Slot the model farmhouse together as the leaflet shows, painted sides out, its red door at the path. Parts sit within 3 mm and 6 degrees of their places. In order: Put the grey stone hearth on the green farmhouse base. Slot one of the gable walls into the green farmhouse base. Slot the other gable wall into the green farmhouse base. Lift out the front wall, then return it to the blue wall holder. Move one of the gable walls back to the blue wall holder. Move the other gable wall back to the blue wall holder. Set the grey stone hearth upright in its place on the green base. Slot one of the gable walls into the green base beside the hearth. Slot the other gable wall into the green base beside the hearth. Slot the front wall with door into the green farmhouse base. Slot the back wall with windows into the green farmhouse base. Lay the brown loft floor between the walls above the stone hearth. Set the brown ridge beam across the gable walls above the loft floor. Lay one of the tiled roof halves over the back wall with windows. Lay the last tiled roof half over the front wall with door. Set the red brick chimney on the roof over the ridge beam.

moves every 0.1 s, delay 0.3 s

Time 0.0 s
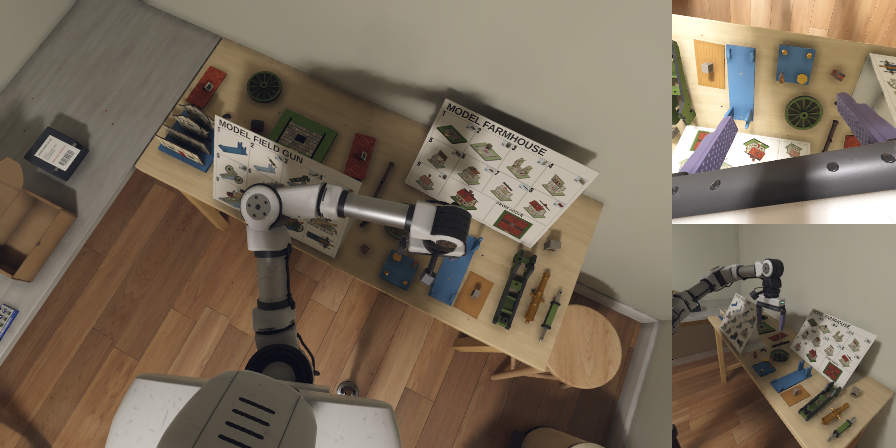C574 R552747304500600500401500511110e465707321

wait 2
R500501500e500498501
Re499495502
Re499493502
R500501500e499492503
Re498490503
Re498489503
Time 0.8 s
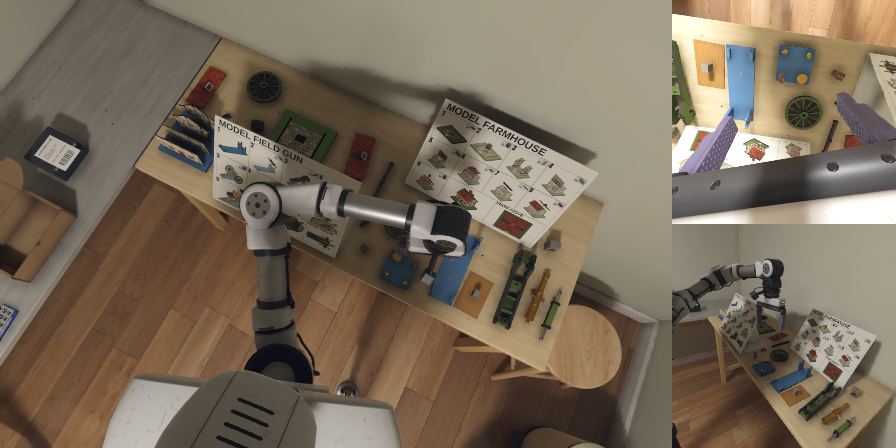C574 R552747304500600500401500512110e464705321

R500500500e498489503
Re499489503
Re499490502
R500500500e499492502
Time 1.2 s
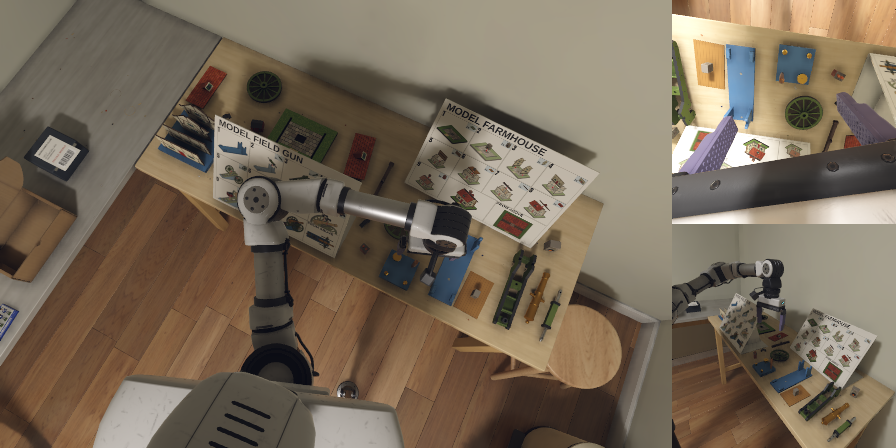C574 R552748304500600500401500512110e464702322

Re499493501
hold
hold
hold
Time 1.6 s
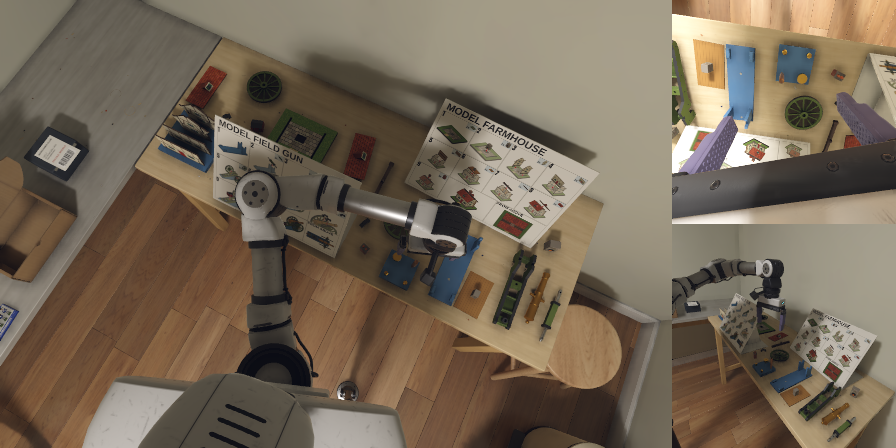C574 R552747304500600500401500512110e464698323

hold
R500499500
B505499493
B515497479
B528494462
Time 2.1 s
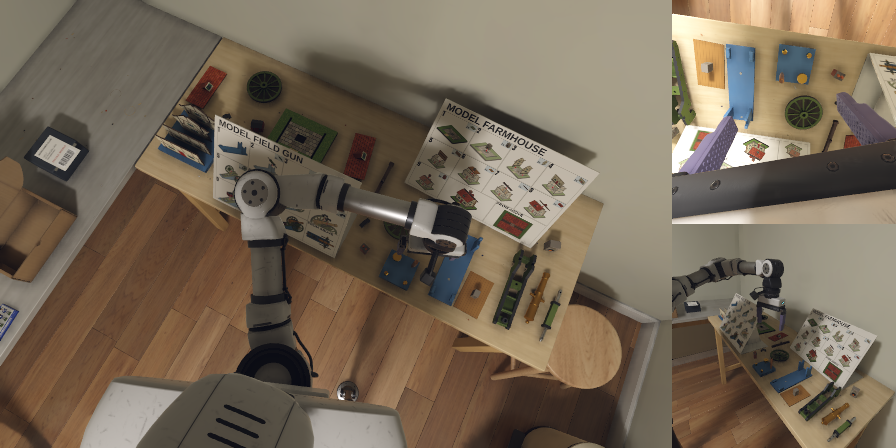C574 R552747304500600500401500512110e464697323

B539492447
B546490437
B550489431
B549488432
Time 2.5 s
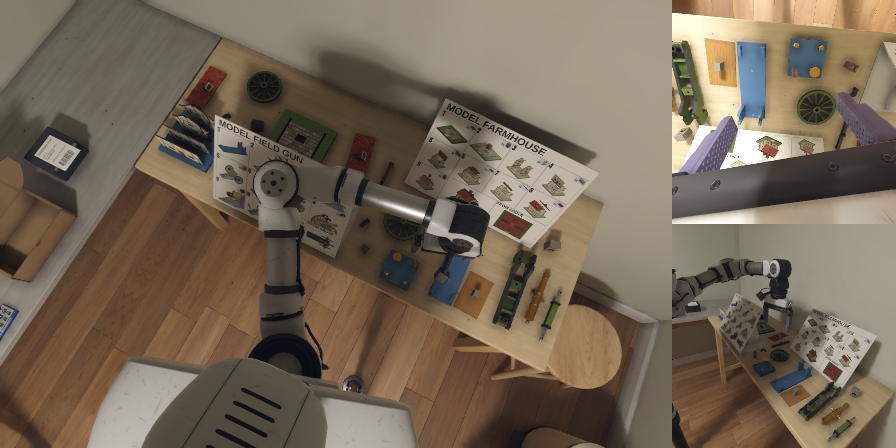C574 R566747304500600500402500521110e480697332

B545489438
B537492449
B526495463
B513498481
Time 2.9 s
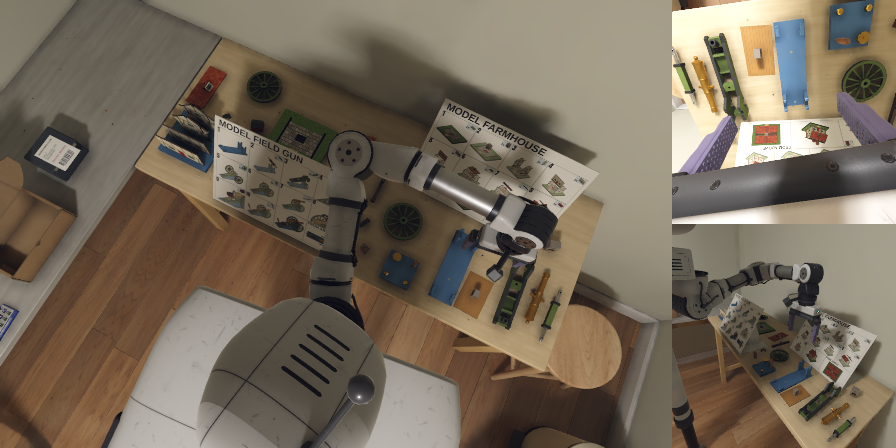C574 R593747303500600500407500537110e508697343

hold
hold
hold
hold
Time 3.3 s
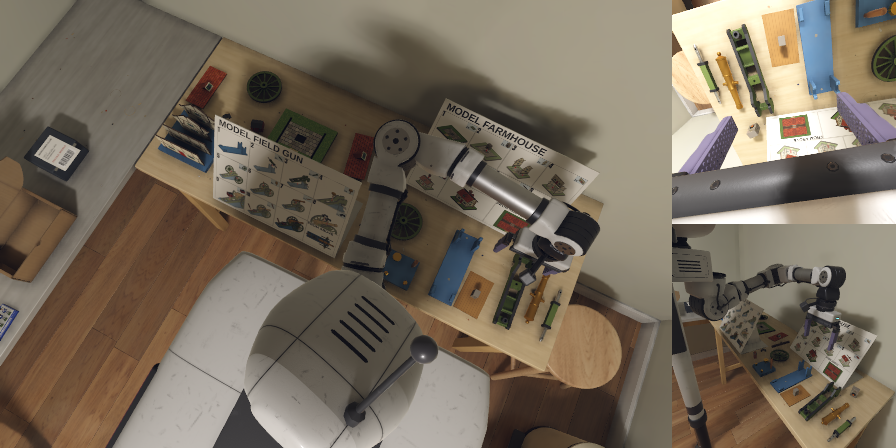C574 R607747299499600500411499545110e531697348

hold
hold
R511507504501490499500
R524515509502479499485
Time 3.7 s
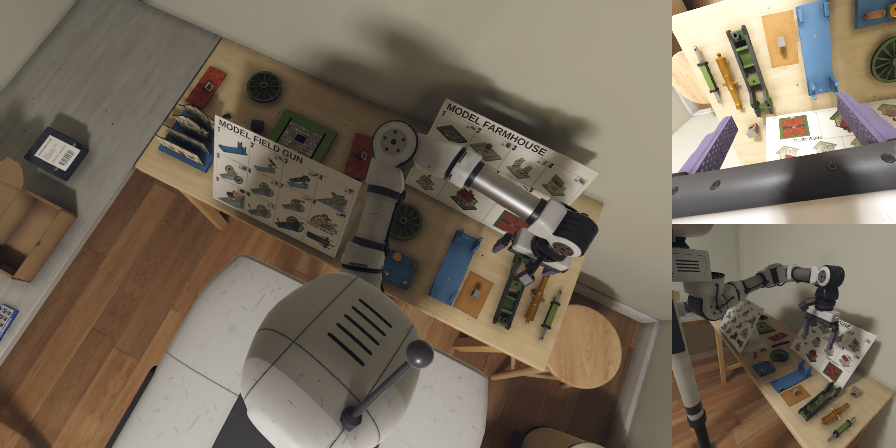C574 R607747299500600500411500545110e530697348

R535522514503469499500
R540525516504464499473
R543526518505461500500
R544527518505460500461
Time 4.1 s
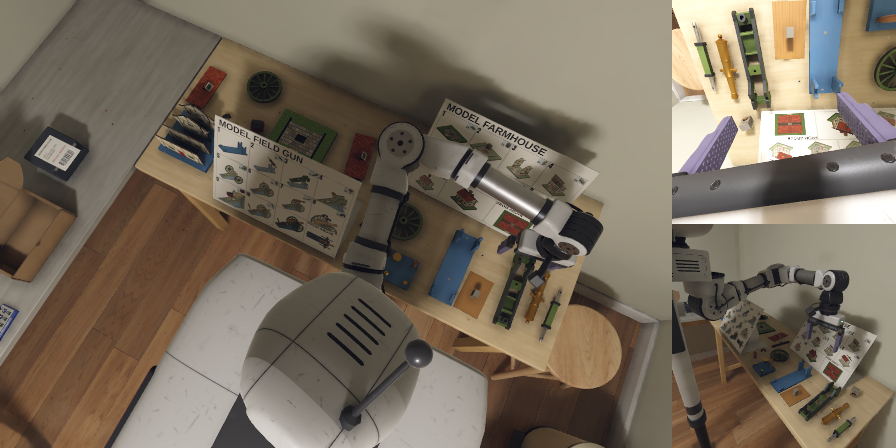C574 R615753302500600503402500521110e535697346

R544527518504460500500
R543527517504460500477
R543527517504460501500
R543528516504460502486
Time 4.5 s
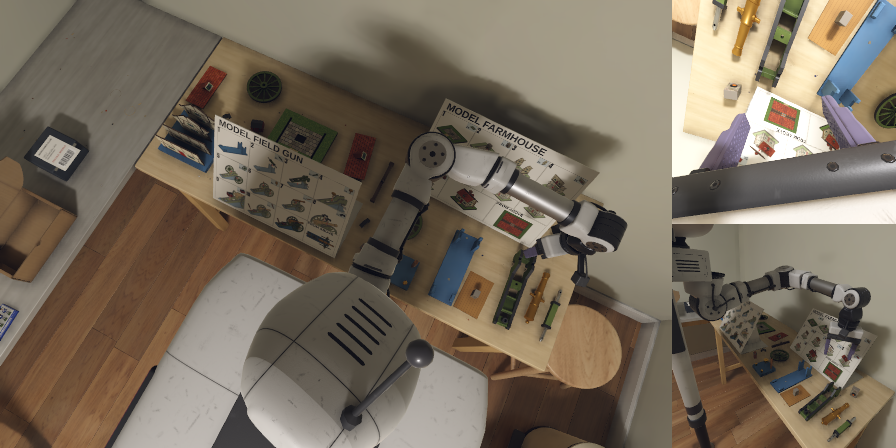C574 R632764309496600508406499467070e550699340

R543529517503460503500
R541530516502461503500
R536533515502464503500
R529536512502470502500
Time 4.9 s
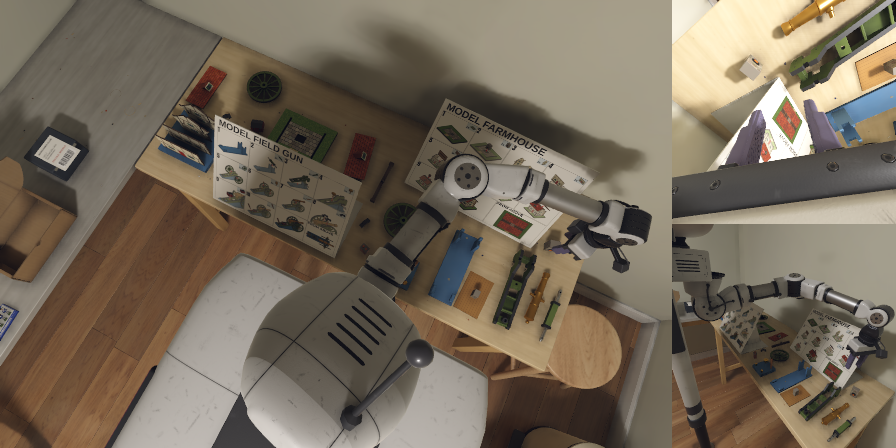C574 R647774315488599510433499426043e563704333

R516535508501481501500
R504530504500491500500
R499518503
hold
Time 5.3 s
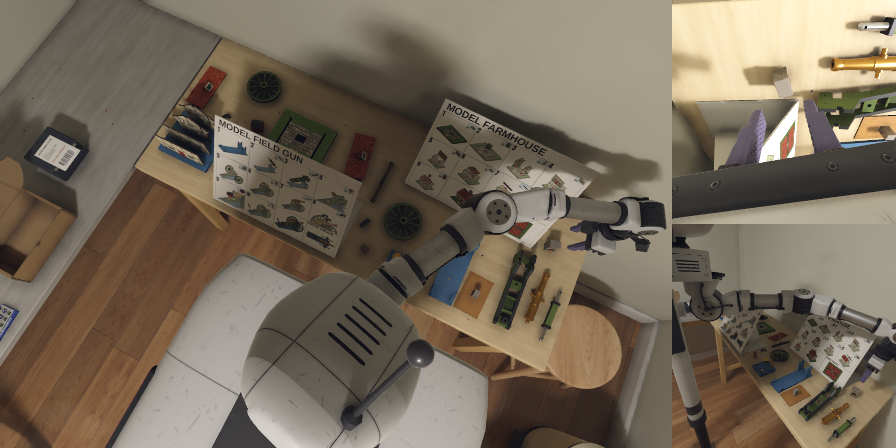C574 R660789321480598505475500403043e581719316

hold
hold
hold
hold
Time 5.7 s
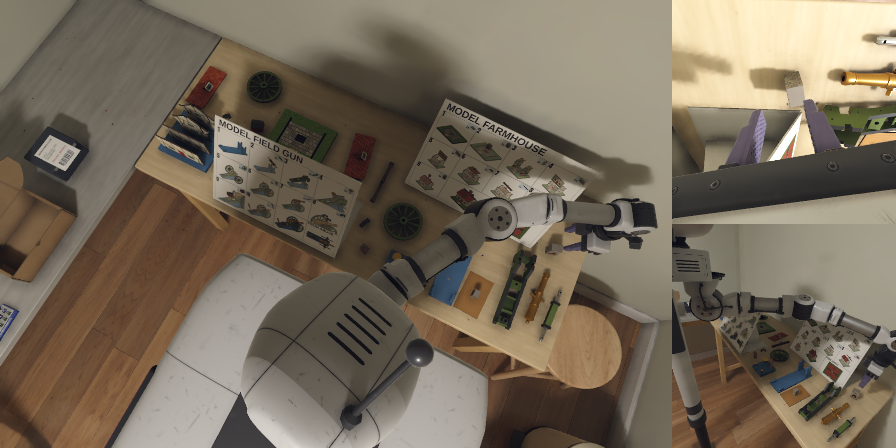C574 R660794322480598504478500403043e582721316

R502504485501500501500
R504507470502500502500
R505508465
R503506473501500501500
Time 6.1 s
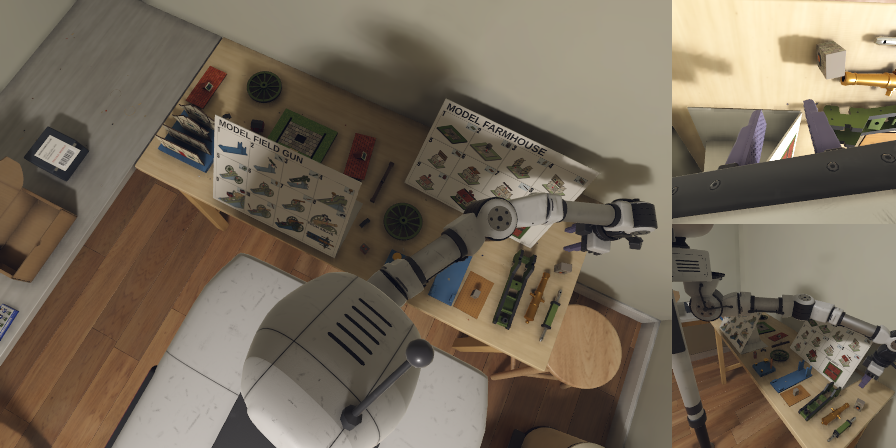C574 R660794321480598504478500403043e581721316

R502504485
R501502494
hold
hold
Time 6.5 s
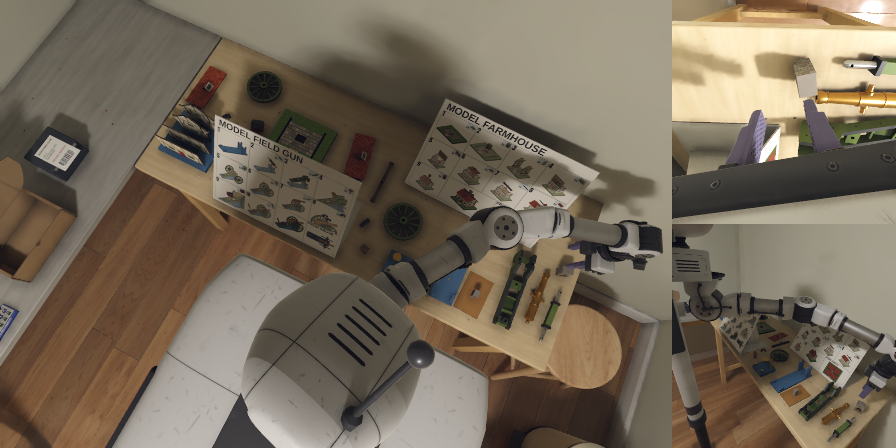C574 R661797309478597507477501403043e584722312

R503499491500501500500
R506499483
R507499480500502501500
R506499486
R503499492
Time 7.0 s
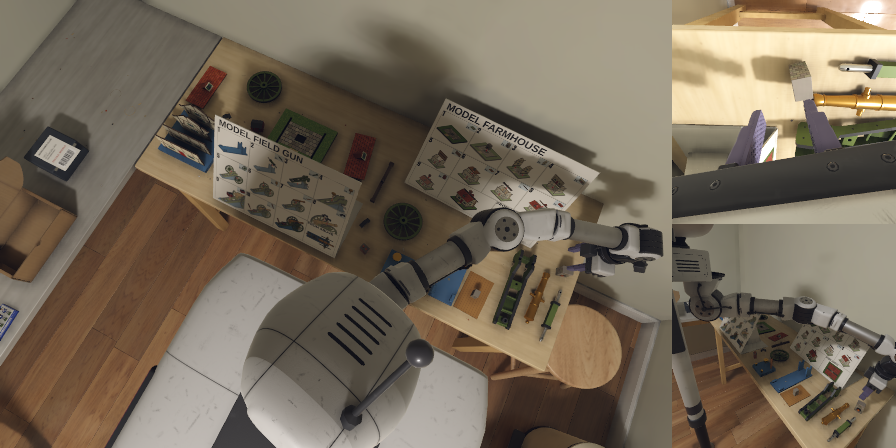C574 R662797306478597507477501403043e586722309

hold
hold
R501500500
hold
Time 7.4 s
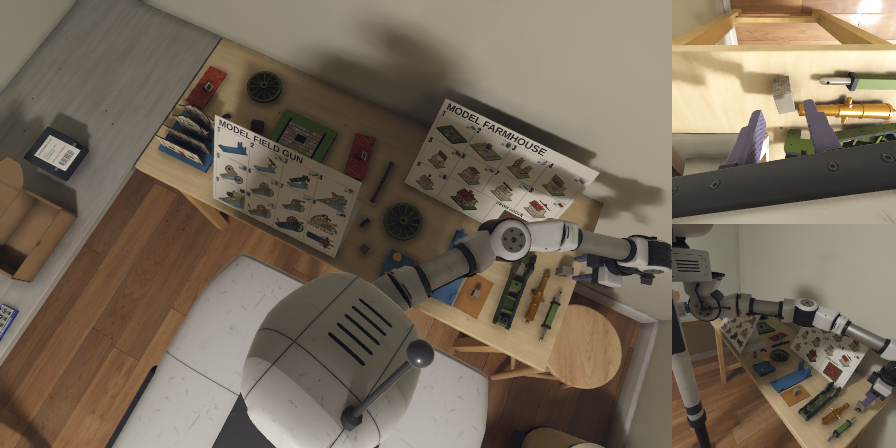C574 R664797301477597507475501403043e588723306

hold
R497514501
R494526502500500499500
R494529503
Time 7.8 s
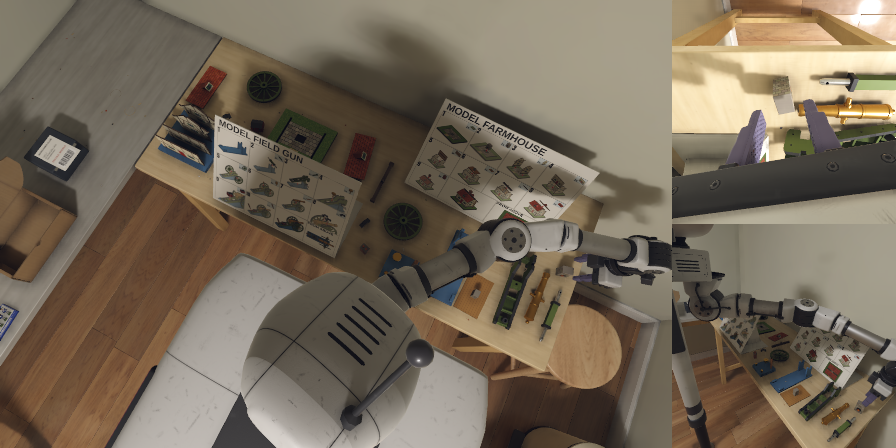C574 R664797301477597507475501403043e588723306

R496522502500501500460
R497513501500500500460
R498506500500500500460
hold
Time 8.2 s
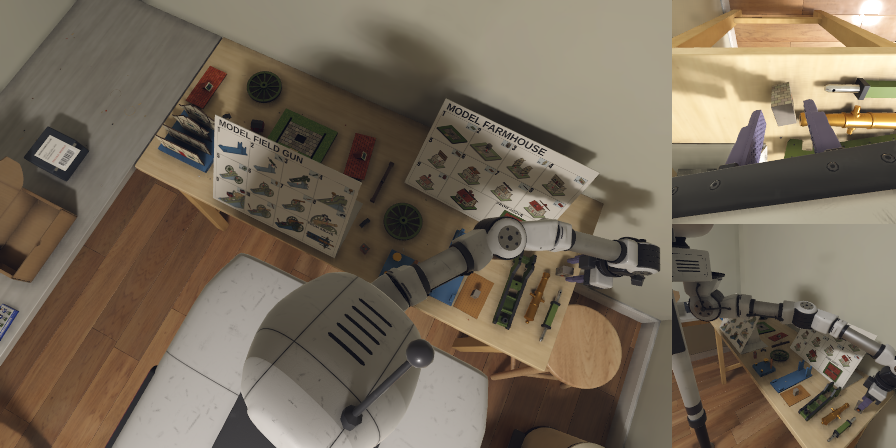C574 R662804302478597507475502403043e587726308

R500500500500500500461
hold
hold
hold
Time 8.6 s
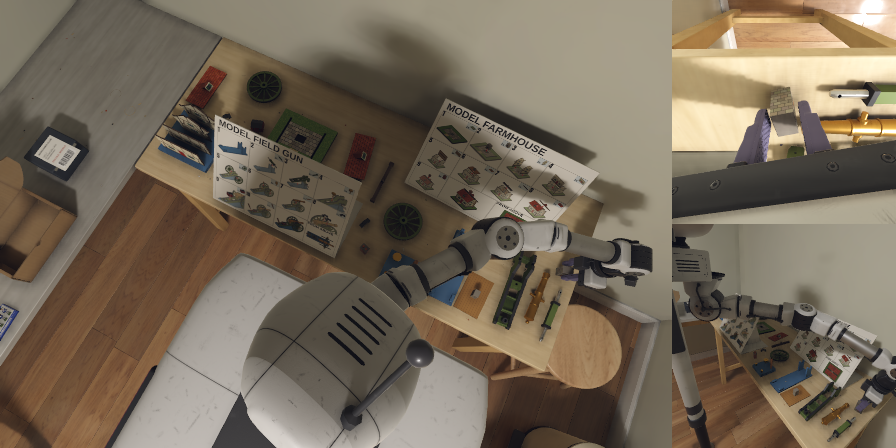C574 R662808302478597507475501403024e587728308

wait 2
R500492500
R500483500
R500475500
R499471499
R499461500
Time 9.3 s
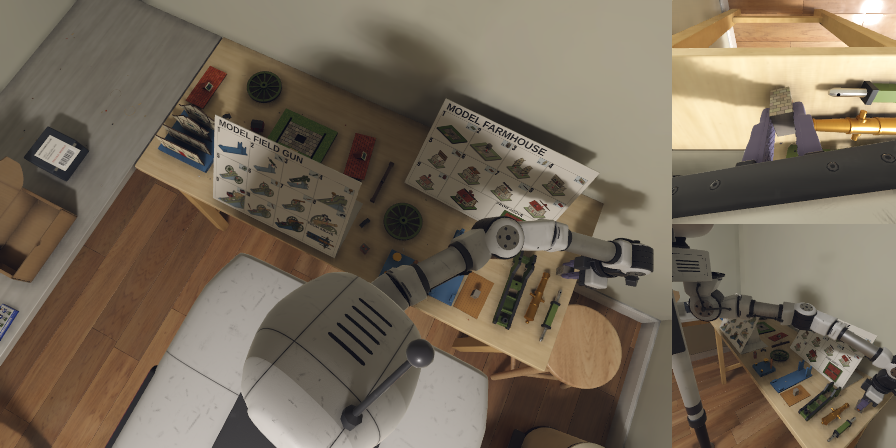C574 R662806302478597507475502403021e587728308

R499451500
R499445500
R499447499
R500457500
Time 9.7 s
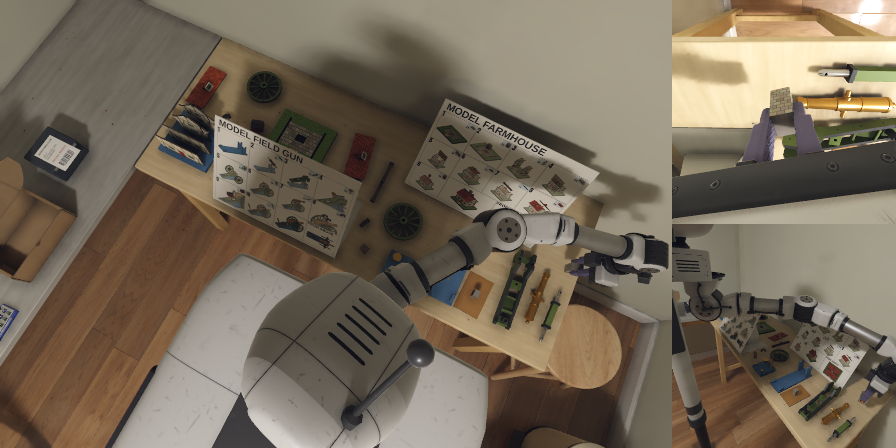C574 R662789302479597507475502403021e585718311

R500471500
R500485500
hold
R500500500500501500500
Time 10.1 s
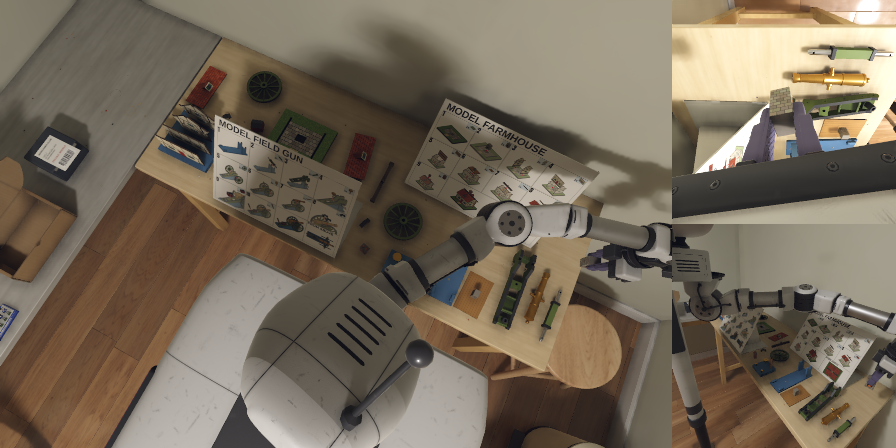C574 R662772302478597507476502403021e584709311

hold
R500500500
hold
B500503501
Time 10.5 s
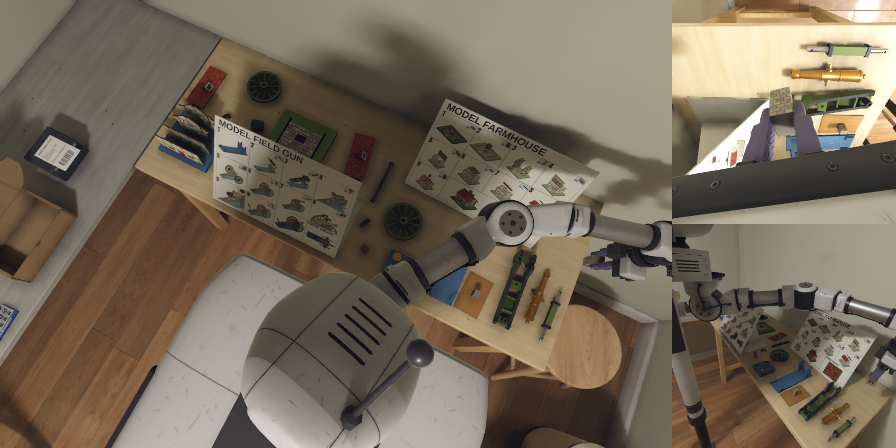C574 R662770302478597507475501403021e584708311

B500507503
B501513505
B502518508
B502524509
B503528511
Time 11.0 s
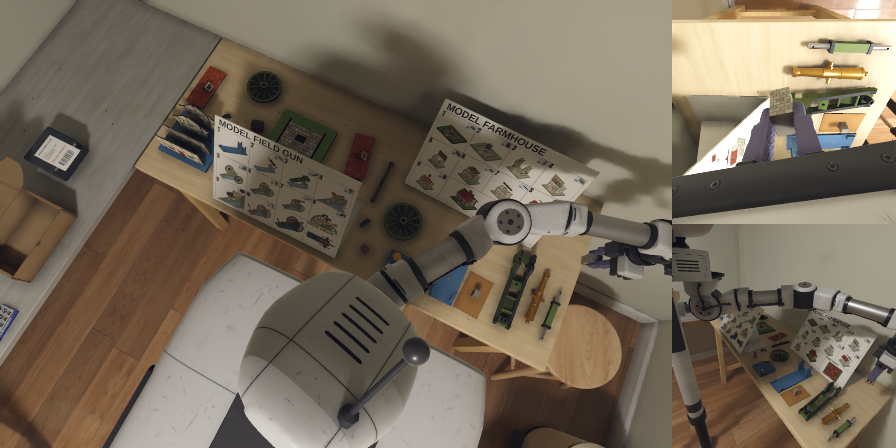C574 R659770305478597507475501403021e581708313

B503533513
B503536515
B503539516
B504542516
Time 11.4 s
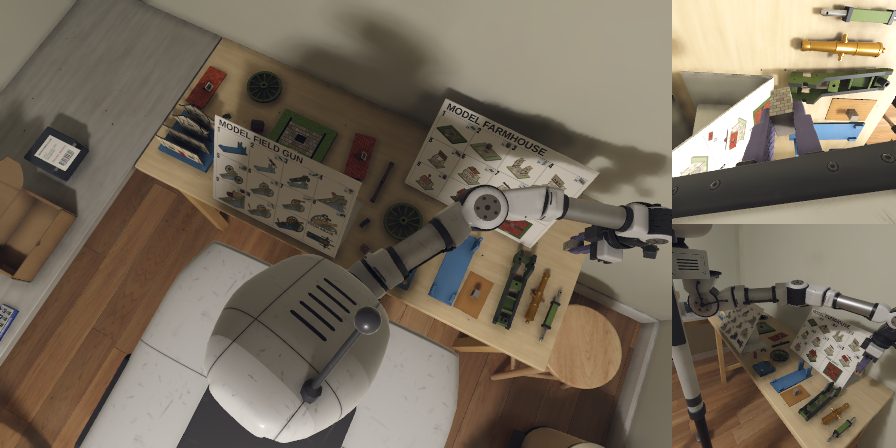C574 R649770314478597506478501402021e573708319

B504544517
B504545518
B504545518
B504545518
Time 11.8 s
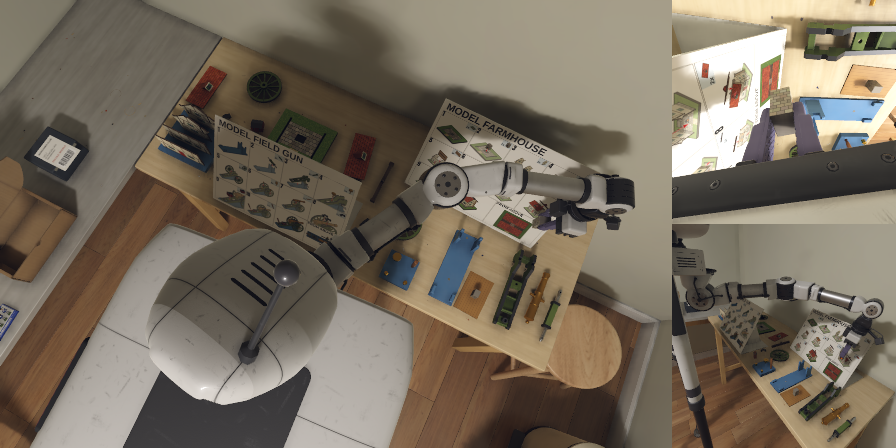C574 R627770332478597505483501401021e549708334

B504545518
B504544518
B504541516
B504538515
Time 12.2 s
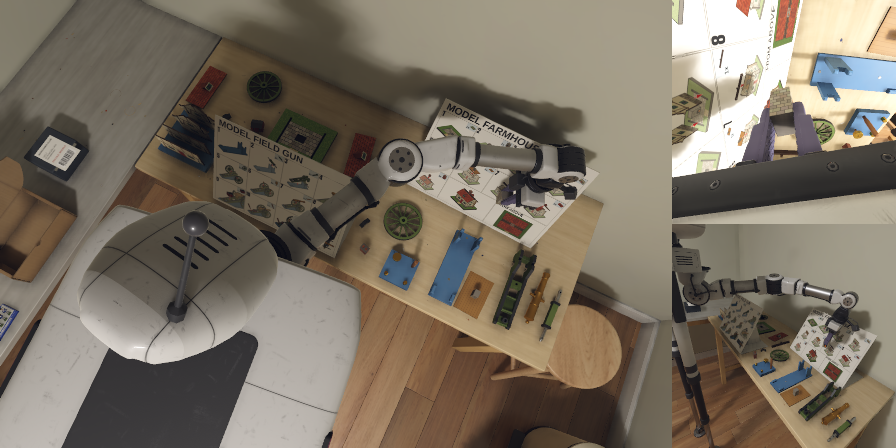C574 R605770349478597504488501401021e527708347

B503535514
B503531513
B502527511
B502522508
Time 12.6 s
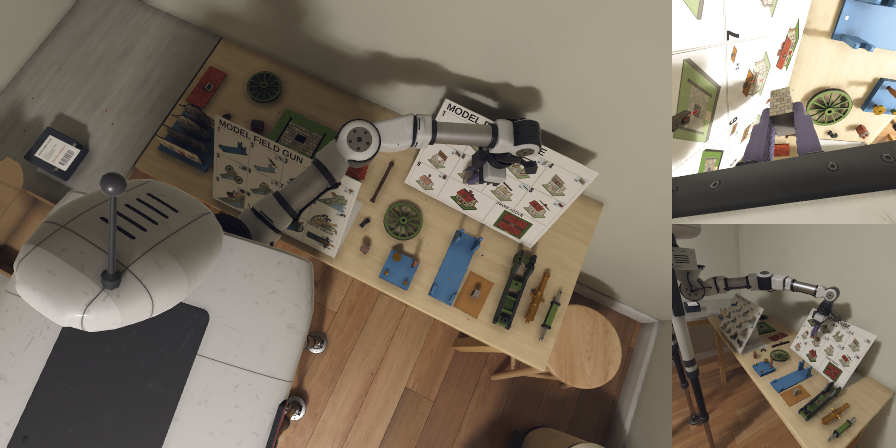C574 R585770363477597503493501400021e507708358

B502517506
B501512504
B501506503
hold
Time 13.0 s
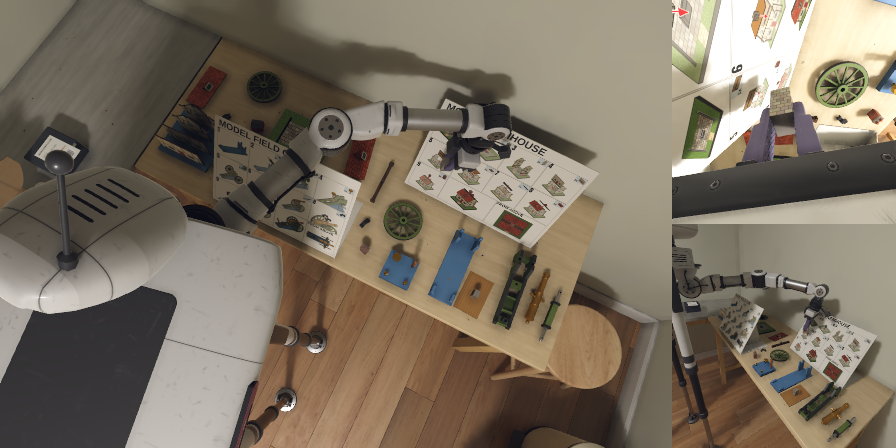C574 R572770371478597502495501400021e495708363

hold
hold
hold
R499498500
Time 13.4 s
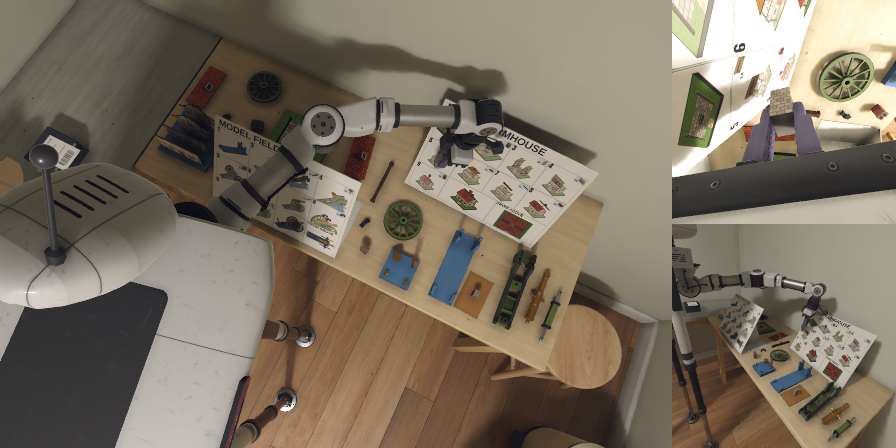C574 R570770372477597502496501400021e493708364

R498489501
R493481502500501500500
R481482507500502500500
R468492512500504500500
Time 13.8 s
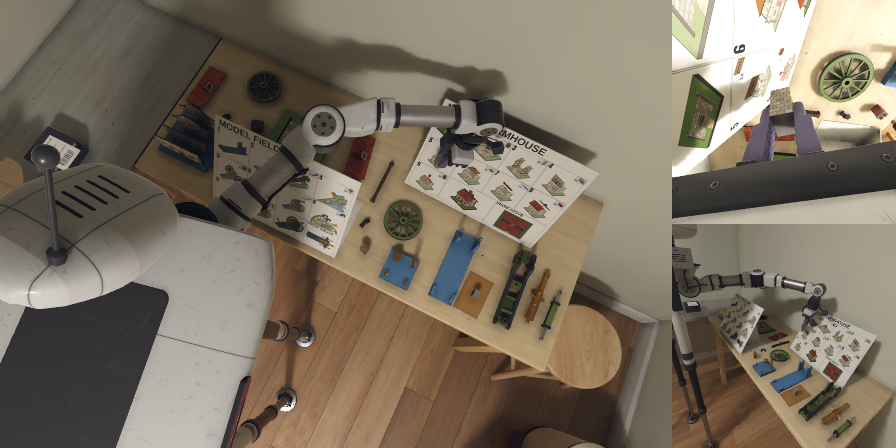C574 R570769372477597502496501400021e493708364

R455501518500505500500
R446508521499507500500
R441512523499507501500
R440515524499507501500
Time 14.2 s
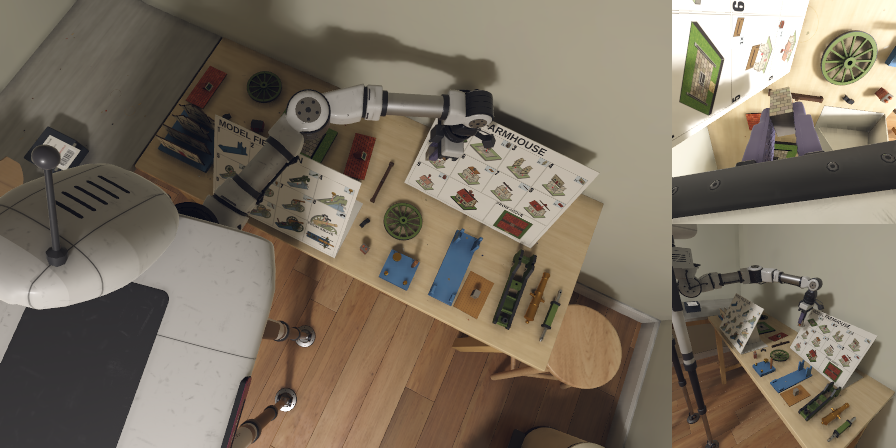C574 R559765377478598504490502400021e480703374

R441516524500507500500
R441517524500507500500
R441516523499507500500
R441517523499507501500
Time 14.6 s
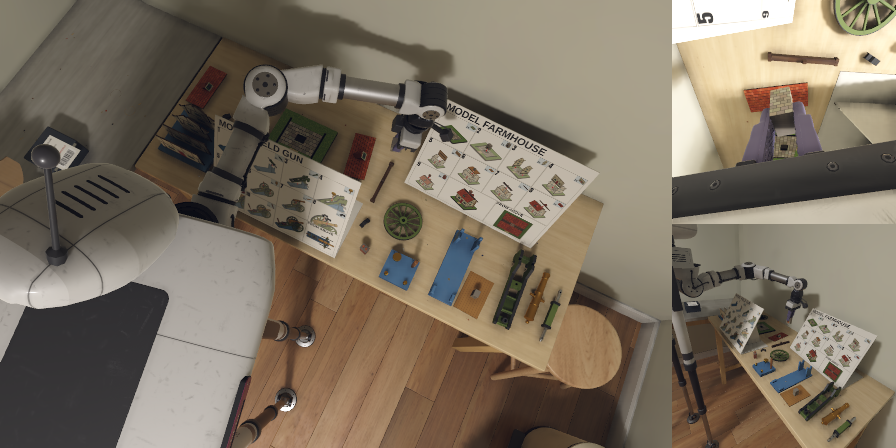C574 R535770386479598506480501402021e457701386

R441517523499508501500
R441517523500508500500
R441517523500507500500
R442518523500507500500
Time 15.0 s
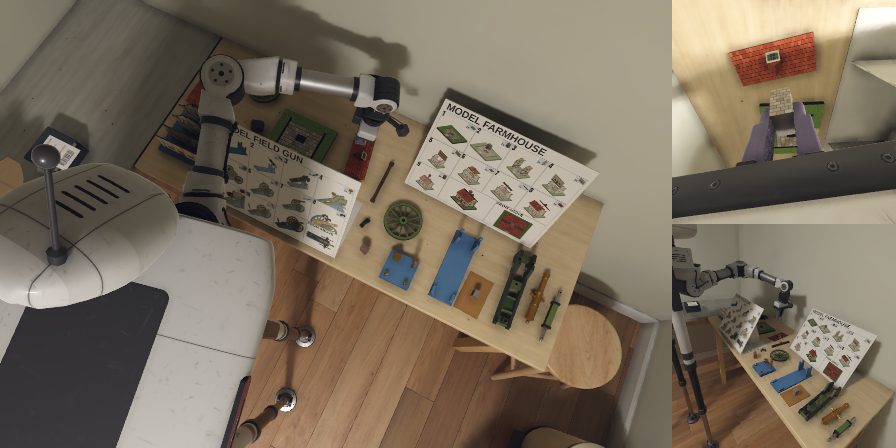C574 R514776395480598507471501404021e439701390

R443520523500507500500
R445523522500507500500
R452525519500506500500
R462527515500504500500
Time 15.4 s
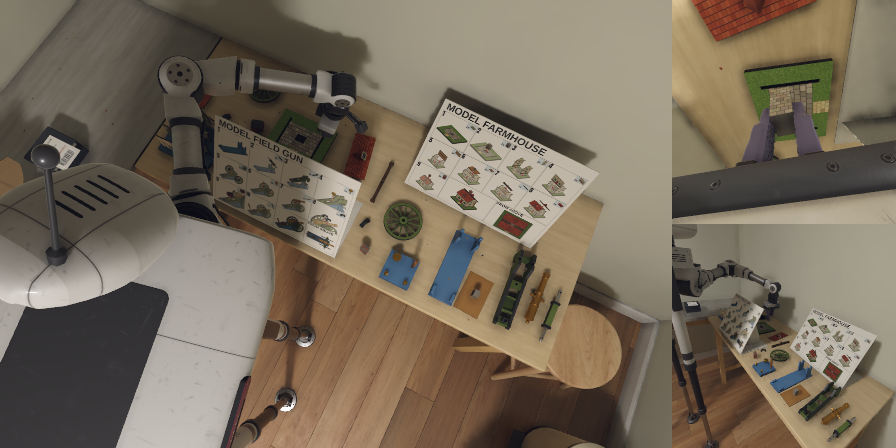C574 R488784405481598509460500408021e411703389

R478527509500502500500
R490524504
R498515501500501501500
hold
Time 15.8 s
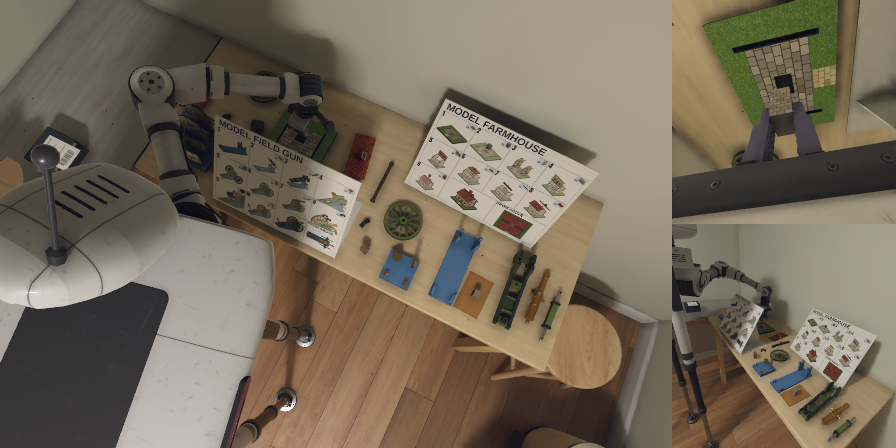C574 R472795412482598510454500411021e398707387

R500500500500500500500
hold
hold
R501500500e507485500
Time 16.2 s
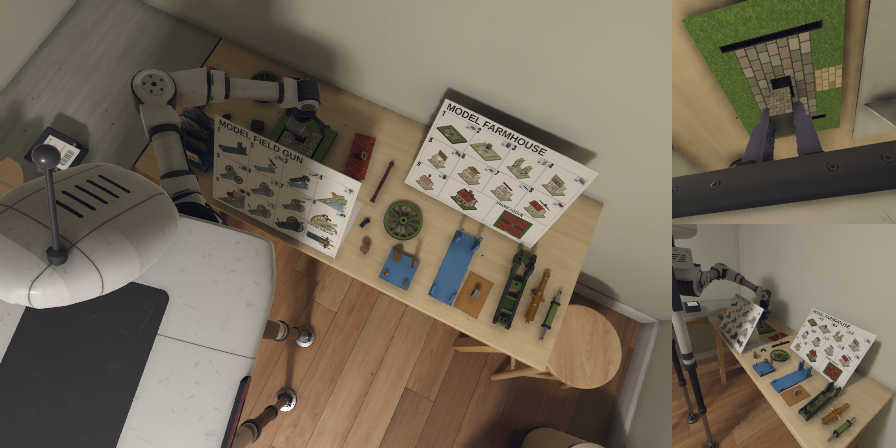C574 R471799412481598510453500411021e398709387

Re514470499
Re517462497
Re519465496
Re520467495
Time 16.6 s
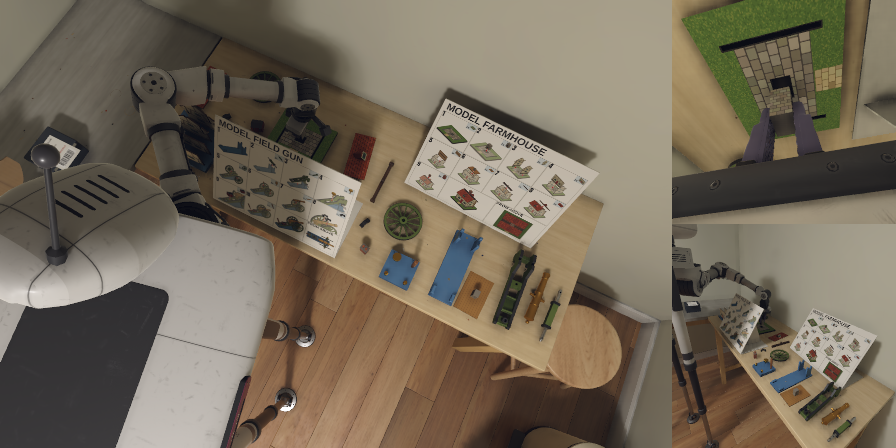C574 R471799412481598510454500411021e401703387

Re521468494
hold
hold
hold
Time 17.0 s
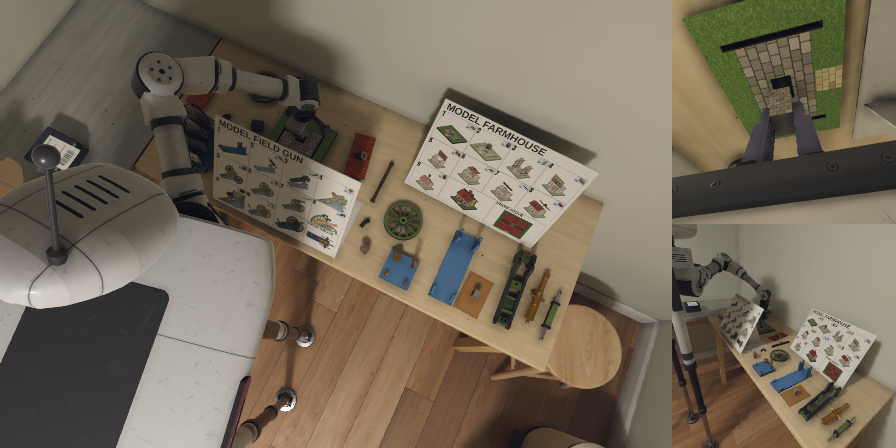C574 R471799412482598510454500411021e409690385

R501489500498500495500e484500496
R502479499495500489500e464507493
R501480498490500480500e441529491
R501491498486501473500e433545488
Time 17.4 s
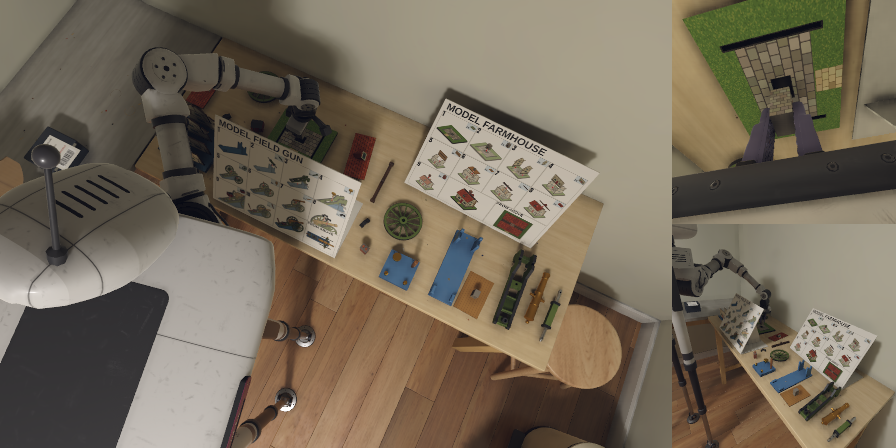C574 R471799412482598509453500412021e410688385

R502503500484500469500
R503511500485500470500
R502519500490500479500
R501522500495500489500
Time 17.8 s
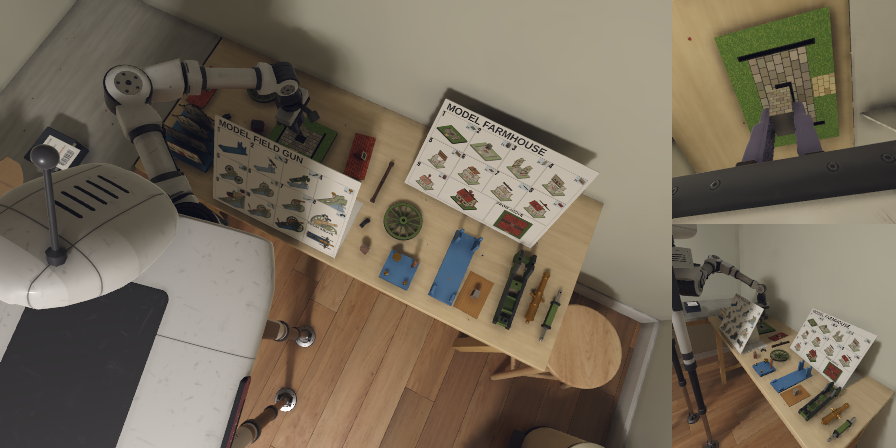C574 R472793411512599494453500412021e390698381

R501515499
R500506500
hold
R500500500
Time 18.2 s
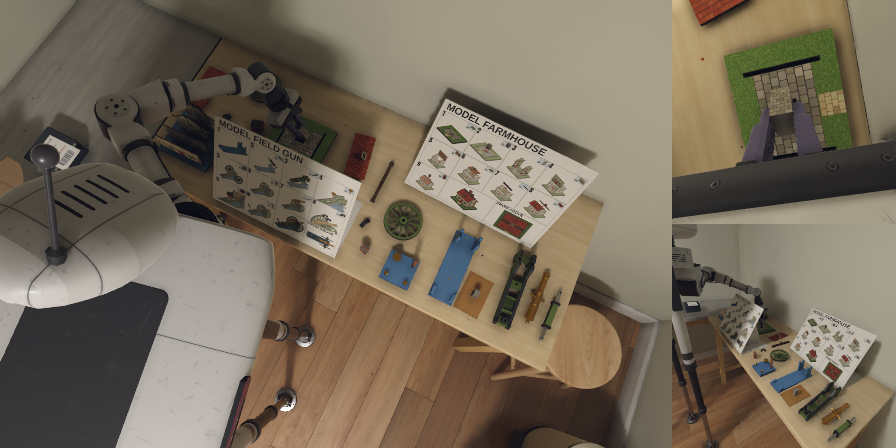C574 R473800411536591481453500412021e377717377

hold
Re505482502
Re513466505
Re518457505
Re520460504
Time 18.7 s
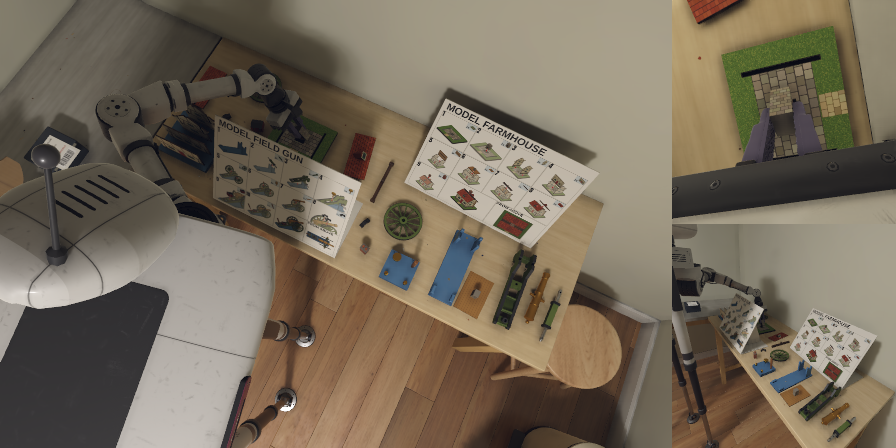C574 R473801410536591481453500412021e378716377

R500500501e522462503
Re524466503
Re522469501
Re522474501
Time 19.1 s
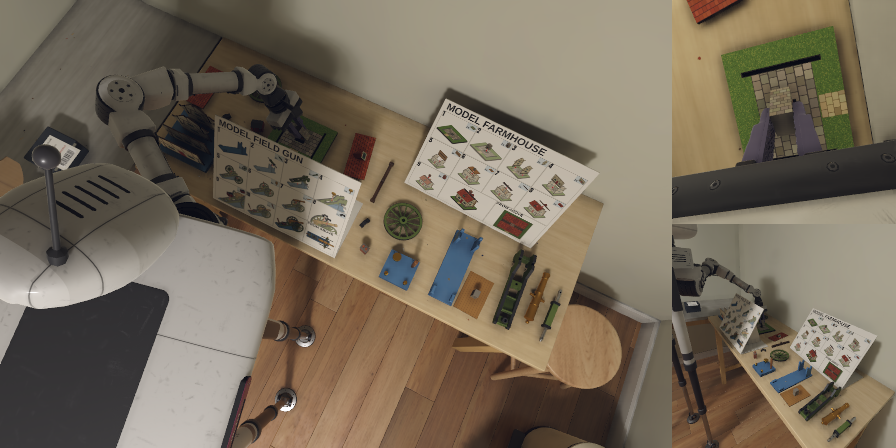C574 R473801410536591481453500412021e386699379

hold
hold
R500500500
hold
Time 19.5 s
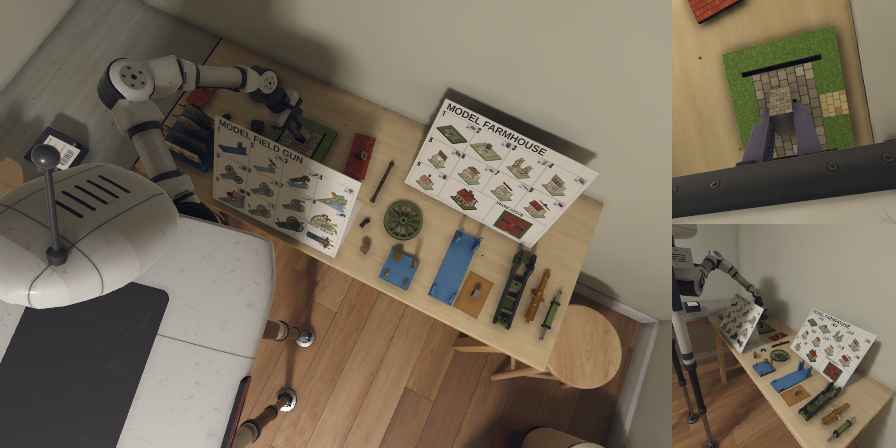C574 R473801410536591481453500412021e393691380

hold
R500503499
R499507498
R499510498499501500500e496512503
R500510499e494515503
R500509500e494514502
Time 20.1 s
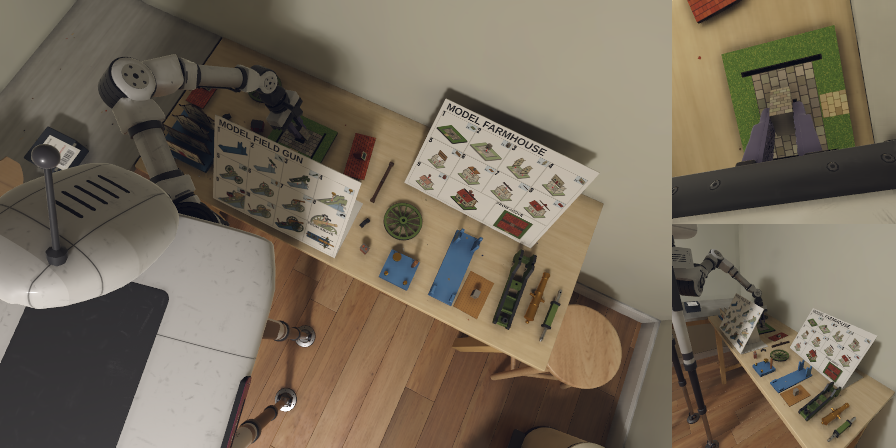C574 R473802410536591481453500412021e394690380

R500508500e496511502
R500505500e497507501
hold
hold
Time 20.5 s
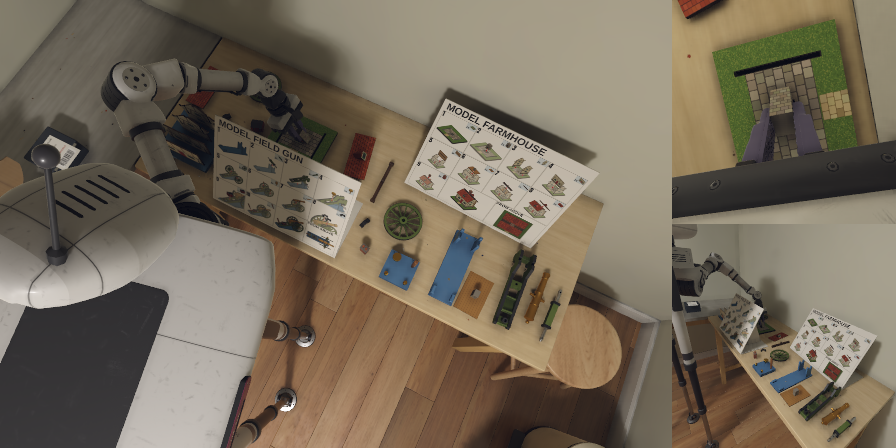C574 R473805410536591480452499412021e392695381

hold
R501498500e497502499
R501492501e492503497
R501492501e493502497
R500495501
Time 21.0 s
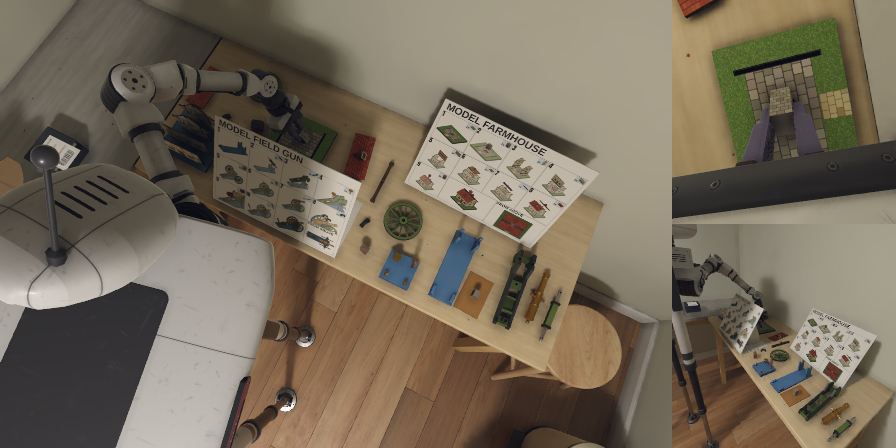C574 R472805410536591480452499412021e391696381

hold
hold
R501494499498500497500
R502489498497499494500
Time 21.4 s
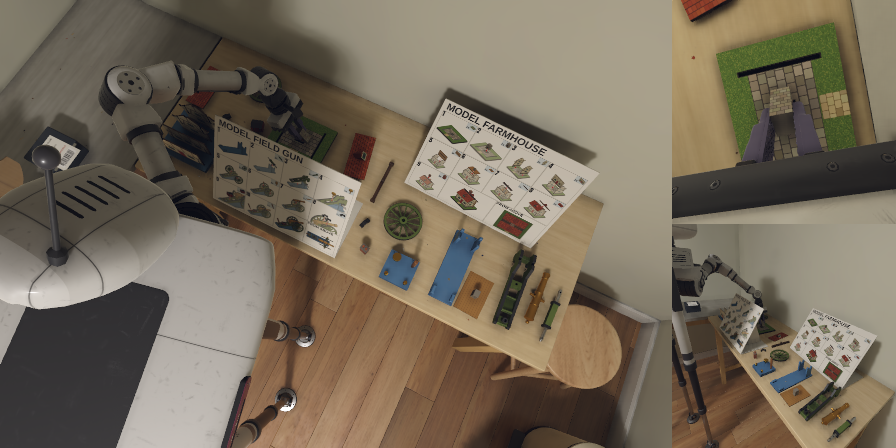C574 R473803410536591480452499412021e389697380

R501489499
R501492499499500498500
R500495499
hold
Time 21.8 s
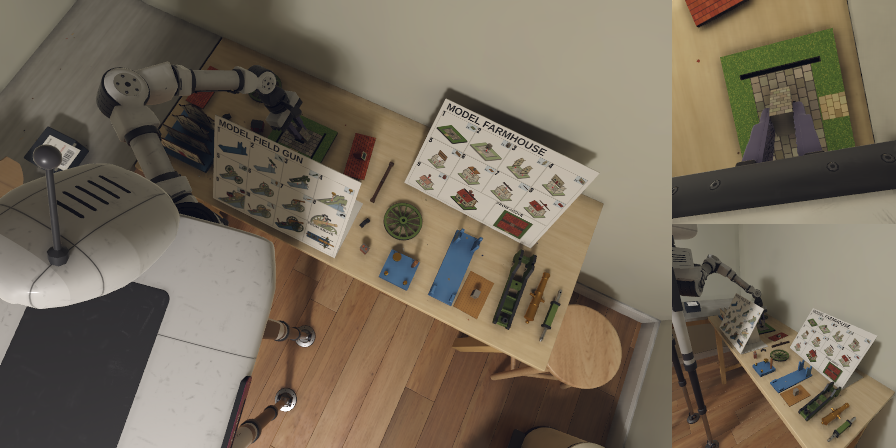C574 R473800410540589478453500412021e385698379

hold
hold
R501505500
R501509500
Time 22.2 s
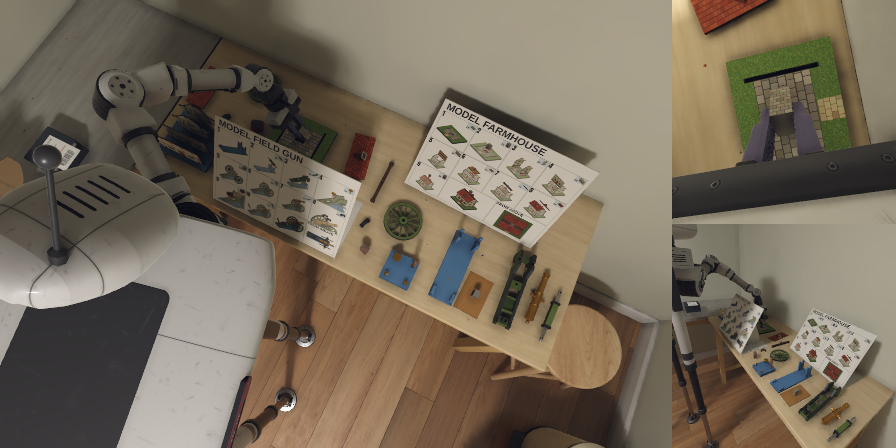C574 R473799410541589478453500412021e385698378

R501512500
R500511500
R499507500
hold
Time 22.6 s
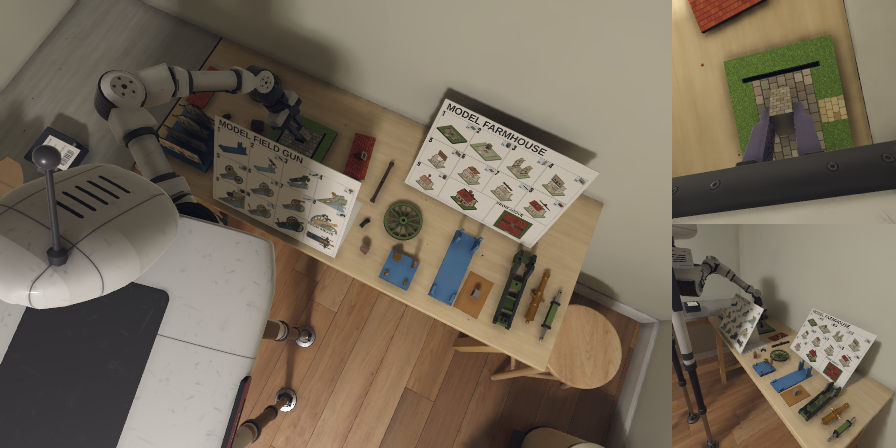C574 R473801410541589478453499412021e385699379

hold
hold
R500500500500500500516
hold
hold
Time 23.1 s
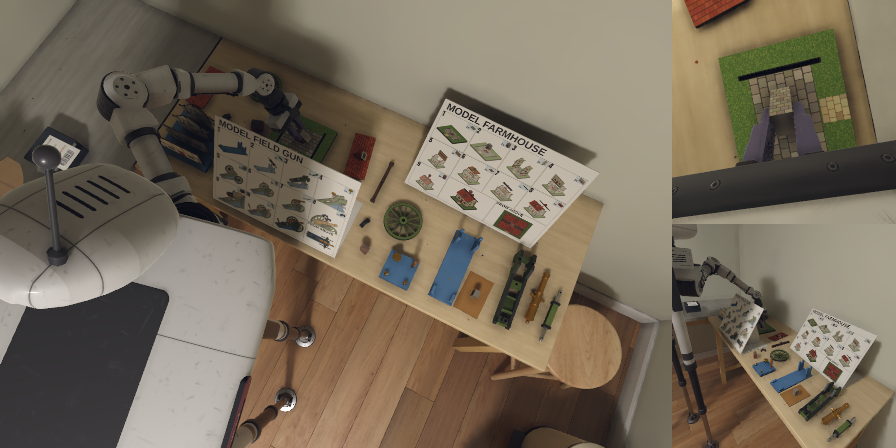C574 R473803410541589478453500412021e386701380

hold
hold
hold
hold
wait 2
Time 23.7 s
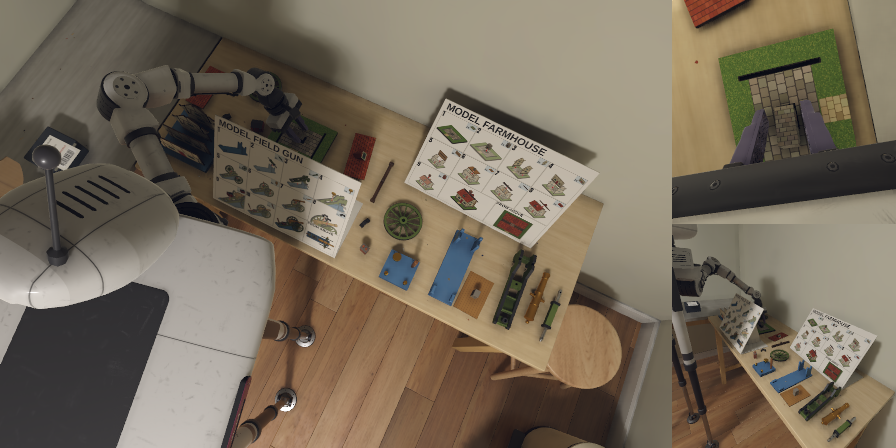C574 R473803410541589478453500412037e386701380

hold
R497492501
R494485503
R491480505
R488479505
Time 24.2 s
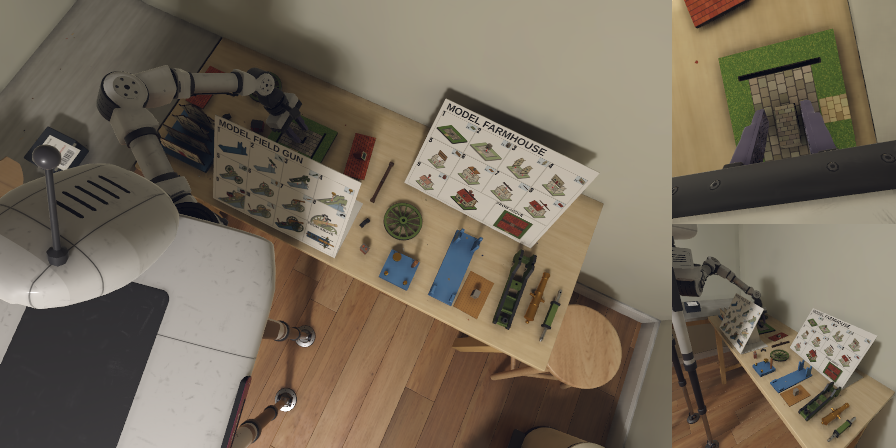C574 R473803410541589478453500412037e386701380

R477475506500501502500e484490487
R464471507501501504497e478487481
R452471507502500507500e472489476
R444474506503500508500e468494472
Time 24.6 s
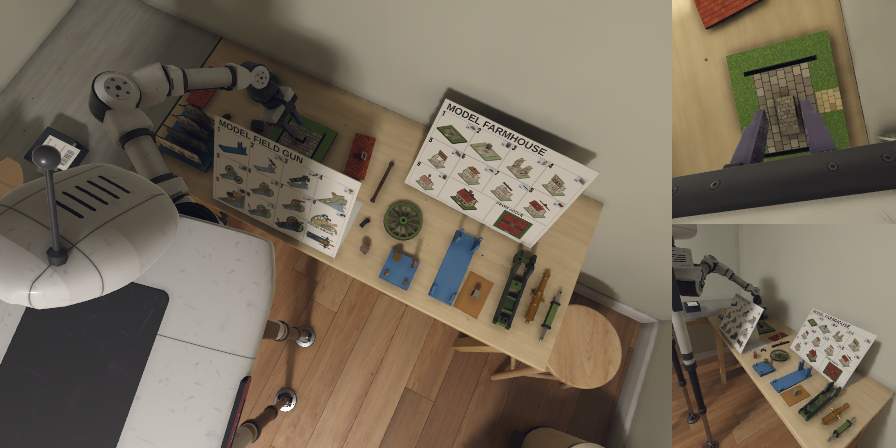C574 R469795412540589478453500412037e381696375

R440478505504500509500e467501471
R438479505504500510500e470501471
R438480503504500511500e472502471
R438481502505500511496e475500470
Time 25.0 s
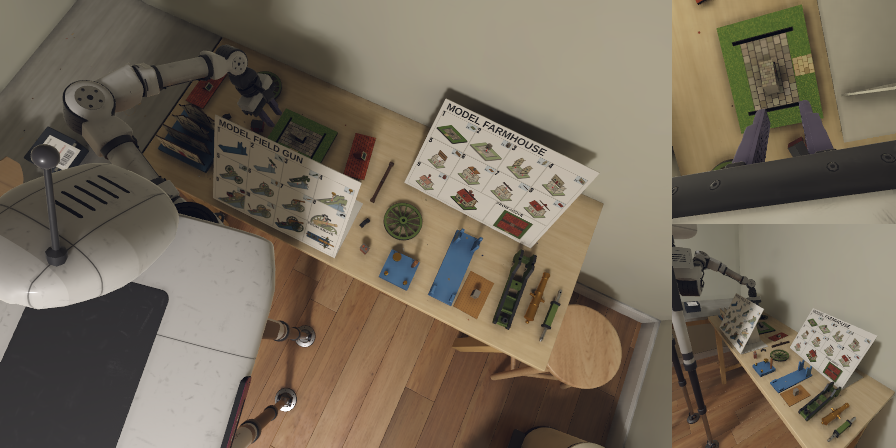C574 R452785414533592481453499412034e372693368

R438482500505500510500e475502468
R437483499506500510500e478498466
R437484499506500510500e479501466
R439487498506499510500e483499468
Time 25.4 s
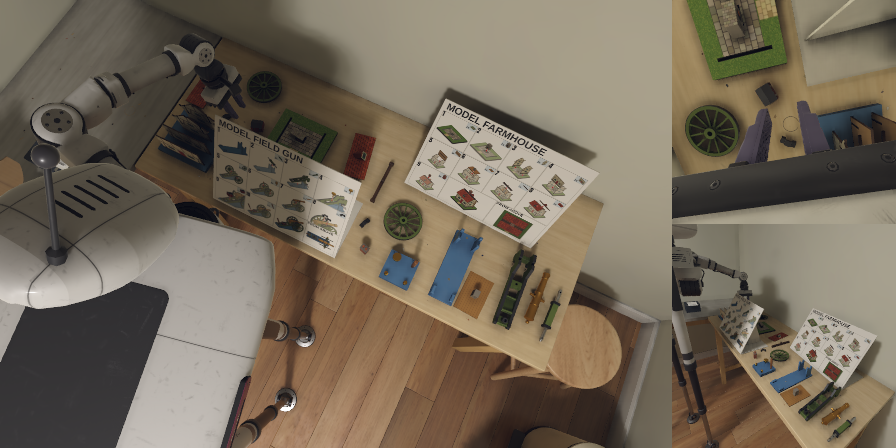C574 R423775416518598488453498412030e357694351

R448495499505499509500
R460504499504499507500
R477514500503500504500
R489519500501500502500
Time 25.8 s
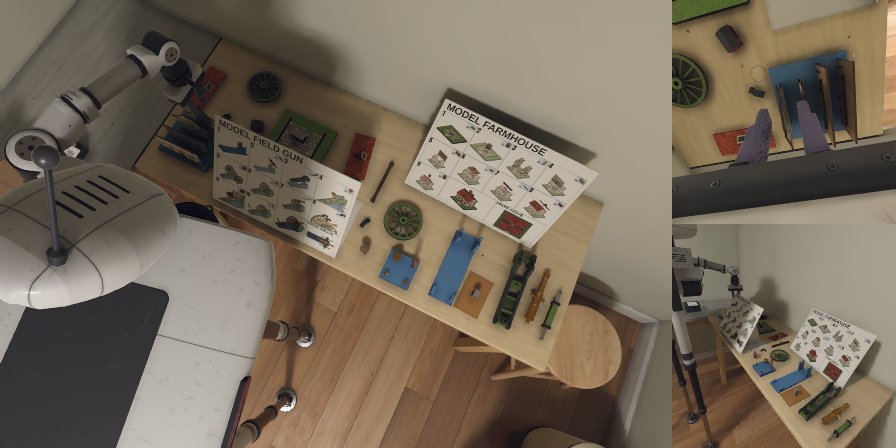C574 R401769416507600496454500411030e351694341

R497514500500500501500
hold
hold
hold
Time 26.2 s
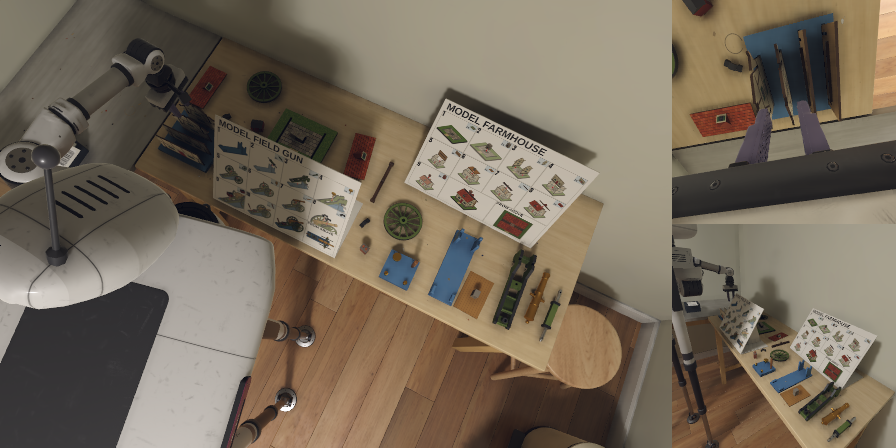C574 R389775416500600500455500411030e349695336

R500512500500501501500
R500524500
R500530500
R499528501
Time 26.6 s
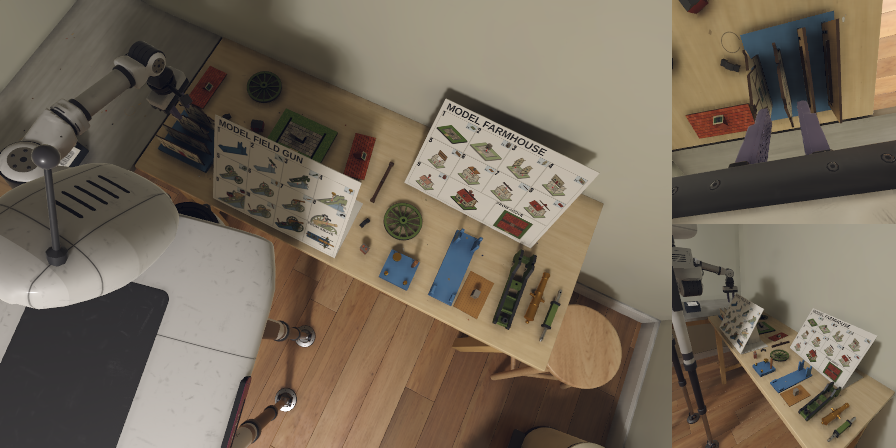C574 R389775416500600500455500411030e349696337

R499522500
R499516500500500500470
R500509500
R500505500
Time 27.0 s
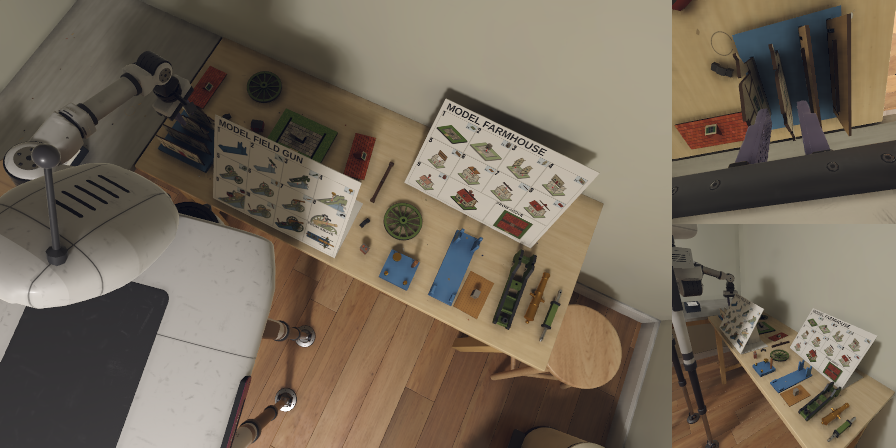C574 R390785416499600500454499411030e348700339

hold
hold
R500500500
hold
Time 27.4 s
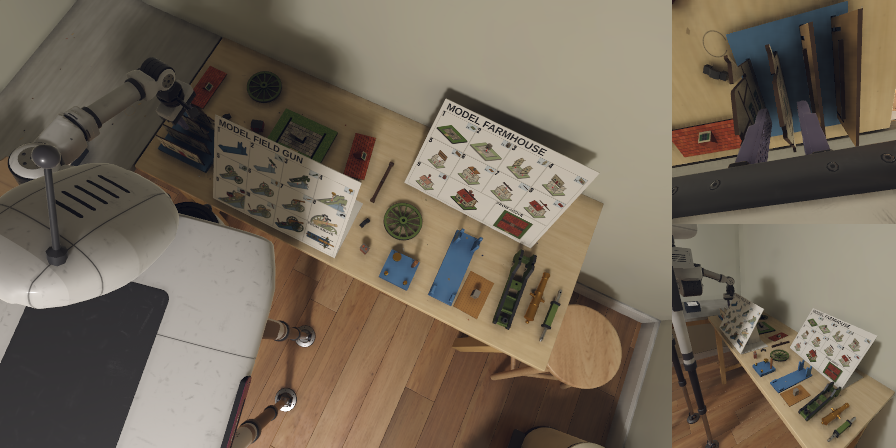C574 R389790416499600500454499411021e348703339

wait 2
R500490500
R501479500500499500500
R505469499500495502500
R512464497499489503500
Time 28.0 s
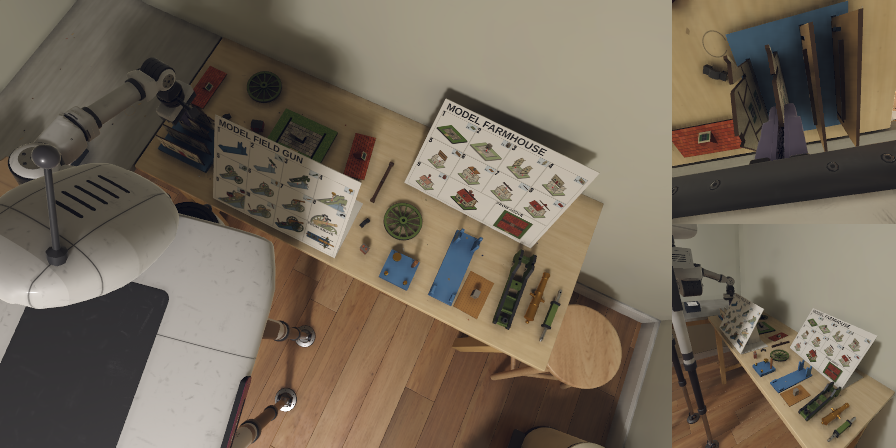C574 R389790416499600500454499411004e348702339

R524460496498479504500e511478508
R536460495497470505500e511494517
R549468496497465504500e513502526
R557478499497464501500e519499532
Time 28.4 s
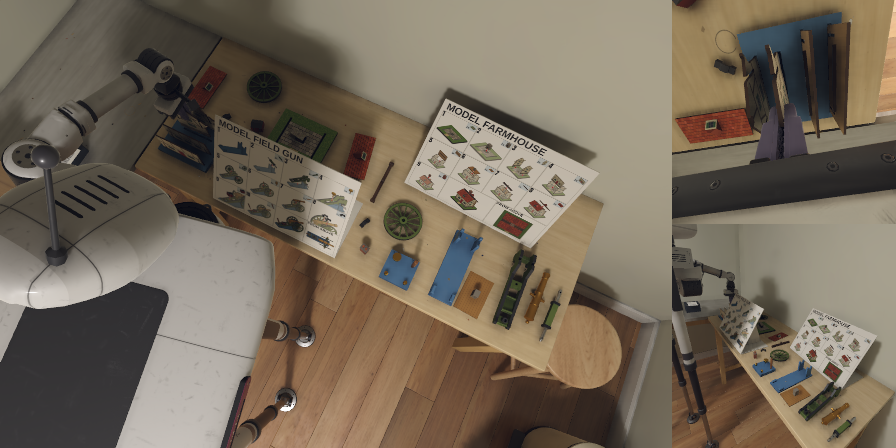C574 R392777415496600499464498407004e351694340

R563487504499464498500
R565494508501465497500
R565500509503465497500e523510534
R565504508503465497500e524513534
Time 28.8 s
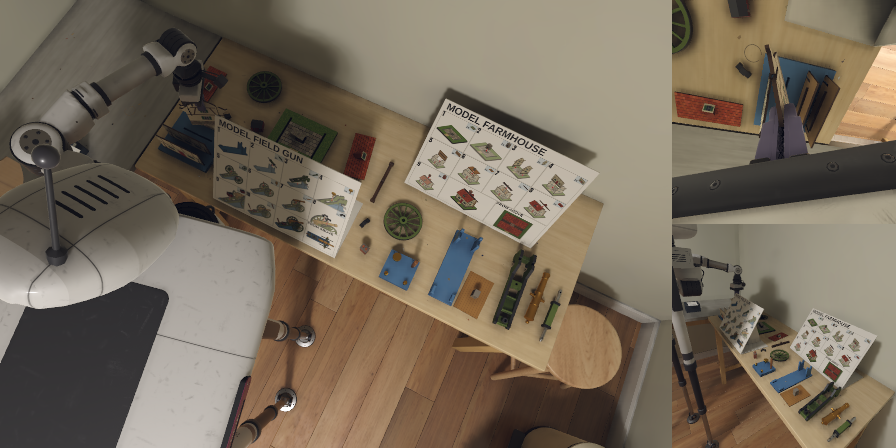C574 R413765414494600493512494401004e358692352

R563512505502464498500
R558520502501464499500
R547532502502467501500
R535540503503472503500
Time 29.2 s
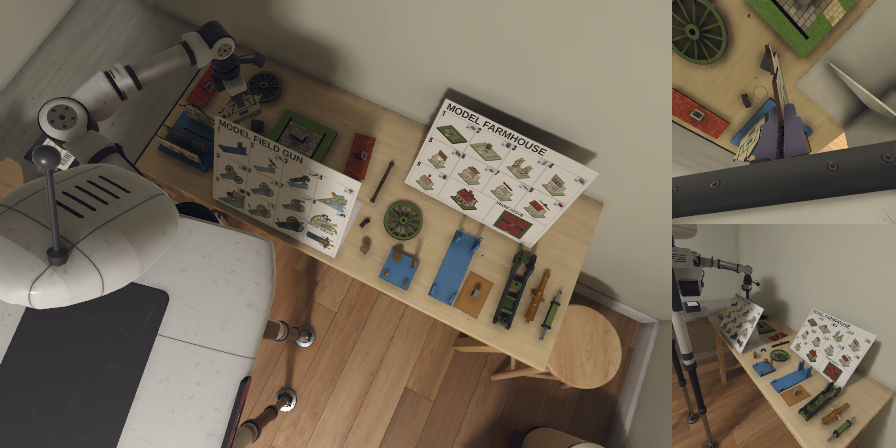C574 R436765417500600495552496415004e366695362

R520539503503482502500
R508530502502492501500
R501517500
hold
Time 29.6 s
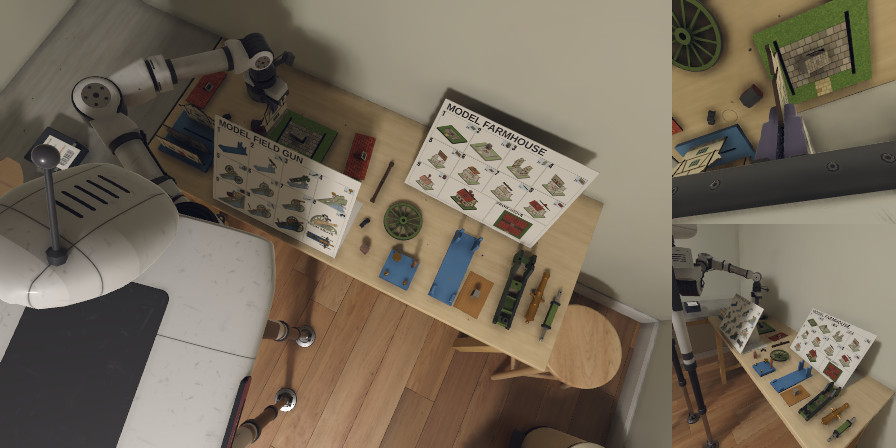C574 R457779418499600498586500449004e381697376

hold
hold
R499503501
R498506502500499501500
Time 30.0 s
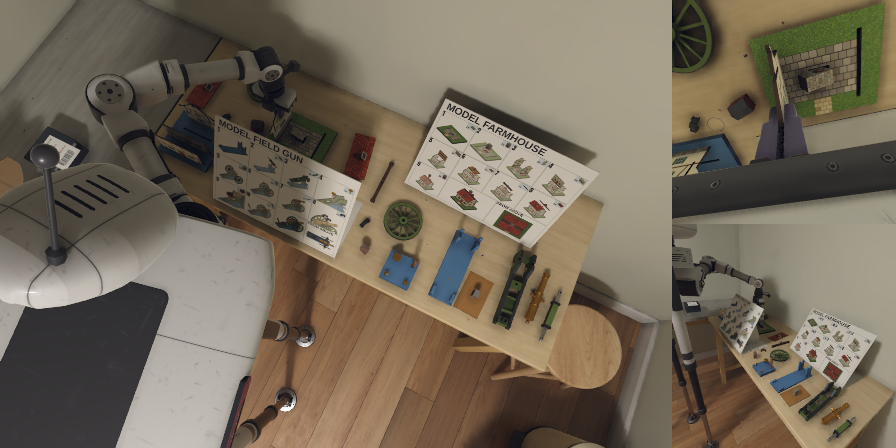C574 R458785418499600500588501452004e382699377

R499508501
R500508500
R500509500
R499508500
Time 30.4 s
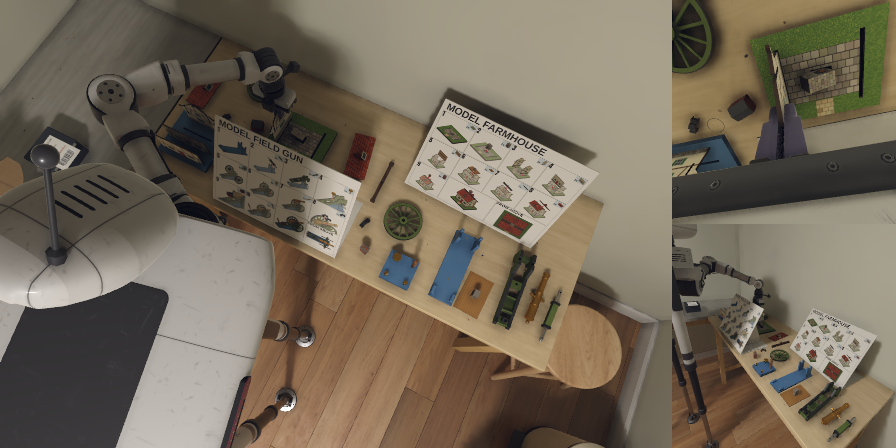C574 R458787418498600500588501453004e382700377

R499505500
hold
hold
R500501500500500500510
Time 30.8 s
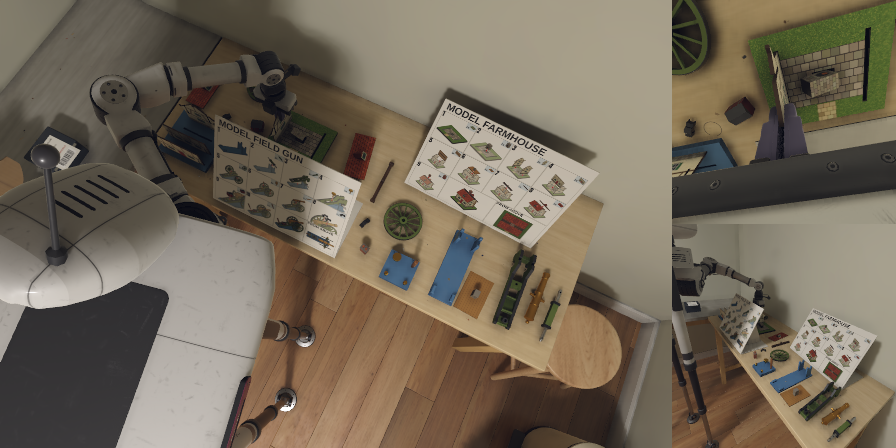C574 R458790418498600500588501453004e382702378

R500501501500500500506
hold
hold
hold
hold
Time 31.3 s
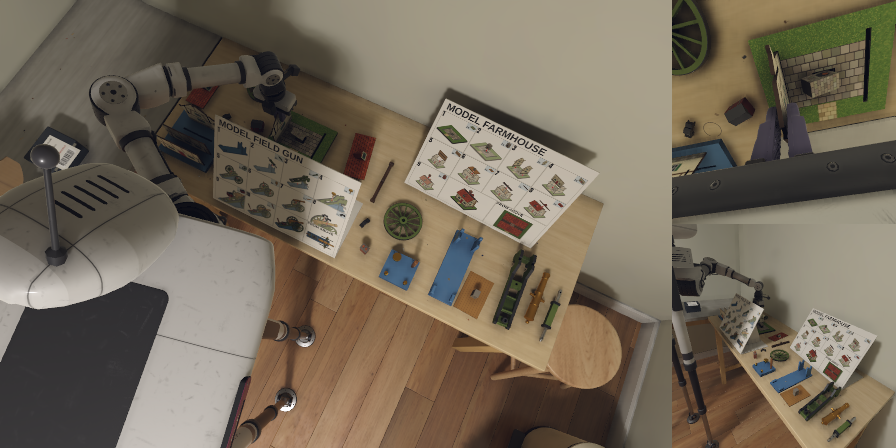C574 R458790419499600500588501453014e382702378

hold
hold
hold
R500491499500500500510
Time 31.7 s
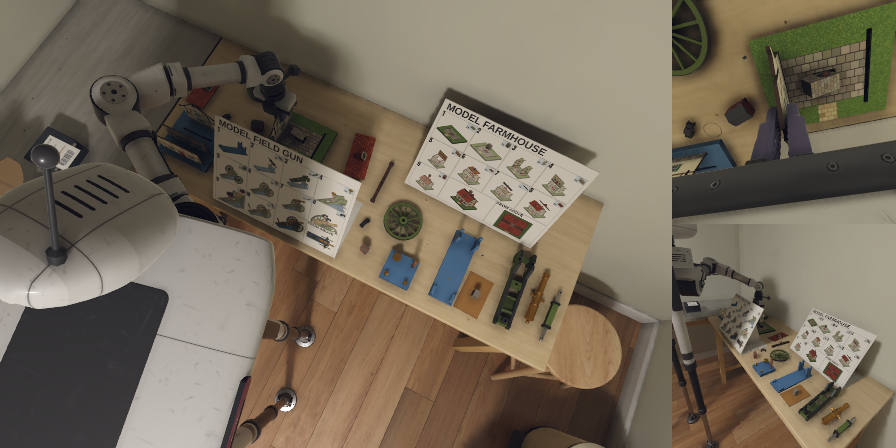C574 R458790419499600500588501453009e382702378

R500483499
R500478500
R500479500
R497476500500503500500
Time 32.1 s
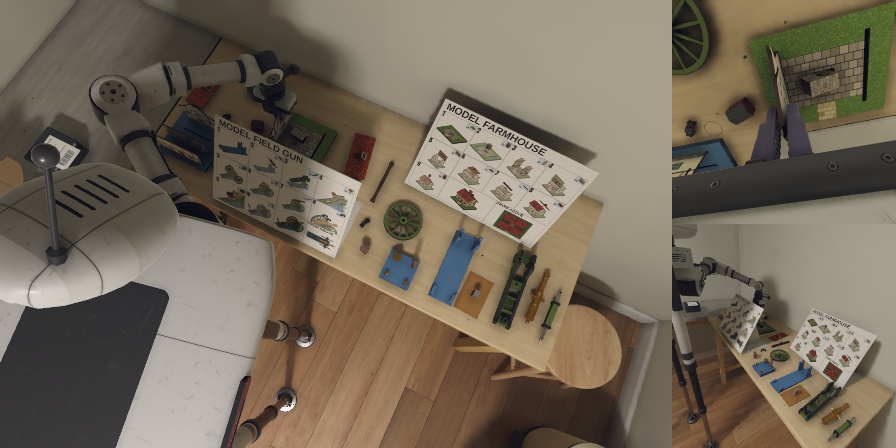C574 R458788418499600500588501453009e382701378

R490474500500508500500
R476475502500517500500
R462480504500527500503
R451485505500534500500
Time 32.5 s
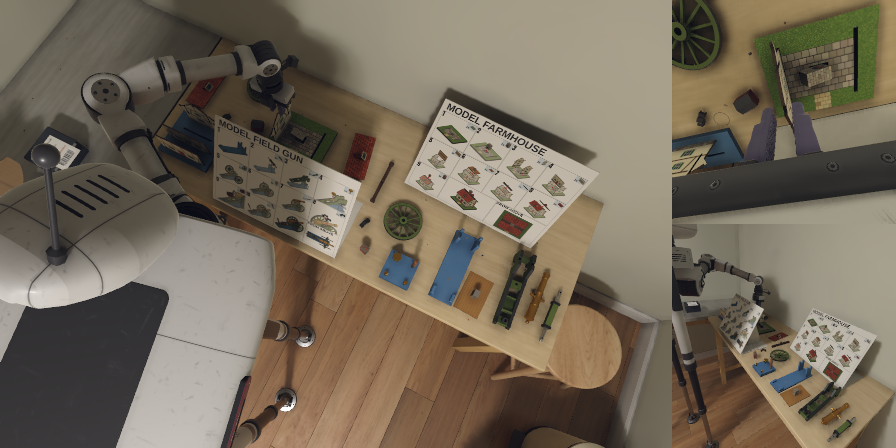C574 R456777419499600500586501449019e380695374

R447489505500537500500
R446492505500538500500
R446494505500538500504
R446494505500538500500
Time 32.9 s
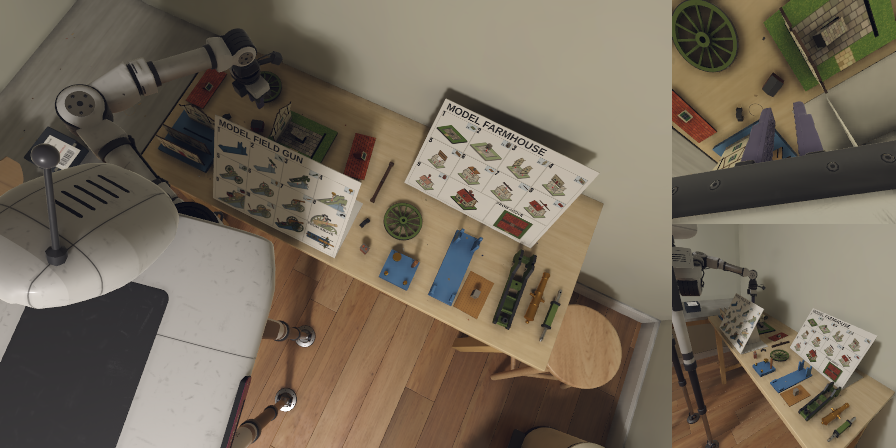C574 R438770420499600501556501417022e368695365

R445494505500538500500
R446496505500538500500
R447499505500538501500
R453505505500534501500
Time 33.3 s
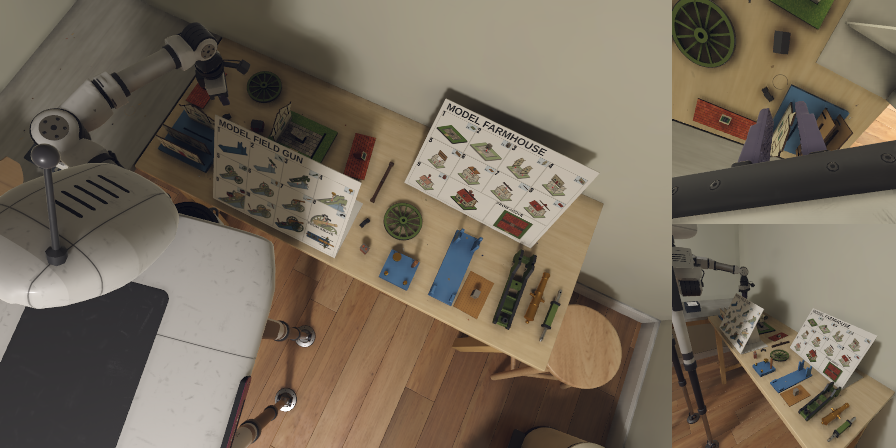C574 R416768423500600500507500400026e357699353

R461511504500528501500
R476518502500517500500
R489521501500508500500
R497515501
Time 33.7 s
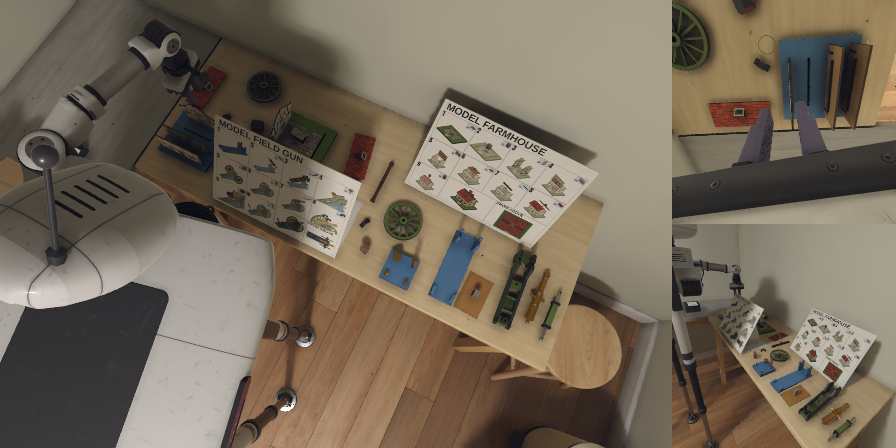C574 R397769424500600500460500408026e351704346

hold
hold
R500500500
R500502500
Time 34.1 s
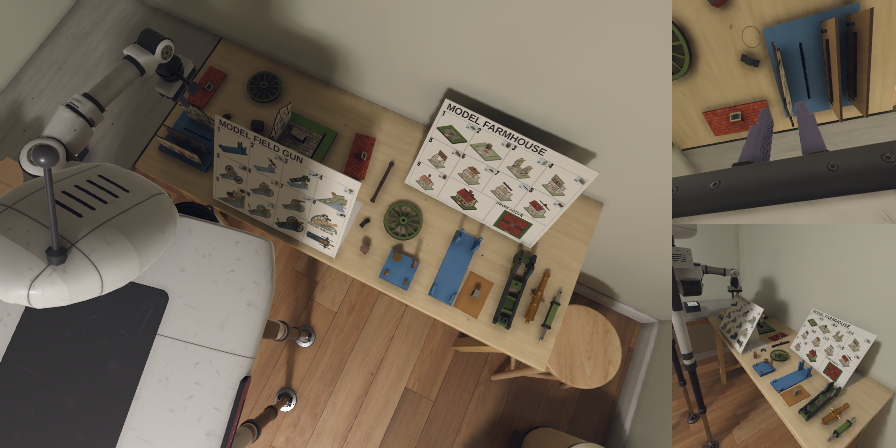C574 R394775425500600500454500411026e350707345

R500512500500500501500
R500522500
R501529500500500501500
R500528500
R500523500
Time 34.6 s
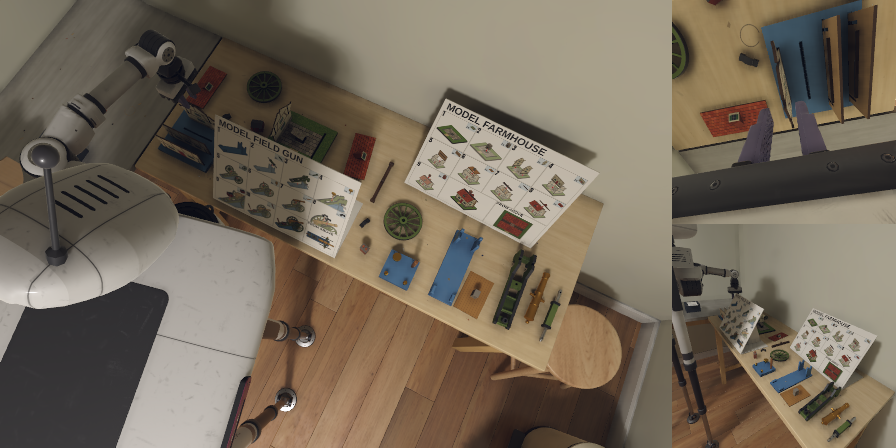C574 R394778425499600500454500411026e350708345

R500516500500500500474
R500509500
R500505500
hold
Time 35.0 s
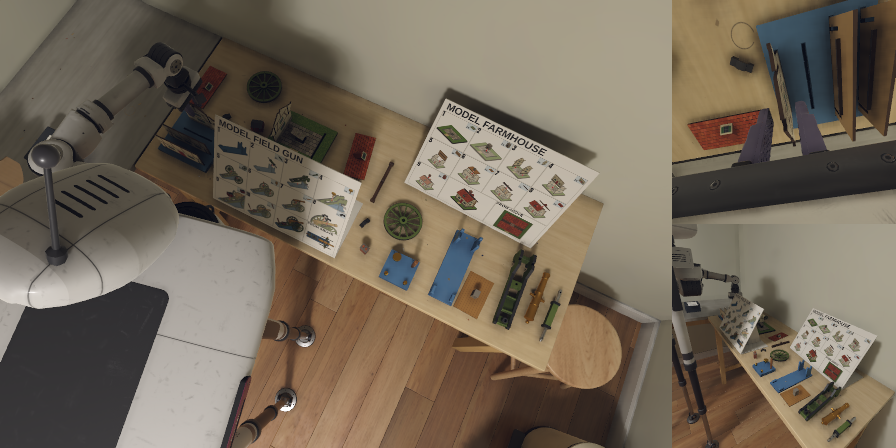C574 R394789425499600500454499411026e350713347

hold
hold
hold
hold
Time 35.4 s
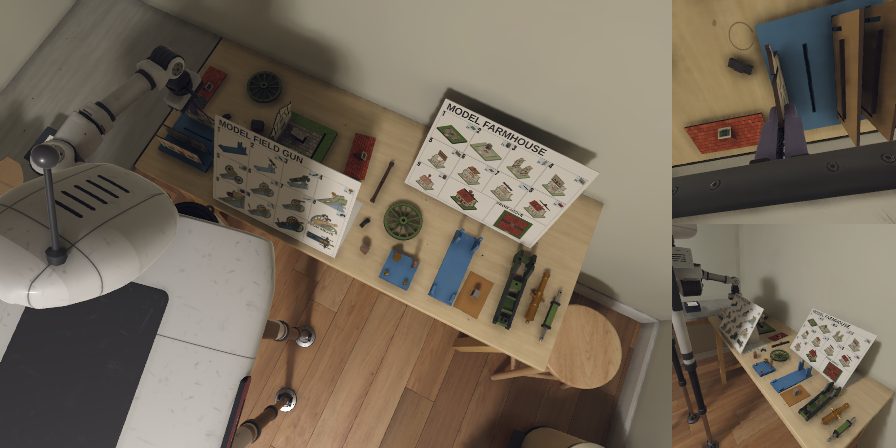C574 R394790425499600500454499411004e350714347

R500490500
R501479500
R505469499500497500500
R512464497500492500500
R525460494500485501500
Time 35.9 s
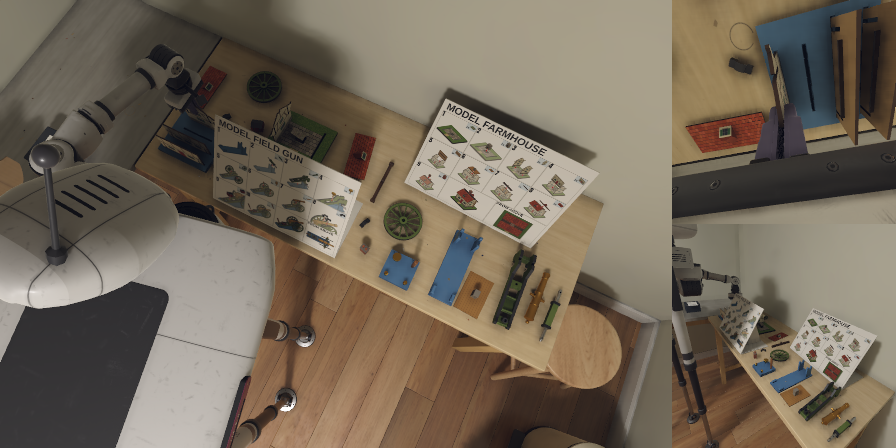C574 R394787425499600500454499411004e350712346

R539458491500479500500
R550462487499475499500
R555469485498474497500
R558475483497474496500
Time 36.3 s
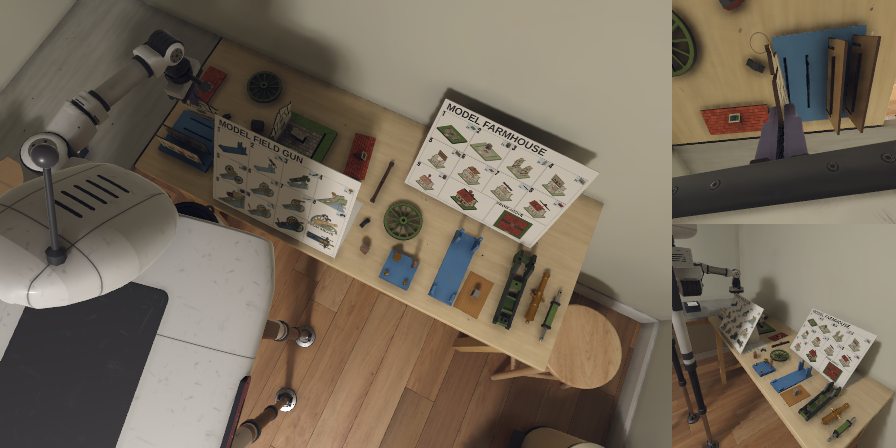C574 R401773423498600500468500405004e351705347

R560479482497474495500
R562484481498473495500
R562489481498473496500e520491520
R562497483498472497500e522504527
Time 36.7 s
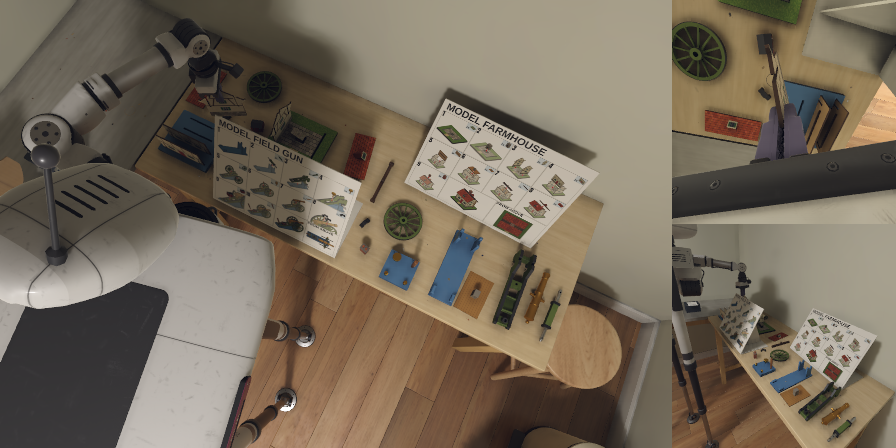C574 R427759416503600498508498400004e359694354

R561507485499471499500e527505530
R559518488499471501500
R558525490500471502500
R555531493500471503500
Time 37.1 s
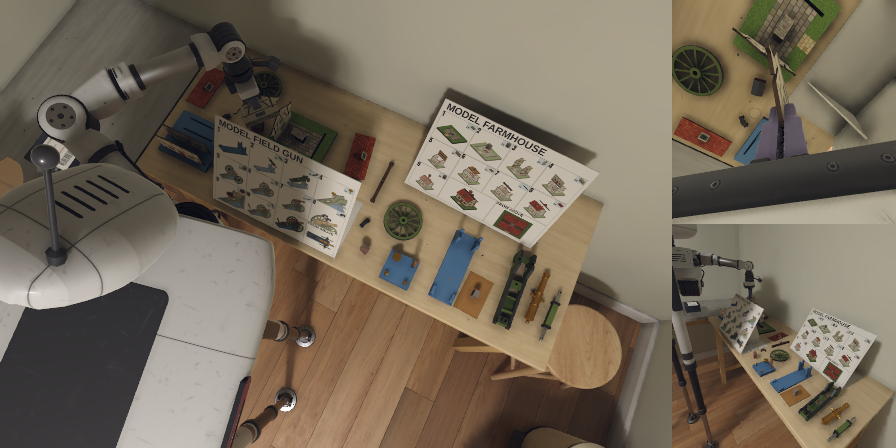C574 R449757410507600498541495409004e366693361

R552534494500472504500
R545537495500475504500
R538537496500480504500
R523534498500487502500
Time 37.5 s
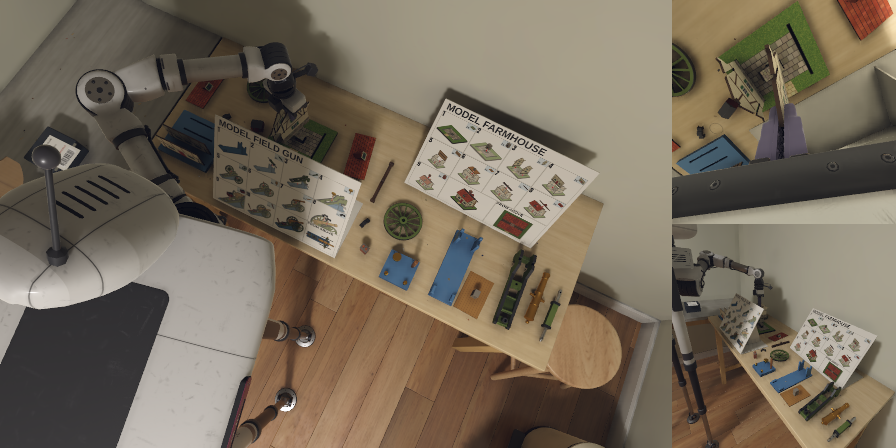C574 R474770405503600500577498436004e388692378

R511528500
R502516500500498499500
hold
hold
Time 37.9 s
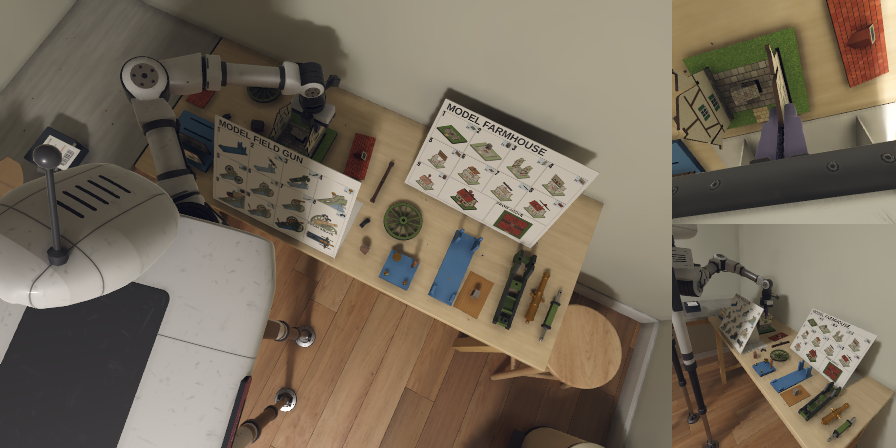C574 R485782404499600500588501452004e400695384

hold
R499503500
R499506501
R499508500
R500508500
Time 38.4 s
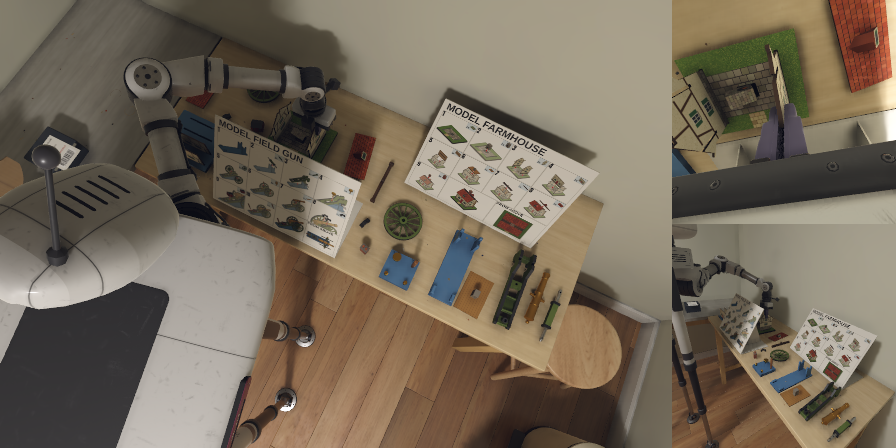C574 R485785404499600500588500453004e401697385

R500508500
R500508500
R500505500
hold
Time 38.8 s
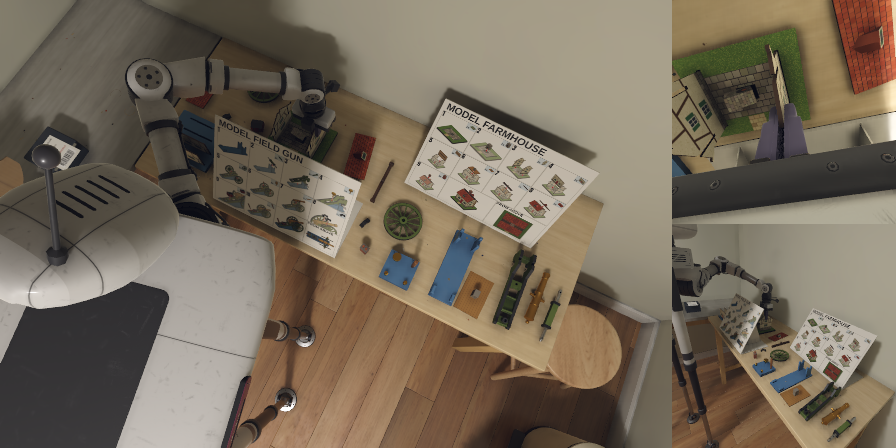C574 R485788404499600500588500453004e401699386

hold
R500500500500499500510
R500500500500499500506
hold
hold
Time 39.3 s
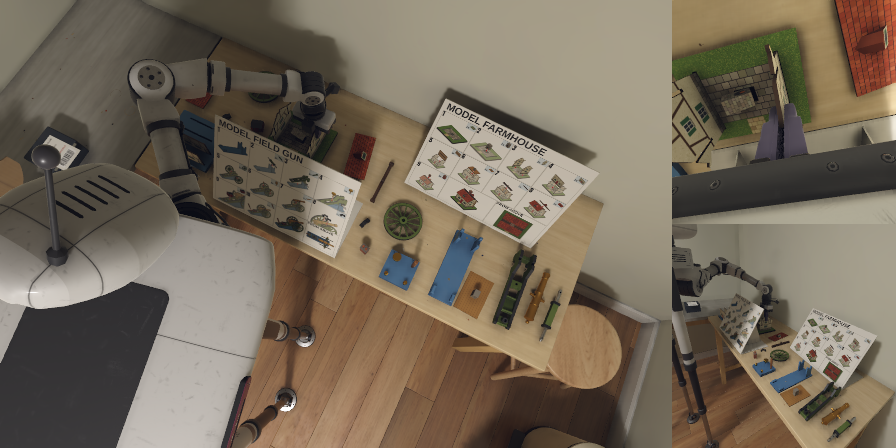C574 R485790404499600500588500453004e401700386

hold
hold
hold
hold
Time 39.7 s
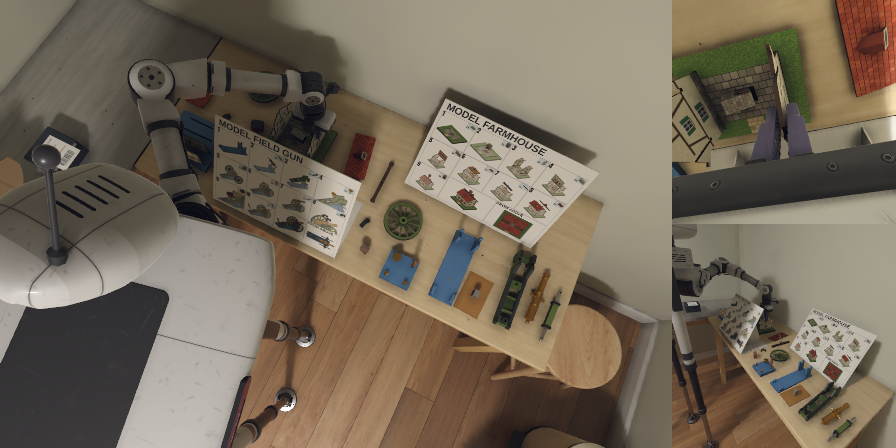C574 R485790404499600500589500454009e401700386

hold
hold
hold
R500492500500501500510
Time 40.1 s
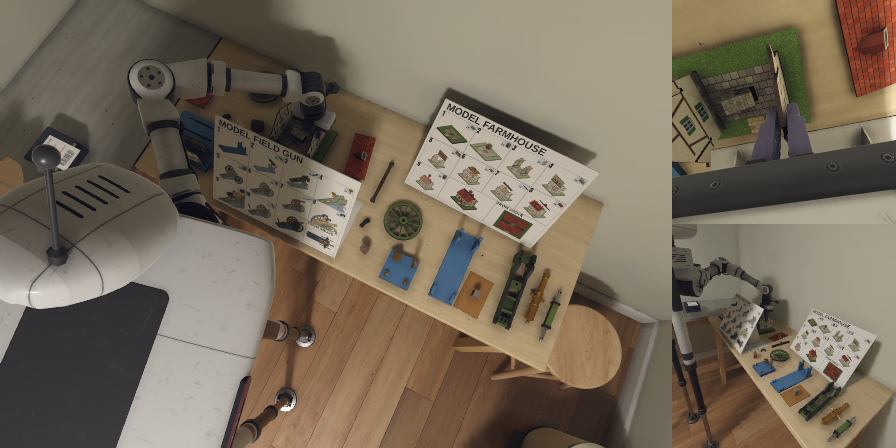C574 R485790404499600500589500454009e401700386

R500483500
R500477500
R499477500499499500500
R495475501499497501500
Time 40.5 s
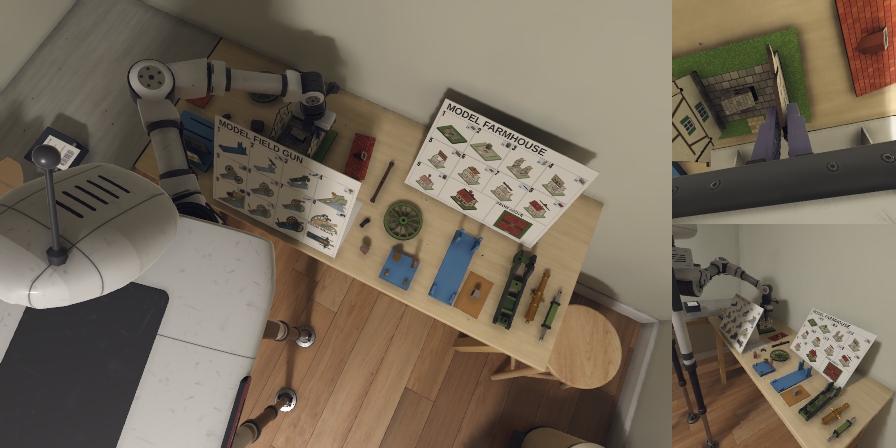C574 R485789404499600500588500453009e401699386

R486474502499494501500e486491492
R469476504499488501500e469501488
R451480506498481501500e458503482
R439484508497476502503e452497474
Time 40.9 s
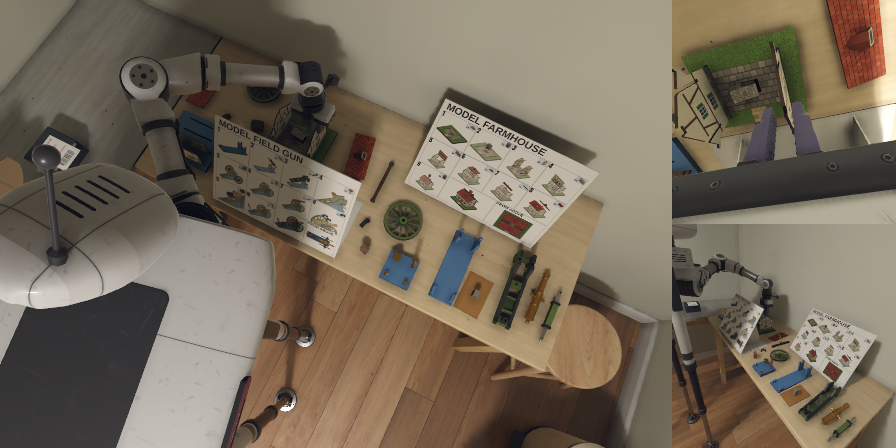C574 R484779404499600499589500454019e400694384

R435487509497474502504e453496470
R433489508496473501500e453507469
R433491508496473501505e455508467
R432493506497473501500e460503464
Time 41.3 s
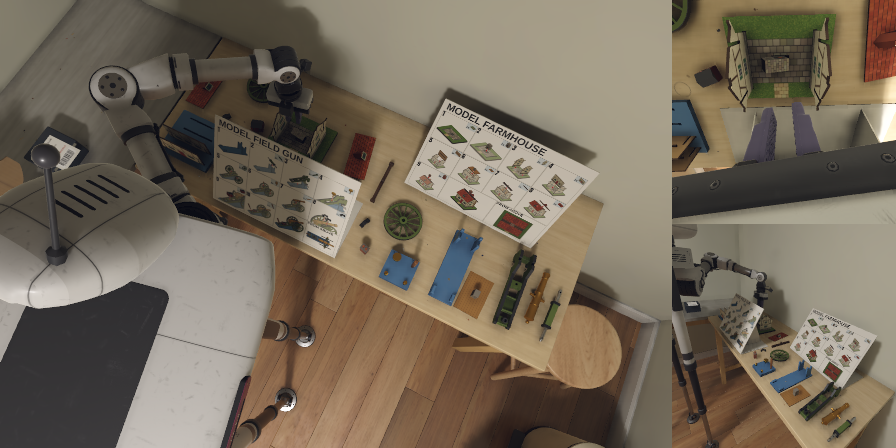C574 R464770407498600496598501482019e380693373

R433494504497473501500e465496461
R433497500498471500500
R433501495499470500503
R434508489502470501500
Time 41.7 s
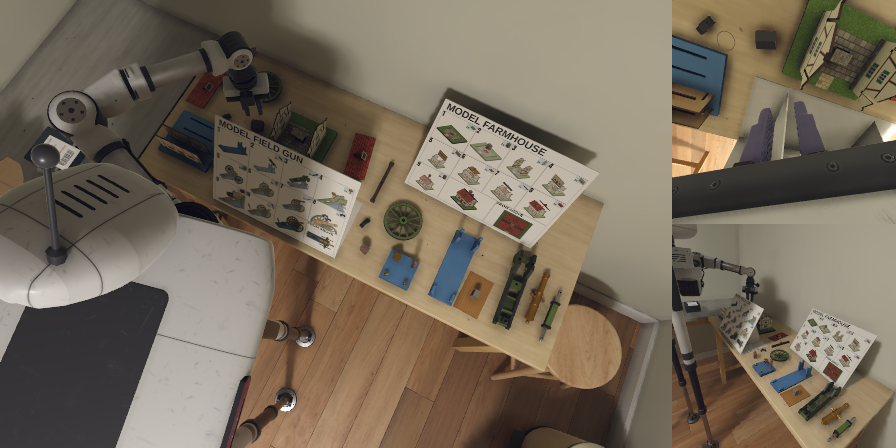C574 R440767410500600491599502515024e366695363

R435513484503470502500
R436517481504471503500
R438520481504471503500
R445524483504474503500e485505457
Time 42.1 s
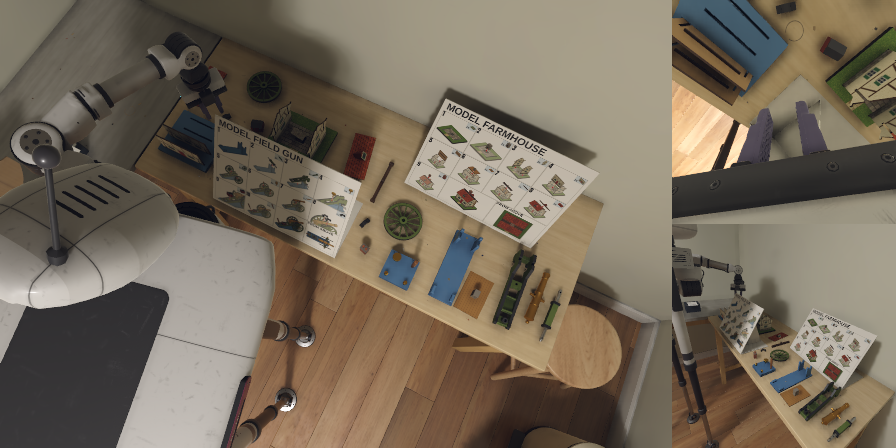C574 R409768407504600492581502558027e350693338

R456527485503479503500e489509468
R473527491502487503500
R487526496501494502500
R497516499
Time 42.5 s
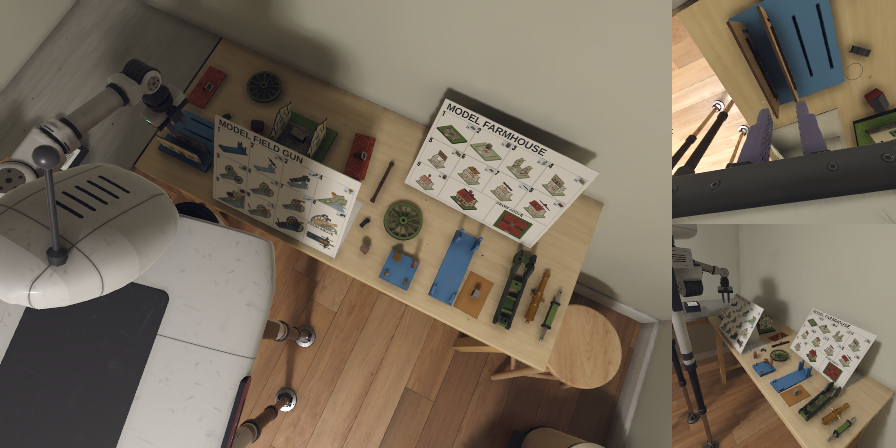C574 R387775401502600498556500583027e345694323

R499506500500500500500
R500500500
hold
R500503500
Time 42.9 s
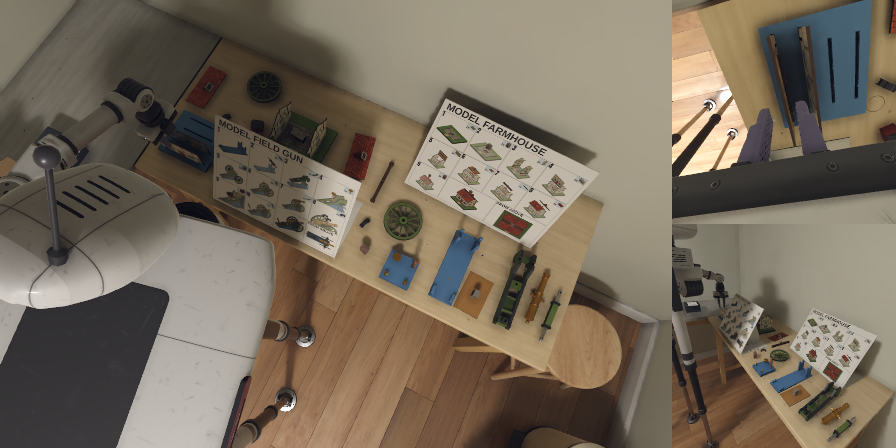C574 R380785398500600500546500589027e343698319

R500515501
R501528501499501500500
R501531500
R500524500500500500473
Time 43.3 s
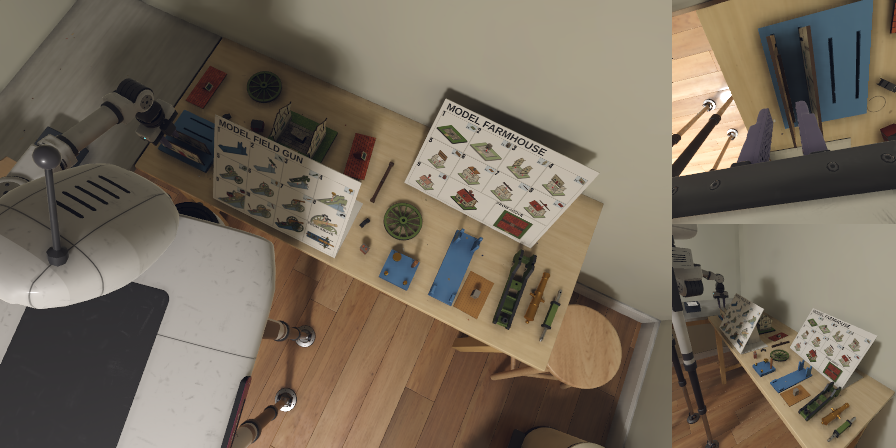C574 R380786398500600500546500589027e342699320

R500514500
R499506500
hold
hold
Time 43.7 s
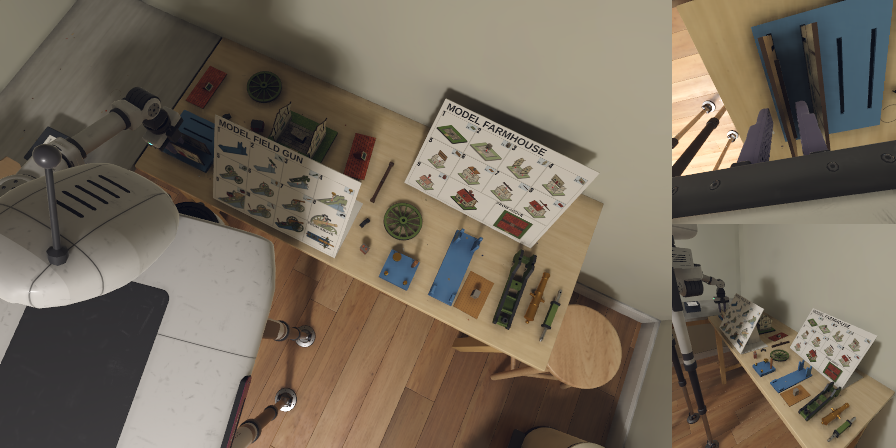C574 R380797398500600500547500589027e342704322

hold
hold
hold
hold
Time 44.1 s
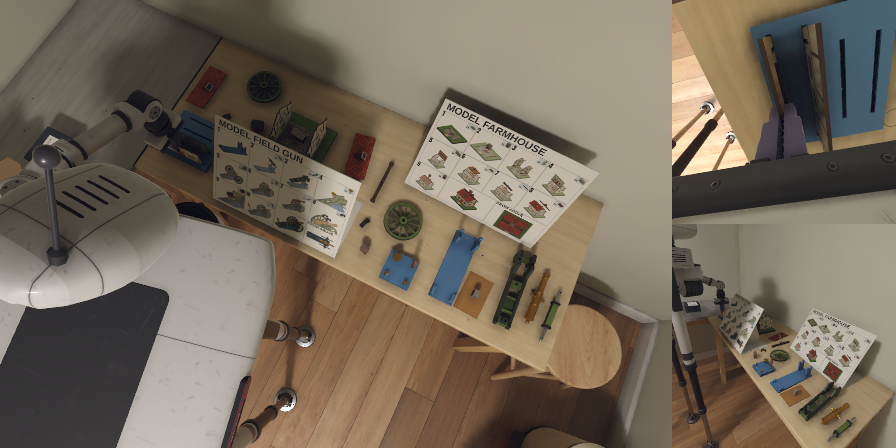C574 R380798398500600500546500589003e342704322

R501490500
R501479500
R504468501
R508462503499499501500
R518455509500498501500
R528452515501496501500e508486515
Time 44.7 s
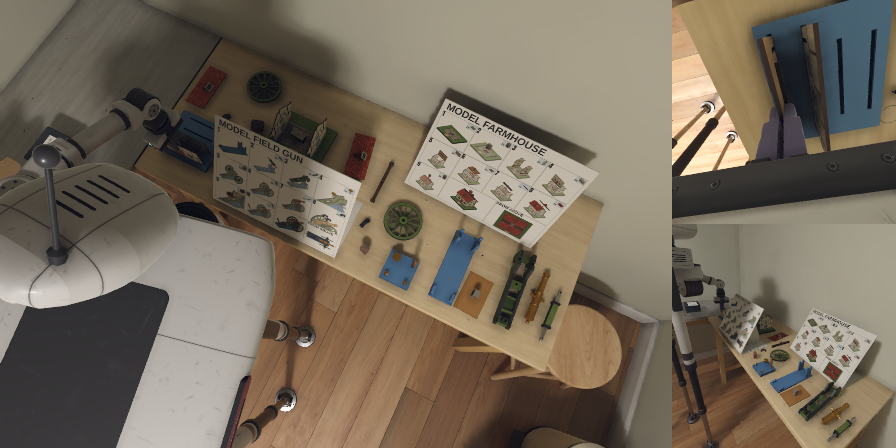C574 R380792398500600500546500589003e342700321

R538457524504494501500e507497524
R544465530506493502500e511496533
R550473529506494502500e515496539
R555477523505496501500e516504541
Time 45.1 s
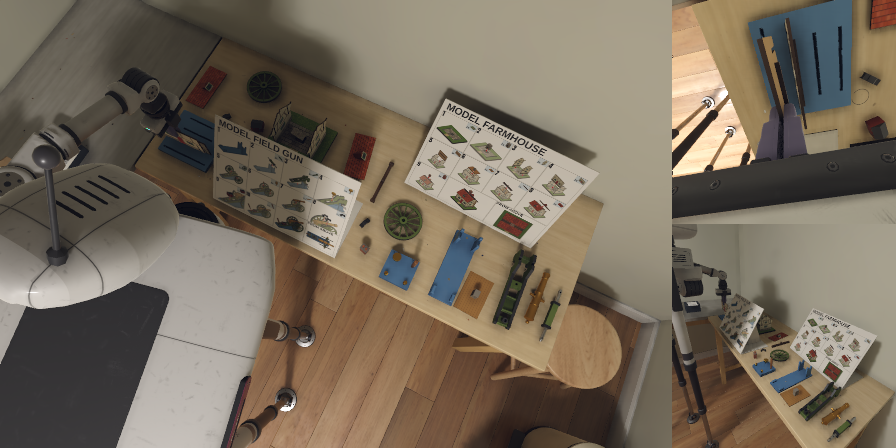C574 R387776402499600501544500590003e345694324

R560482512502499500500e518503540
R562487501500501499500
R564491493498503499500
R564494488497504499500
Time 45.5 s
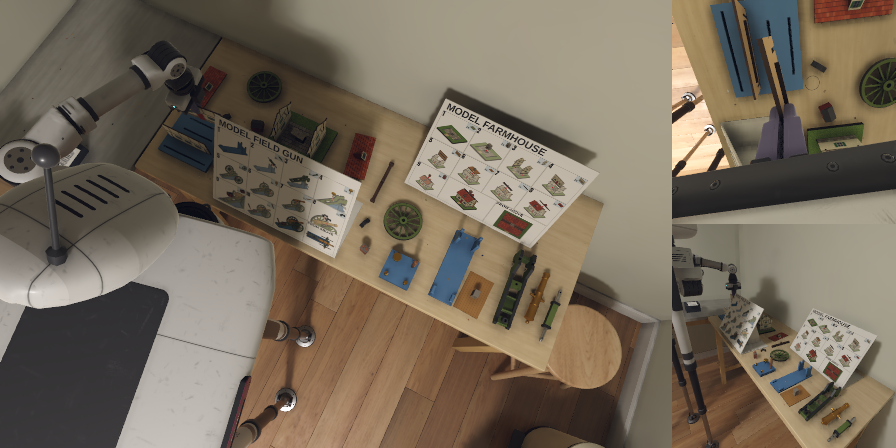C574 R409763413496600508536493593003e352694343

R564496486496505499500e529502538
R563498485496505498500e529515540
R562501485496505498500e533516540
R559505486497505499500e536508536
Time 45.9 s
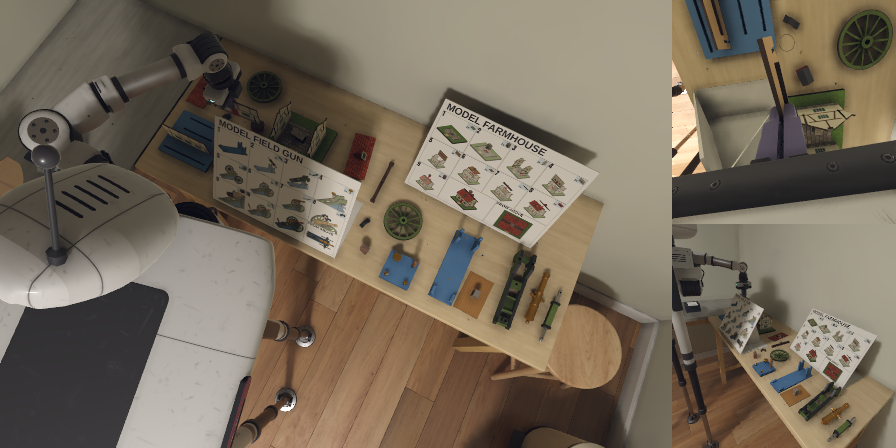C574 R432759411497600506539495592003e361691354

R548512489498504499500
R534517492498502499500
R517522496499501499500
R506522499
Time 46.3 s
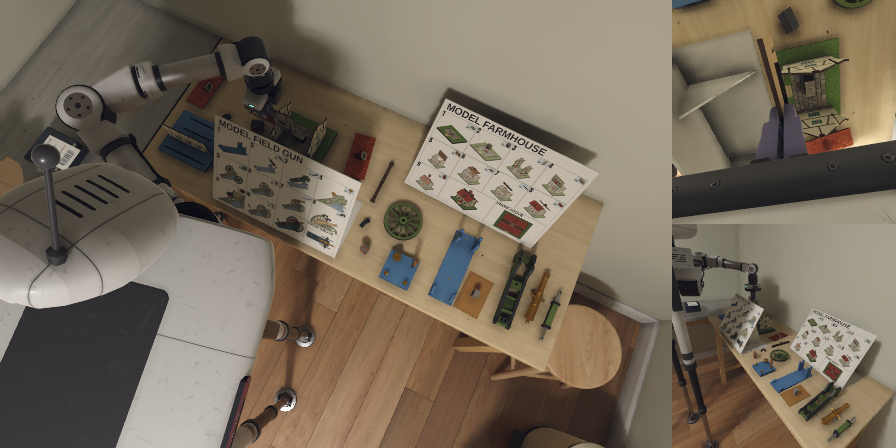C574 R460760404498600501546500589003e377696373

R501515500
hold
hold
R499500500
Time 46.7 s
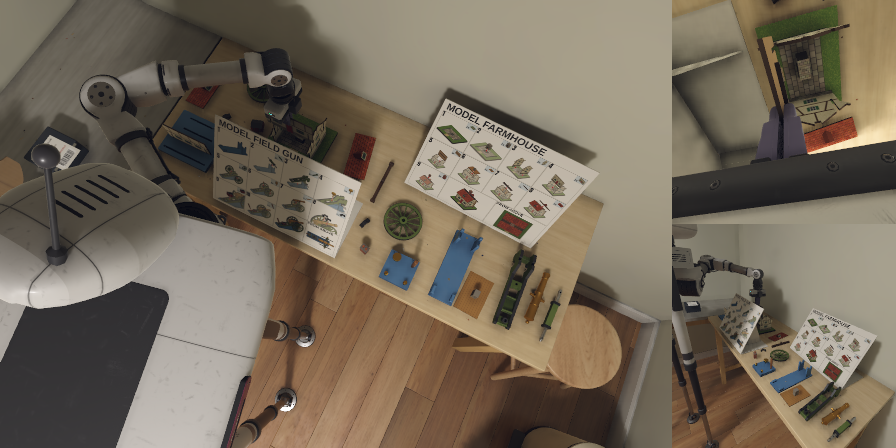C574 R467769403499600500547501588003e381699376

R499498500
R500489500
R499479500
R491475502
R481476504501499500500
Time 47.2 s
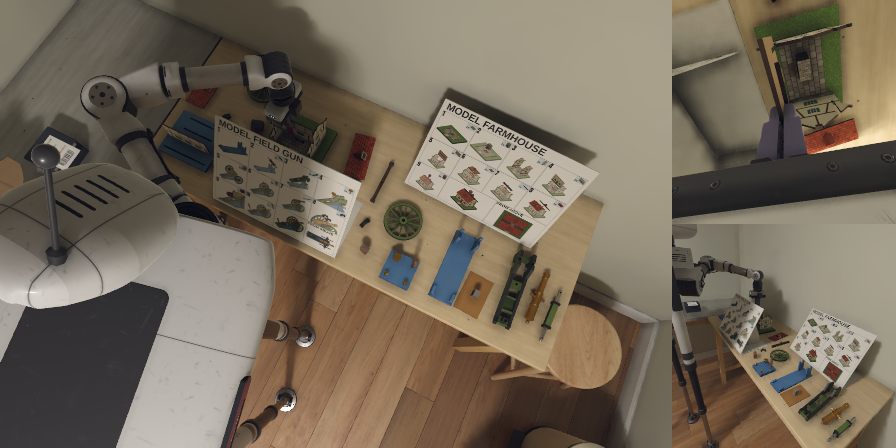C574 R467768403499600500547500588003e380698376

R464483508502497500500
R449490512503496501500e465499471
R438498515503495501500
R434502515503495501500
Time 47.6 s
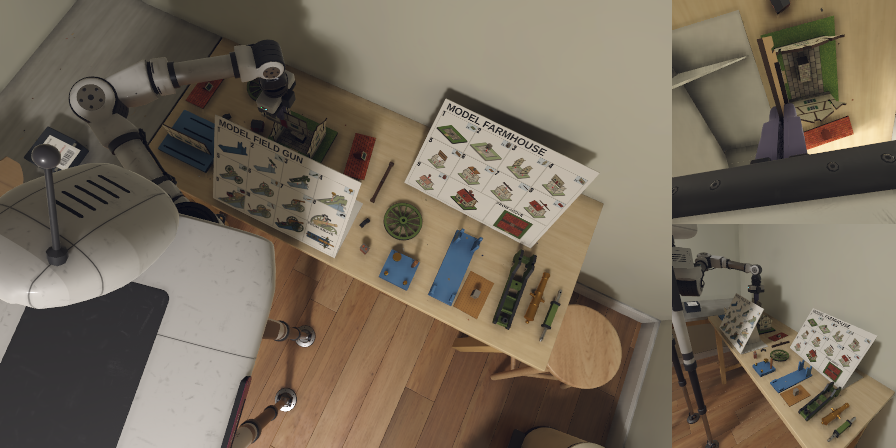C574 R462759404500600501546499589003e378695373

R433505514504495501500
R433507513504495501500
R433510510504496501500
R433513506503497501500
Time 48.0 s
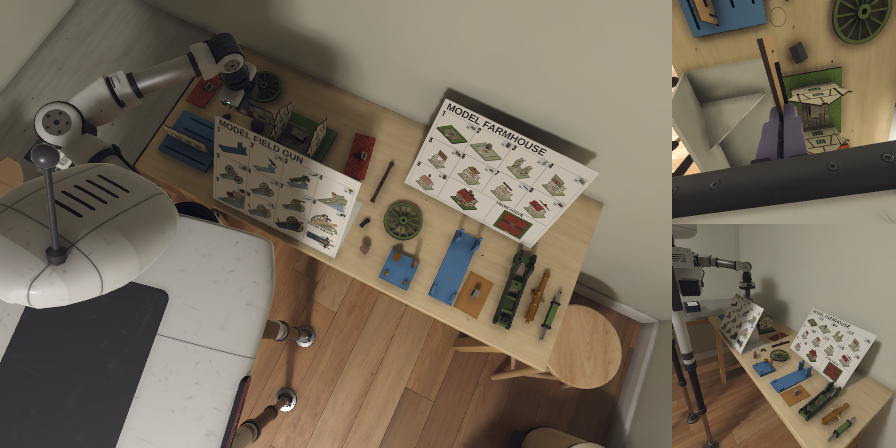C574 R436758410499600505540496592003e363695359

R435517495500500501500
R439521483496503500500
R444527473494506499500e479520455
R450533469493507499500e483522459
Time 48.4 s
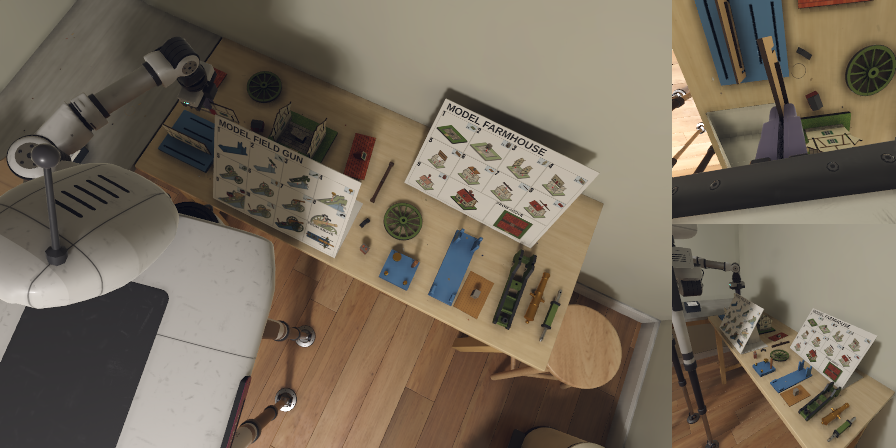C574 R409763413497599510536492593003e350699342

R458542472495506499500
R467548480497505499500
R480544489
R491533496
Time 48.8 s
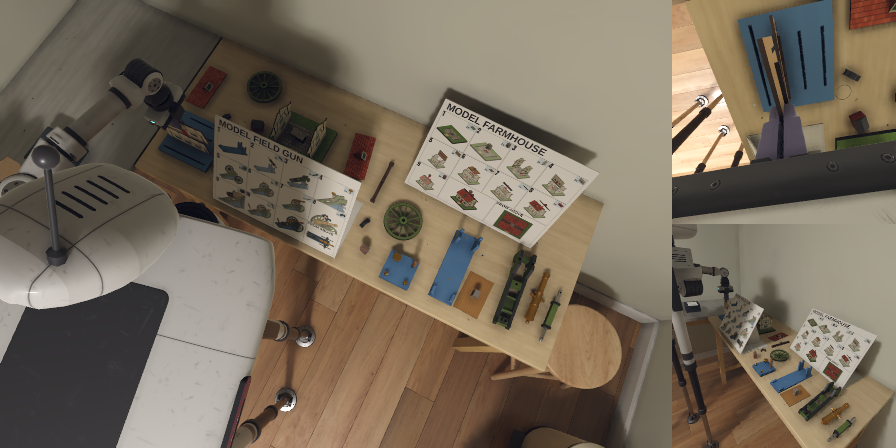C574 R385777401499600501544499590003e341709321

R498518500
hold
R500500500
hold
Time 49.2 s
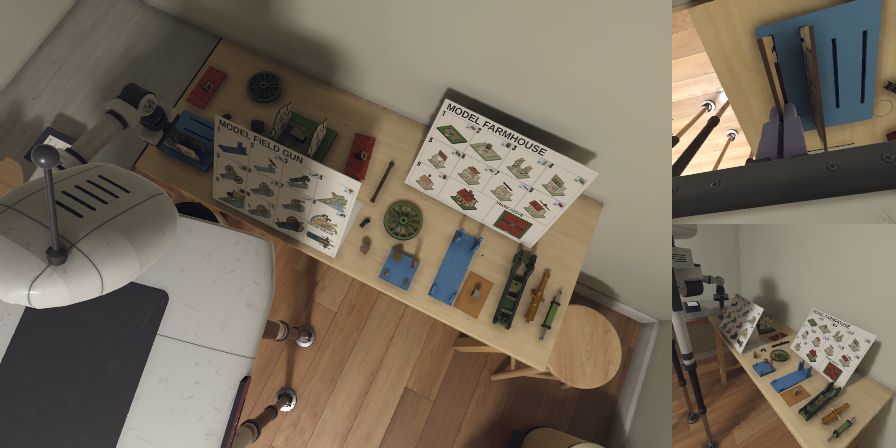C574 R380792398500600500546500589003e339716318

R500500500
R500504500500500501500
R499509500
R500510500
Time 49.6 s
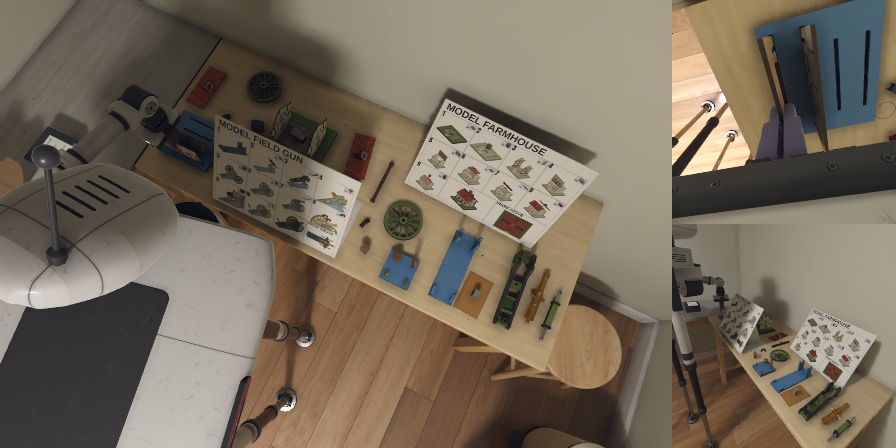C574 R380792398500600500546500589003e339716318

R500509500
R500509500
R500508500
R500505500
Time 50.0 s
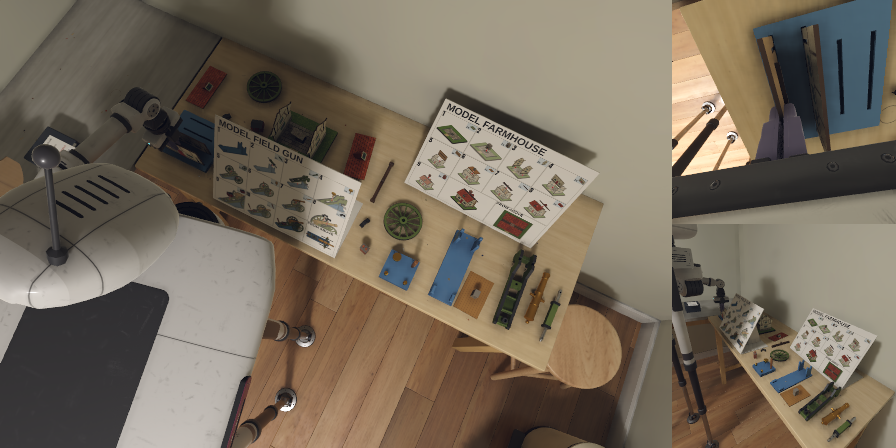C574 R380795398499600500546500589003e339717319

R500502500
hold
hold
R500501500500500501510
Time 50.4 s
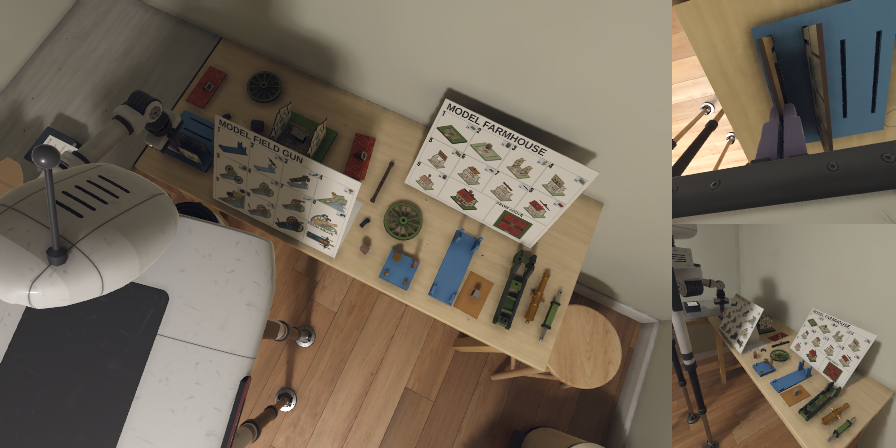C574 R380797398499600500546500589003e339719319

R500501500500500501507
hold
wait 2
R500500501
hold
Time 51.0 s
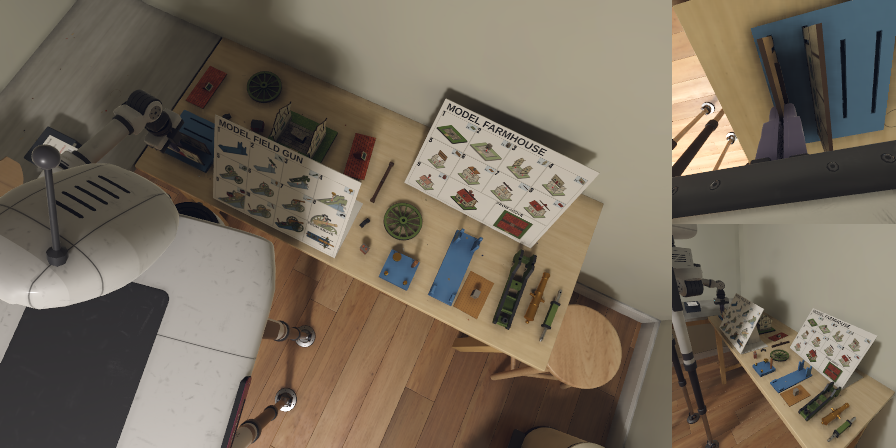C574 R380798398499600500546501589007e339719319

hold
hold
hold
hold
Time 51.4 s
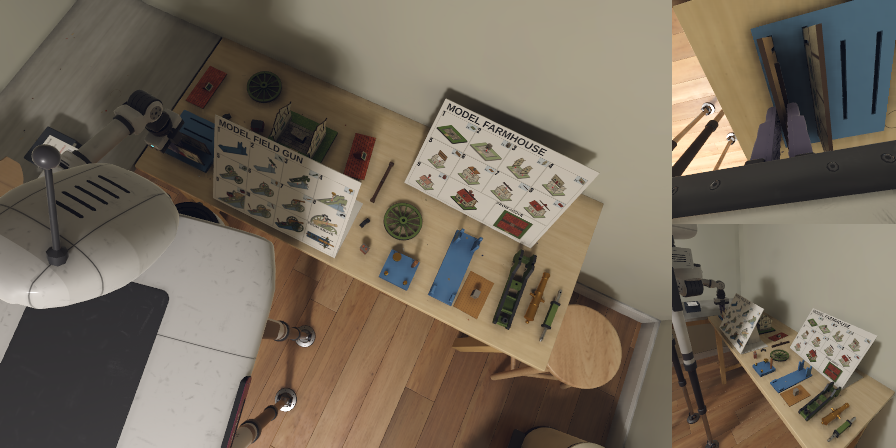C574 R380798398499600500546501589009e339718319

R500492500500500500510
R501483500
R501479499
R501479499
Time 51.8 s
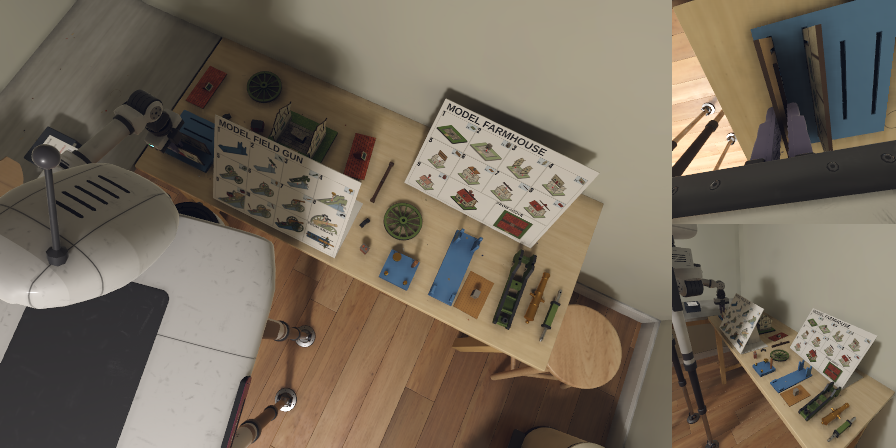C574 R380798398499600500546501589009e339718319

R503477501499502499500
R508473503499504499500
R521471507498510498500
R536471512498517497512e507493527
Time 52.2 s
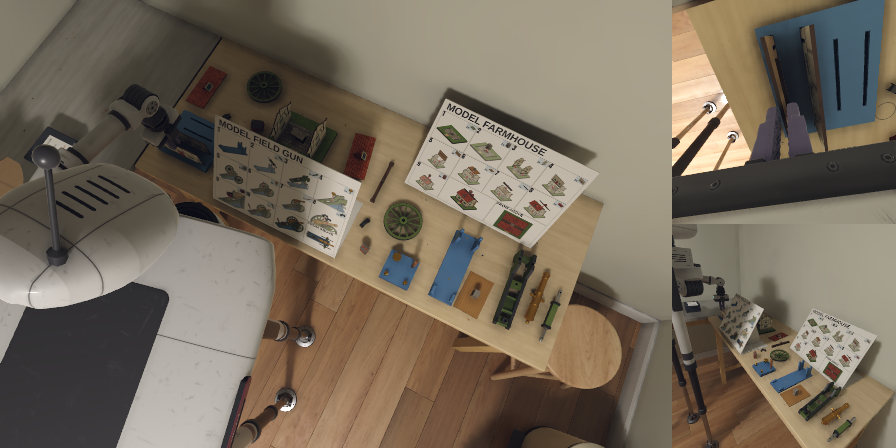C574 R380789398499600500546501589009e340713318

R548472516497523496500
R553474518496526496500
R556476518495527497500
R558479516495528498500
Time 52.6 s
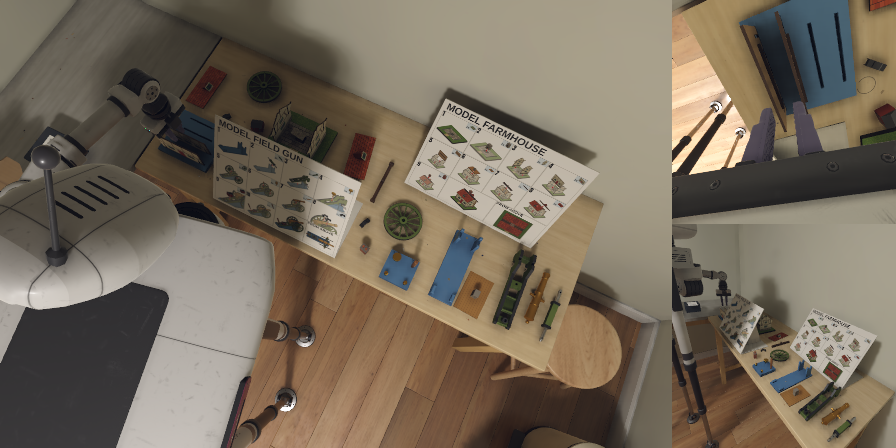C574 R388779401501600498558501582021e341710324

R560483513497528499500
R561487509499527499503
R562492504501527499500
R563496499502526500505
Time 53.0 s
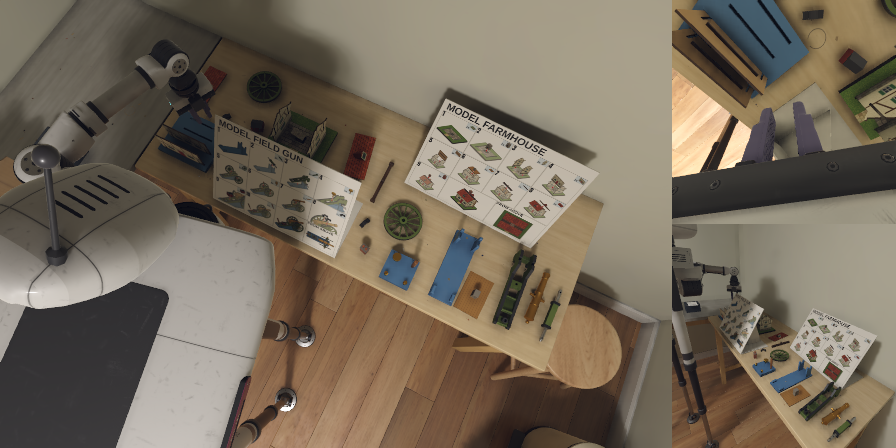C574 R413768409503599489587503550021e352706349

R563499496503526500500e535502538
R563500494503525500500
R563501492503525499500
R563501492504525498500
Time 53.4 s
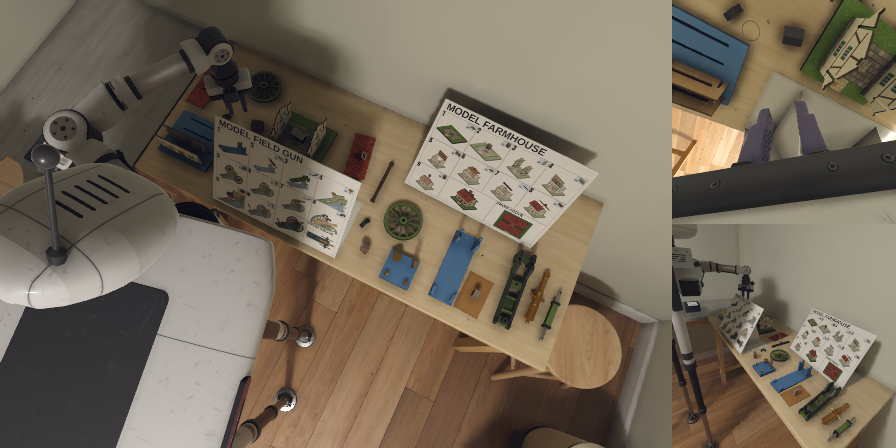C574 R436765410500599490598502519026e362705362

R562503492504525498500
R560506493504524498500
R551511494503520498500
R539515495502515498500
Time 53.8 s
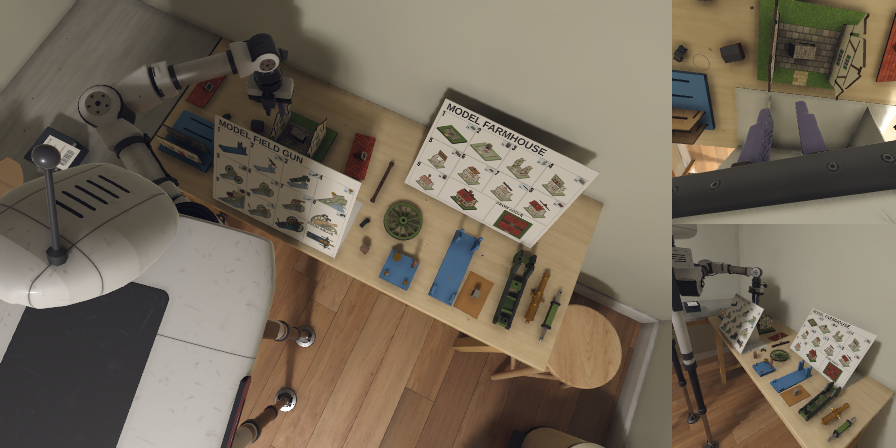C574 R462765407497600495599502483026e378705376

R523519497501508499500
R510521499500503499500
R502515500500501499500
hold
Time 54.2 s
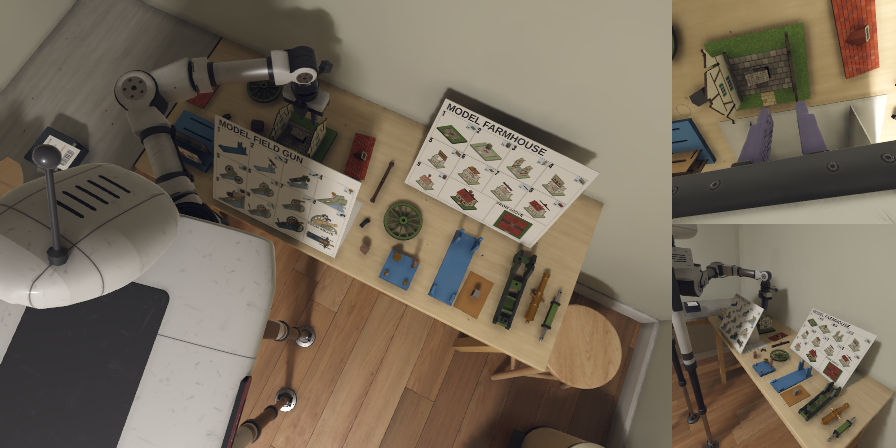C574 R484770404499600499589501454026e396708386

hold
hold
R500511501500499500500
R500523501
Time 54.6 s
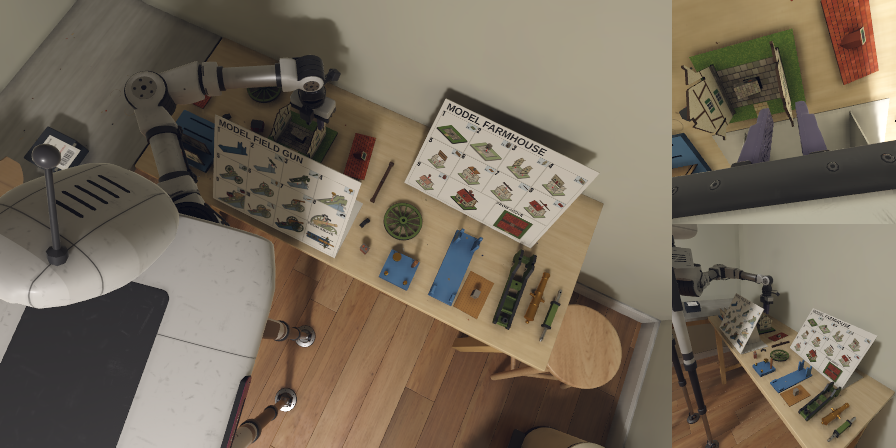C574 R485775404499600499588500453026e396710386

R500529501501499500500
R500528501e502517502
R499522500
R500516500500500500474
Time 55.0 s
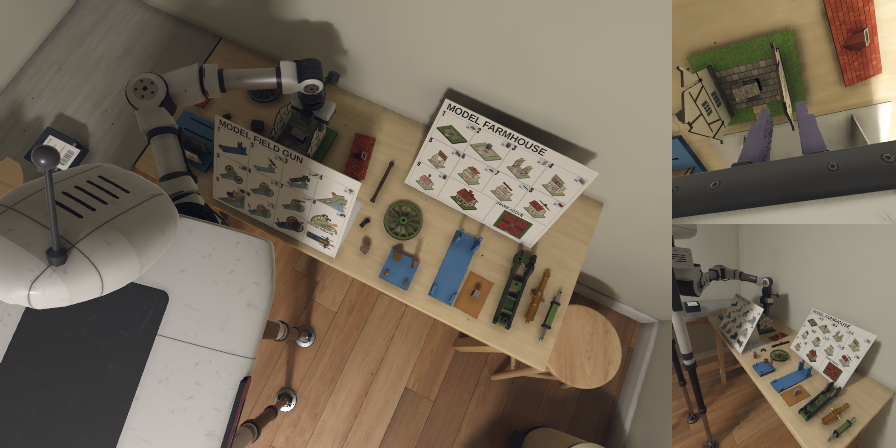C574 R485781404499600499589500453026e396714387

R500509500
R500505500
hold
hold
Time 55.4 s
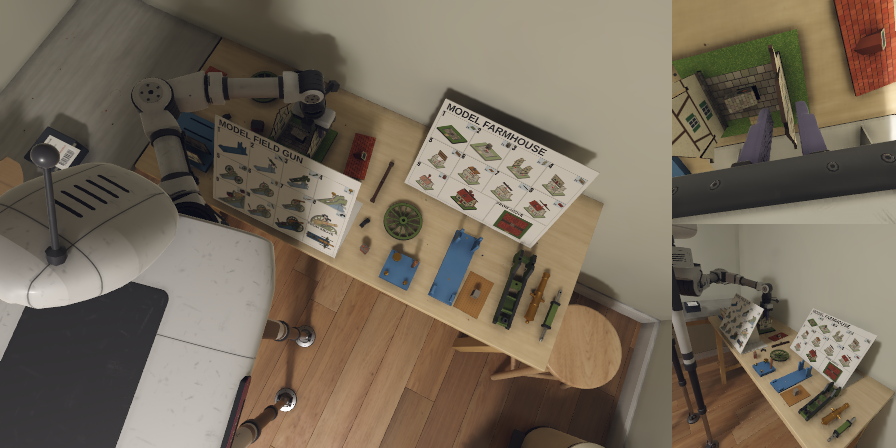C574 R485789404499600500589501454026e397718387

hold
hold
hold
hold
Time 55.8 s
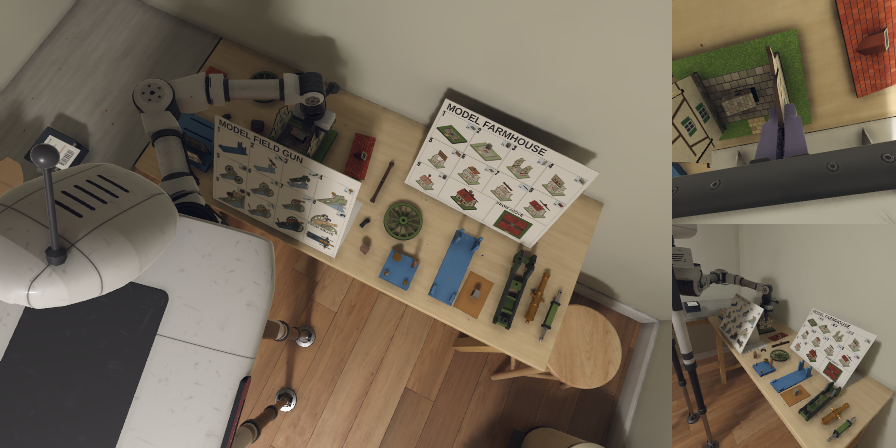C574 R485790404499600500589501454004e397718387

R500490500
R499479500
R494470501500503500500
R487467501500507499500
R473463502501515497500
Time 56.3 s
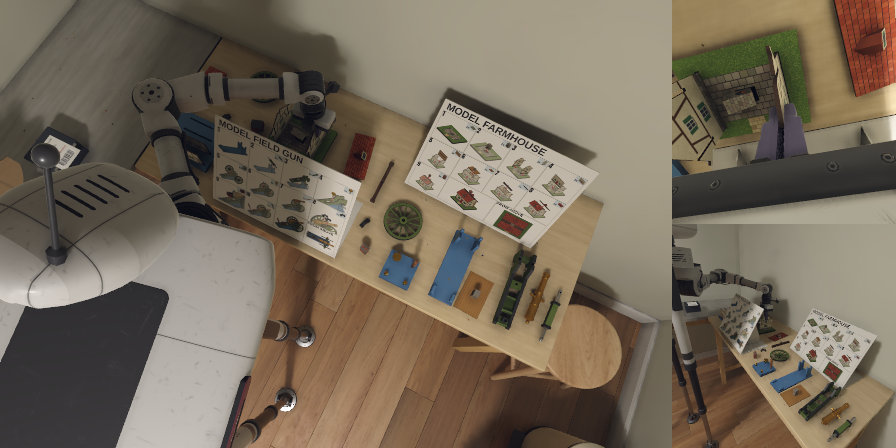C574 R485786404499600501589501454004e396716387

R461462503501522495500
R451462505500526494500
R448465506500528494500
R446470507500529495500
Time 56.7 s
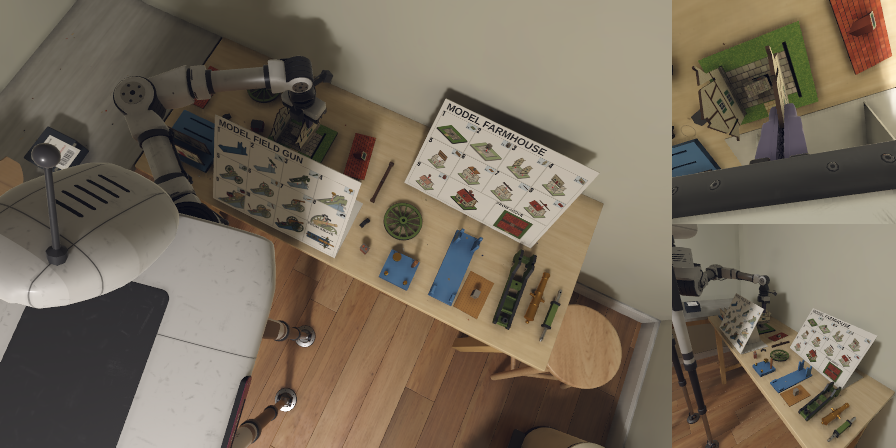C574 R478773405502600501581499441004e390711384

R445474508500530496500
R442483512500530499500
R439492516501530501500
R438504518501528503500
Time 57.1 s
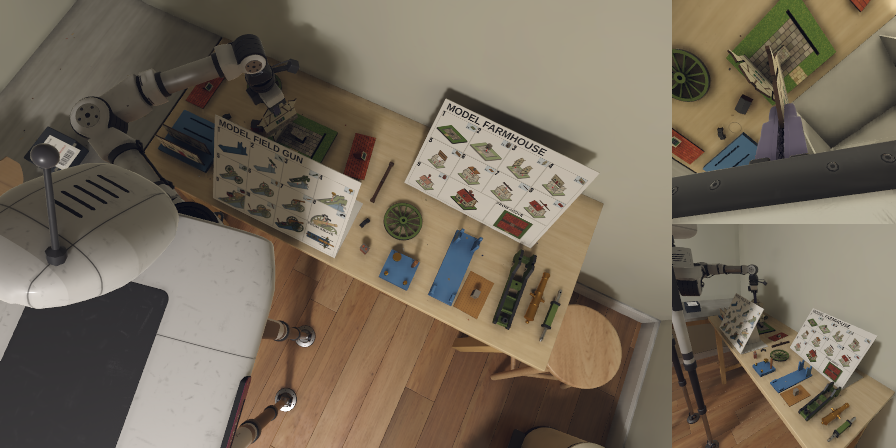C574 R456760408511599499552493415004e370710371

R438512518502527504500
R439518518503527505500
R440521519503527505500
R442526518503526505500
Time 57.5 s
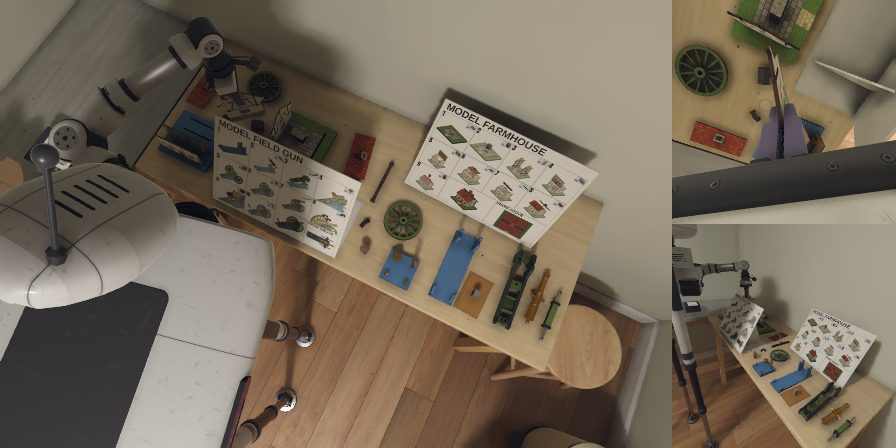C574 R431758414509600495514494401004e358713360

R445530516503526504500
R453535513503524502500
R462537510502520501500
R478535506502513501500
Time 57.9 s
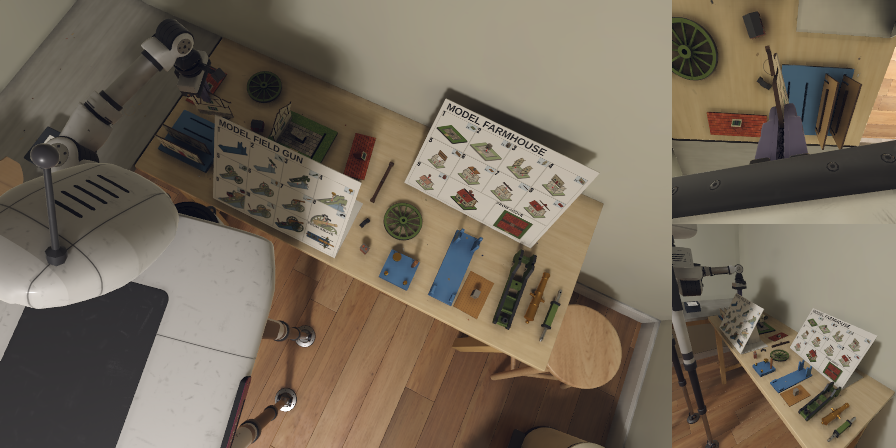C574 R405769422501600498472498404004e351719350

R490528503
R498516501
R500506501500500500500
hold
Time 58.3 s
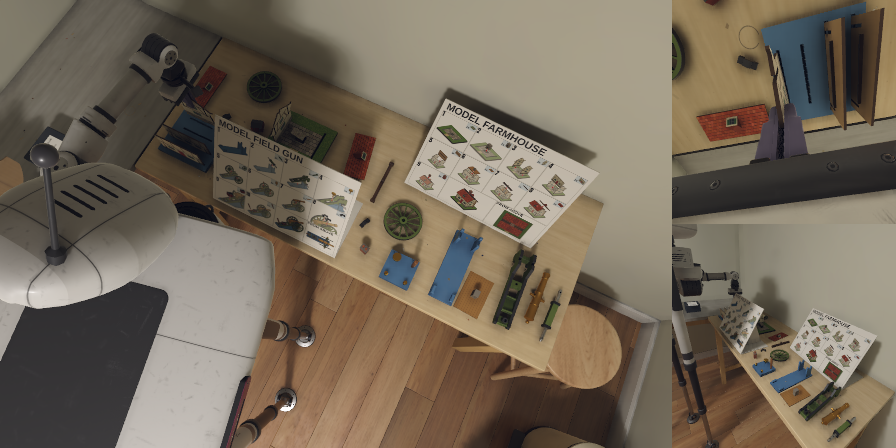C574 R394783424500600500454499411004e349726346

hold
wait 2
R500505499
R501510498
R501511498
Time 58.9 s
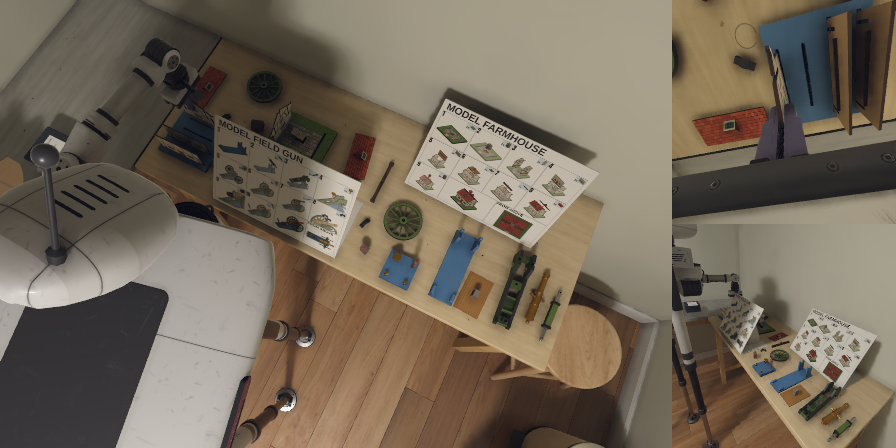C574 R394784425500600500454499411004e349727346

R500509500
R500509500
R500509500
hold
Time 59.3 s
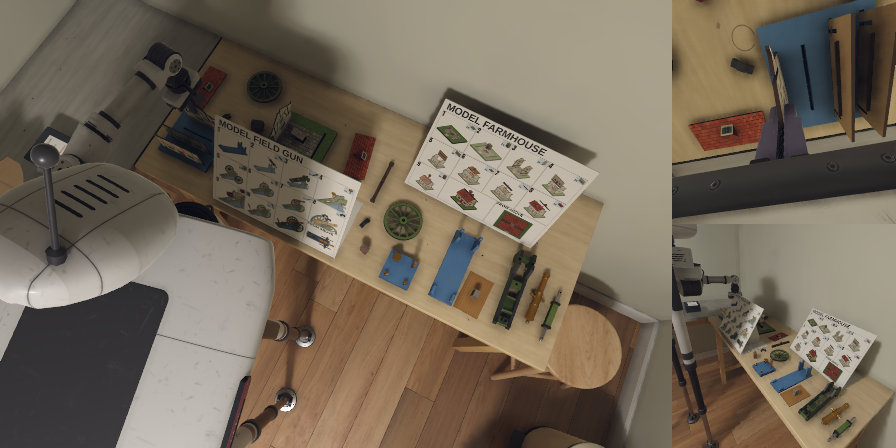C574 R394788424500600499454499411004e349728345

hold
R500500500
hold
R500500500500500500510
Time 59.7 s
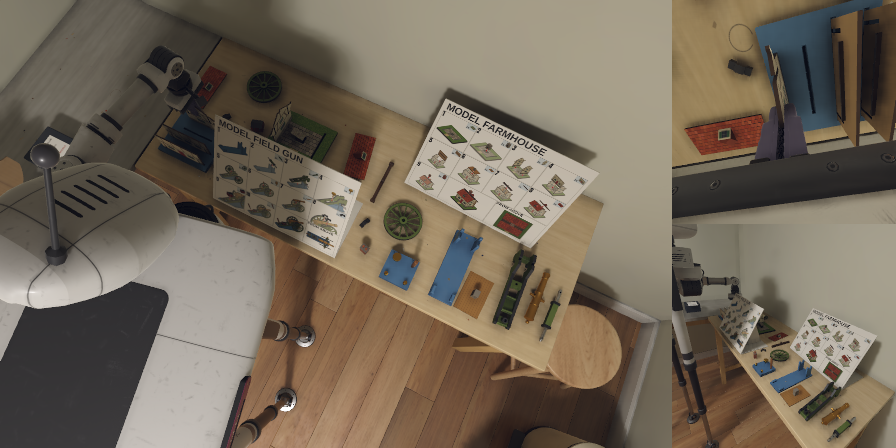C574 R394790424500600500454499411004e349729345

R500500500500500500506e501504501
hold
hold
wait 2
R500491500500500500510
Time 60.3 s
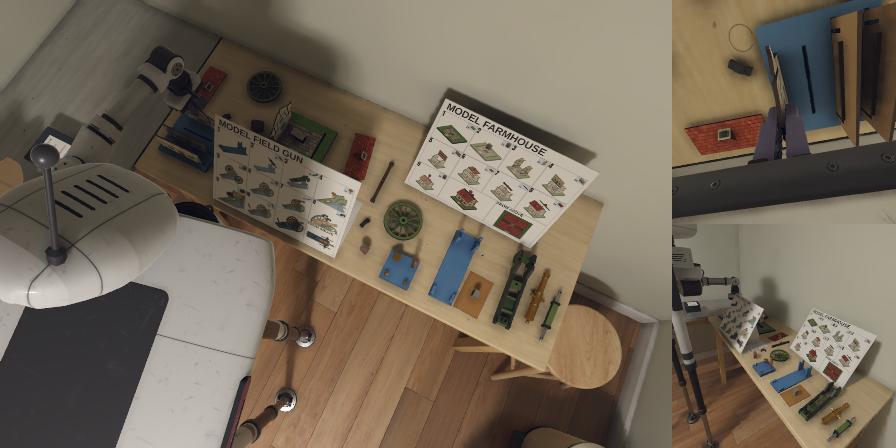C574 R394791424500600499454499411009e349731345

R500482500
R500477500
R501478500
R502477500500499500500
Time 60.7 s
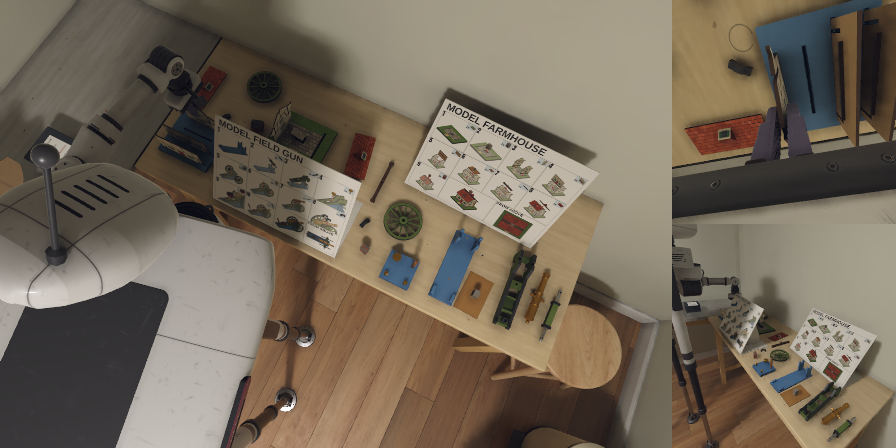C574 R394788424500600499454499411009e349729345

R506475500500497500500
R518474498499488500500
R533476497499478499503
R545482496500468500500
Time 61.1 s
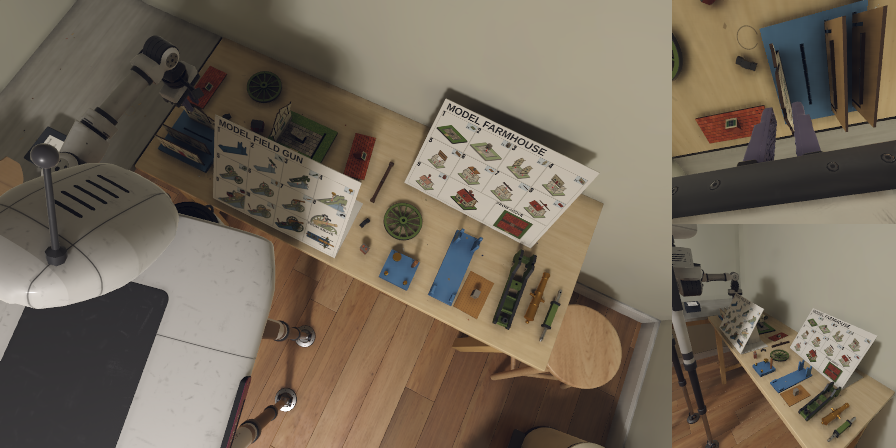C574 R395779424500600500455500411019e349724346

R552488496500463500500e515494523
R556492495500461500500e518498526
R556494495500460499504
R556494495500460500500
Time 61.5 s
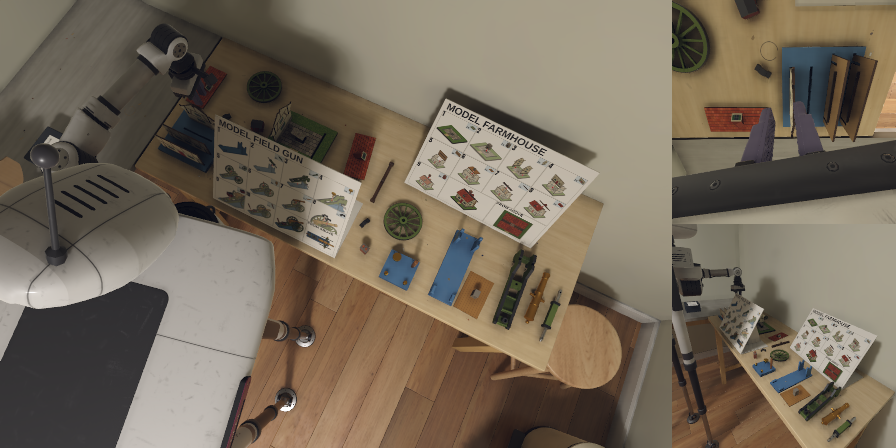C574 R409770423500600500487500401022e353719353

R556495495500460500500
R556497495500460500500
R555500495500461500500
R549505495500465500500
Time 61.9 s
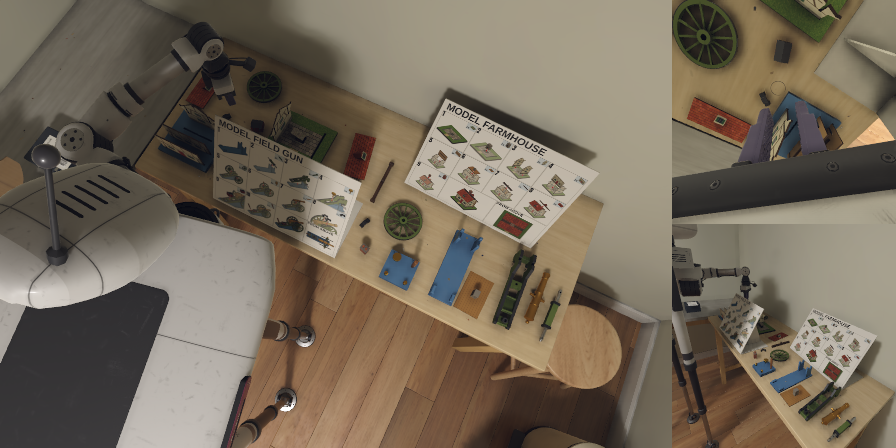C574 R432767421499600500542500409026e363717365

R541511496500470500500e525505520
R526518498500480499500
R513522499500491499500
R503516500500497500500
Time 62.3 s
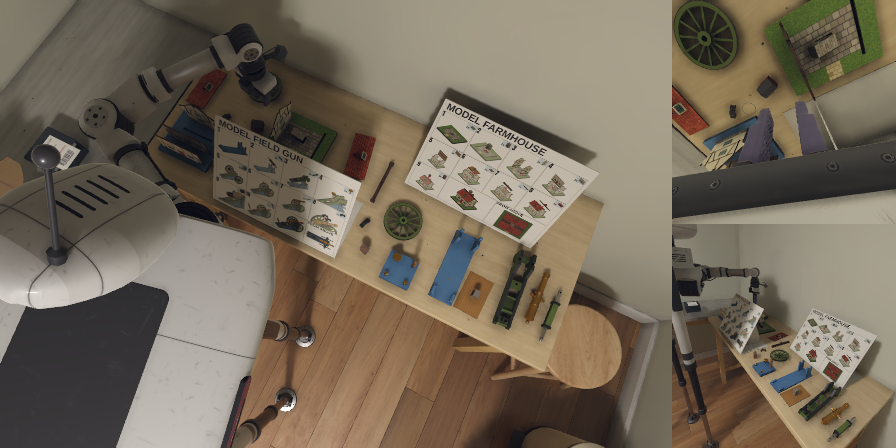C574 R453768419499600500581501442026e375715376

hold
hold
hold
R500512500
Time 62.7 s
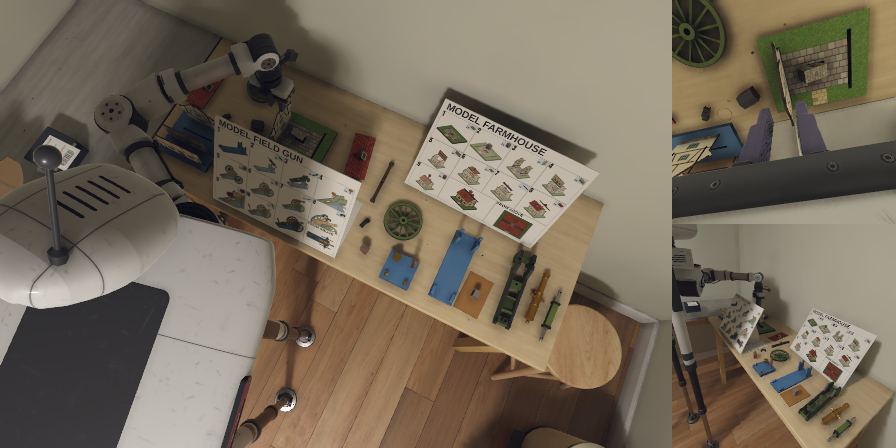C574 R458775419499600500588501453026e377719377

R500523500
R499530500500499500500
R499528501
R500523501
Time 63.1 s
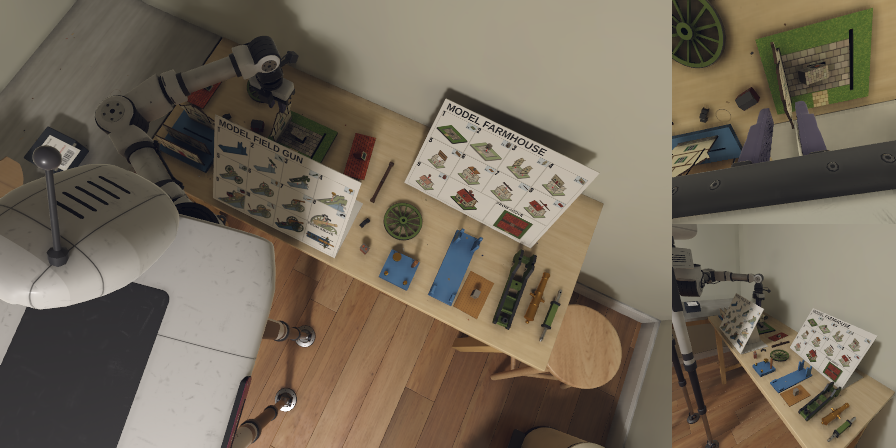C574 R458778418499600500588501453026e377719377

R500517500500500500474
R500510500
hold
R500501500
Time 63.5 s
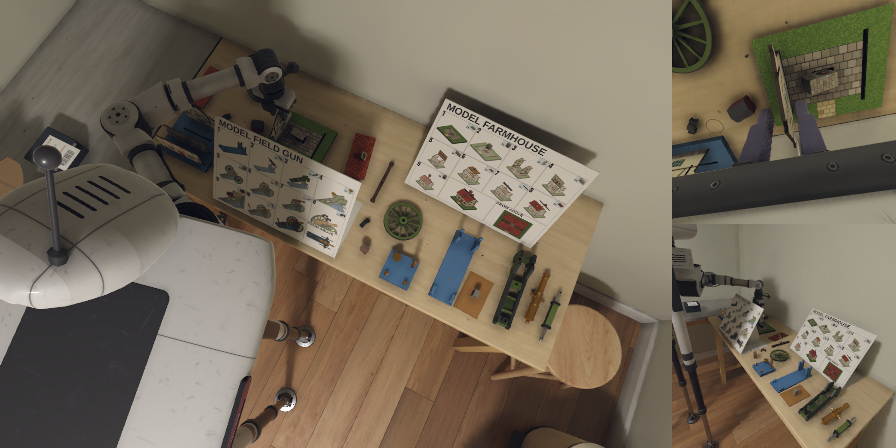C574 R458788419499600500589501454026e377725377

hold
hold
hold
hold
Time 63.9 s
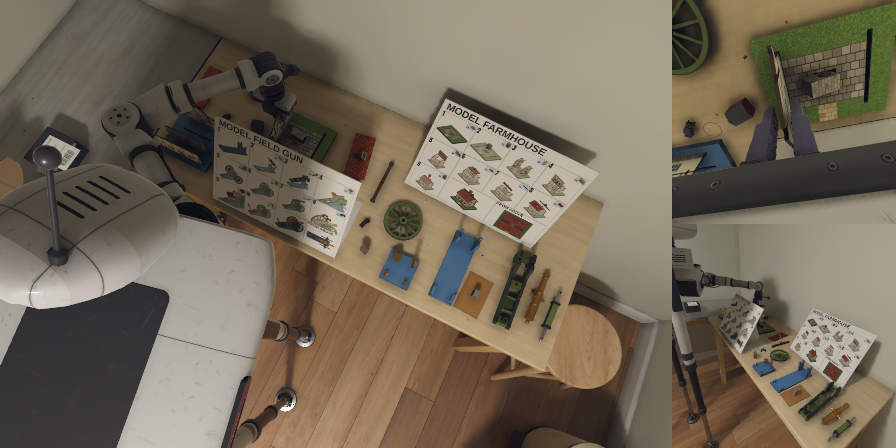C574 R458790418499600500589501454009e377726377

R499500501500500500500
hold
hold
hold
R500490500
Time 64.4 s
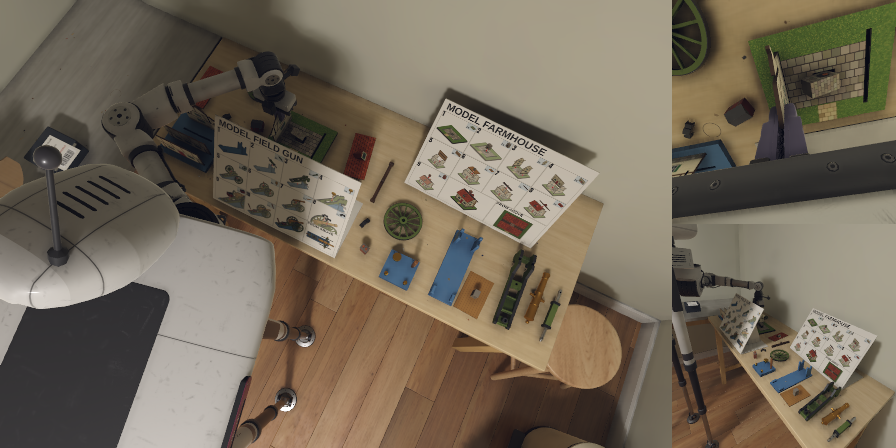C574 R458790418499600500589500454004e377726377

R499479500501501500500
R496468498500504499500
R492462497499510497500
R481458495498520494500
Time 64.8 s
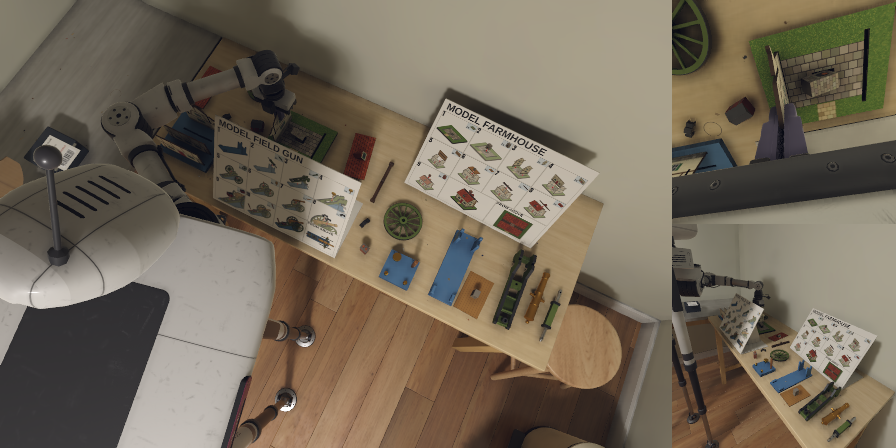C574 R458788419500600500589500454004e377726377

R469458494498530492500
R456467495498535494500
R447479497499537498500
R440490497500537501500
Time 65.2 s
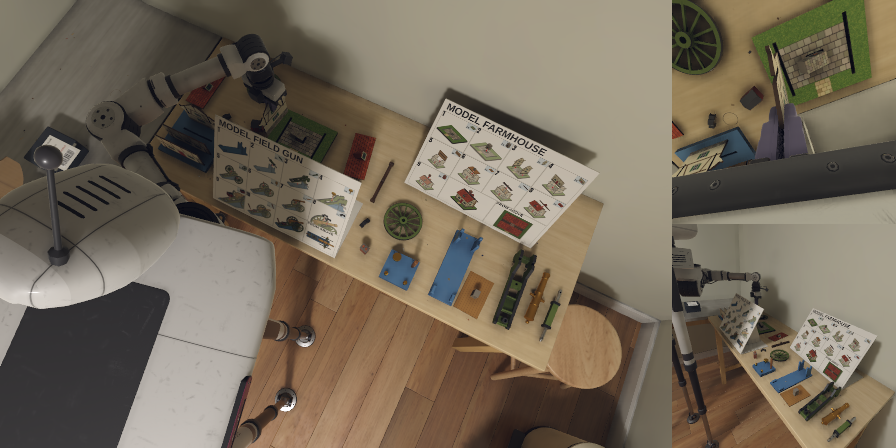C574 R450770417507600497573493432004e369719371

R436496495500536503500e473494468
R435501494500536504500e475488467
R435505494500535504500e476490465
R436513497502536503500
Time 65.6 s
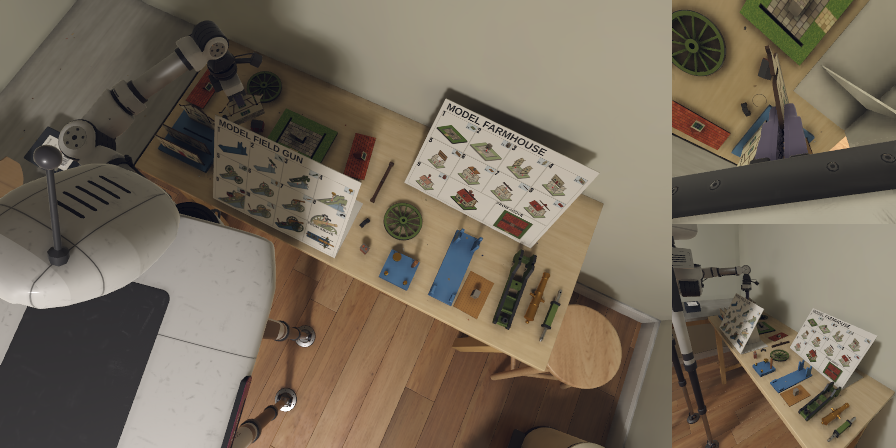C574 R430764416506600494536492407004e360718362

R439521501504536502500
R449531503505534500500
R460537504504529499500
R476536503503518499500
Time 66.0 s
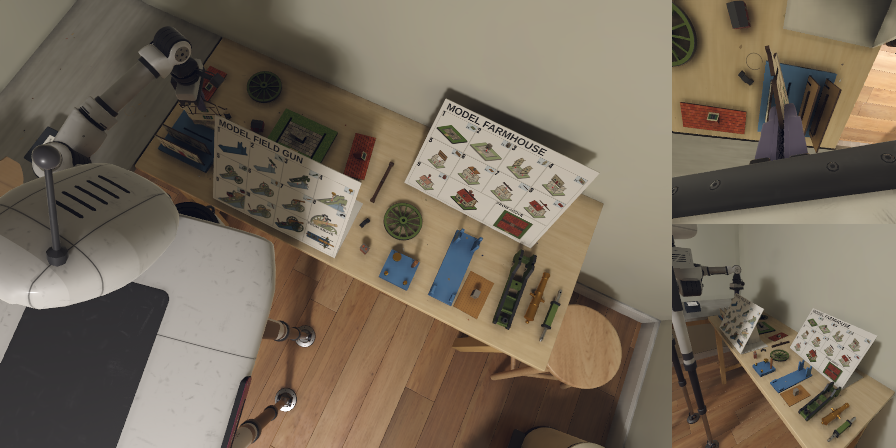C574 R404768414499600494487494401004e350716348

R489529502501508499500
R498516500
R500506500
hold
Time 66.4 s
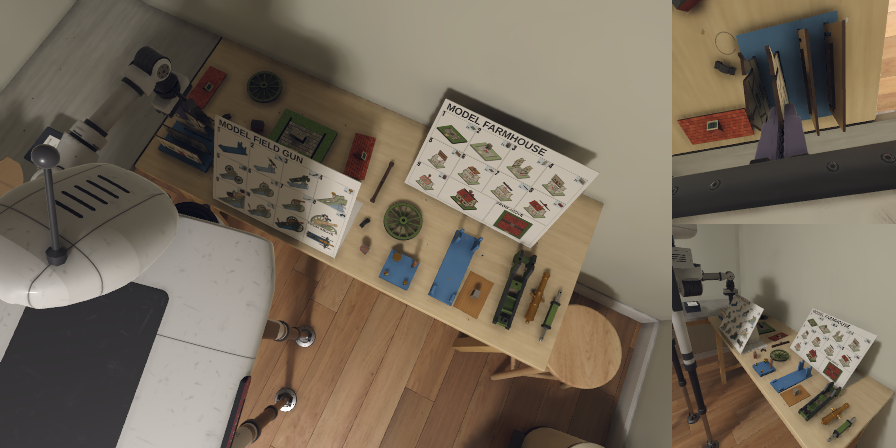C574 R390783415499600499454499411004e345726337

hold
hold
hold
R500499500
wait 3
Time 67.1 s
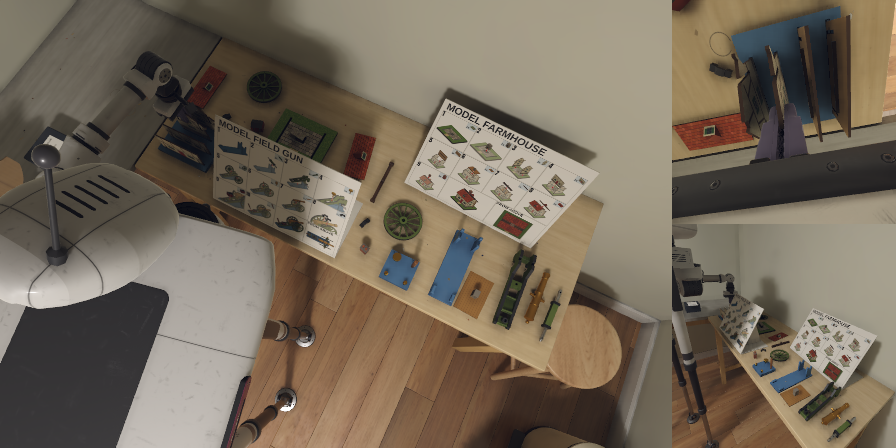C574 R390784415499600499454499411004e345726337

R500505500501501500500
R500510501
R500511500
R500510501
R500509500
R500508500
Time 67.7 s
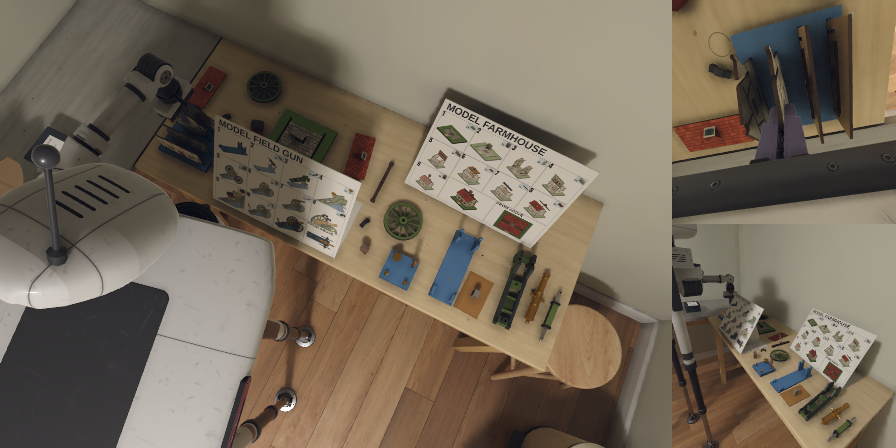C574 R390786415499600500453500411004e344727336

R500505500501500500500
hold
hold
R500500500500500500510
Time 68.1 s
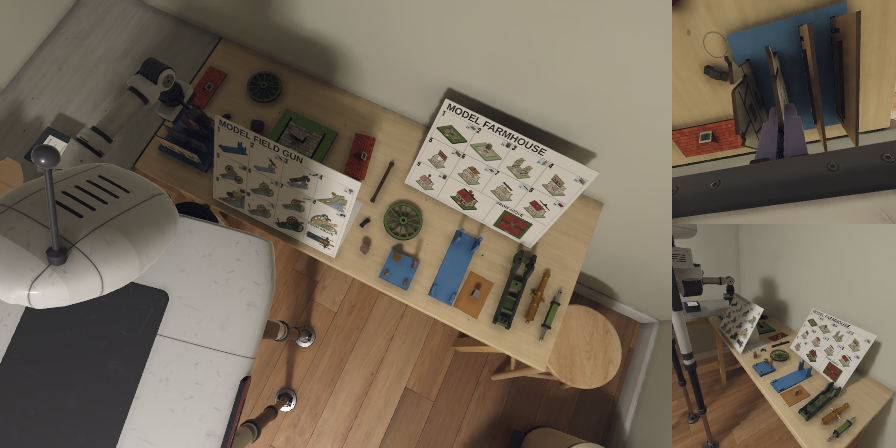C574 R390790415499600500454499411004e345729336

R500500500500500500506
hold
hold
hold
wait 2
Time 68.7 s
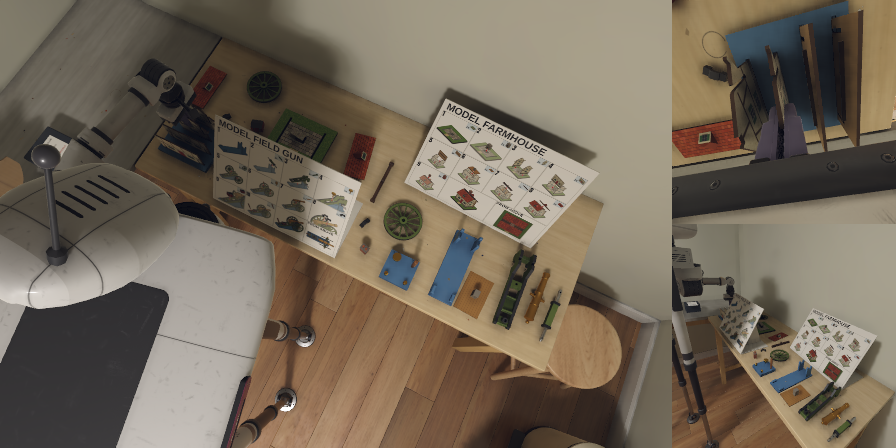C574 R390791415499600500454500411010e345729336

hold
hold
R500492500500500500510
R501484500
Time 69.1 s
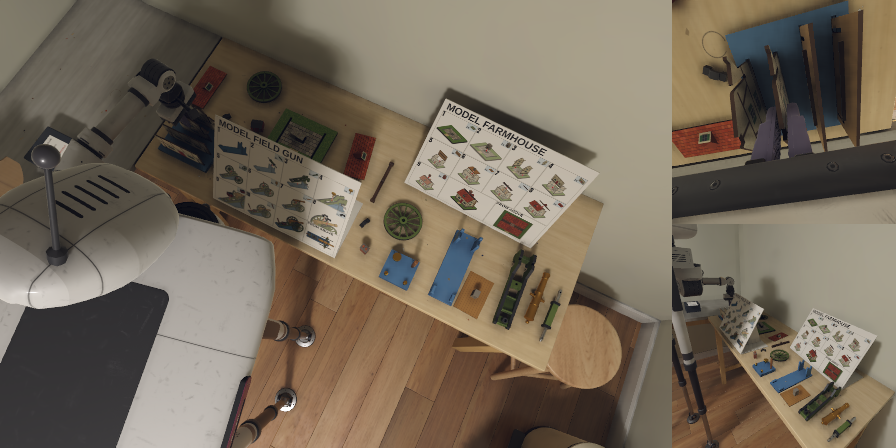C574 R390791415499600500454500411009e344729336

R501479500
R501479500
R500479500
R503479500
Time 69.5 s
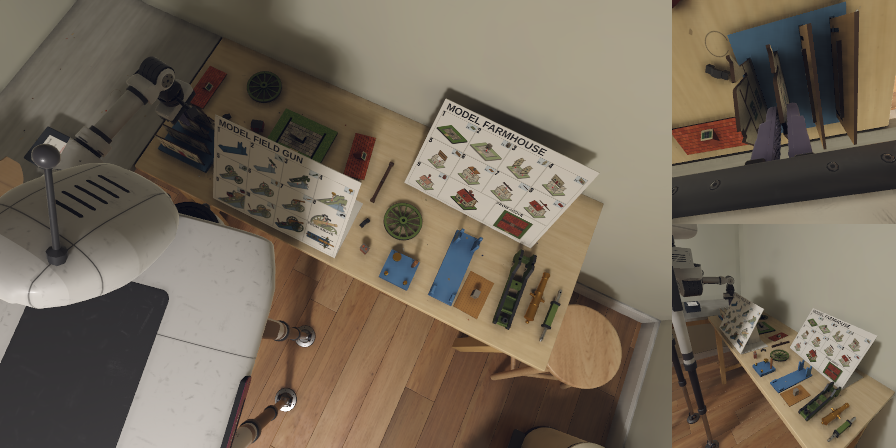C574 R390787416499600501454500411009e344728336

R513481501498500497500
R526484502496500493507
R541494503493500488500
R555503504492500484505e515522528
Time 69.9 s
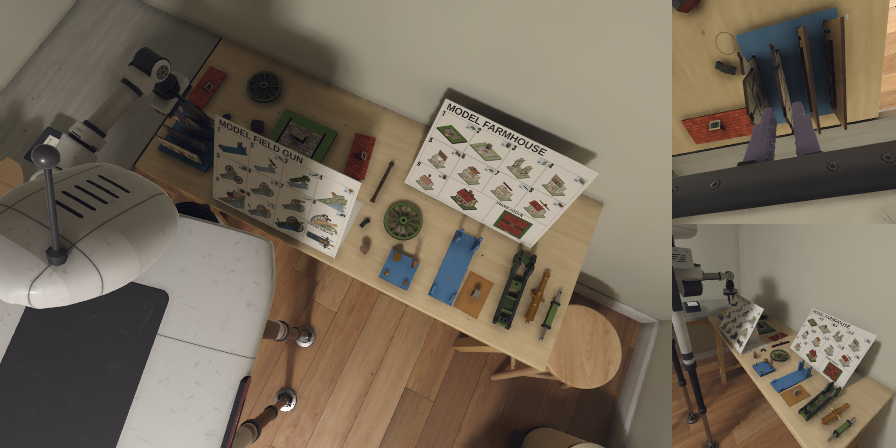C574 R390779415499600500454500411019e344723336

R563511505491500482500e518528530
R565514505490500482505e521530530
R564516505490500482500e522530527
R564516505491500482505
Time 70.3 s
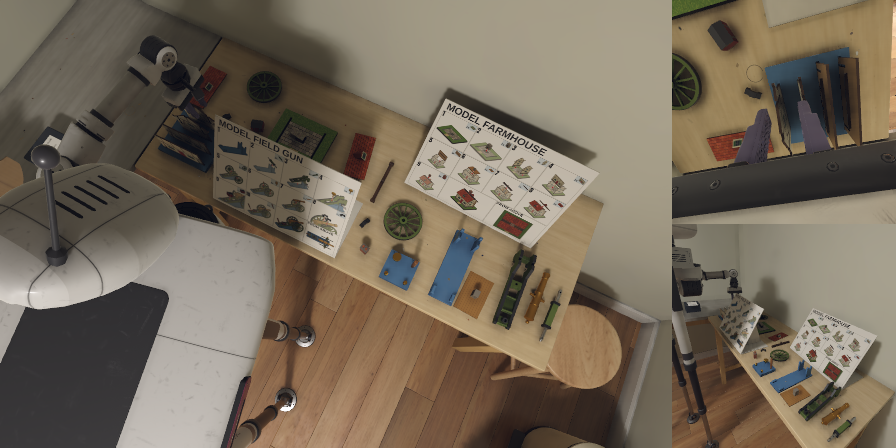C574 R405776417514599492454500411031e348726345

R563518504491500482500
R562519503491500483500
R558523501493500485500
R551526499494499488500
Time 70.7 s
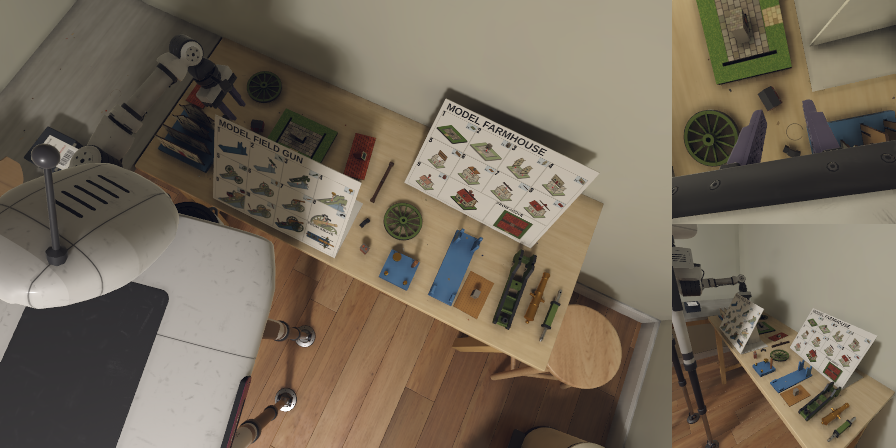C574 R435783418540589477453499411041e360741359

R537525496496499492500
R523520495
R510511496
R503504498
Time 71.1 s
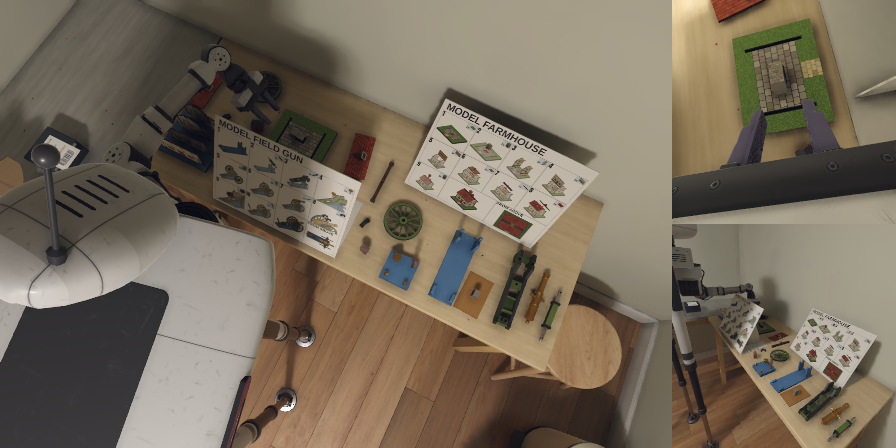C574 R456791418555577469453498412041e368751364

hold
hold
R505508496500501500500
R511516491
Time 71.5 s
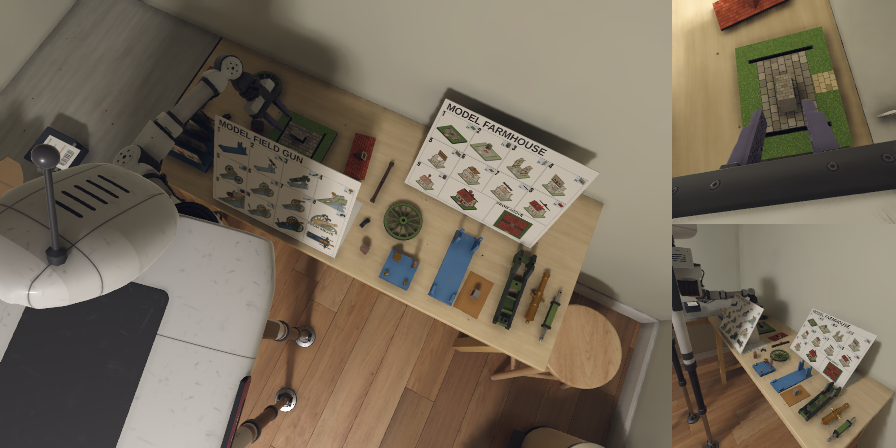C574 R462797417558575468454498411041e371755364

R515521489
R514519491500500501500
R512515494
R508511496500500500460
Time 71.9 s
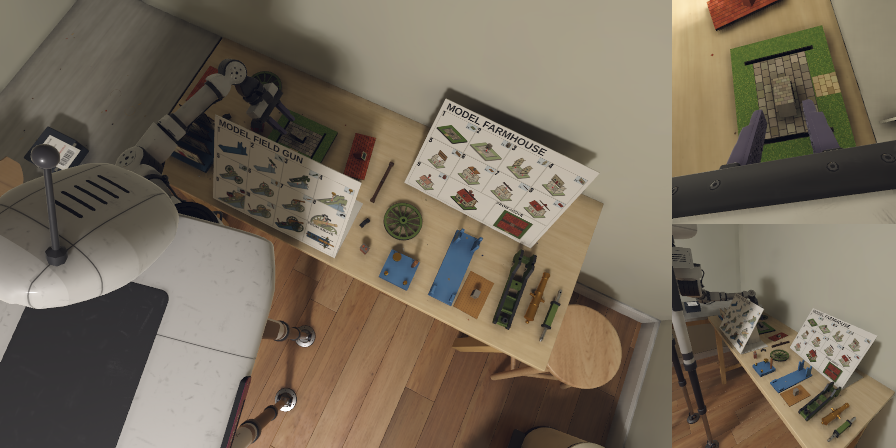C574 R465801414557575468453498412041e372757364

R505507498
R502504499
hold
hold
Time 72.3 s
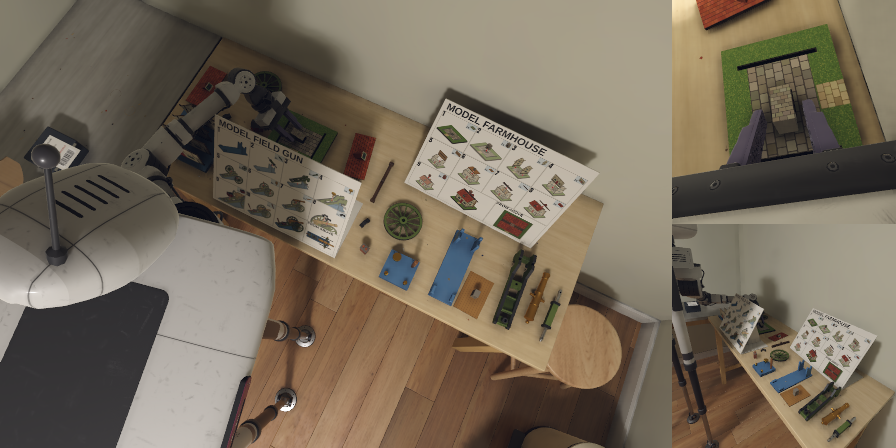C574 R469807412557575468453498412041e374760364

hold
hold
hold
hold
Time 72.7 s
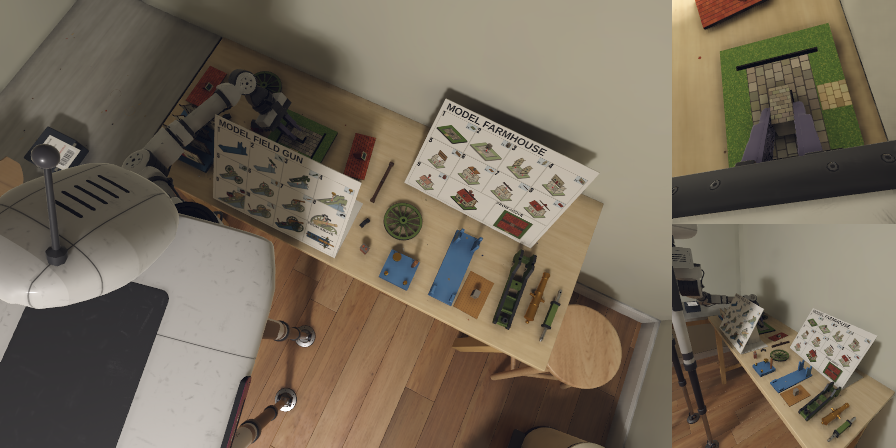C574 R469807412557575468453498412021e374760364

Re497492503
R501500500e493474509
Re492462513
Re494457514
Re497456514
R500500500e500455514
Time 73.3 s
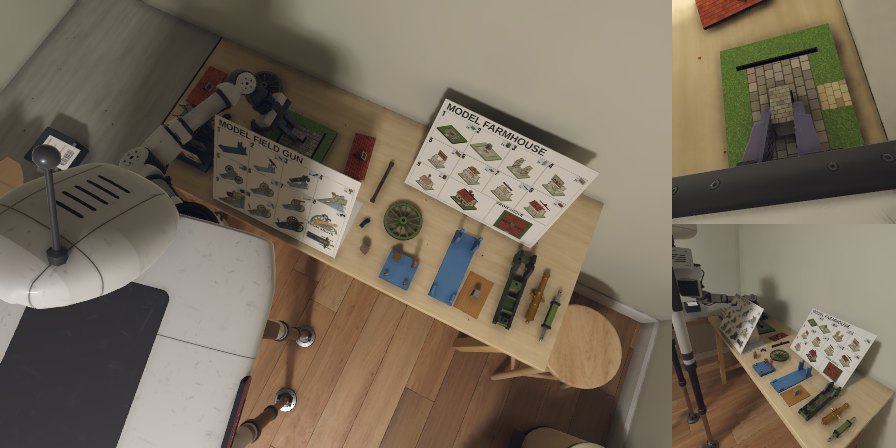C574 R470807412557575468453498412021e373756365

Re504459513
R500500500e507461512
R500500500500499501500e509460512
Re511462512
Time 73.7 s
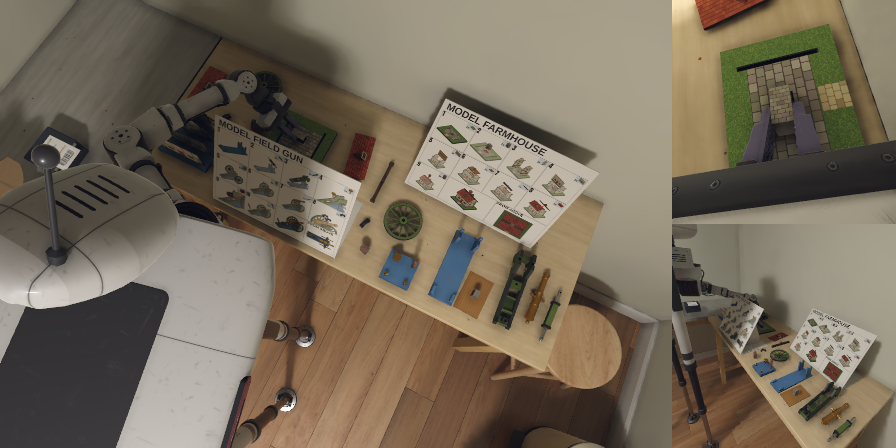C574 R470807412557575468452498412021e371739371

R500500500e515463511
Re514468509
hold
R500500501
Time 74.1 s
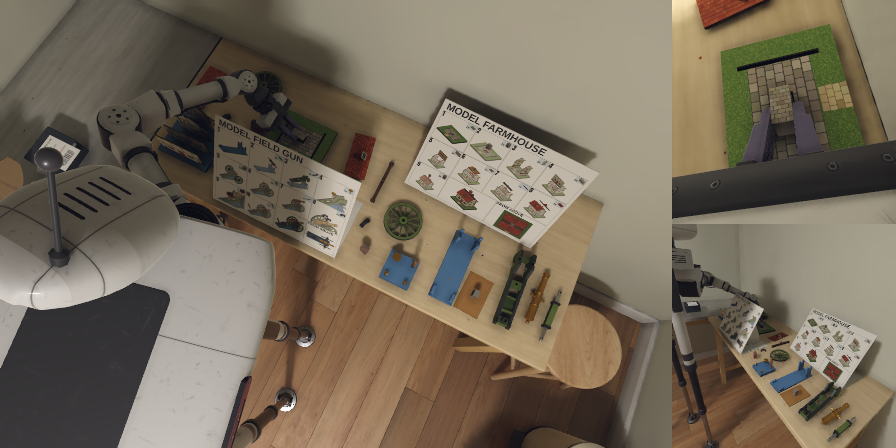C574 R470807411558575468453498412021e374723375

R500501501
hold
hold
R500490500
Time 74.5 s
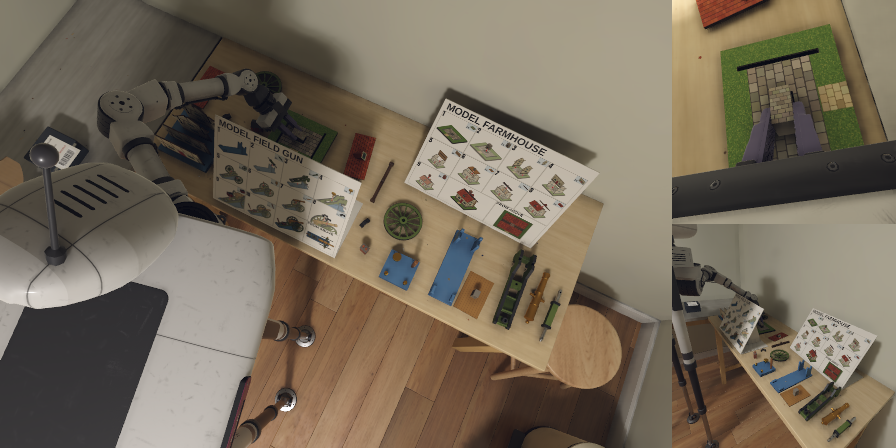C574 R469807411557575467453498412021e378716377

R500480500501500502500e502480499
R502472499505500509500
R503472497509501517500
R504479496513501525500e536437503
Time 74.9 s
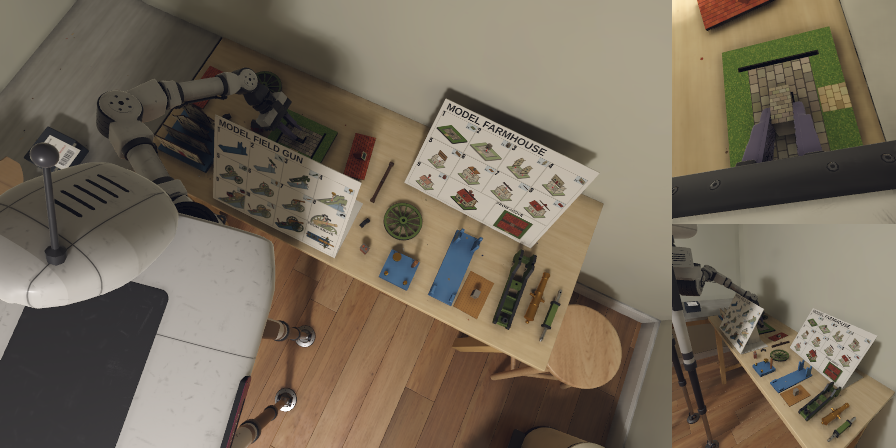C574 R469805412557576468453498412021e378715377

R503489496515501530500e544447504
R503495497516501532500e549460506
R503497498516500532500e552471507
R503498498517500532500e552484510
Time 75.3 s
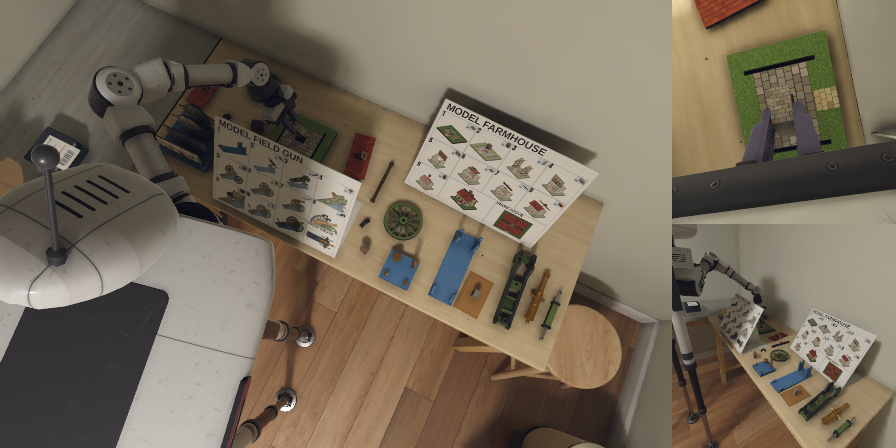C574 R470795411534592480453498412021e386694377

R502500498517500532500e550499513
R501505499516501531500e548516517
R501511499515500529500e544530520
R501518499511500520500e530536518
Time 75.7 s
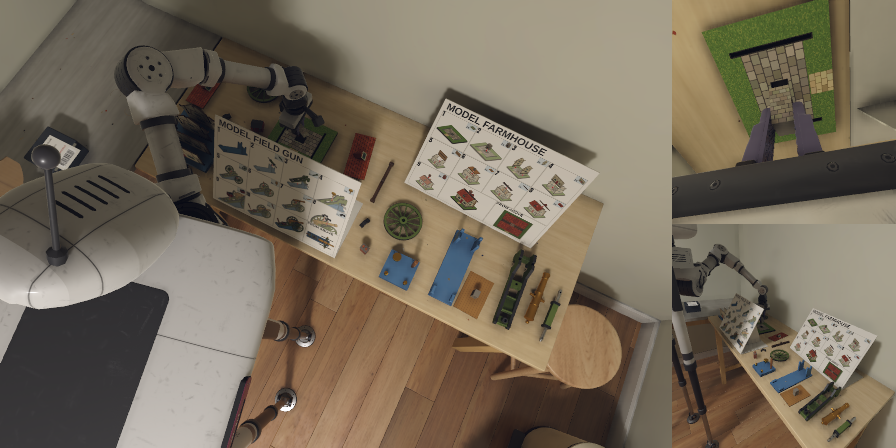C574 R472794410485599506453498412021e410682382

R500521500506500510500e513535514
R499516500501500504500e502523508
hold
hold
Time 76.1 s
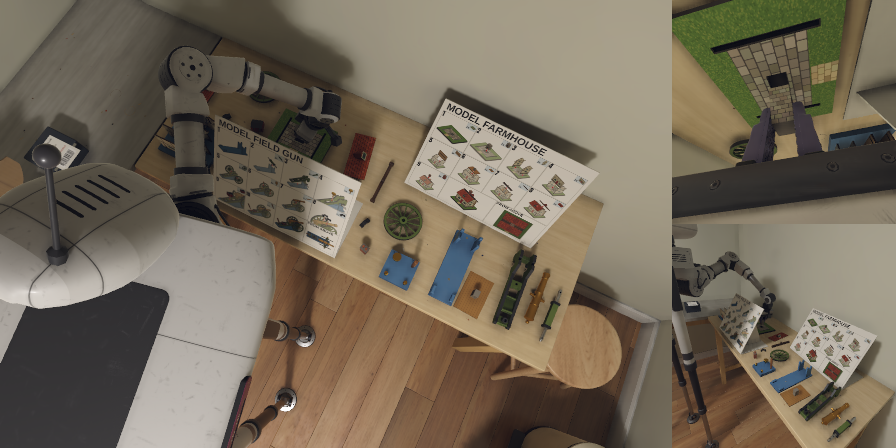C574 R472800410458588522453499412021e423694388

R499500499500500500500
R499500500
hold
R499501502501500501500e498504501
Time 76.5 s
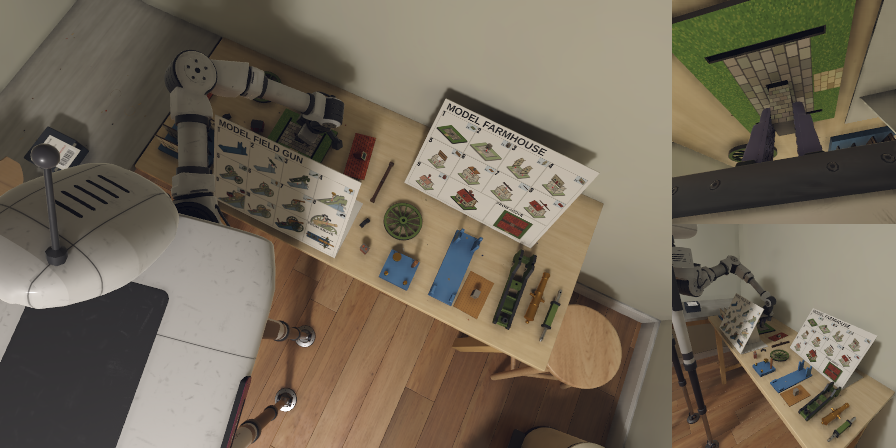C574 R472801410458588521453499412021e423696389

R499501503502501501500e497506501
R499501502e497505501
hold
hold
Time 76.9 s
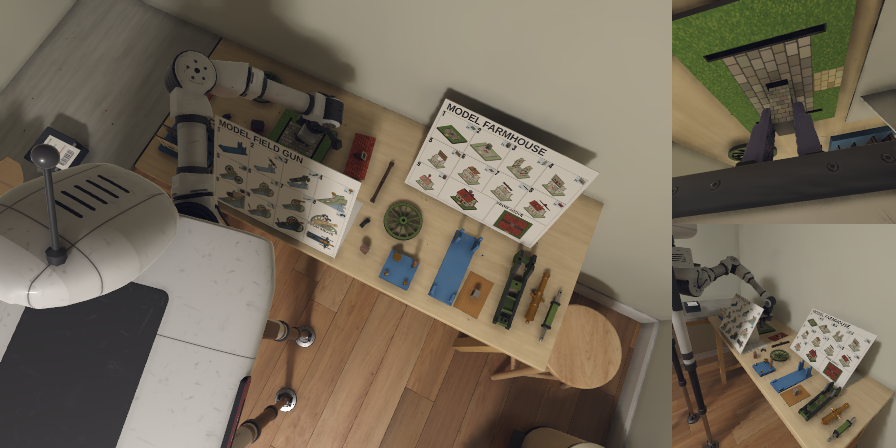C574 R472802411457587523452500412021e422698390

hold
R500504500
R500508500501500500500
R500510500
R500510500
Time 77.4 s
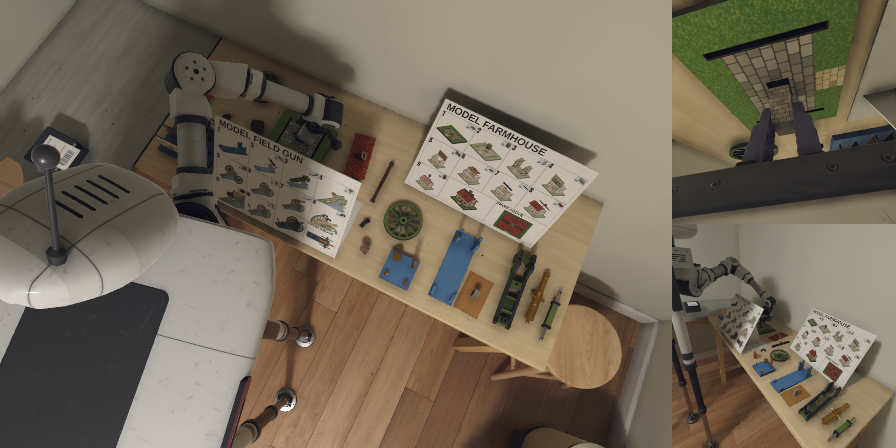C574 R472802411457587523452500412021e422698390

hold
hold
hold
R500502500
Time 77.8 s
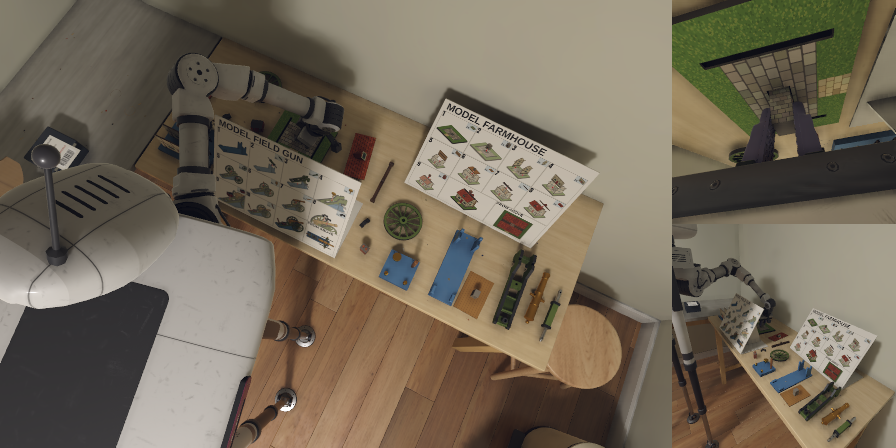C574 R472805411457587524452501412021e423700390

hold
hold
R500502500499500500516
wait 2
R500502500500500499500
hold
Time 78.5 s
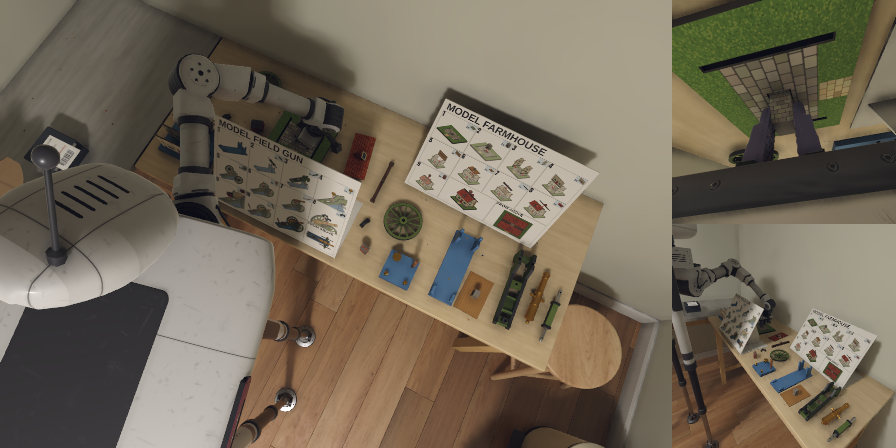C574 R472806411456587524452500412021e423701390

hold
hold
hold
hold
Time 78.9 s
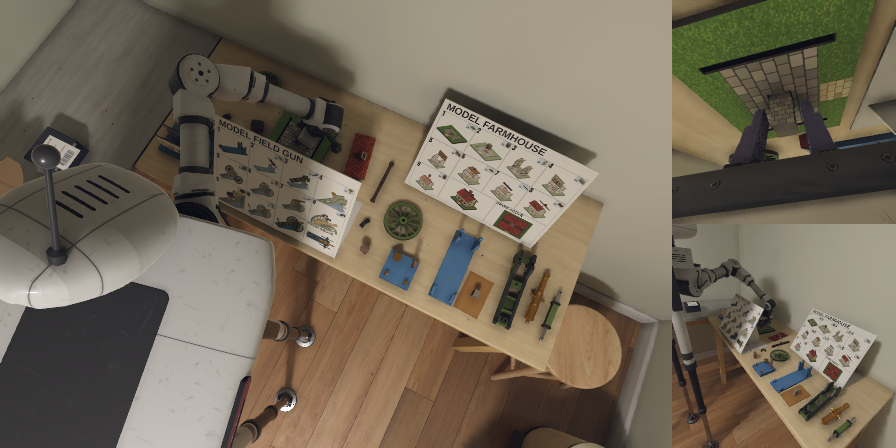C574 R472806411457587524452500412037e423701390

hold
R504493498
R508485496
R511478494e500496499
R510476494e494501500
R502474495499500499500
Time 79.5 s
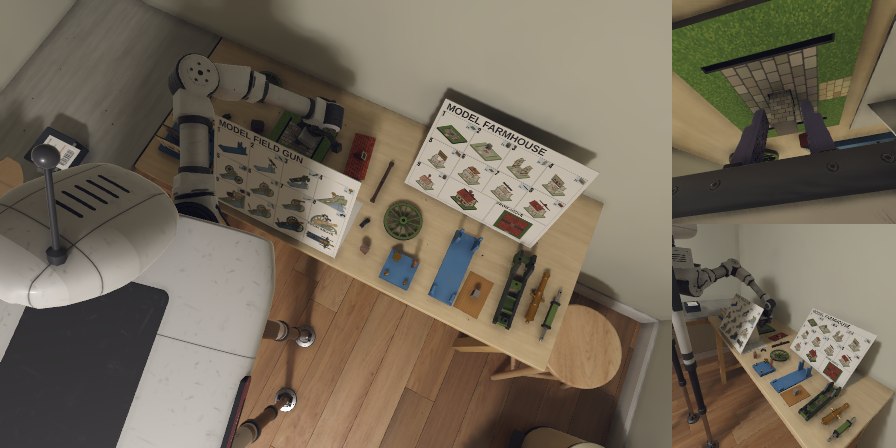C574 R473804410457587524452501412037e423699390

R490473498497499498500
R471472503495499495500e453491490
R456474508494499493497e435497485
R444476512493498492500
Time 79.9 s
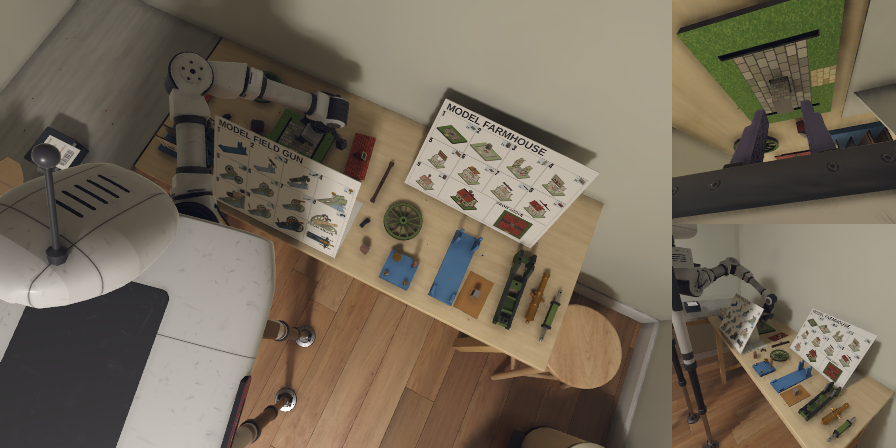C574 R475794408458588523452500412037e421699390

R440478513492498492496e431495471
R439479513492498492500e433499466
R438481512493499491500
R438481512494499491500
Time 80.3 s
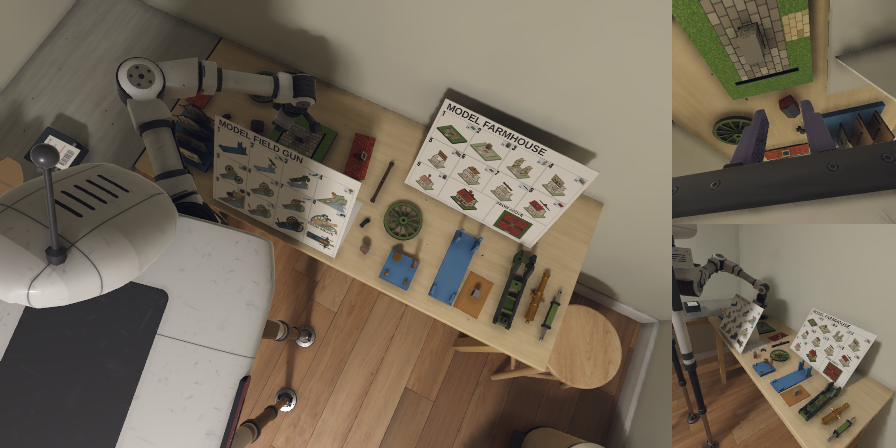C574 R454783413468594513454496411037e391694380

R438481511494499492497
R438482507495499492500
R437484502496499491500
R436486498498500491500
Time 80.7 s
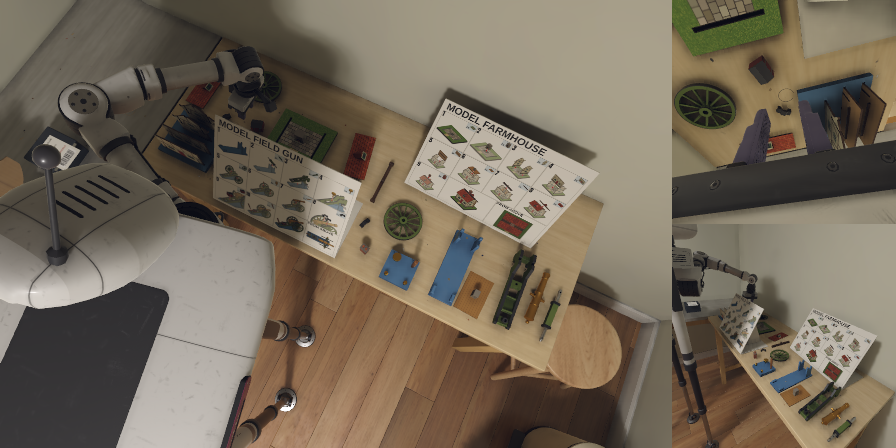C574 R431776417479598504455494411030e373694368

R438490495500501491500
R446497494501501492500
R457505494500500494500
R473515497500500497500
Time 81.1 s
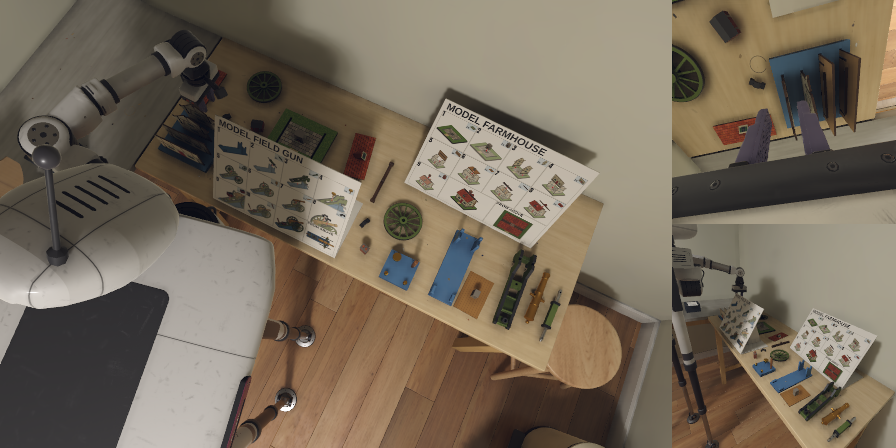C574 R405769418491600499455495411030e356695350

R487520499
R497515500
R500506500500500500500
hold
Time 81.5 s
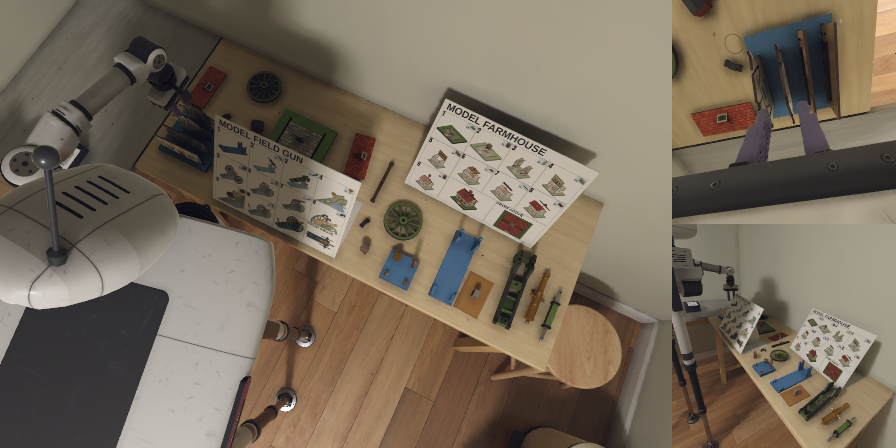C574 R390773416499600500454499411030e348699337

hold
R499511500
R499523500
R499530500
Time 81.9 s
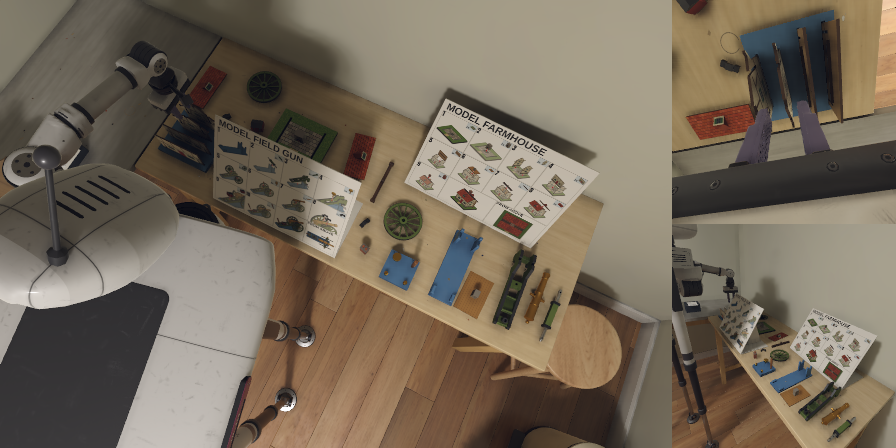C574 R390775416499600500454499411030e347701337

R499528500
R500522500
R500516500500500500470
R500510500
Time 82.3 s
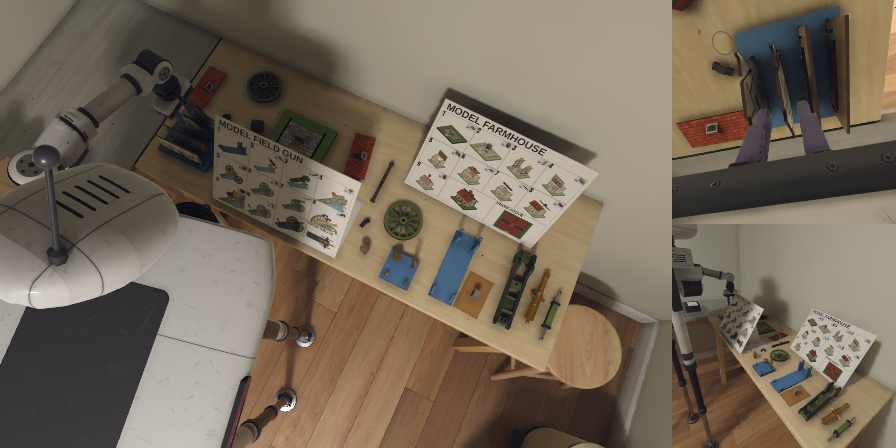C574 R389786416499600500454499411030e346706338

hold
R500501500
R500500500
hold
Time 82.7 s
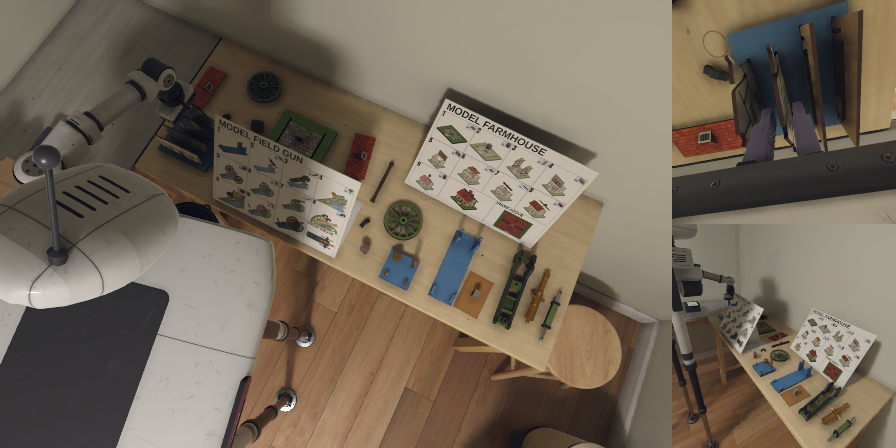C574 R390790416499600500454499411013e346709339

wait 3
R500490500
R501479500500499500500
R505469499500496501500
R513464498499490501500
R526459496497480502500
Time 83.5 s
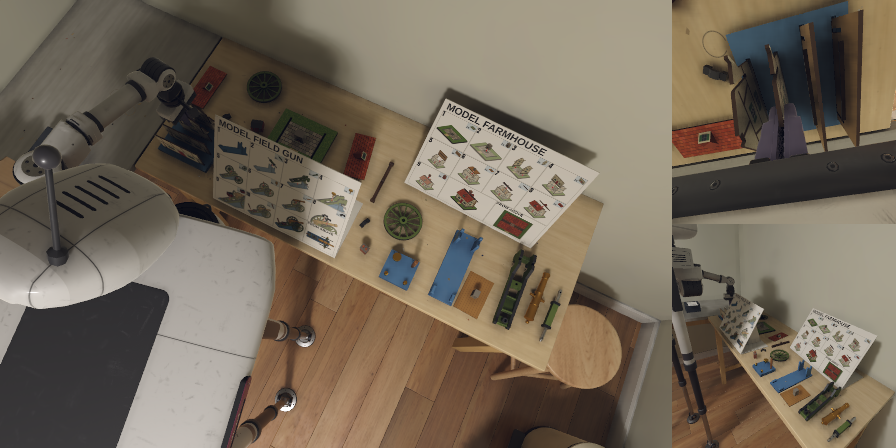C574 R389789416499600500454499411004e346708338

R539458495495471502500
R552466497495466501500
R560478500496465499500e522486530
R565488503498465497500e518504532
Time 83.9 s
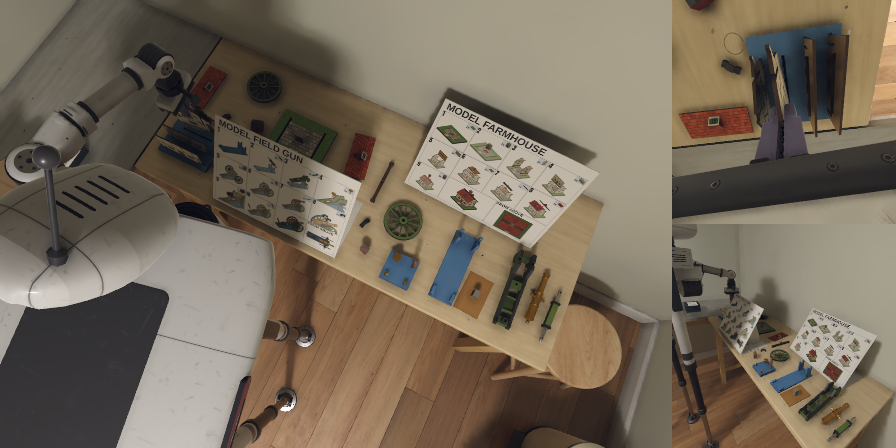C574 R397773415497600497473497404004e351696342

R566495506500465496500e519508532
R566500506501465496500
R565504505501464497500
R561511503501463499500
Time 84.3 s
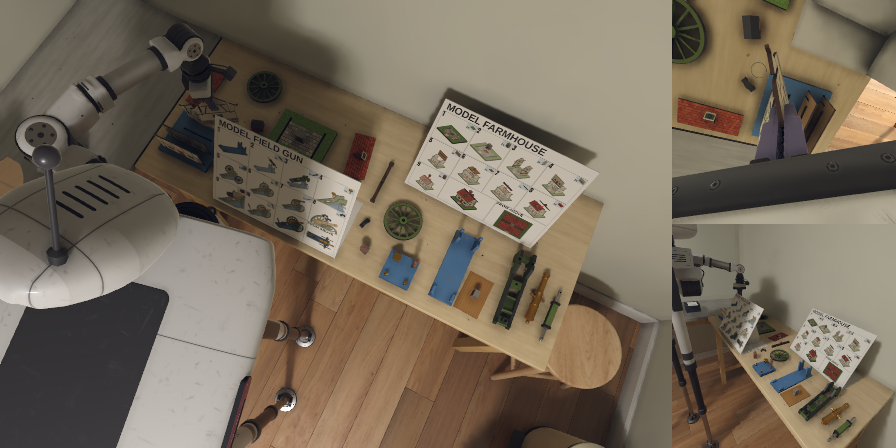C574 R421764415501600493521492403004e359695355

R555519502501463501500e533497530
R544531504502466505500e531513532
R533539506503470507500e530521531
R518538505502481505500e521517521
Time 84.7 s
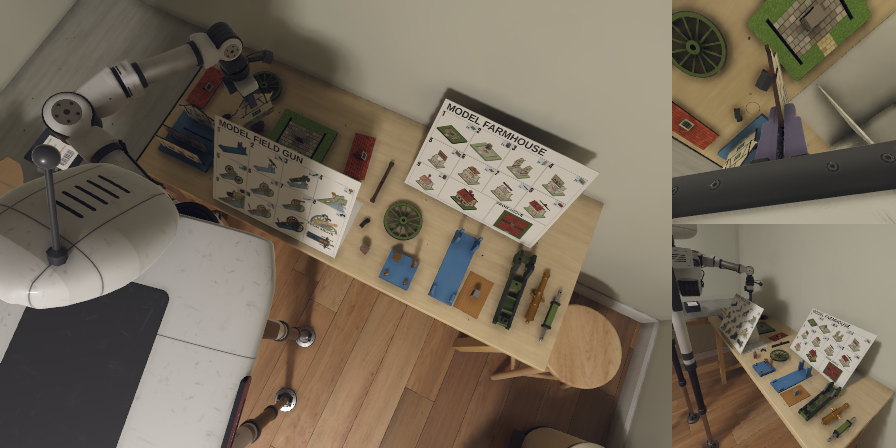C574 R447767417506600496566493425004e372692367

R507529503502491502500e511512511
R500516501e503507504
R500506499
hold
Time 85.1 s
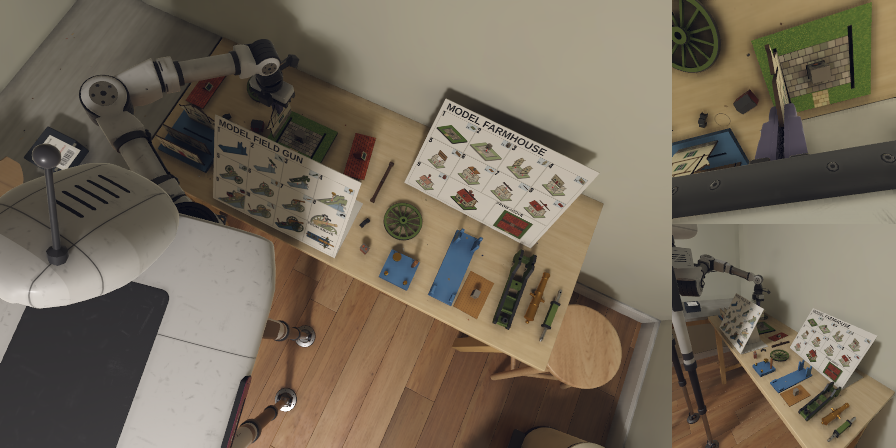C574 R459782418499600500588501452004e381699377

hold
R499503500499500501500
R498507500498500501500
R498510500
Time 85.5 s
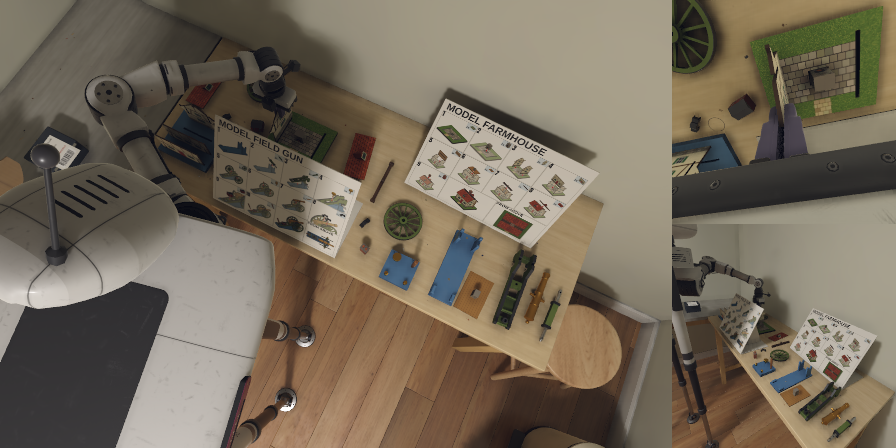C574 R459784418499600501588501453004e381700377

R499510500
R500509500
R500509500
R500506500
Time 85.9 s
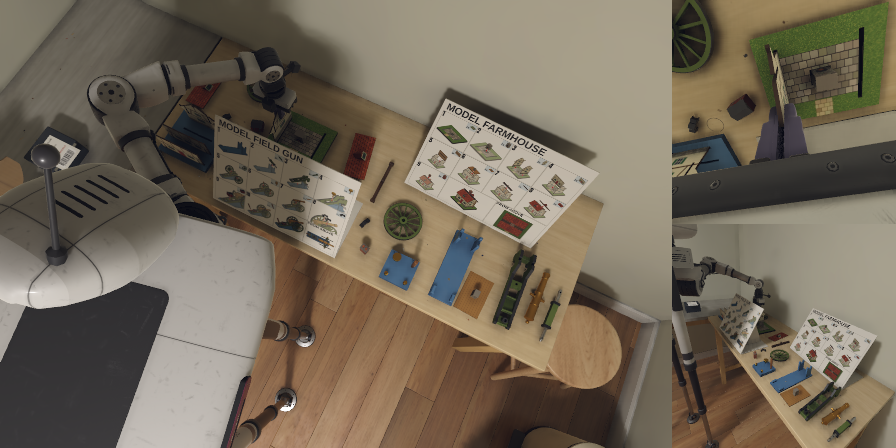C574 R458787418498600499588501453004e382702378

hold
hold
R501496501
R501493501
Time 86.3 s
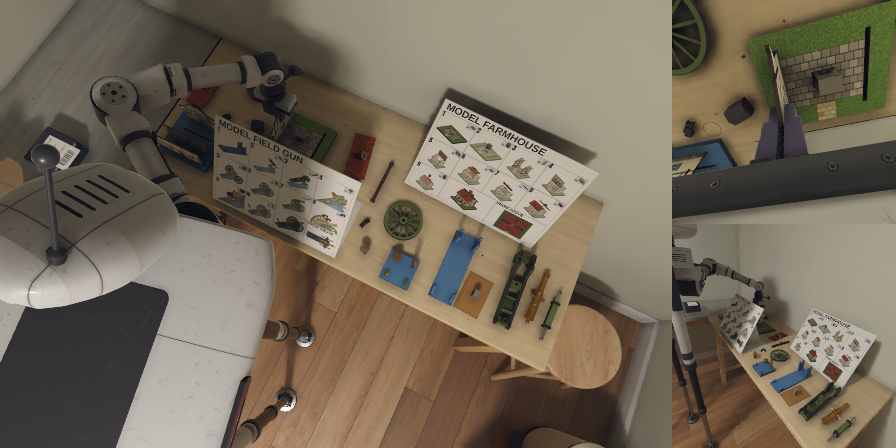C574 R458790418498600499588501453004e382703378

R501490501
R501490500
hold
R500497500
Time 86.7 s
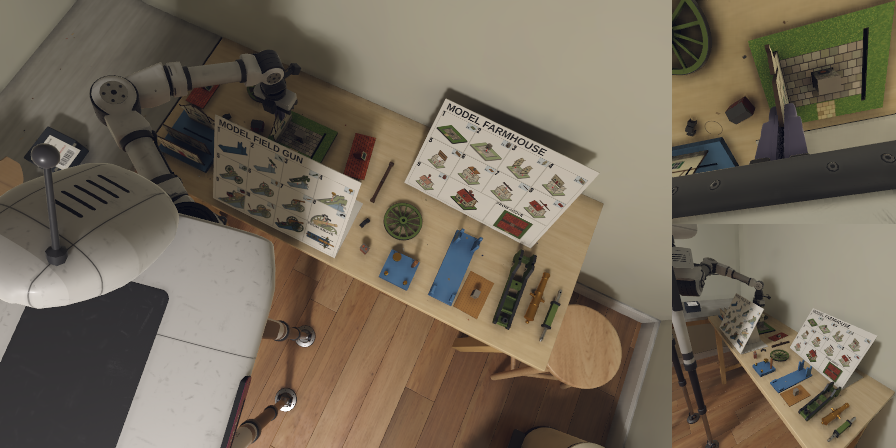C574 R458788418498600499588501453004e382702378

hold
hold
R499499500
R498498499
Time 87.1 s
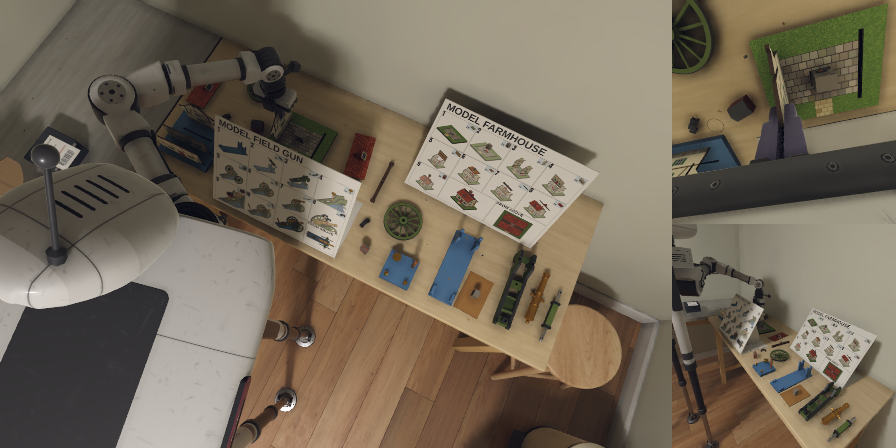C574 R458786418498600499588501453004e382701377

hold
hold
hold
R500505500
R500509500500499500500
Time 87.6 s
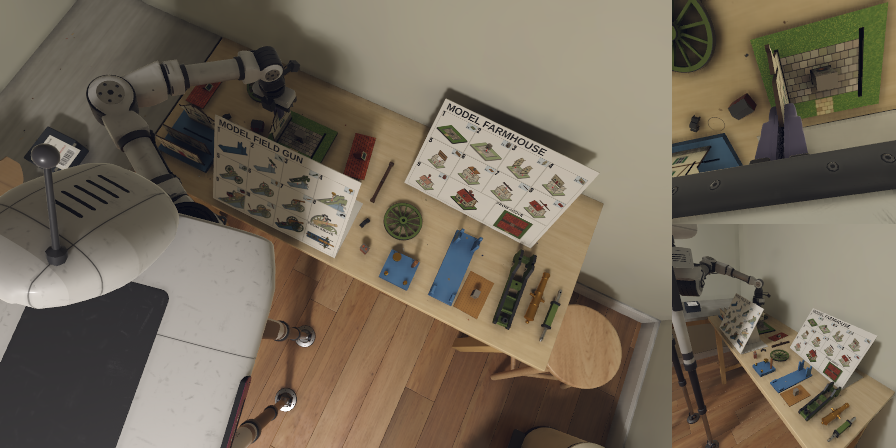C574 R458785418498600499588501453004e381700377

R500511500
R500510501
R500507500
R500503500
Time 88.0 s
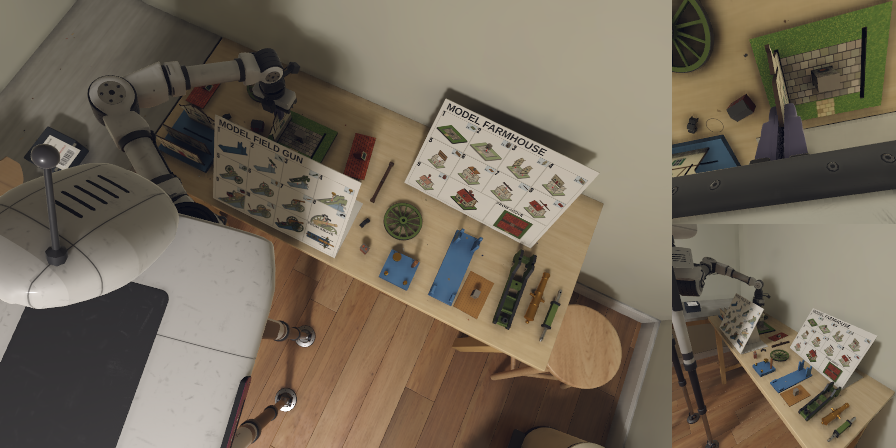C574 R458788418498600499588501453004e382701377

hold
hold
R500500500500500500510
R500500500500500500506
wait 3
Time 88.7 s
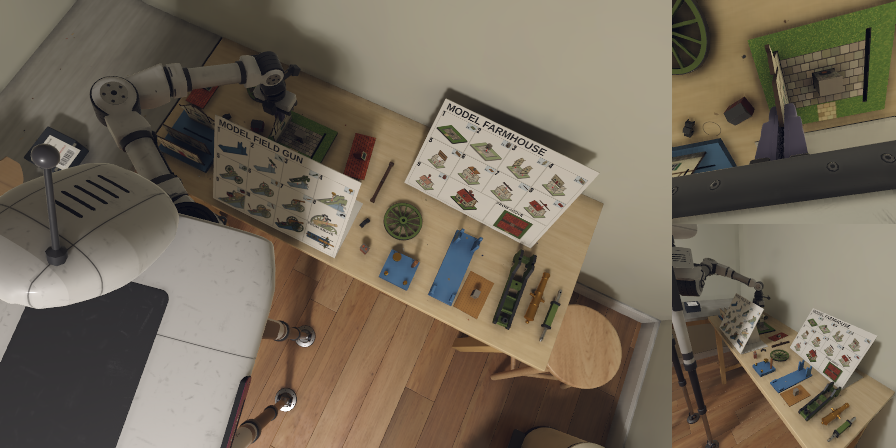C574 R458790418498600499588501453004e382703378

hold
hold
hold
hold
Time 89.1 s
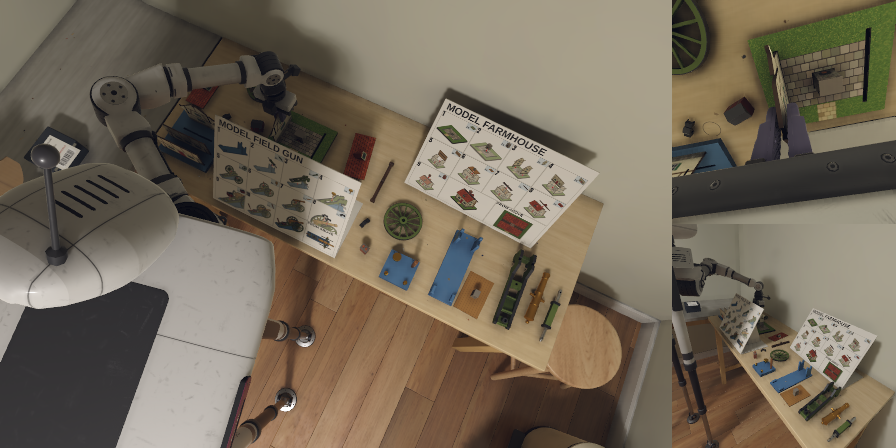C574 R458790418498600499588501453009e382703378

R500491500500500500510
R500483500
R500478500
R500479500499501500500
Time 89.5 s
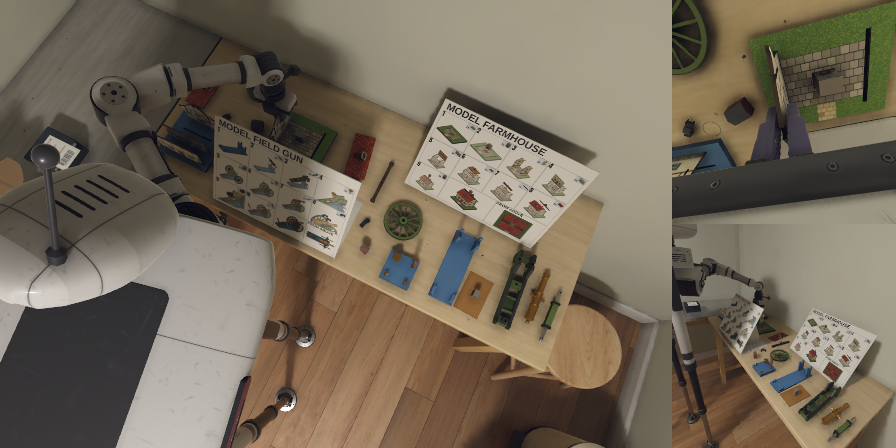C574 R458789418498600499588501453009e382702378

R497476501500503500500
R491474501500507500500
R476476502500517500500
R462480503500527500504
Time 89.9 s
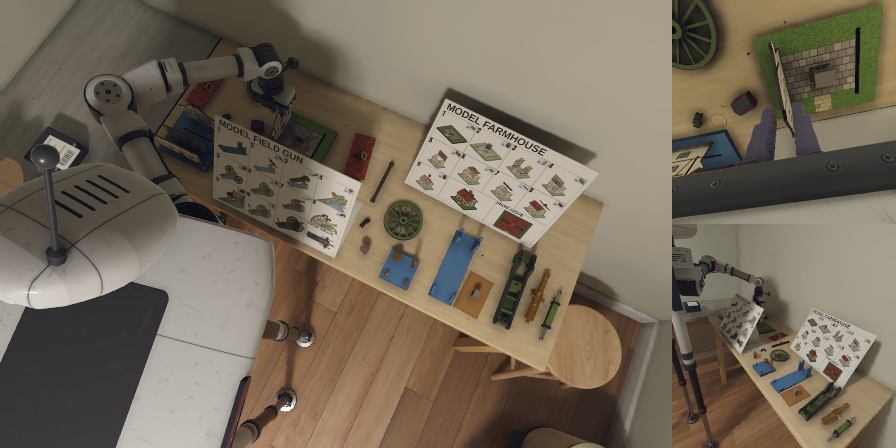C574 R458781418498600499588501453019e381699377

R452485505500534500500
R448489505500537500505
R446492505500538500500
R446494505500538500500
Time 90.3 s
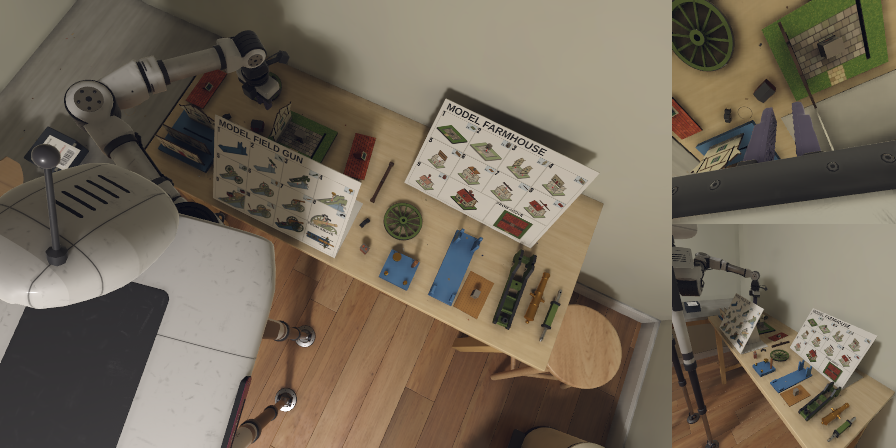C574 R444771420499600500567501426019e371695368

R446495506500538500500
R446496505500539500504
R446496505500539500500
R447499505500538501500
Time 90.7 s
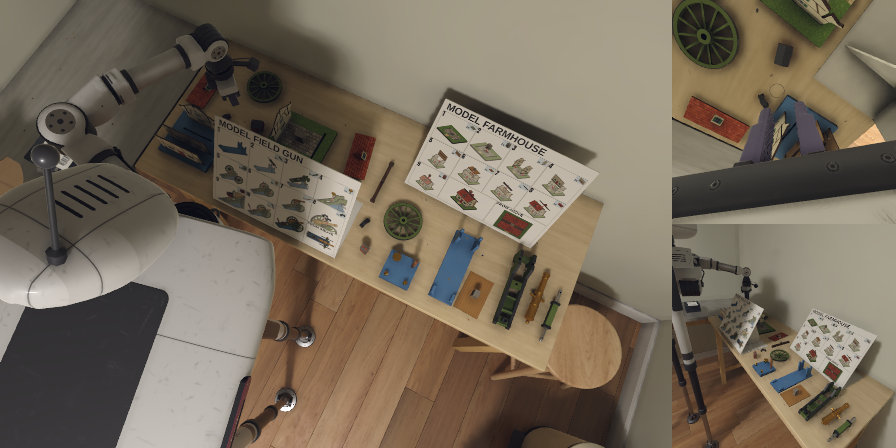C574 R425768422499600500527500404024e362697359

R453505505500533501500
R461511504500527501500
R476518503500518500500
R488521501500509500500
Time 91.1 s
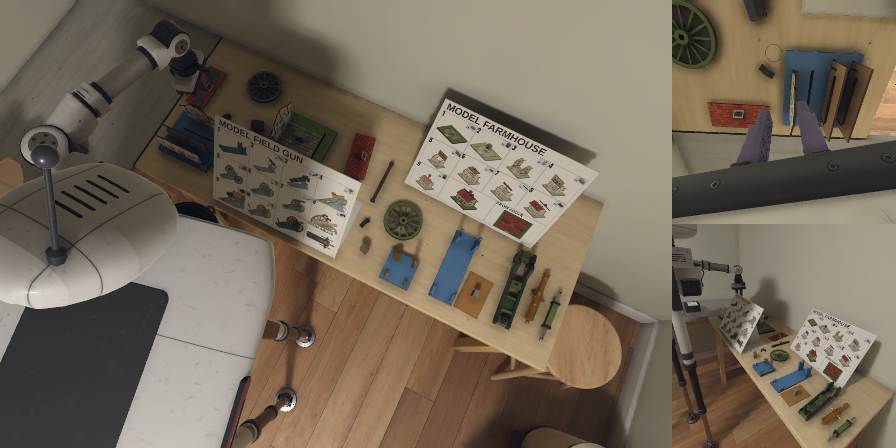C574 R403768424499600500474500403028e353702349

R498516500
R500506500500500501500
hold
R500500500
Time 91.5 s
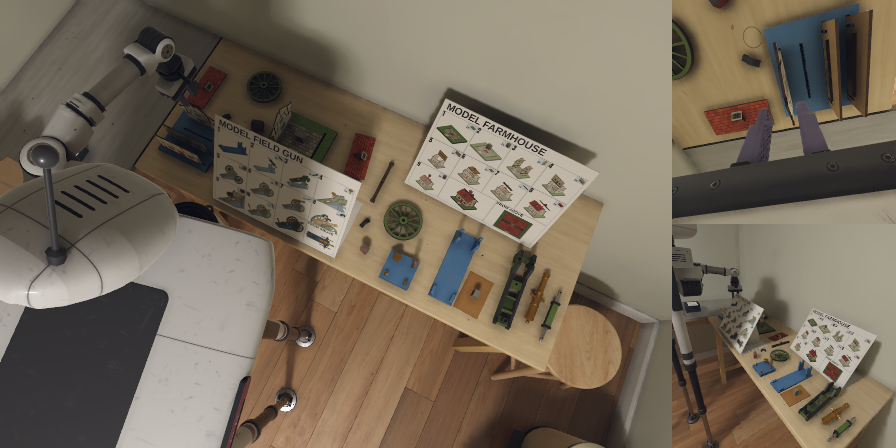C574 R394775425500600500453500411028e350707345

hold
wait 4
R499512500
R499523500
R499529500
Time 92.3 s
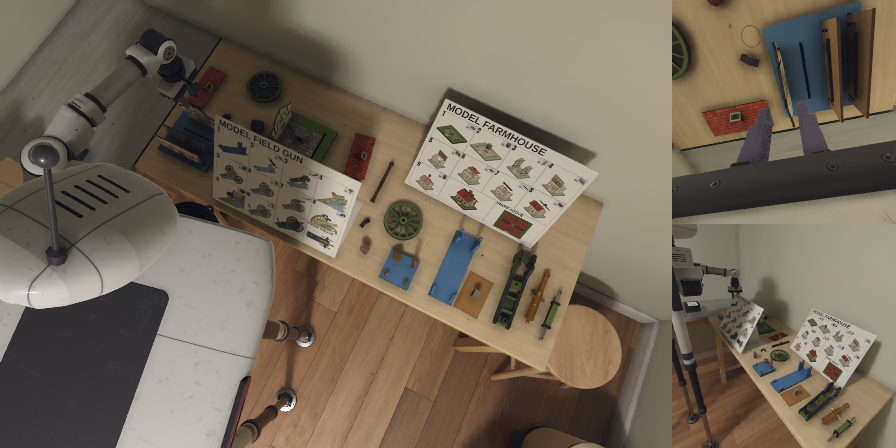C574 R394776425499600500454499411028e350707346

R499527500
R499522500
R500516500500500500472
R500509500
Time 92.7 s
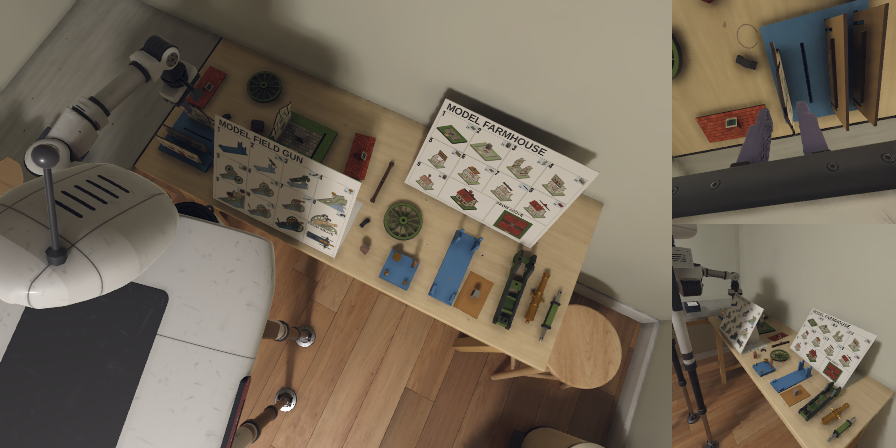C574 R394784425499600500454499411028e350712346

R500505500
hold
hold
hold
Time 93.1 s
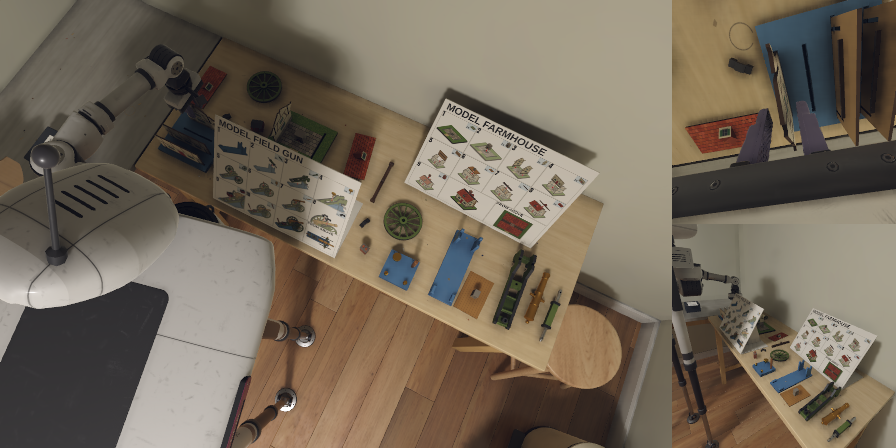C574 R394790425499600500454499411018e350715347

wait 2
R500490500
R501479500500499500500
R505468499500497500500
R512463497499493499500
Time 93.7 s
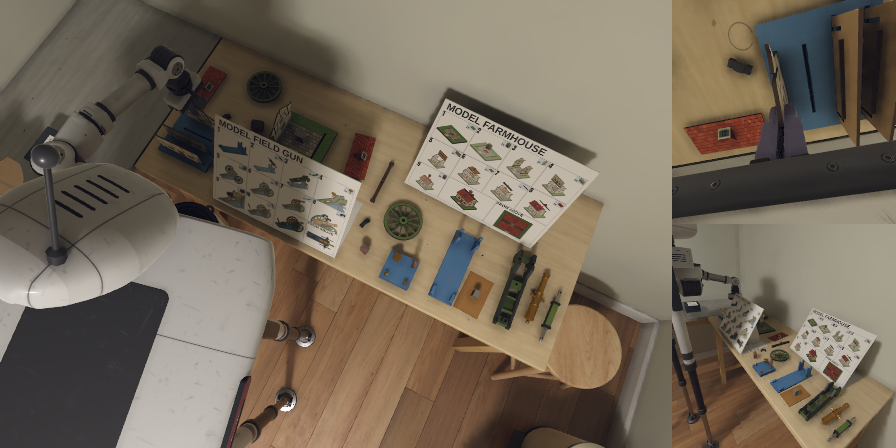C574 R394790424499600500454499411004e350715347

R525459494499486498500
R539457490498480497500
R550462486498476497500
R556469484497475496500
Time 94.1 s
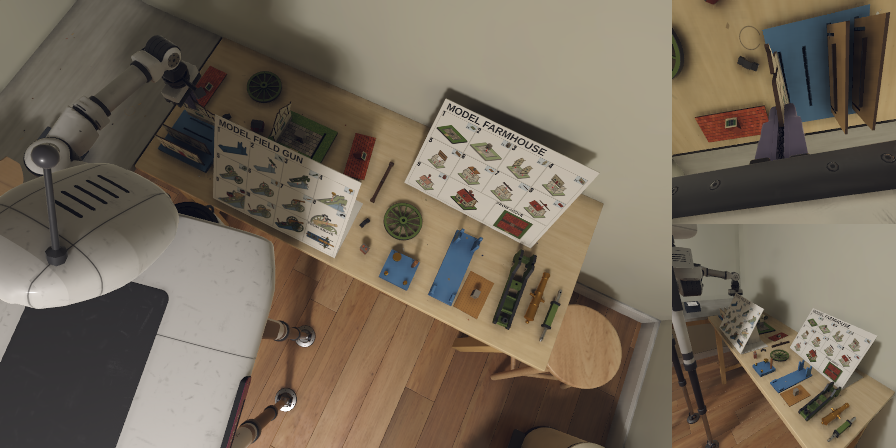C574 R396779424499600499458499409004e350709346

R560476482497474495500
R562480482497473495500
R562484481497473495500
R563488481497473496500
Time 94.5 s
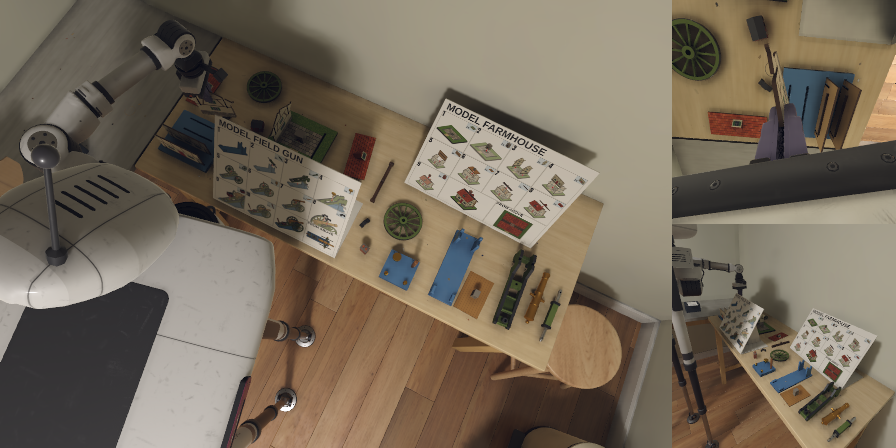C574 R417762418505600498493498400004e356698351

R562499482497472498500e525490524
R561511484498471501500e529502532
R558522489499470503500e537503536
R556529492500470505500e543498536
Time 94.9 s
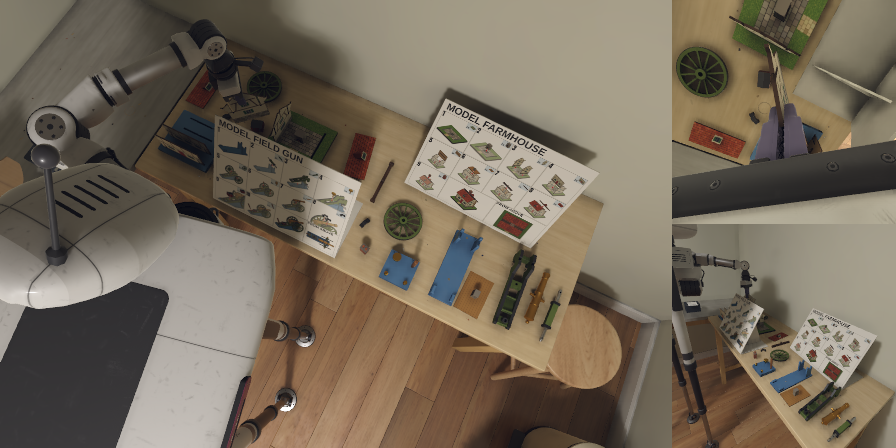C574 R440756412511599497526495403004e362693357

R555533494500470506500
R553534494500471506500
R546534495500475505500
R537532497500480504500
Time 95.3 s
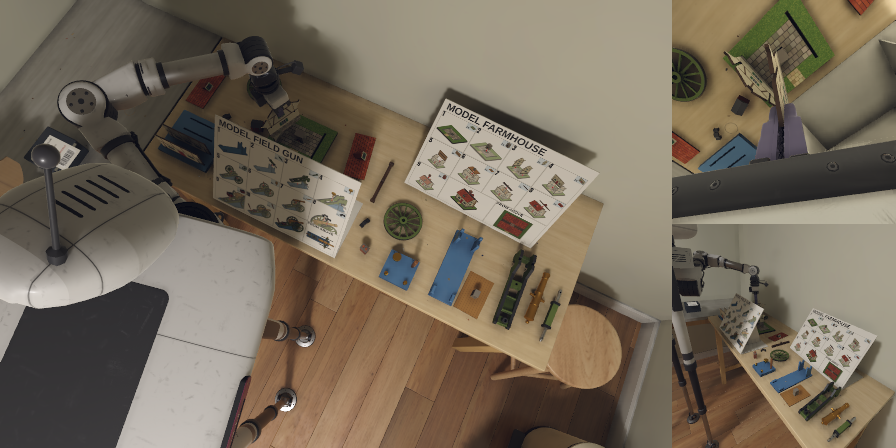C574 R467766406506600500566496425004e382692375

R522530498499487502500
R509526499
R501516500500498499500
R500505500
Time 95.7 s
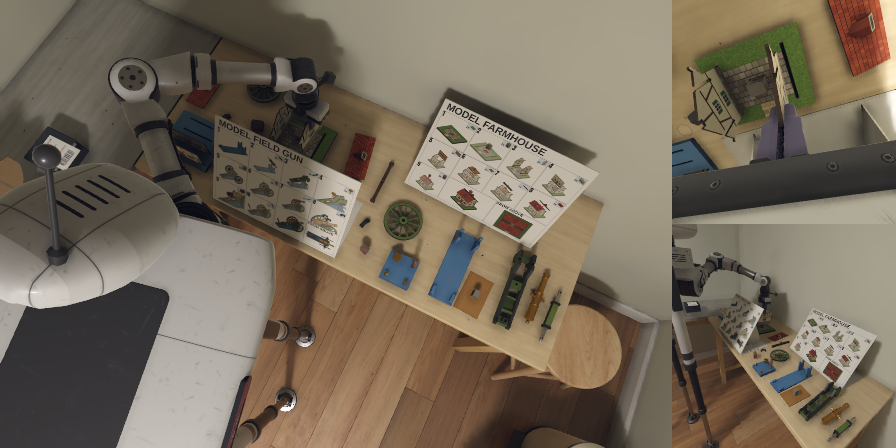C574 R483778404499600500586501448004e398694383

hold
hold
hold
hold
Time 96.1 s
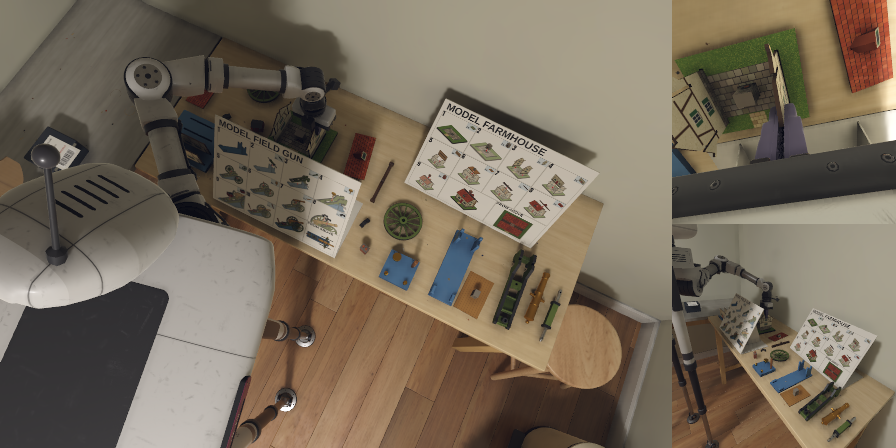C574 R485785404499600500588501453004e401697385

R499503500
R499506500
R499509500
R500509500
R500508501
R500507500
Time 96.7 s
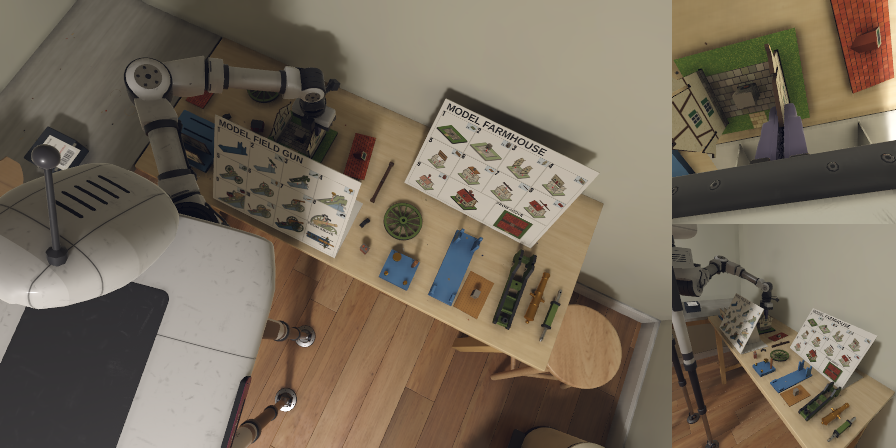C574 R485787404499600500588501453004e401698386

R500505500
R500502500500500501500
hold
hold
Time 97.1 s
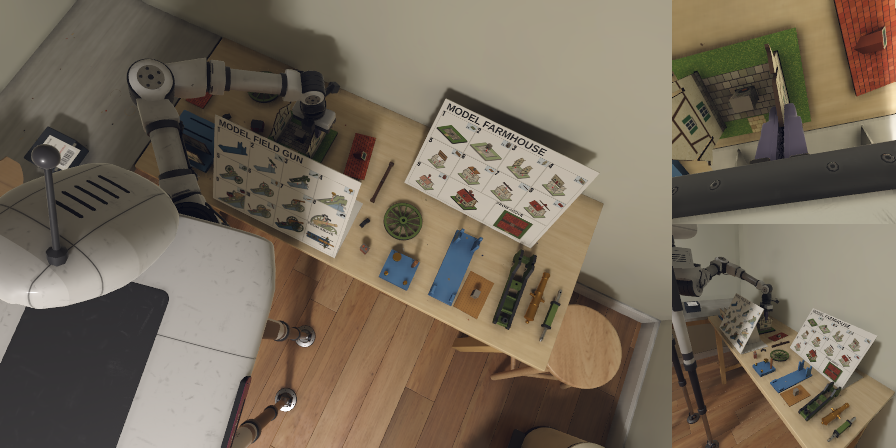C574 R485790404499600500588501453004e401700386

R500501500500500500510
R500500500500500500506
hold
hold
hold
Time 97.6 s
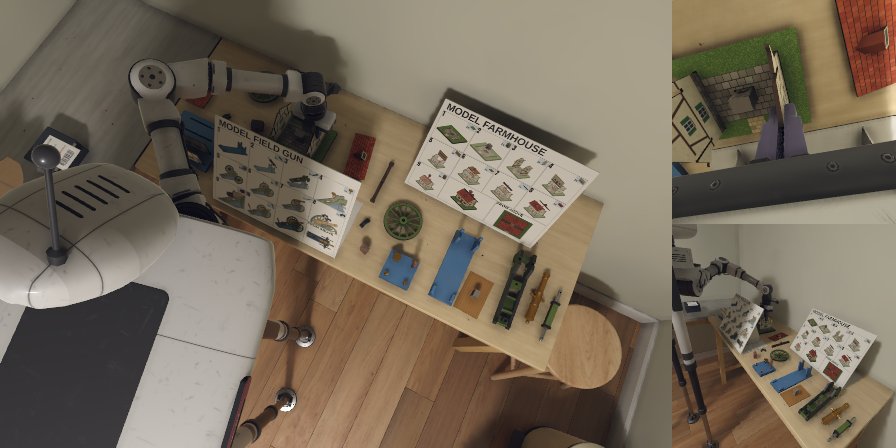C574 R485790404499600500588501453004e402700386

hold
hold
hold
R500492500500500500510
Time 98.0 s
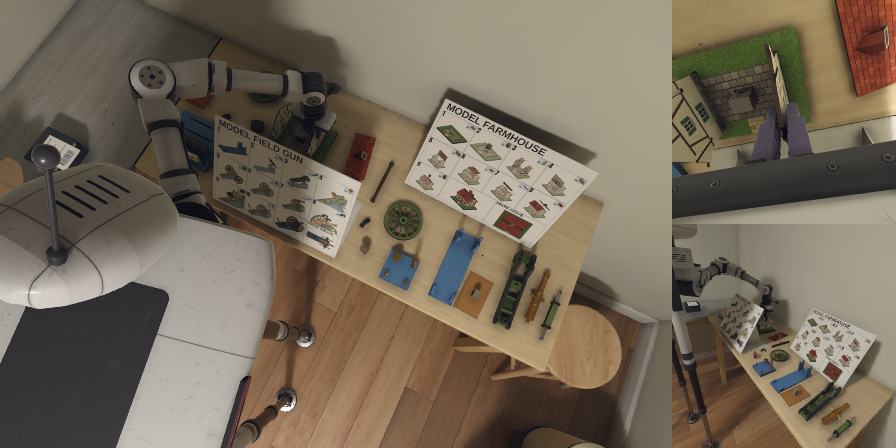C574 R485790404499600500588501453009e402700386

R500483500
R500477500
R499477500
R495476501499498500500
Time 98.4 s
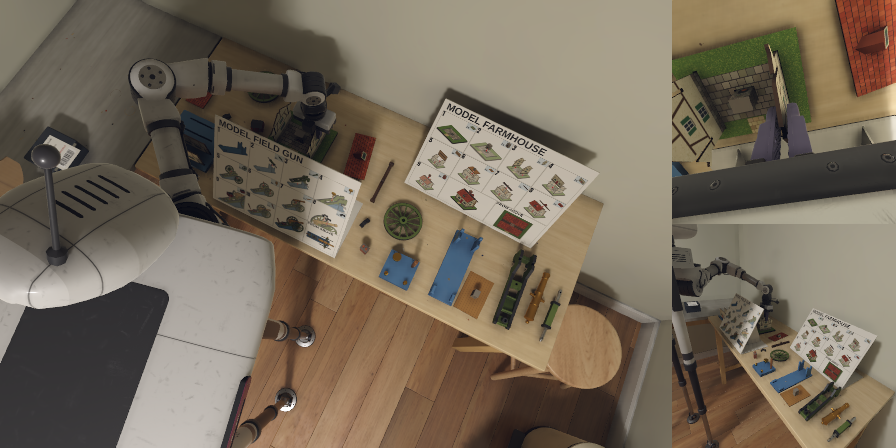C574 R485788404499600500588501453009e401698386

R486474502499494500500e484494492
R469475504499487501500e470497487
R452479506498481502500e457506483
R440484508497477502503e451504476
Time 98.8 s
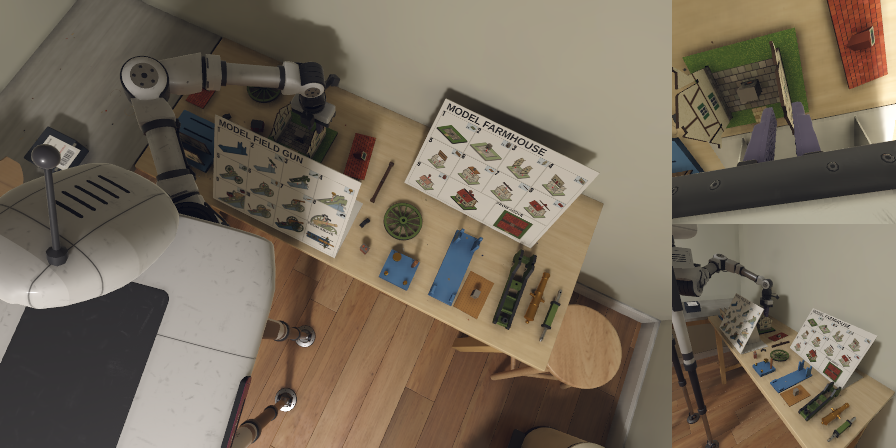C574 R484778404499600499589501455019e398694383

R435487509496474501504e452498470
R433490508496473501500e456493466
R433490508497473501505e461492465
R433492507497473501500e463495464
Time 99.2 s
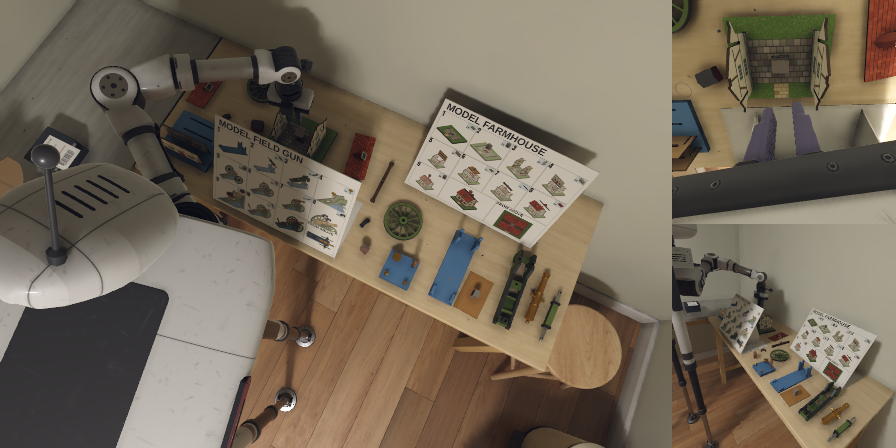C574 R464770407498600496598501481019e379694374

R433494505497472501500e461510464
R433498500498471501500e462513461
R432502495499471501503e465507456
R433507489501470501500
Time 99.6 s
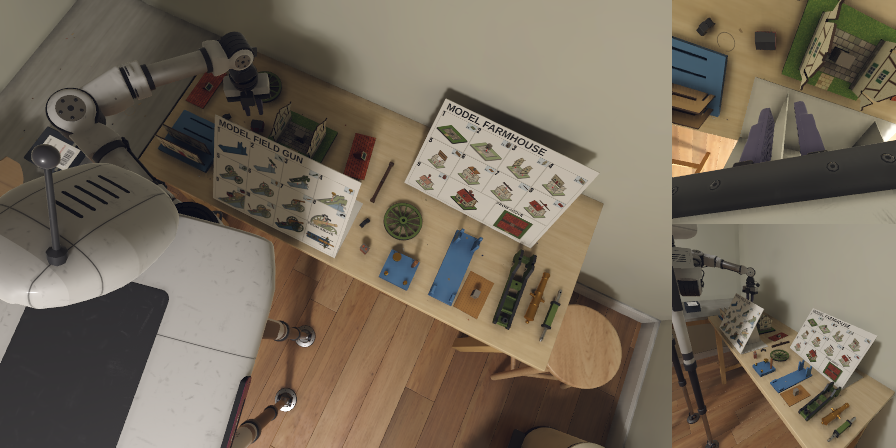C574 R440766410499600492599502514024e367692362

R435512484503470501500
R437517481504470503500
R439520481505471504500
R446524482504475504500
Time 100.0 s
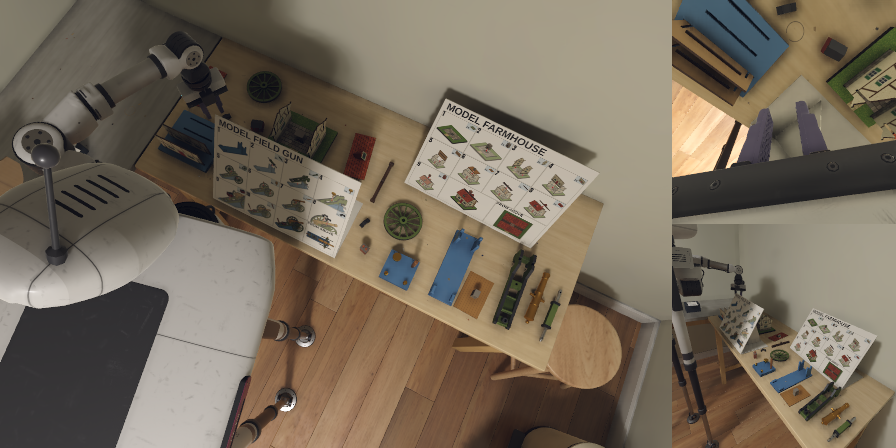C574 R412767408503600491585503553027e352695344

R455527485503479503500
R472528491502487502500
R487526496501494501500
R497516499
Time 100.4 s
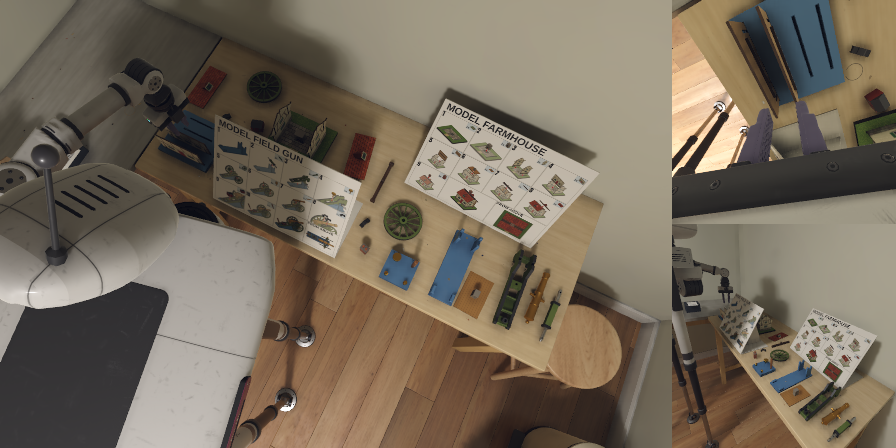C574 R388775401501600498557501582027e344695324

R499506500
hold
hold
R500516500e498511503
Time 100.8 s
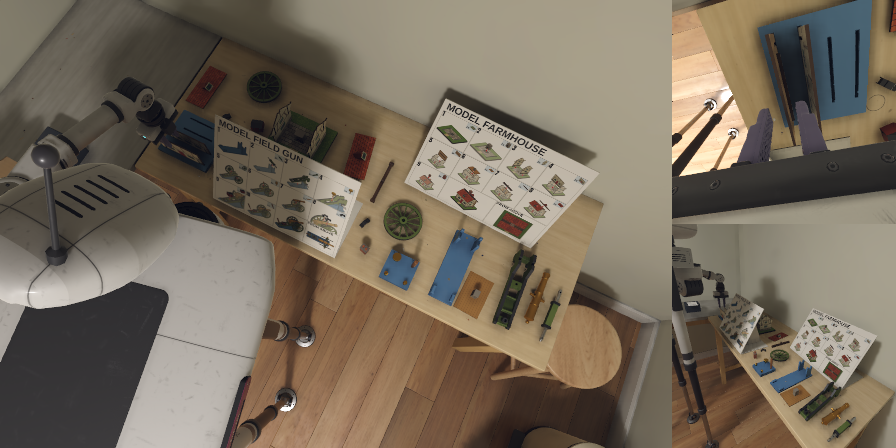C574 R380785398500600500546500589027e342699319

R499530500e497519506
R499533500e498518507
R499524501500500501473e499512506
R500514500
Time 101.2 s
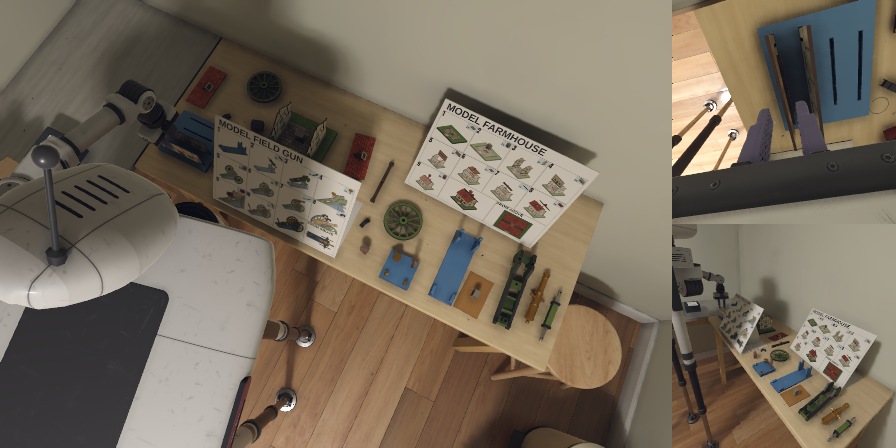C574 R380791398500600500546501589027e342703320

R500506500
R500502500
hold
hold
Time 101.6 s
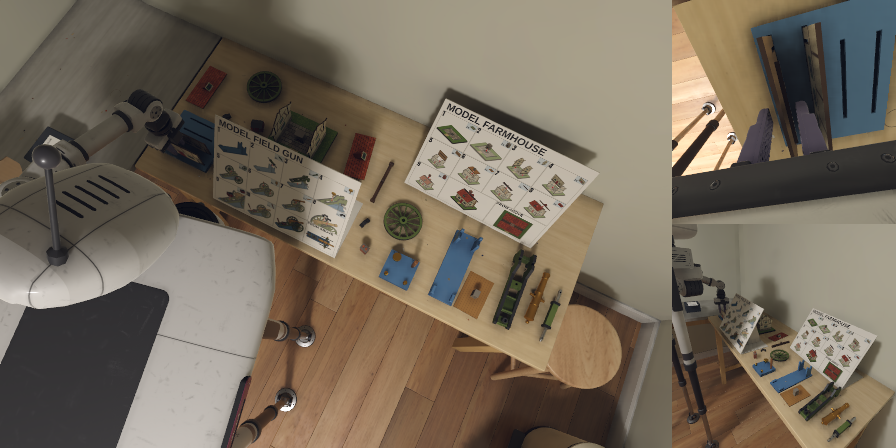C574 R380798398499600500546501589027e341706322

hold
hold
hold
R500490500
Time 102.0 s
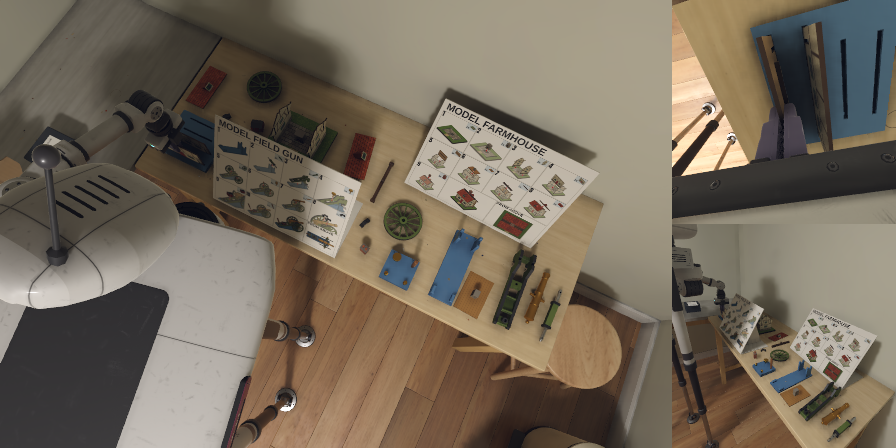C574 R380798398499600500546501589003e341706322

R501479500
R504467501
R509461503500499500500
R518455509500498501500
R529453516501496501500
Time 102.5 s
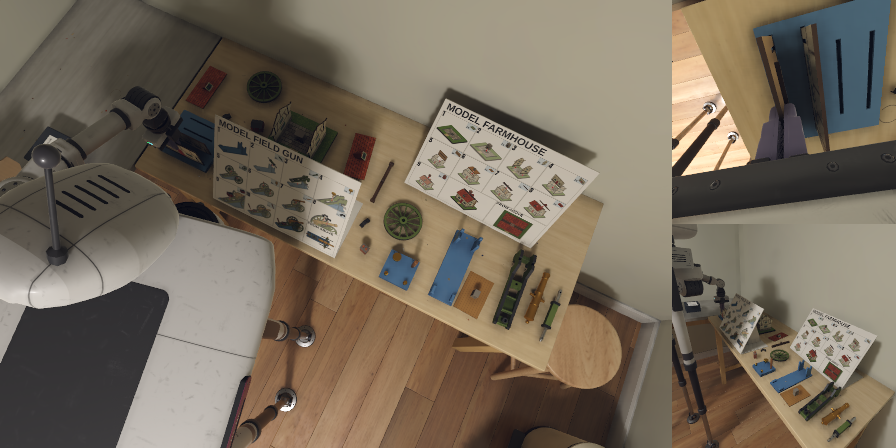C574 R380790398499600500546501589003e342702321

R539457525504495501500e512486527
R545465530506494501500e510500533
R550473529506494501500e514501539
R555477523505496501500e520492540
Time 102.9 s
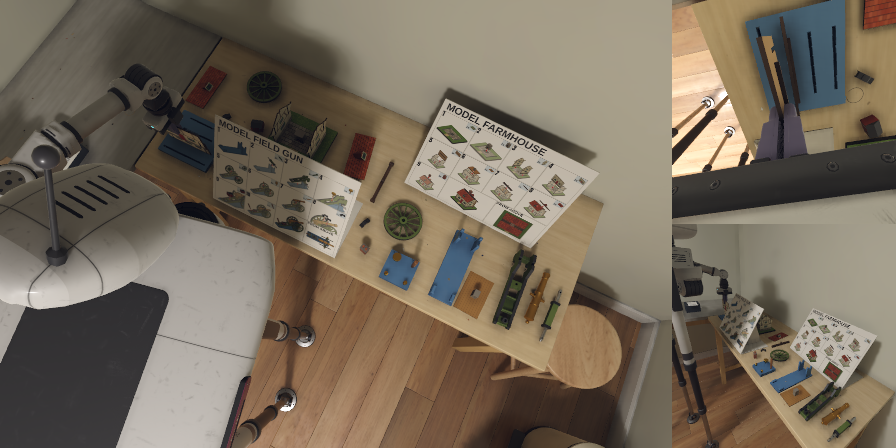C574 R389774403497600501543500590003e345694324

R560482511e519501540
R563486500500501500500e519507540
R563491492497503499500e523505539
R563493489496504499500
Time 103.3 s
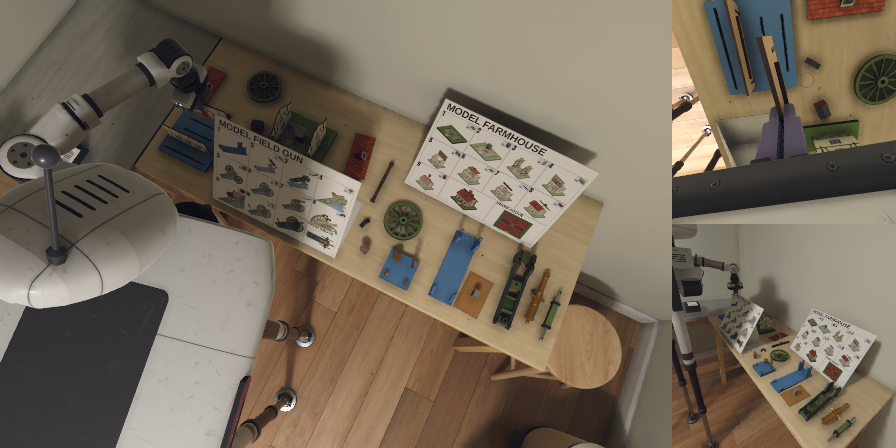C574 R413762414495599509536494593003e353693343

R564495486496504498500
R564497485497504498500
R562501485497505499500
R559505486497505499500
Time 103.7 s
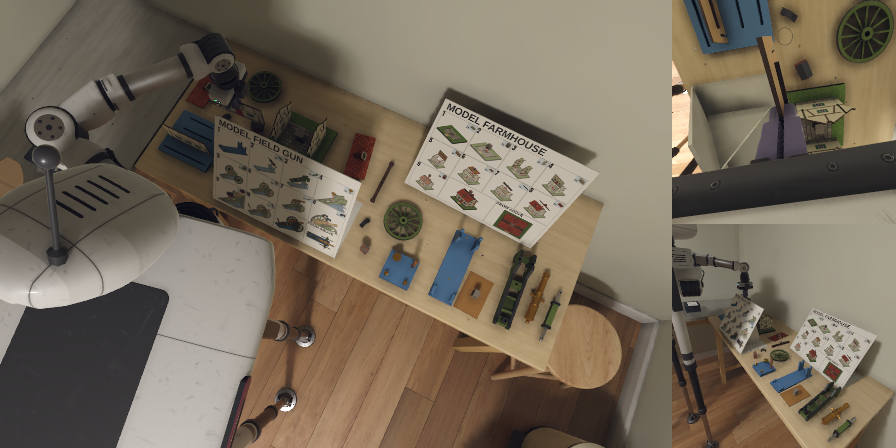C574 R439759410497600505541497591003e364693359

R548511489497503499500e532507529
R534517492498502499500
R517522495
R506523498
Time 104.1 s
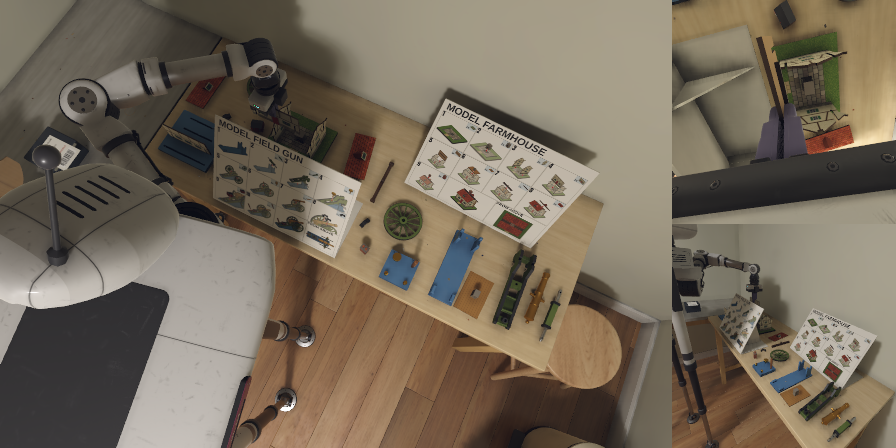C574 R461760404498600501546500589003e375691369

R501515499
hold
R500500500
hold
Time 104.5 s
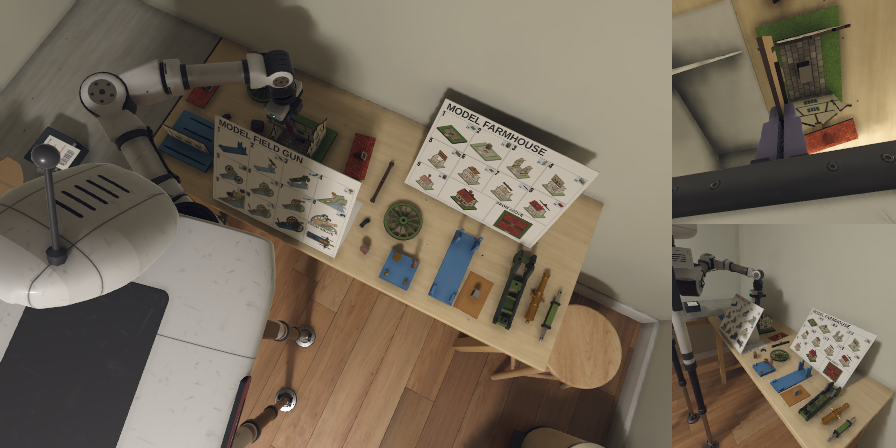C574 R467769402498600500547501588003e382696376

hold
R499504501
R499508502
R499510502
R500511501
R500515500
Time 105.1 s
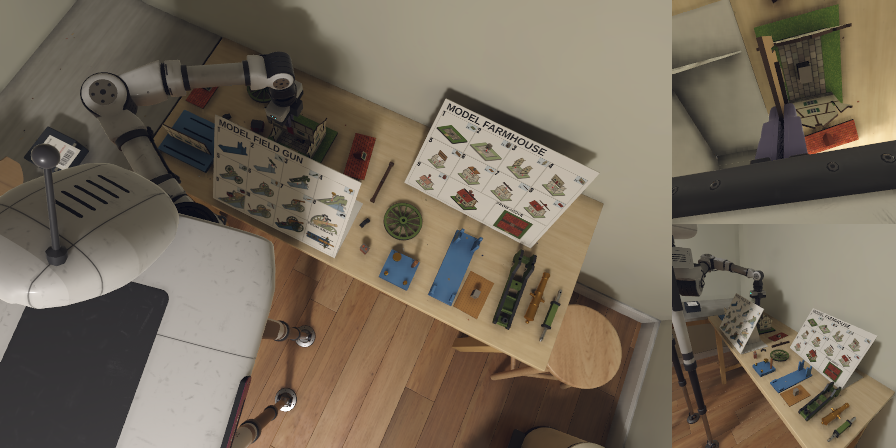C574 R467770403498600500547501588003e382697376

R500519500
R500523500
R499525500
R500525500
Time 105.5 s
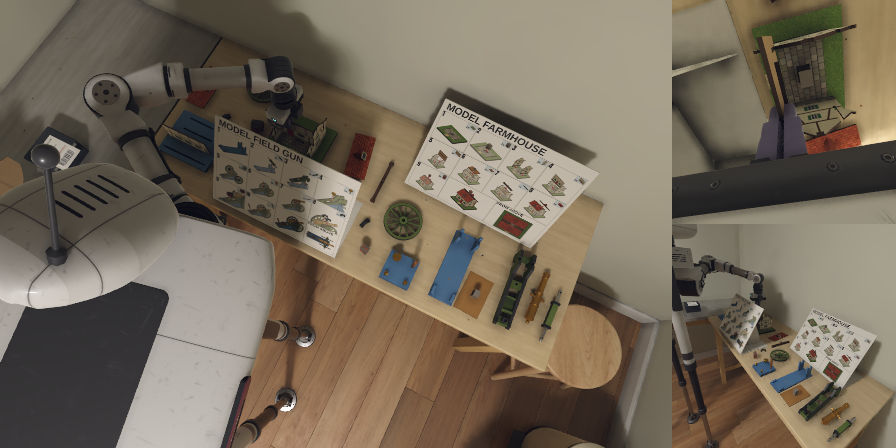C574 R467775403498600500547501588003e382699377

R500525500
R500525501
R500524501
R500519500
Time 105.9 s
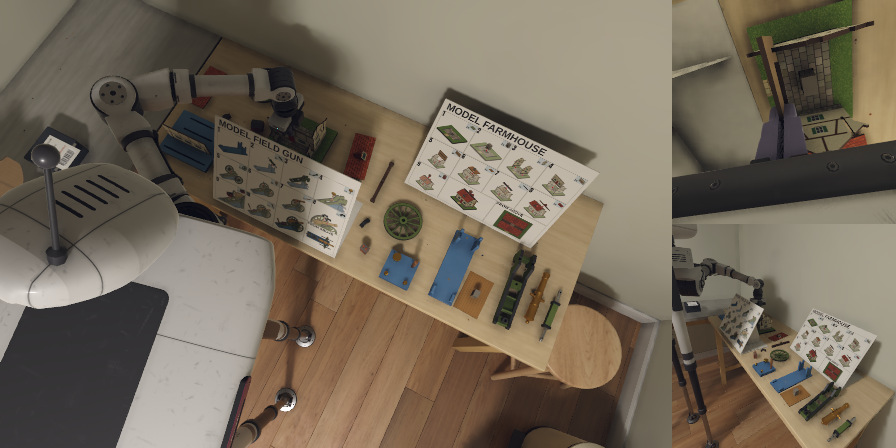C574 R467784403498600500547501588003e382703379

R500513500
R500506500
R500502500
hold
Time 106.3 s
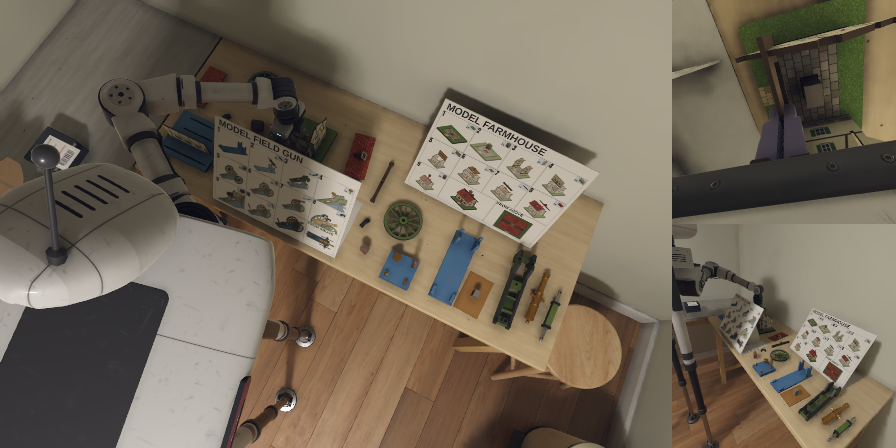C574 R467794403498600500547501588003e383708380

hold
R500500500500500500516
hold
hold
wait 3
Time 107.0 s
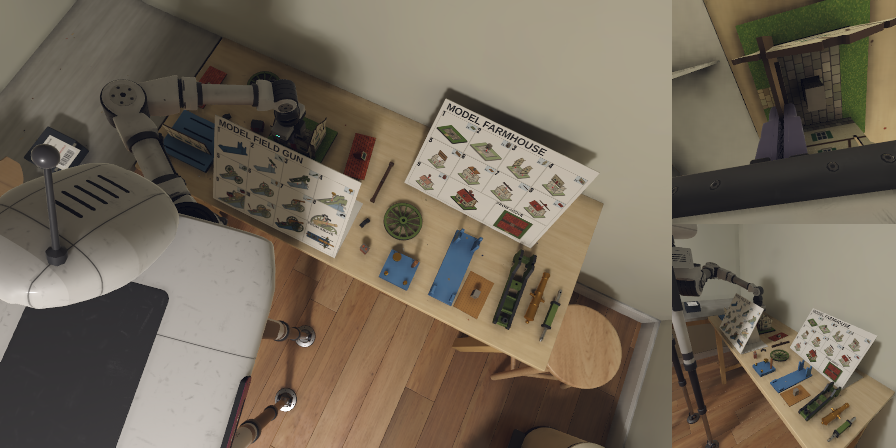C574 R467796403498600500547501588003e384709380

hold
hold
R500491500
R500482500
R500475500
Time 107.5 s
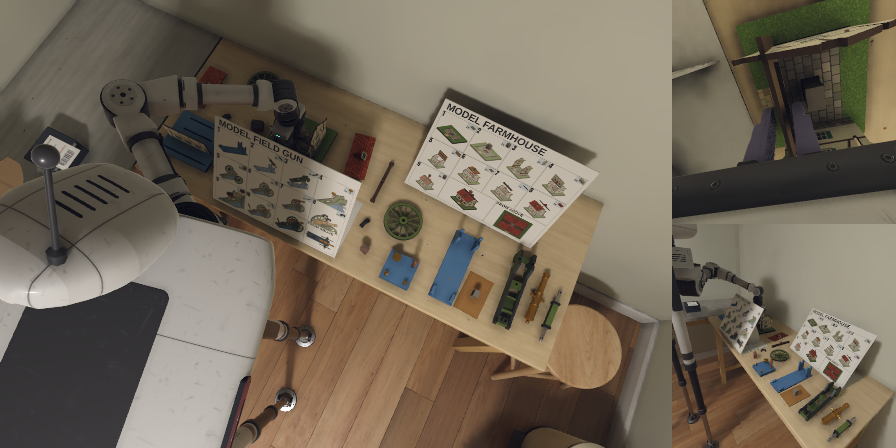C574 R467796403498600500547501588019e384709380

R499473500
R490471504498500500500e489490491
R476471508497500500503
R459474514495500500500
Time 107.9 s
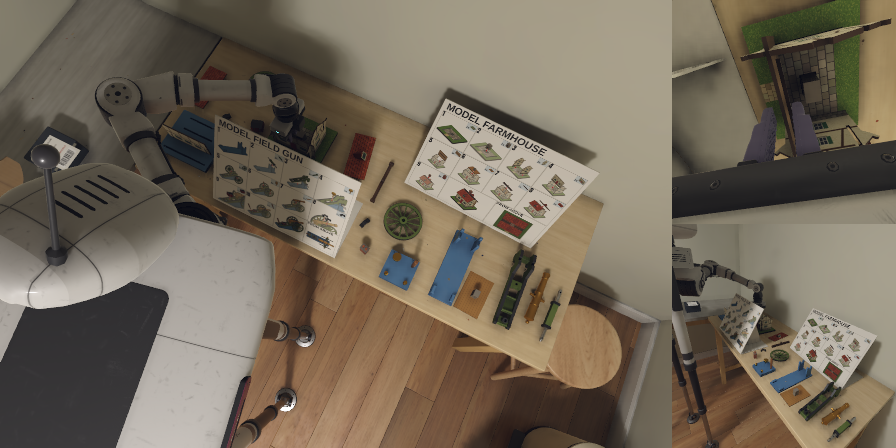C574 R467787403498600500547501588019e383704379

R447479518494500500504
R439486520493500500500
R436491519493500500503
R435495515495501500500
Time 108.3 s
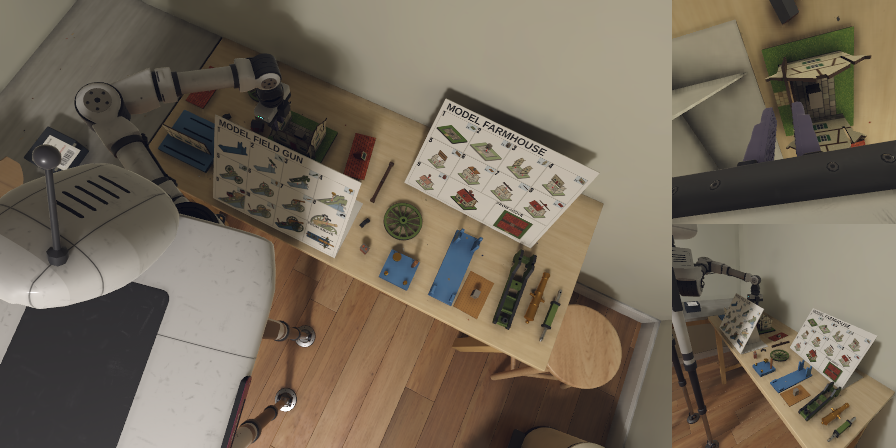C574 R455777407498600495547505588019e376702374

R434497510
R433500502501500500500
R433502495503499500503e468503457
R434505488506499500500e468505451
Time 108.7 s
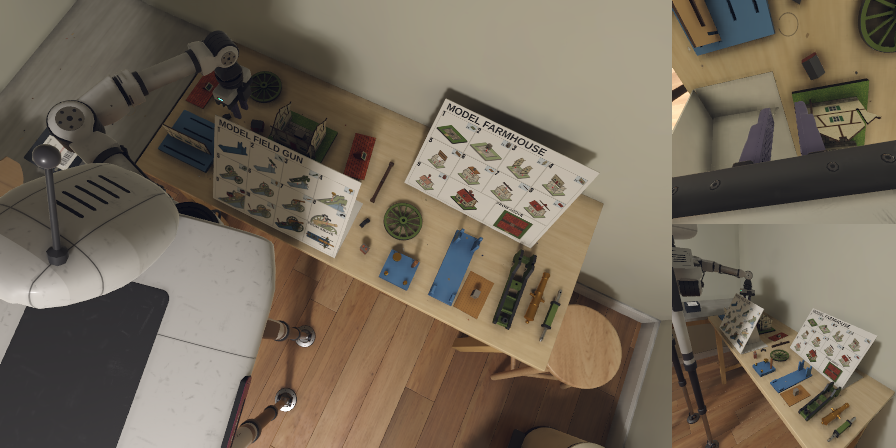C574 R429774414499599487548512587025e364701363

R436508486507500501500
R443513485507500501500
R453518487506499500500
R470522492504499500500
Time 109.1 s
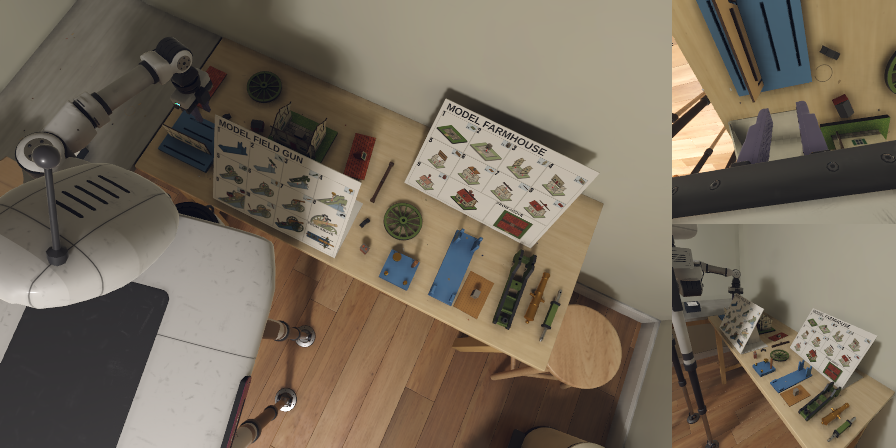C574 R399775411499600494547506588028e348703340

R485523497
R496515499
R499506500
hold
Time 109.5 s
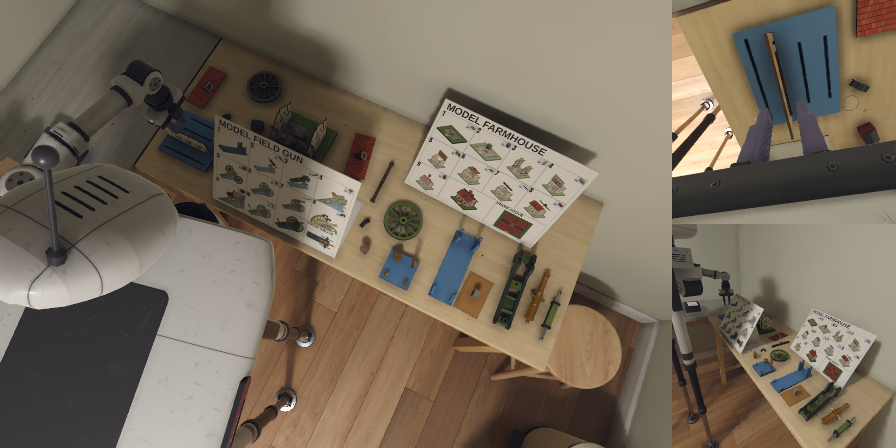C574 R385782407499600500546501589028e343706329

hold
R501516499
R501530499
R500533499
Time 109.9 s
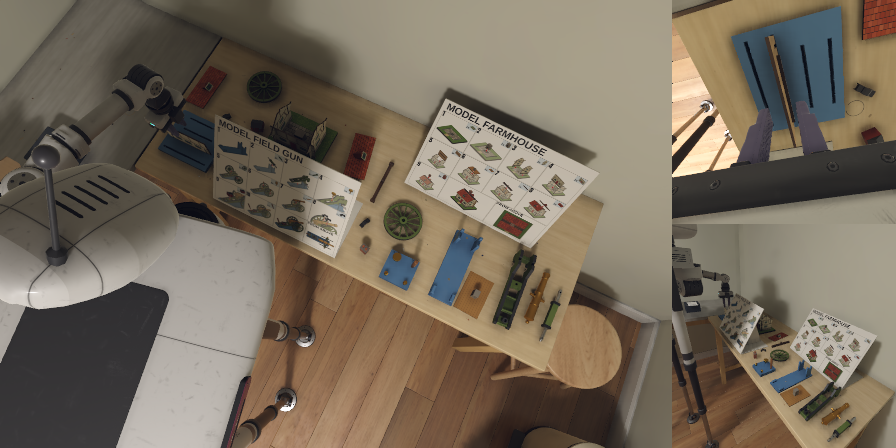C574 R385785407499600500546501589028e343707328

R499524500500500500472
R500514500
R501507500
hold
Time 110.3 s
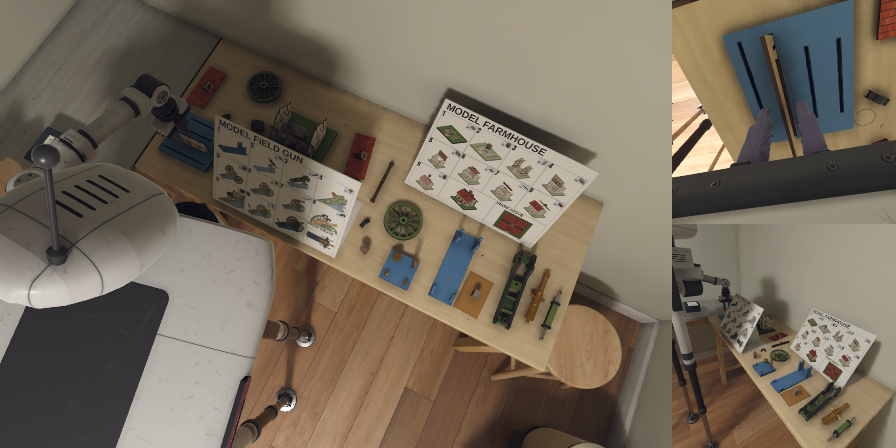C574 R385795407499600499546501589028e342712330

hold
hold
hold
hold
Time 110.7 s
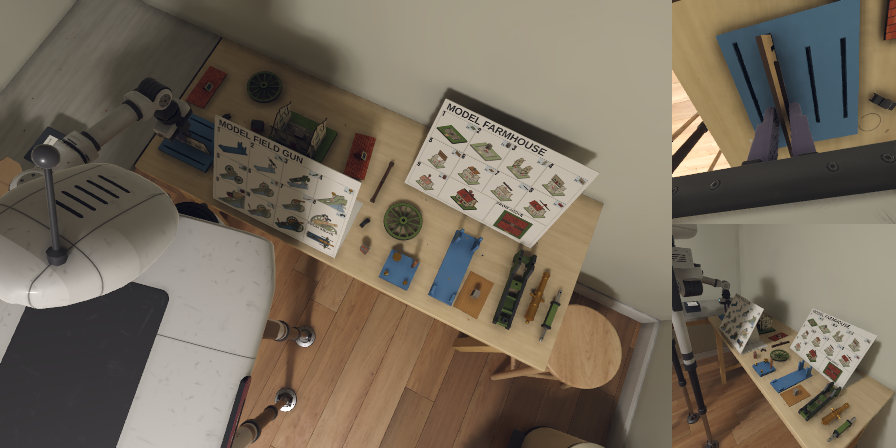C574 R385798407499600499546501589004e342714330

hold
R500490500
R500479500500501500500
R503468501500505499500
R509463503499512499500
R517462506497523498500
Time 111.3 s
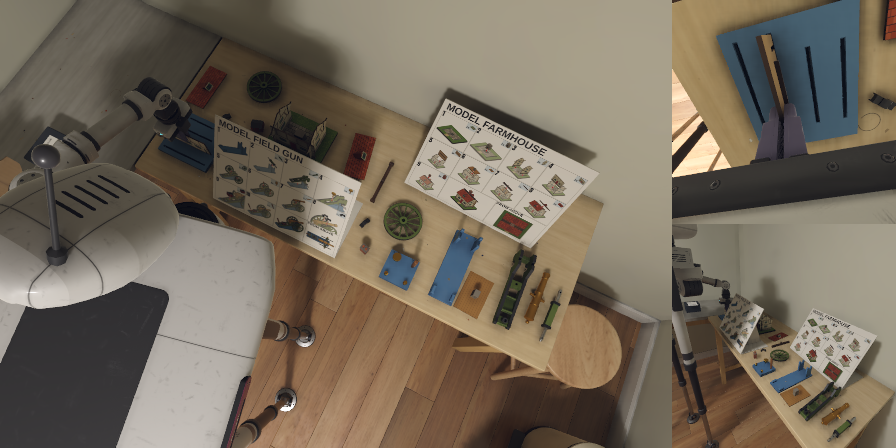C574 R385797407499600499546501589003e342713330

R524465509496532498500
R528470510496536499500e511493525
R530476509497537500500
R532483508498537500500
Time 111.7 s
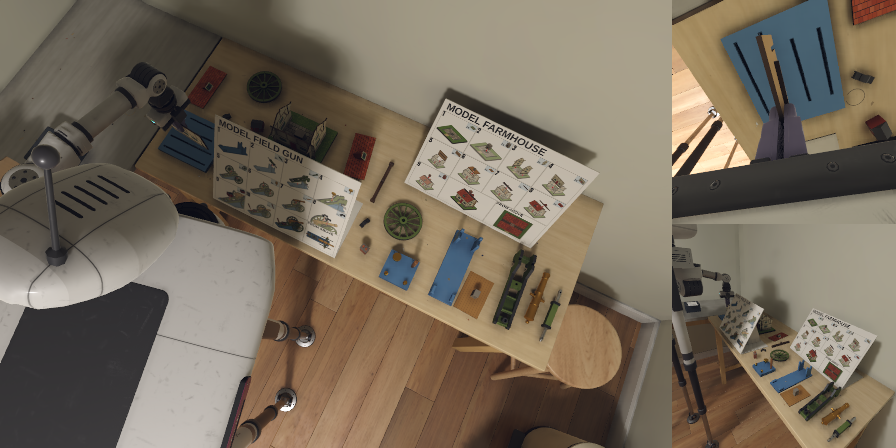C574 R388783408500600498561501580003e344706331

R533487508500538501500
R534490508501538502500
R534491508501537501500
R535492508501537501500
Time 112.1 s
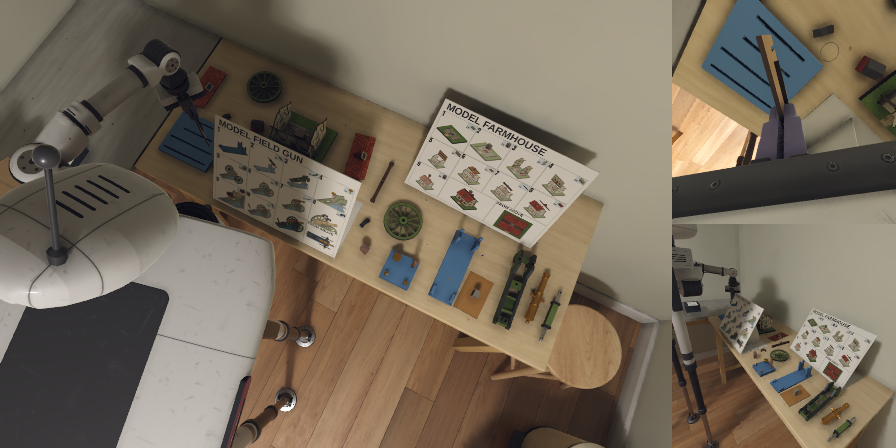C574 R402772412498600493594504533003e350703344

R534492509501537501500
R535492509502538501500
R536492508502537500500
R537493507502537499500
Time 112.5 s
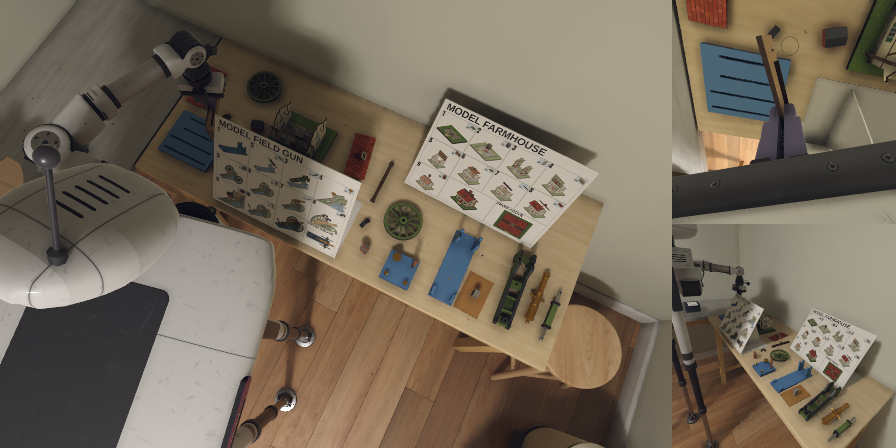C574 R416768416494600497598506480003e356702354

R538493507501537499500
R540492506501538499500
R543492504500538498500
R544492503500537498500
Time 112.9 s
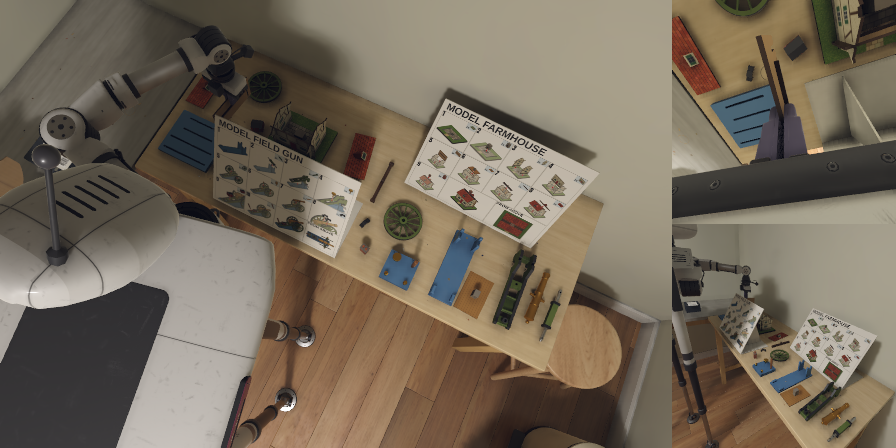C574 R429765418493600502579507439003e361702360

R545493502499537498500
R545494501498537498500
R545496501497537499500
R545497500497537499500
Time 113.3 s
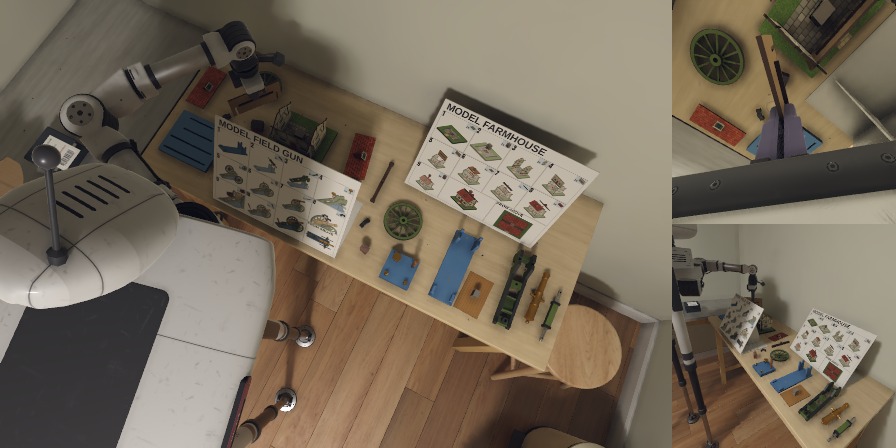C574 R446762420497600505537505407003e370703369

R543499500498536499500
R536506500499530500500
R526514500499522500500
R515521500499512500500
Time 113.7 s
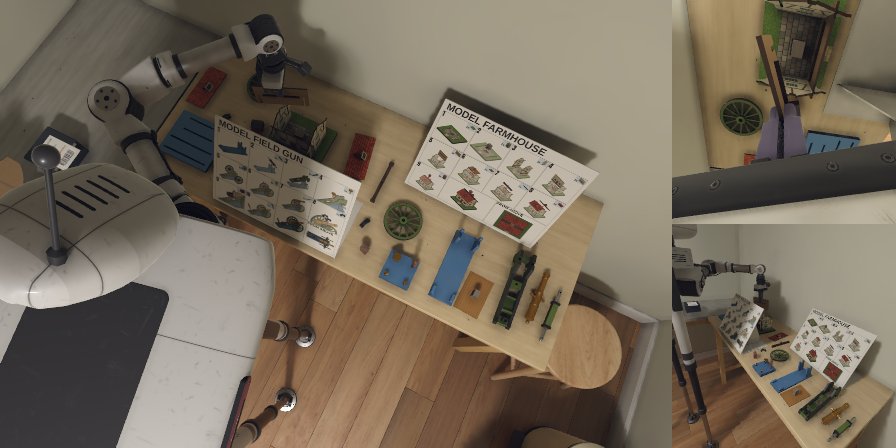C574 R467760421501600501478501402003e386706381

R506522500
R500515500500501500500
R500506500
hold
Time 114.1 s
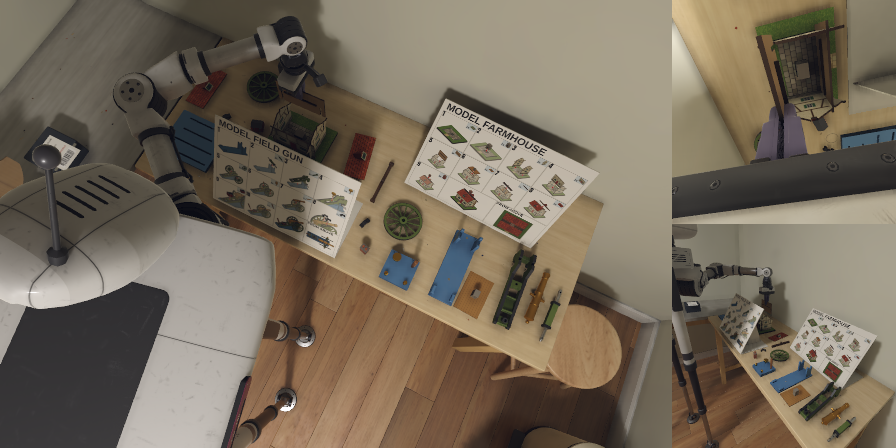C574 R476765420500600499454499411003e392709384

hold
R500504500
R500508501501499501500
R500511501
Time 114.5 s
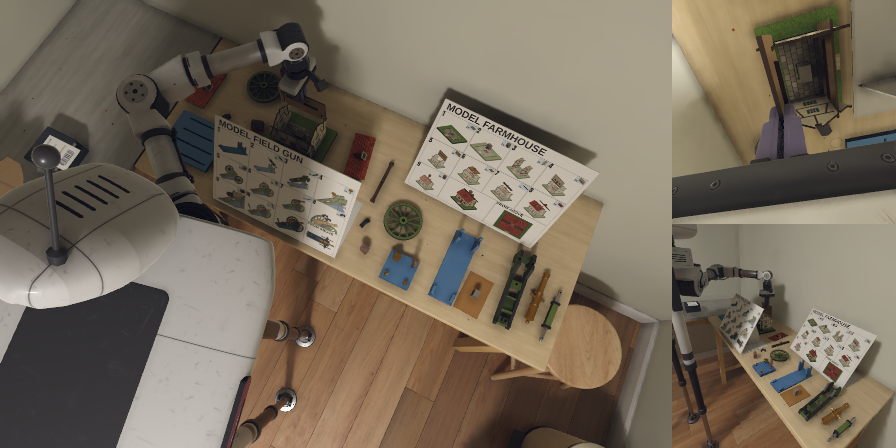C574 R476769420500600499453499412003e392711385

R500511500
R500515500
R500519500
R500523500
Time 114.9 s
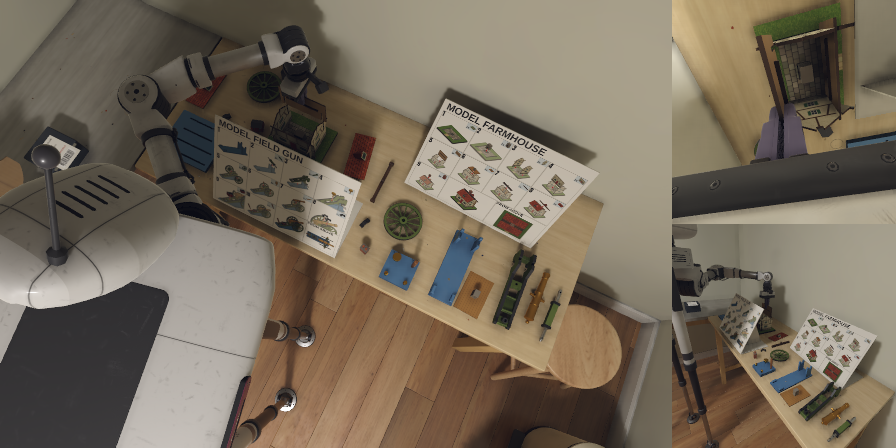C574 R476772421499600499453499412003e392712385

R500525500
R500526500
R500526500
R500525500
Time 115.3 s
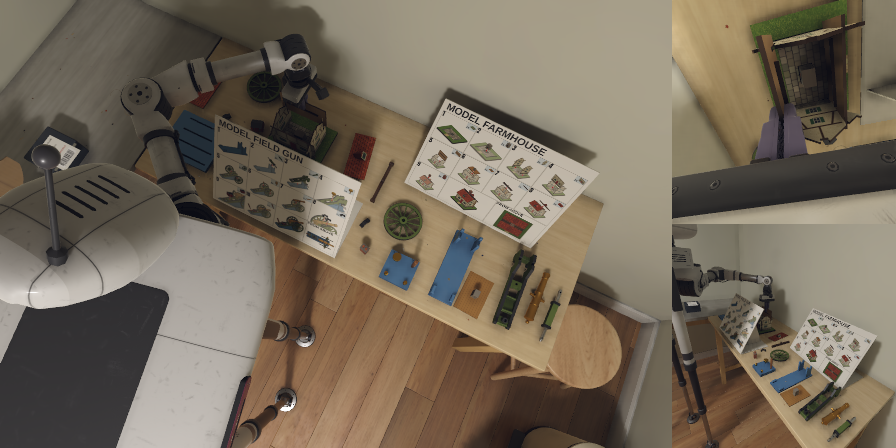C574 R476781420499600499453499412003e392717385

R500524501
R500519501
R500513501
R500507500
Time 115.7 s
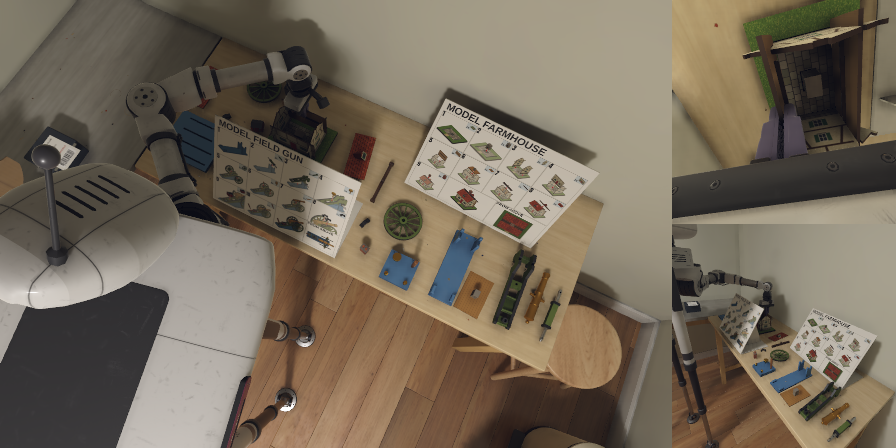C574 R476790420499600499453499412003e393721386

R500503500
hold
hold
R500500501500499500516
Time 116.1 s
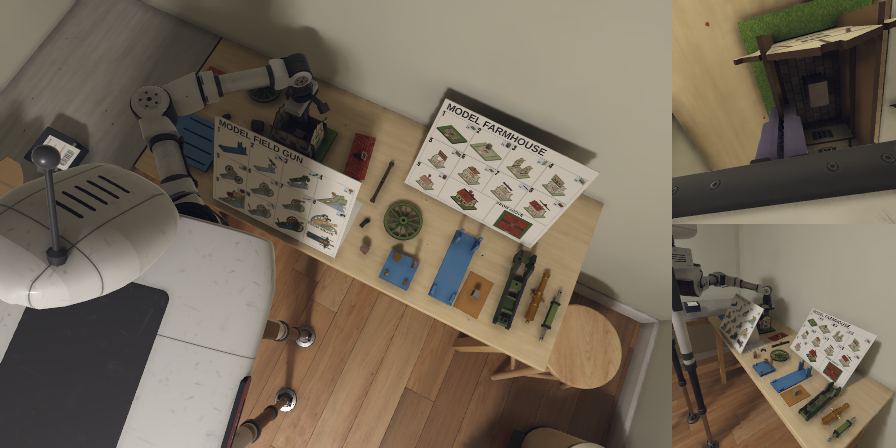C574 R476796420500600499453499412003e393724386

hold
hold
hold
hold
hold
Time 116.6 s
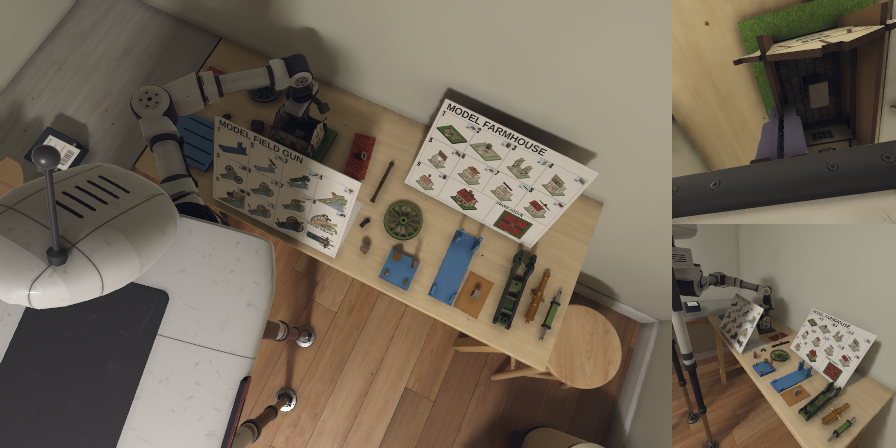C574 R476796420499600499454499411014e393724386

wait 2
R500491500
R500482499
R501475498e500491500
R505473495499501500500
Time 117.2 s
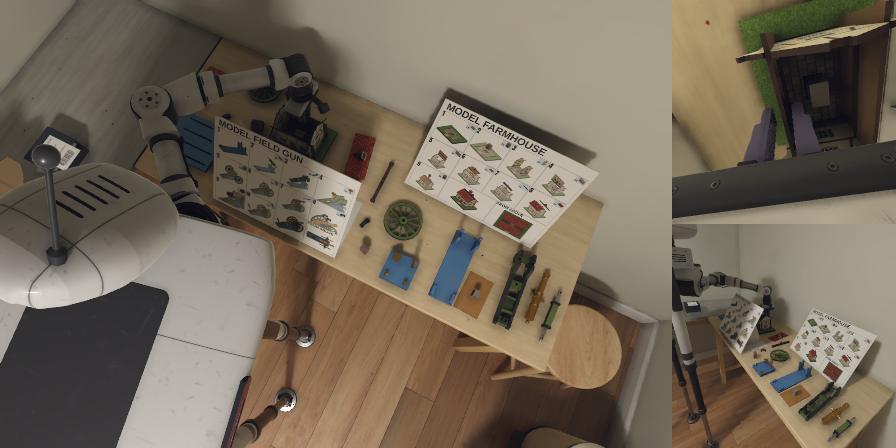C574 R476795421499600499454499411019e393723386

R513470485498501501500
R523469473498501502503
R534475463498501502500
R541484457498501501504
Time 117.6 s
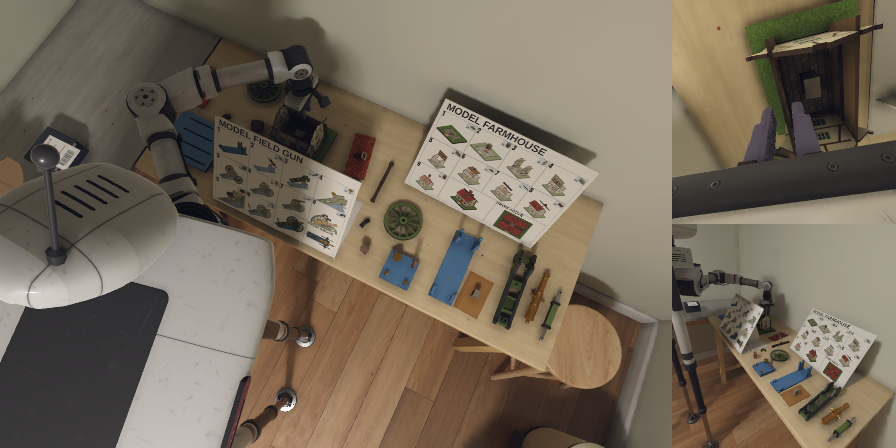C574 R478786419500600499454499411019e393720386

R546494454498501501500
R547500454
R548503453
R548503454500500500504
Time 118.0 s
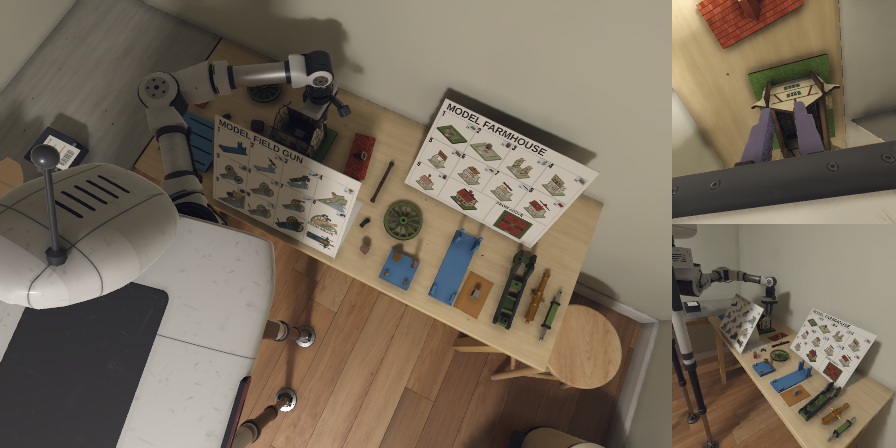C574 R492776404497600496453496412023e402714389

R548503454499501501500
R547504454e554505501
R547504454e554505498
R547504453500500499504e553505495
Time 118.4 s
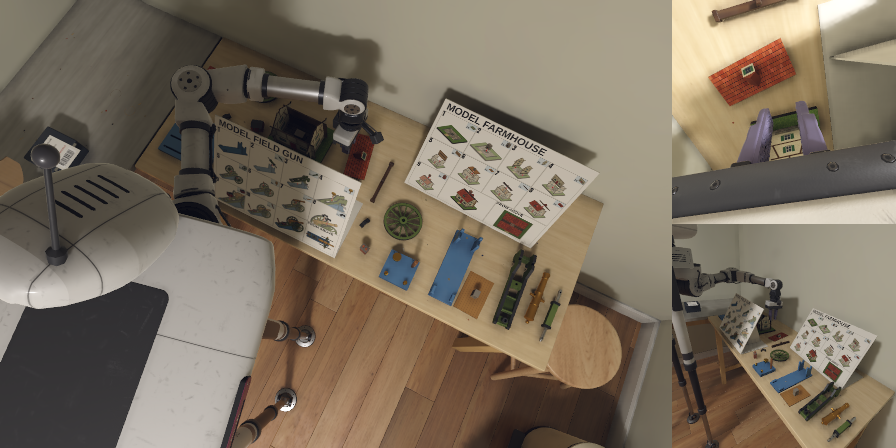C574 R511777385496600496452495412027e420713392

R546503453e555502491
R545505452e553503488
R544504451e554504484
R544504450501501499504
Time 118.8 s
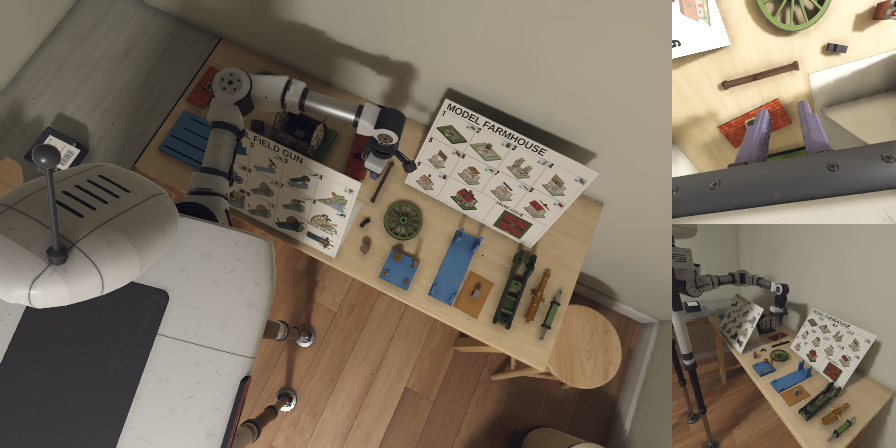C574 R533779363495600496452494413031e447715391

R543505450501501498500
R543505450501500498500
R543505450501500498500
R544504450501500498503
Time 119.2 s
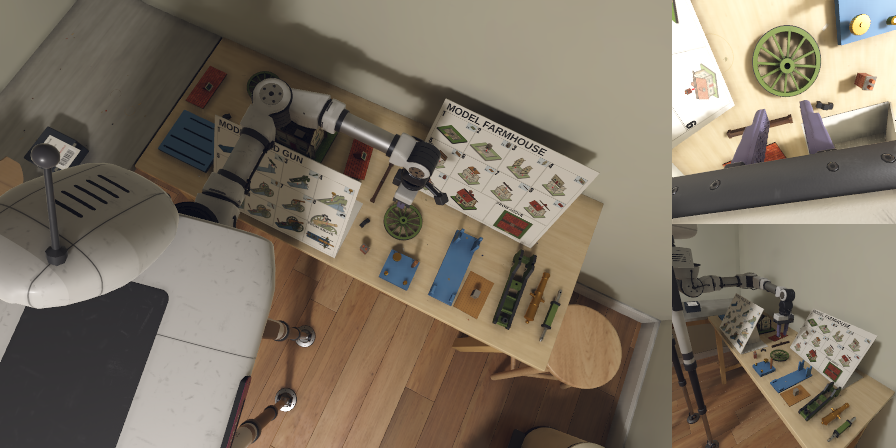C574 R550781343496600497451495413035e470716383

R544504450
R544504450501501498500
R543504449
R543505450
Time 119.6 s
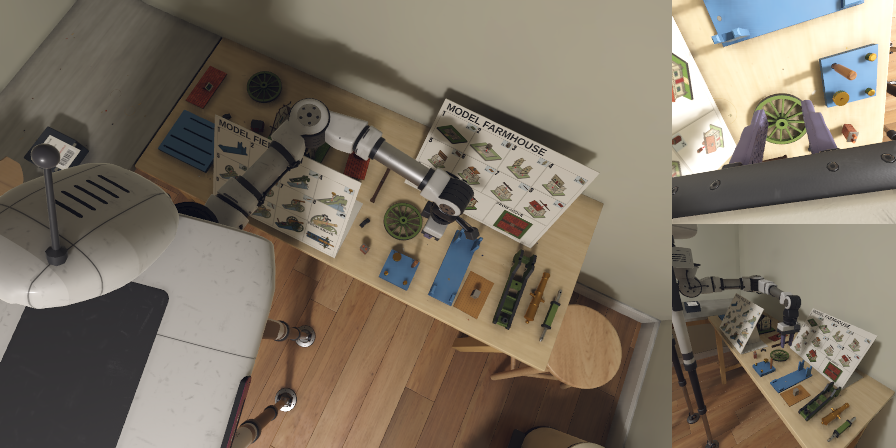C574 R566783325498600498451497413038e485717373

R544506450501500498500
R543509452501500498503
R537513457
R529517467
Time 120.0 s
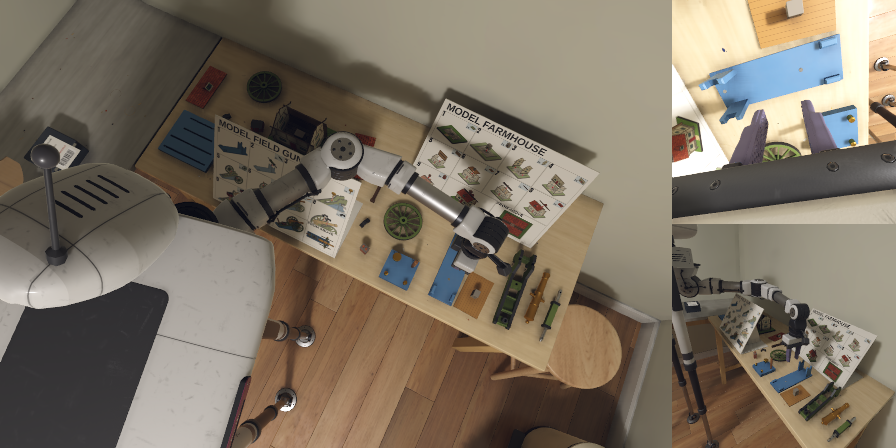C574 R585786302499600500450499413038e507719347

R519520480499500499500
R510522491
R504515499
hold
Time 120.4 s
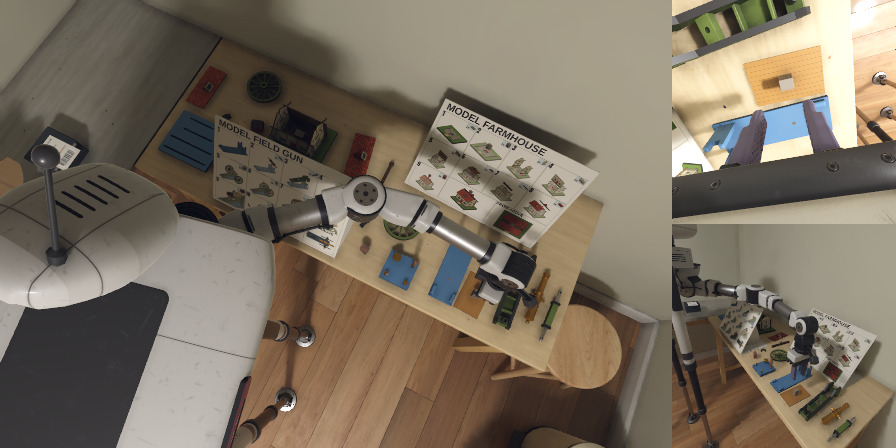C574 R596791288499600501450500413041e515723329

hold
R500500501
R500502500
R497512499502501501500
R495522499503501501500
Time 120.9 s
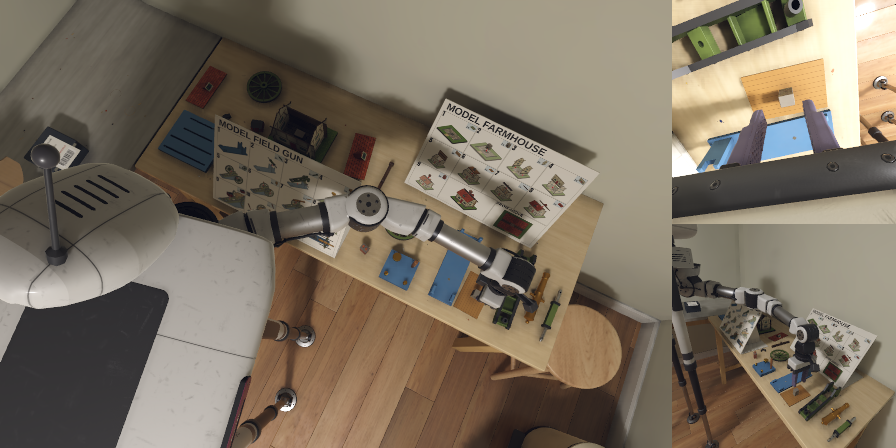C574 R598796287500600500450500413041e516726325

R496527499
R499526501
R500522501
R500516500500500500460
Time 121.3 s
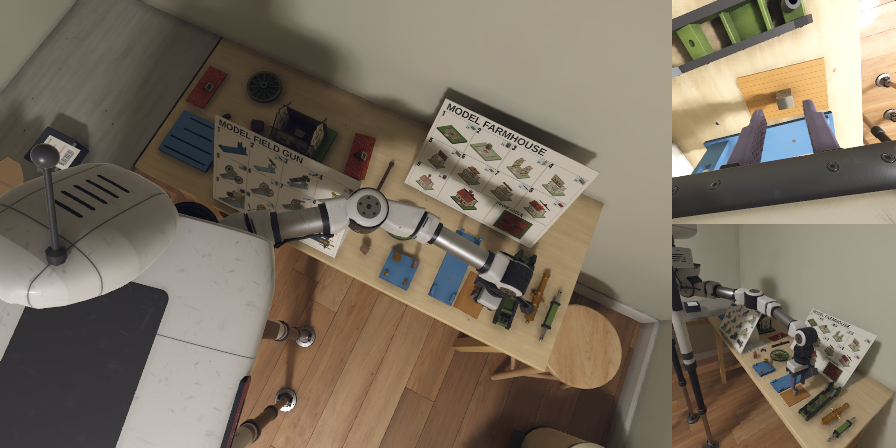C574 R597802287499600502449501414041e516729324

R500510500
R500505500
hold
hold
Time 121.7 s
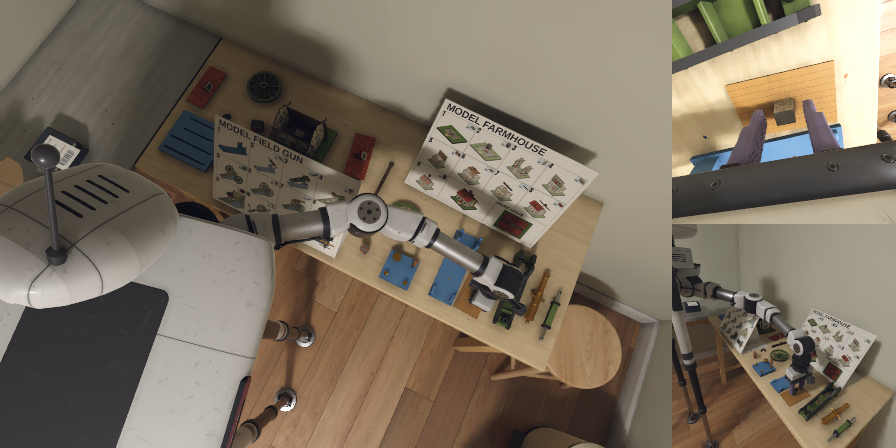C574 R596810287499600502449501414041e516733322

hold
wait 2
R500487500
R499473500
R497455503499499499500
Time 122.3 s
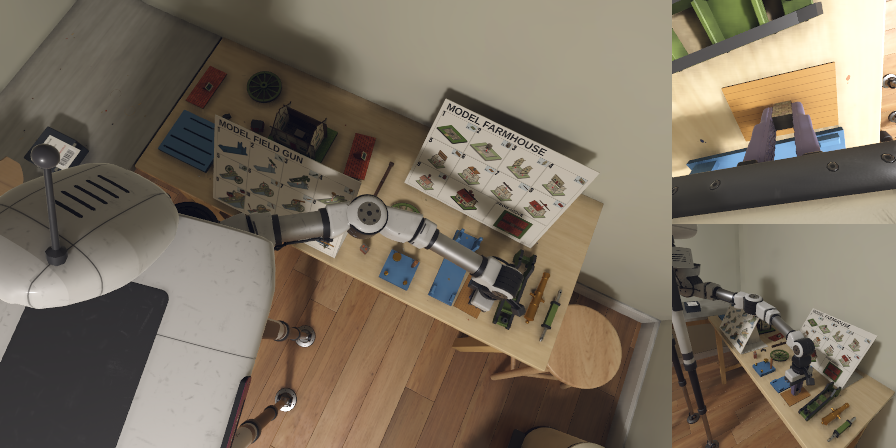C574 R596811287499600502449501414019e516733322

R492447507498498498500
R485446516498494498500
R476453525498490500500
R468465536497486501500
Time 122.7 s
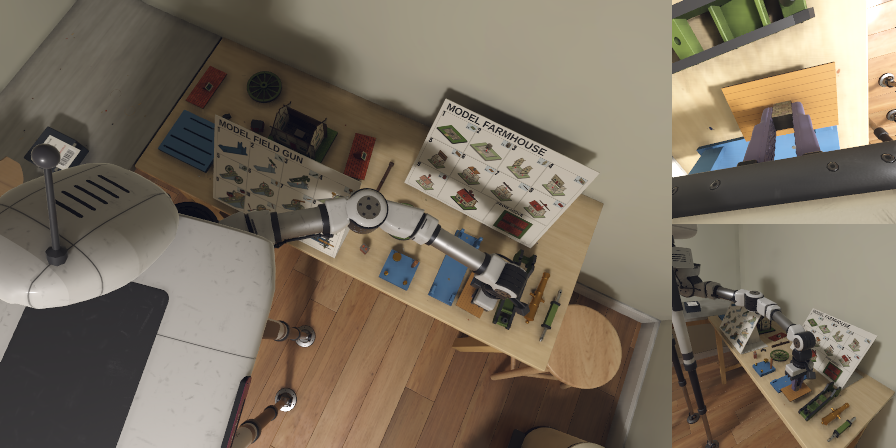C574 R596798288500600502450502413019e514725329

R462474543497484501500
R458484547498482501500e463493557
R456488548498481501500
R457491549498481500500
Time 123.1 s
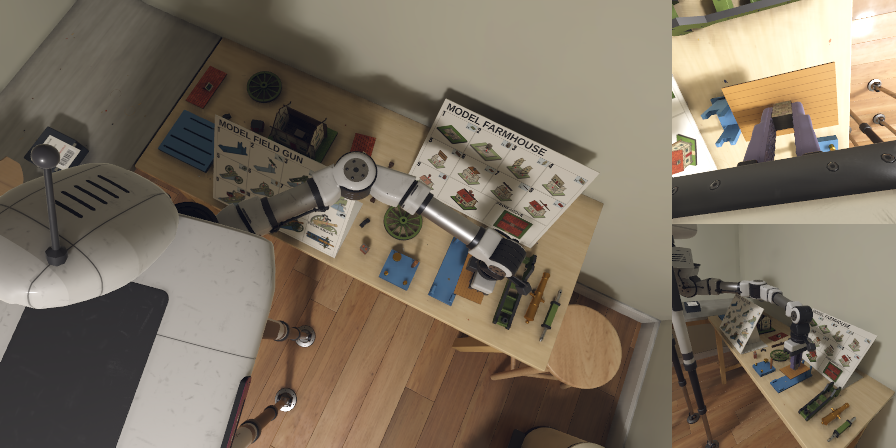C574 R586781299502600498463499407019e505716350

R457491550498481500500
R457492550499480500500
R457492550499480500500
R458493550499480499500
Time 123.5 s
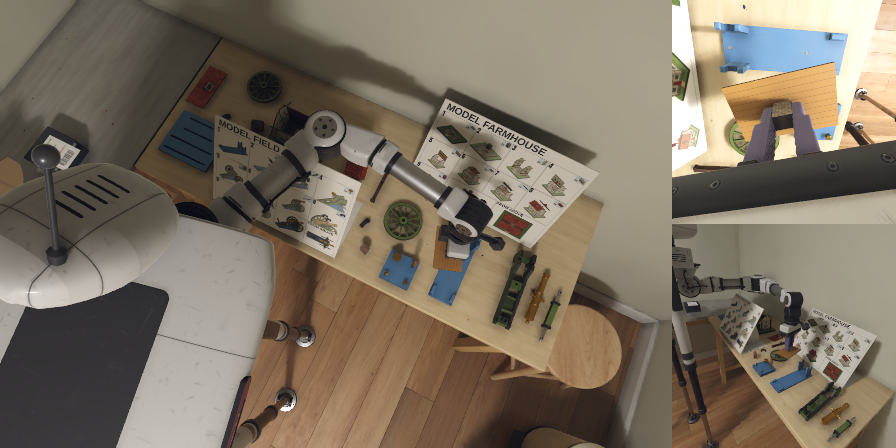C574 R571776316504600497485497401019e492714367

R458493551499481499500
R458493551499481499500
R459494550500481499500
R459494550500480499500e443500515
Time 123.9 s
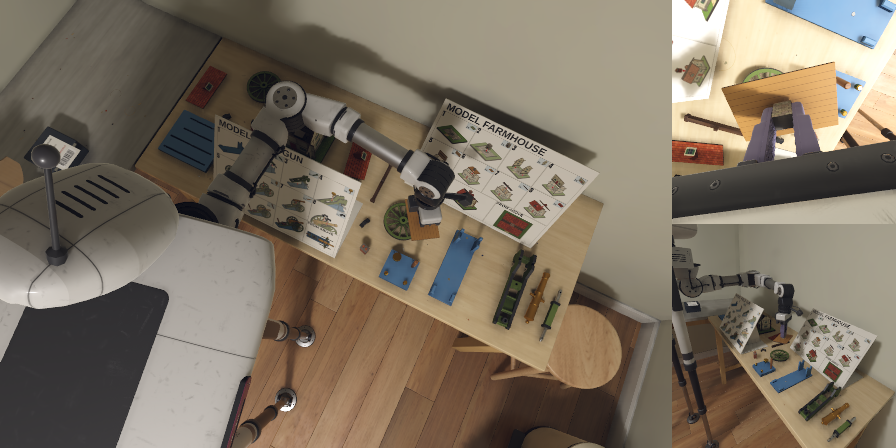C574 R554772336506600496513495401019e470711382

R458494550500481498500
R456495549500481498500
R455496547500482499500
R453496544500483500500
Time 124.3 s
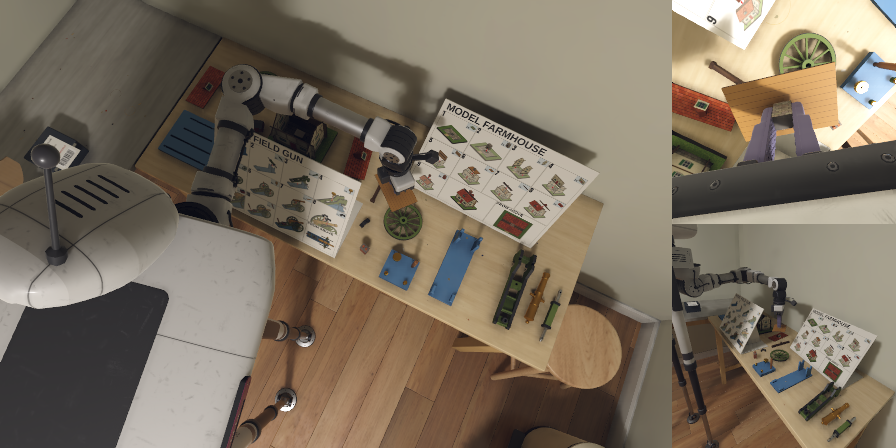C574 R537769356510600498539494408019e446710390

R451497542500485500500
R448498540499486500500
R447499539499486500500
R447500539499486501500
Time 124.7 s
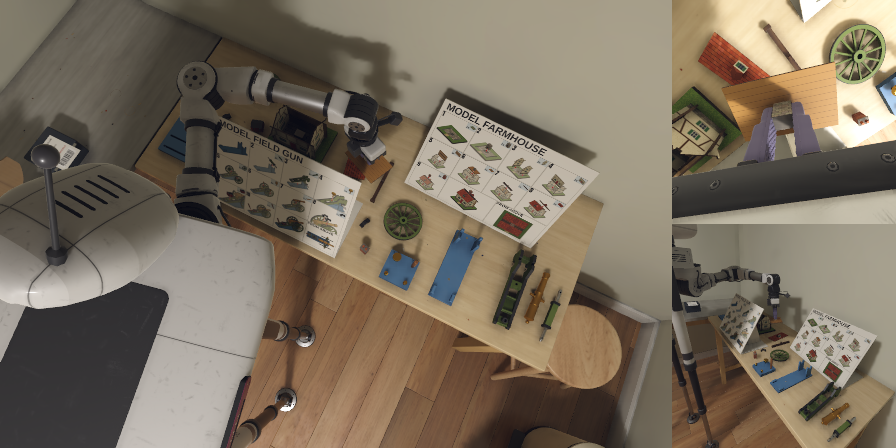C574 R519767376512599501561493421019e422710392

R448500538500487501500
R448500538500487500500
R449501537500487500500e461507482
R456504533499489500500e468508484
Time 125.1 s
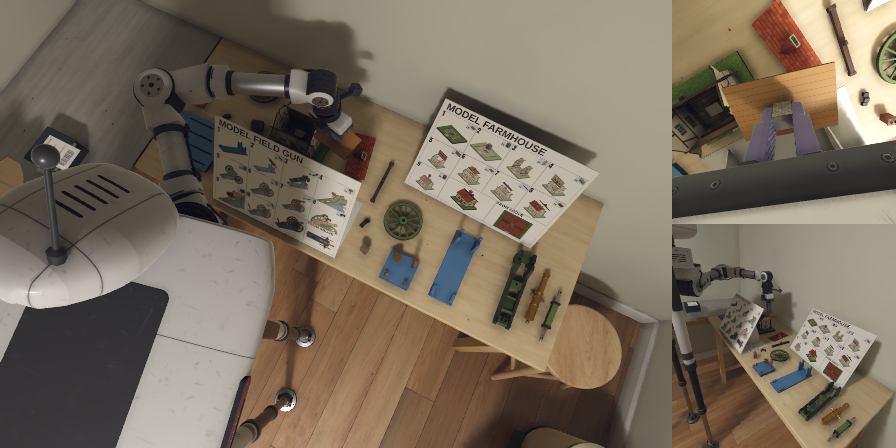C574 R495766394512599502577492437019e394710386

R466509526499491501500
R479516515500494501500
R490519507
R497513502
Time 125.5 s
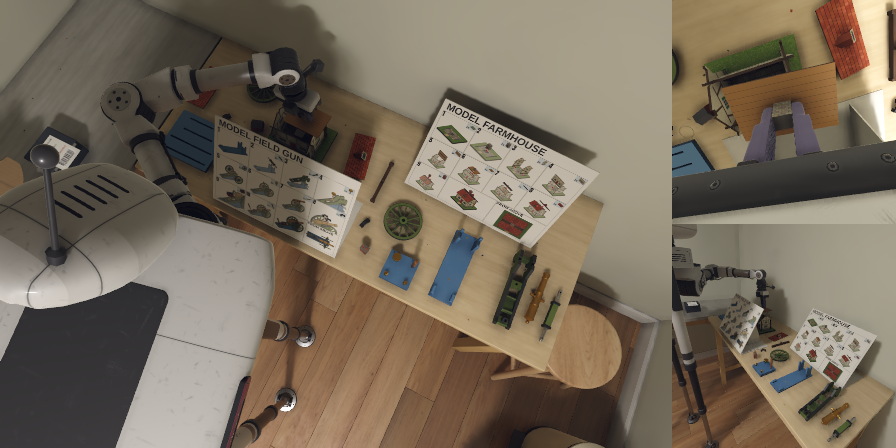C574 R476768408512599503586491450019e381713379

R499505501
hold
hold
R499503500501500498500
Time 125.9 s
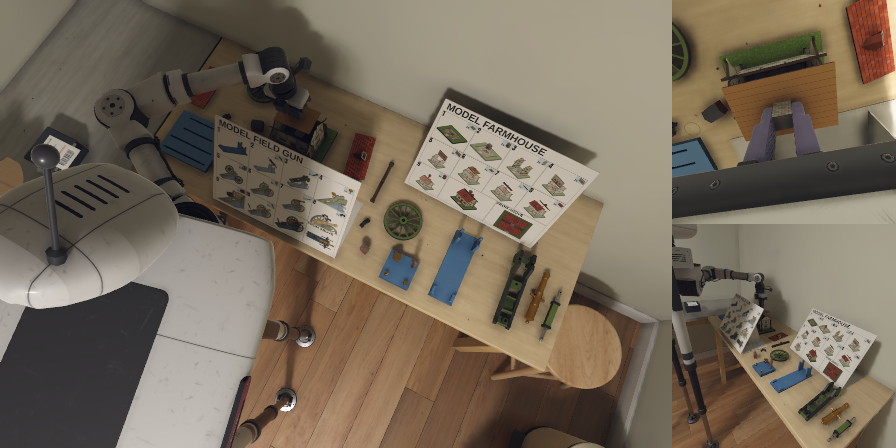C574 R472773411511599504588492454019e379715378

R498507500
R498509500
R499509500500500499500
R499508501
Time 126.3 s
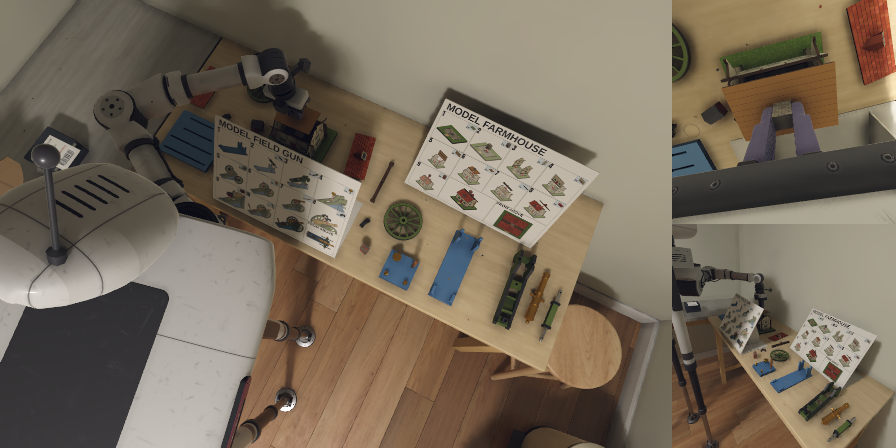C574 R471774411513599505588491454019e378715378

R498507501
R499509501
R501512501
R501514501
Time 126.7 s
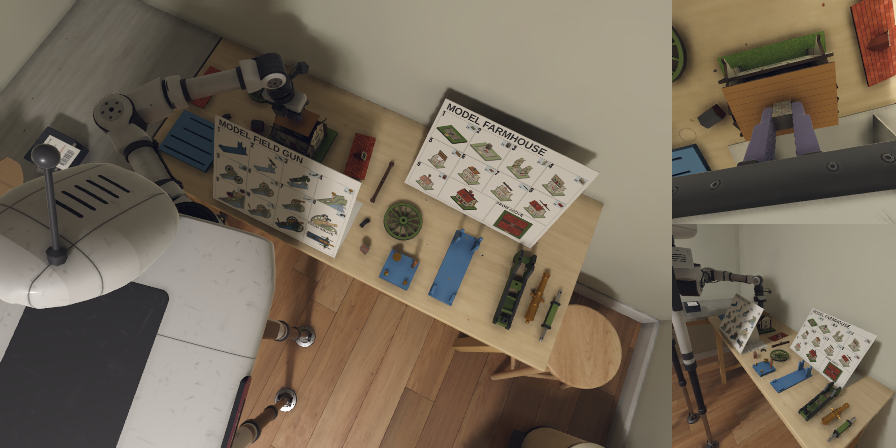C574 R471778411514599505588490454019e377718377

R501514500
R500511499
R499507498
R499508499499500502500
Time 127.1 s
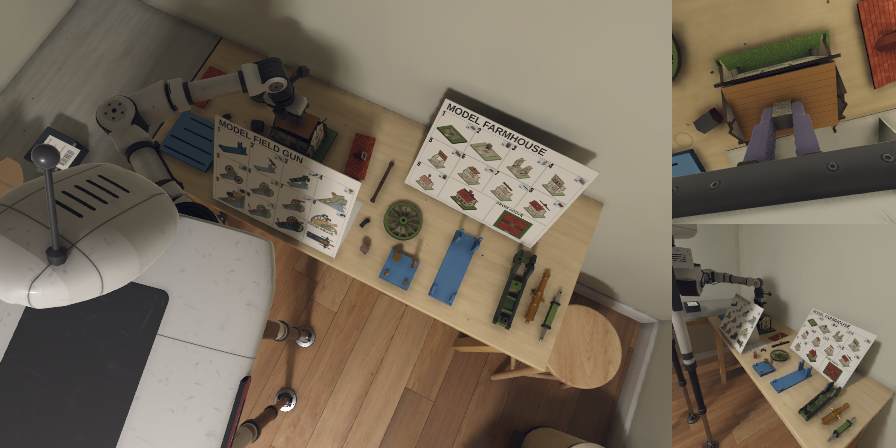C574 R471784412514599505588490454019e377721377

R500512500498500505500
R502516501497500507500
R502518502497500508500
R501516501498500507500
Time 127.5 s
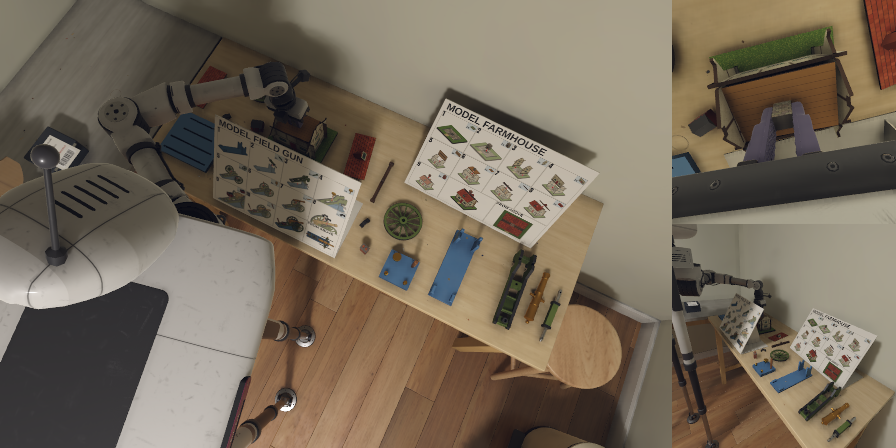C574 R471788411511599503588492453019e379722378

R500512500499500505500
R500506500
hold
hold
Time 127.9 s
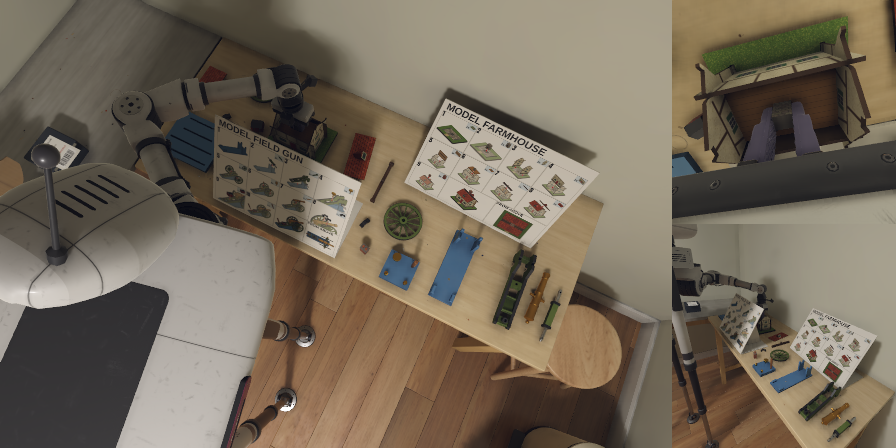C574 R471794411501600500589499453019e385722382

R500501500499500499516
hold
hold
hold
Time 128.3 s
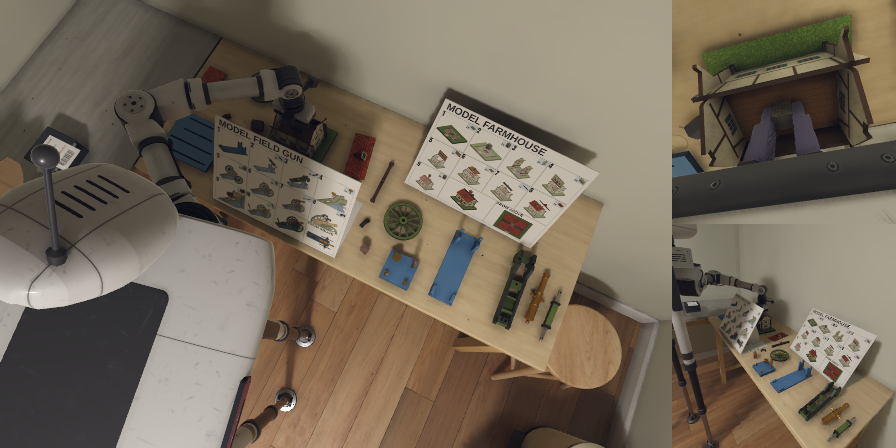C574 R471794411500600500588500453019e385722382

hold
hold
hold
hold
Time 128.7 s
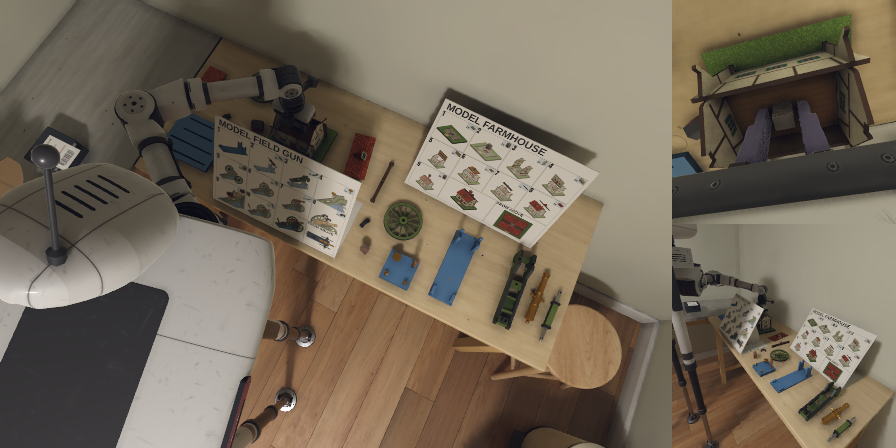C574 R471794411501600499589499453035e385722382

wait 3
Re506473502
Re508460502
R500499500e510458501
Re511465500
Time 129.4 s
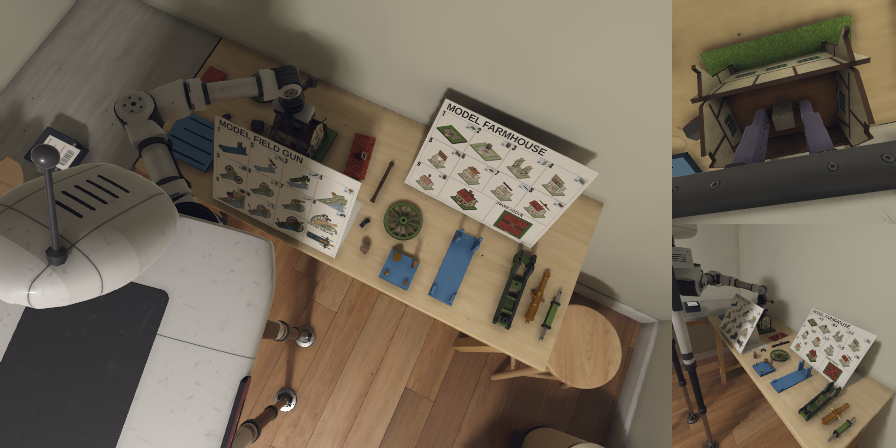C574 R471794411501600499589499453035e385722382

Re510469499
hold
hold
hold
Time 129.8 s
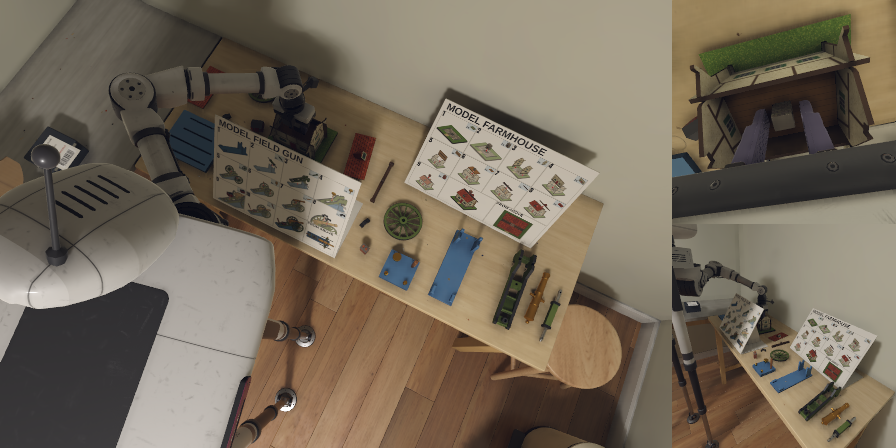C574 R471795411501600499588499453035e390704383

R500499501
R500492500
R500484500
R500479500
R502477499
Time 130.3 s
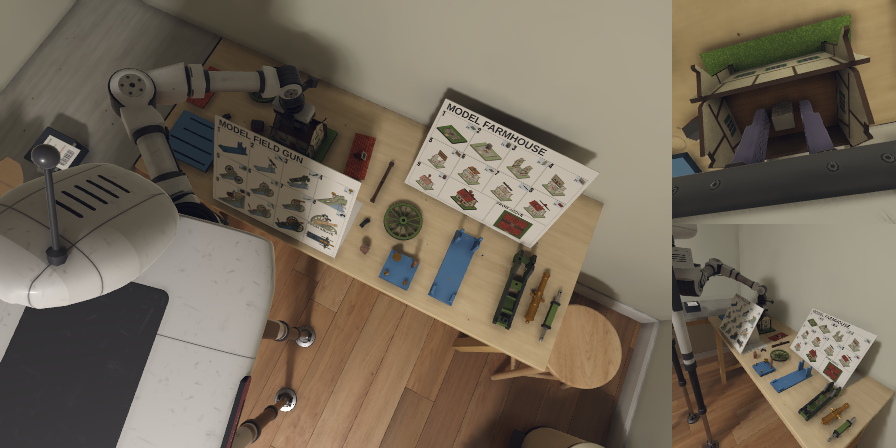C574 R471794411501600499588499453035e390702382

R509473495
R517471489499500500497
R531475482499500500497
R542484476
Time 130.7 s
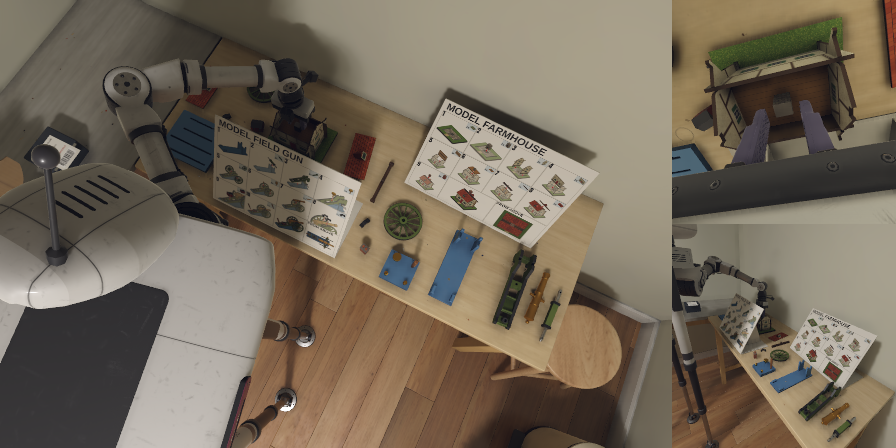C574 R472787411501600499588499453035e390698381

R550495471
R553503470
R554508469
R553511469
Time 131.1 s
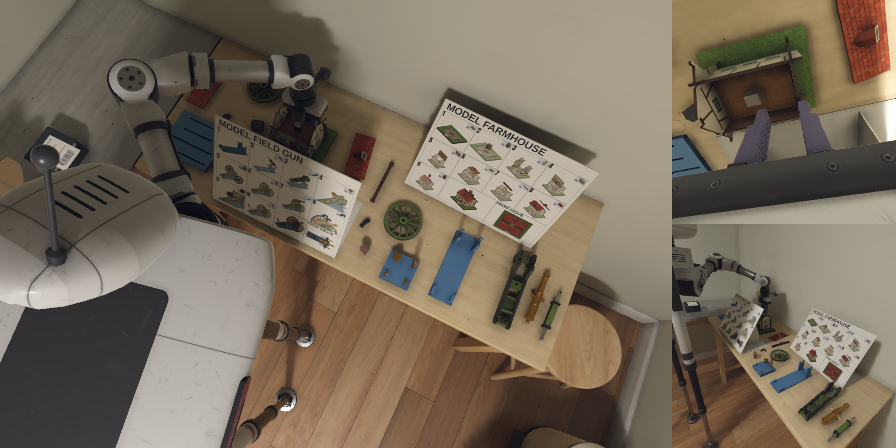C574 R485777403501600499589498453032e401693384

R553513469501500500497
R553514470
R552517471
R550520472500500500500
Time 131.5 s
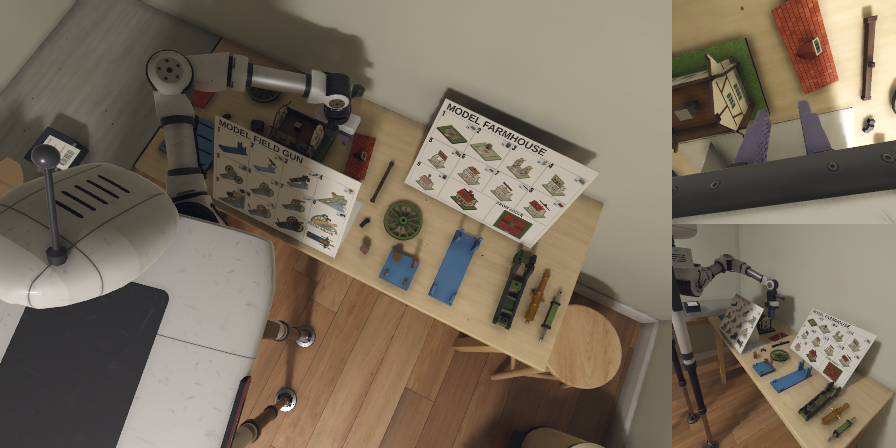C574 R507780391501600499589499453032e422695389

R544524475
R536527480
R521528488
R509525495
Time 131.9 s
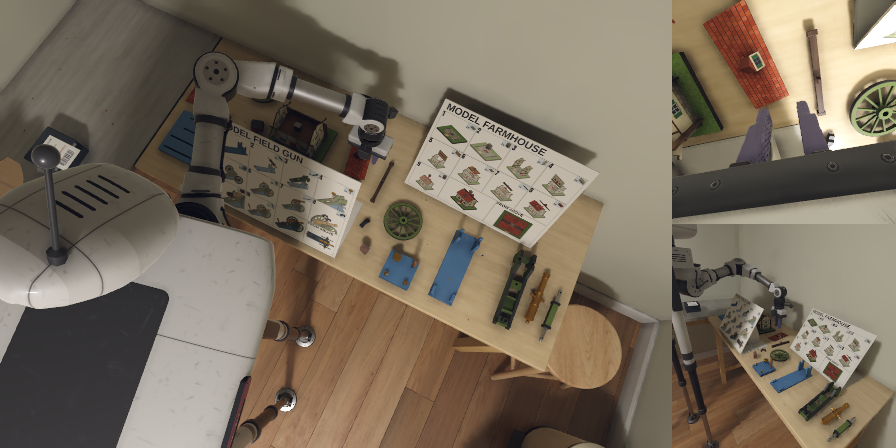C574 R528788379500600499588500453029e444701389

R502515500
hold
hold
hold
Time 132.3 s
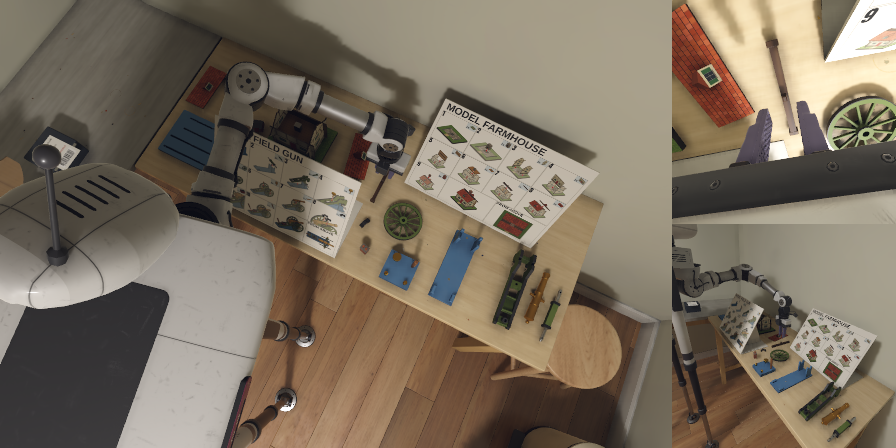C574 R535798374500600500588500453029e451707389

hold
R499510499501500501500
R498520497
R498526497501500501500
R499524499
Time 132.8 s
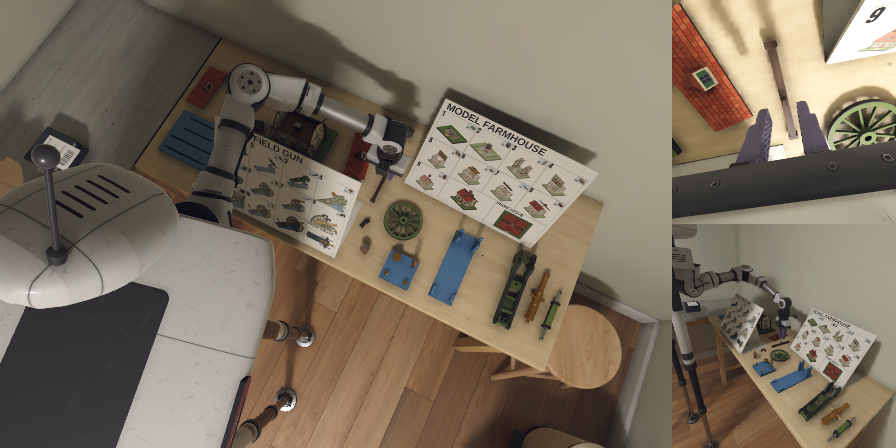C574 R535800374500600500588500453029e451707389

R500520500
R500514501500500500471
R500509501
hold
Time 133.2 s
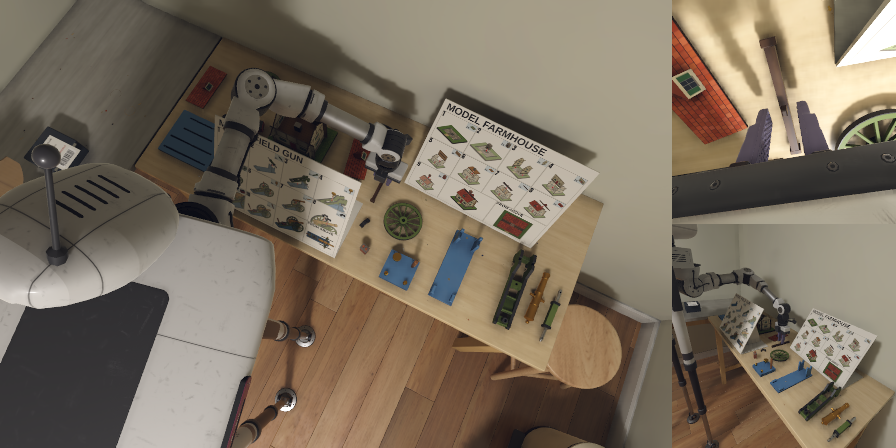C574 R535810373499600501588502453029e454712389

hold
R500500500
hold
hold
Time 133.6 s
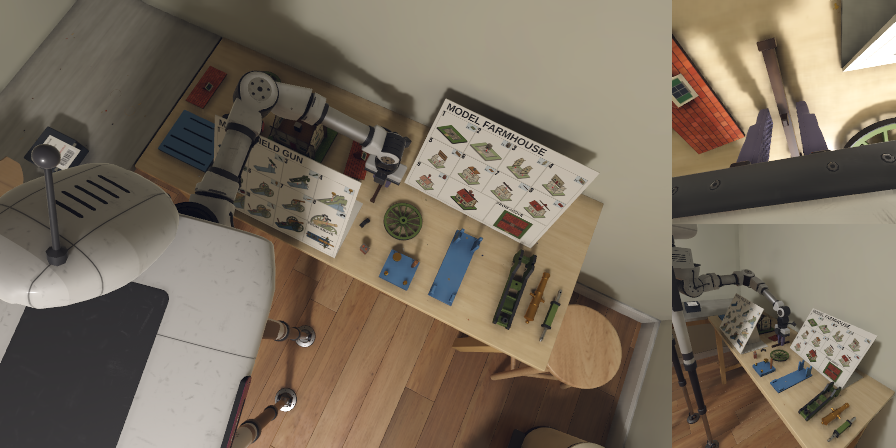C574 R535812374499600501588502453013e454714389

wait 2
R500486500
R500471501499502499500
R498453504498506498500
R494444508496511498500
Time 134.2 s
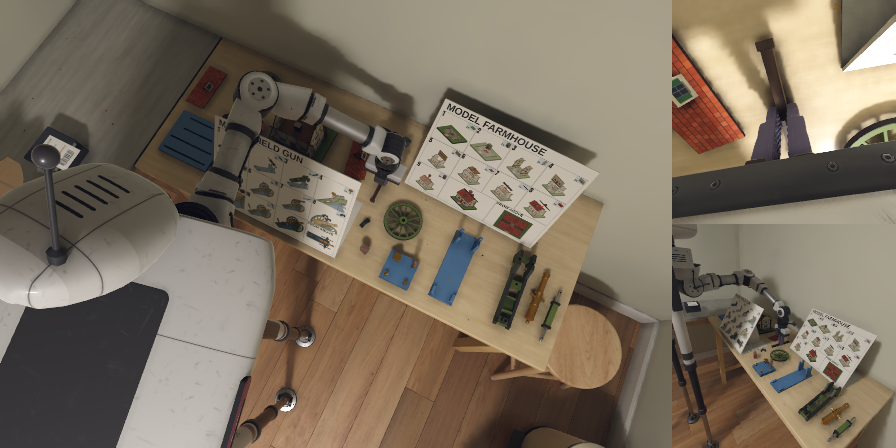C574 R535810374499600501588502453009e454713389

R482445514496518499500
R469454519497524501500
R455465524499530502500
R447472528500535503500
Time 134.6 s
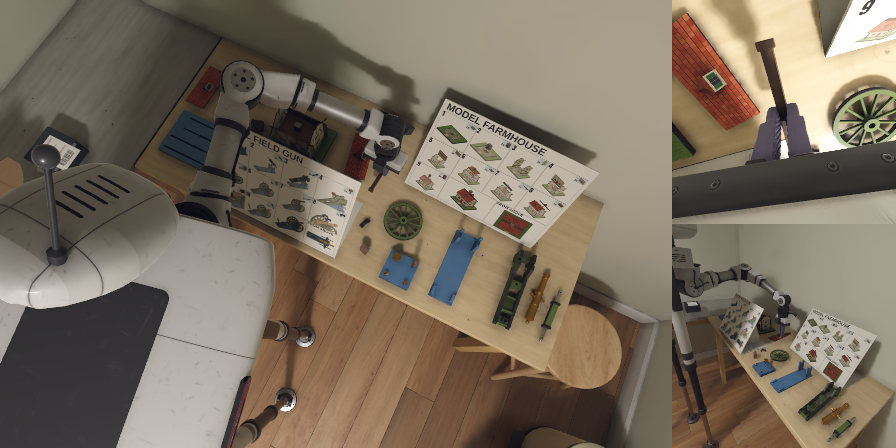C574 R533792376501600498583498444009e448705389

R443477531500538503500
R442480532500539502500
R441483533500539502500
R441484534501539502500
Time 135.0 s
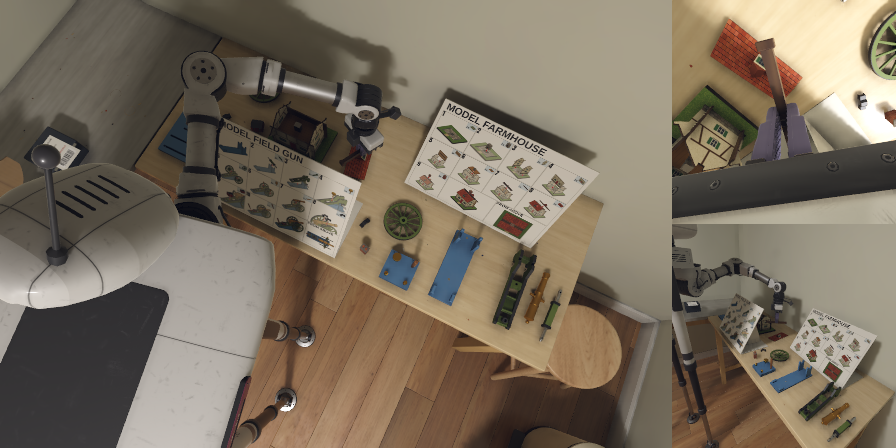C574 R512777388497600496545498411009e425697390

R442487534501540502500
R445491532501539502500
R452499528501533502500
R463506522501526501500
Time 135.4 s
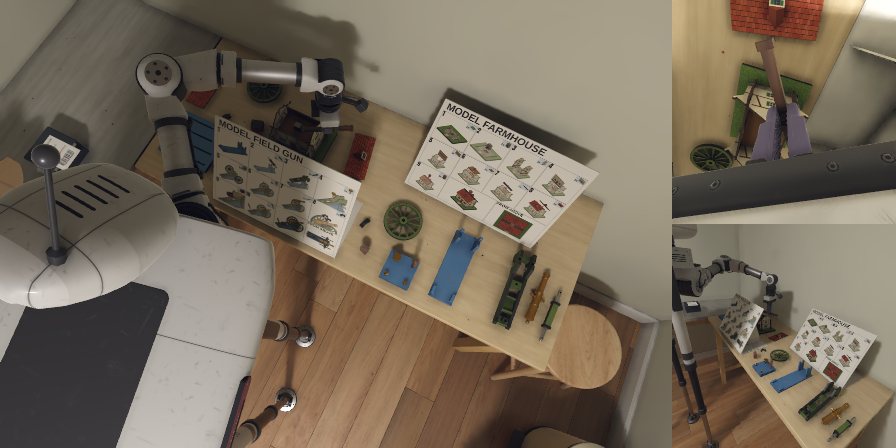C574 R491770400494600499499499400009e408696387

R477515513500516501500
R490521506500508501500
R498516502
hold
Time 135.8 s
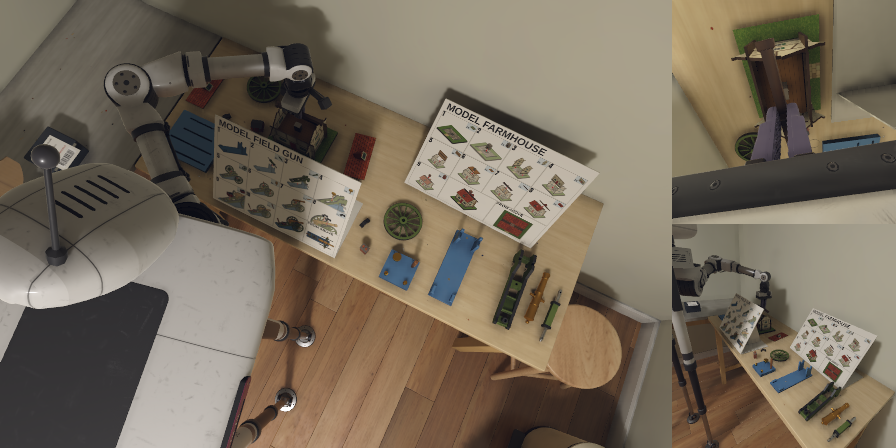C574 R473771411493600503457499410009e392697382

hold
hold
R499504501
R499508501500500499500
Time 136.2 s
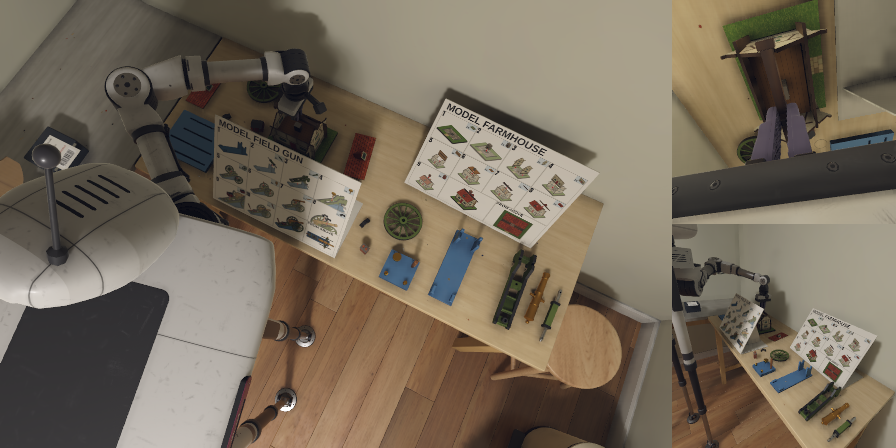C574 R472776411492600503454499411009e391700382

R499509501
R500507500
R499505501500500499500
R498503501499500498500
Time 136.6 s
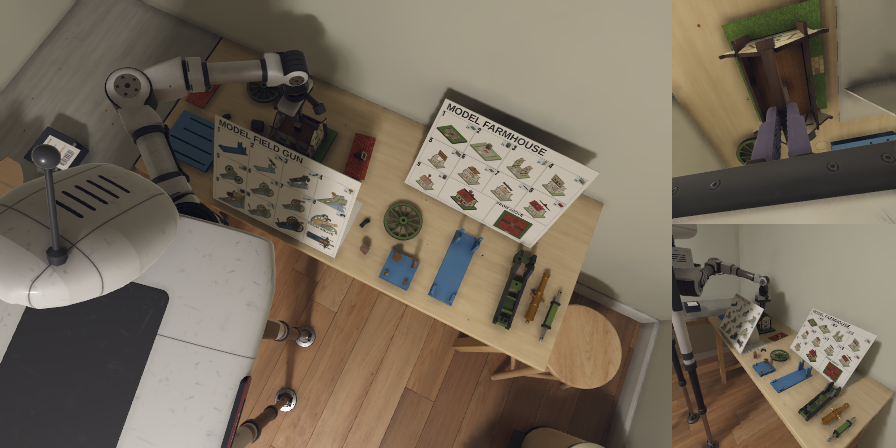C574 R472778412493600503453499411009e390702382

R497503501498500496500
R499503501498500496500
R500504500498500496500
R501503499
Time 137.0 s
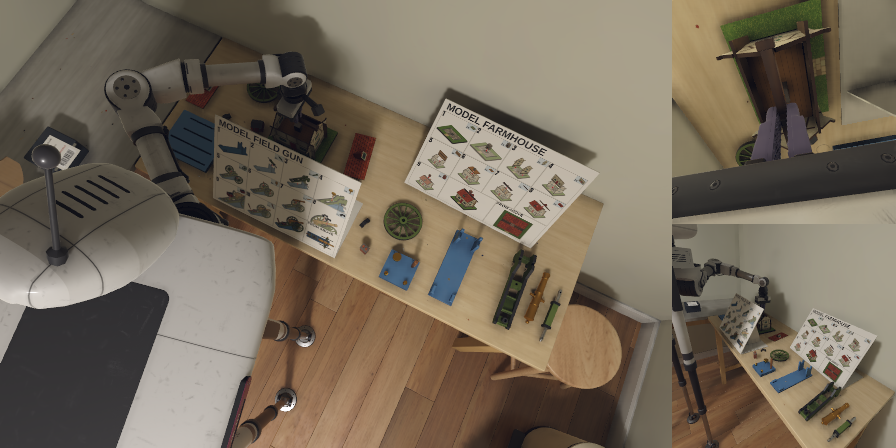C574 R471780412496600502453500412009e388704382

R501502499499500499500
hold
hold
R500501500500500500516
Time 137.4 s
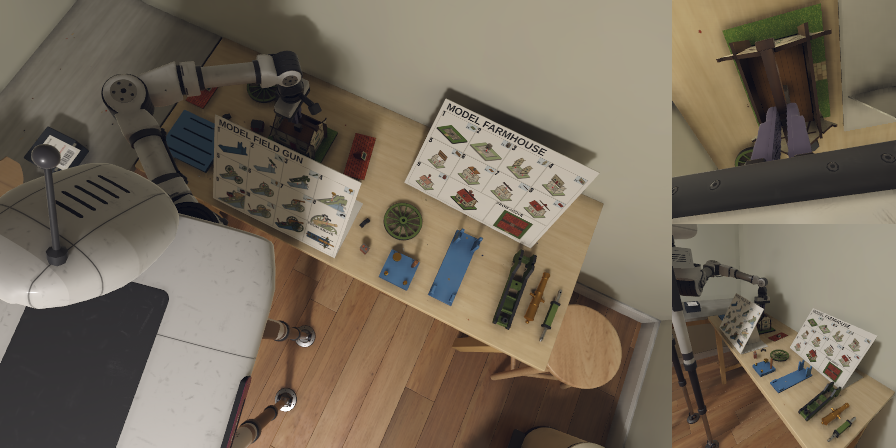C574 R471781412500600500453499412009e387706381

hold
R500500500
hold
hold
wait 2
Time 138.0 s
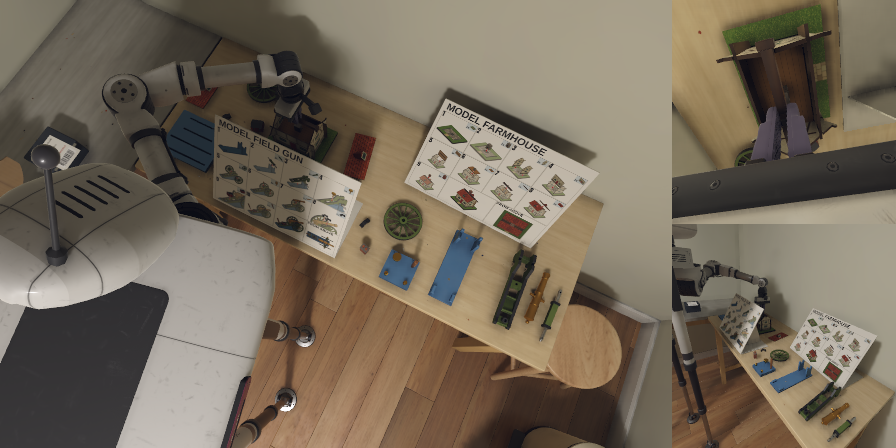C574 R471781412499600499453499412010e387706381

hold
Re502491499
Re505476497
R501500500e510467496
Re512464495
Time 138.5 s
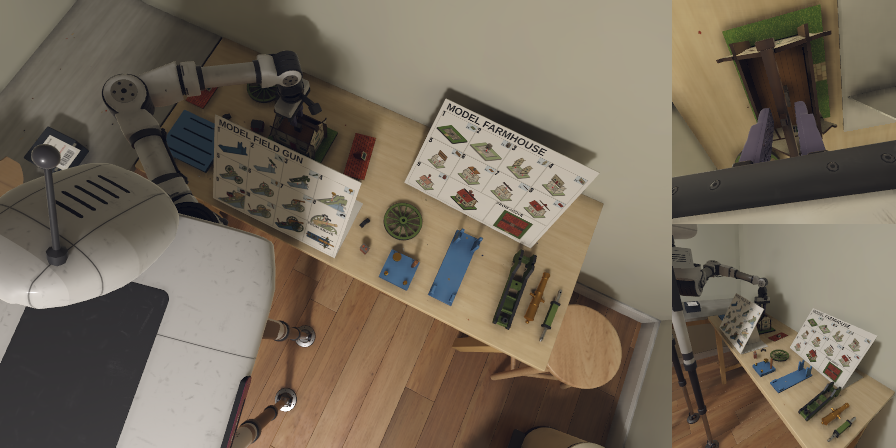C574 R471781412500600499453499412025e387705381

Re514465494
Re515466493
Re515470493
hold
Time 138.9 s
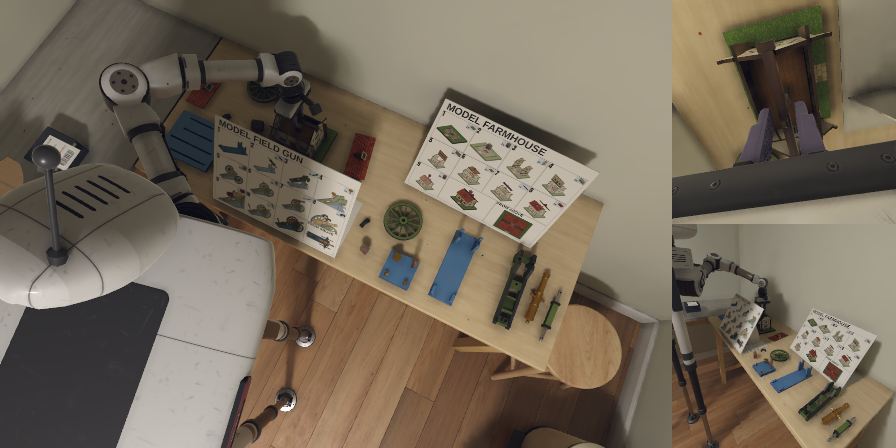C574 R471781412499600499453499412025e392691380

hold
hold
hold
hold
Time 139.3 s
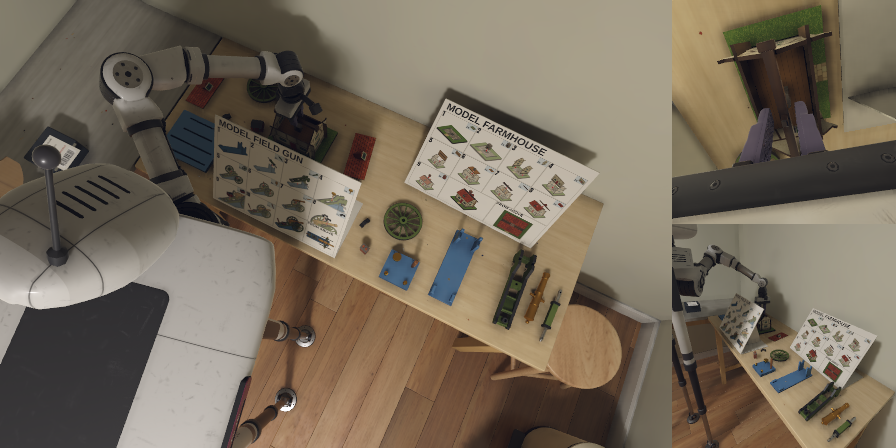C574 R471781412500600499453499412025e396683378

R500492500e495501499
R500483500e491504498
R502477499500499499500e488507498
R507477496499499498505e490511500
R520483489497497496500e494521507
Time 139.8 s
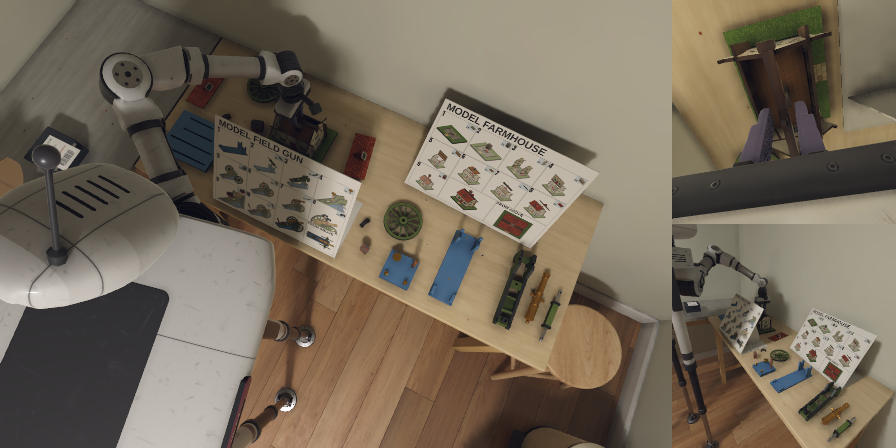C574 R471779412500600499453499412025e394684378

R533493483495495493511e500531513
R546507479494493490500e510532517
R555518478494492488511e519530518
R559527481495492487500
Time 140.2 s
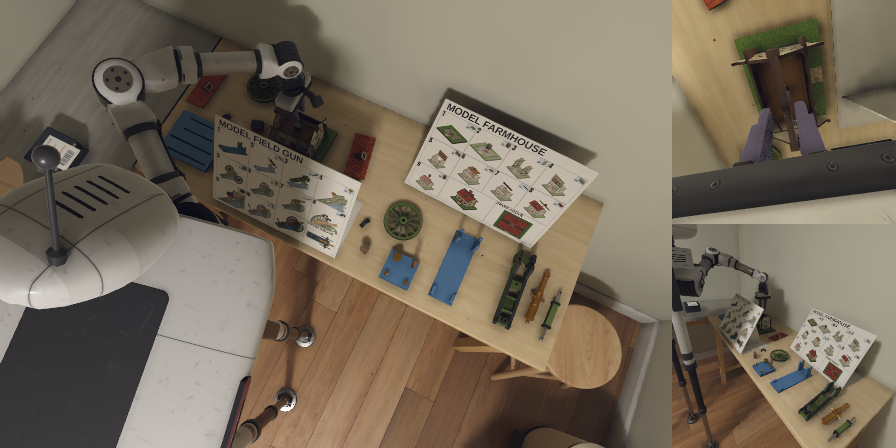C574 R475771410503600498455499411025e392688378

R557534486496492487503
R552539490498493488500
R545541493499494490500
R532536495499496493500
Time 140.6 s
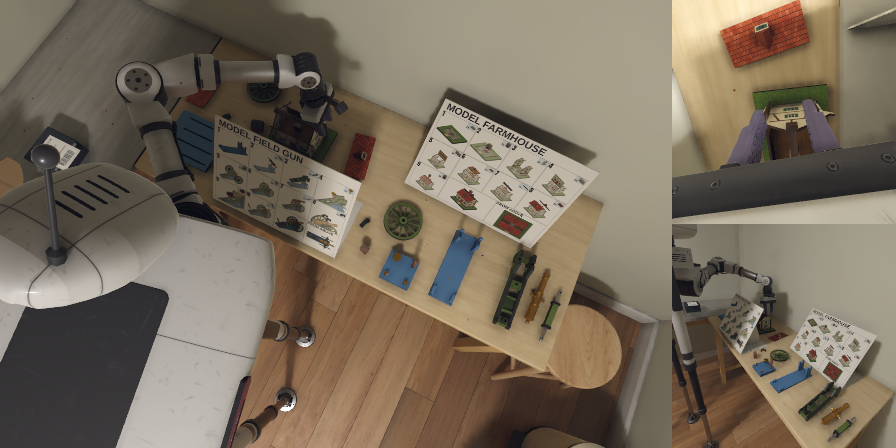C574 R499779400521597491466498406044e401704387

R519528497
R508516499
R502506500
hold
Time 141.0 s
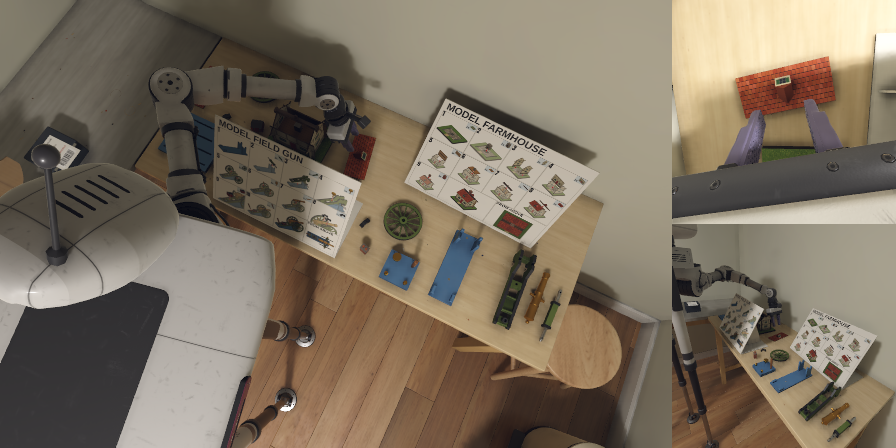C574 R514793397532594490472499404044e408713390

hold
R502510499
R504520497501501501500
R507525496
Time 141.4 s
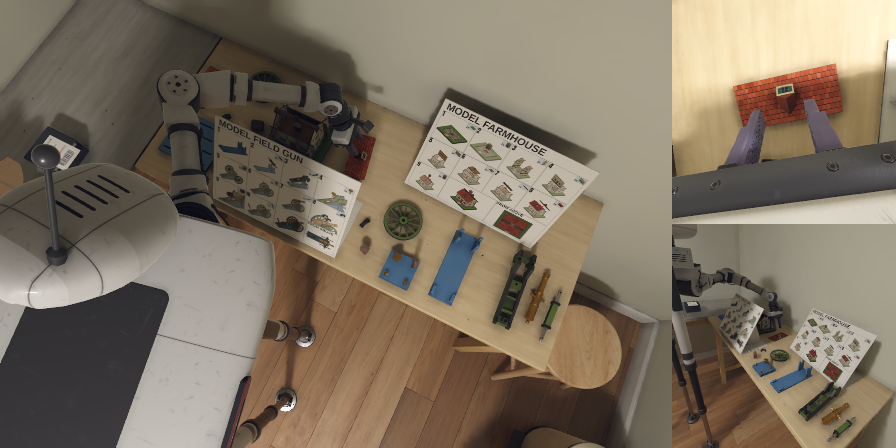C574 R516797397533594490472500404044e410716391

R508523498
R506518498
R504513499500500499460
R502508500500500500460
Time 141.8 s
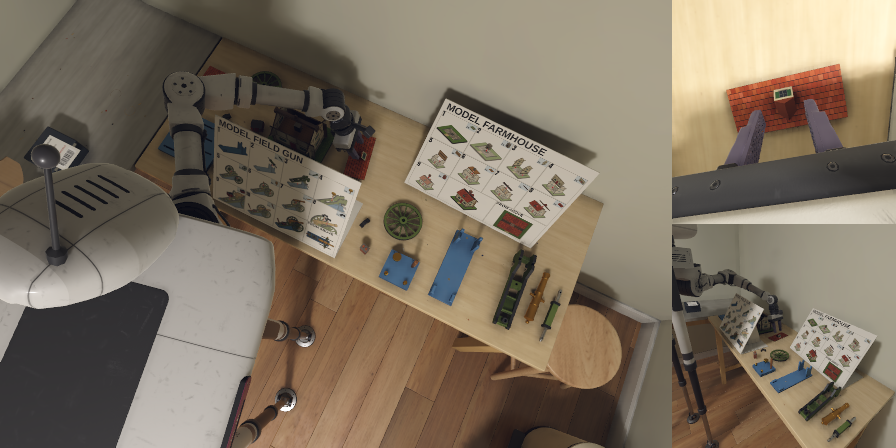C574 R518805396532594491471500404044e414720392

R502504500500500500460
hold
R500500500500500500468
hold
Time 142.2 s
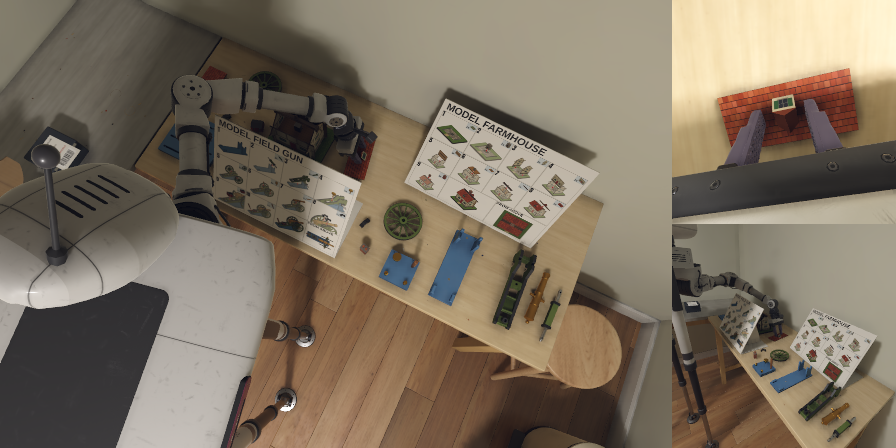C574 R519810395532594491471500404039e415722392

R500500500
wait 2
R500488500500499500500
R499473500500498500500
R498456501501495501500
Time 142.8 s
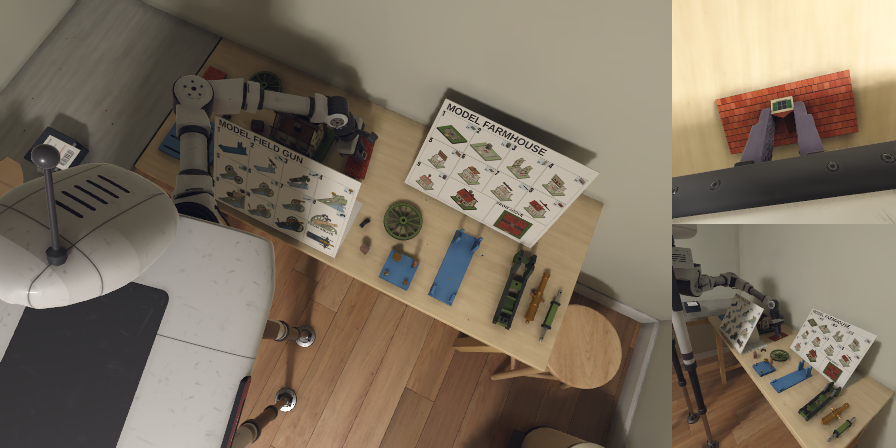C574 R520810395532594491471500404023e415722392

R496447504502491503500
R490447510502485507500
R481454517502479510500
R472465524500473514500
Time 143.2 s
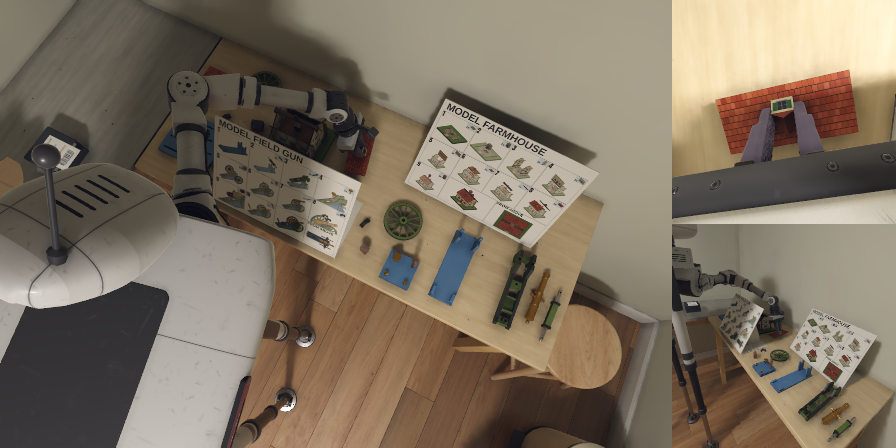C574 R519797396532595493476501403023e413712391

R466473528498469516500
R464480529496468517500
R464483528494468517500e506491498
R463487526492467516500e503504502
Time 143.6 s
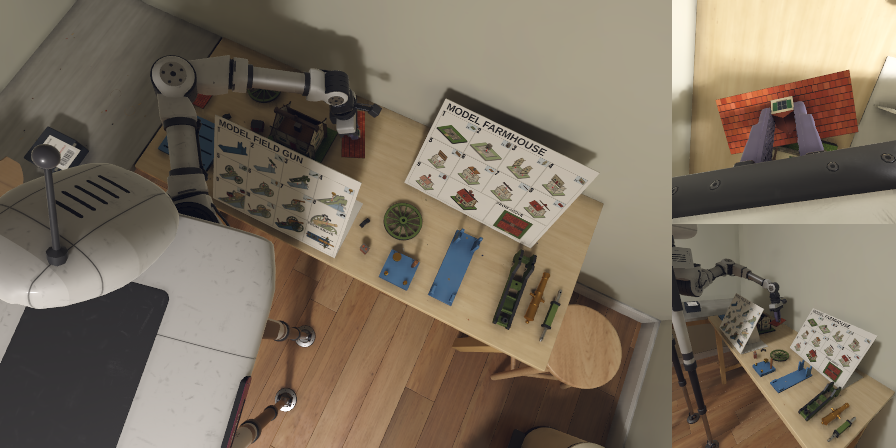C574 R512781402520598502503502400023e413699389

R463491525490467515500
R463495524489467513500
R465497523488468512500
R469503520488471510500
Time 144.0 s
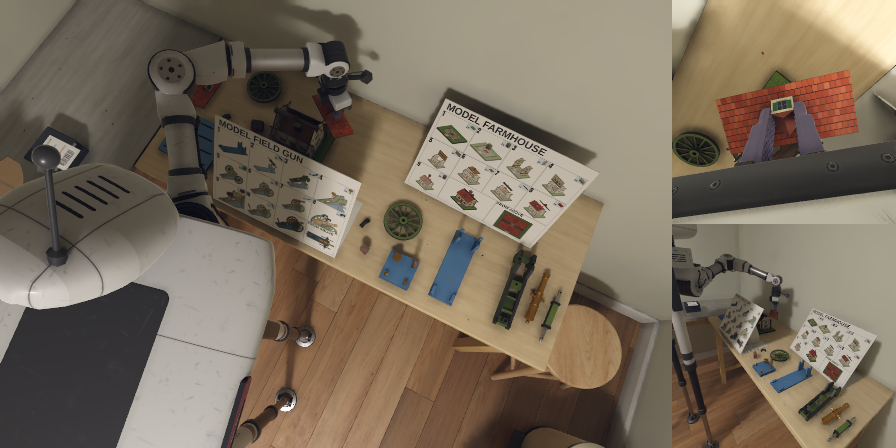C574 R495773415494600496552500415023e415695388

R475509517489476508500
R484516508493485505500
R491518500496493502500
R496514497499498501500
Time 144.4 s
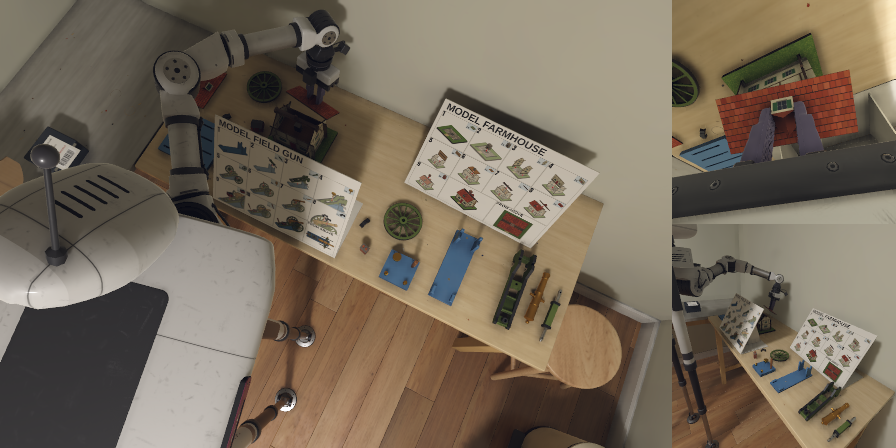C574 R482773424484595475583499445023e417699389

hold
hold
hold
hold
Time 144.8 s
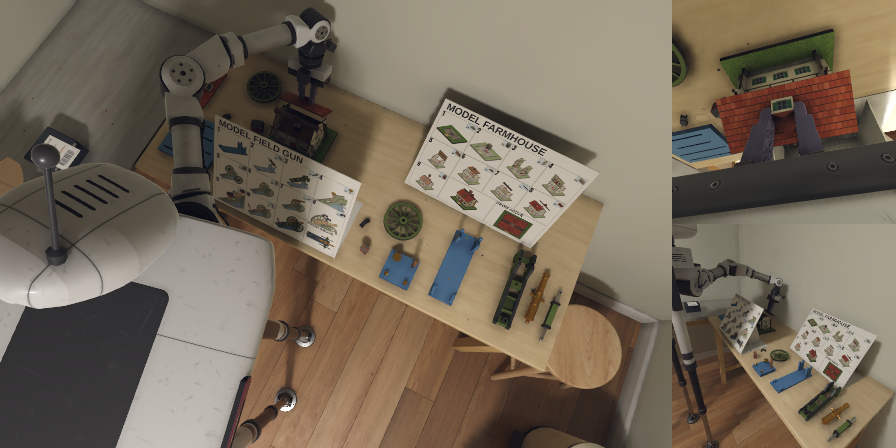C574 R478779424484593468589500454023e416702390

hold
R498505497
R496510495
R495513494
R496511495
R497510495
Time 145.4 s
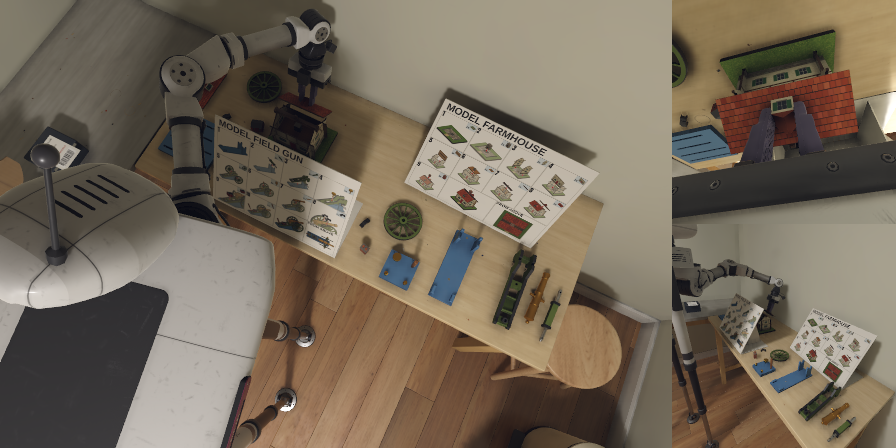C574 R478780424484594469588500453023e416702390

R497508495
R498505496
R499502499
R500501500500499500500
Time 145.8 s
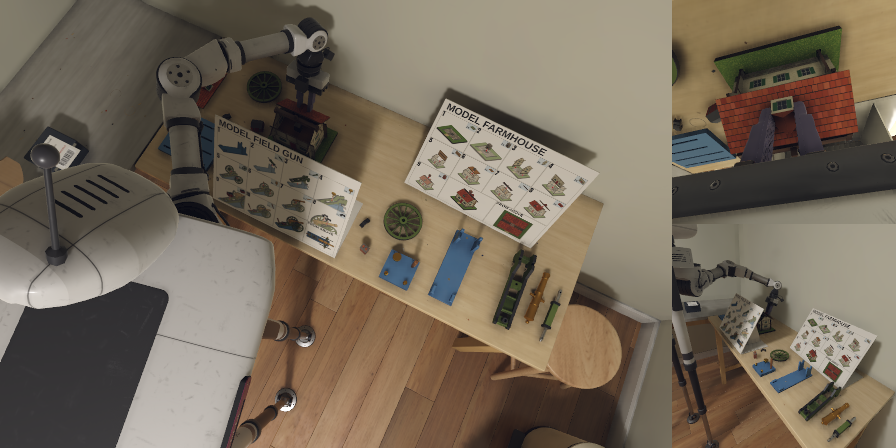C574 R476784422484594468588500453023e414704390

hold
hold
R500501499500500500516
hold
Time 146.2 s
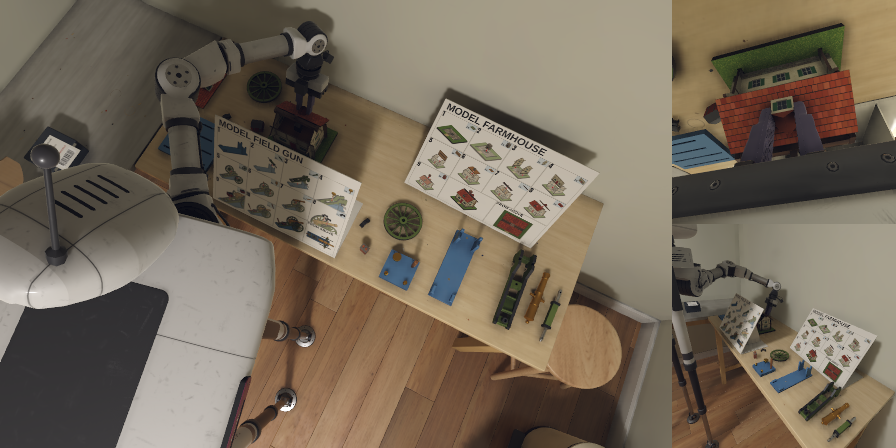C574 R476785421484594469588500453023e413704390

hold
R500500500
hold
hold
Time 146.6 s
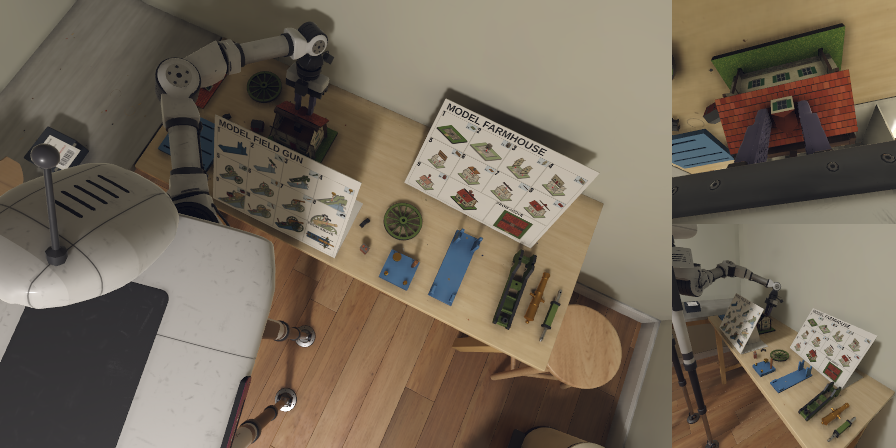C574 R476786421483594469588500453038e413704390

hold
R501492503
R502484505
R503478507
R502478508500499500500
R494480510501495499500
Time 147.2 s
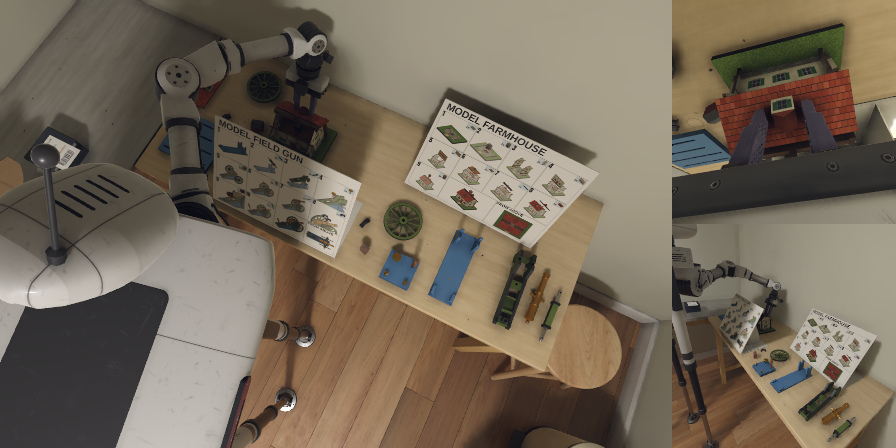C574 R476784422484594469589500454039e413703390

R482484513503489498500
R465492518505480498500
R453499521506474498503
R446506524506470499500
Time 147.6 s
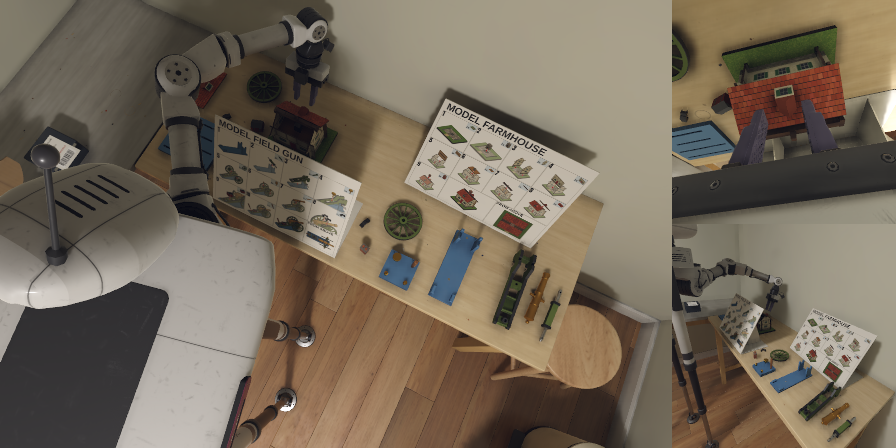C574 R475775425486594469591500458039e411699388

R443509525507469499500
R442511525507468500500
R441511525507468501500
R441511525507469502500
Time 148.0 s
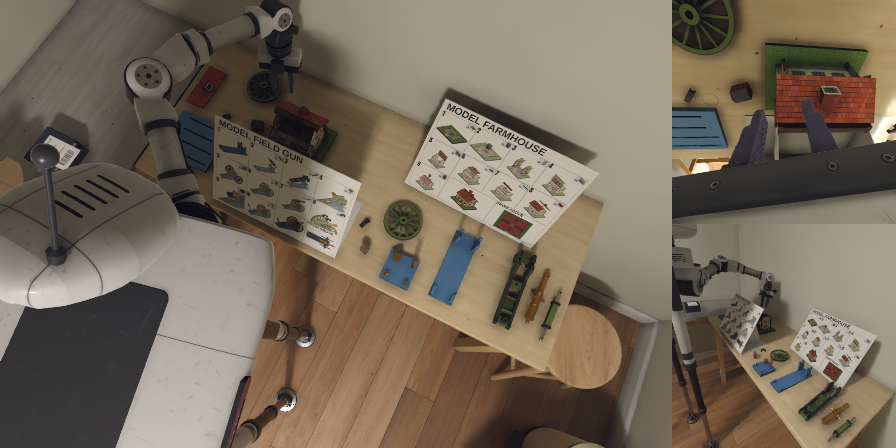C574 R456775434498597474600500493041e394697383

R440512526507469503500
R440512525506469503500
R440512525506468504503
R440514525505469504500
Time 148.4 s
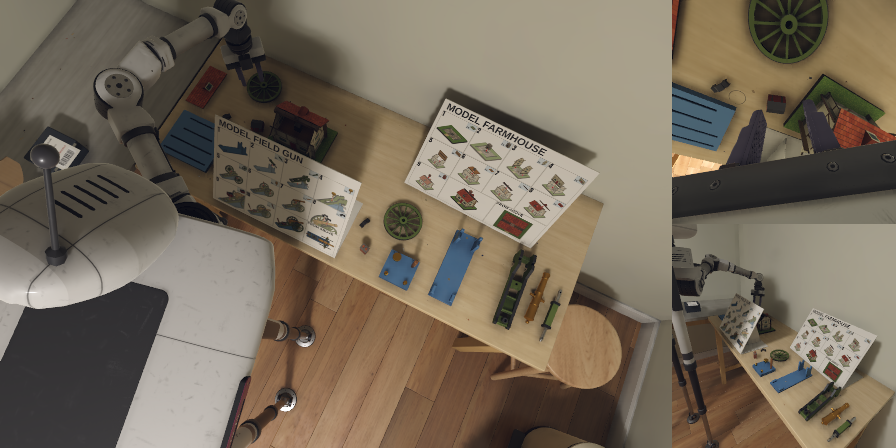C574 R435780443505599484595500532042e384697378

R442516524505470505500
R450520520504474505500
R461523515503480504500
R477525509502488502500
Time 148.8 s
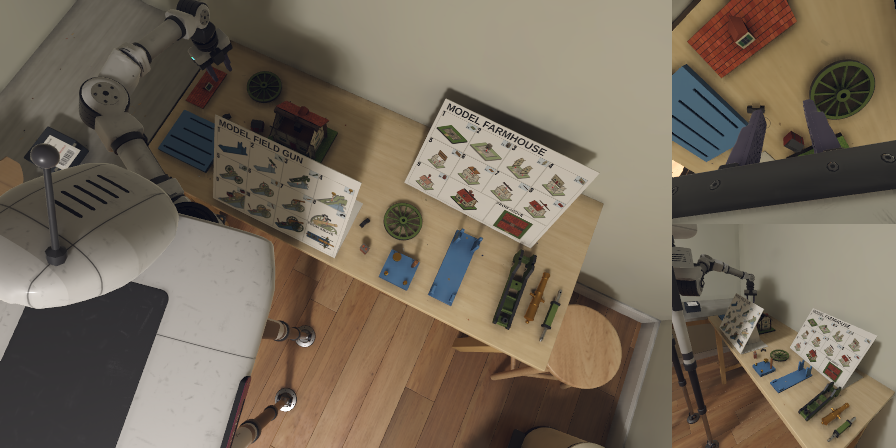C574 R408786454505600496568500574045e377700374

R490524504501495501500
R498515501
hold
hold
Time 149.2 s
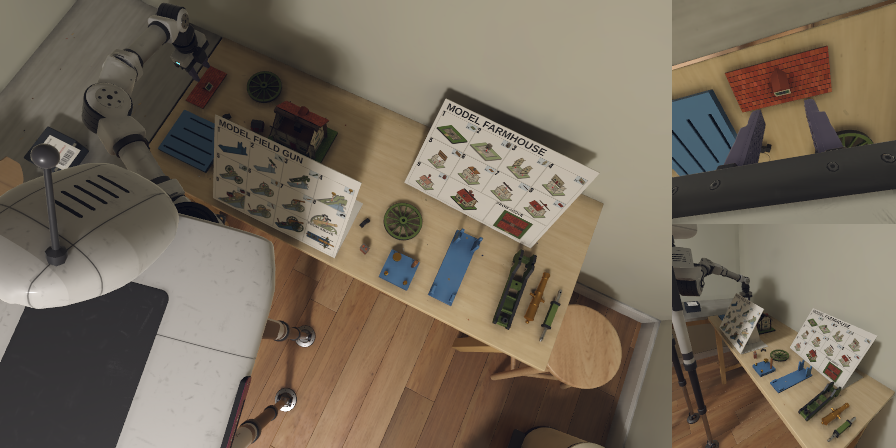C574 R394795460501600500547500588045e377706375

hold
hold
R500511500499500501500
R500521499499501502500
R501527498
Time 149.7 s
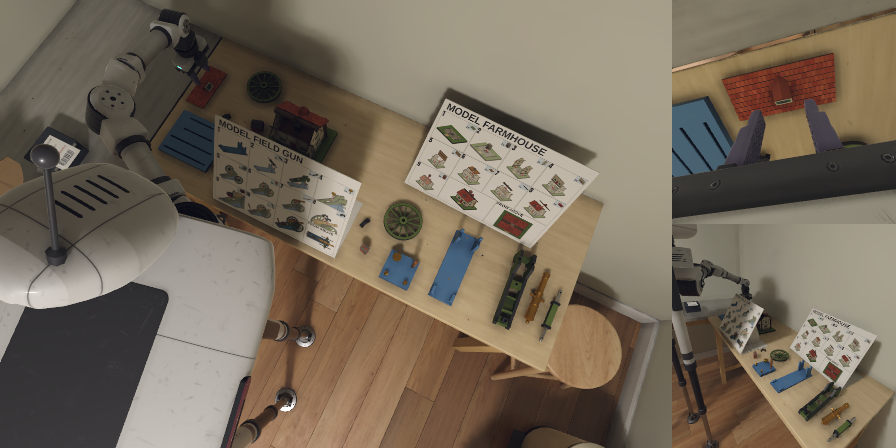C574 R394798460500600500547500588045e377707375

R500524499
R499520499
R499514500500500500460
R500509500500500500460
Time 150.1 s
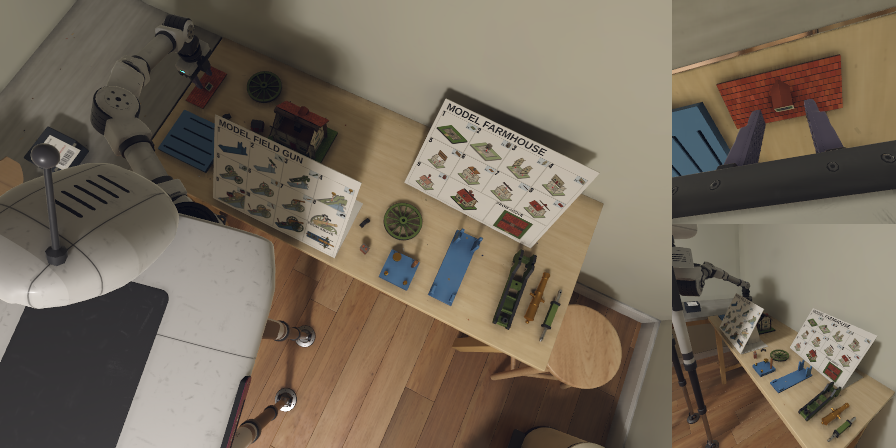C574 R394806459498600499548502588045e378712377

R500504501500500500460
hold
hold
R501500500500500500470
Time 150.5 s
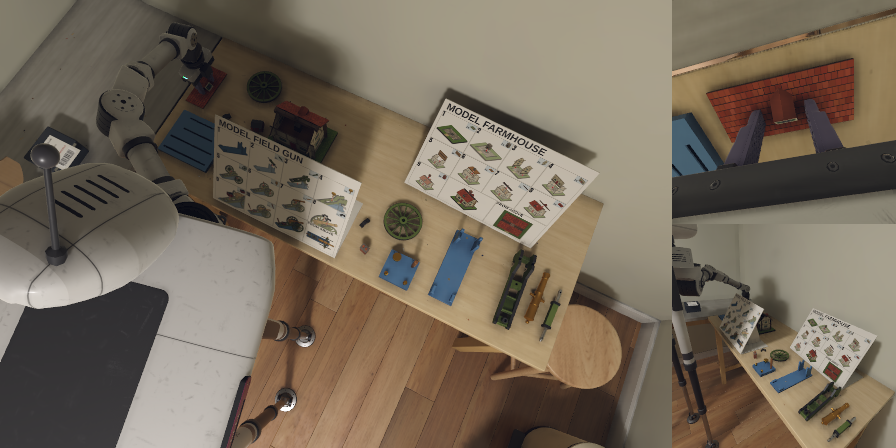C574 R394811459498600499548502588045e378715378

hold
hold
hold
hold
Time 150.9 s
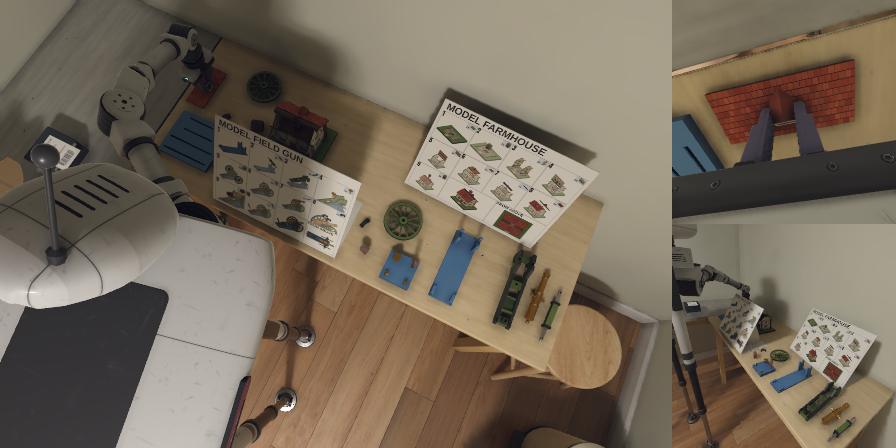C574 R394811459498600499548502588023e378715378

R500487499500501500500
R500472499500503500500
R499454499501512499500
R499447498501522498500
R499452498500531499500
R500465499500536500500
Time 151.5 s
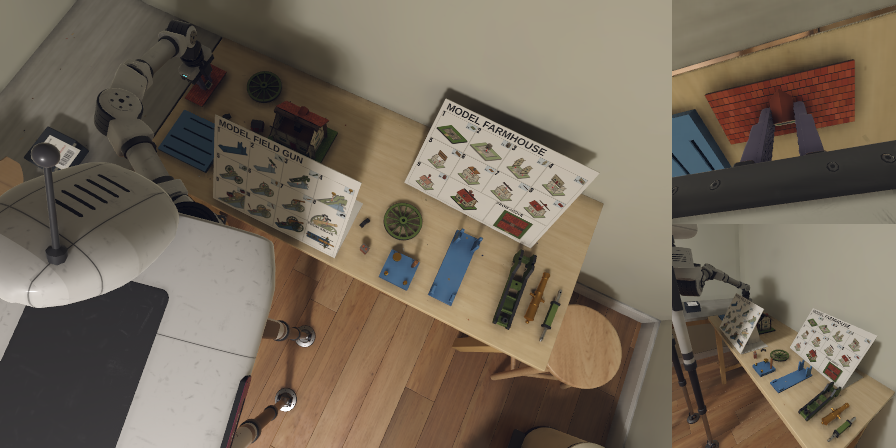C574 R394804459498600499551501586023e377709376

R500481500500538500500
R499492500501537500500
R499499500501537501500
R500501501501538501500
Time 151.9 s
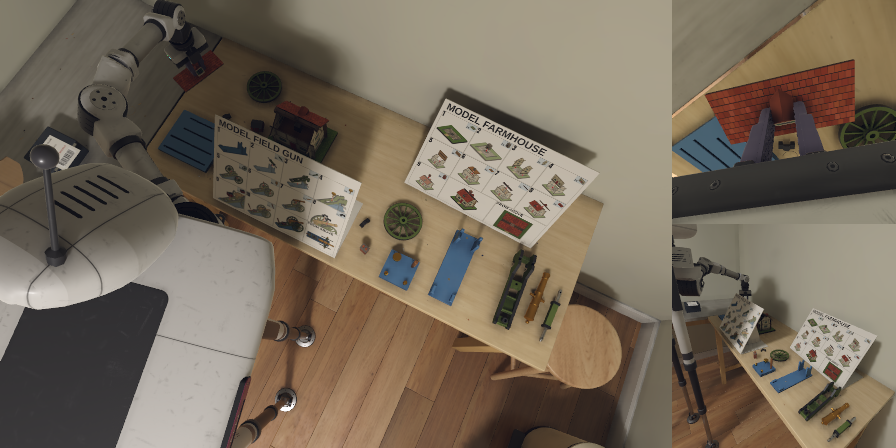C574 R394786459500600500583500556023e374702373

R500501501501538501500
R499501501501538500500
R499501500501538500500
R499501500501537500500
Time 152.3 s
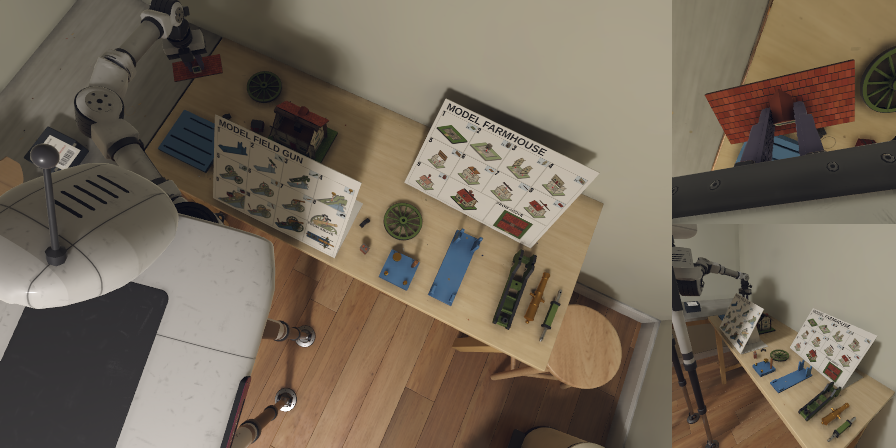C574 R393785459500600501599500512023e373704372

R499500501500537500500
R498499501500538501500
R498499501500538501500
R499499501501538501500e501501502
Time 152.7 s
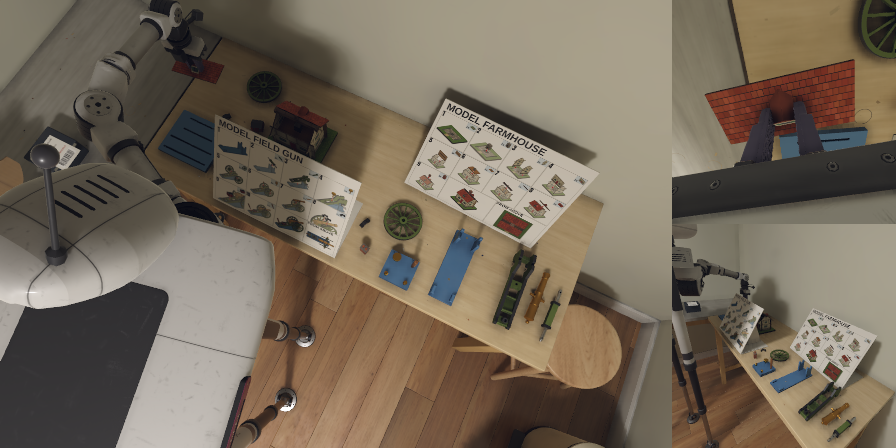C574 R393786459501600501592500460023e372706372

R499499501501538501500
R498499501500538501500
R498500501500537501500
R498503502500537501500
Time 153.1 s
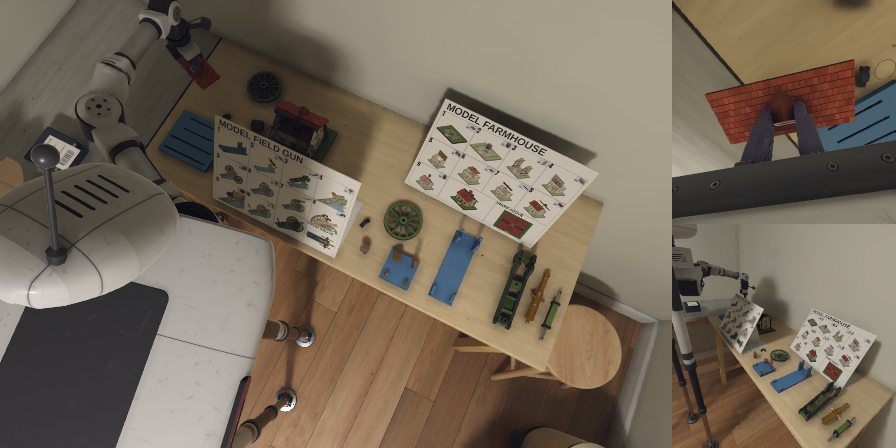C574 R392786459501600500559500419023e372708372

R499510502501538501500
R499519502501538501500
R499534502501535501500
R500544502500531501500
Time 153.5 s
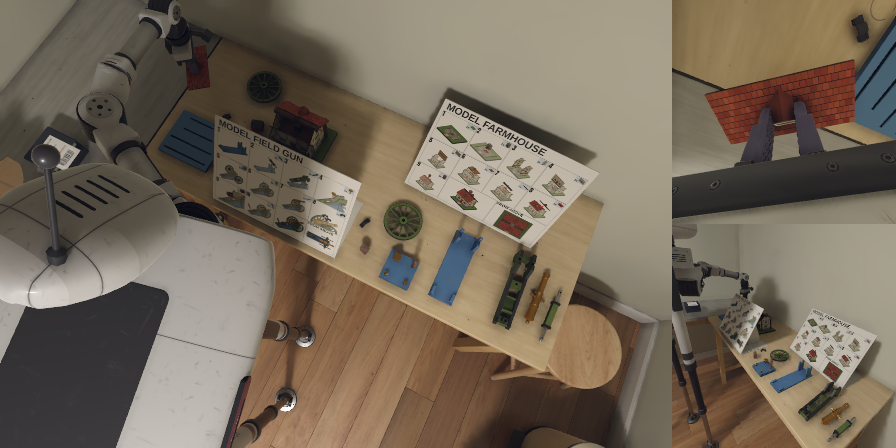C574 R392786460500600500503500400023e372711373

R501542502500520500500
R501531501500509500500
R500516500
hold
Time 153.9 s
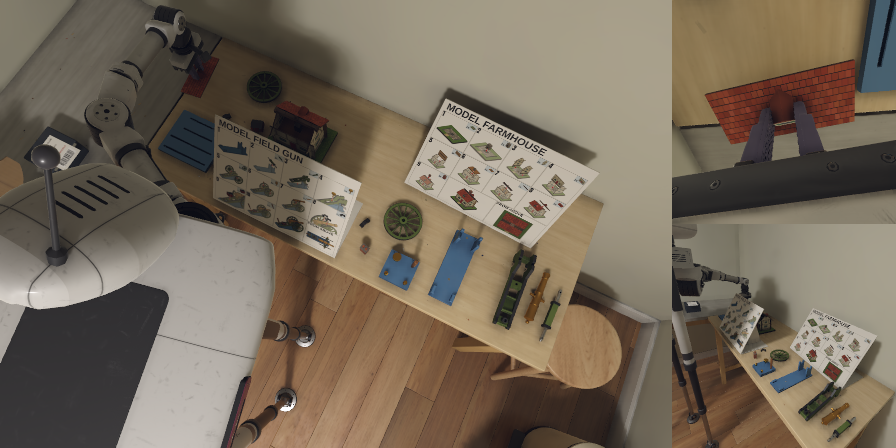C574 R391798461500600500461500408023e373718374

R499500500
R499500500500501500500
hold
hold
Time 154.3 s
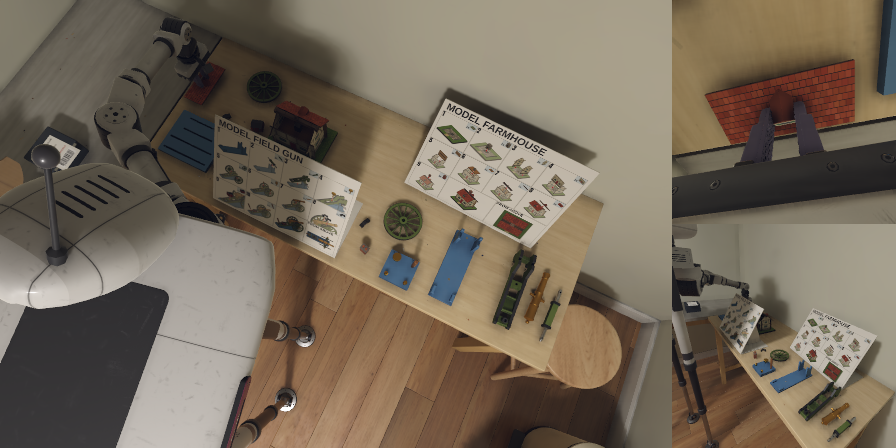C574 R392807461500600500453500412023e374723375

R500504500
R500508500
R500509500
R500506500
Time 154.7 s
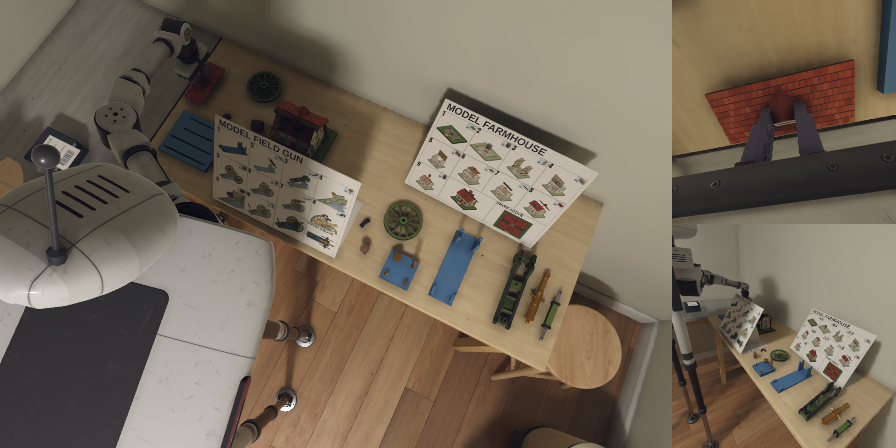C574 R392807461500600500453500412023e374723375

R501503500
hold
hold
R500500500
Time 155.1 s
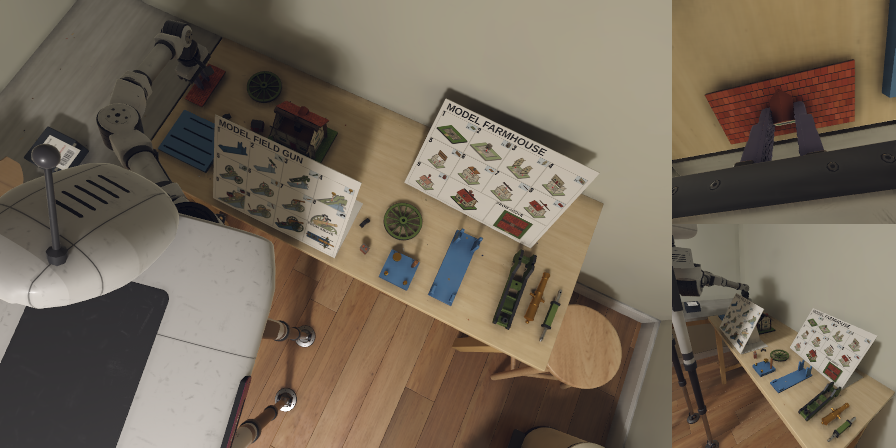C574 R392810461500600500453500412023e374725375

R500500500500500500521
hold
hold
hold
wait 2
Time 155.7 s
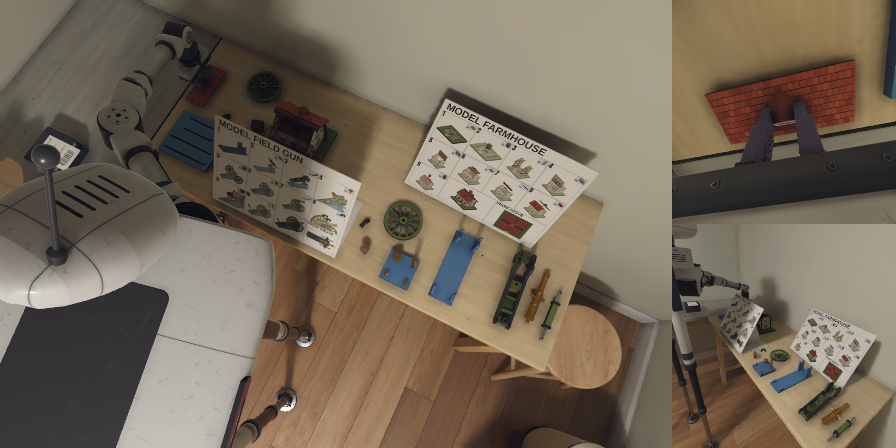C574 R392810461500600500453500412030e374725375

R500500500501500501500
R500499500505500508500
R499497500509499517500
R499496500512499524500
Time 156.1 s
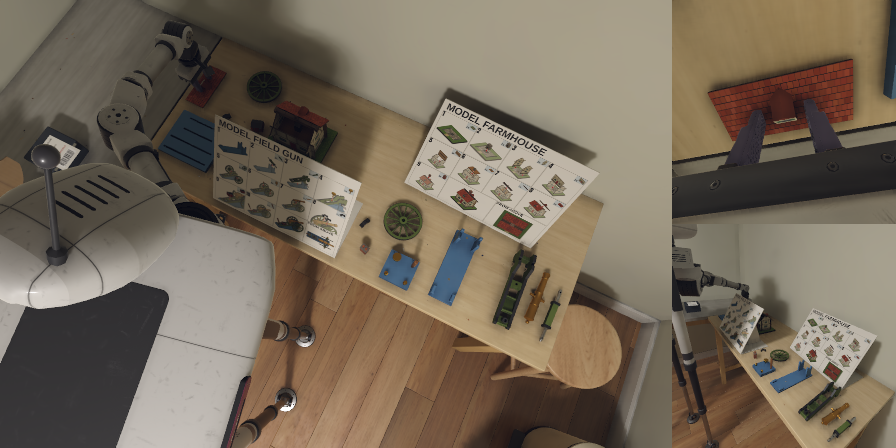C574 R392810461500600500453500412044e374725375

R499497500514499527500
R500499500512500524500
R500500500509500517460
R499500500505500509460
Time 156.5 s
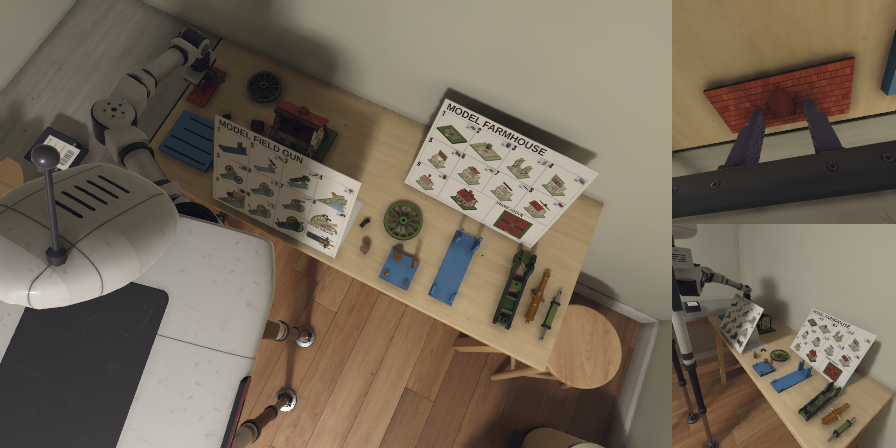C574 R391809461475596513453500412044e374718375

R498501500501500504460
hold
hold
R501501500500500499470
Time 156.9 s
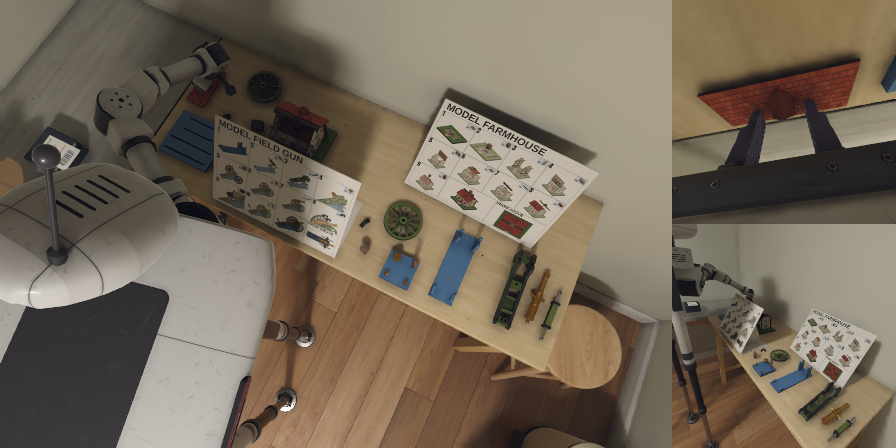C574 R391808461456586524453501412044e378712377

hold
hold
R500501500
hold
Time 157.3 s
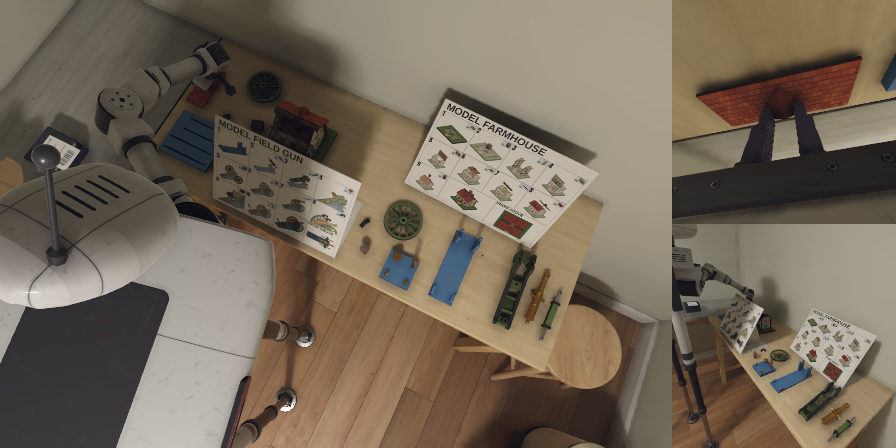C574 R391809461456586524453500412023e378712378

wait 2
R500488500500499500500
R501474499
R504456496500496501500
R508448491499493501500
R517450484498487499500
R525459476497482496500
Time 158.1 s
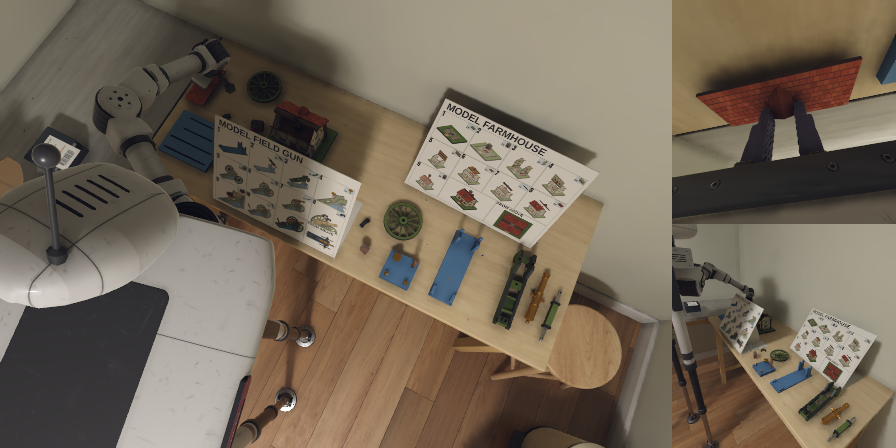C574 R391802461456586523453500411023e378706376

R535471466496477492500
R543480459496473488500
R548486455497471486500
R550488455499470485500
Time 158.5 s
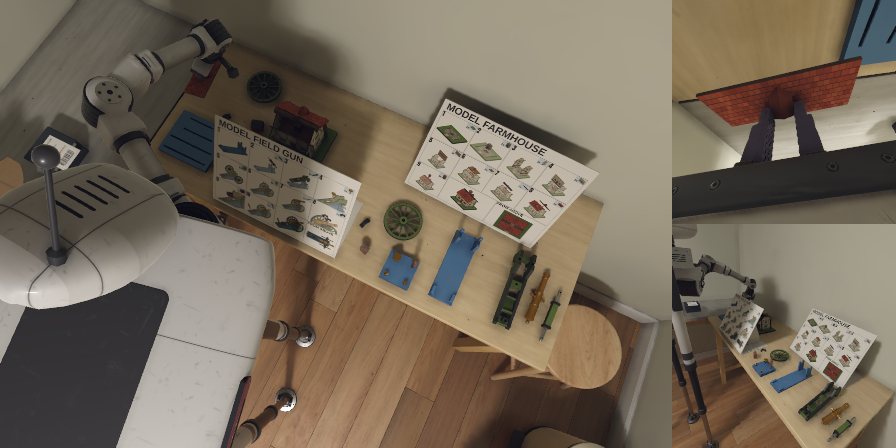C574 R399783454455588512472499404023e380696375

R552489455501470485500e487501491
R551490456502469485500e483507490
R551491456504469486500e484504489
R551492457505469487500
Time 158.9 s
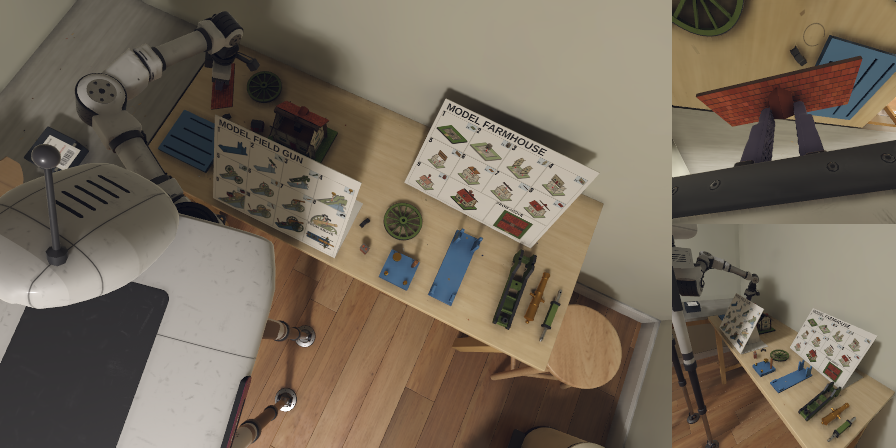C574 R416778438469595497506499400023e379693373

R551492457507469488500e488498489
R550493457508469488500e488506492
R548496459509469489500e493503495
R546499462509471491500e502495500
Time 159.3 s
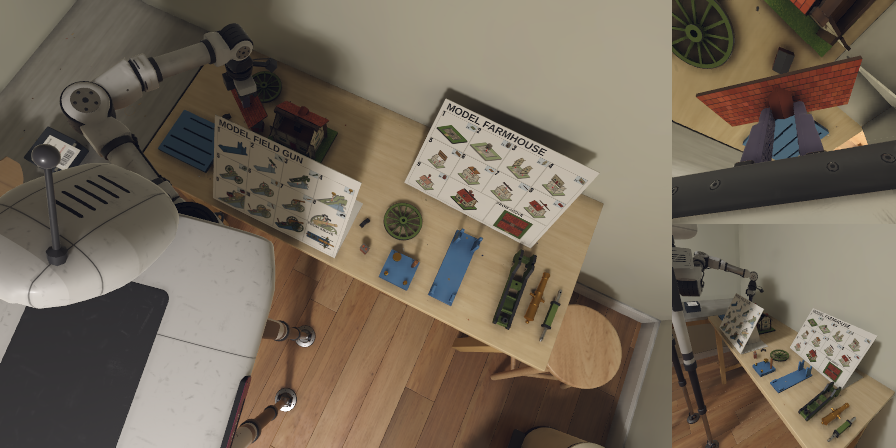C574 R439773419492600495552500414023e372693367

R539504469508476493500e507498506
R529510477507482495500e507513511
R517517489504490497500e503520511
R508520497502495499500
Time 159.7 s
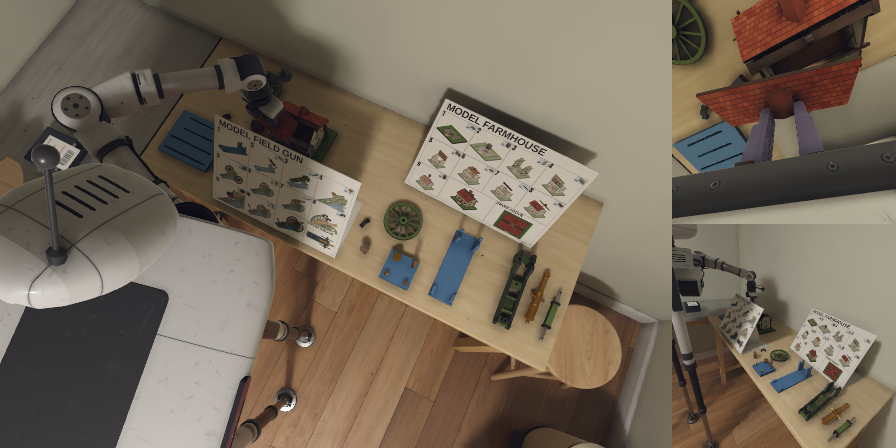C574 R458772403505600508582501443023e372693367

R503514501
hold
hold
hold
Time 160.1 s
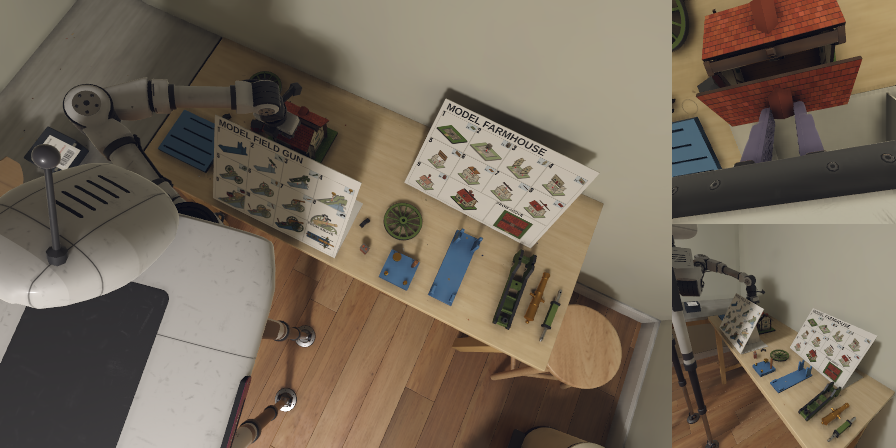C574 R464778399507599515589501454023e374699371

hold
R500504502500501500500
R501508504501501500500
R502510504
R502509504
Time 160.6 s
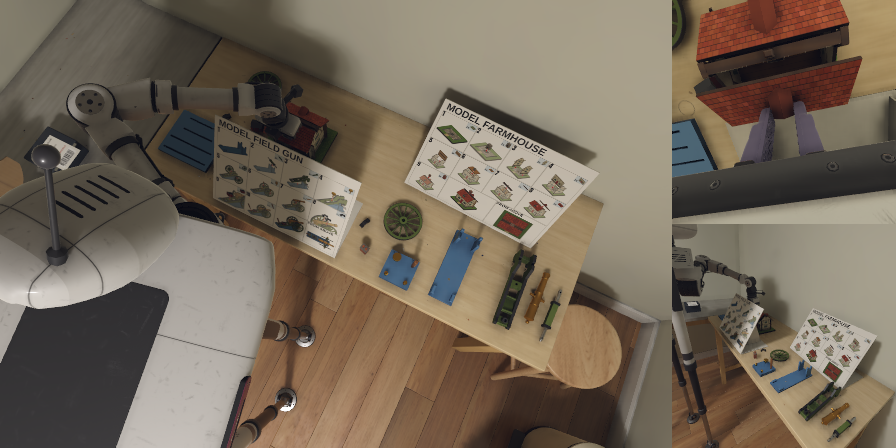C574 R465779399507599515589501454023e374699371

R502508504
R502507504
R501504503
hold
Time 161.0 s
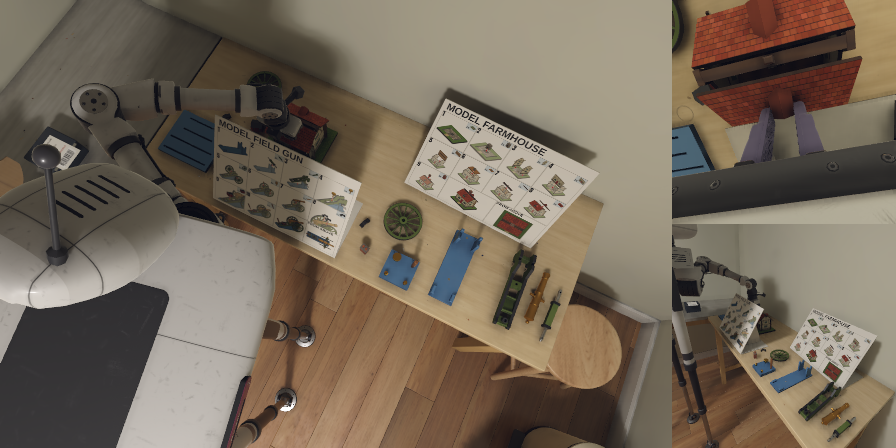C574 R465783400507599515589501454023e375701373

hold
R499497499
R498493497
R498490496
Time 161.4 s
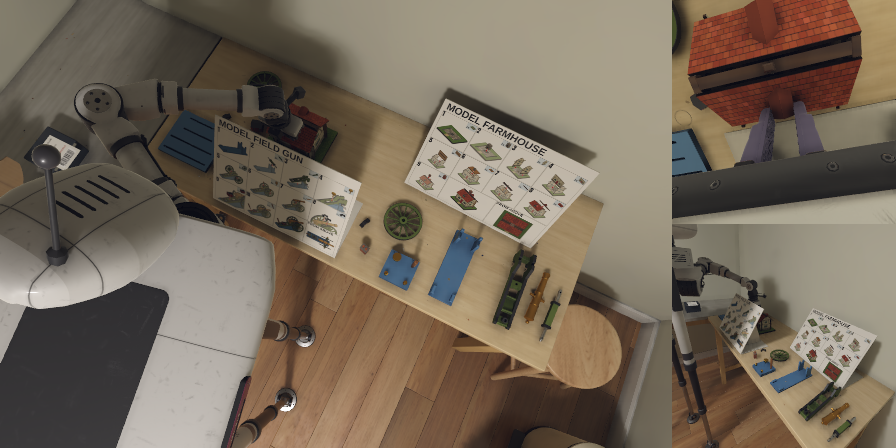C574 R466784401507599515589501453023e375702373

R498489496
R499493497
R500497499
hold
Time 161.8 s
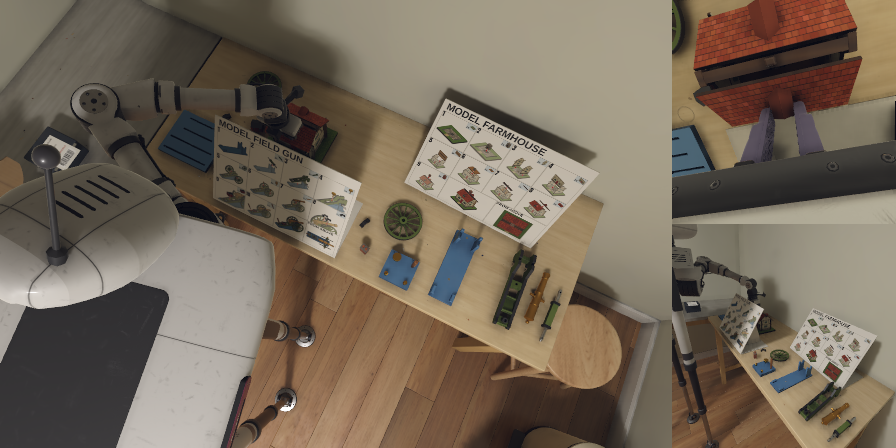C574 R465781400507599516589501454023e374700372

hold
R501503500
R501506501
R502508502
R502508503
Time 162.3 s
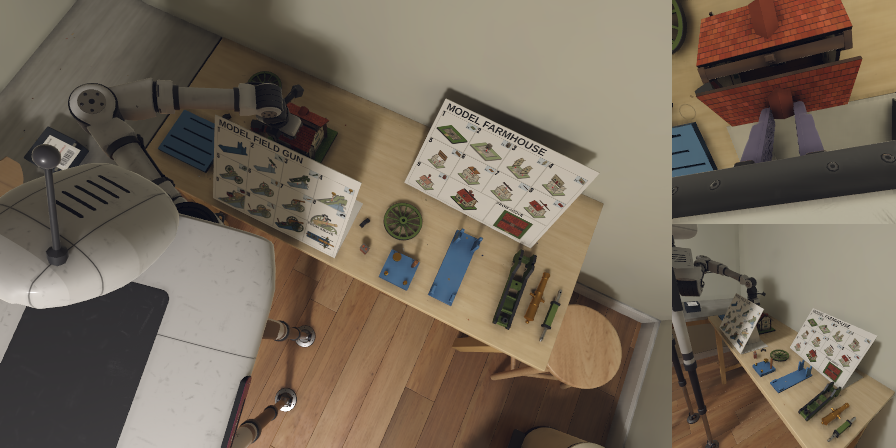C574 R465780400507599515589501454023e374700372

R502507503
R502506503
R501503503
hold
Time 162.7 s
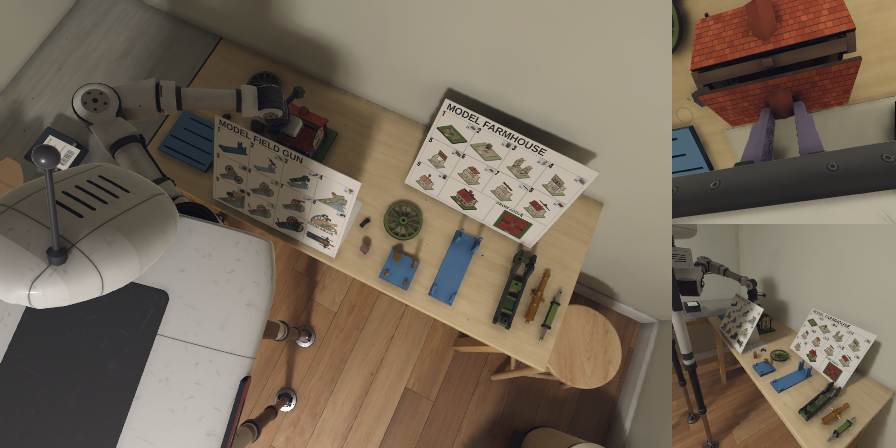C574 R466783401507599515589501453023e375702373

hold
hold
R500501501501500500516
hold
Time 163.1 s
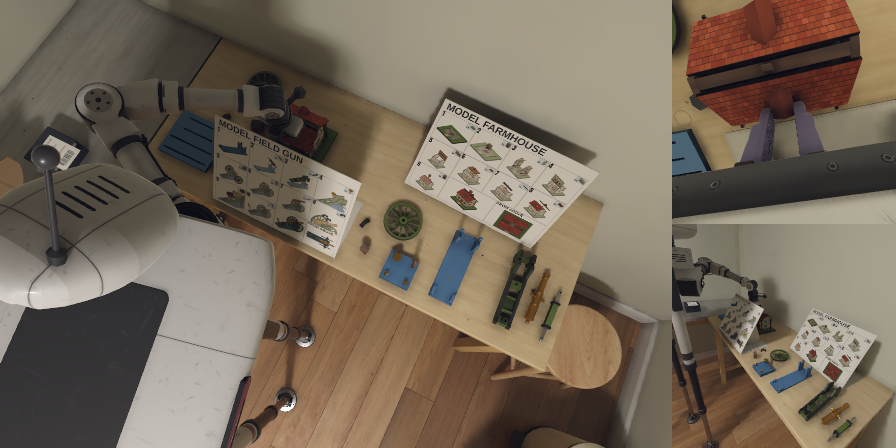C574 R466784401507599515589501453023e376702374

hold
R500500501
hold
hold
R500500500
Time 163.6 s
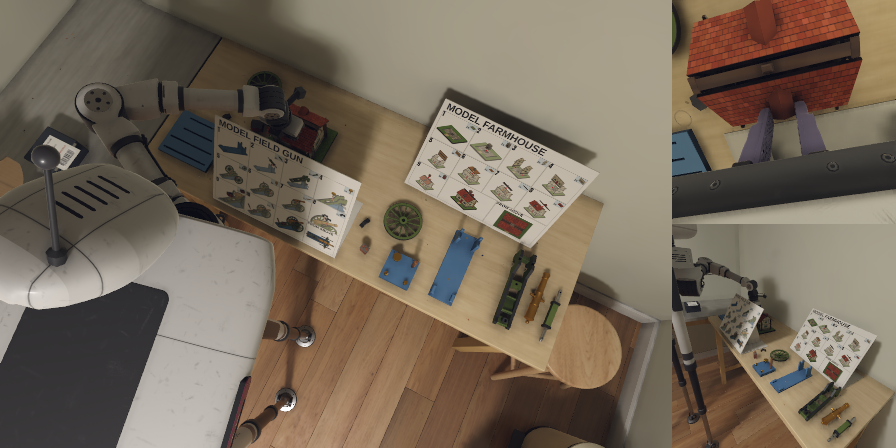C574 R466784401507599516589501453039e376702374

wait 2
R500491498
R499482497
R499475495
R501472493499502501500
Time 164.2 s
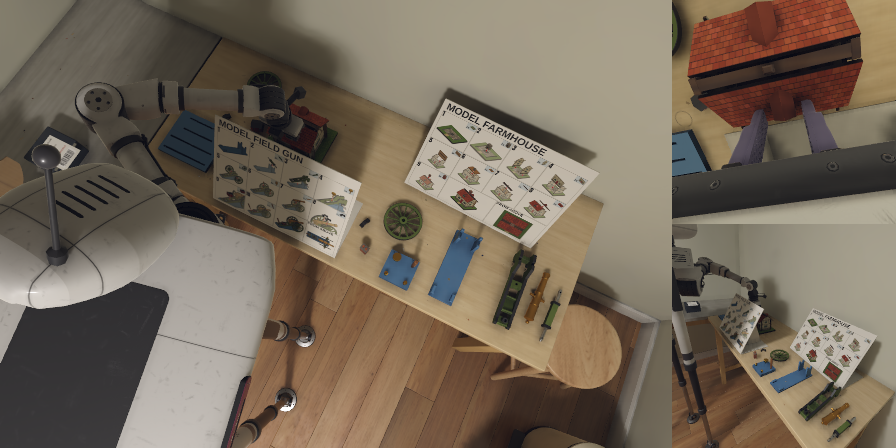C574 R466784401507598516588501453039e376702374

R511462488497508501500
R521452482496513500500
R529448473496518500500
R531450466496522500500e517500512
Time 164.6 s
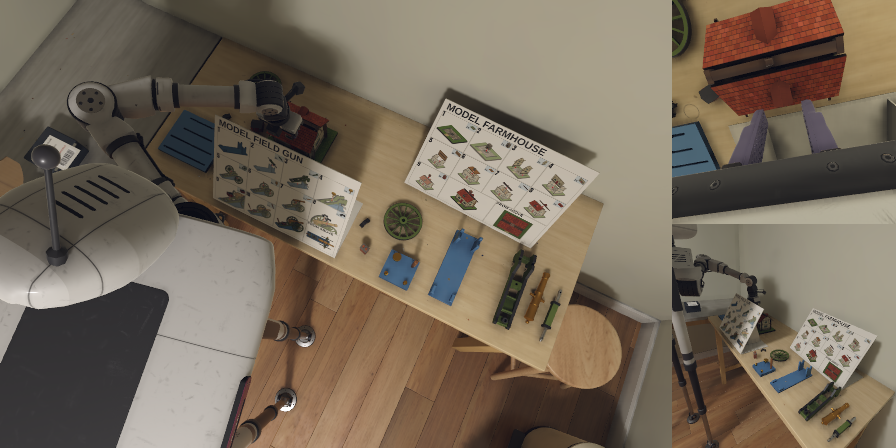C574 R466775400507599516588502453039e375697371

R532453460497524499500e520505515
R531457457497525499500e524500515
R530465449497527501500
R528474442497529502500
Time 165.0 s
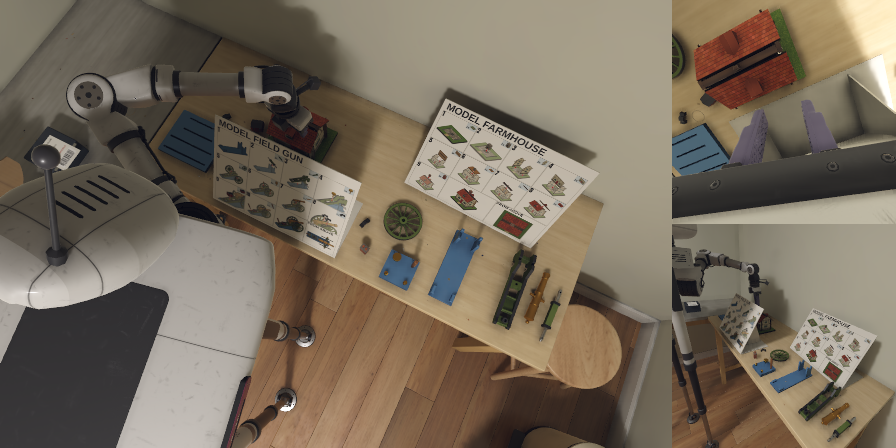C574 R477753388510599508572498430039e382692375

R525487437498530503500
R522498436499530503500e547504519
R522512437500530503500e556516523
R524522441500530503500e562517521
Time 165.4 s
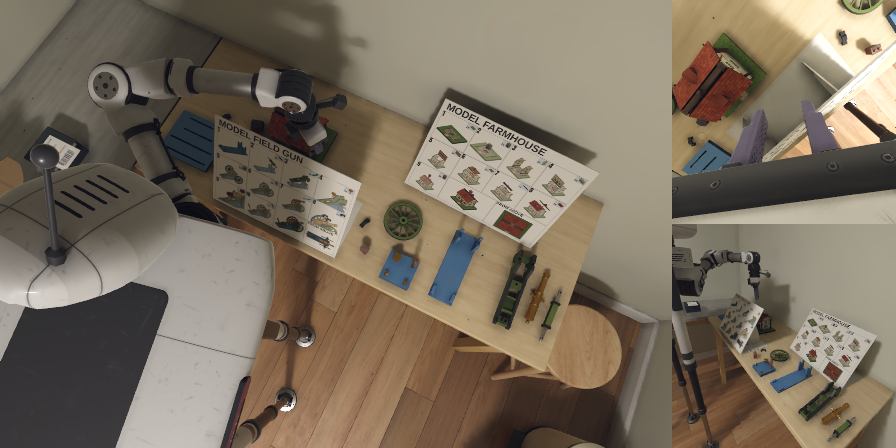C574 R488740370511599502545497411039e392689379

R526533448500530503500
R527540453500529502500
R528546459500529501500
R528550465500529501500
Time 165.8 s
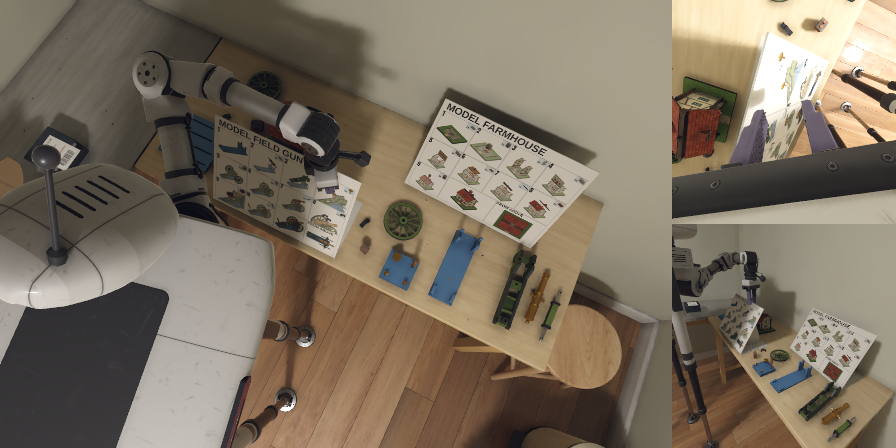C574 R497743344506600498505498400039e413692387

R528555474500528501500
R528559483501527500500
R525561490502524500500
R521560494502521500500
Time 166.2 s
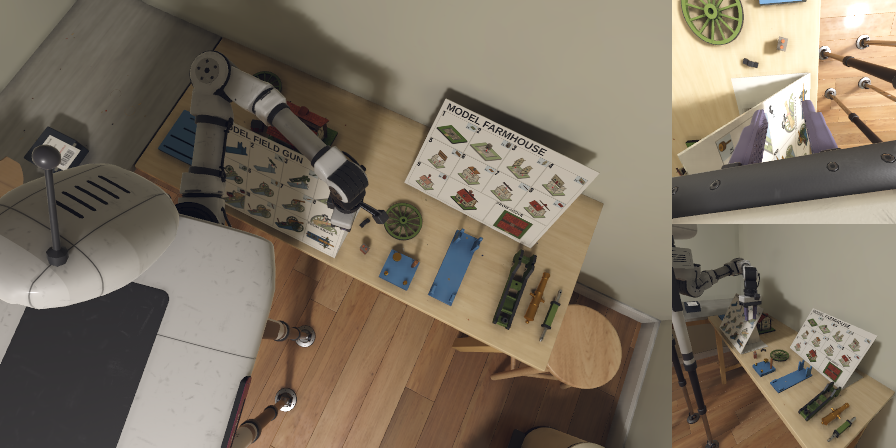C574 R509761327502600497464498407039e440698389

R514550498501513499500
R507536500501506499500
R502519501
hold
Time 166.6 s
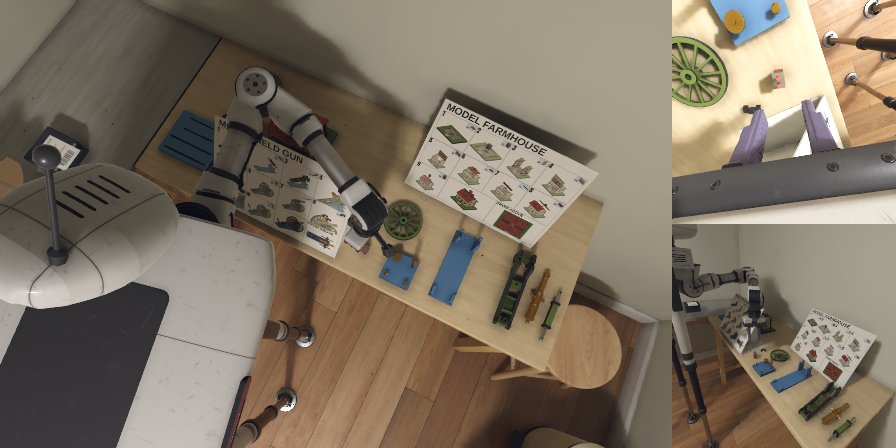C574 R519788320499600500432499427039e460713387

hold
hold
hold
R500516500
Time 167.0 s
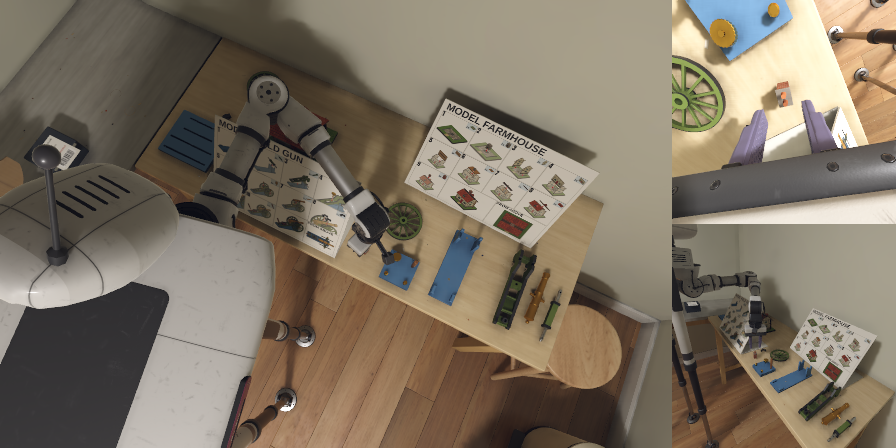C574 R520795320500600500430500429039e461715387

R500530499500501500500
R500533499
R501524500500500499461
R501514501e499512501
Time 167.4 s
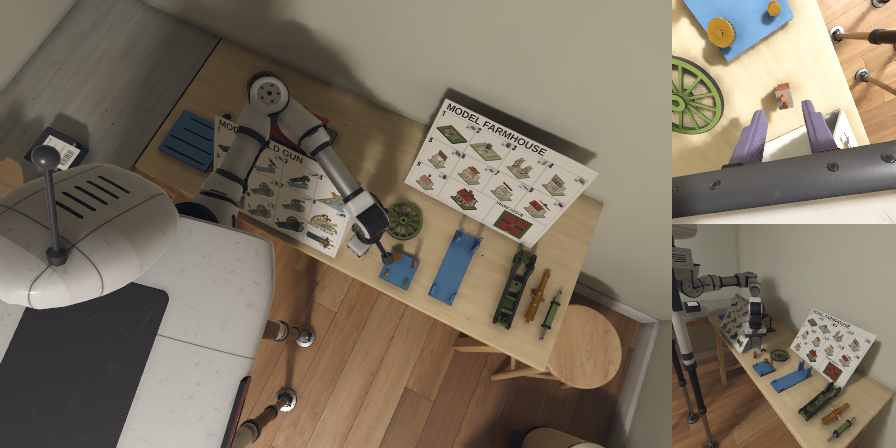C574 R520799320500600500430500429039e461716387

R500507500
hold
hold
R500500500
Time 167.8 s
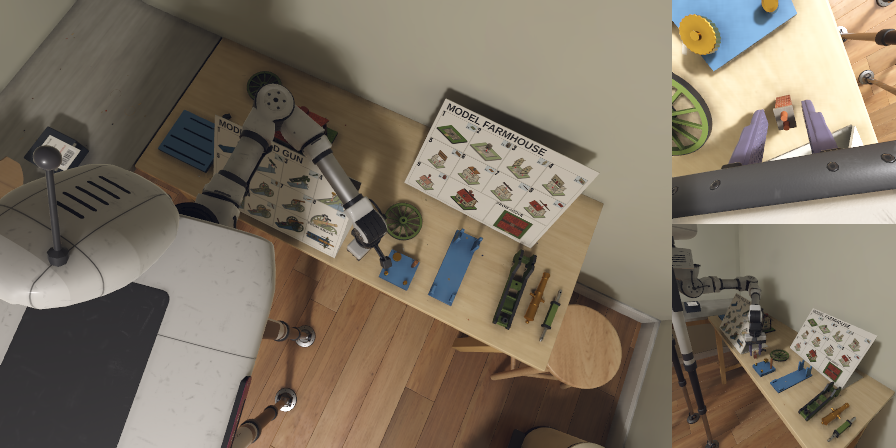C574 R520808320501600500429501429032e462723386

hold
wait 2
R499487500
R498471500499500501500
R494453500499499501500
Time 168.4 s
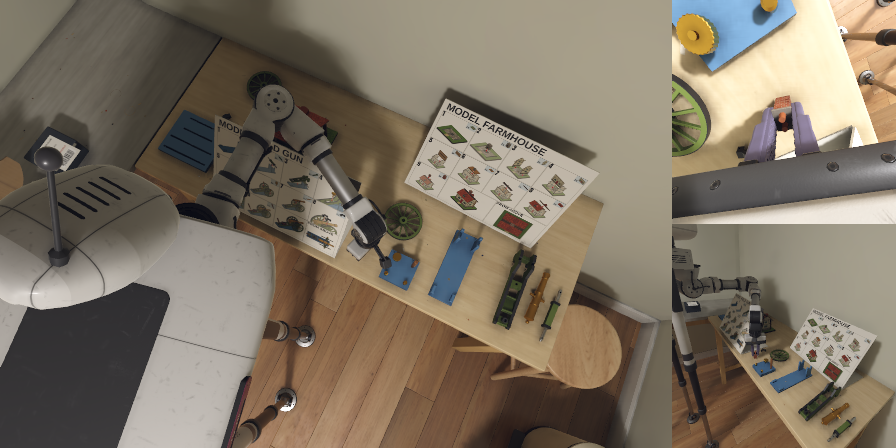C574 R520808320500600500429501429018e463723386

R489443501498497502500
R483437503497496502500
R479437508496496502500
R476439515497496502500
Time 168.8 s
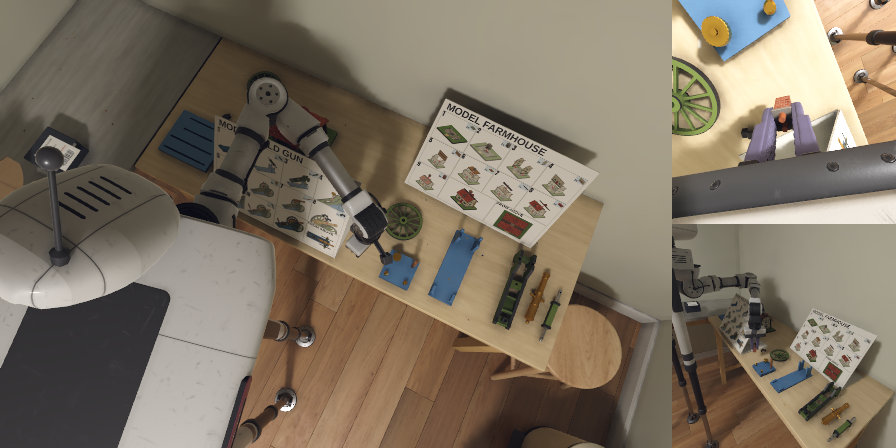C574 R518795320500600499430499428018e460717387

R474442521498495502500
R474446529498495502500
R474450535499495502500
R474453540500496502500
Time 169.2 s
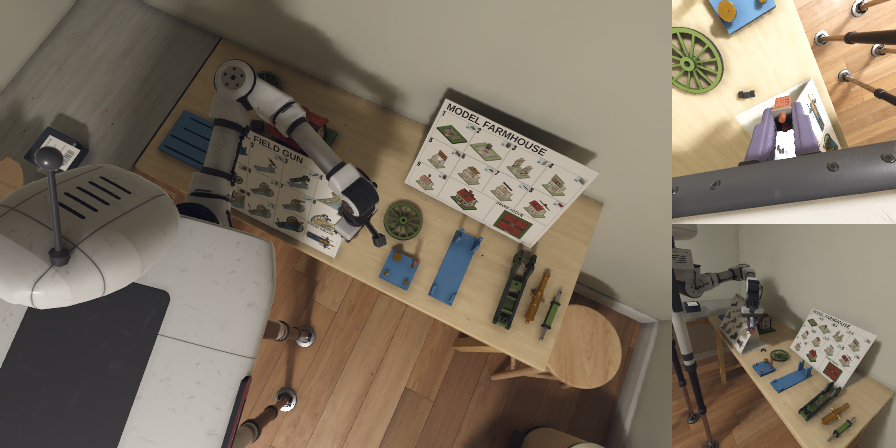C574 R509766326498600494436494424018e442702390

R473455543500496502500
R474459547501496502500
R475464551501495501500
R476476557502496501500e459497492
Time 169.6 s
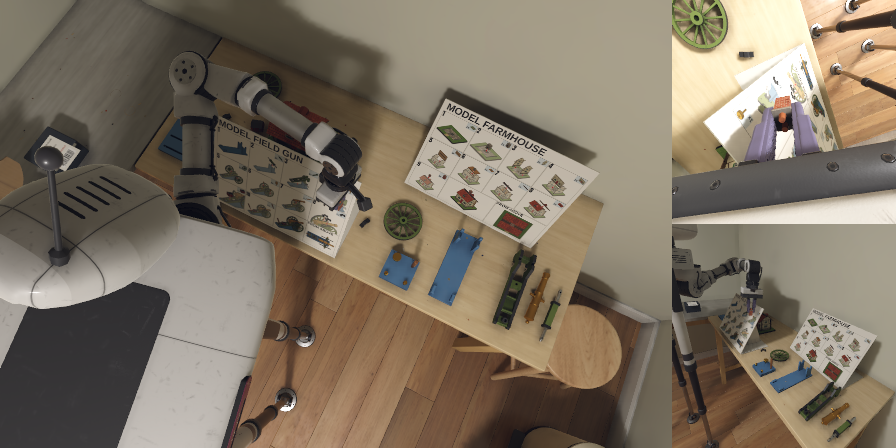C574 R498747342497600493441493420018e421697389

R478489562502496500500e459494489
R479504564502496499500e464502490
R480516563502496499500e468513493
R480525561503497499500e473513493
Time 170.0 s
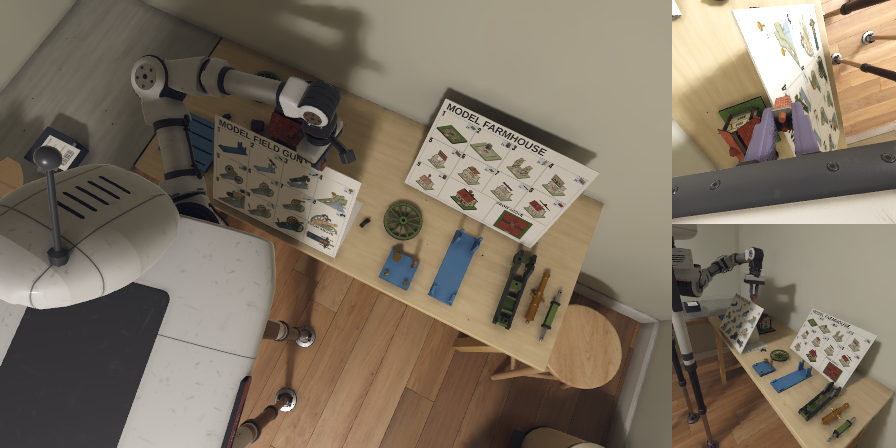C574 R488736364496600494446493416018e403695385

R480530560503497499500e476505491
R480533558503497499500e480508493
R481535557503497499500e485515497
R483538551503497499500
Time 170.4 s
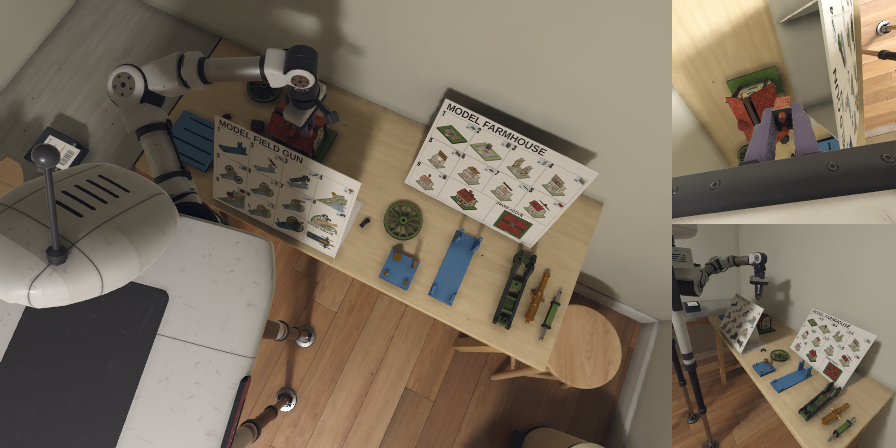C574 R480745388498600497449496414018e392699382

R485539543
R490536528
R495530514501499500500
R499518504
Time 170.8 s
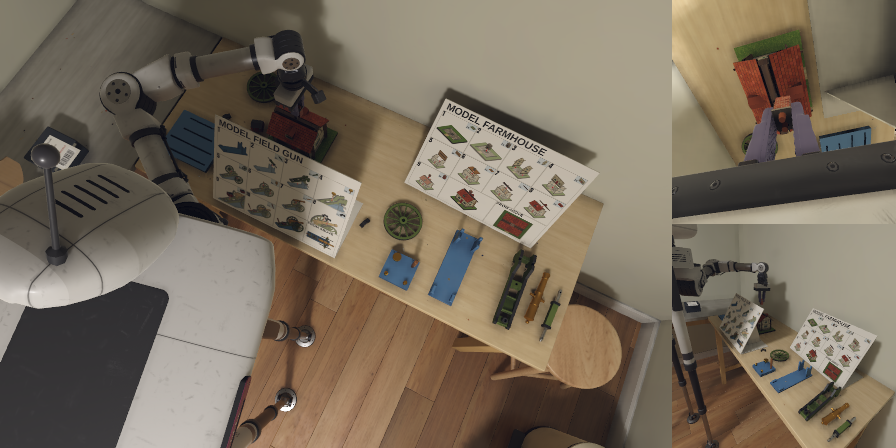C574 R474758407499600499453498412018e388704381

hold
R500501500
hold
hold
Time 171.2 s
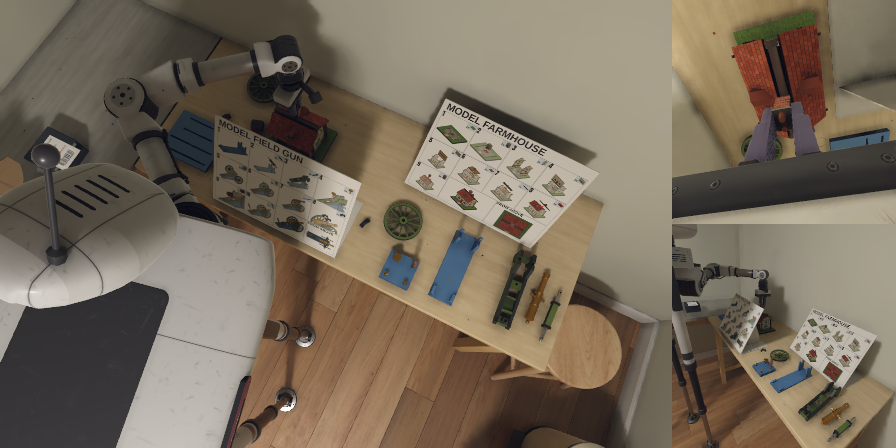C574 R472768412499600500453499412018e386710382

R499504501501499500500
R498509501502499499500
R498512501
R499511500
R500510500
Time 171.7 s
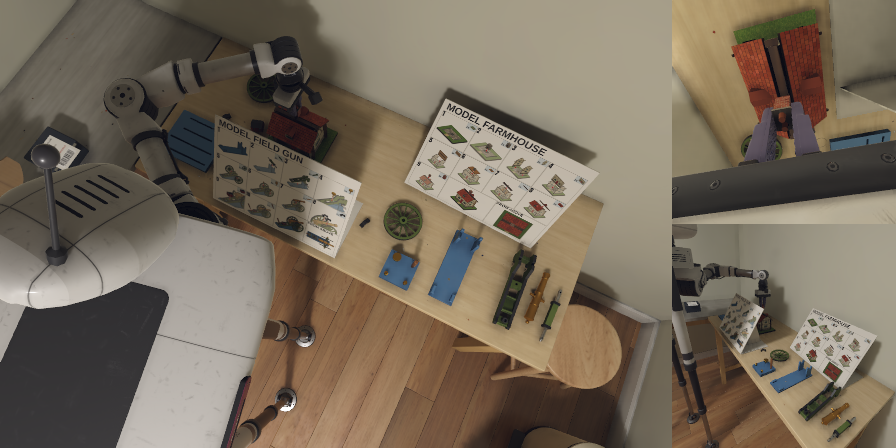C574 R472769412499600501454500411018e386710382

R500510500
R500507500
hold
hold
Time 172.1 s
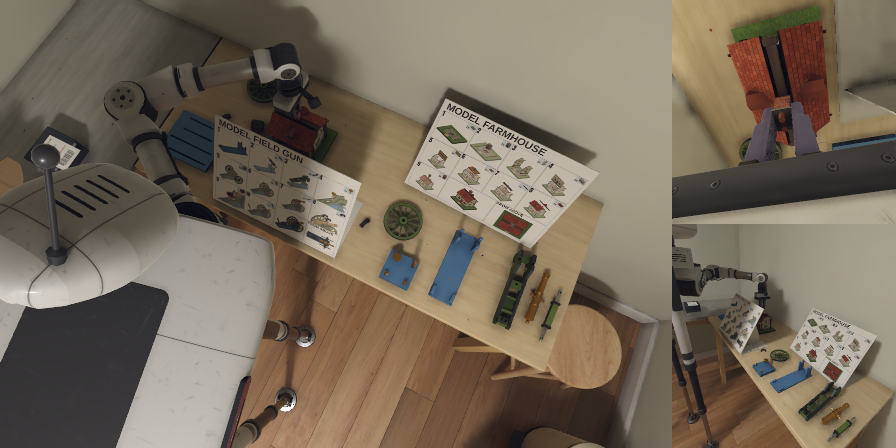C574 R471773412499600502454501411018e385712382

R500501500500500500516
hold
hold
R500500500
hold
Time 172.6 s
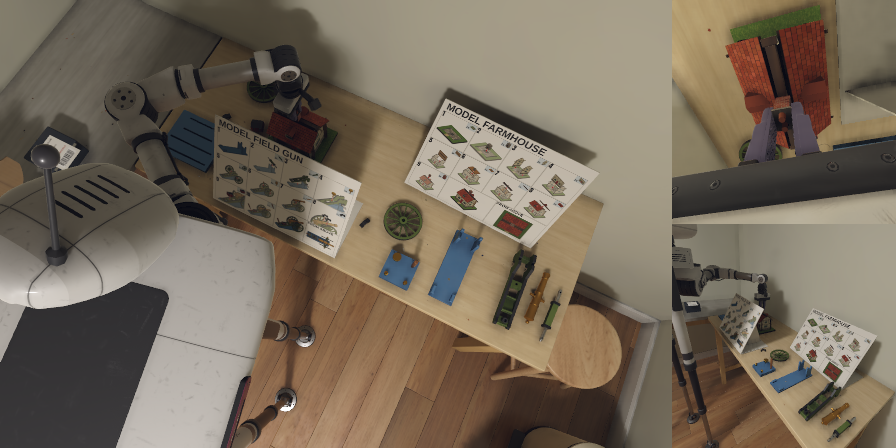C574 R471775412500600502454501411018e385713382

hold
hold
hold
R500491500
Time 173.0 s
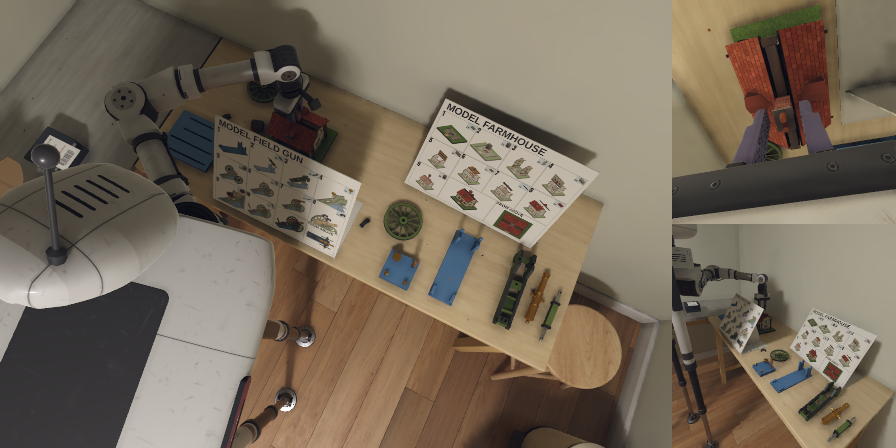C574 R471775412500600502454501411034e385713382

R500480499500500500530
R500471498
R499467496500500500540
R495462487500500500540
R492460478500500500540
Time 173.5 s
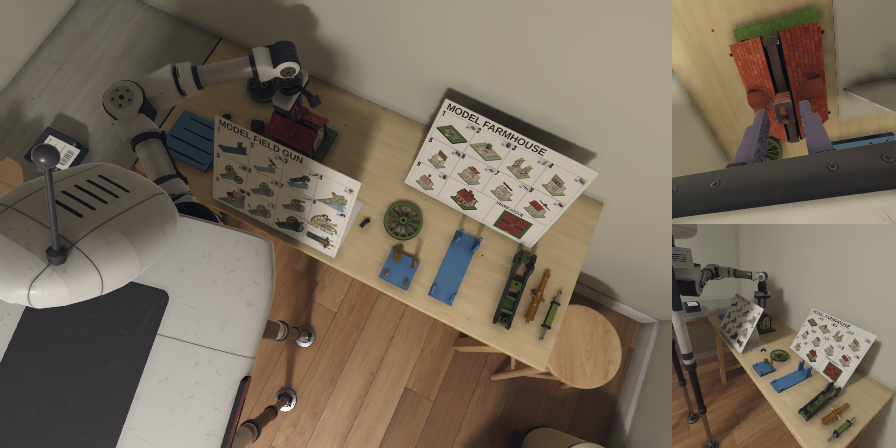C574 R471768412500600502454501411034e385710381

R491469474500500501540
R492482477500500501540
R495493487499500500536
hold
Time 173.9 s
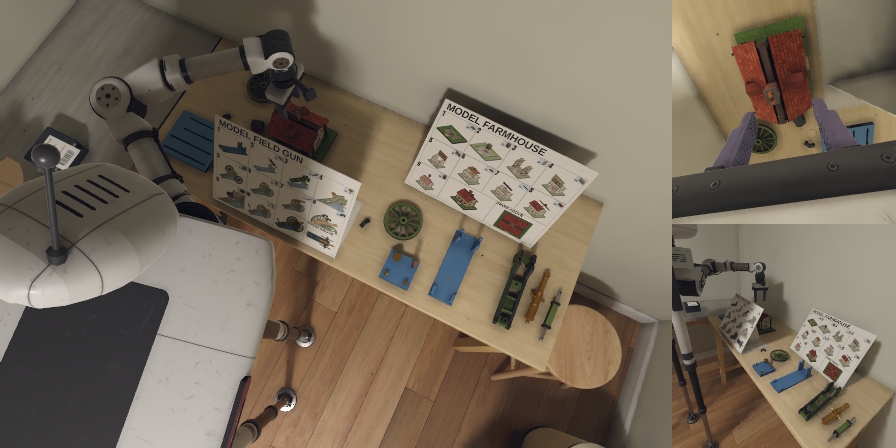C574 R469753405500600502454502411074e382702378

hold
hold
hold
hold
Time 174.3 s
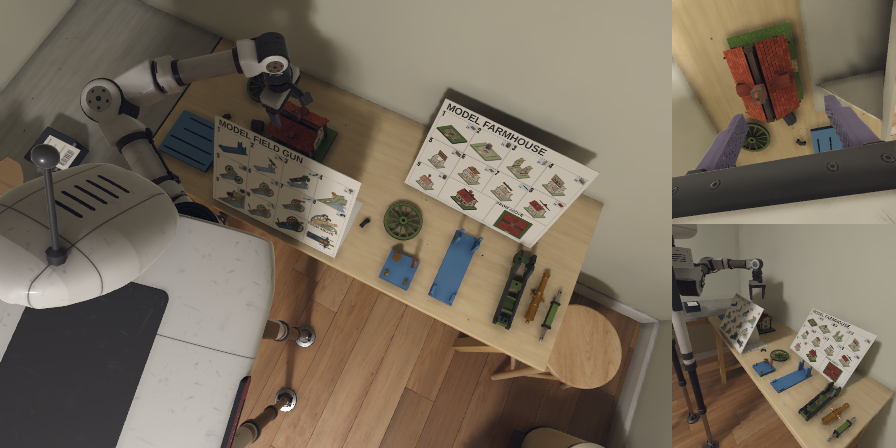C574 R467751401500600502454502411092e380701376

hold
hold
hold
hold
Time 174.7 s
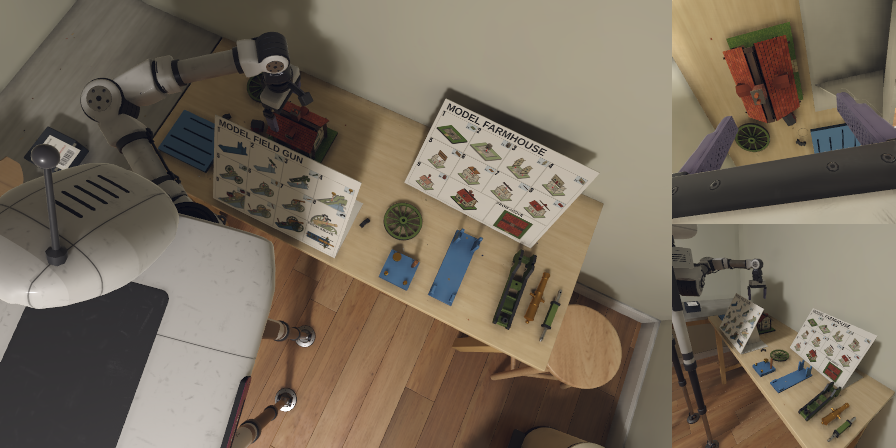C574 R467751401500600502454501411110e380701376

hold
hold
hold
hold
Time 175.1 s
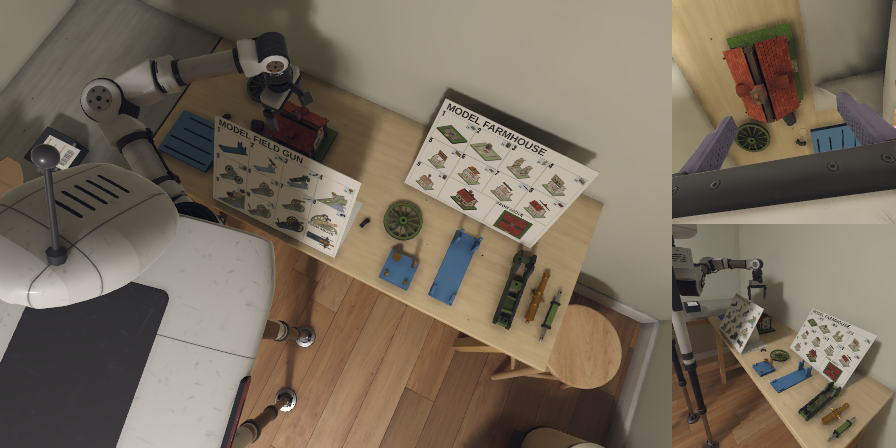C574 R467751401500600502454501411110e380701376

hold
hold
hold
hold
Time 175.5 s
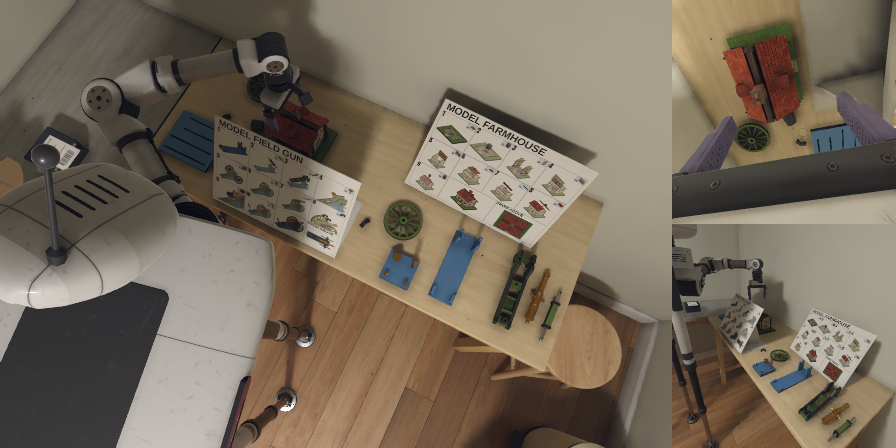C574 R467751401500600502454501411110e380701376

done
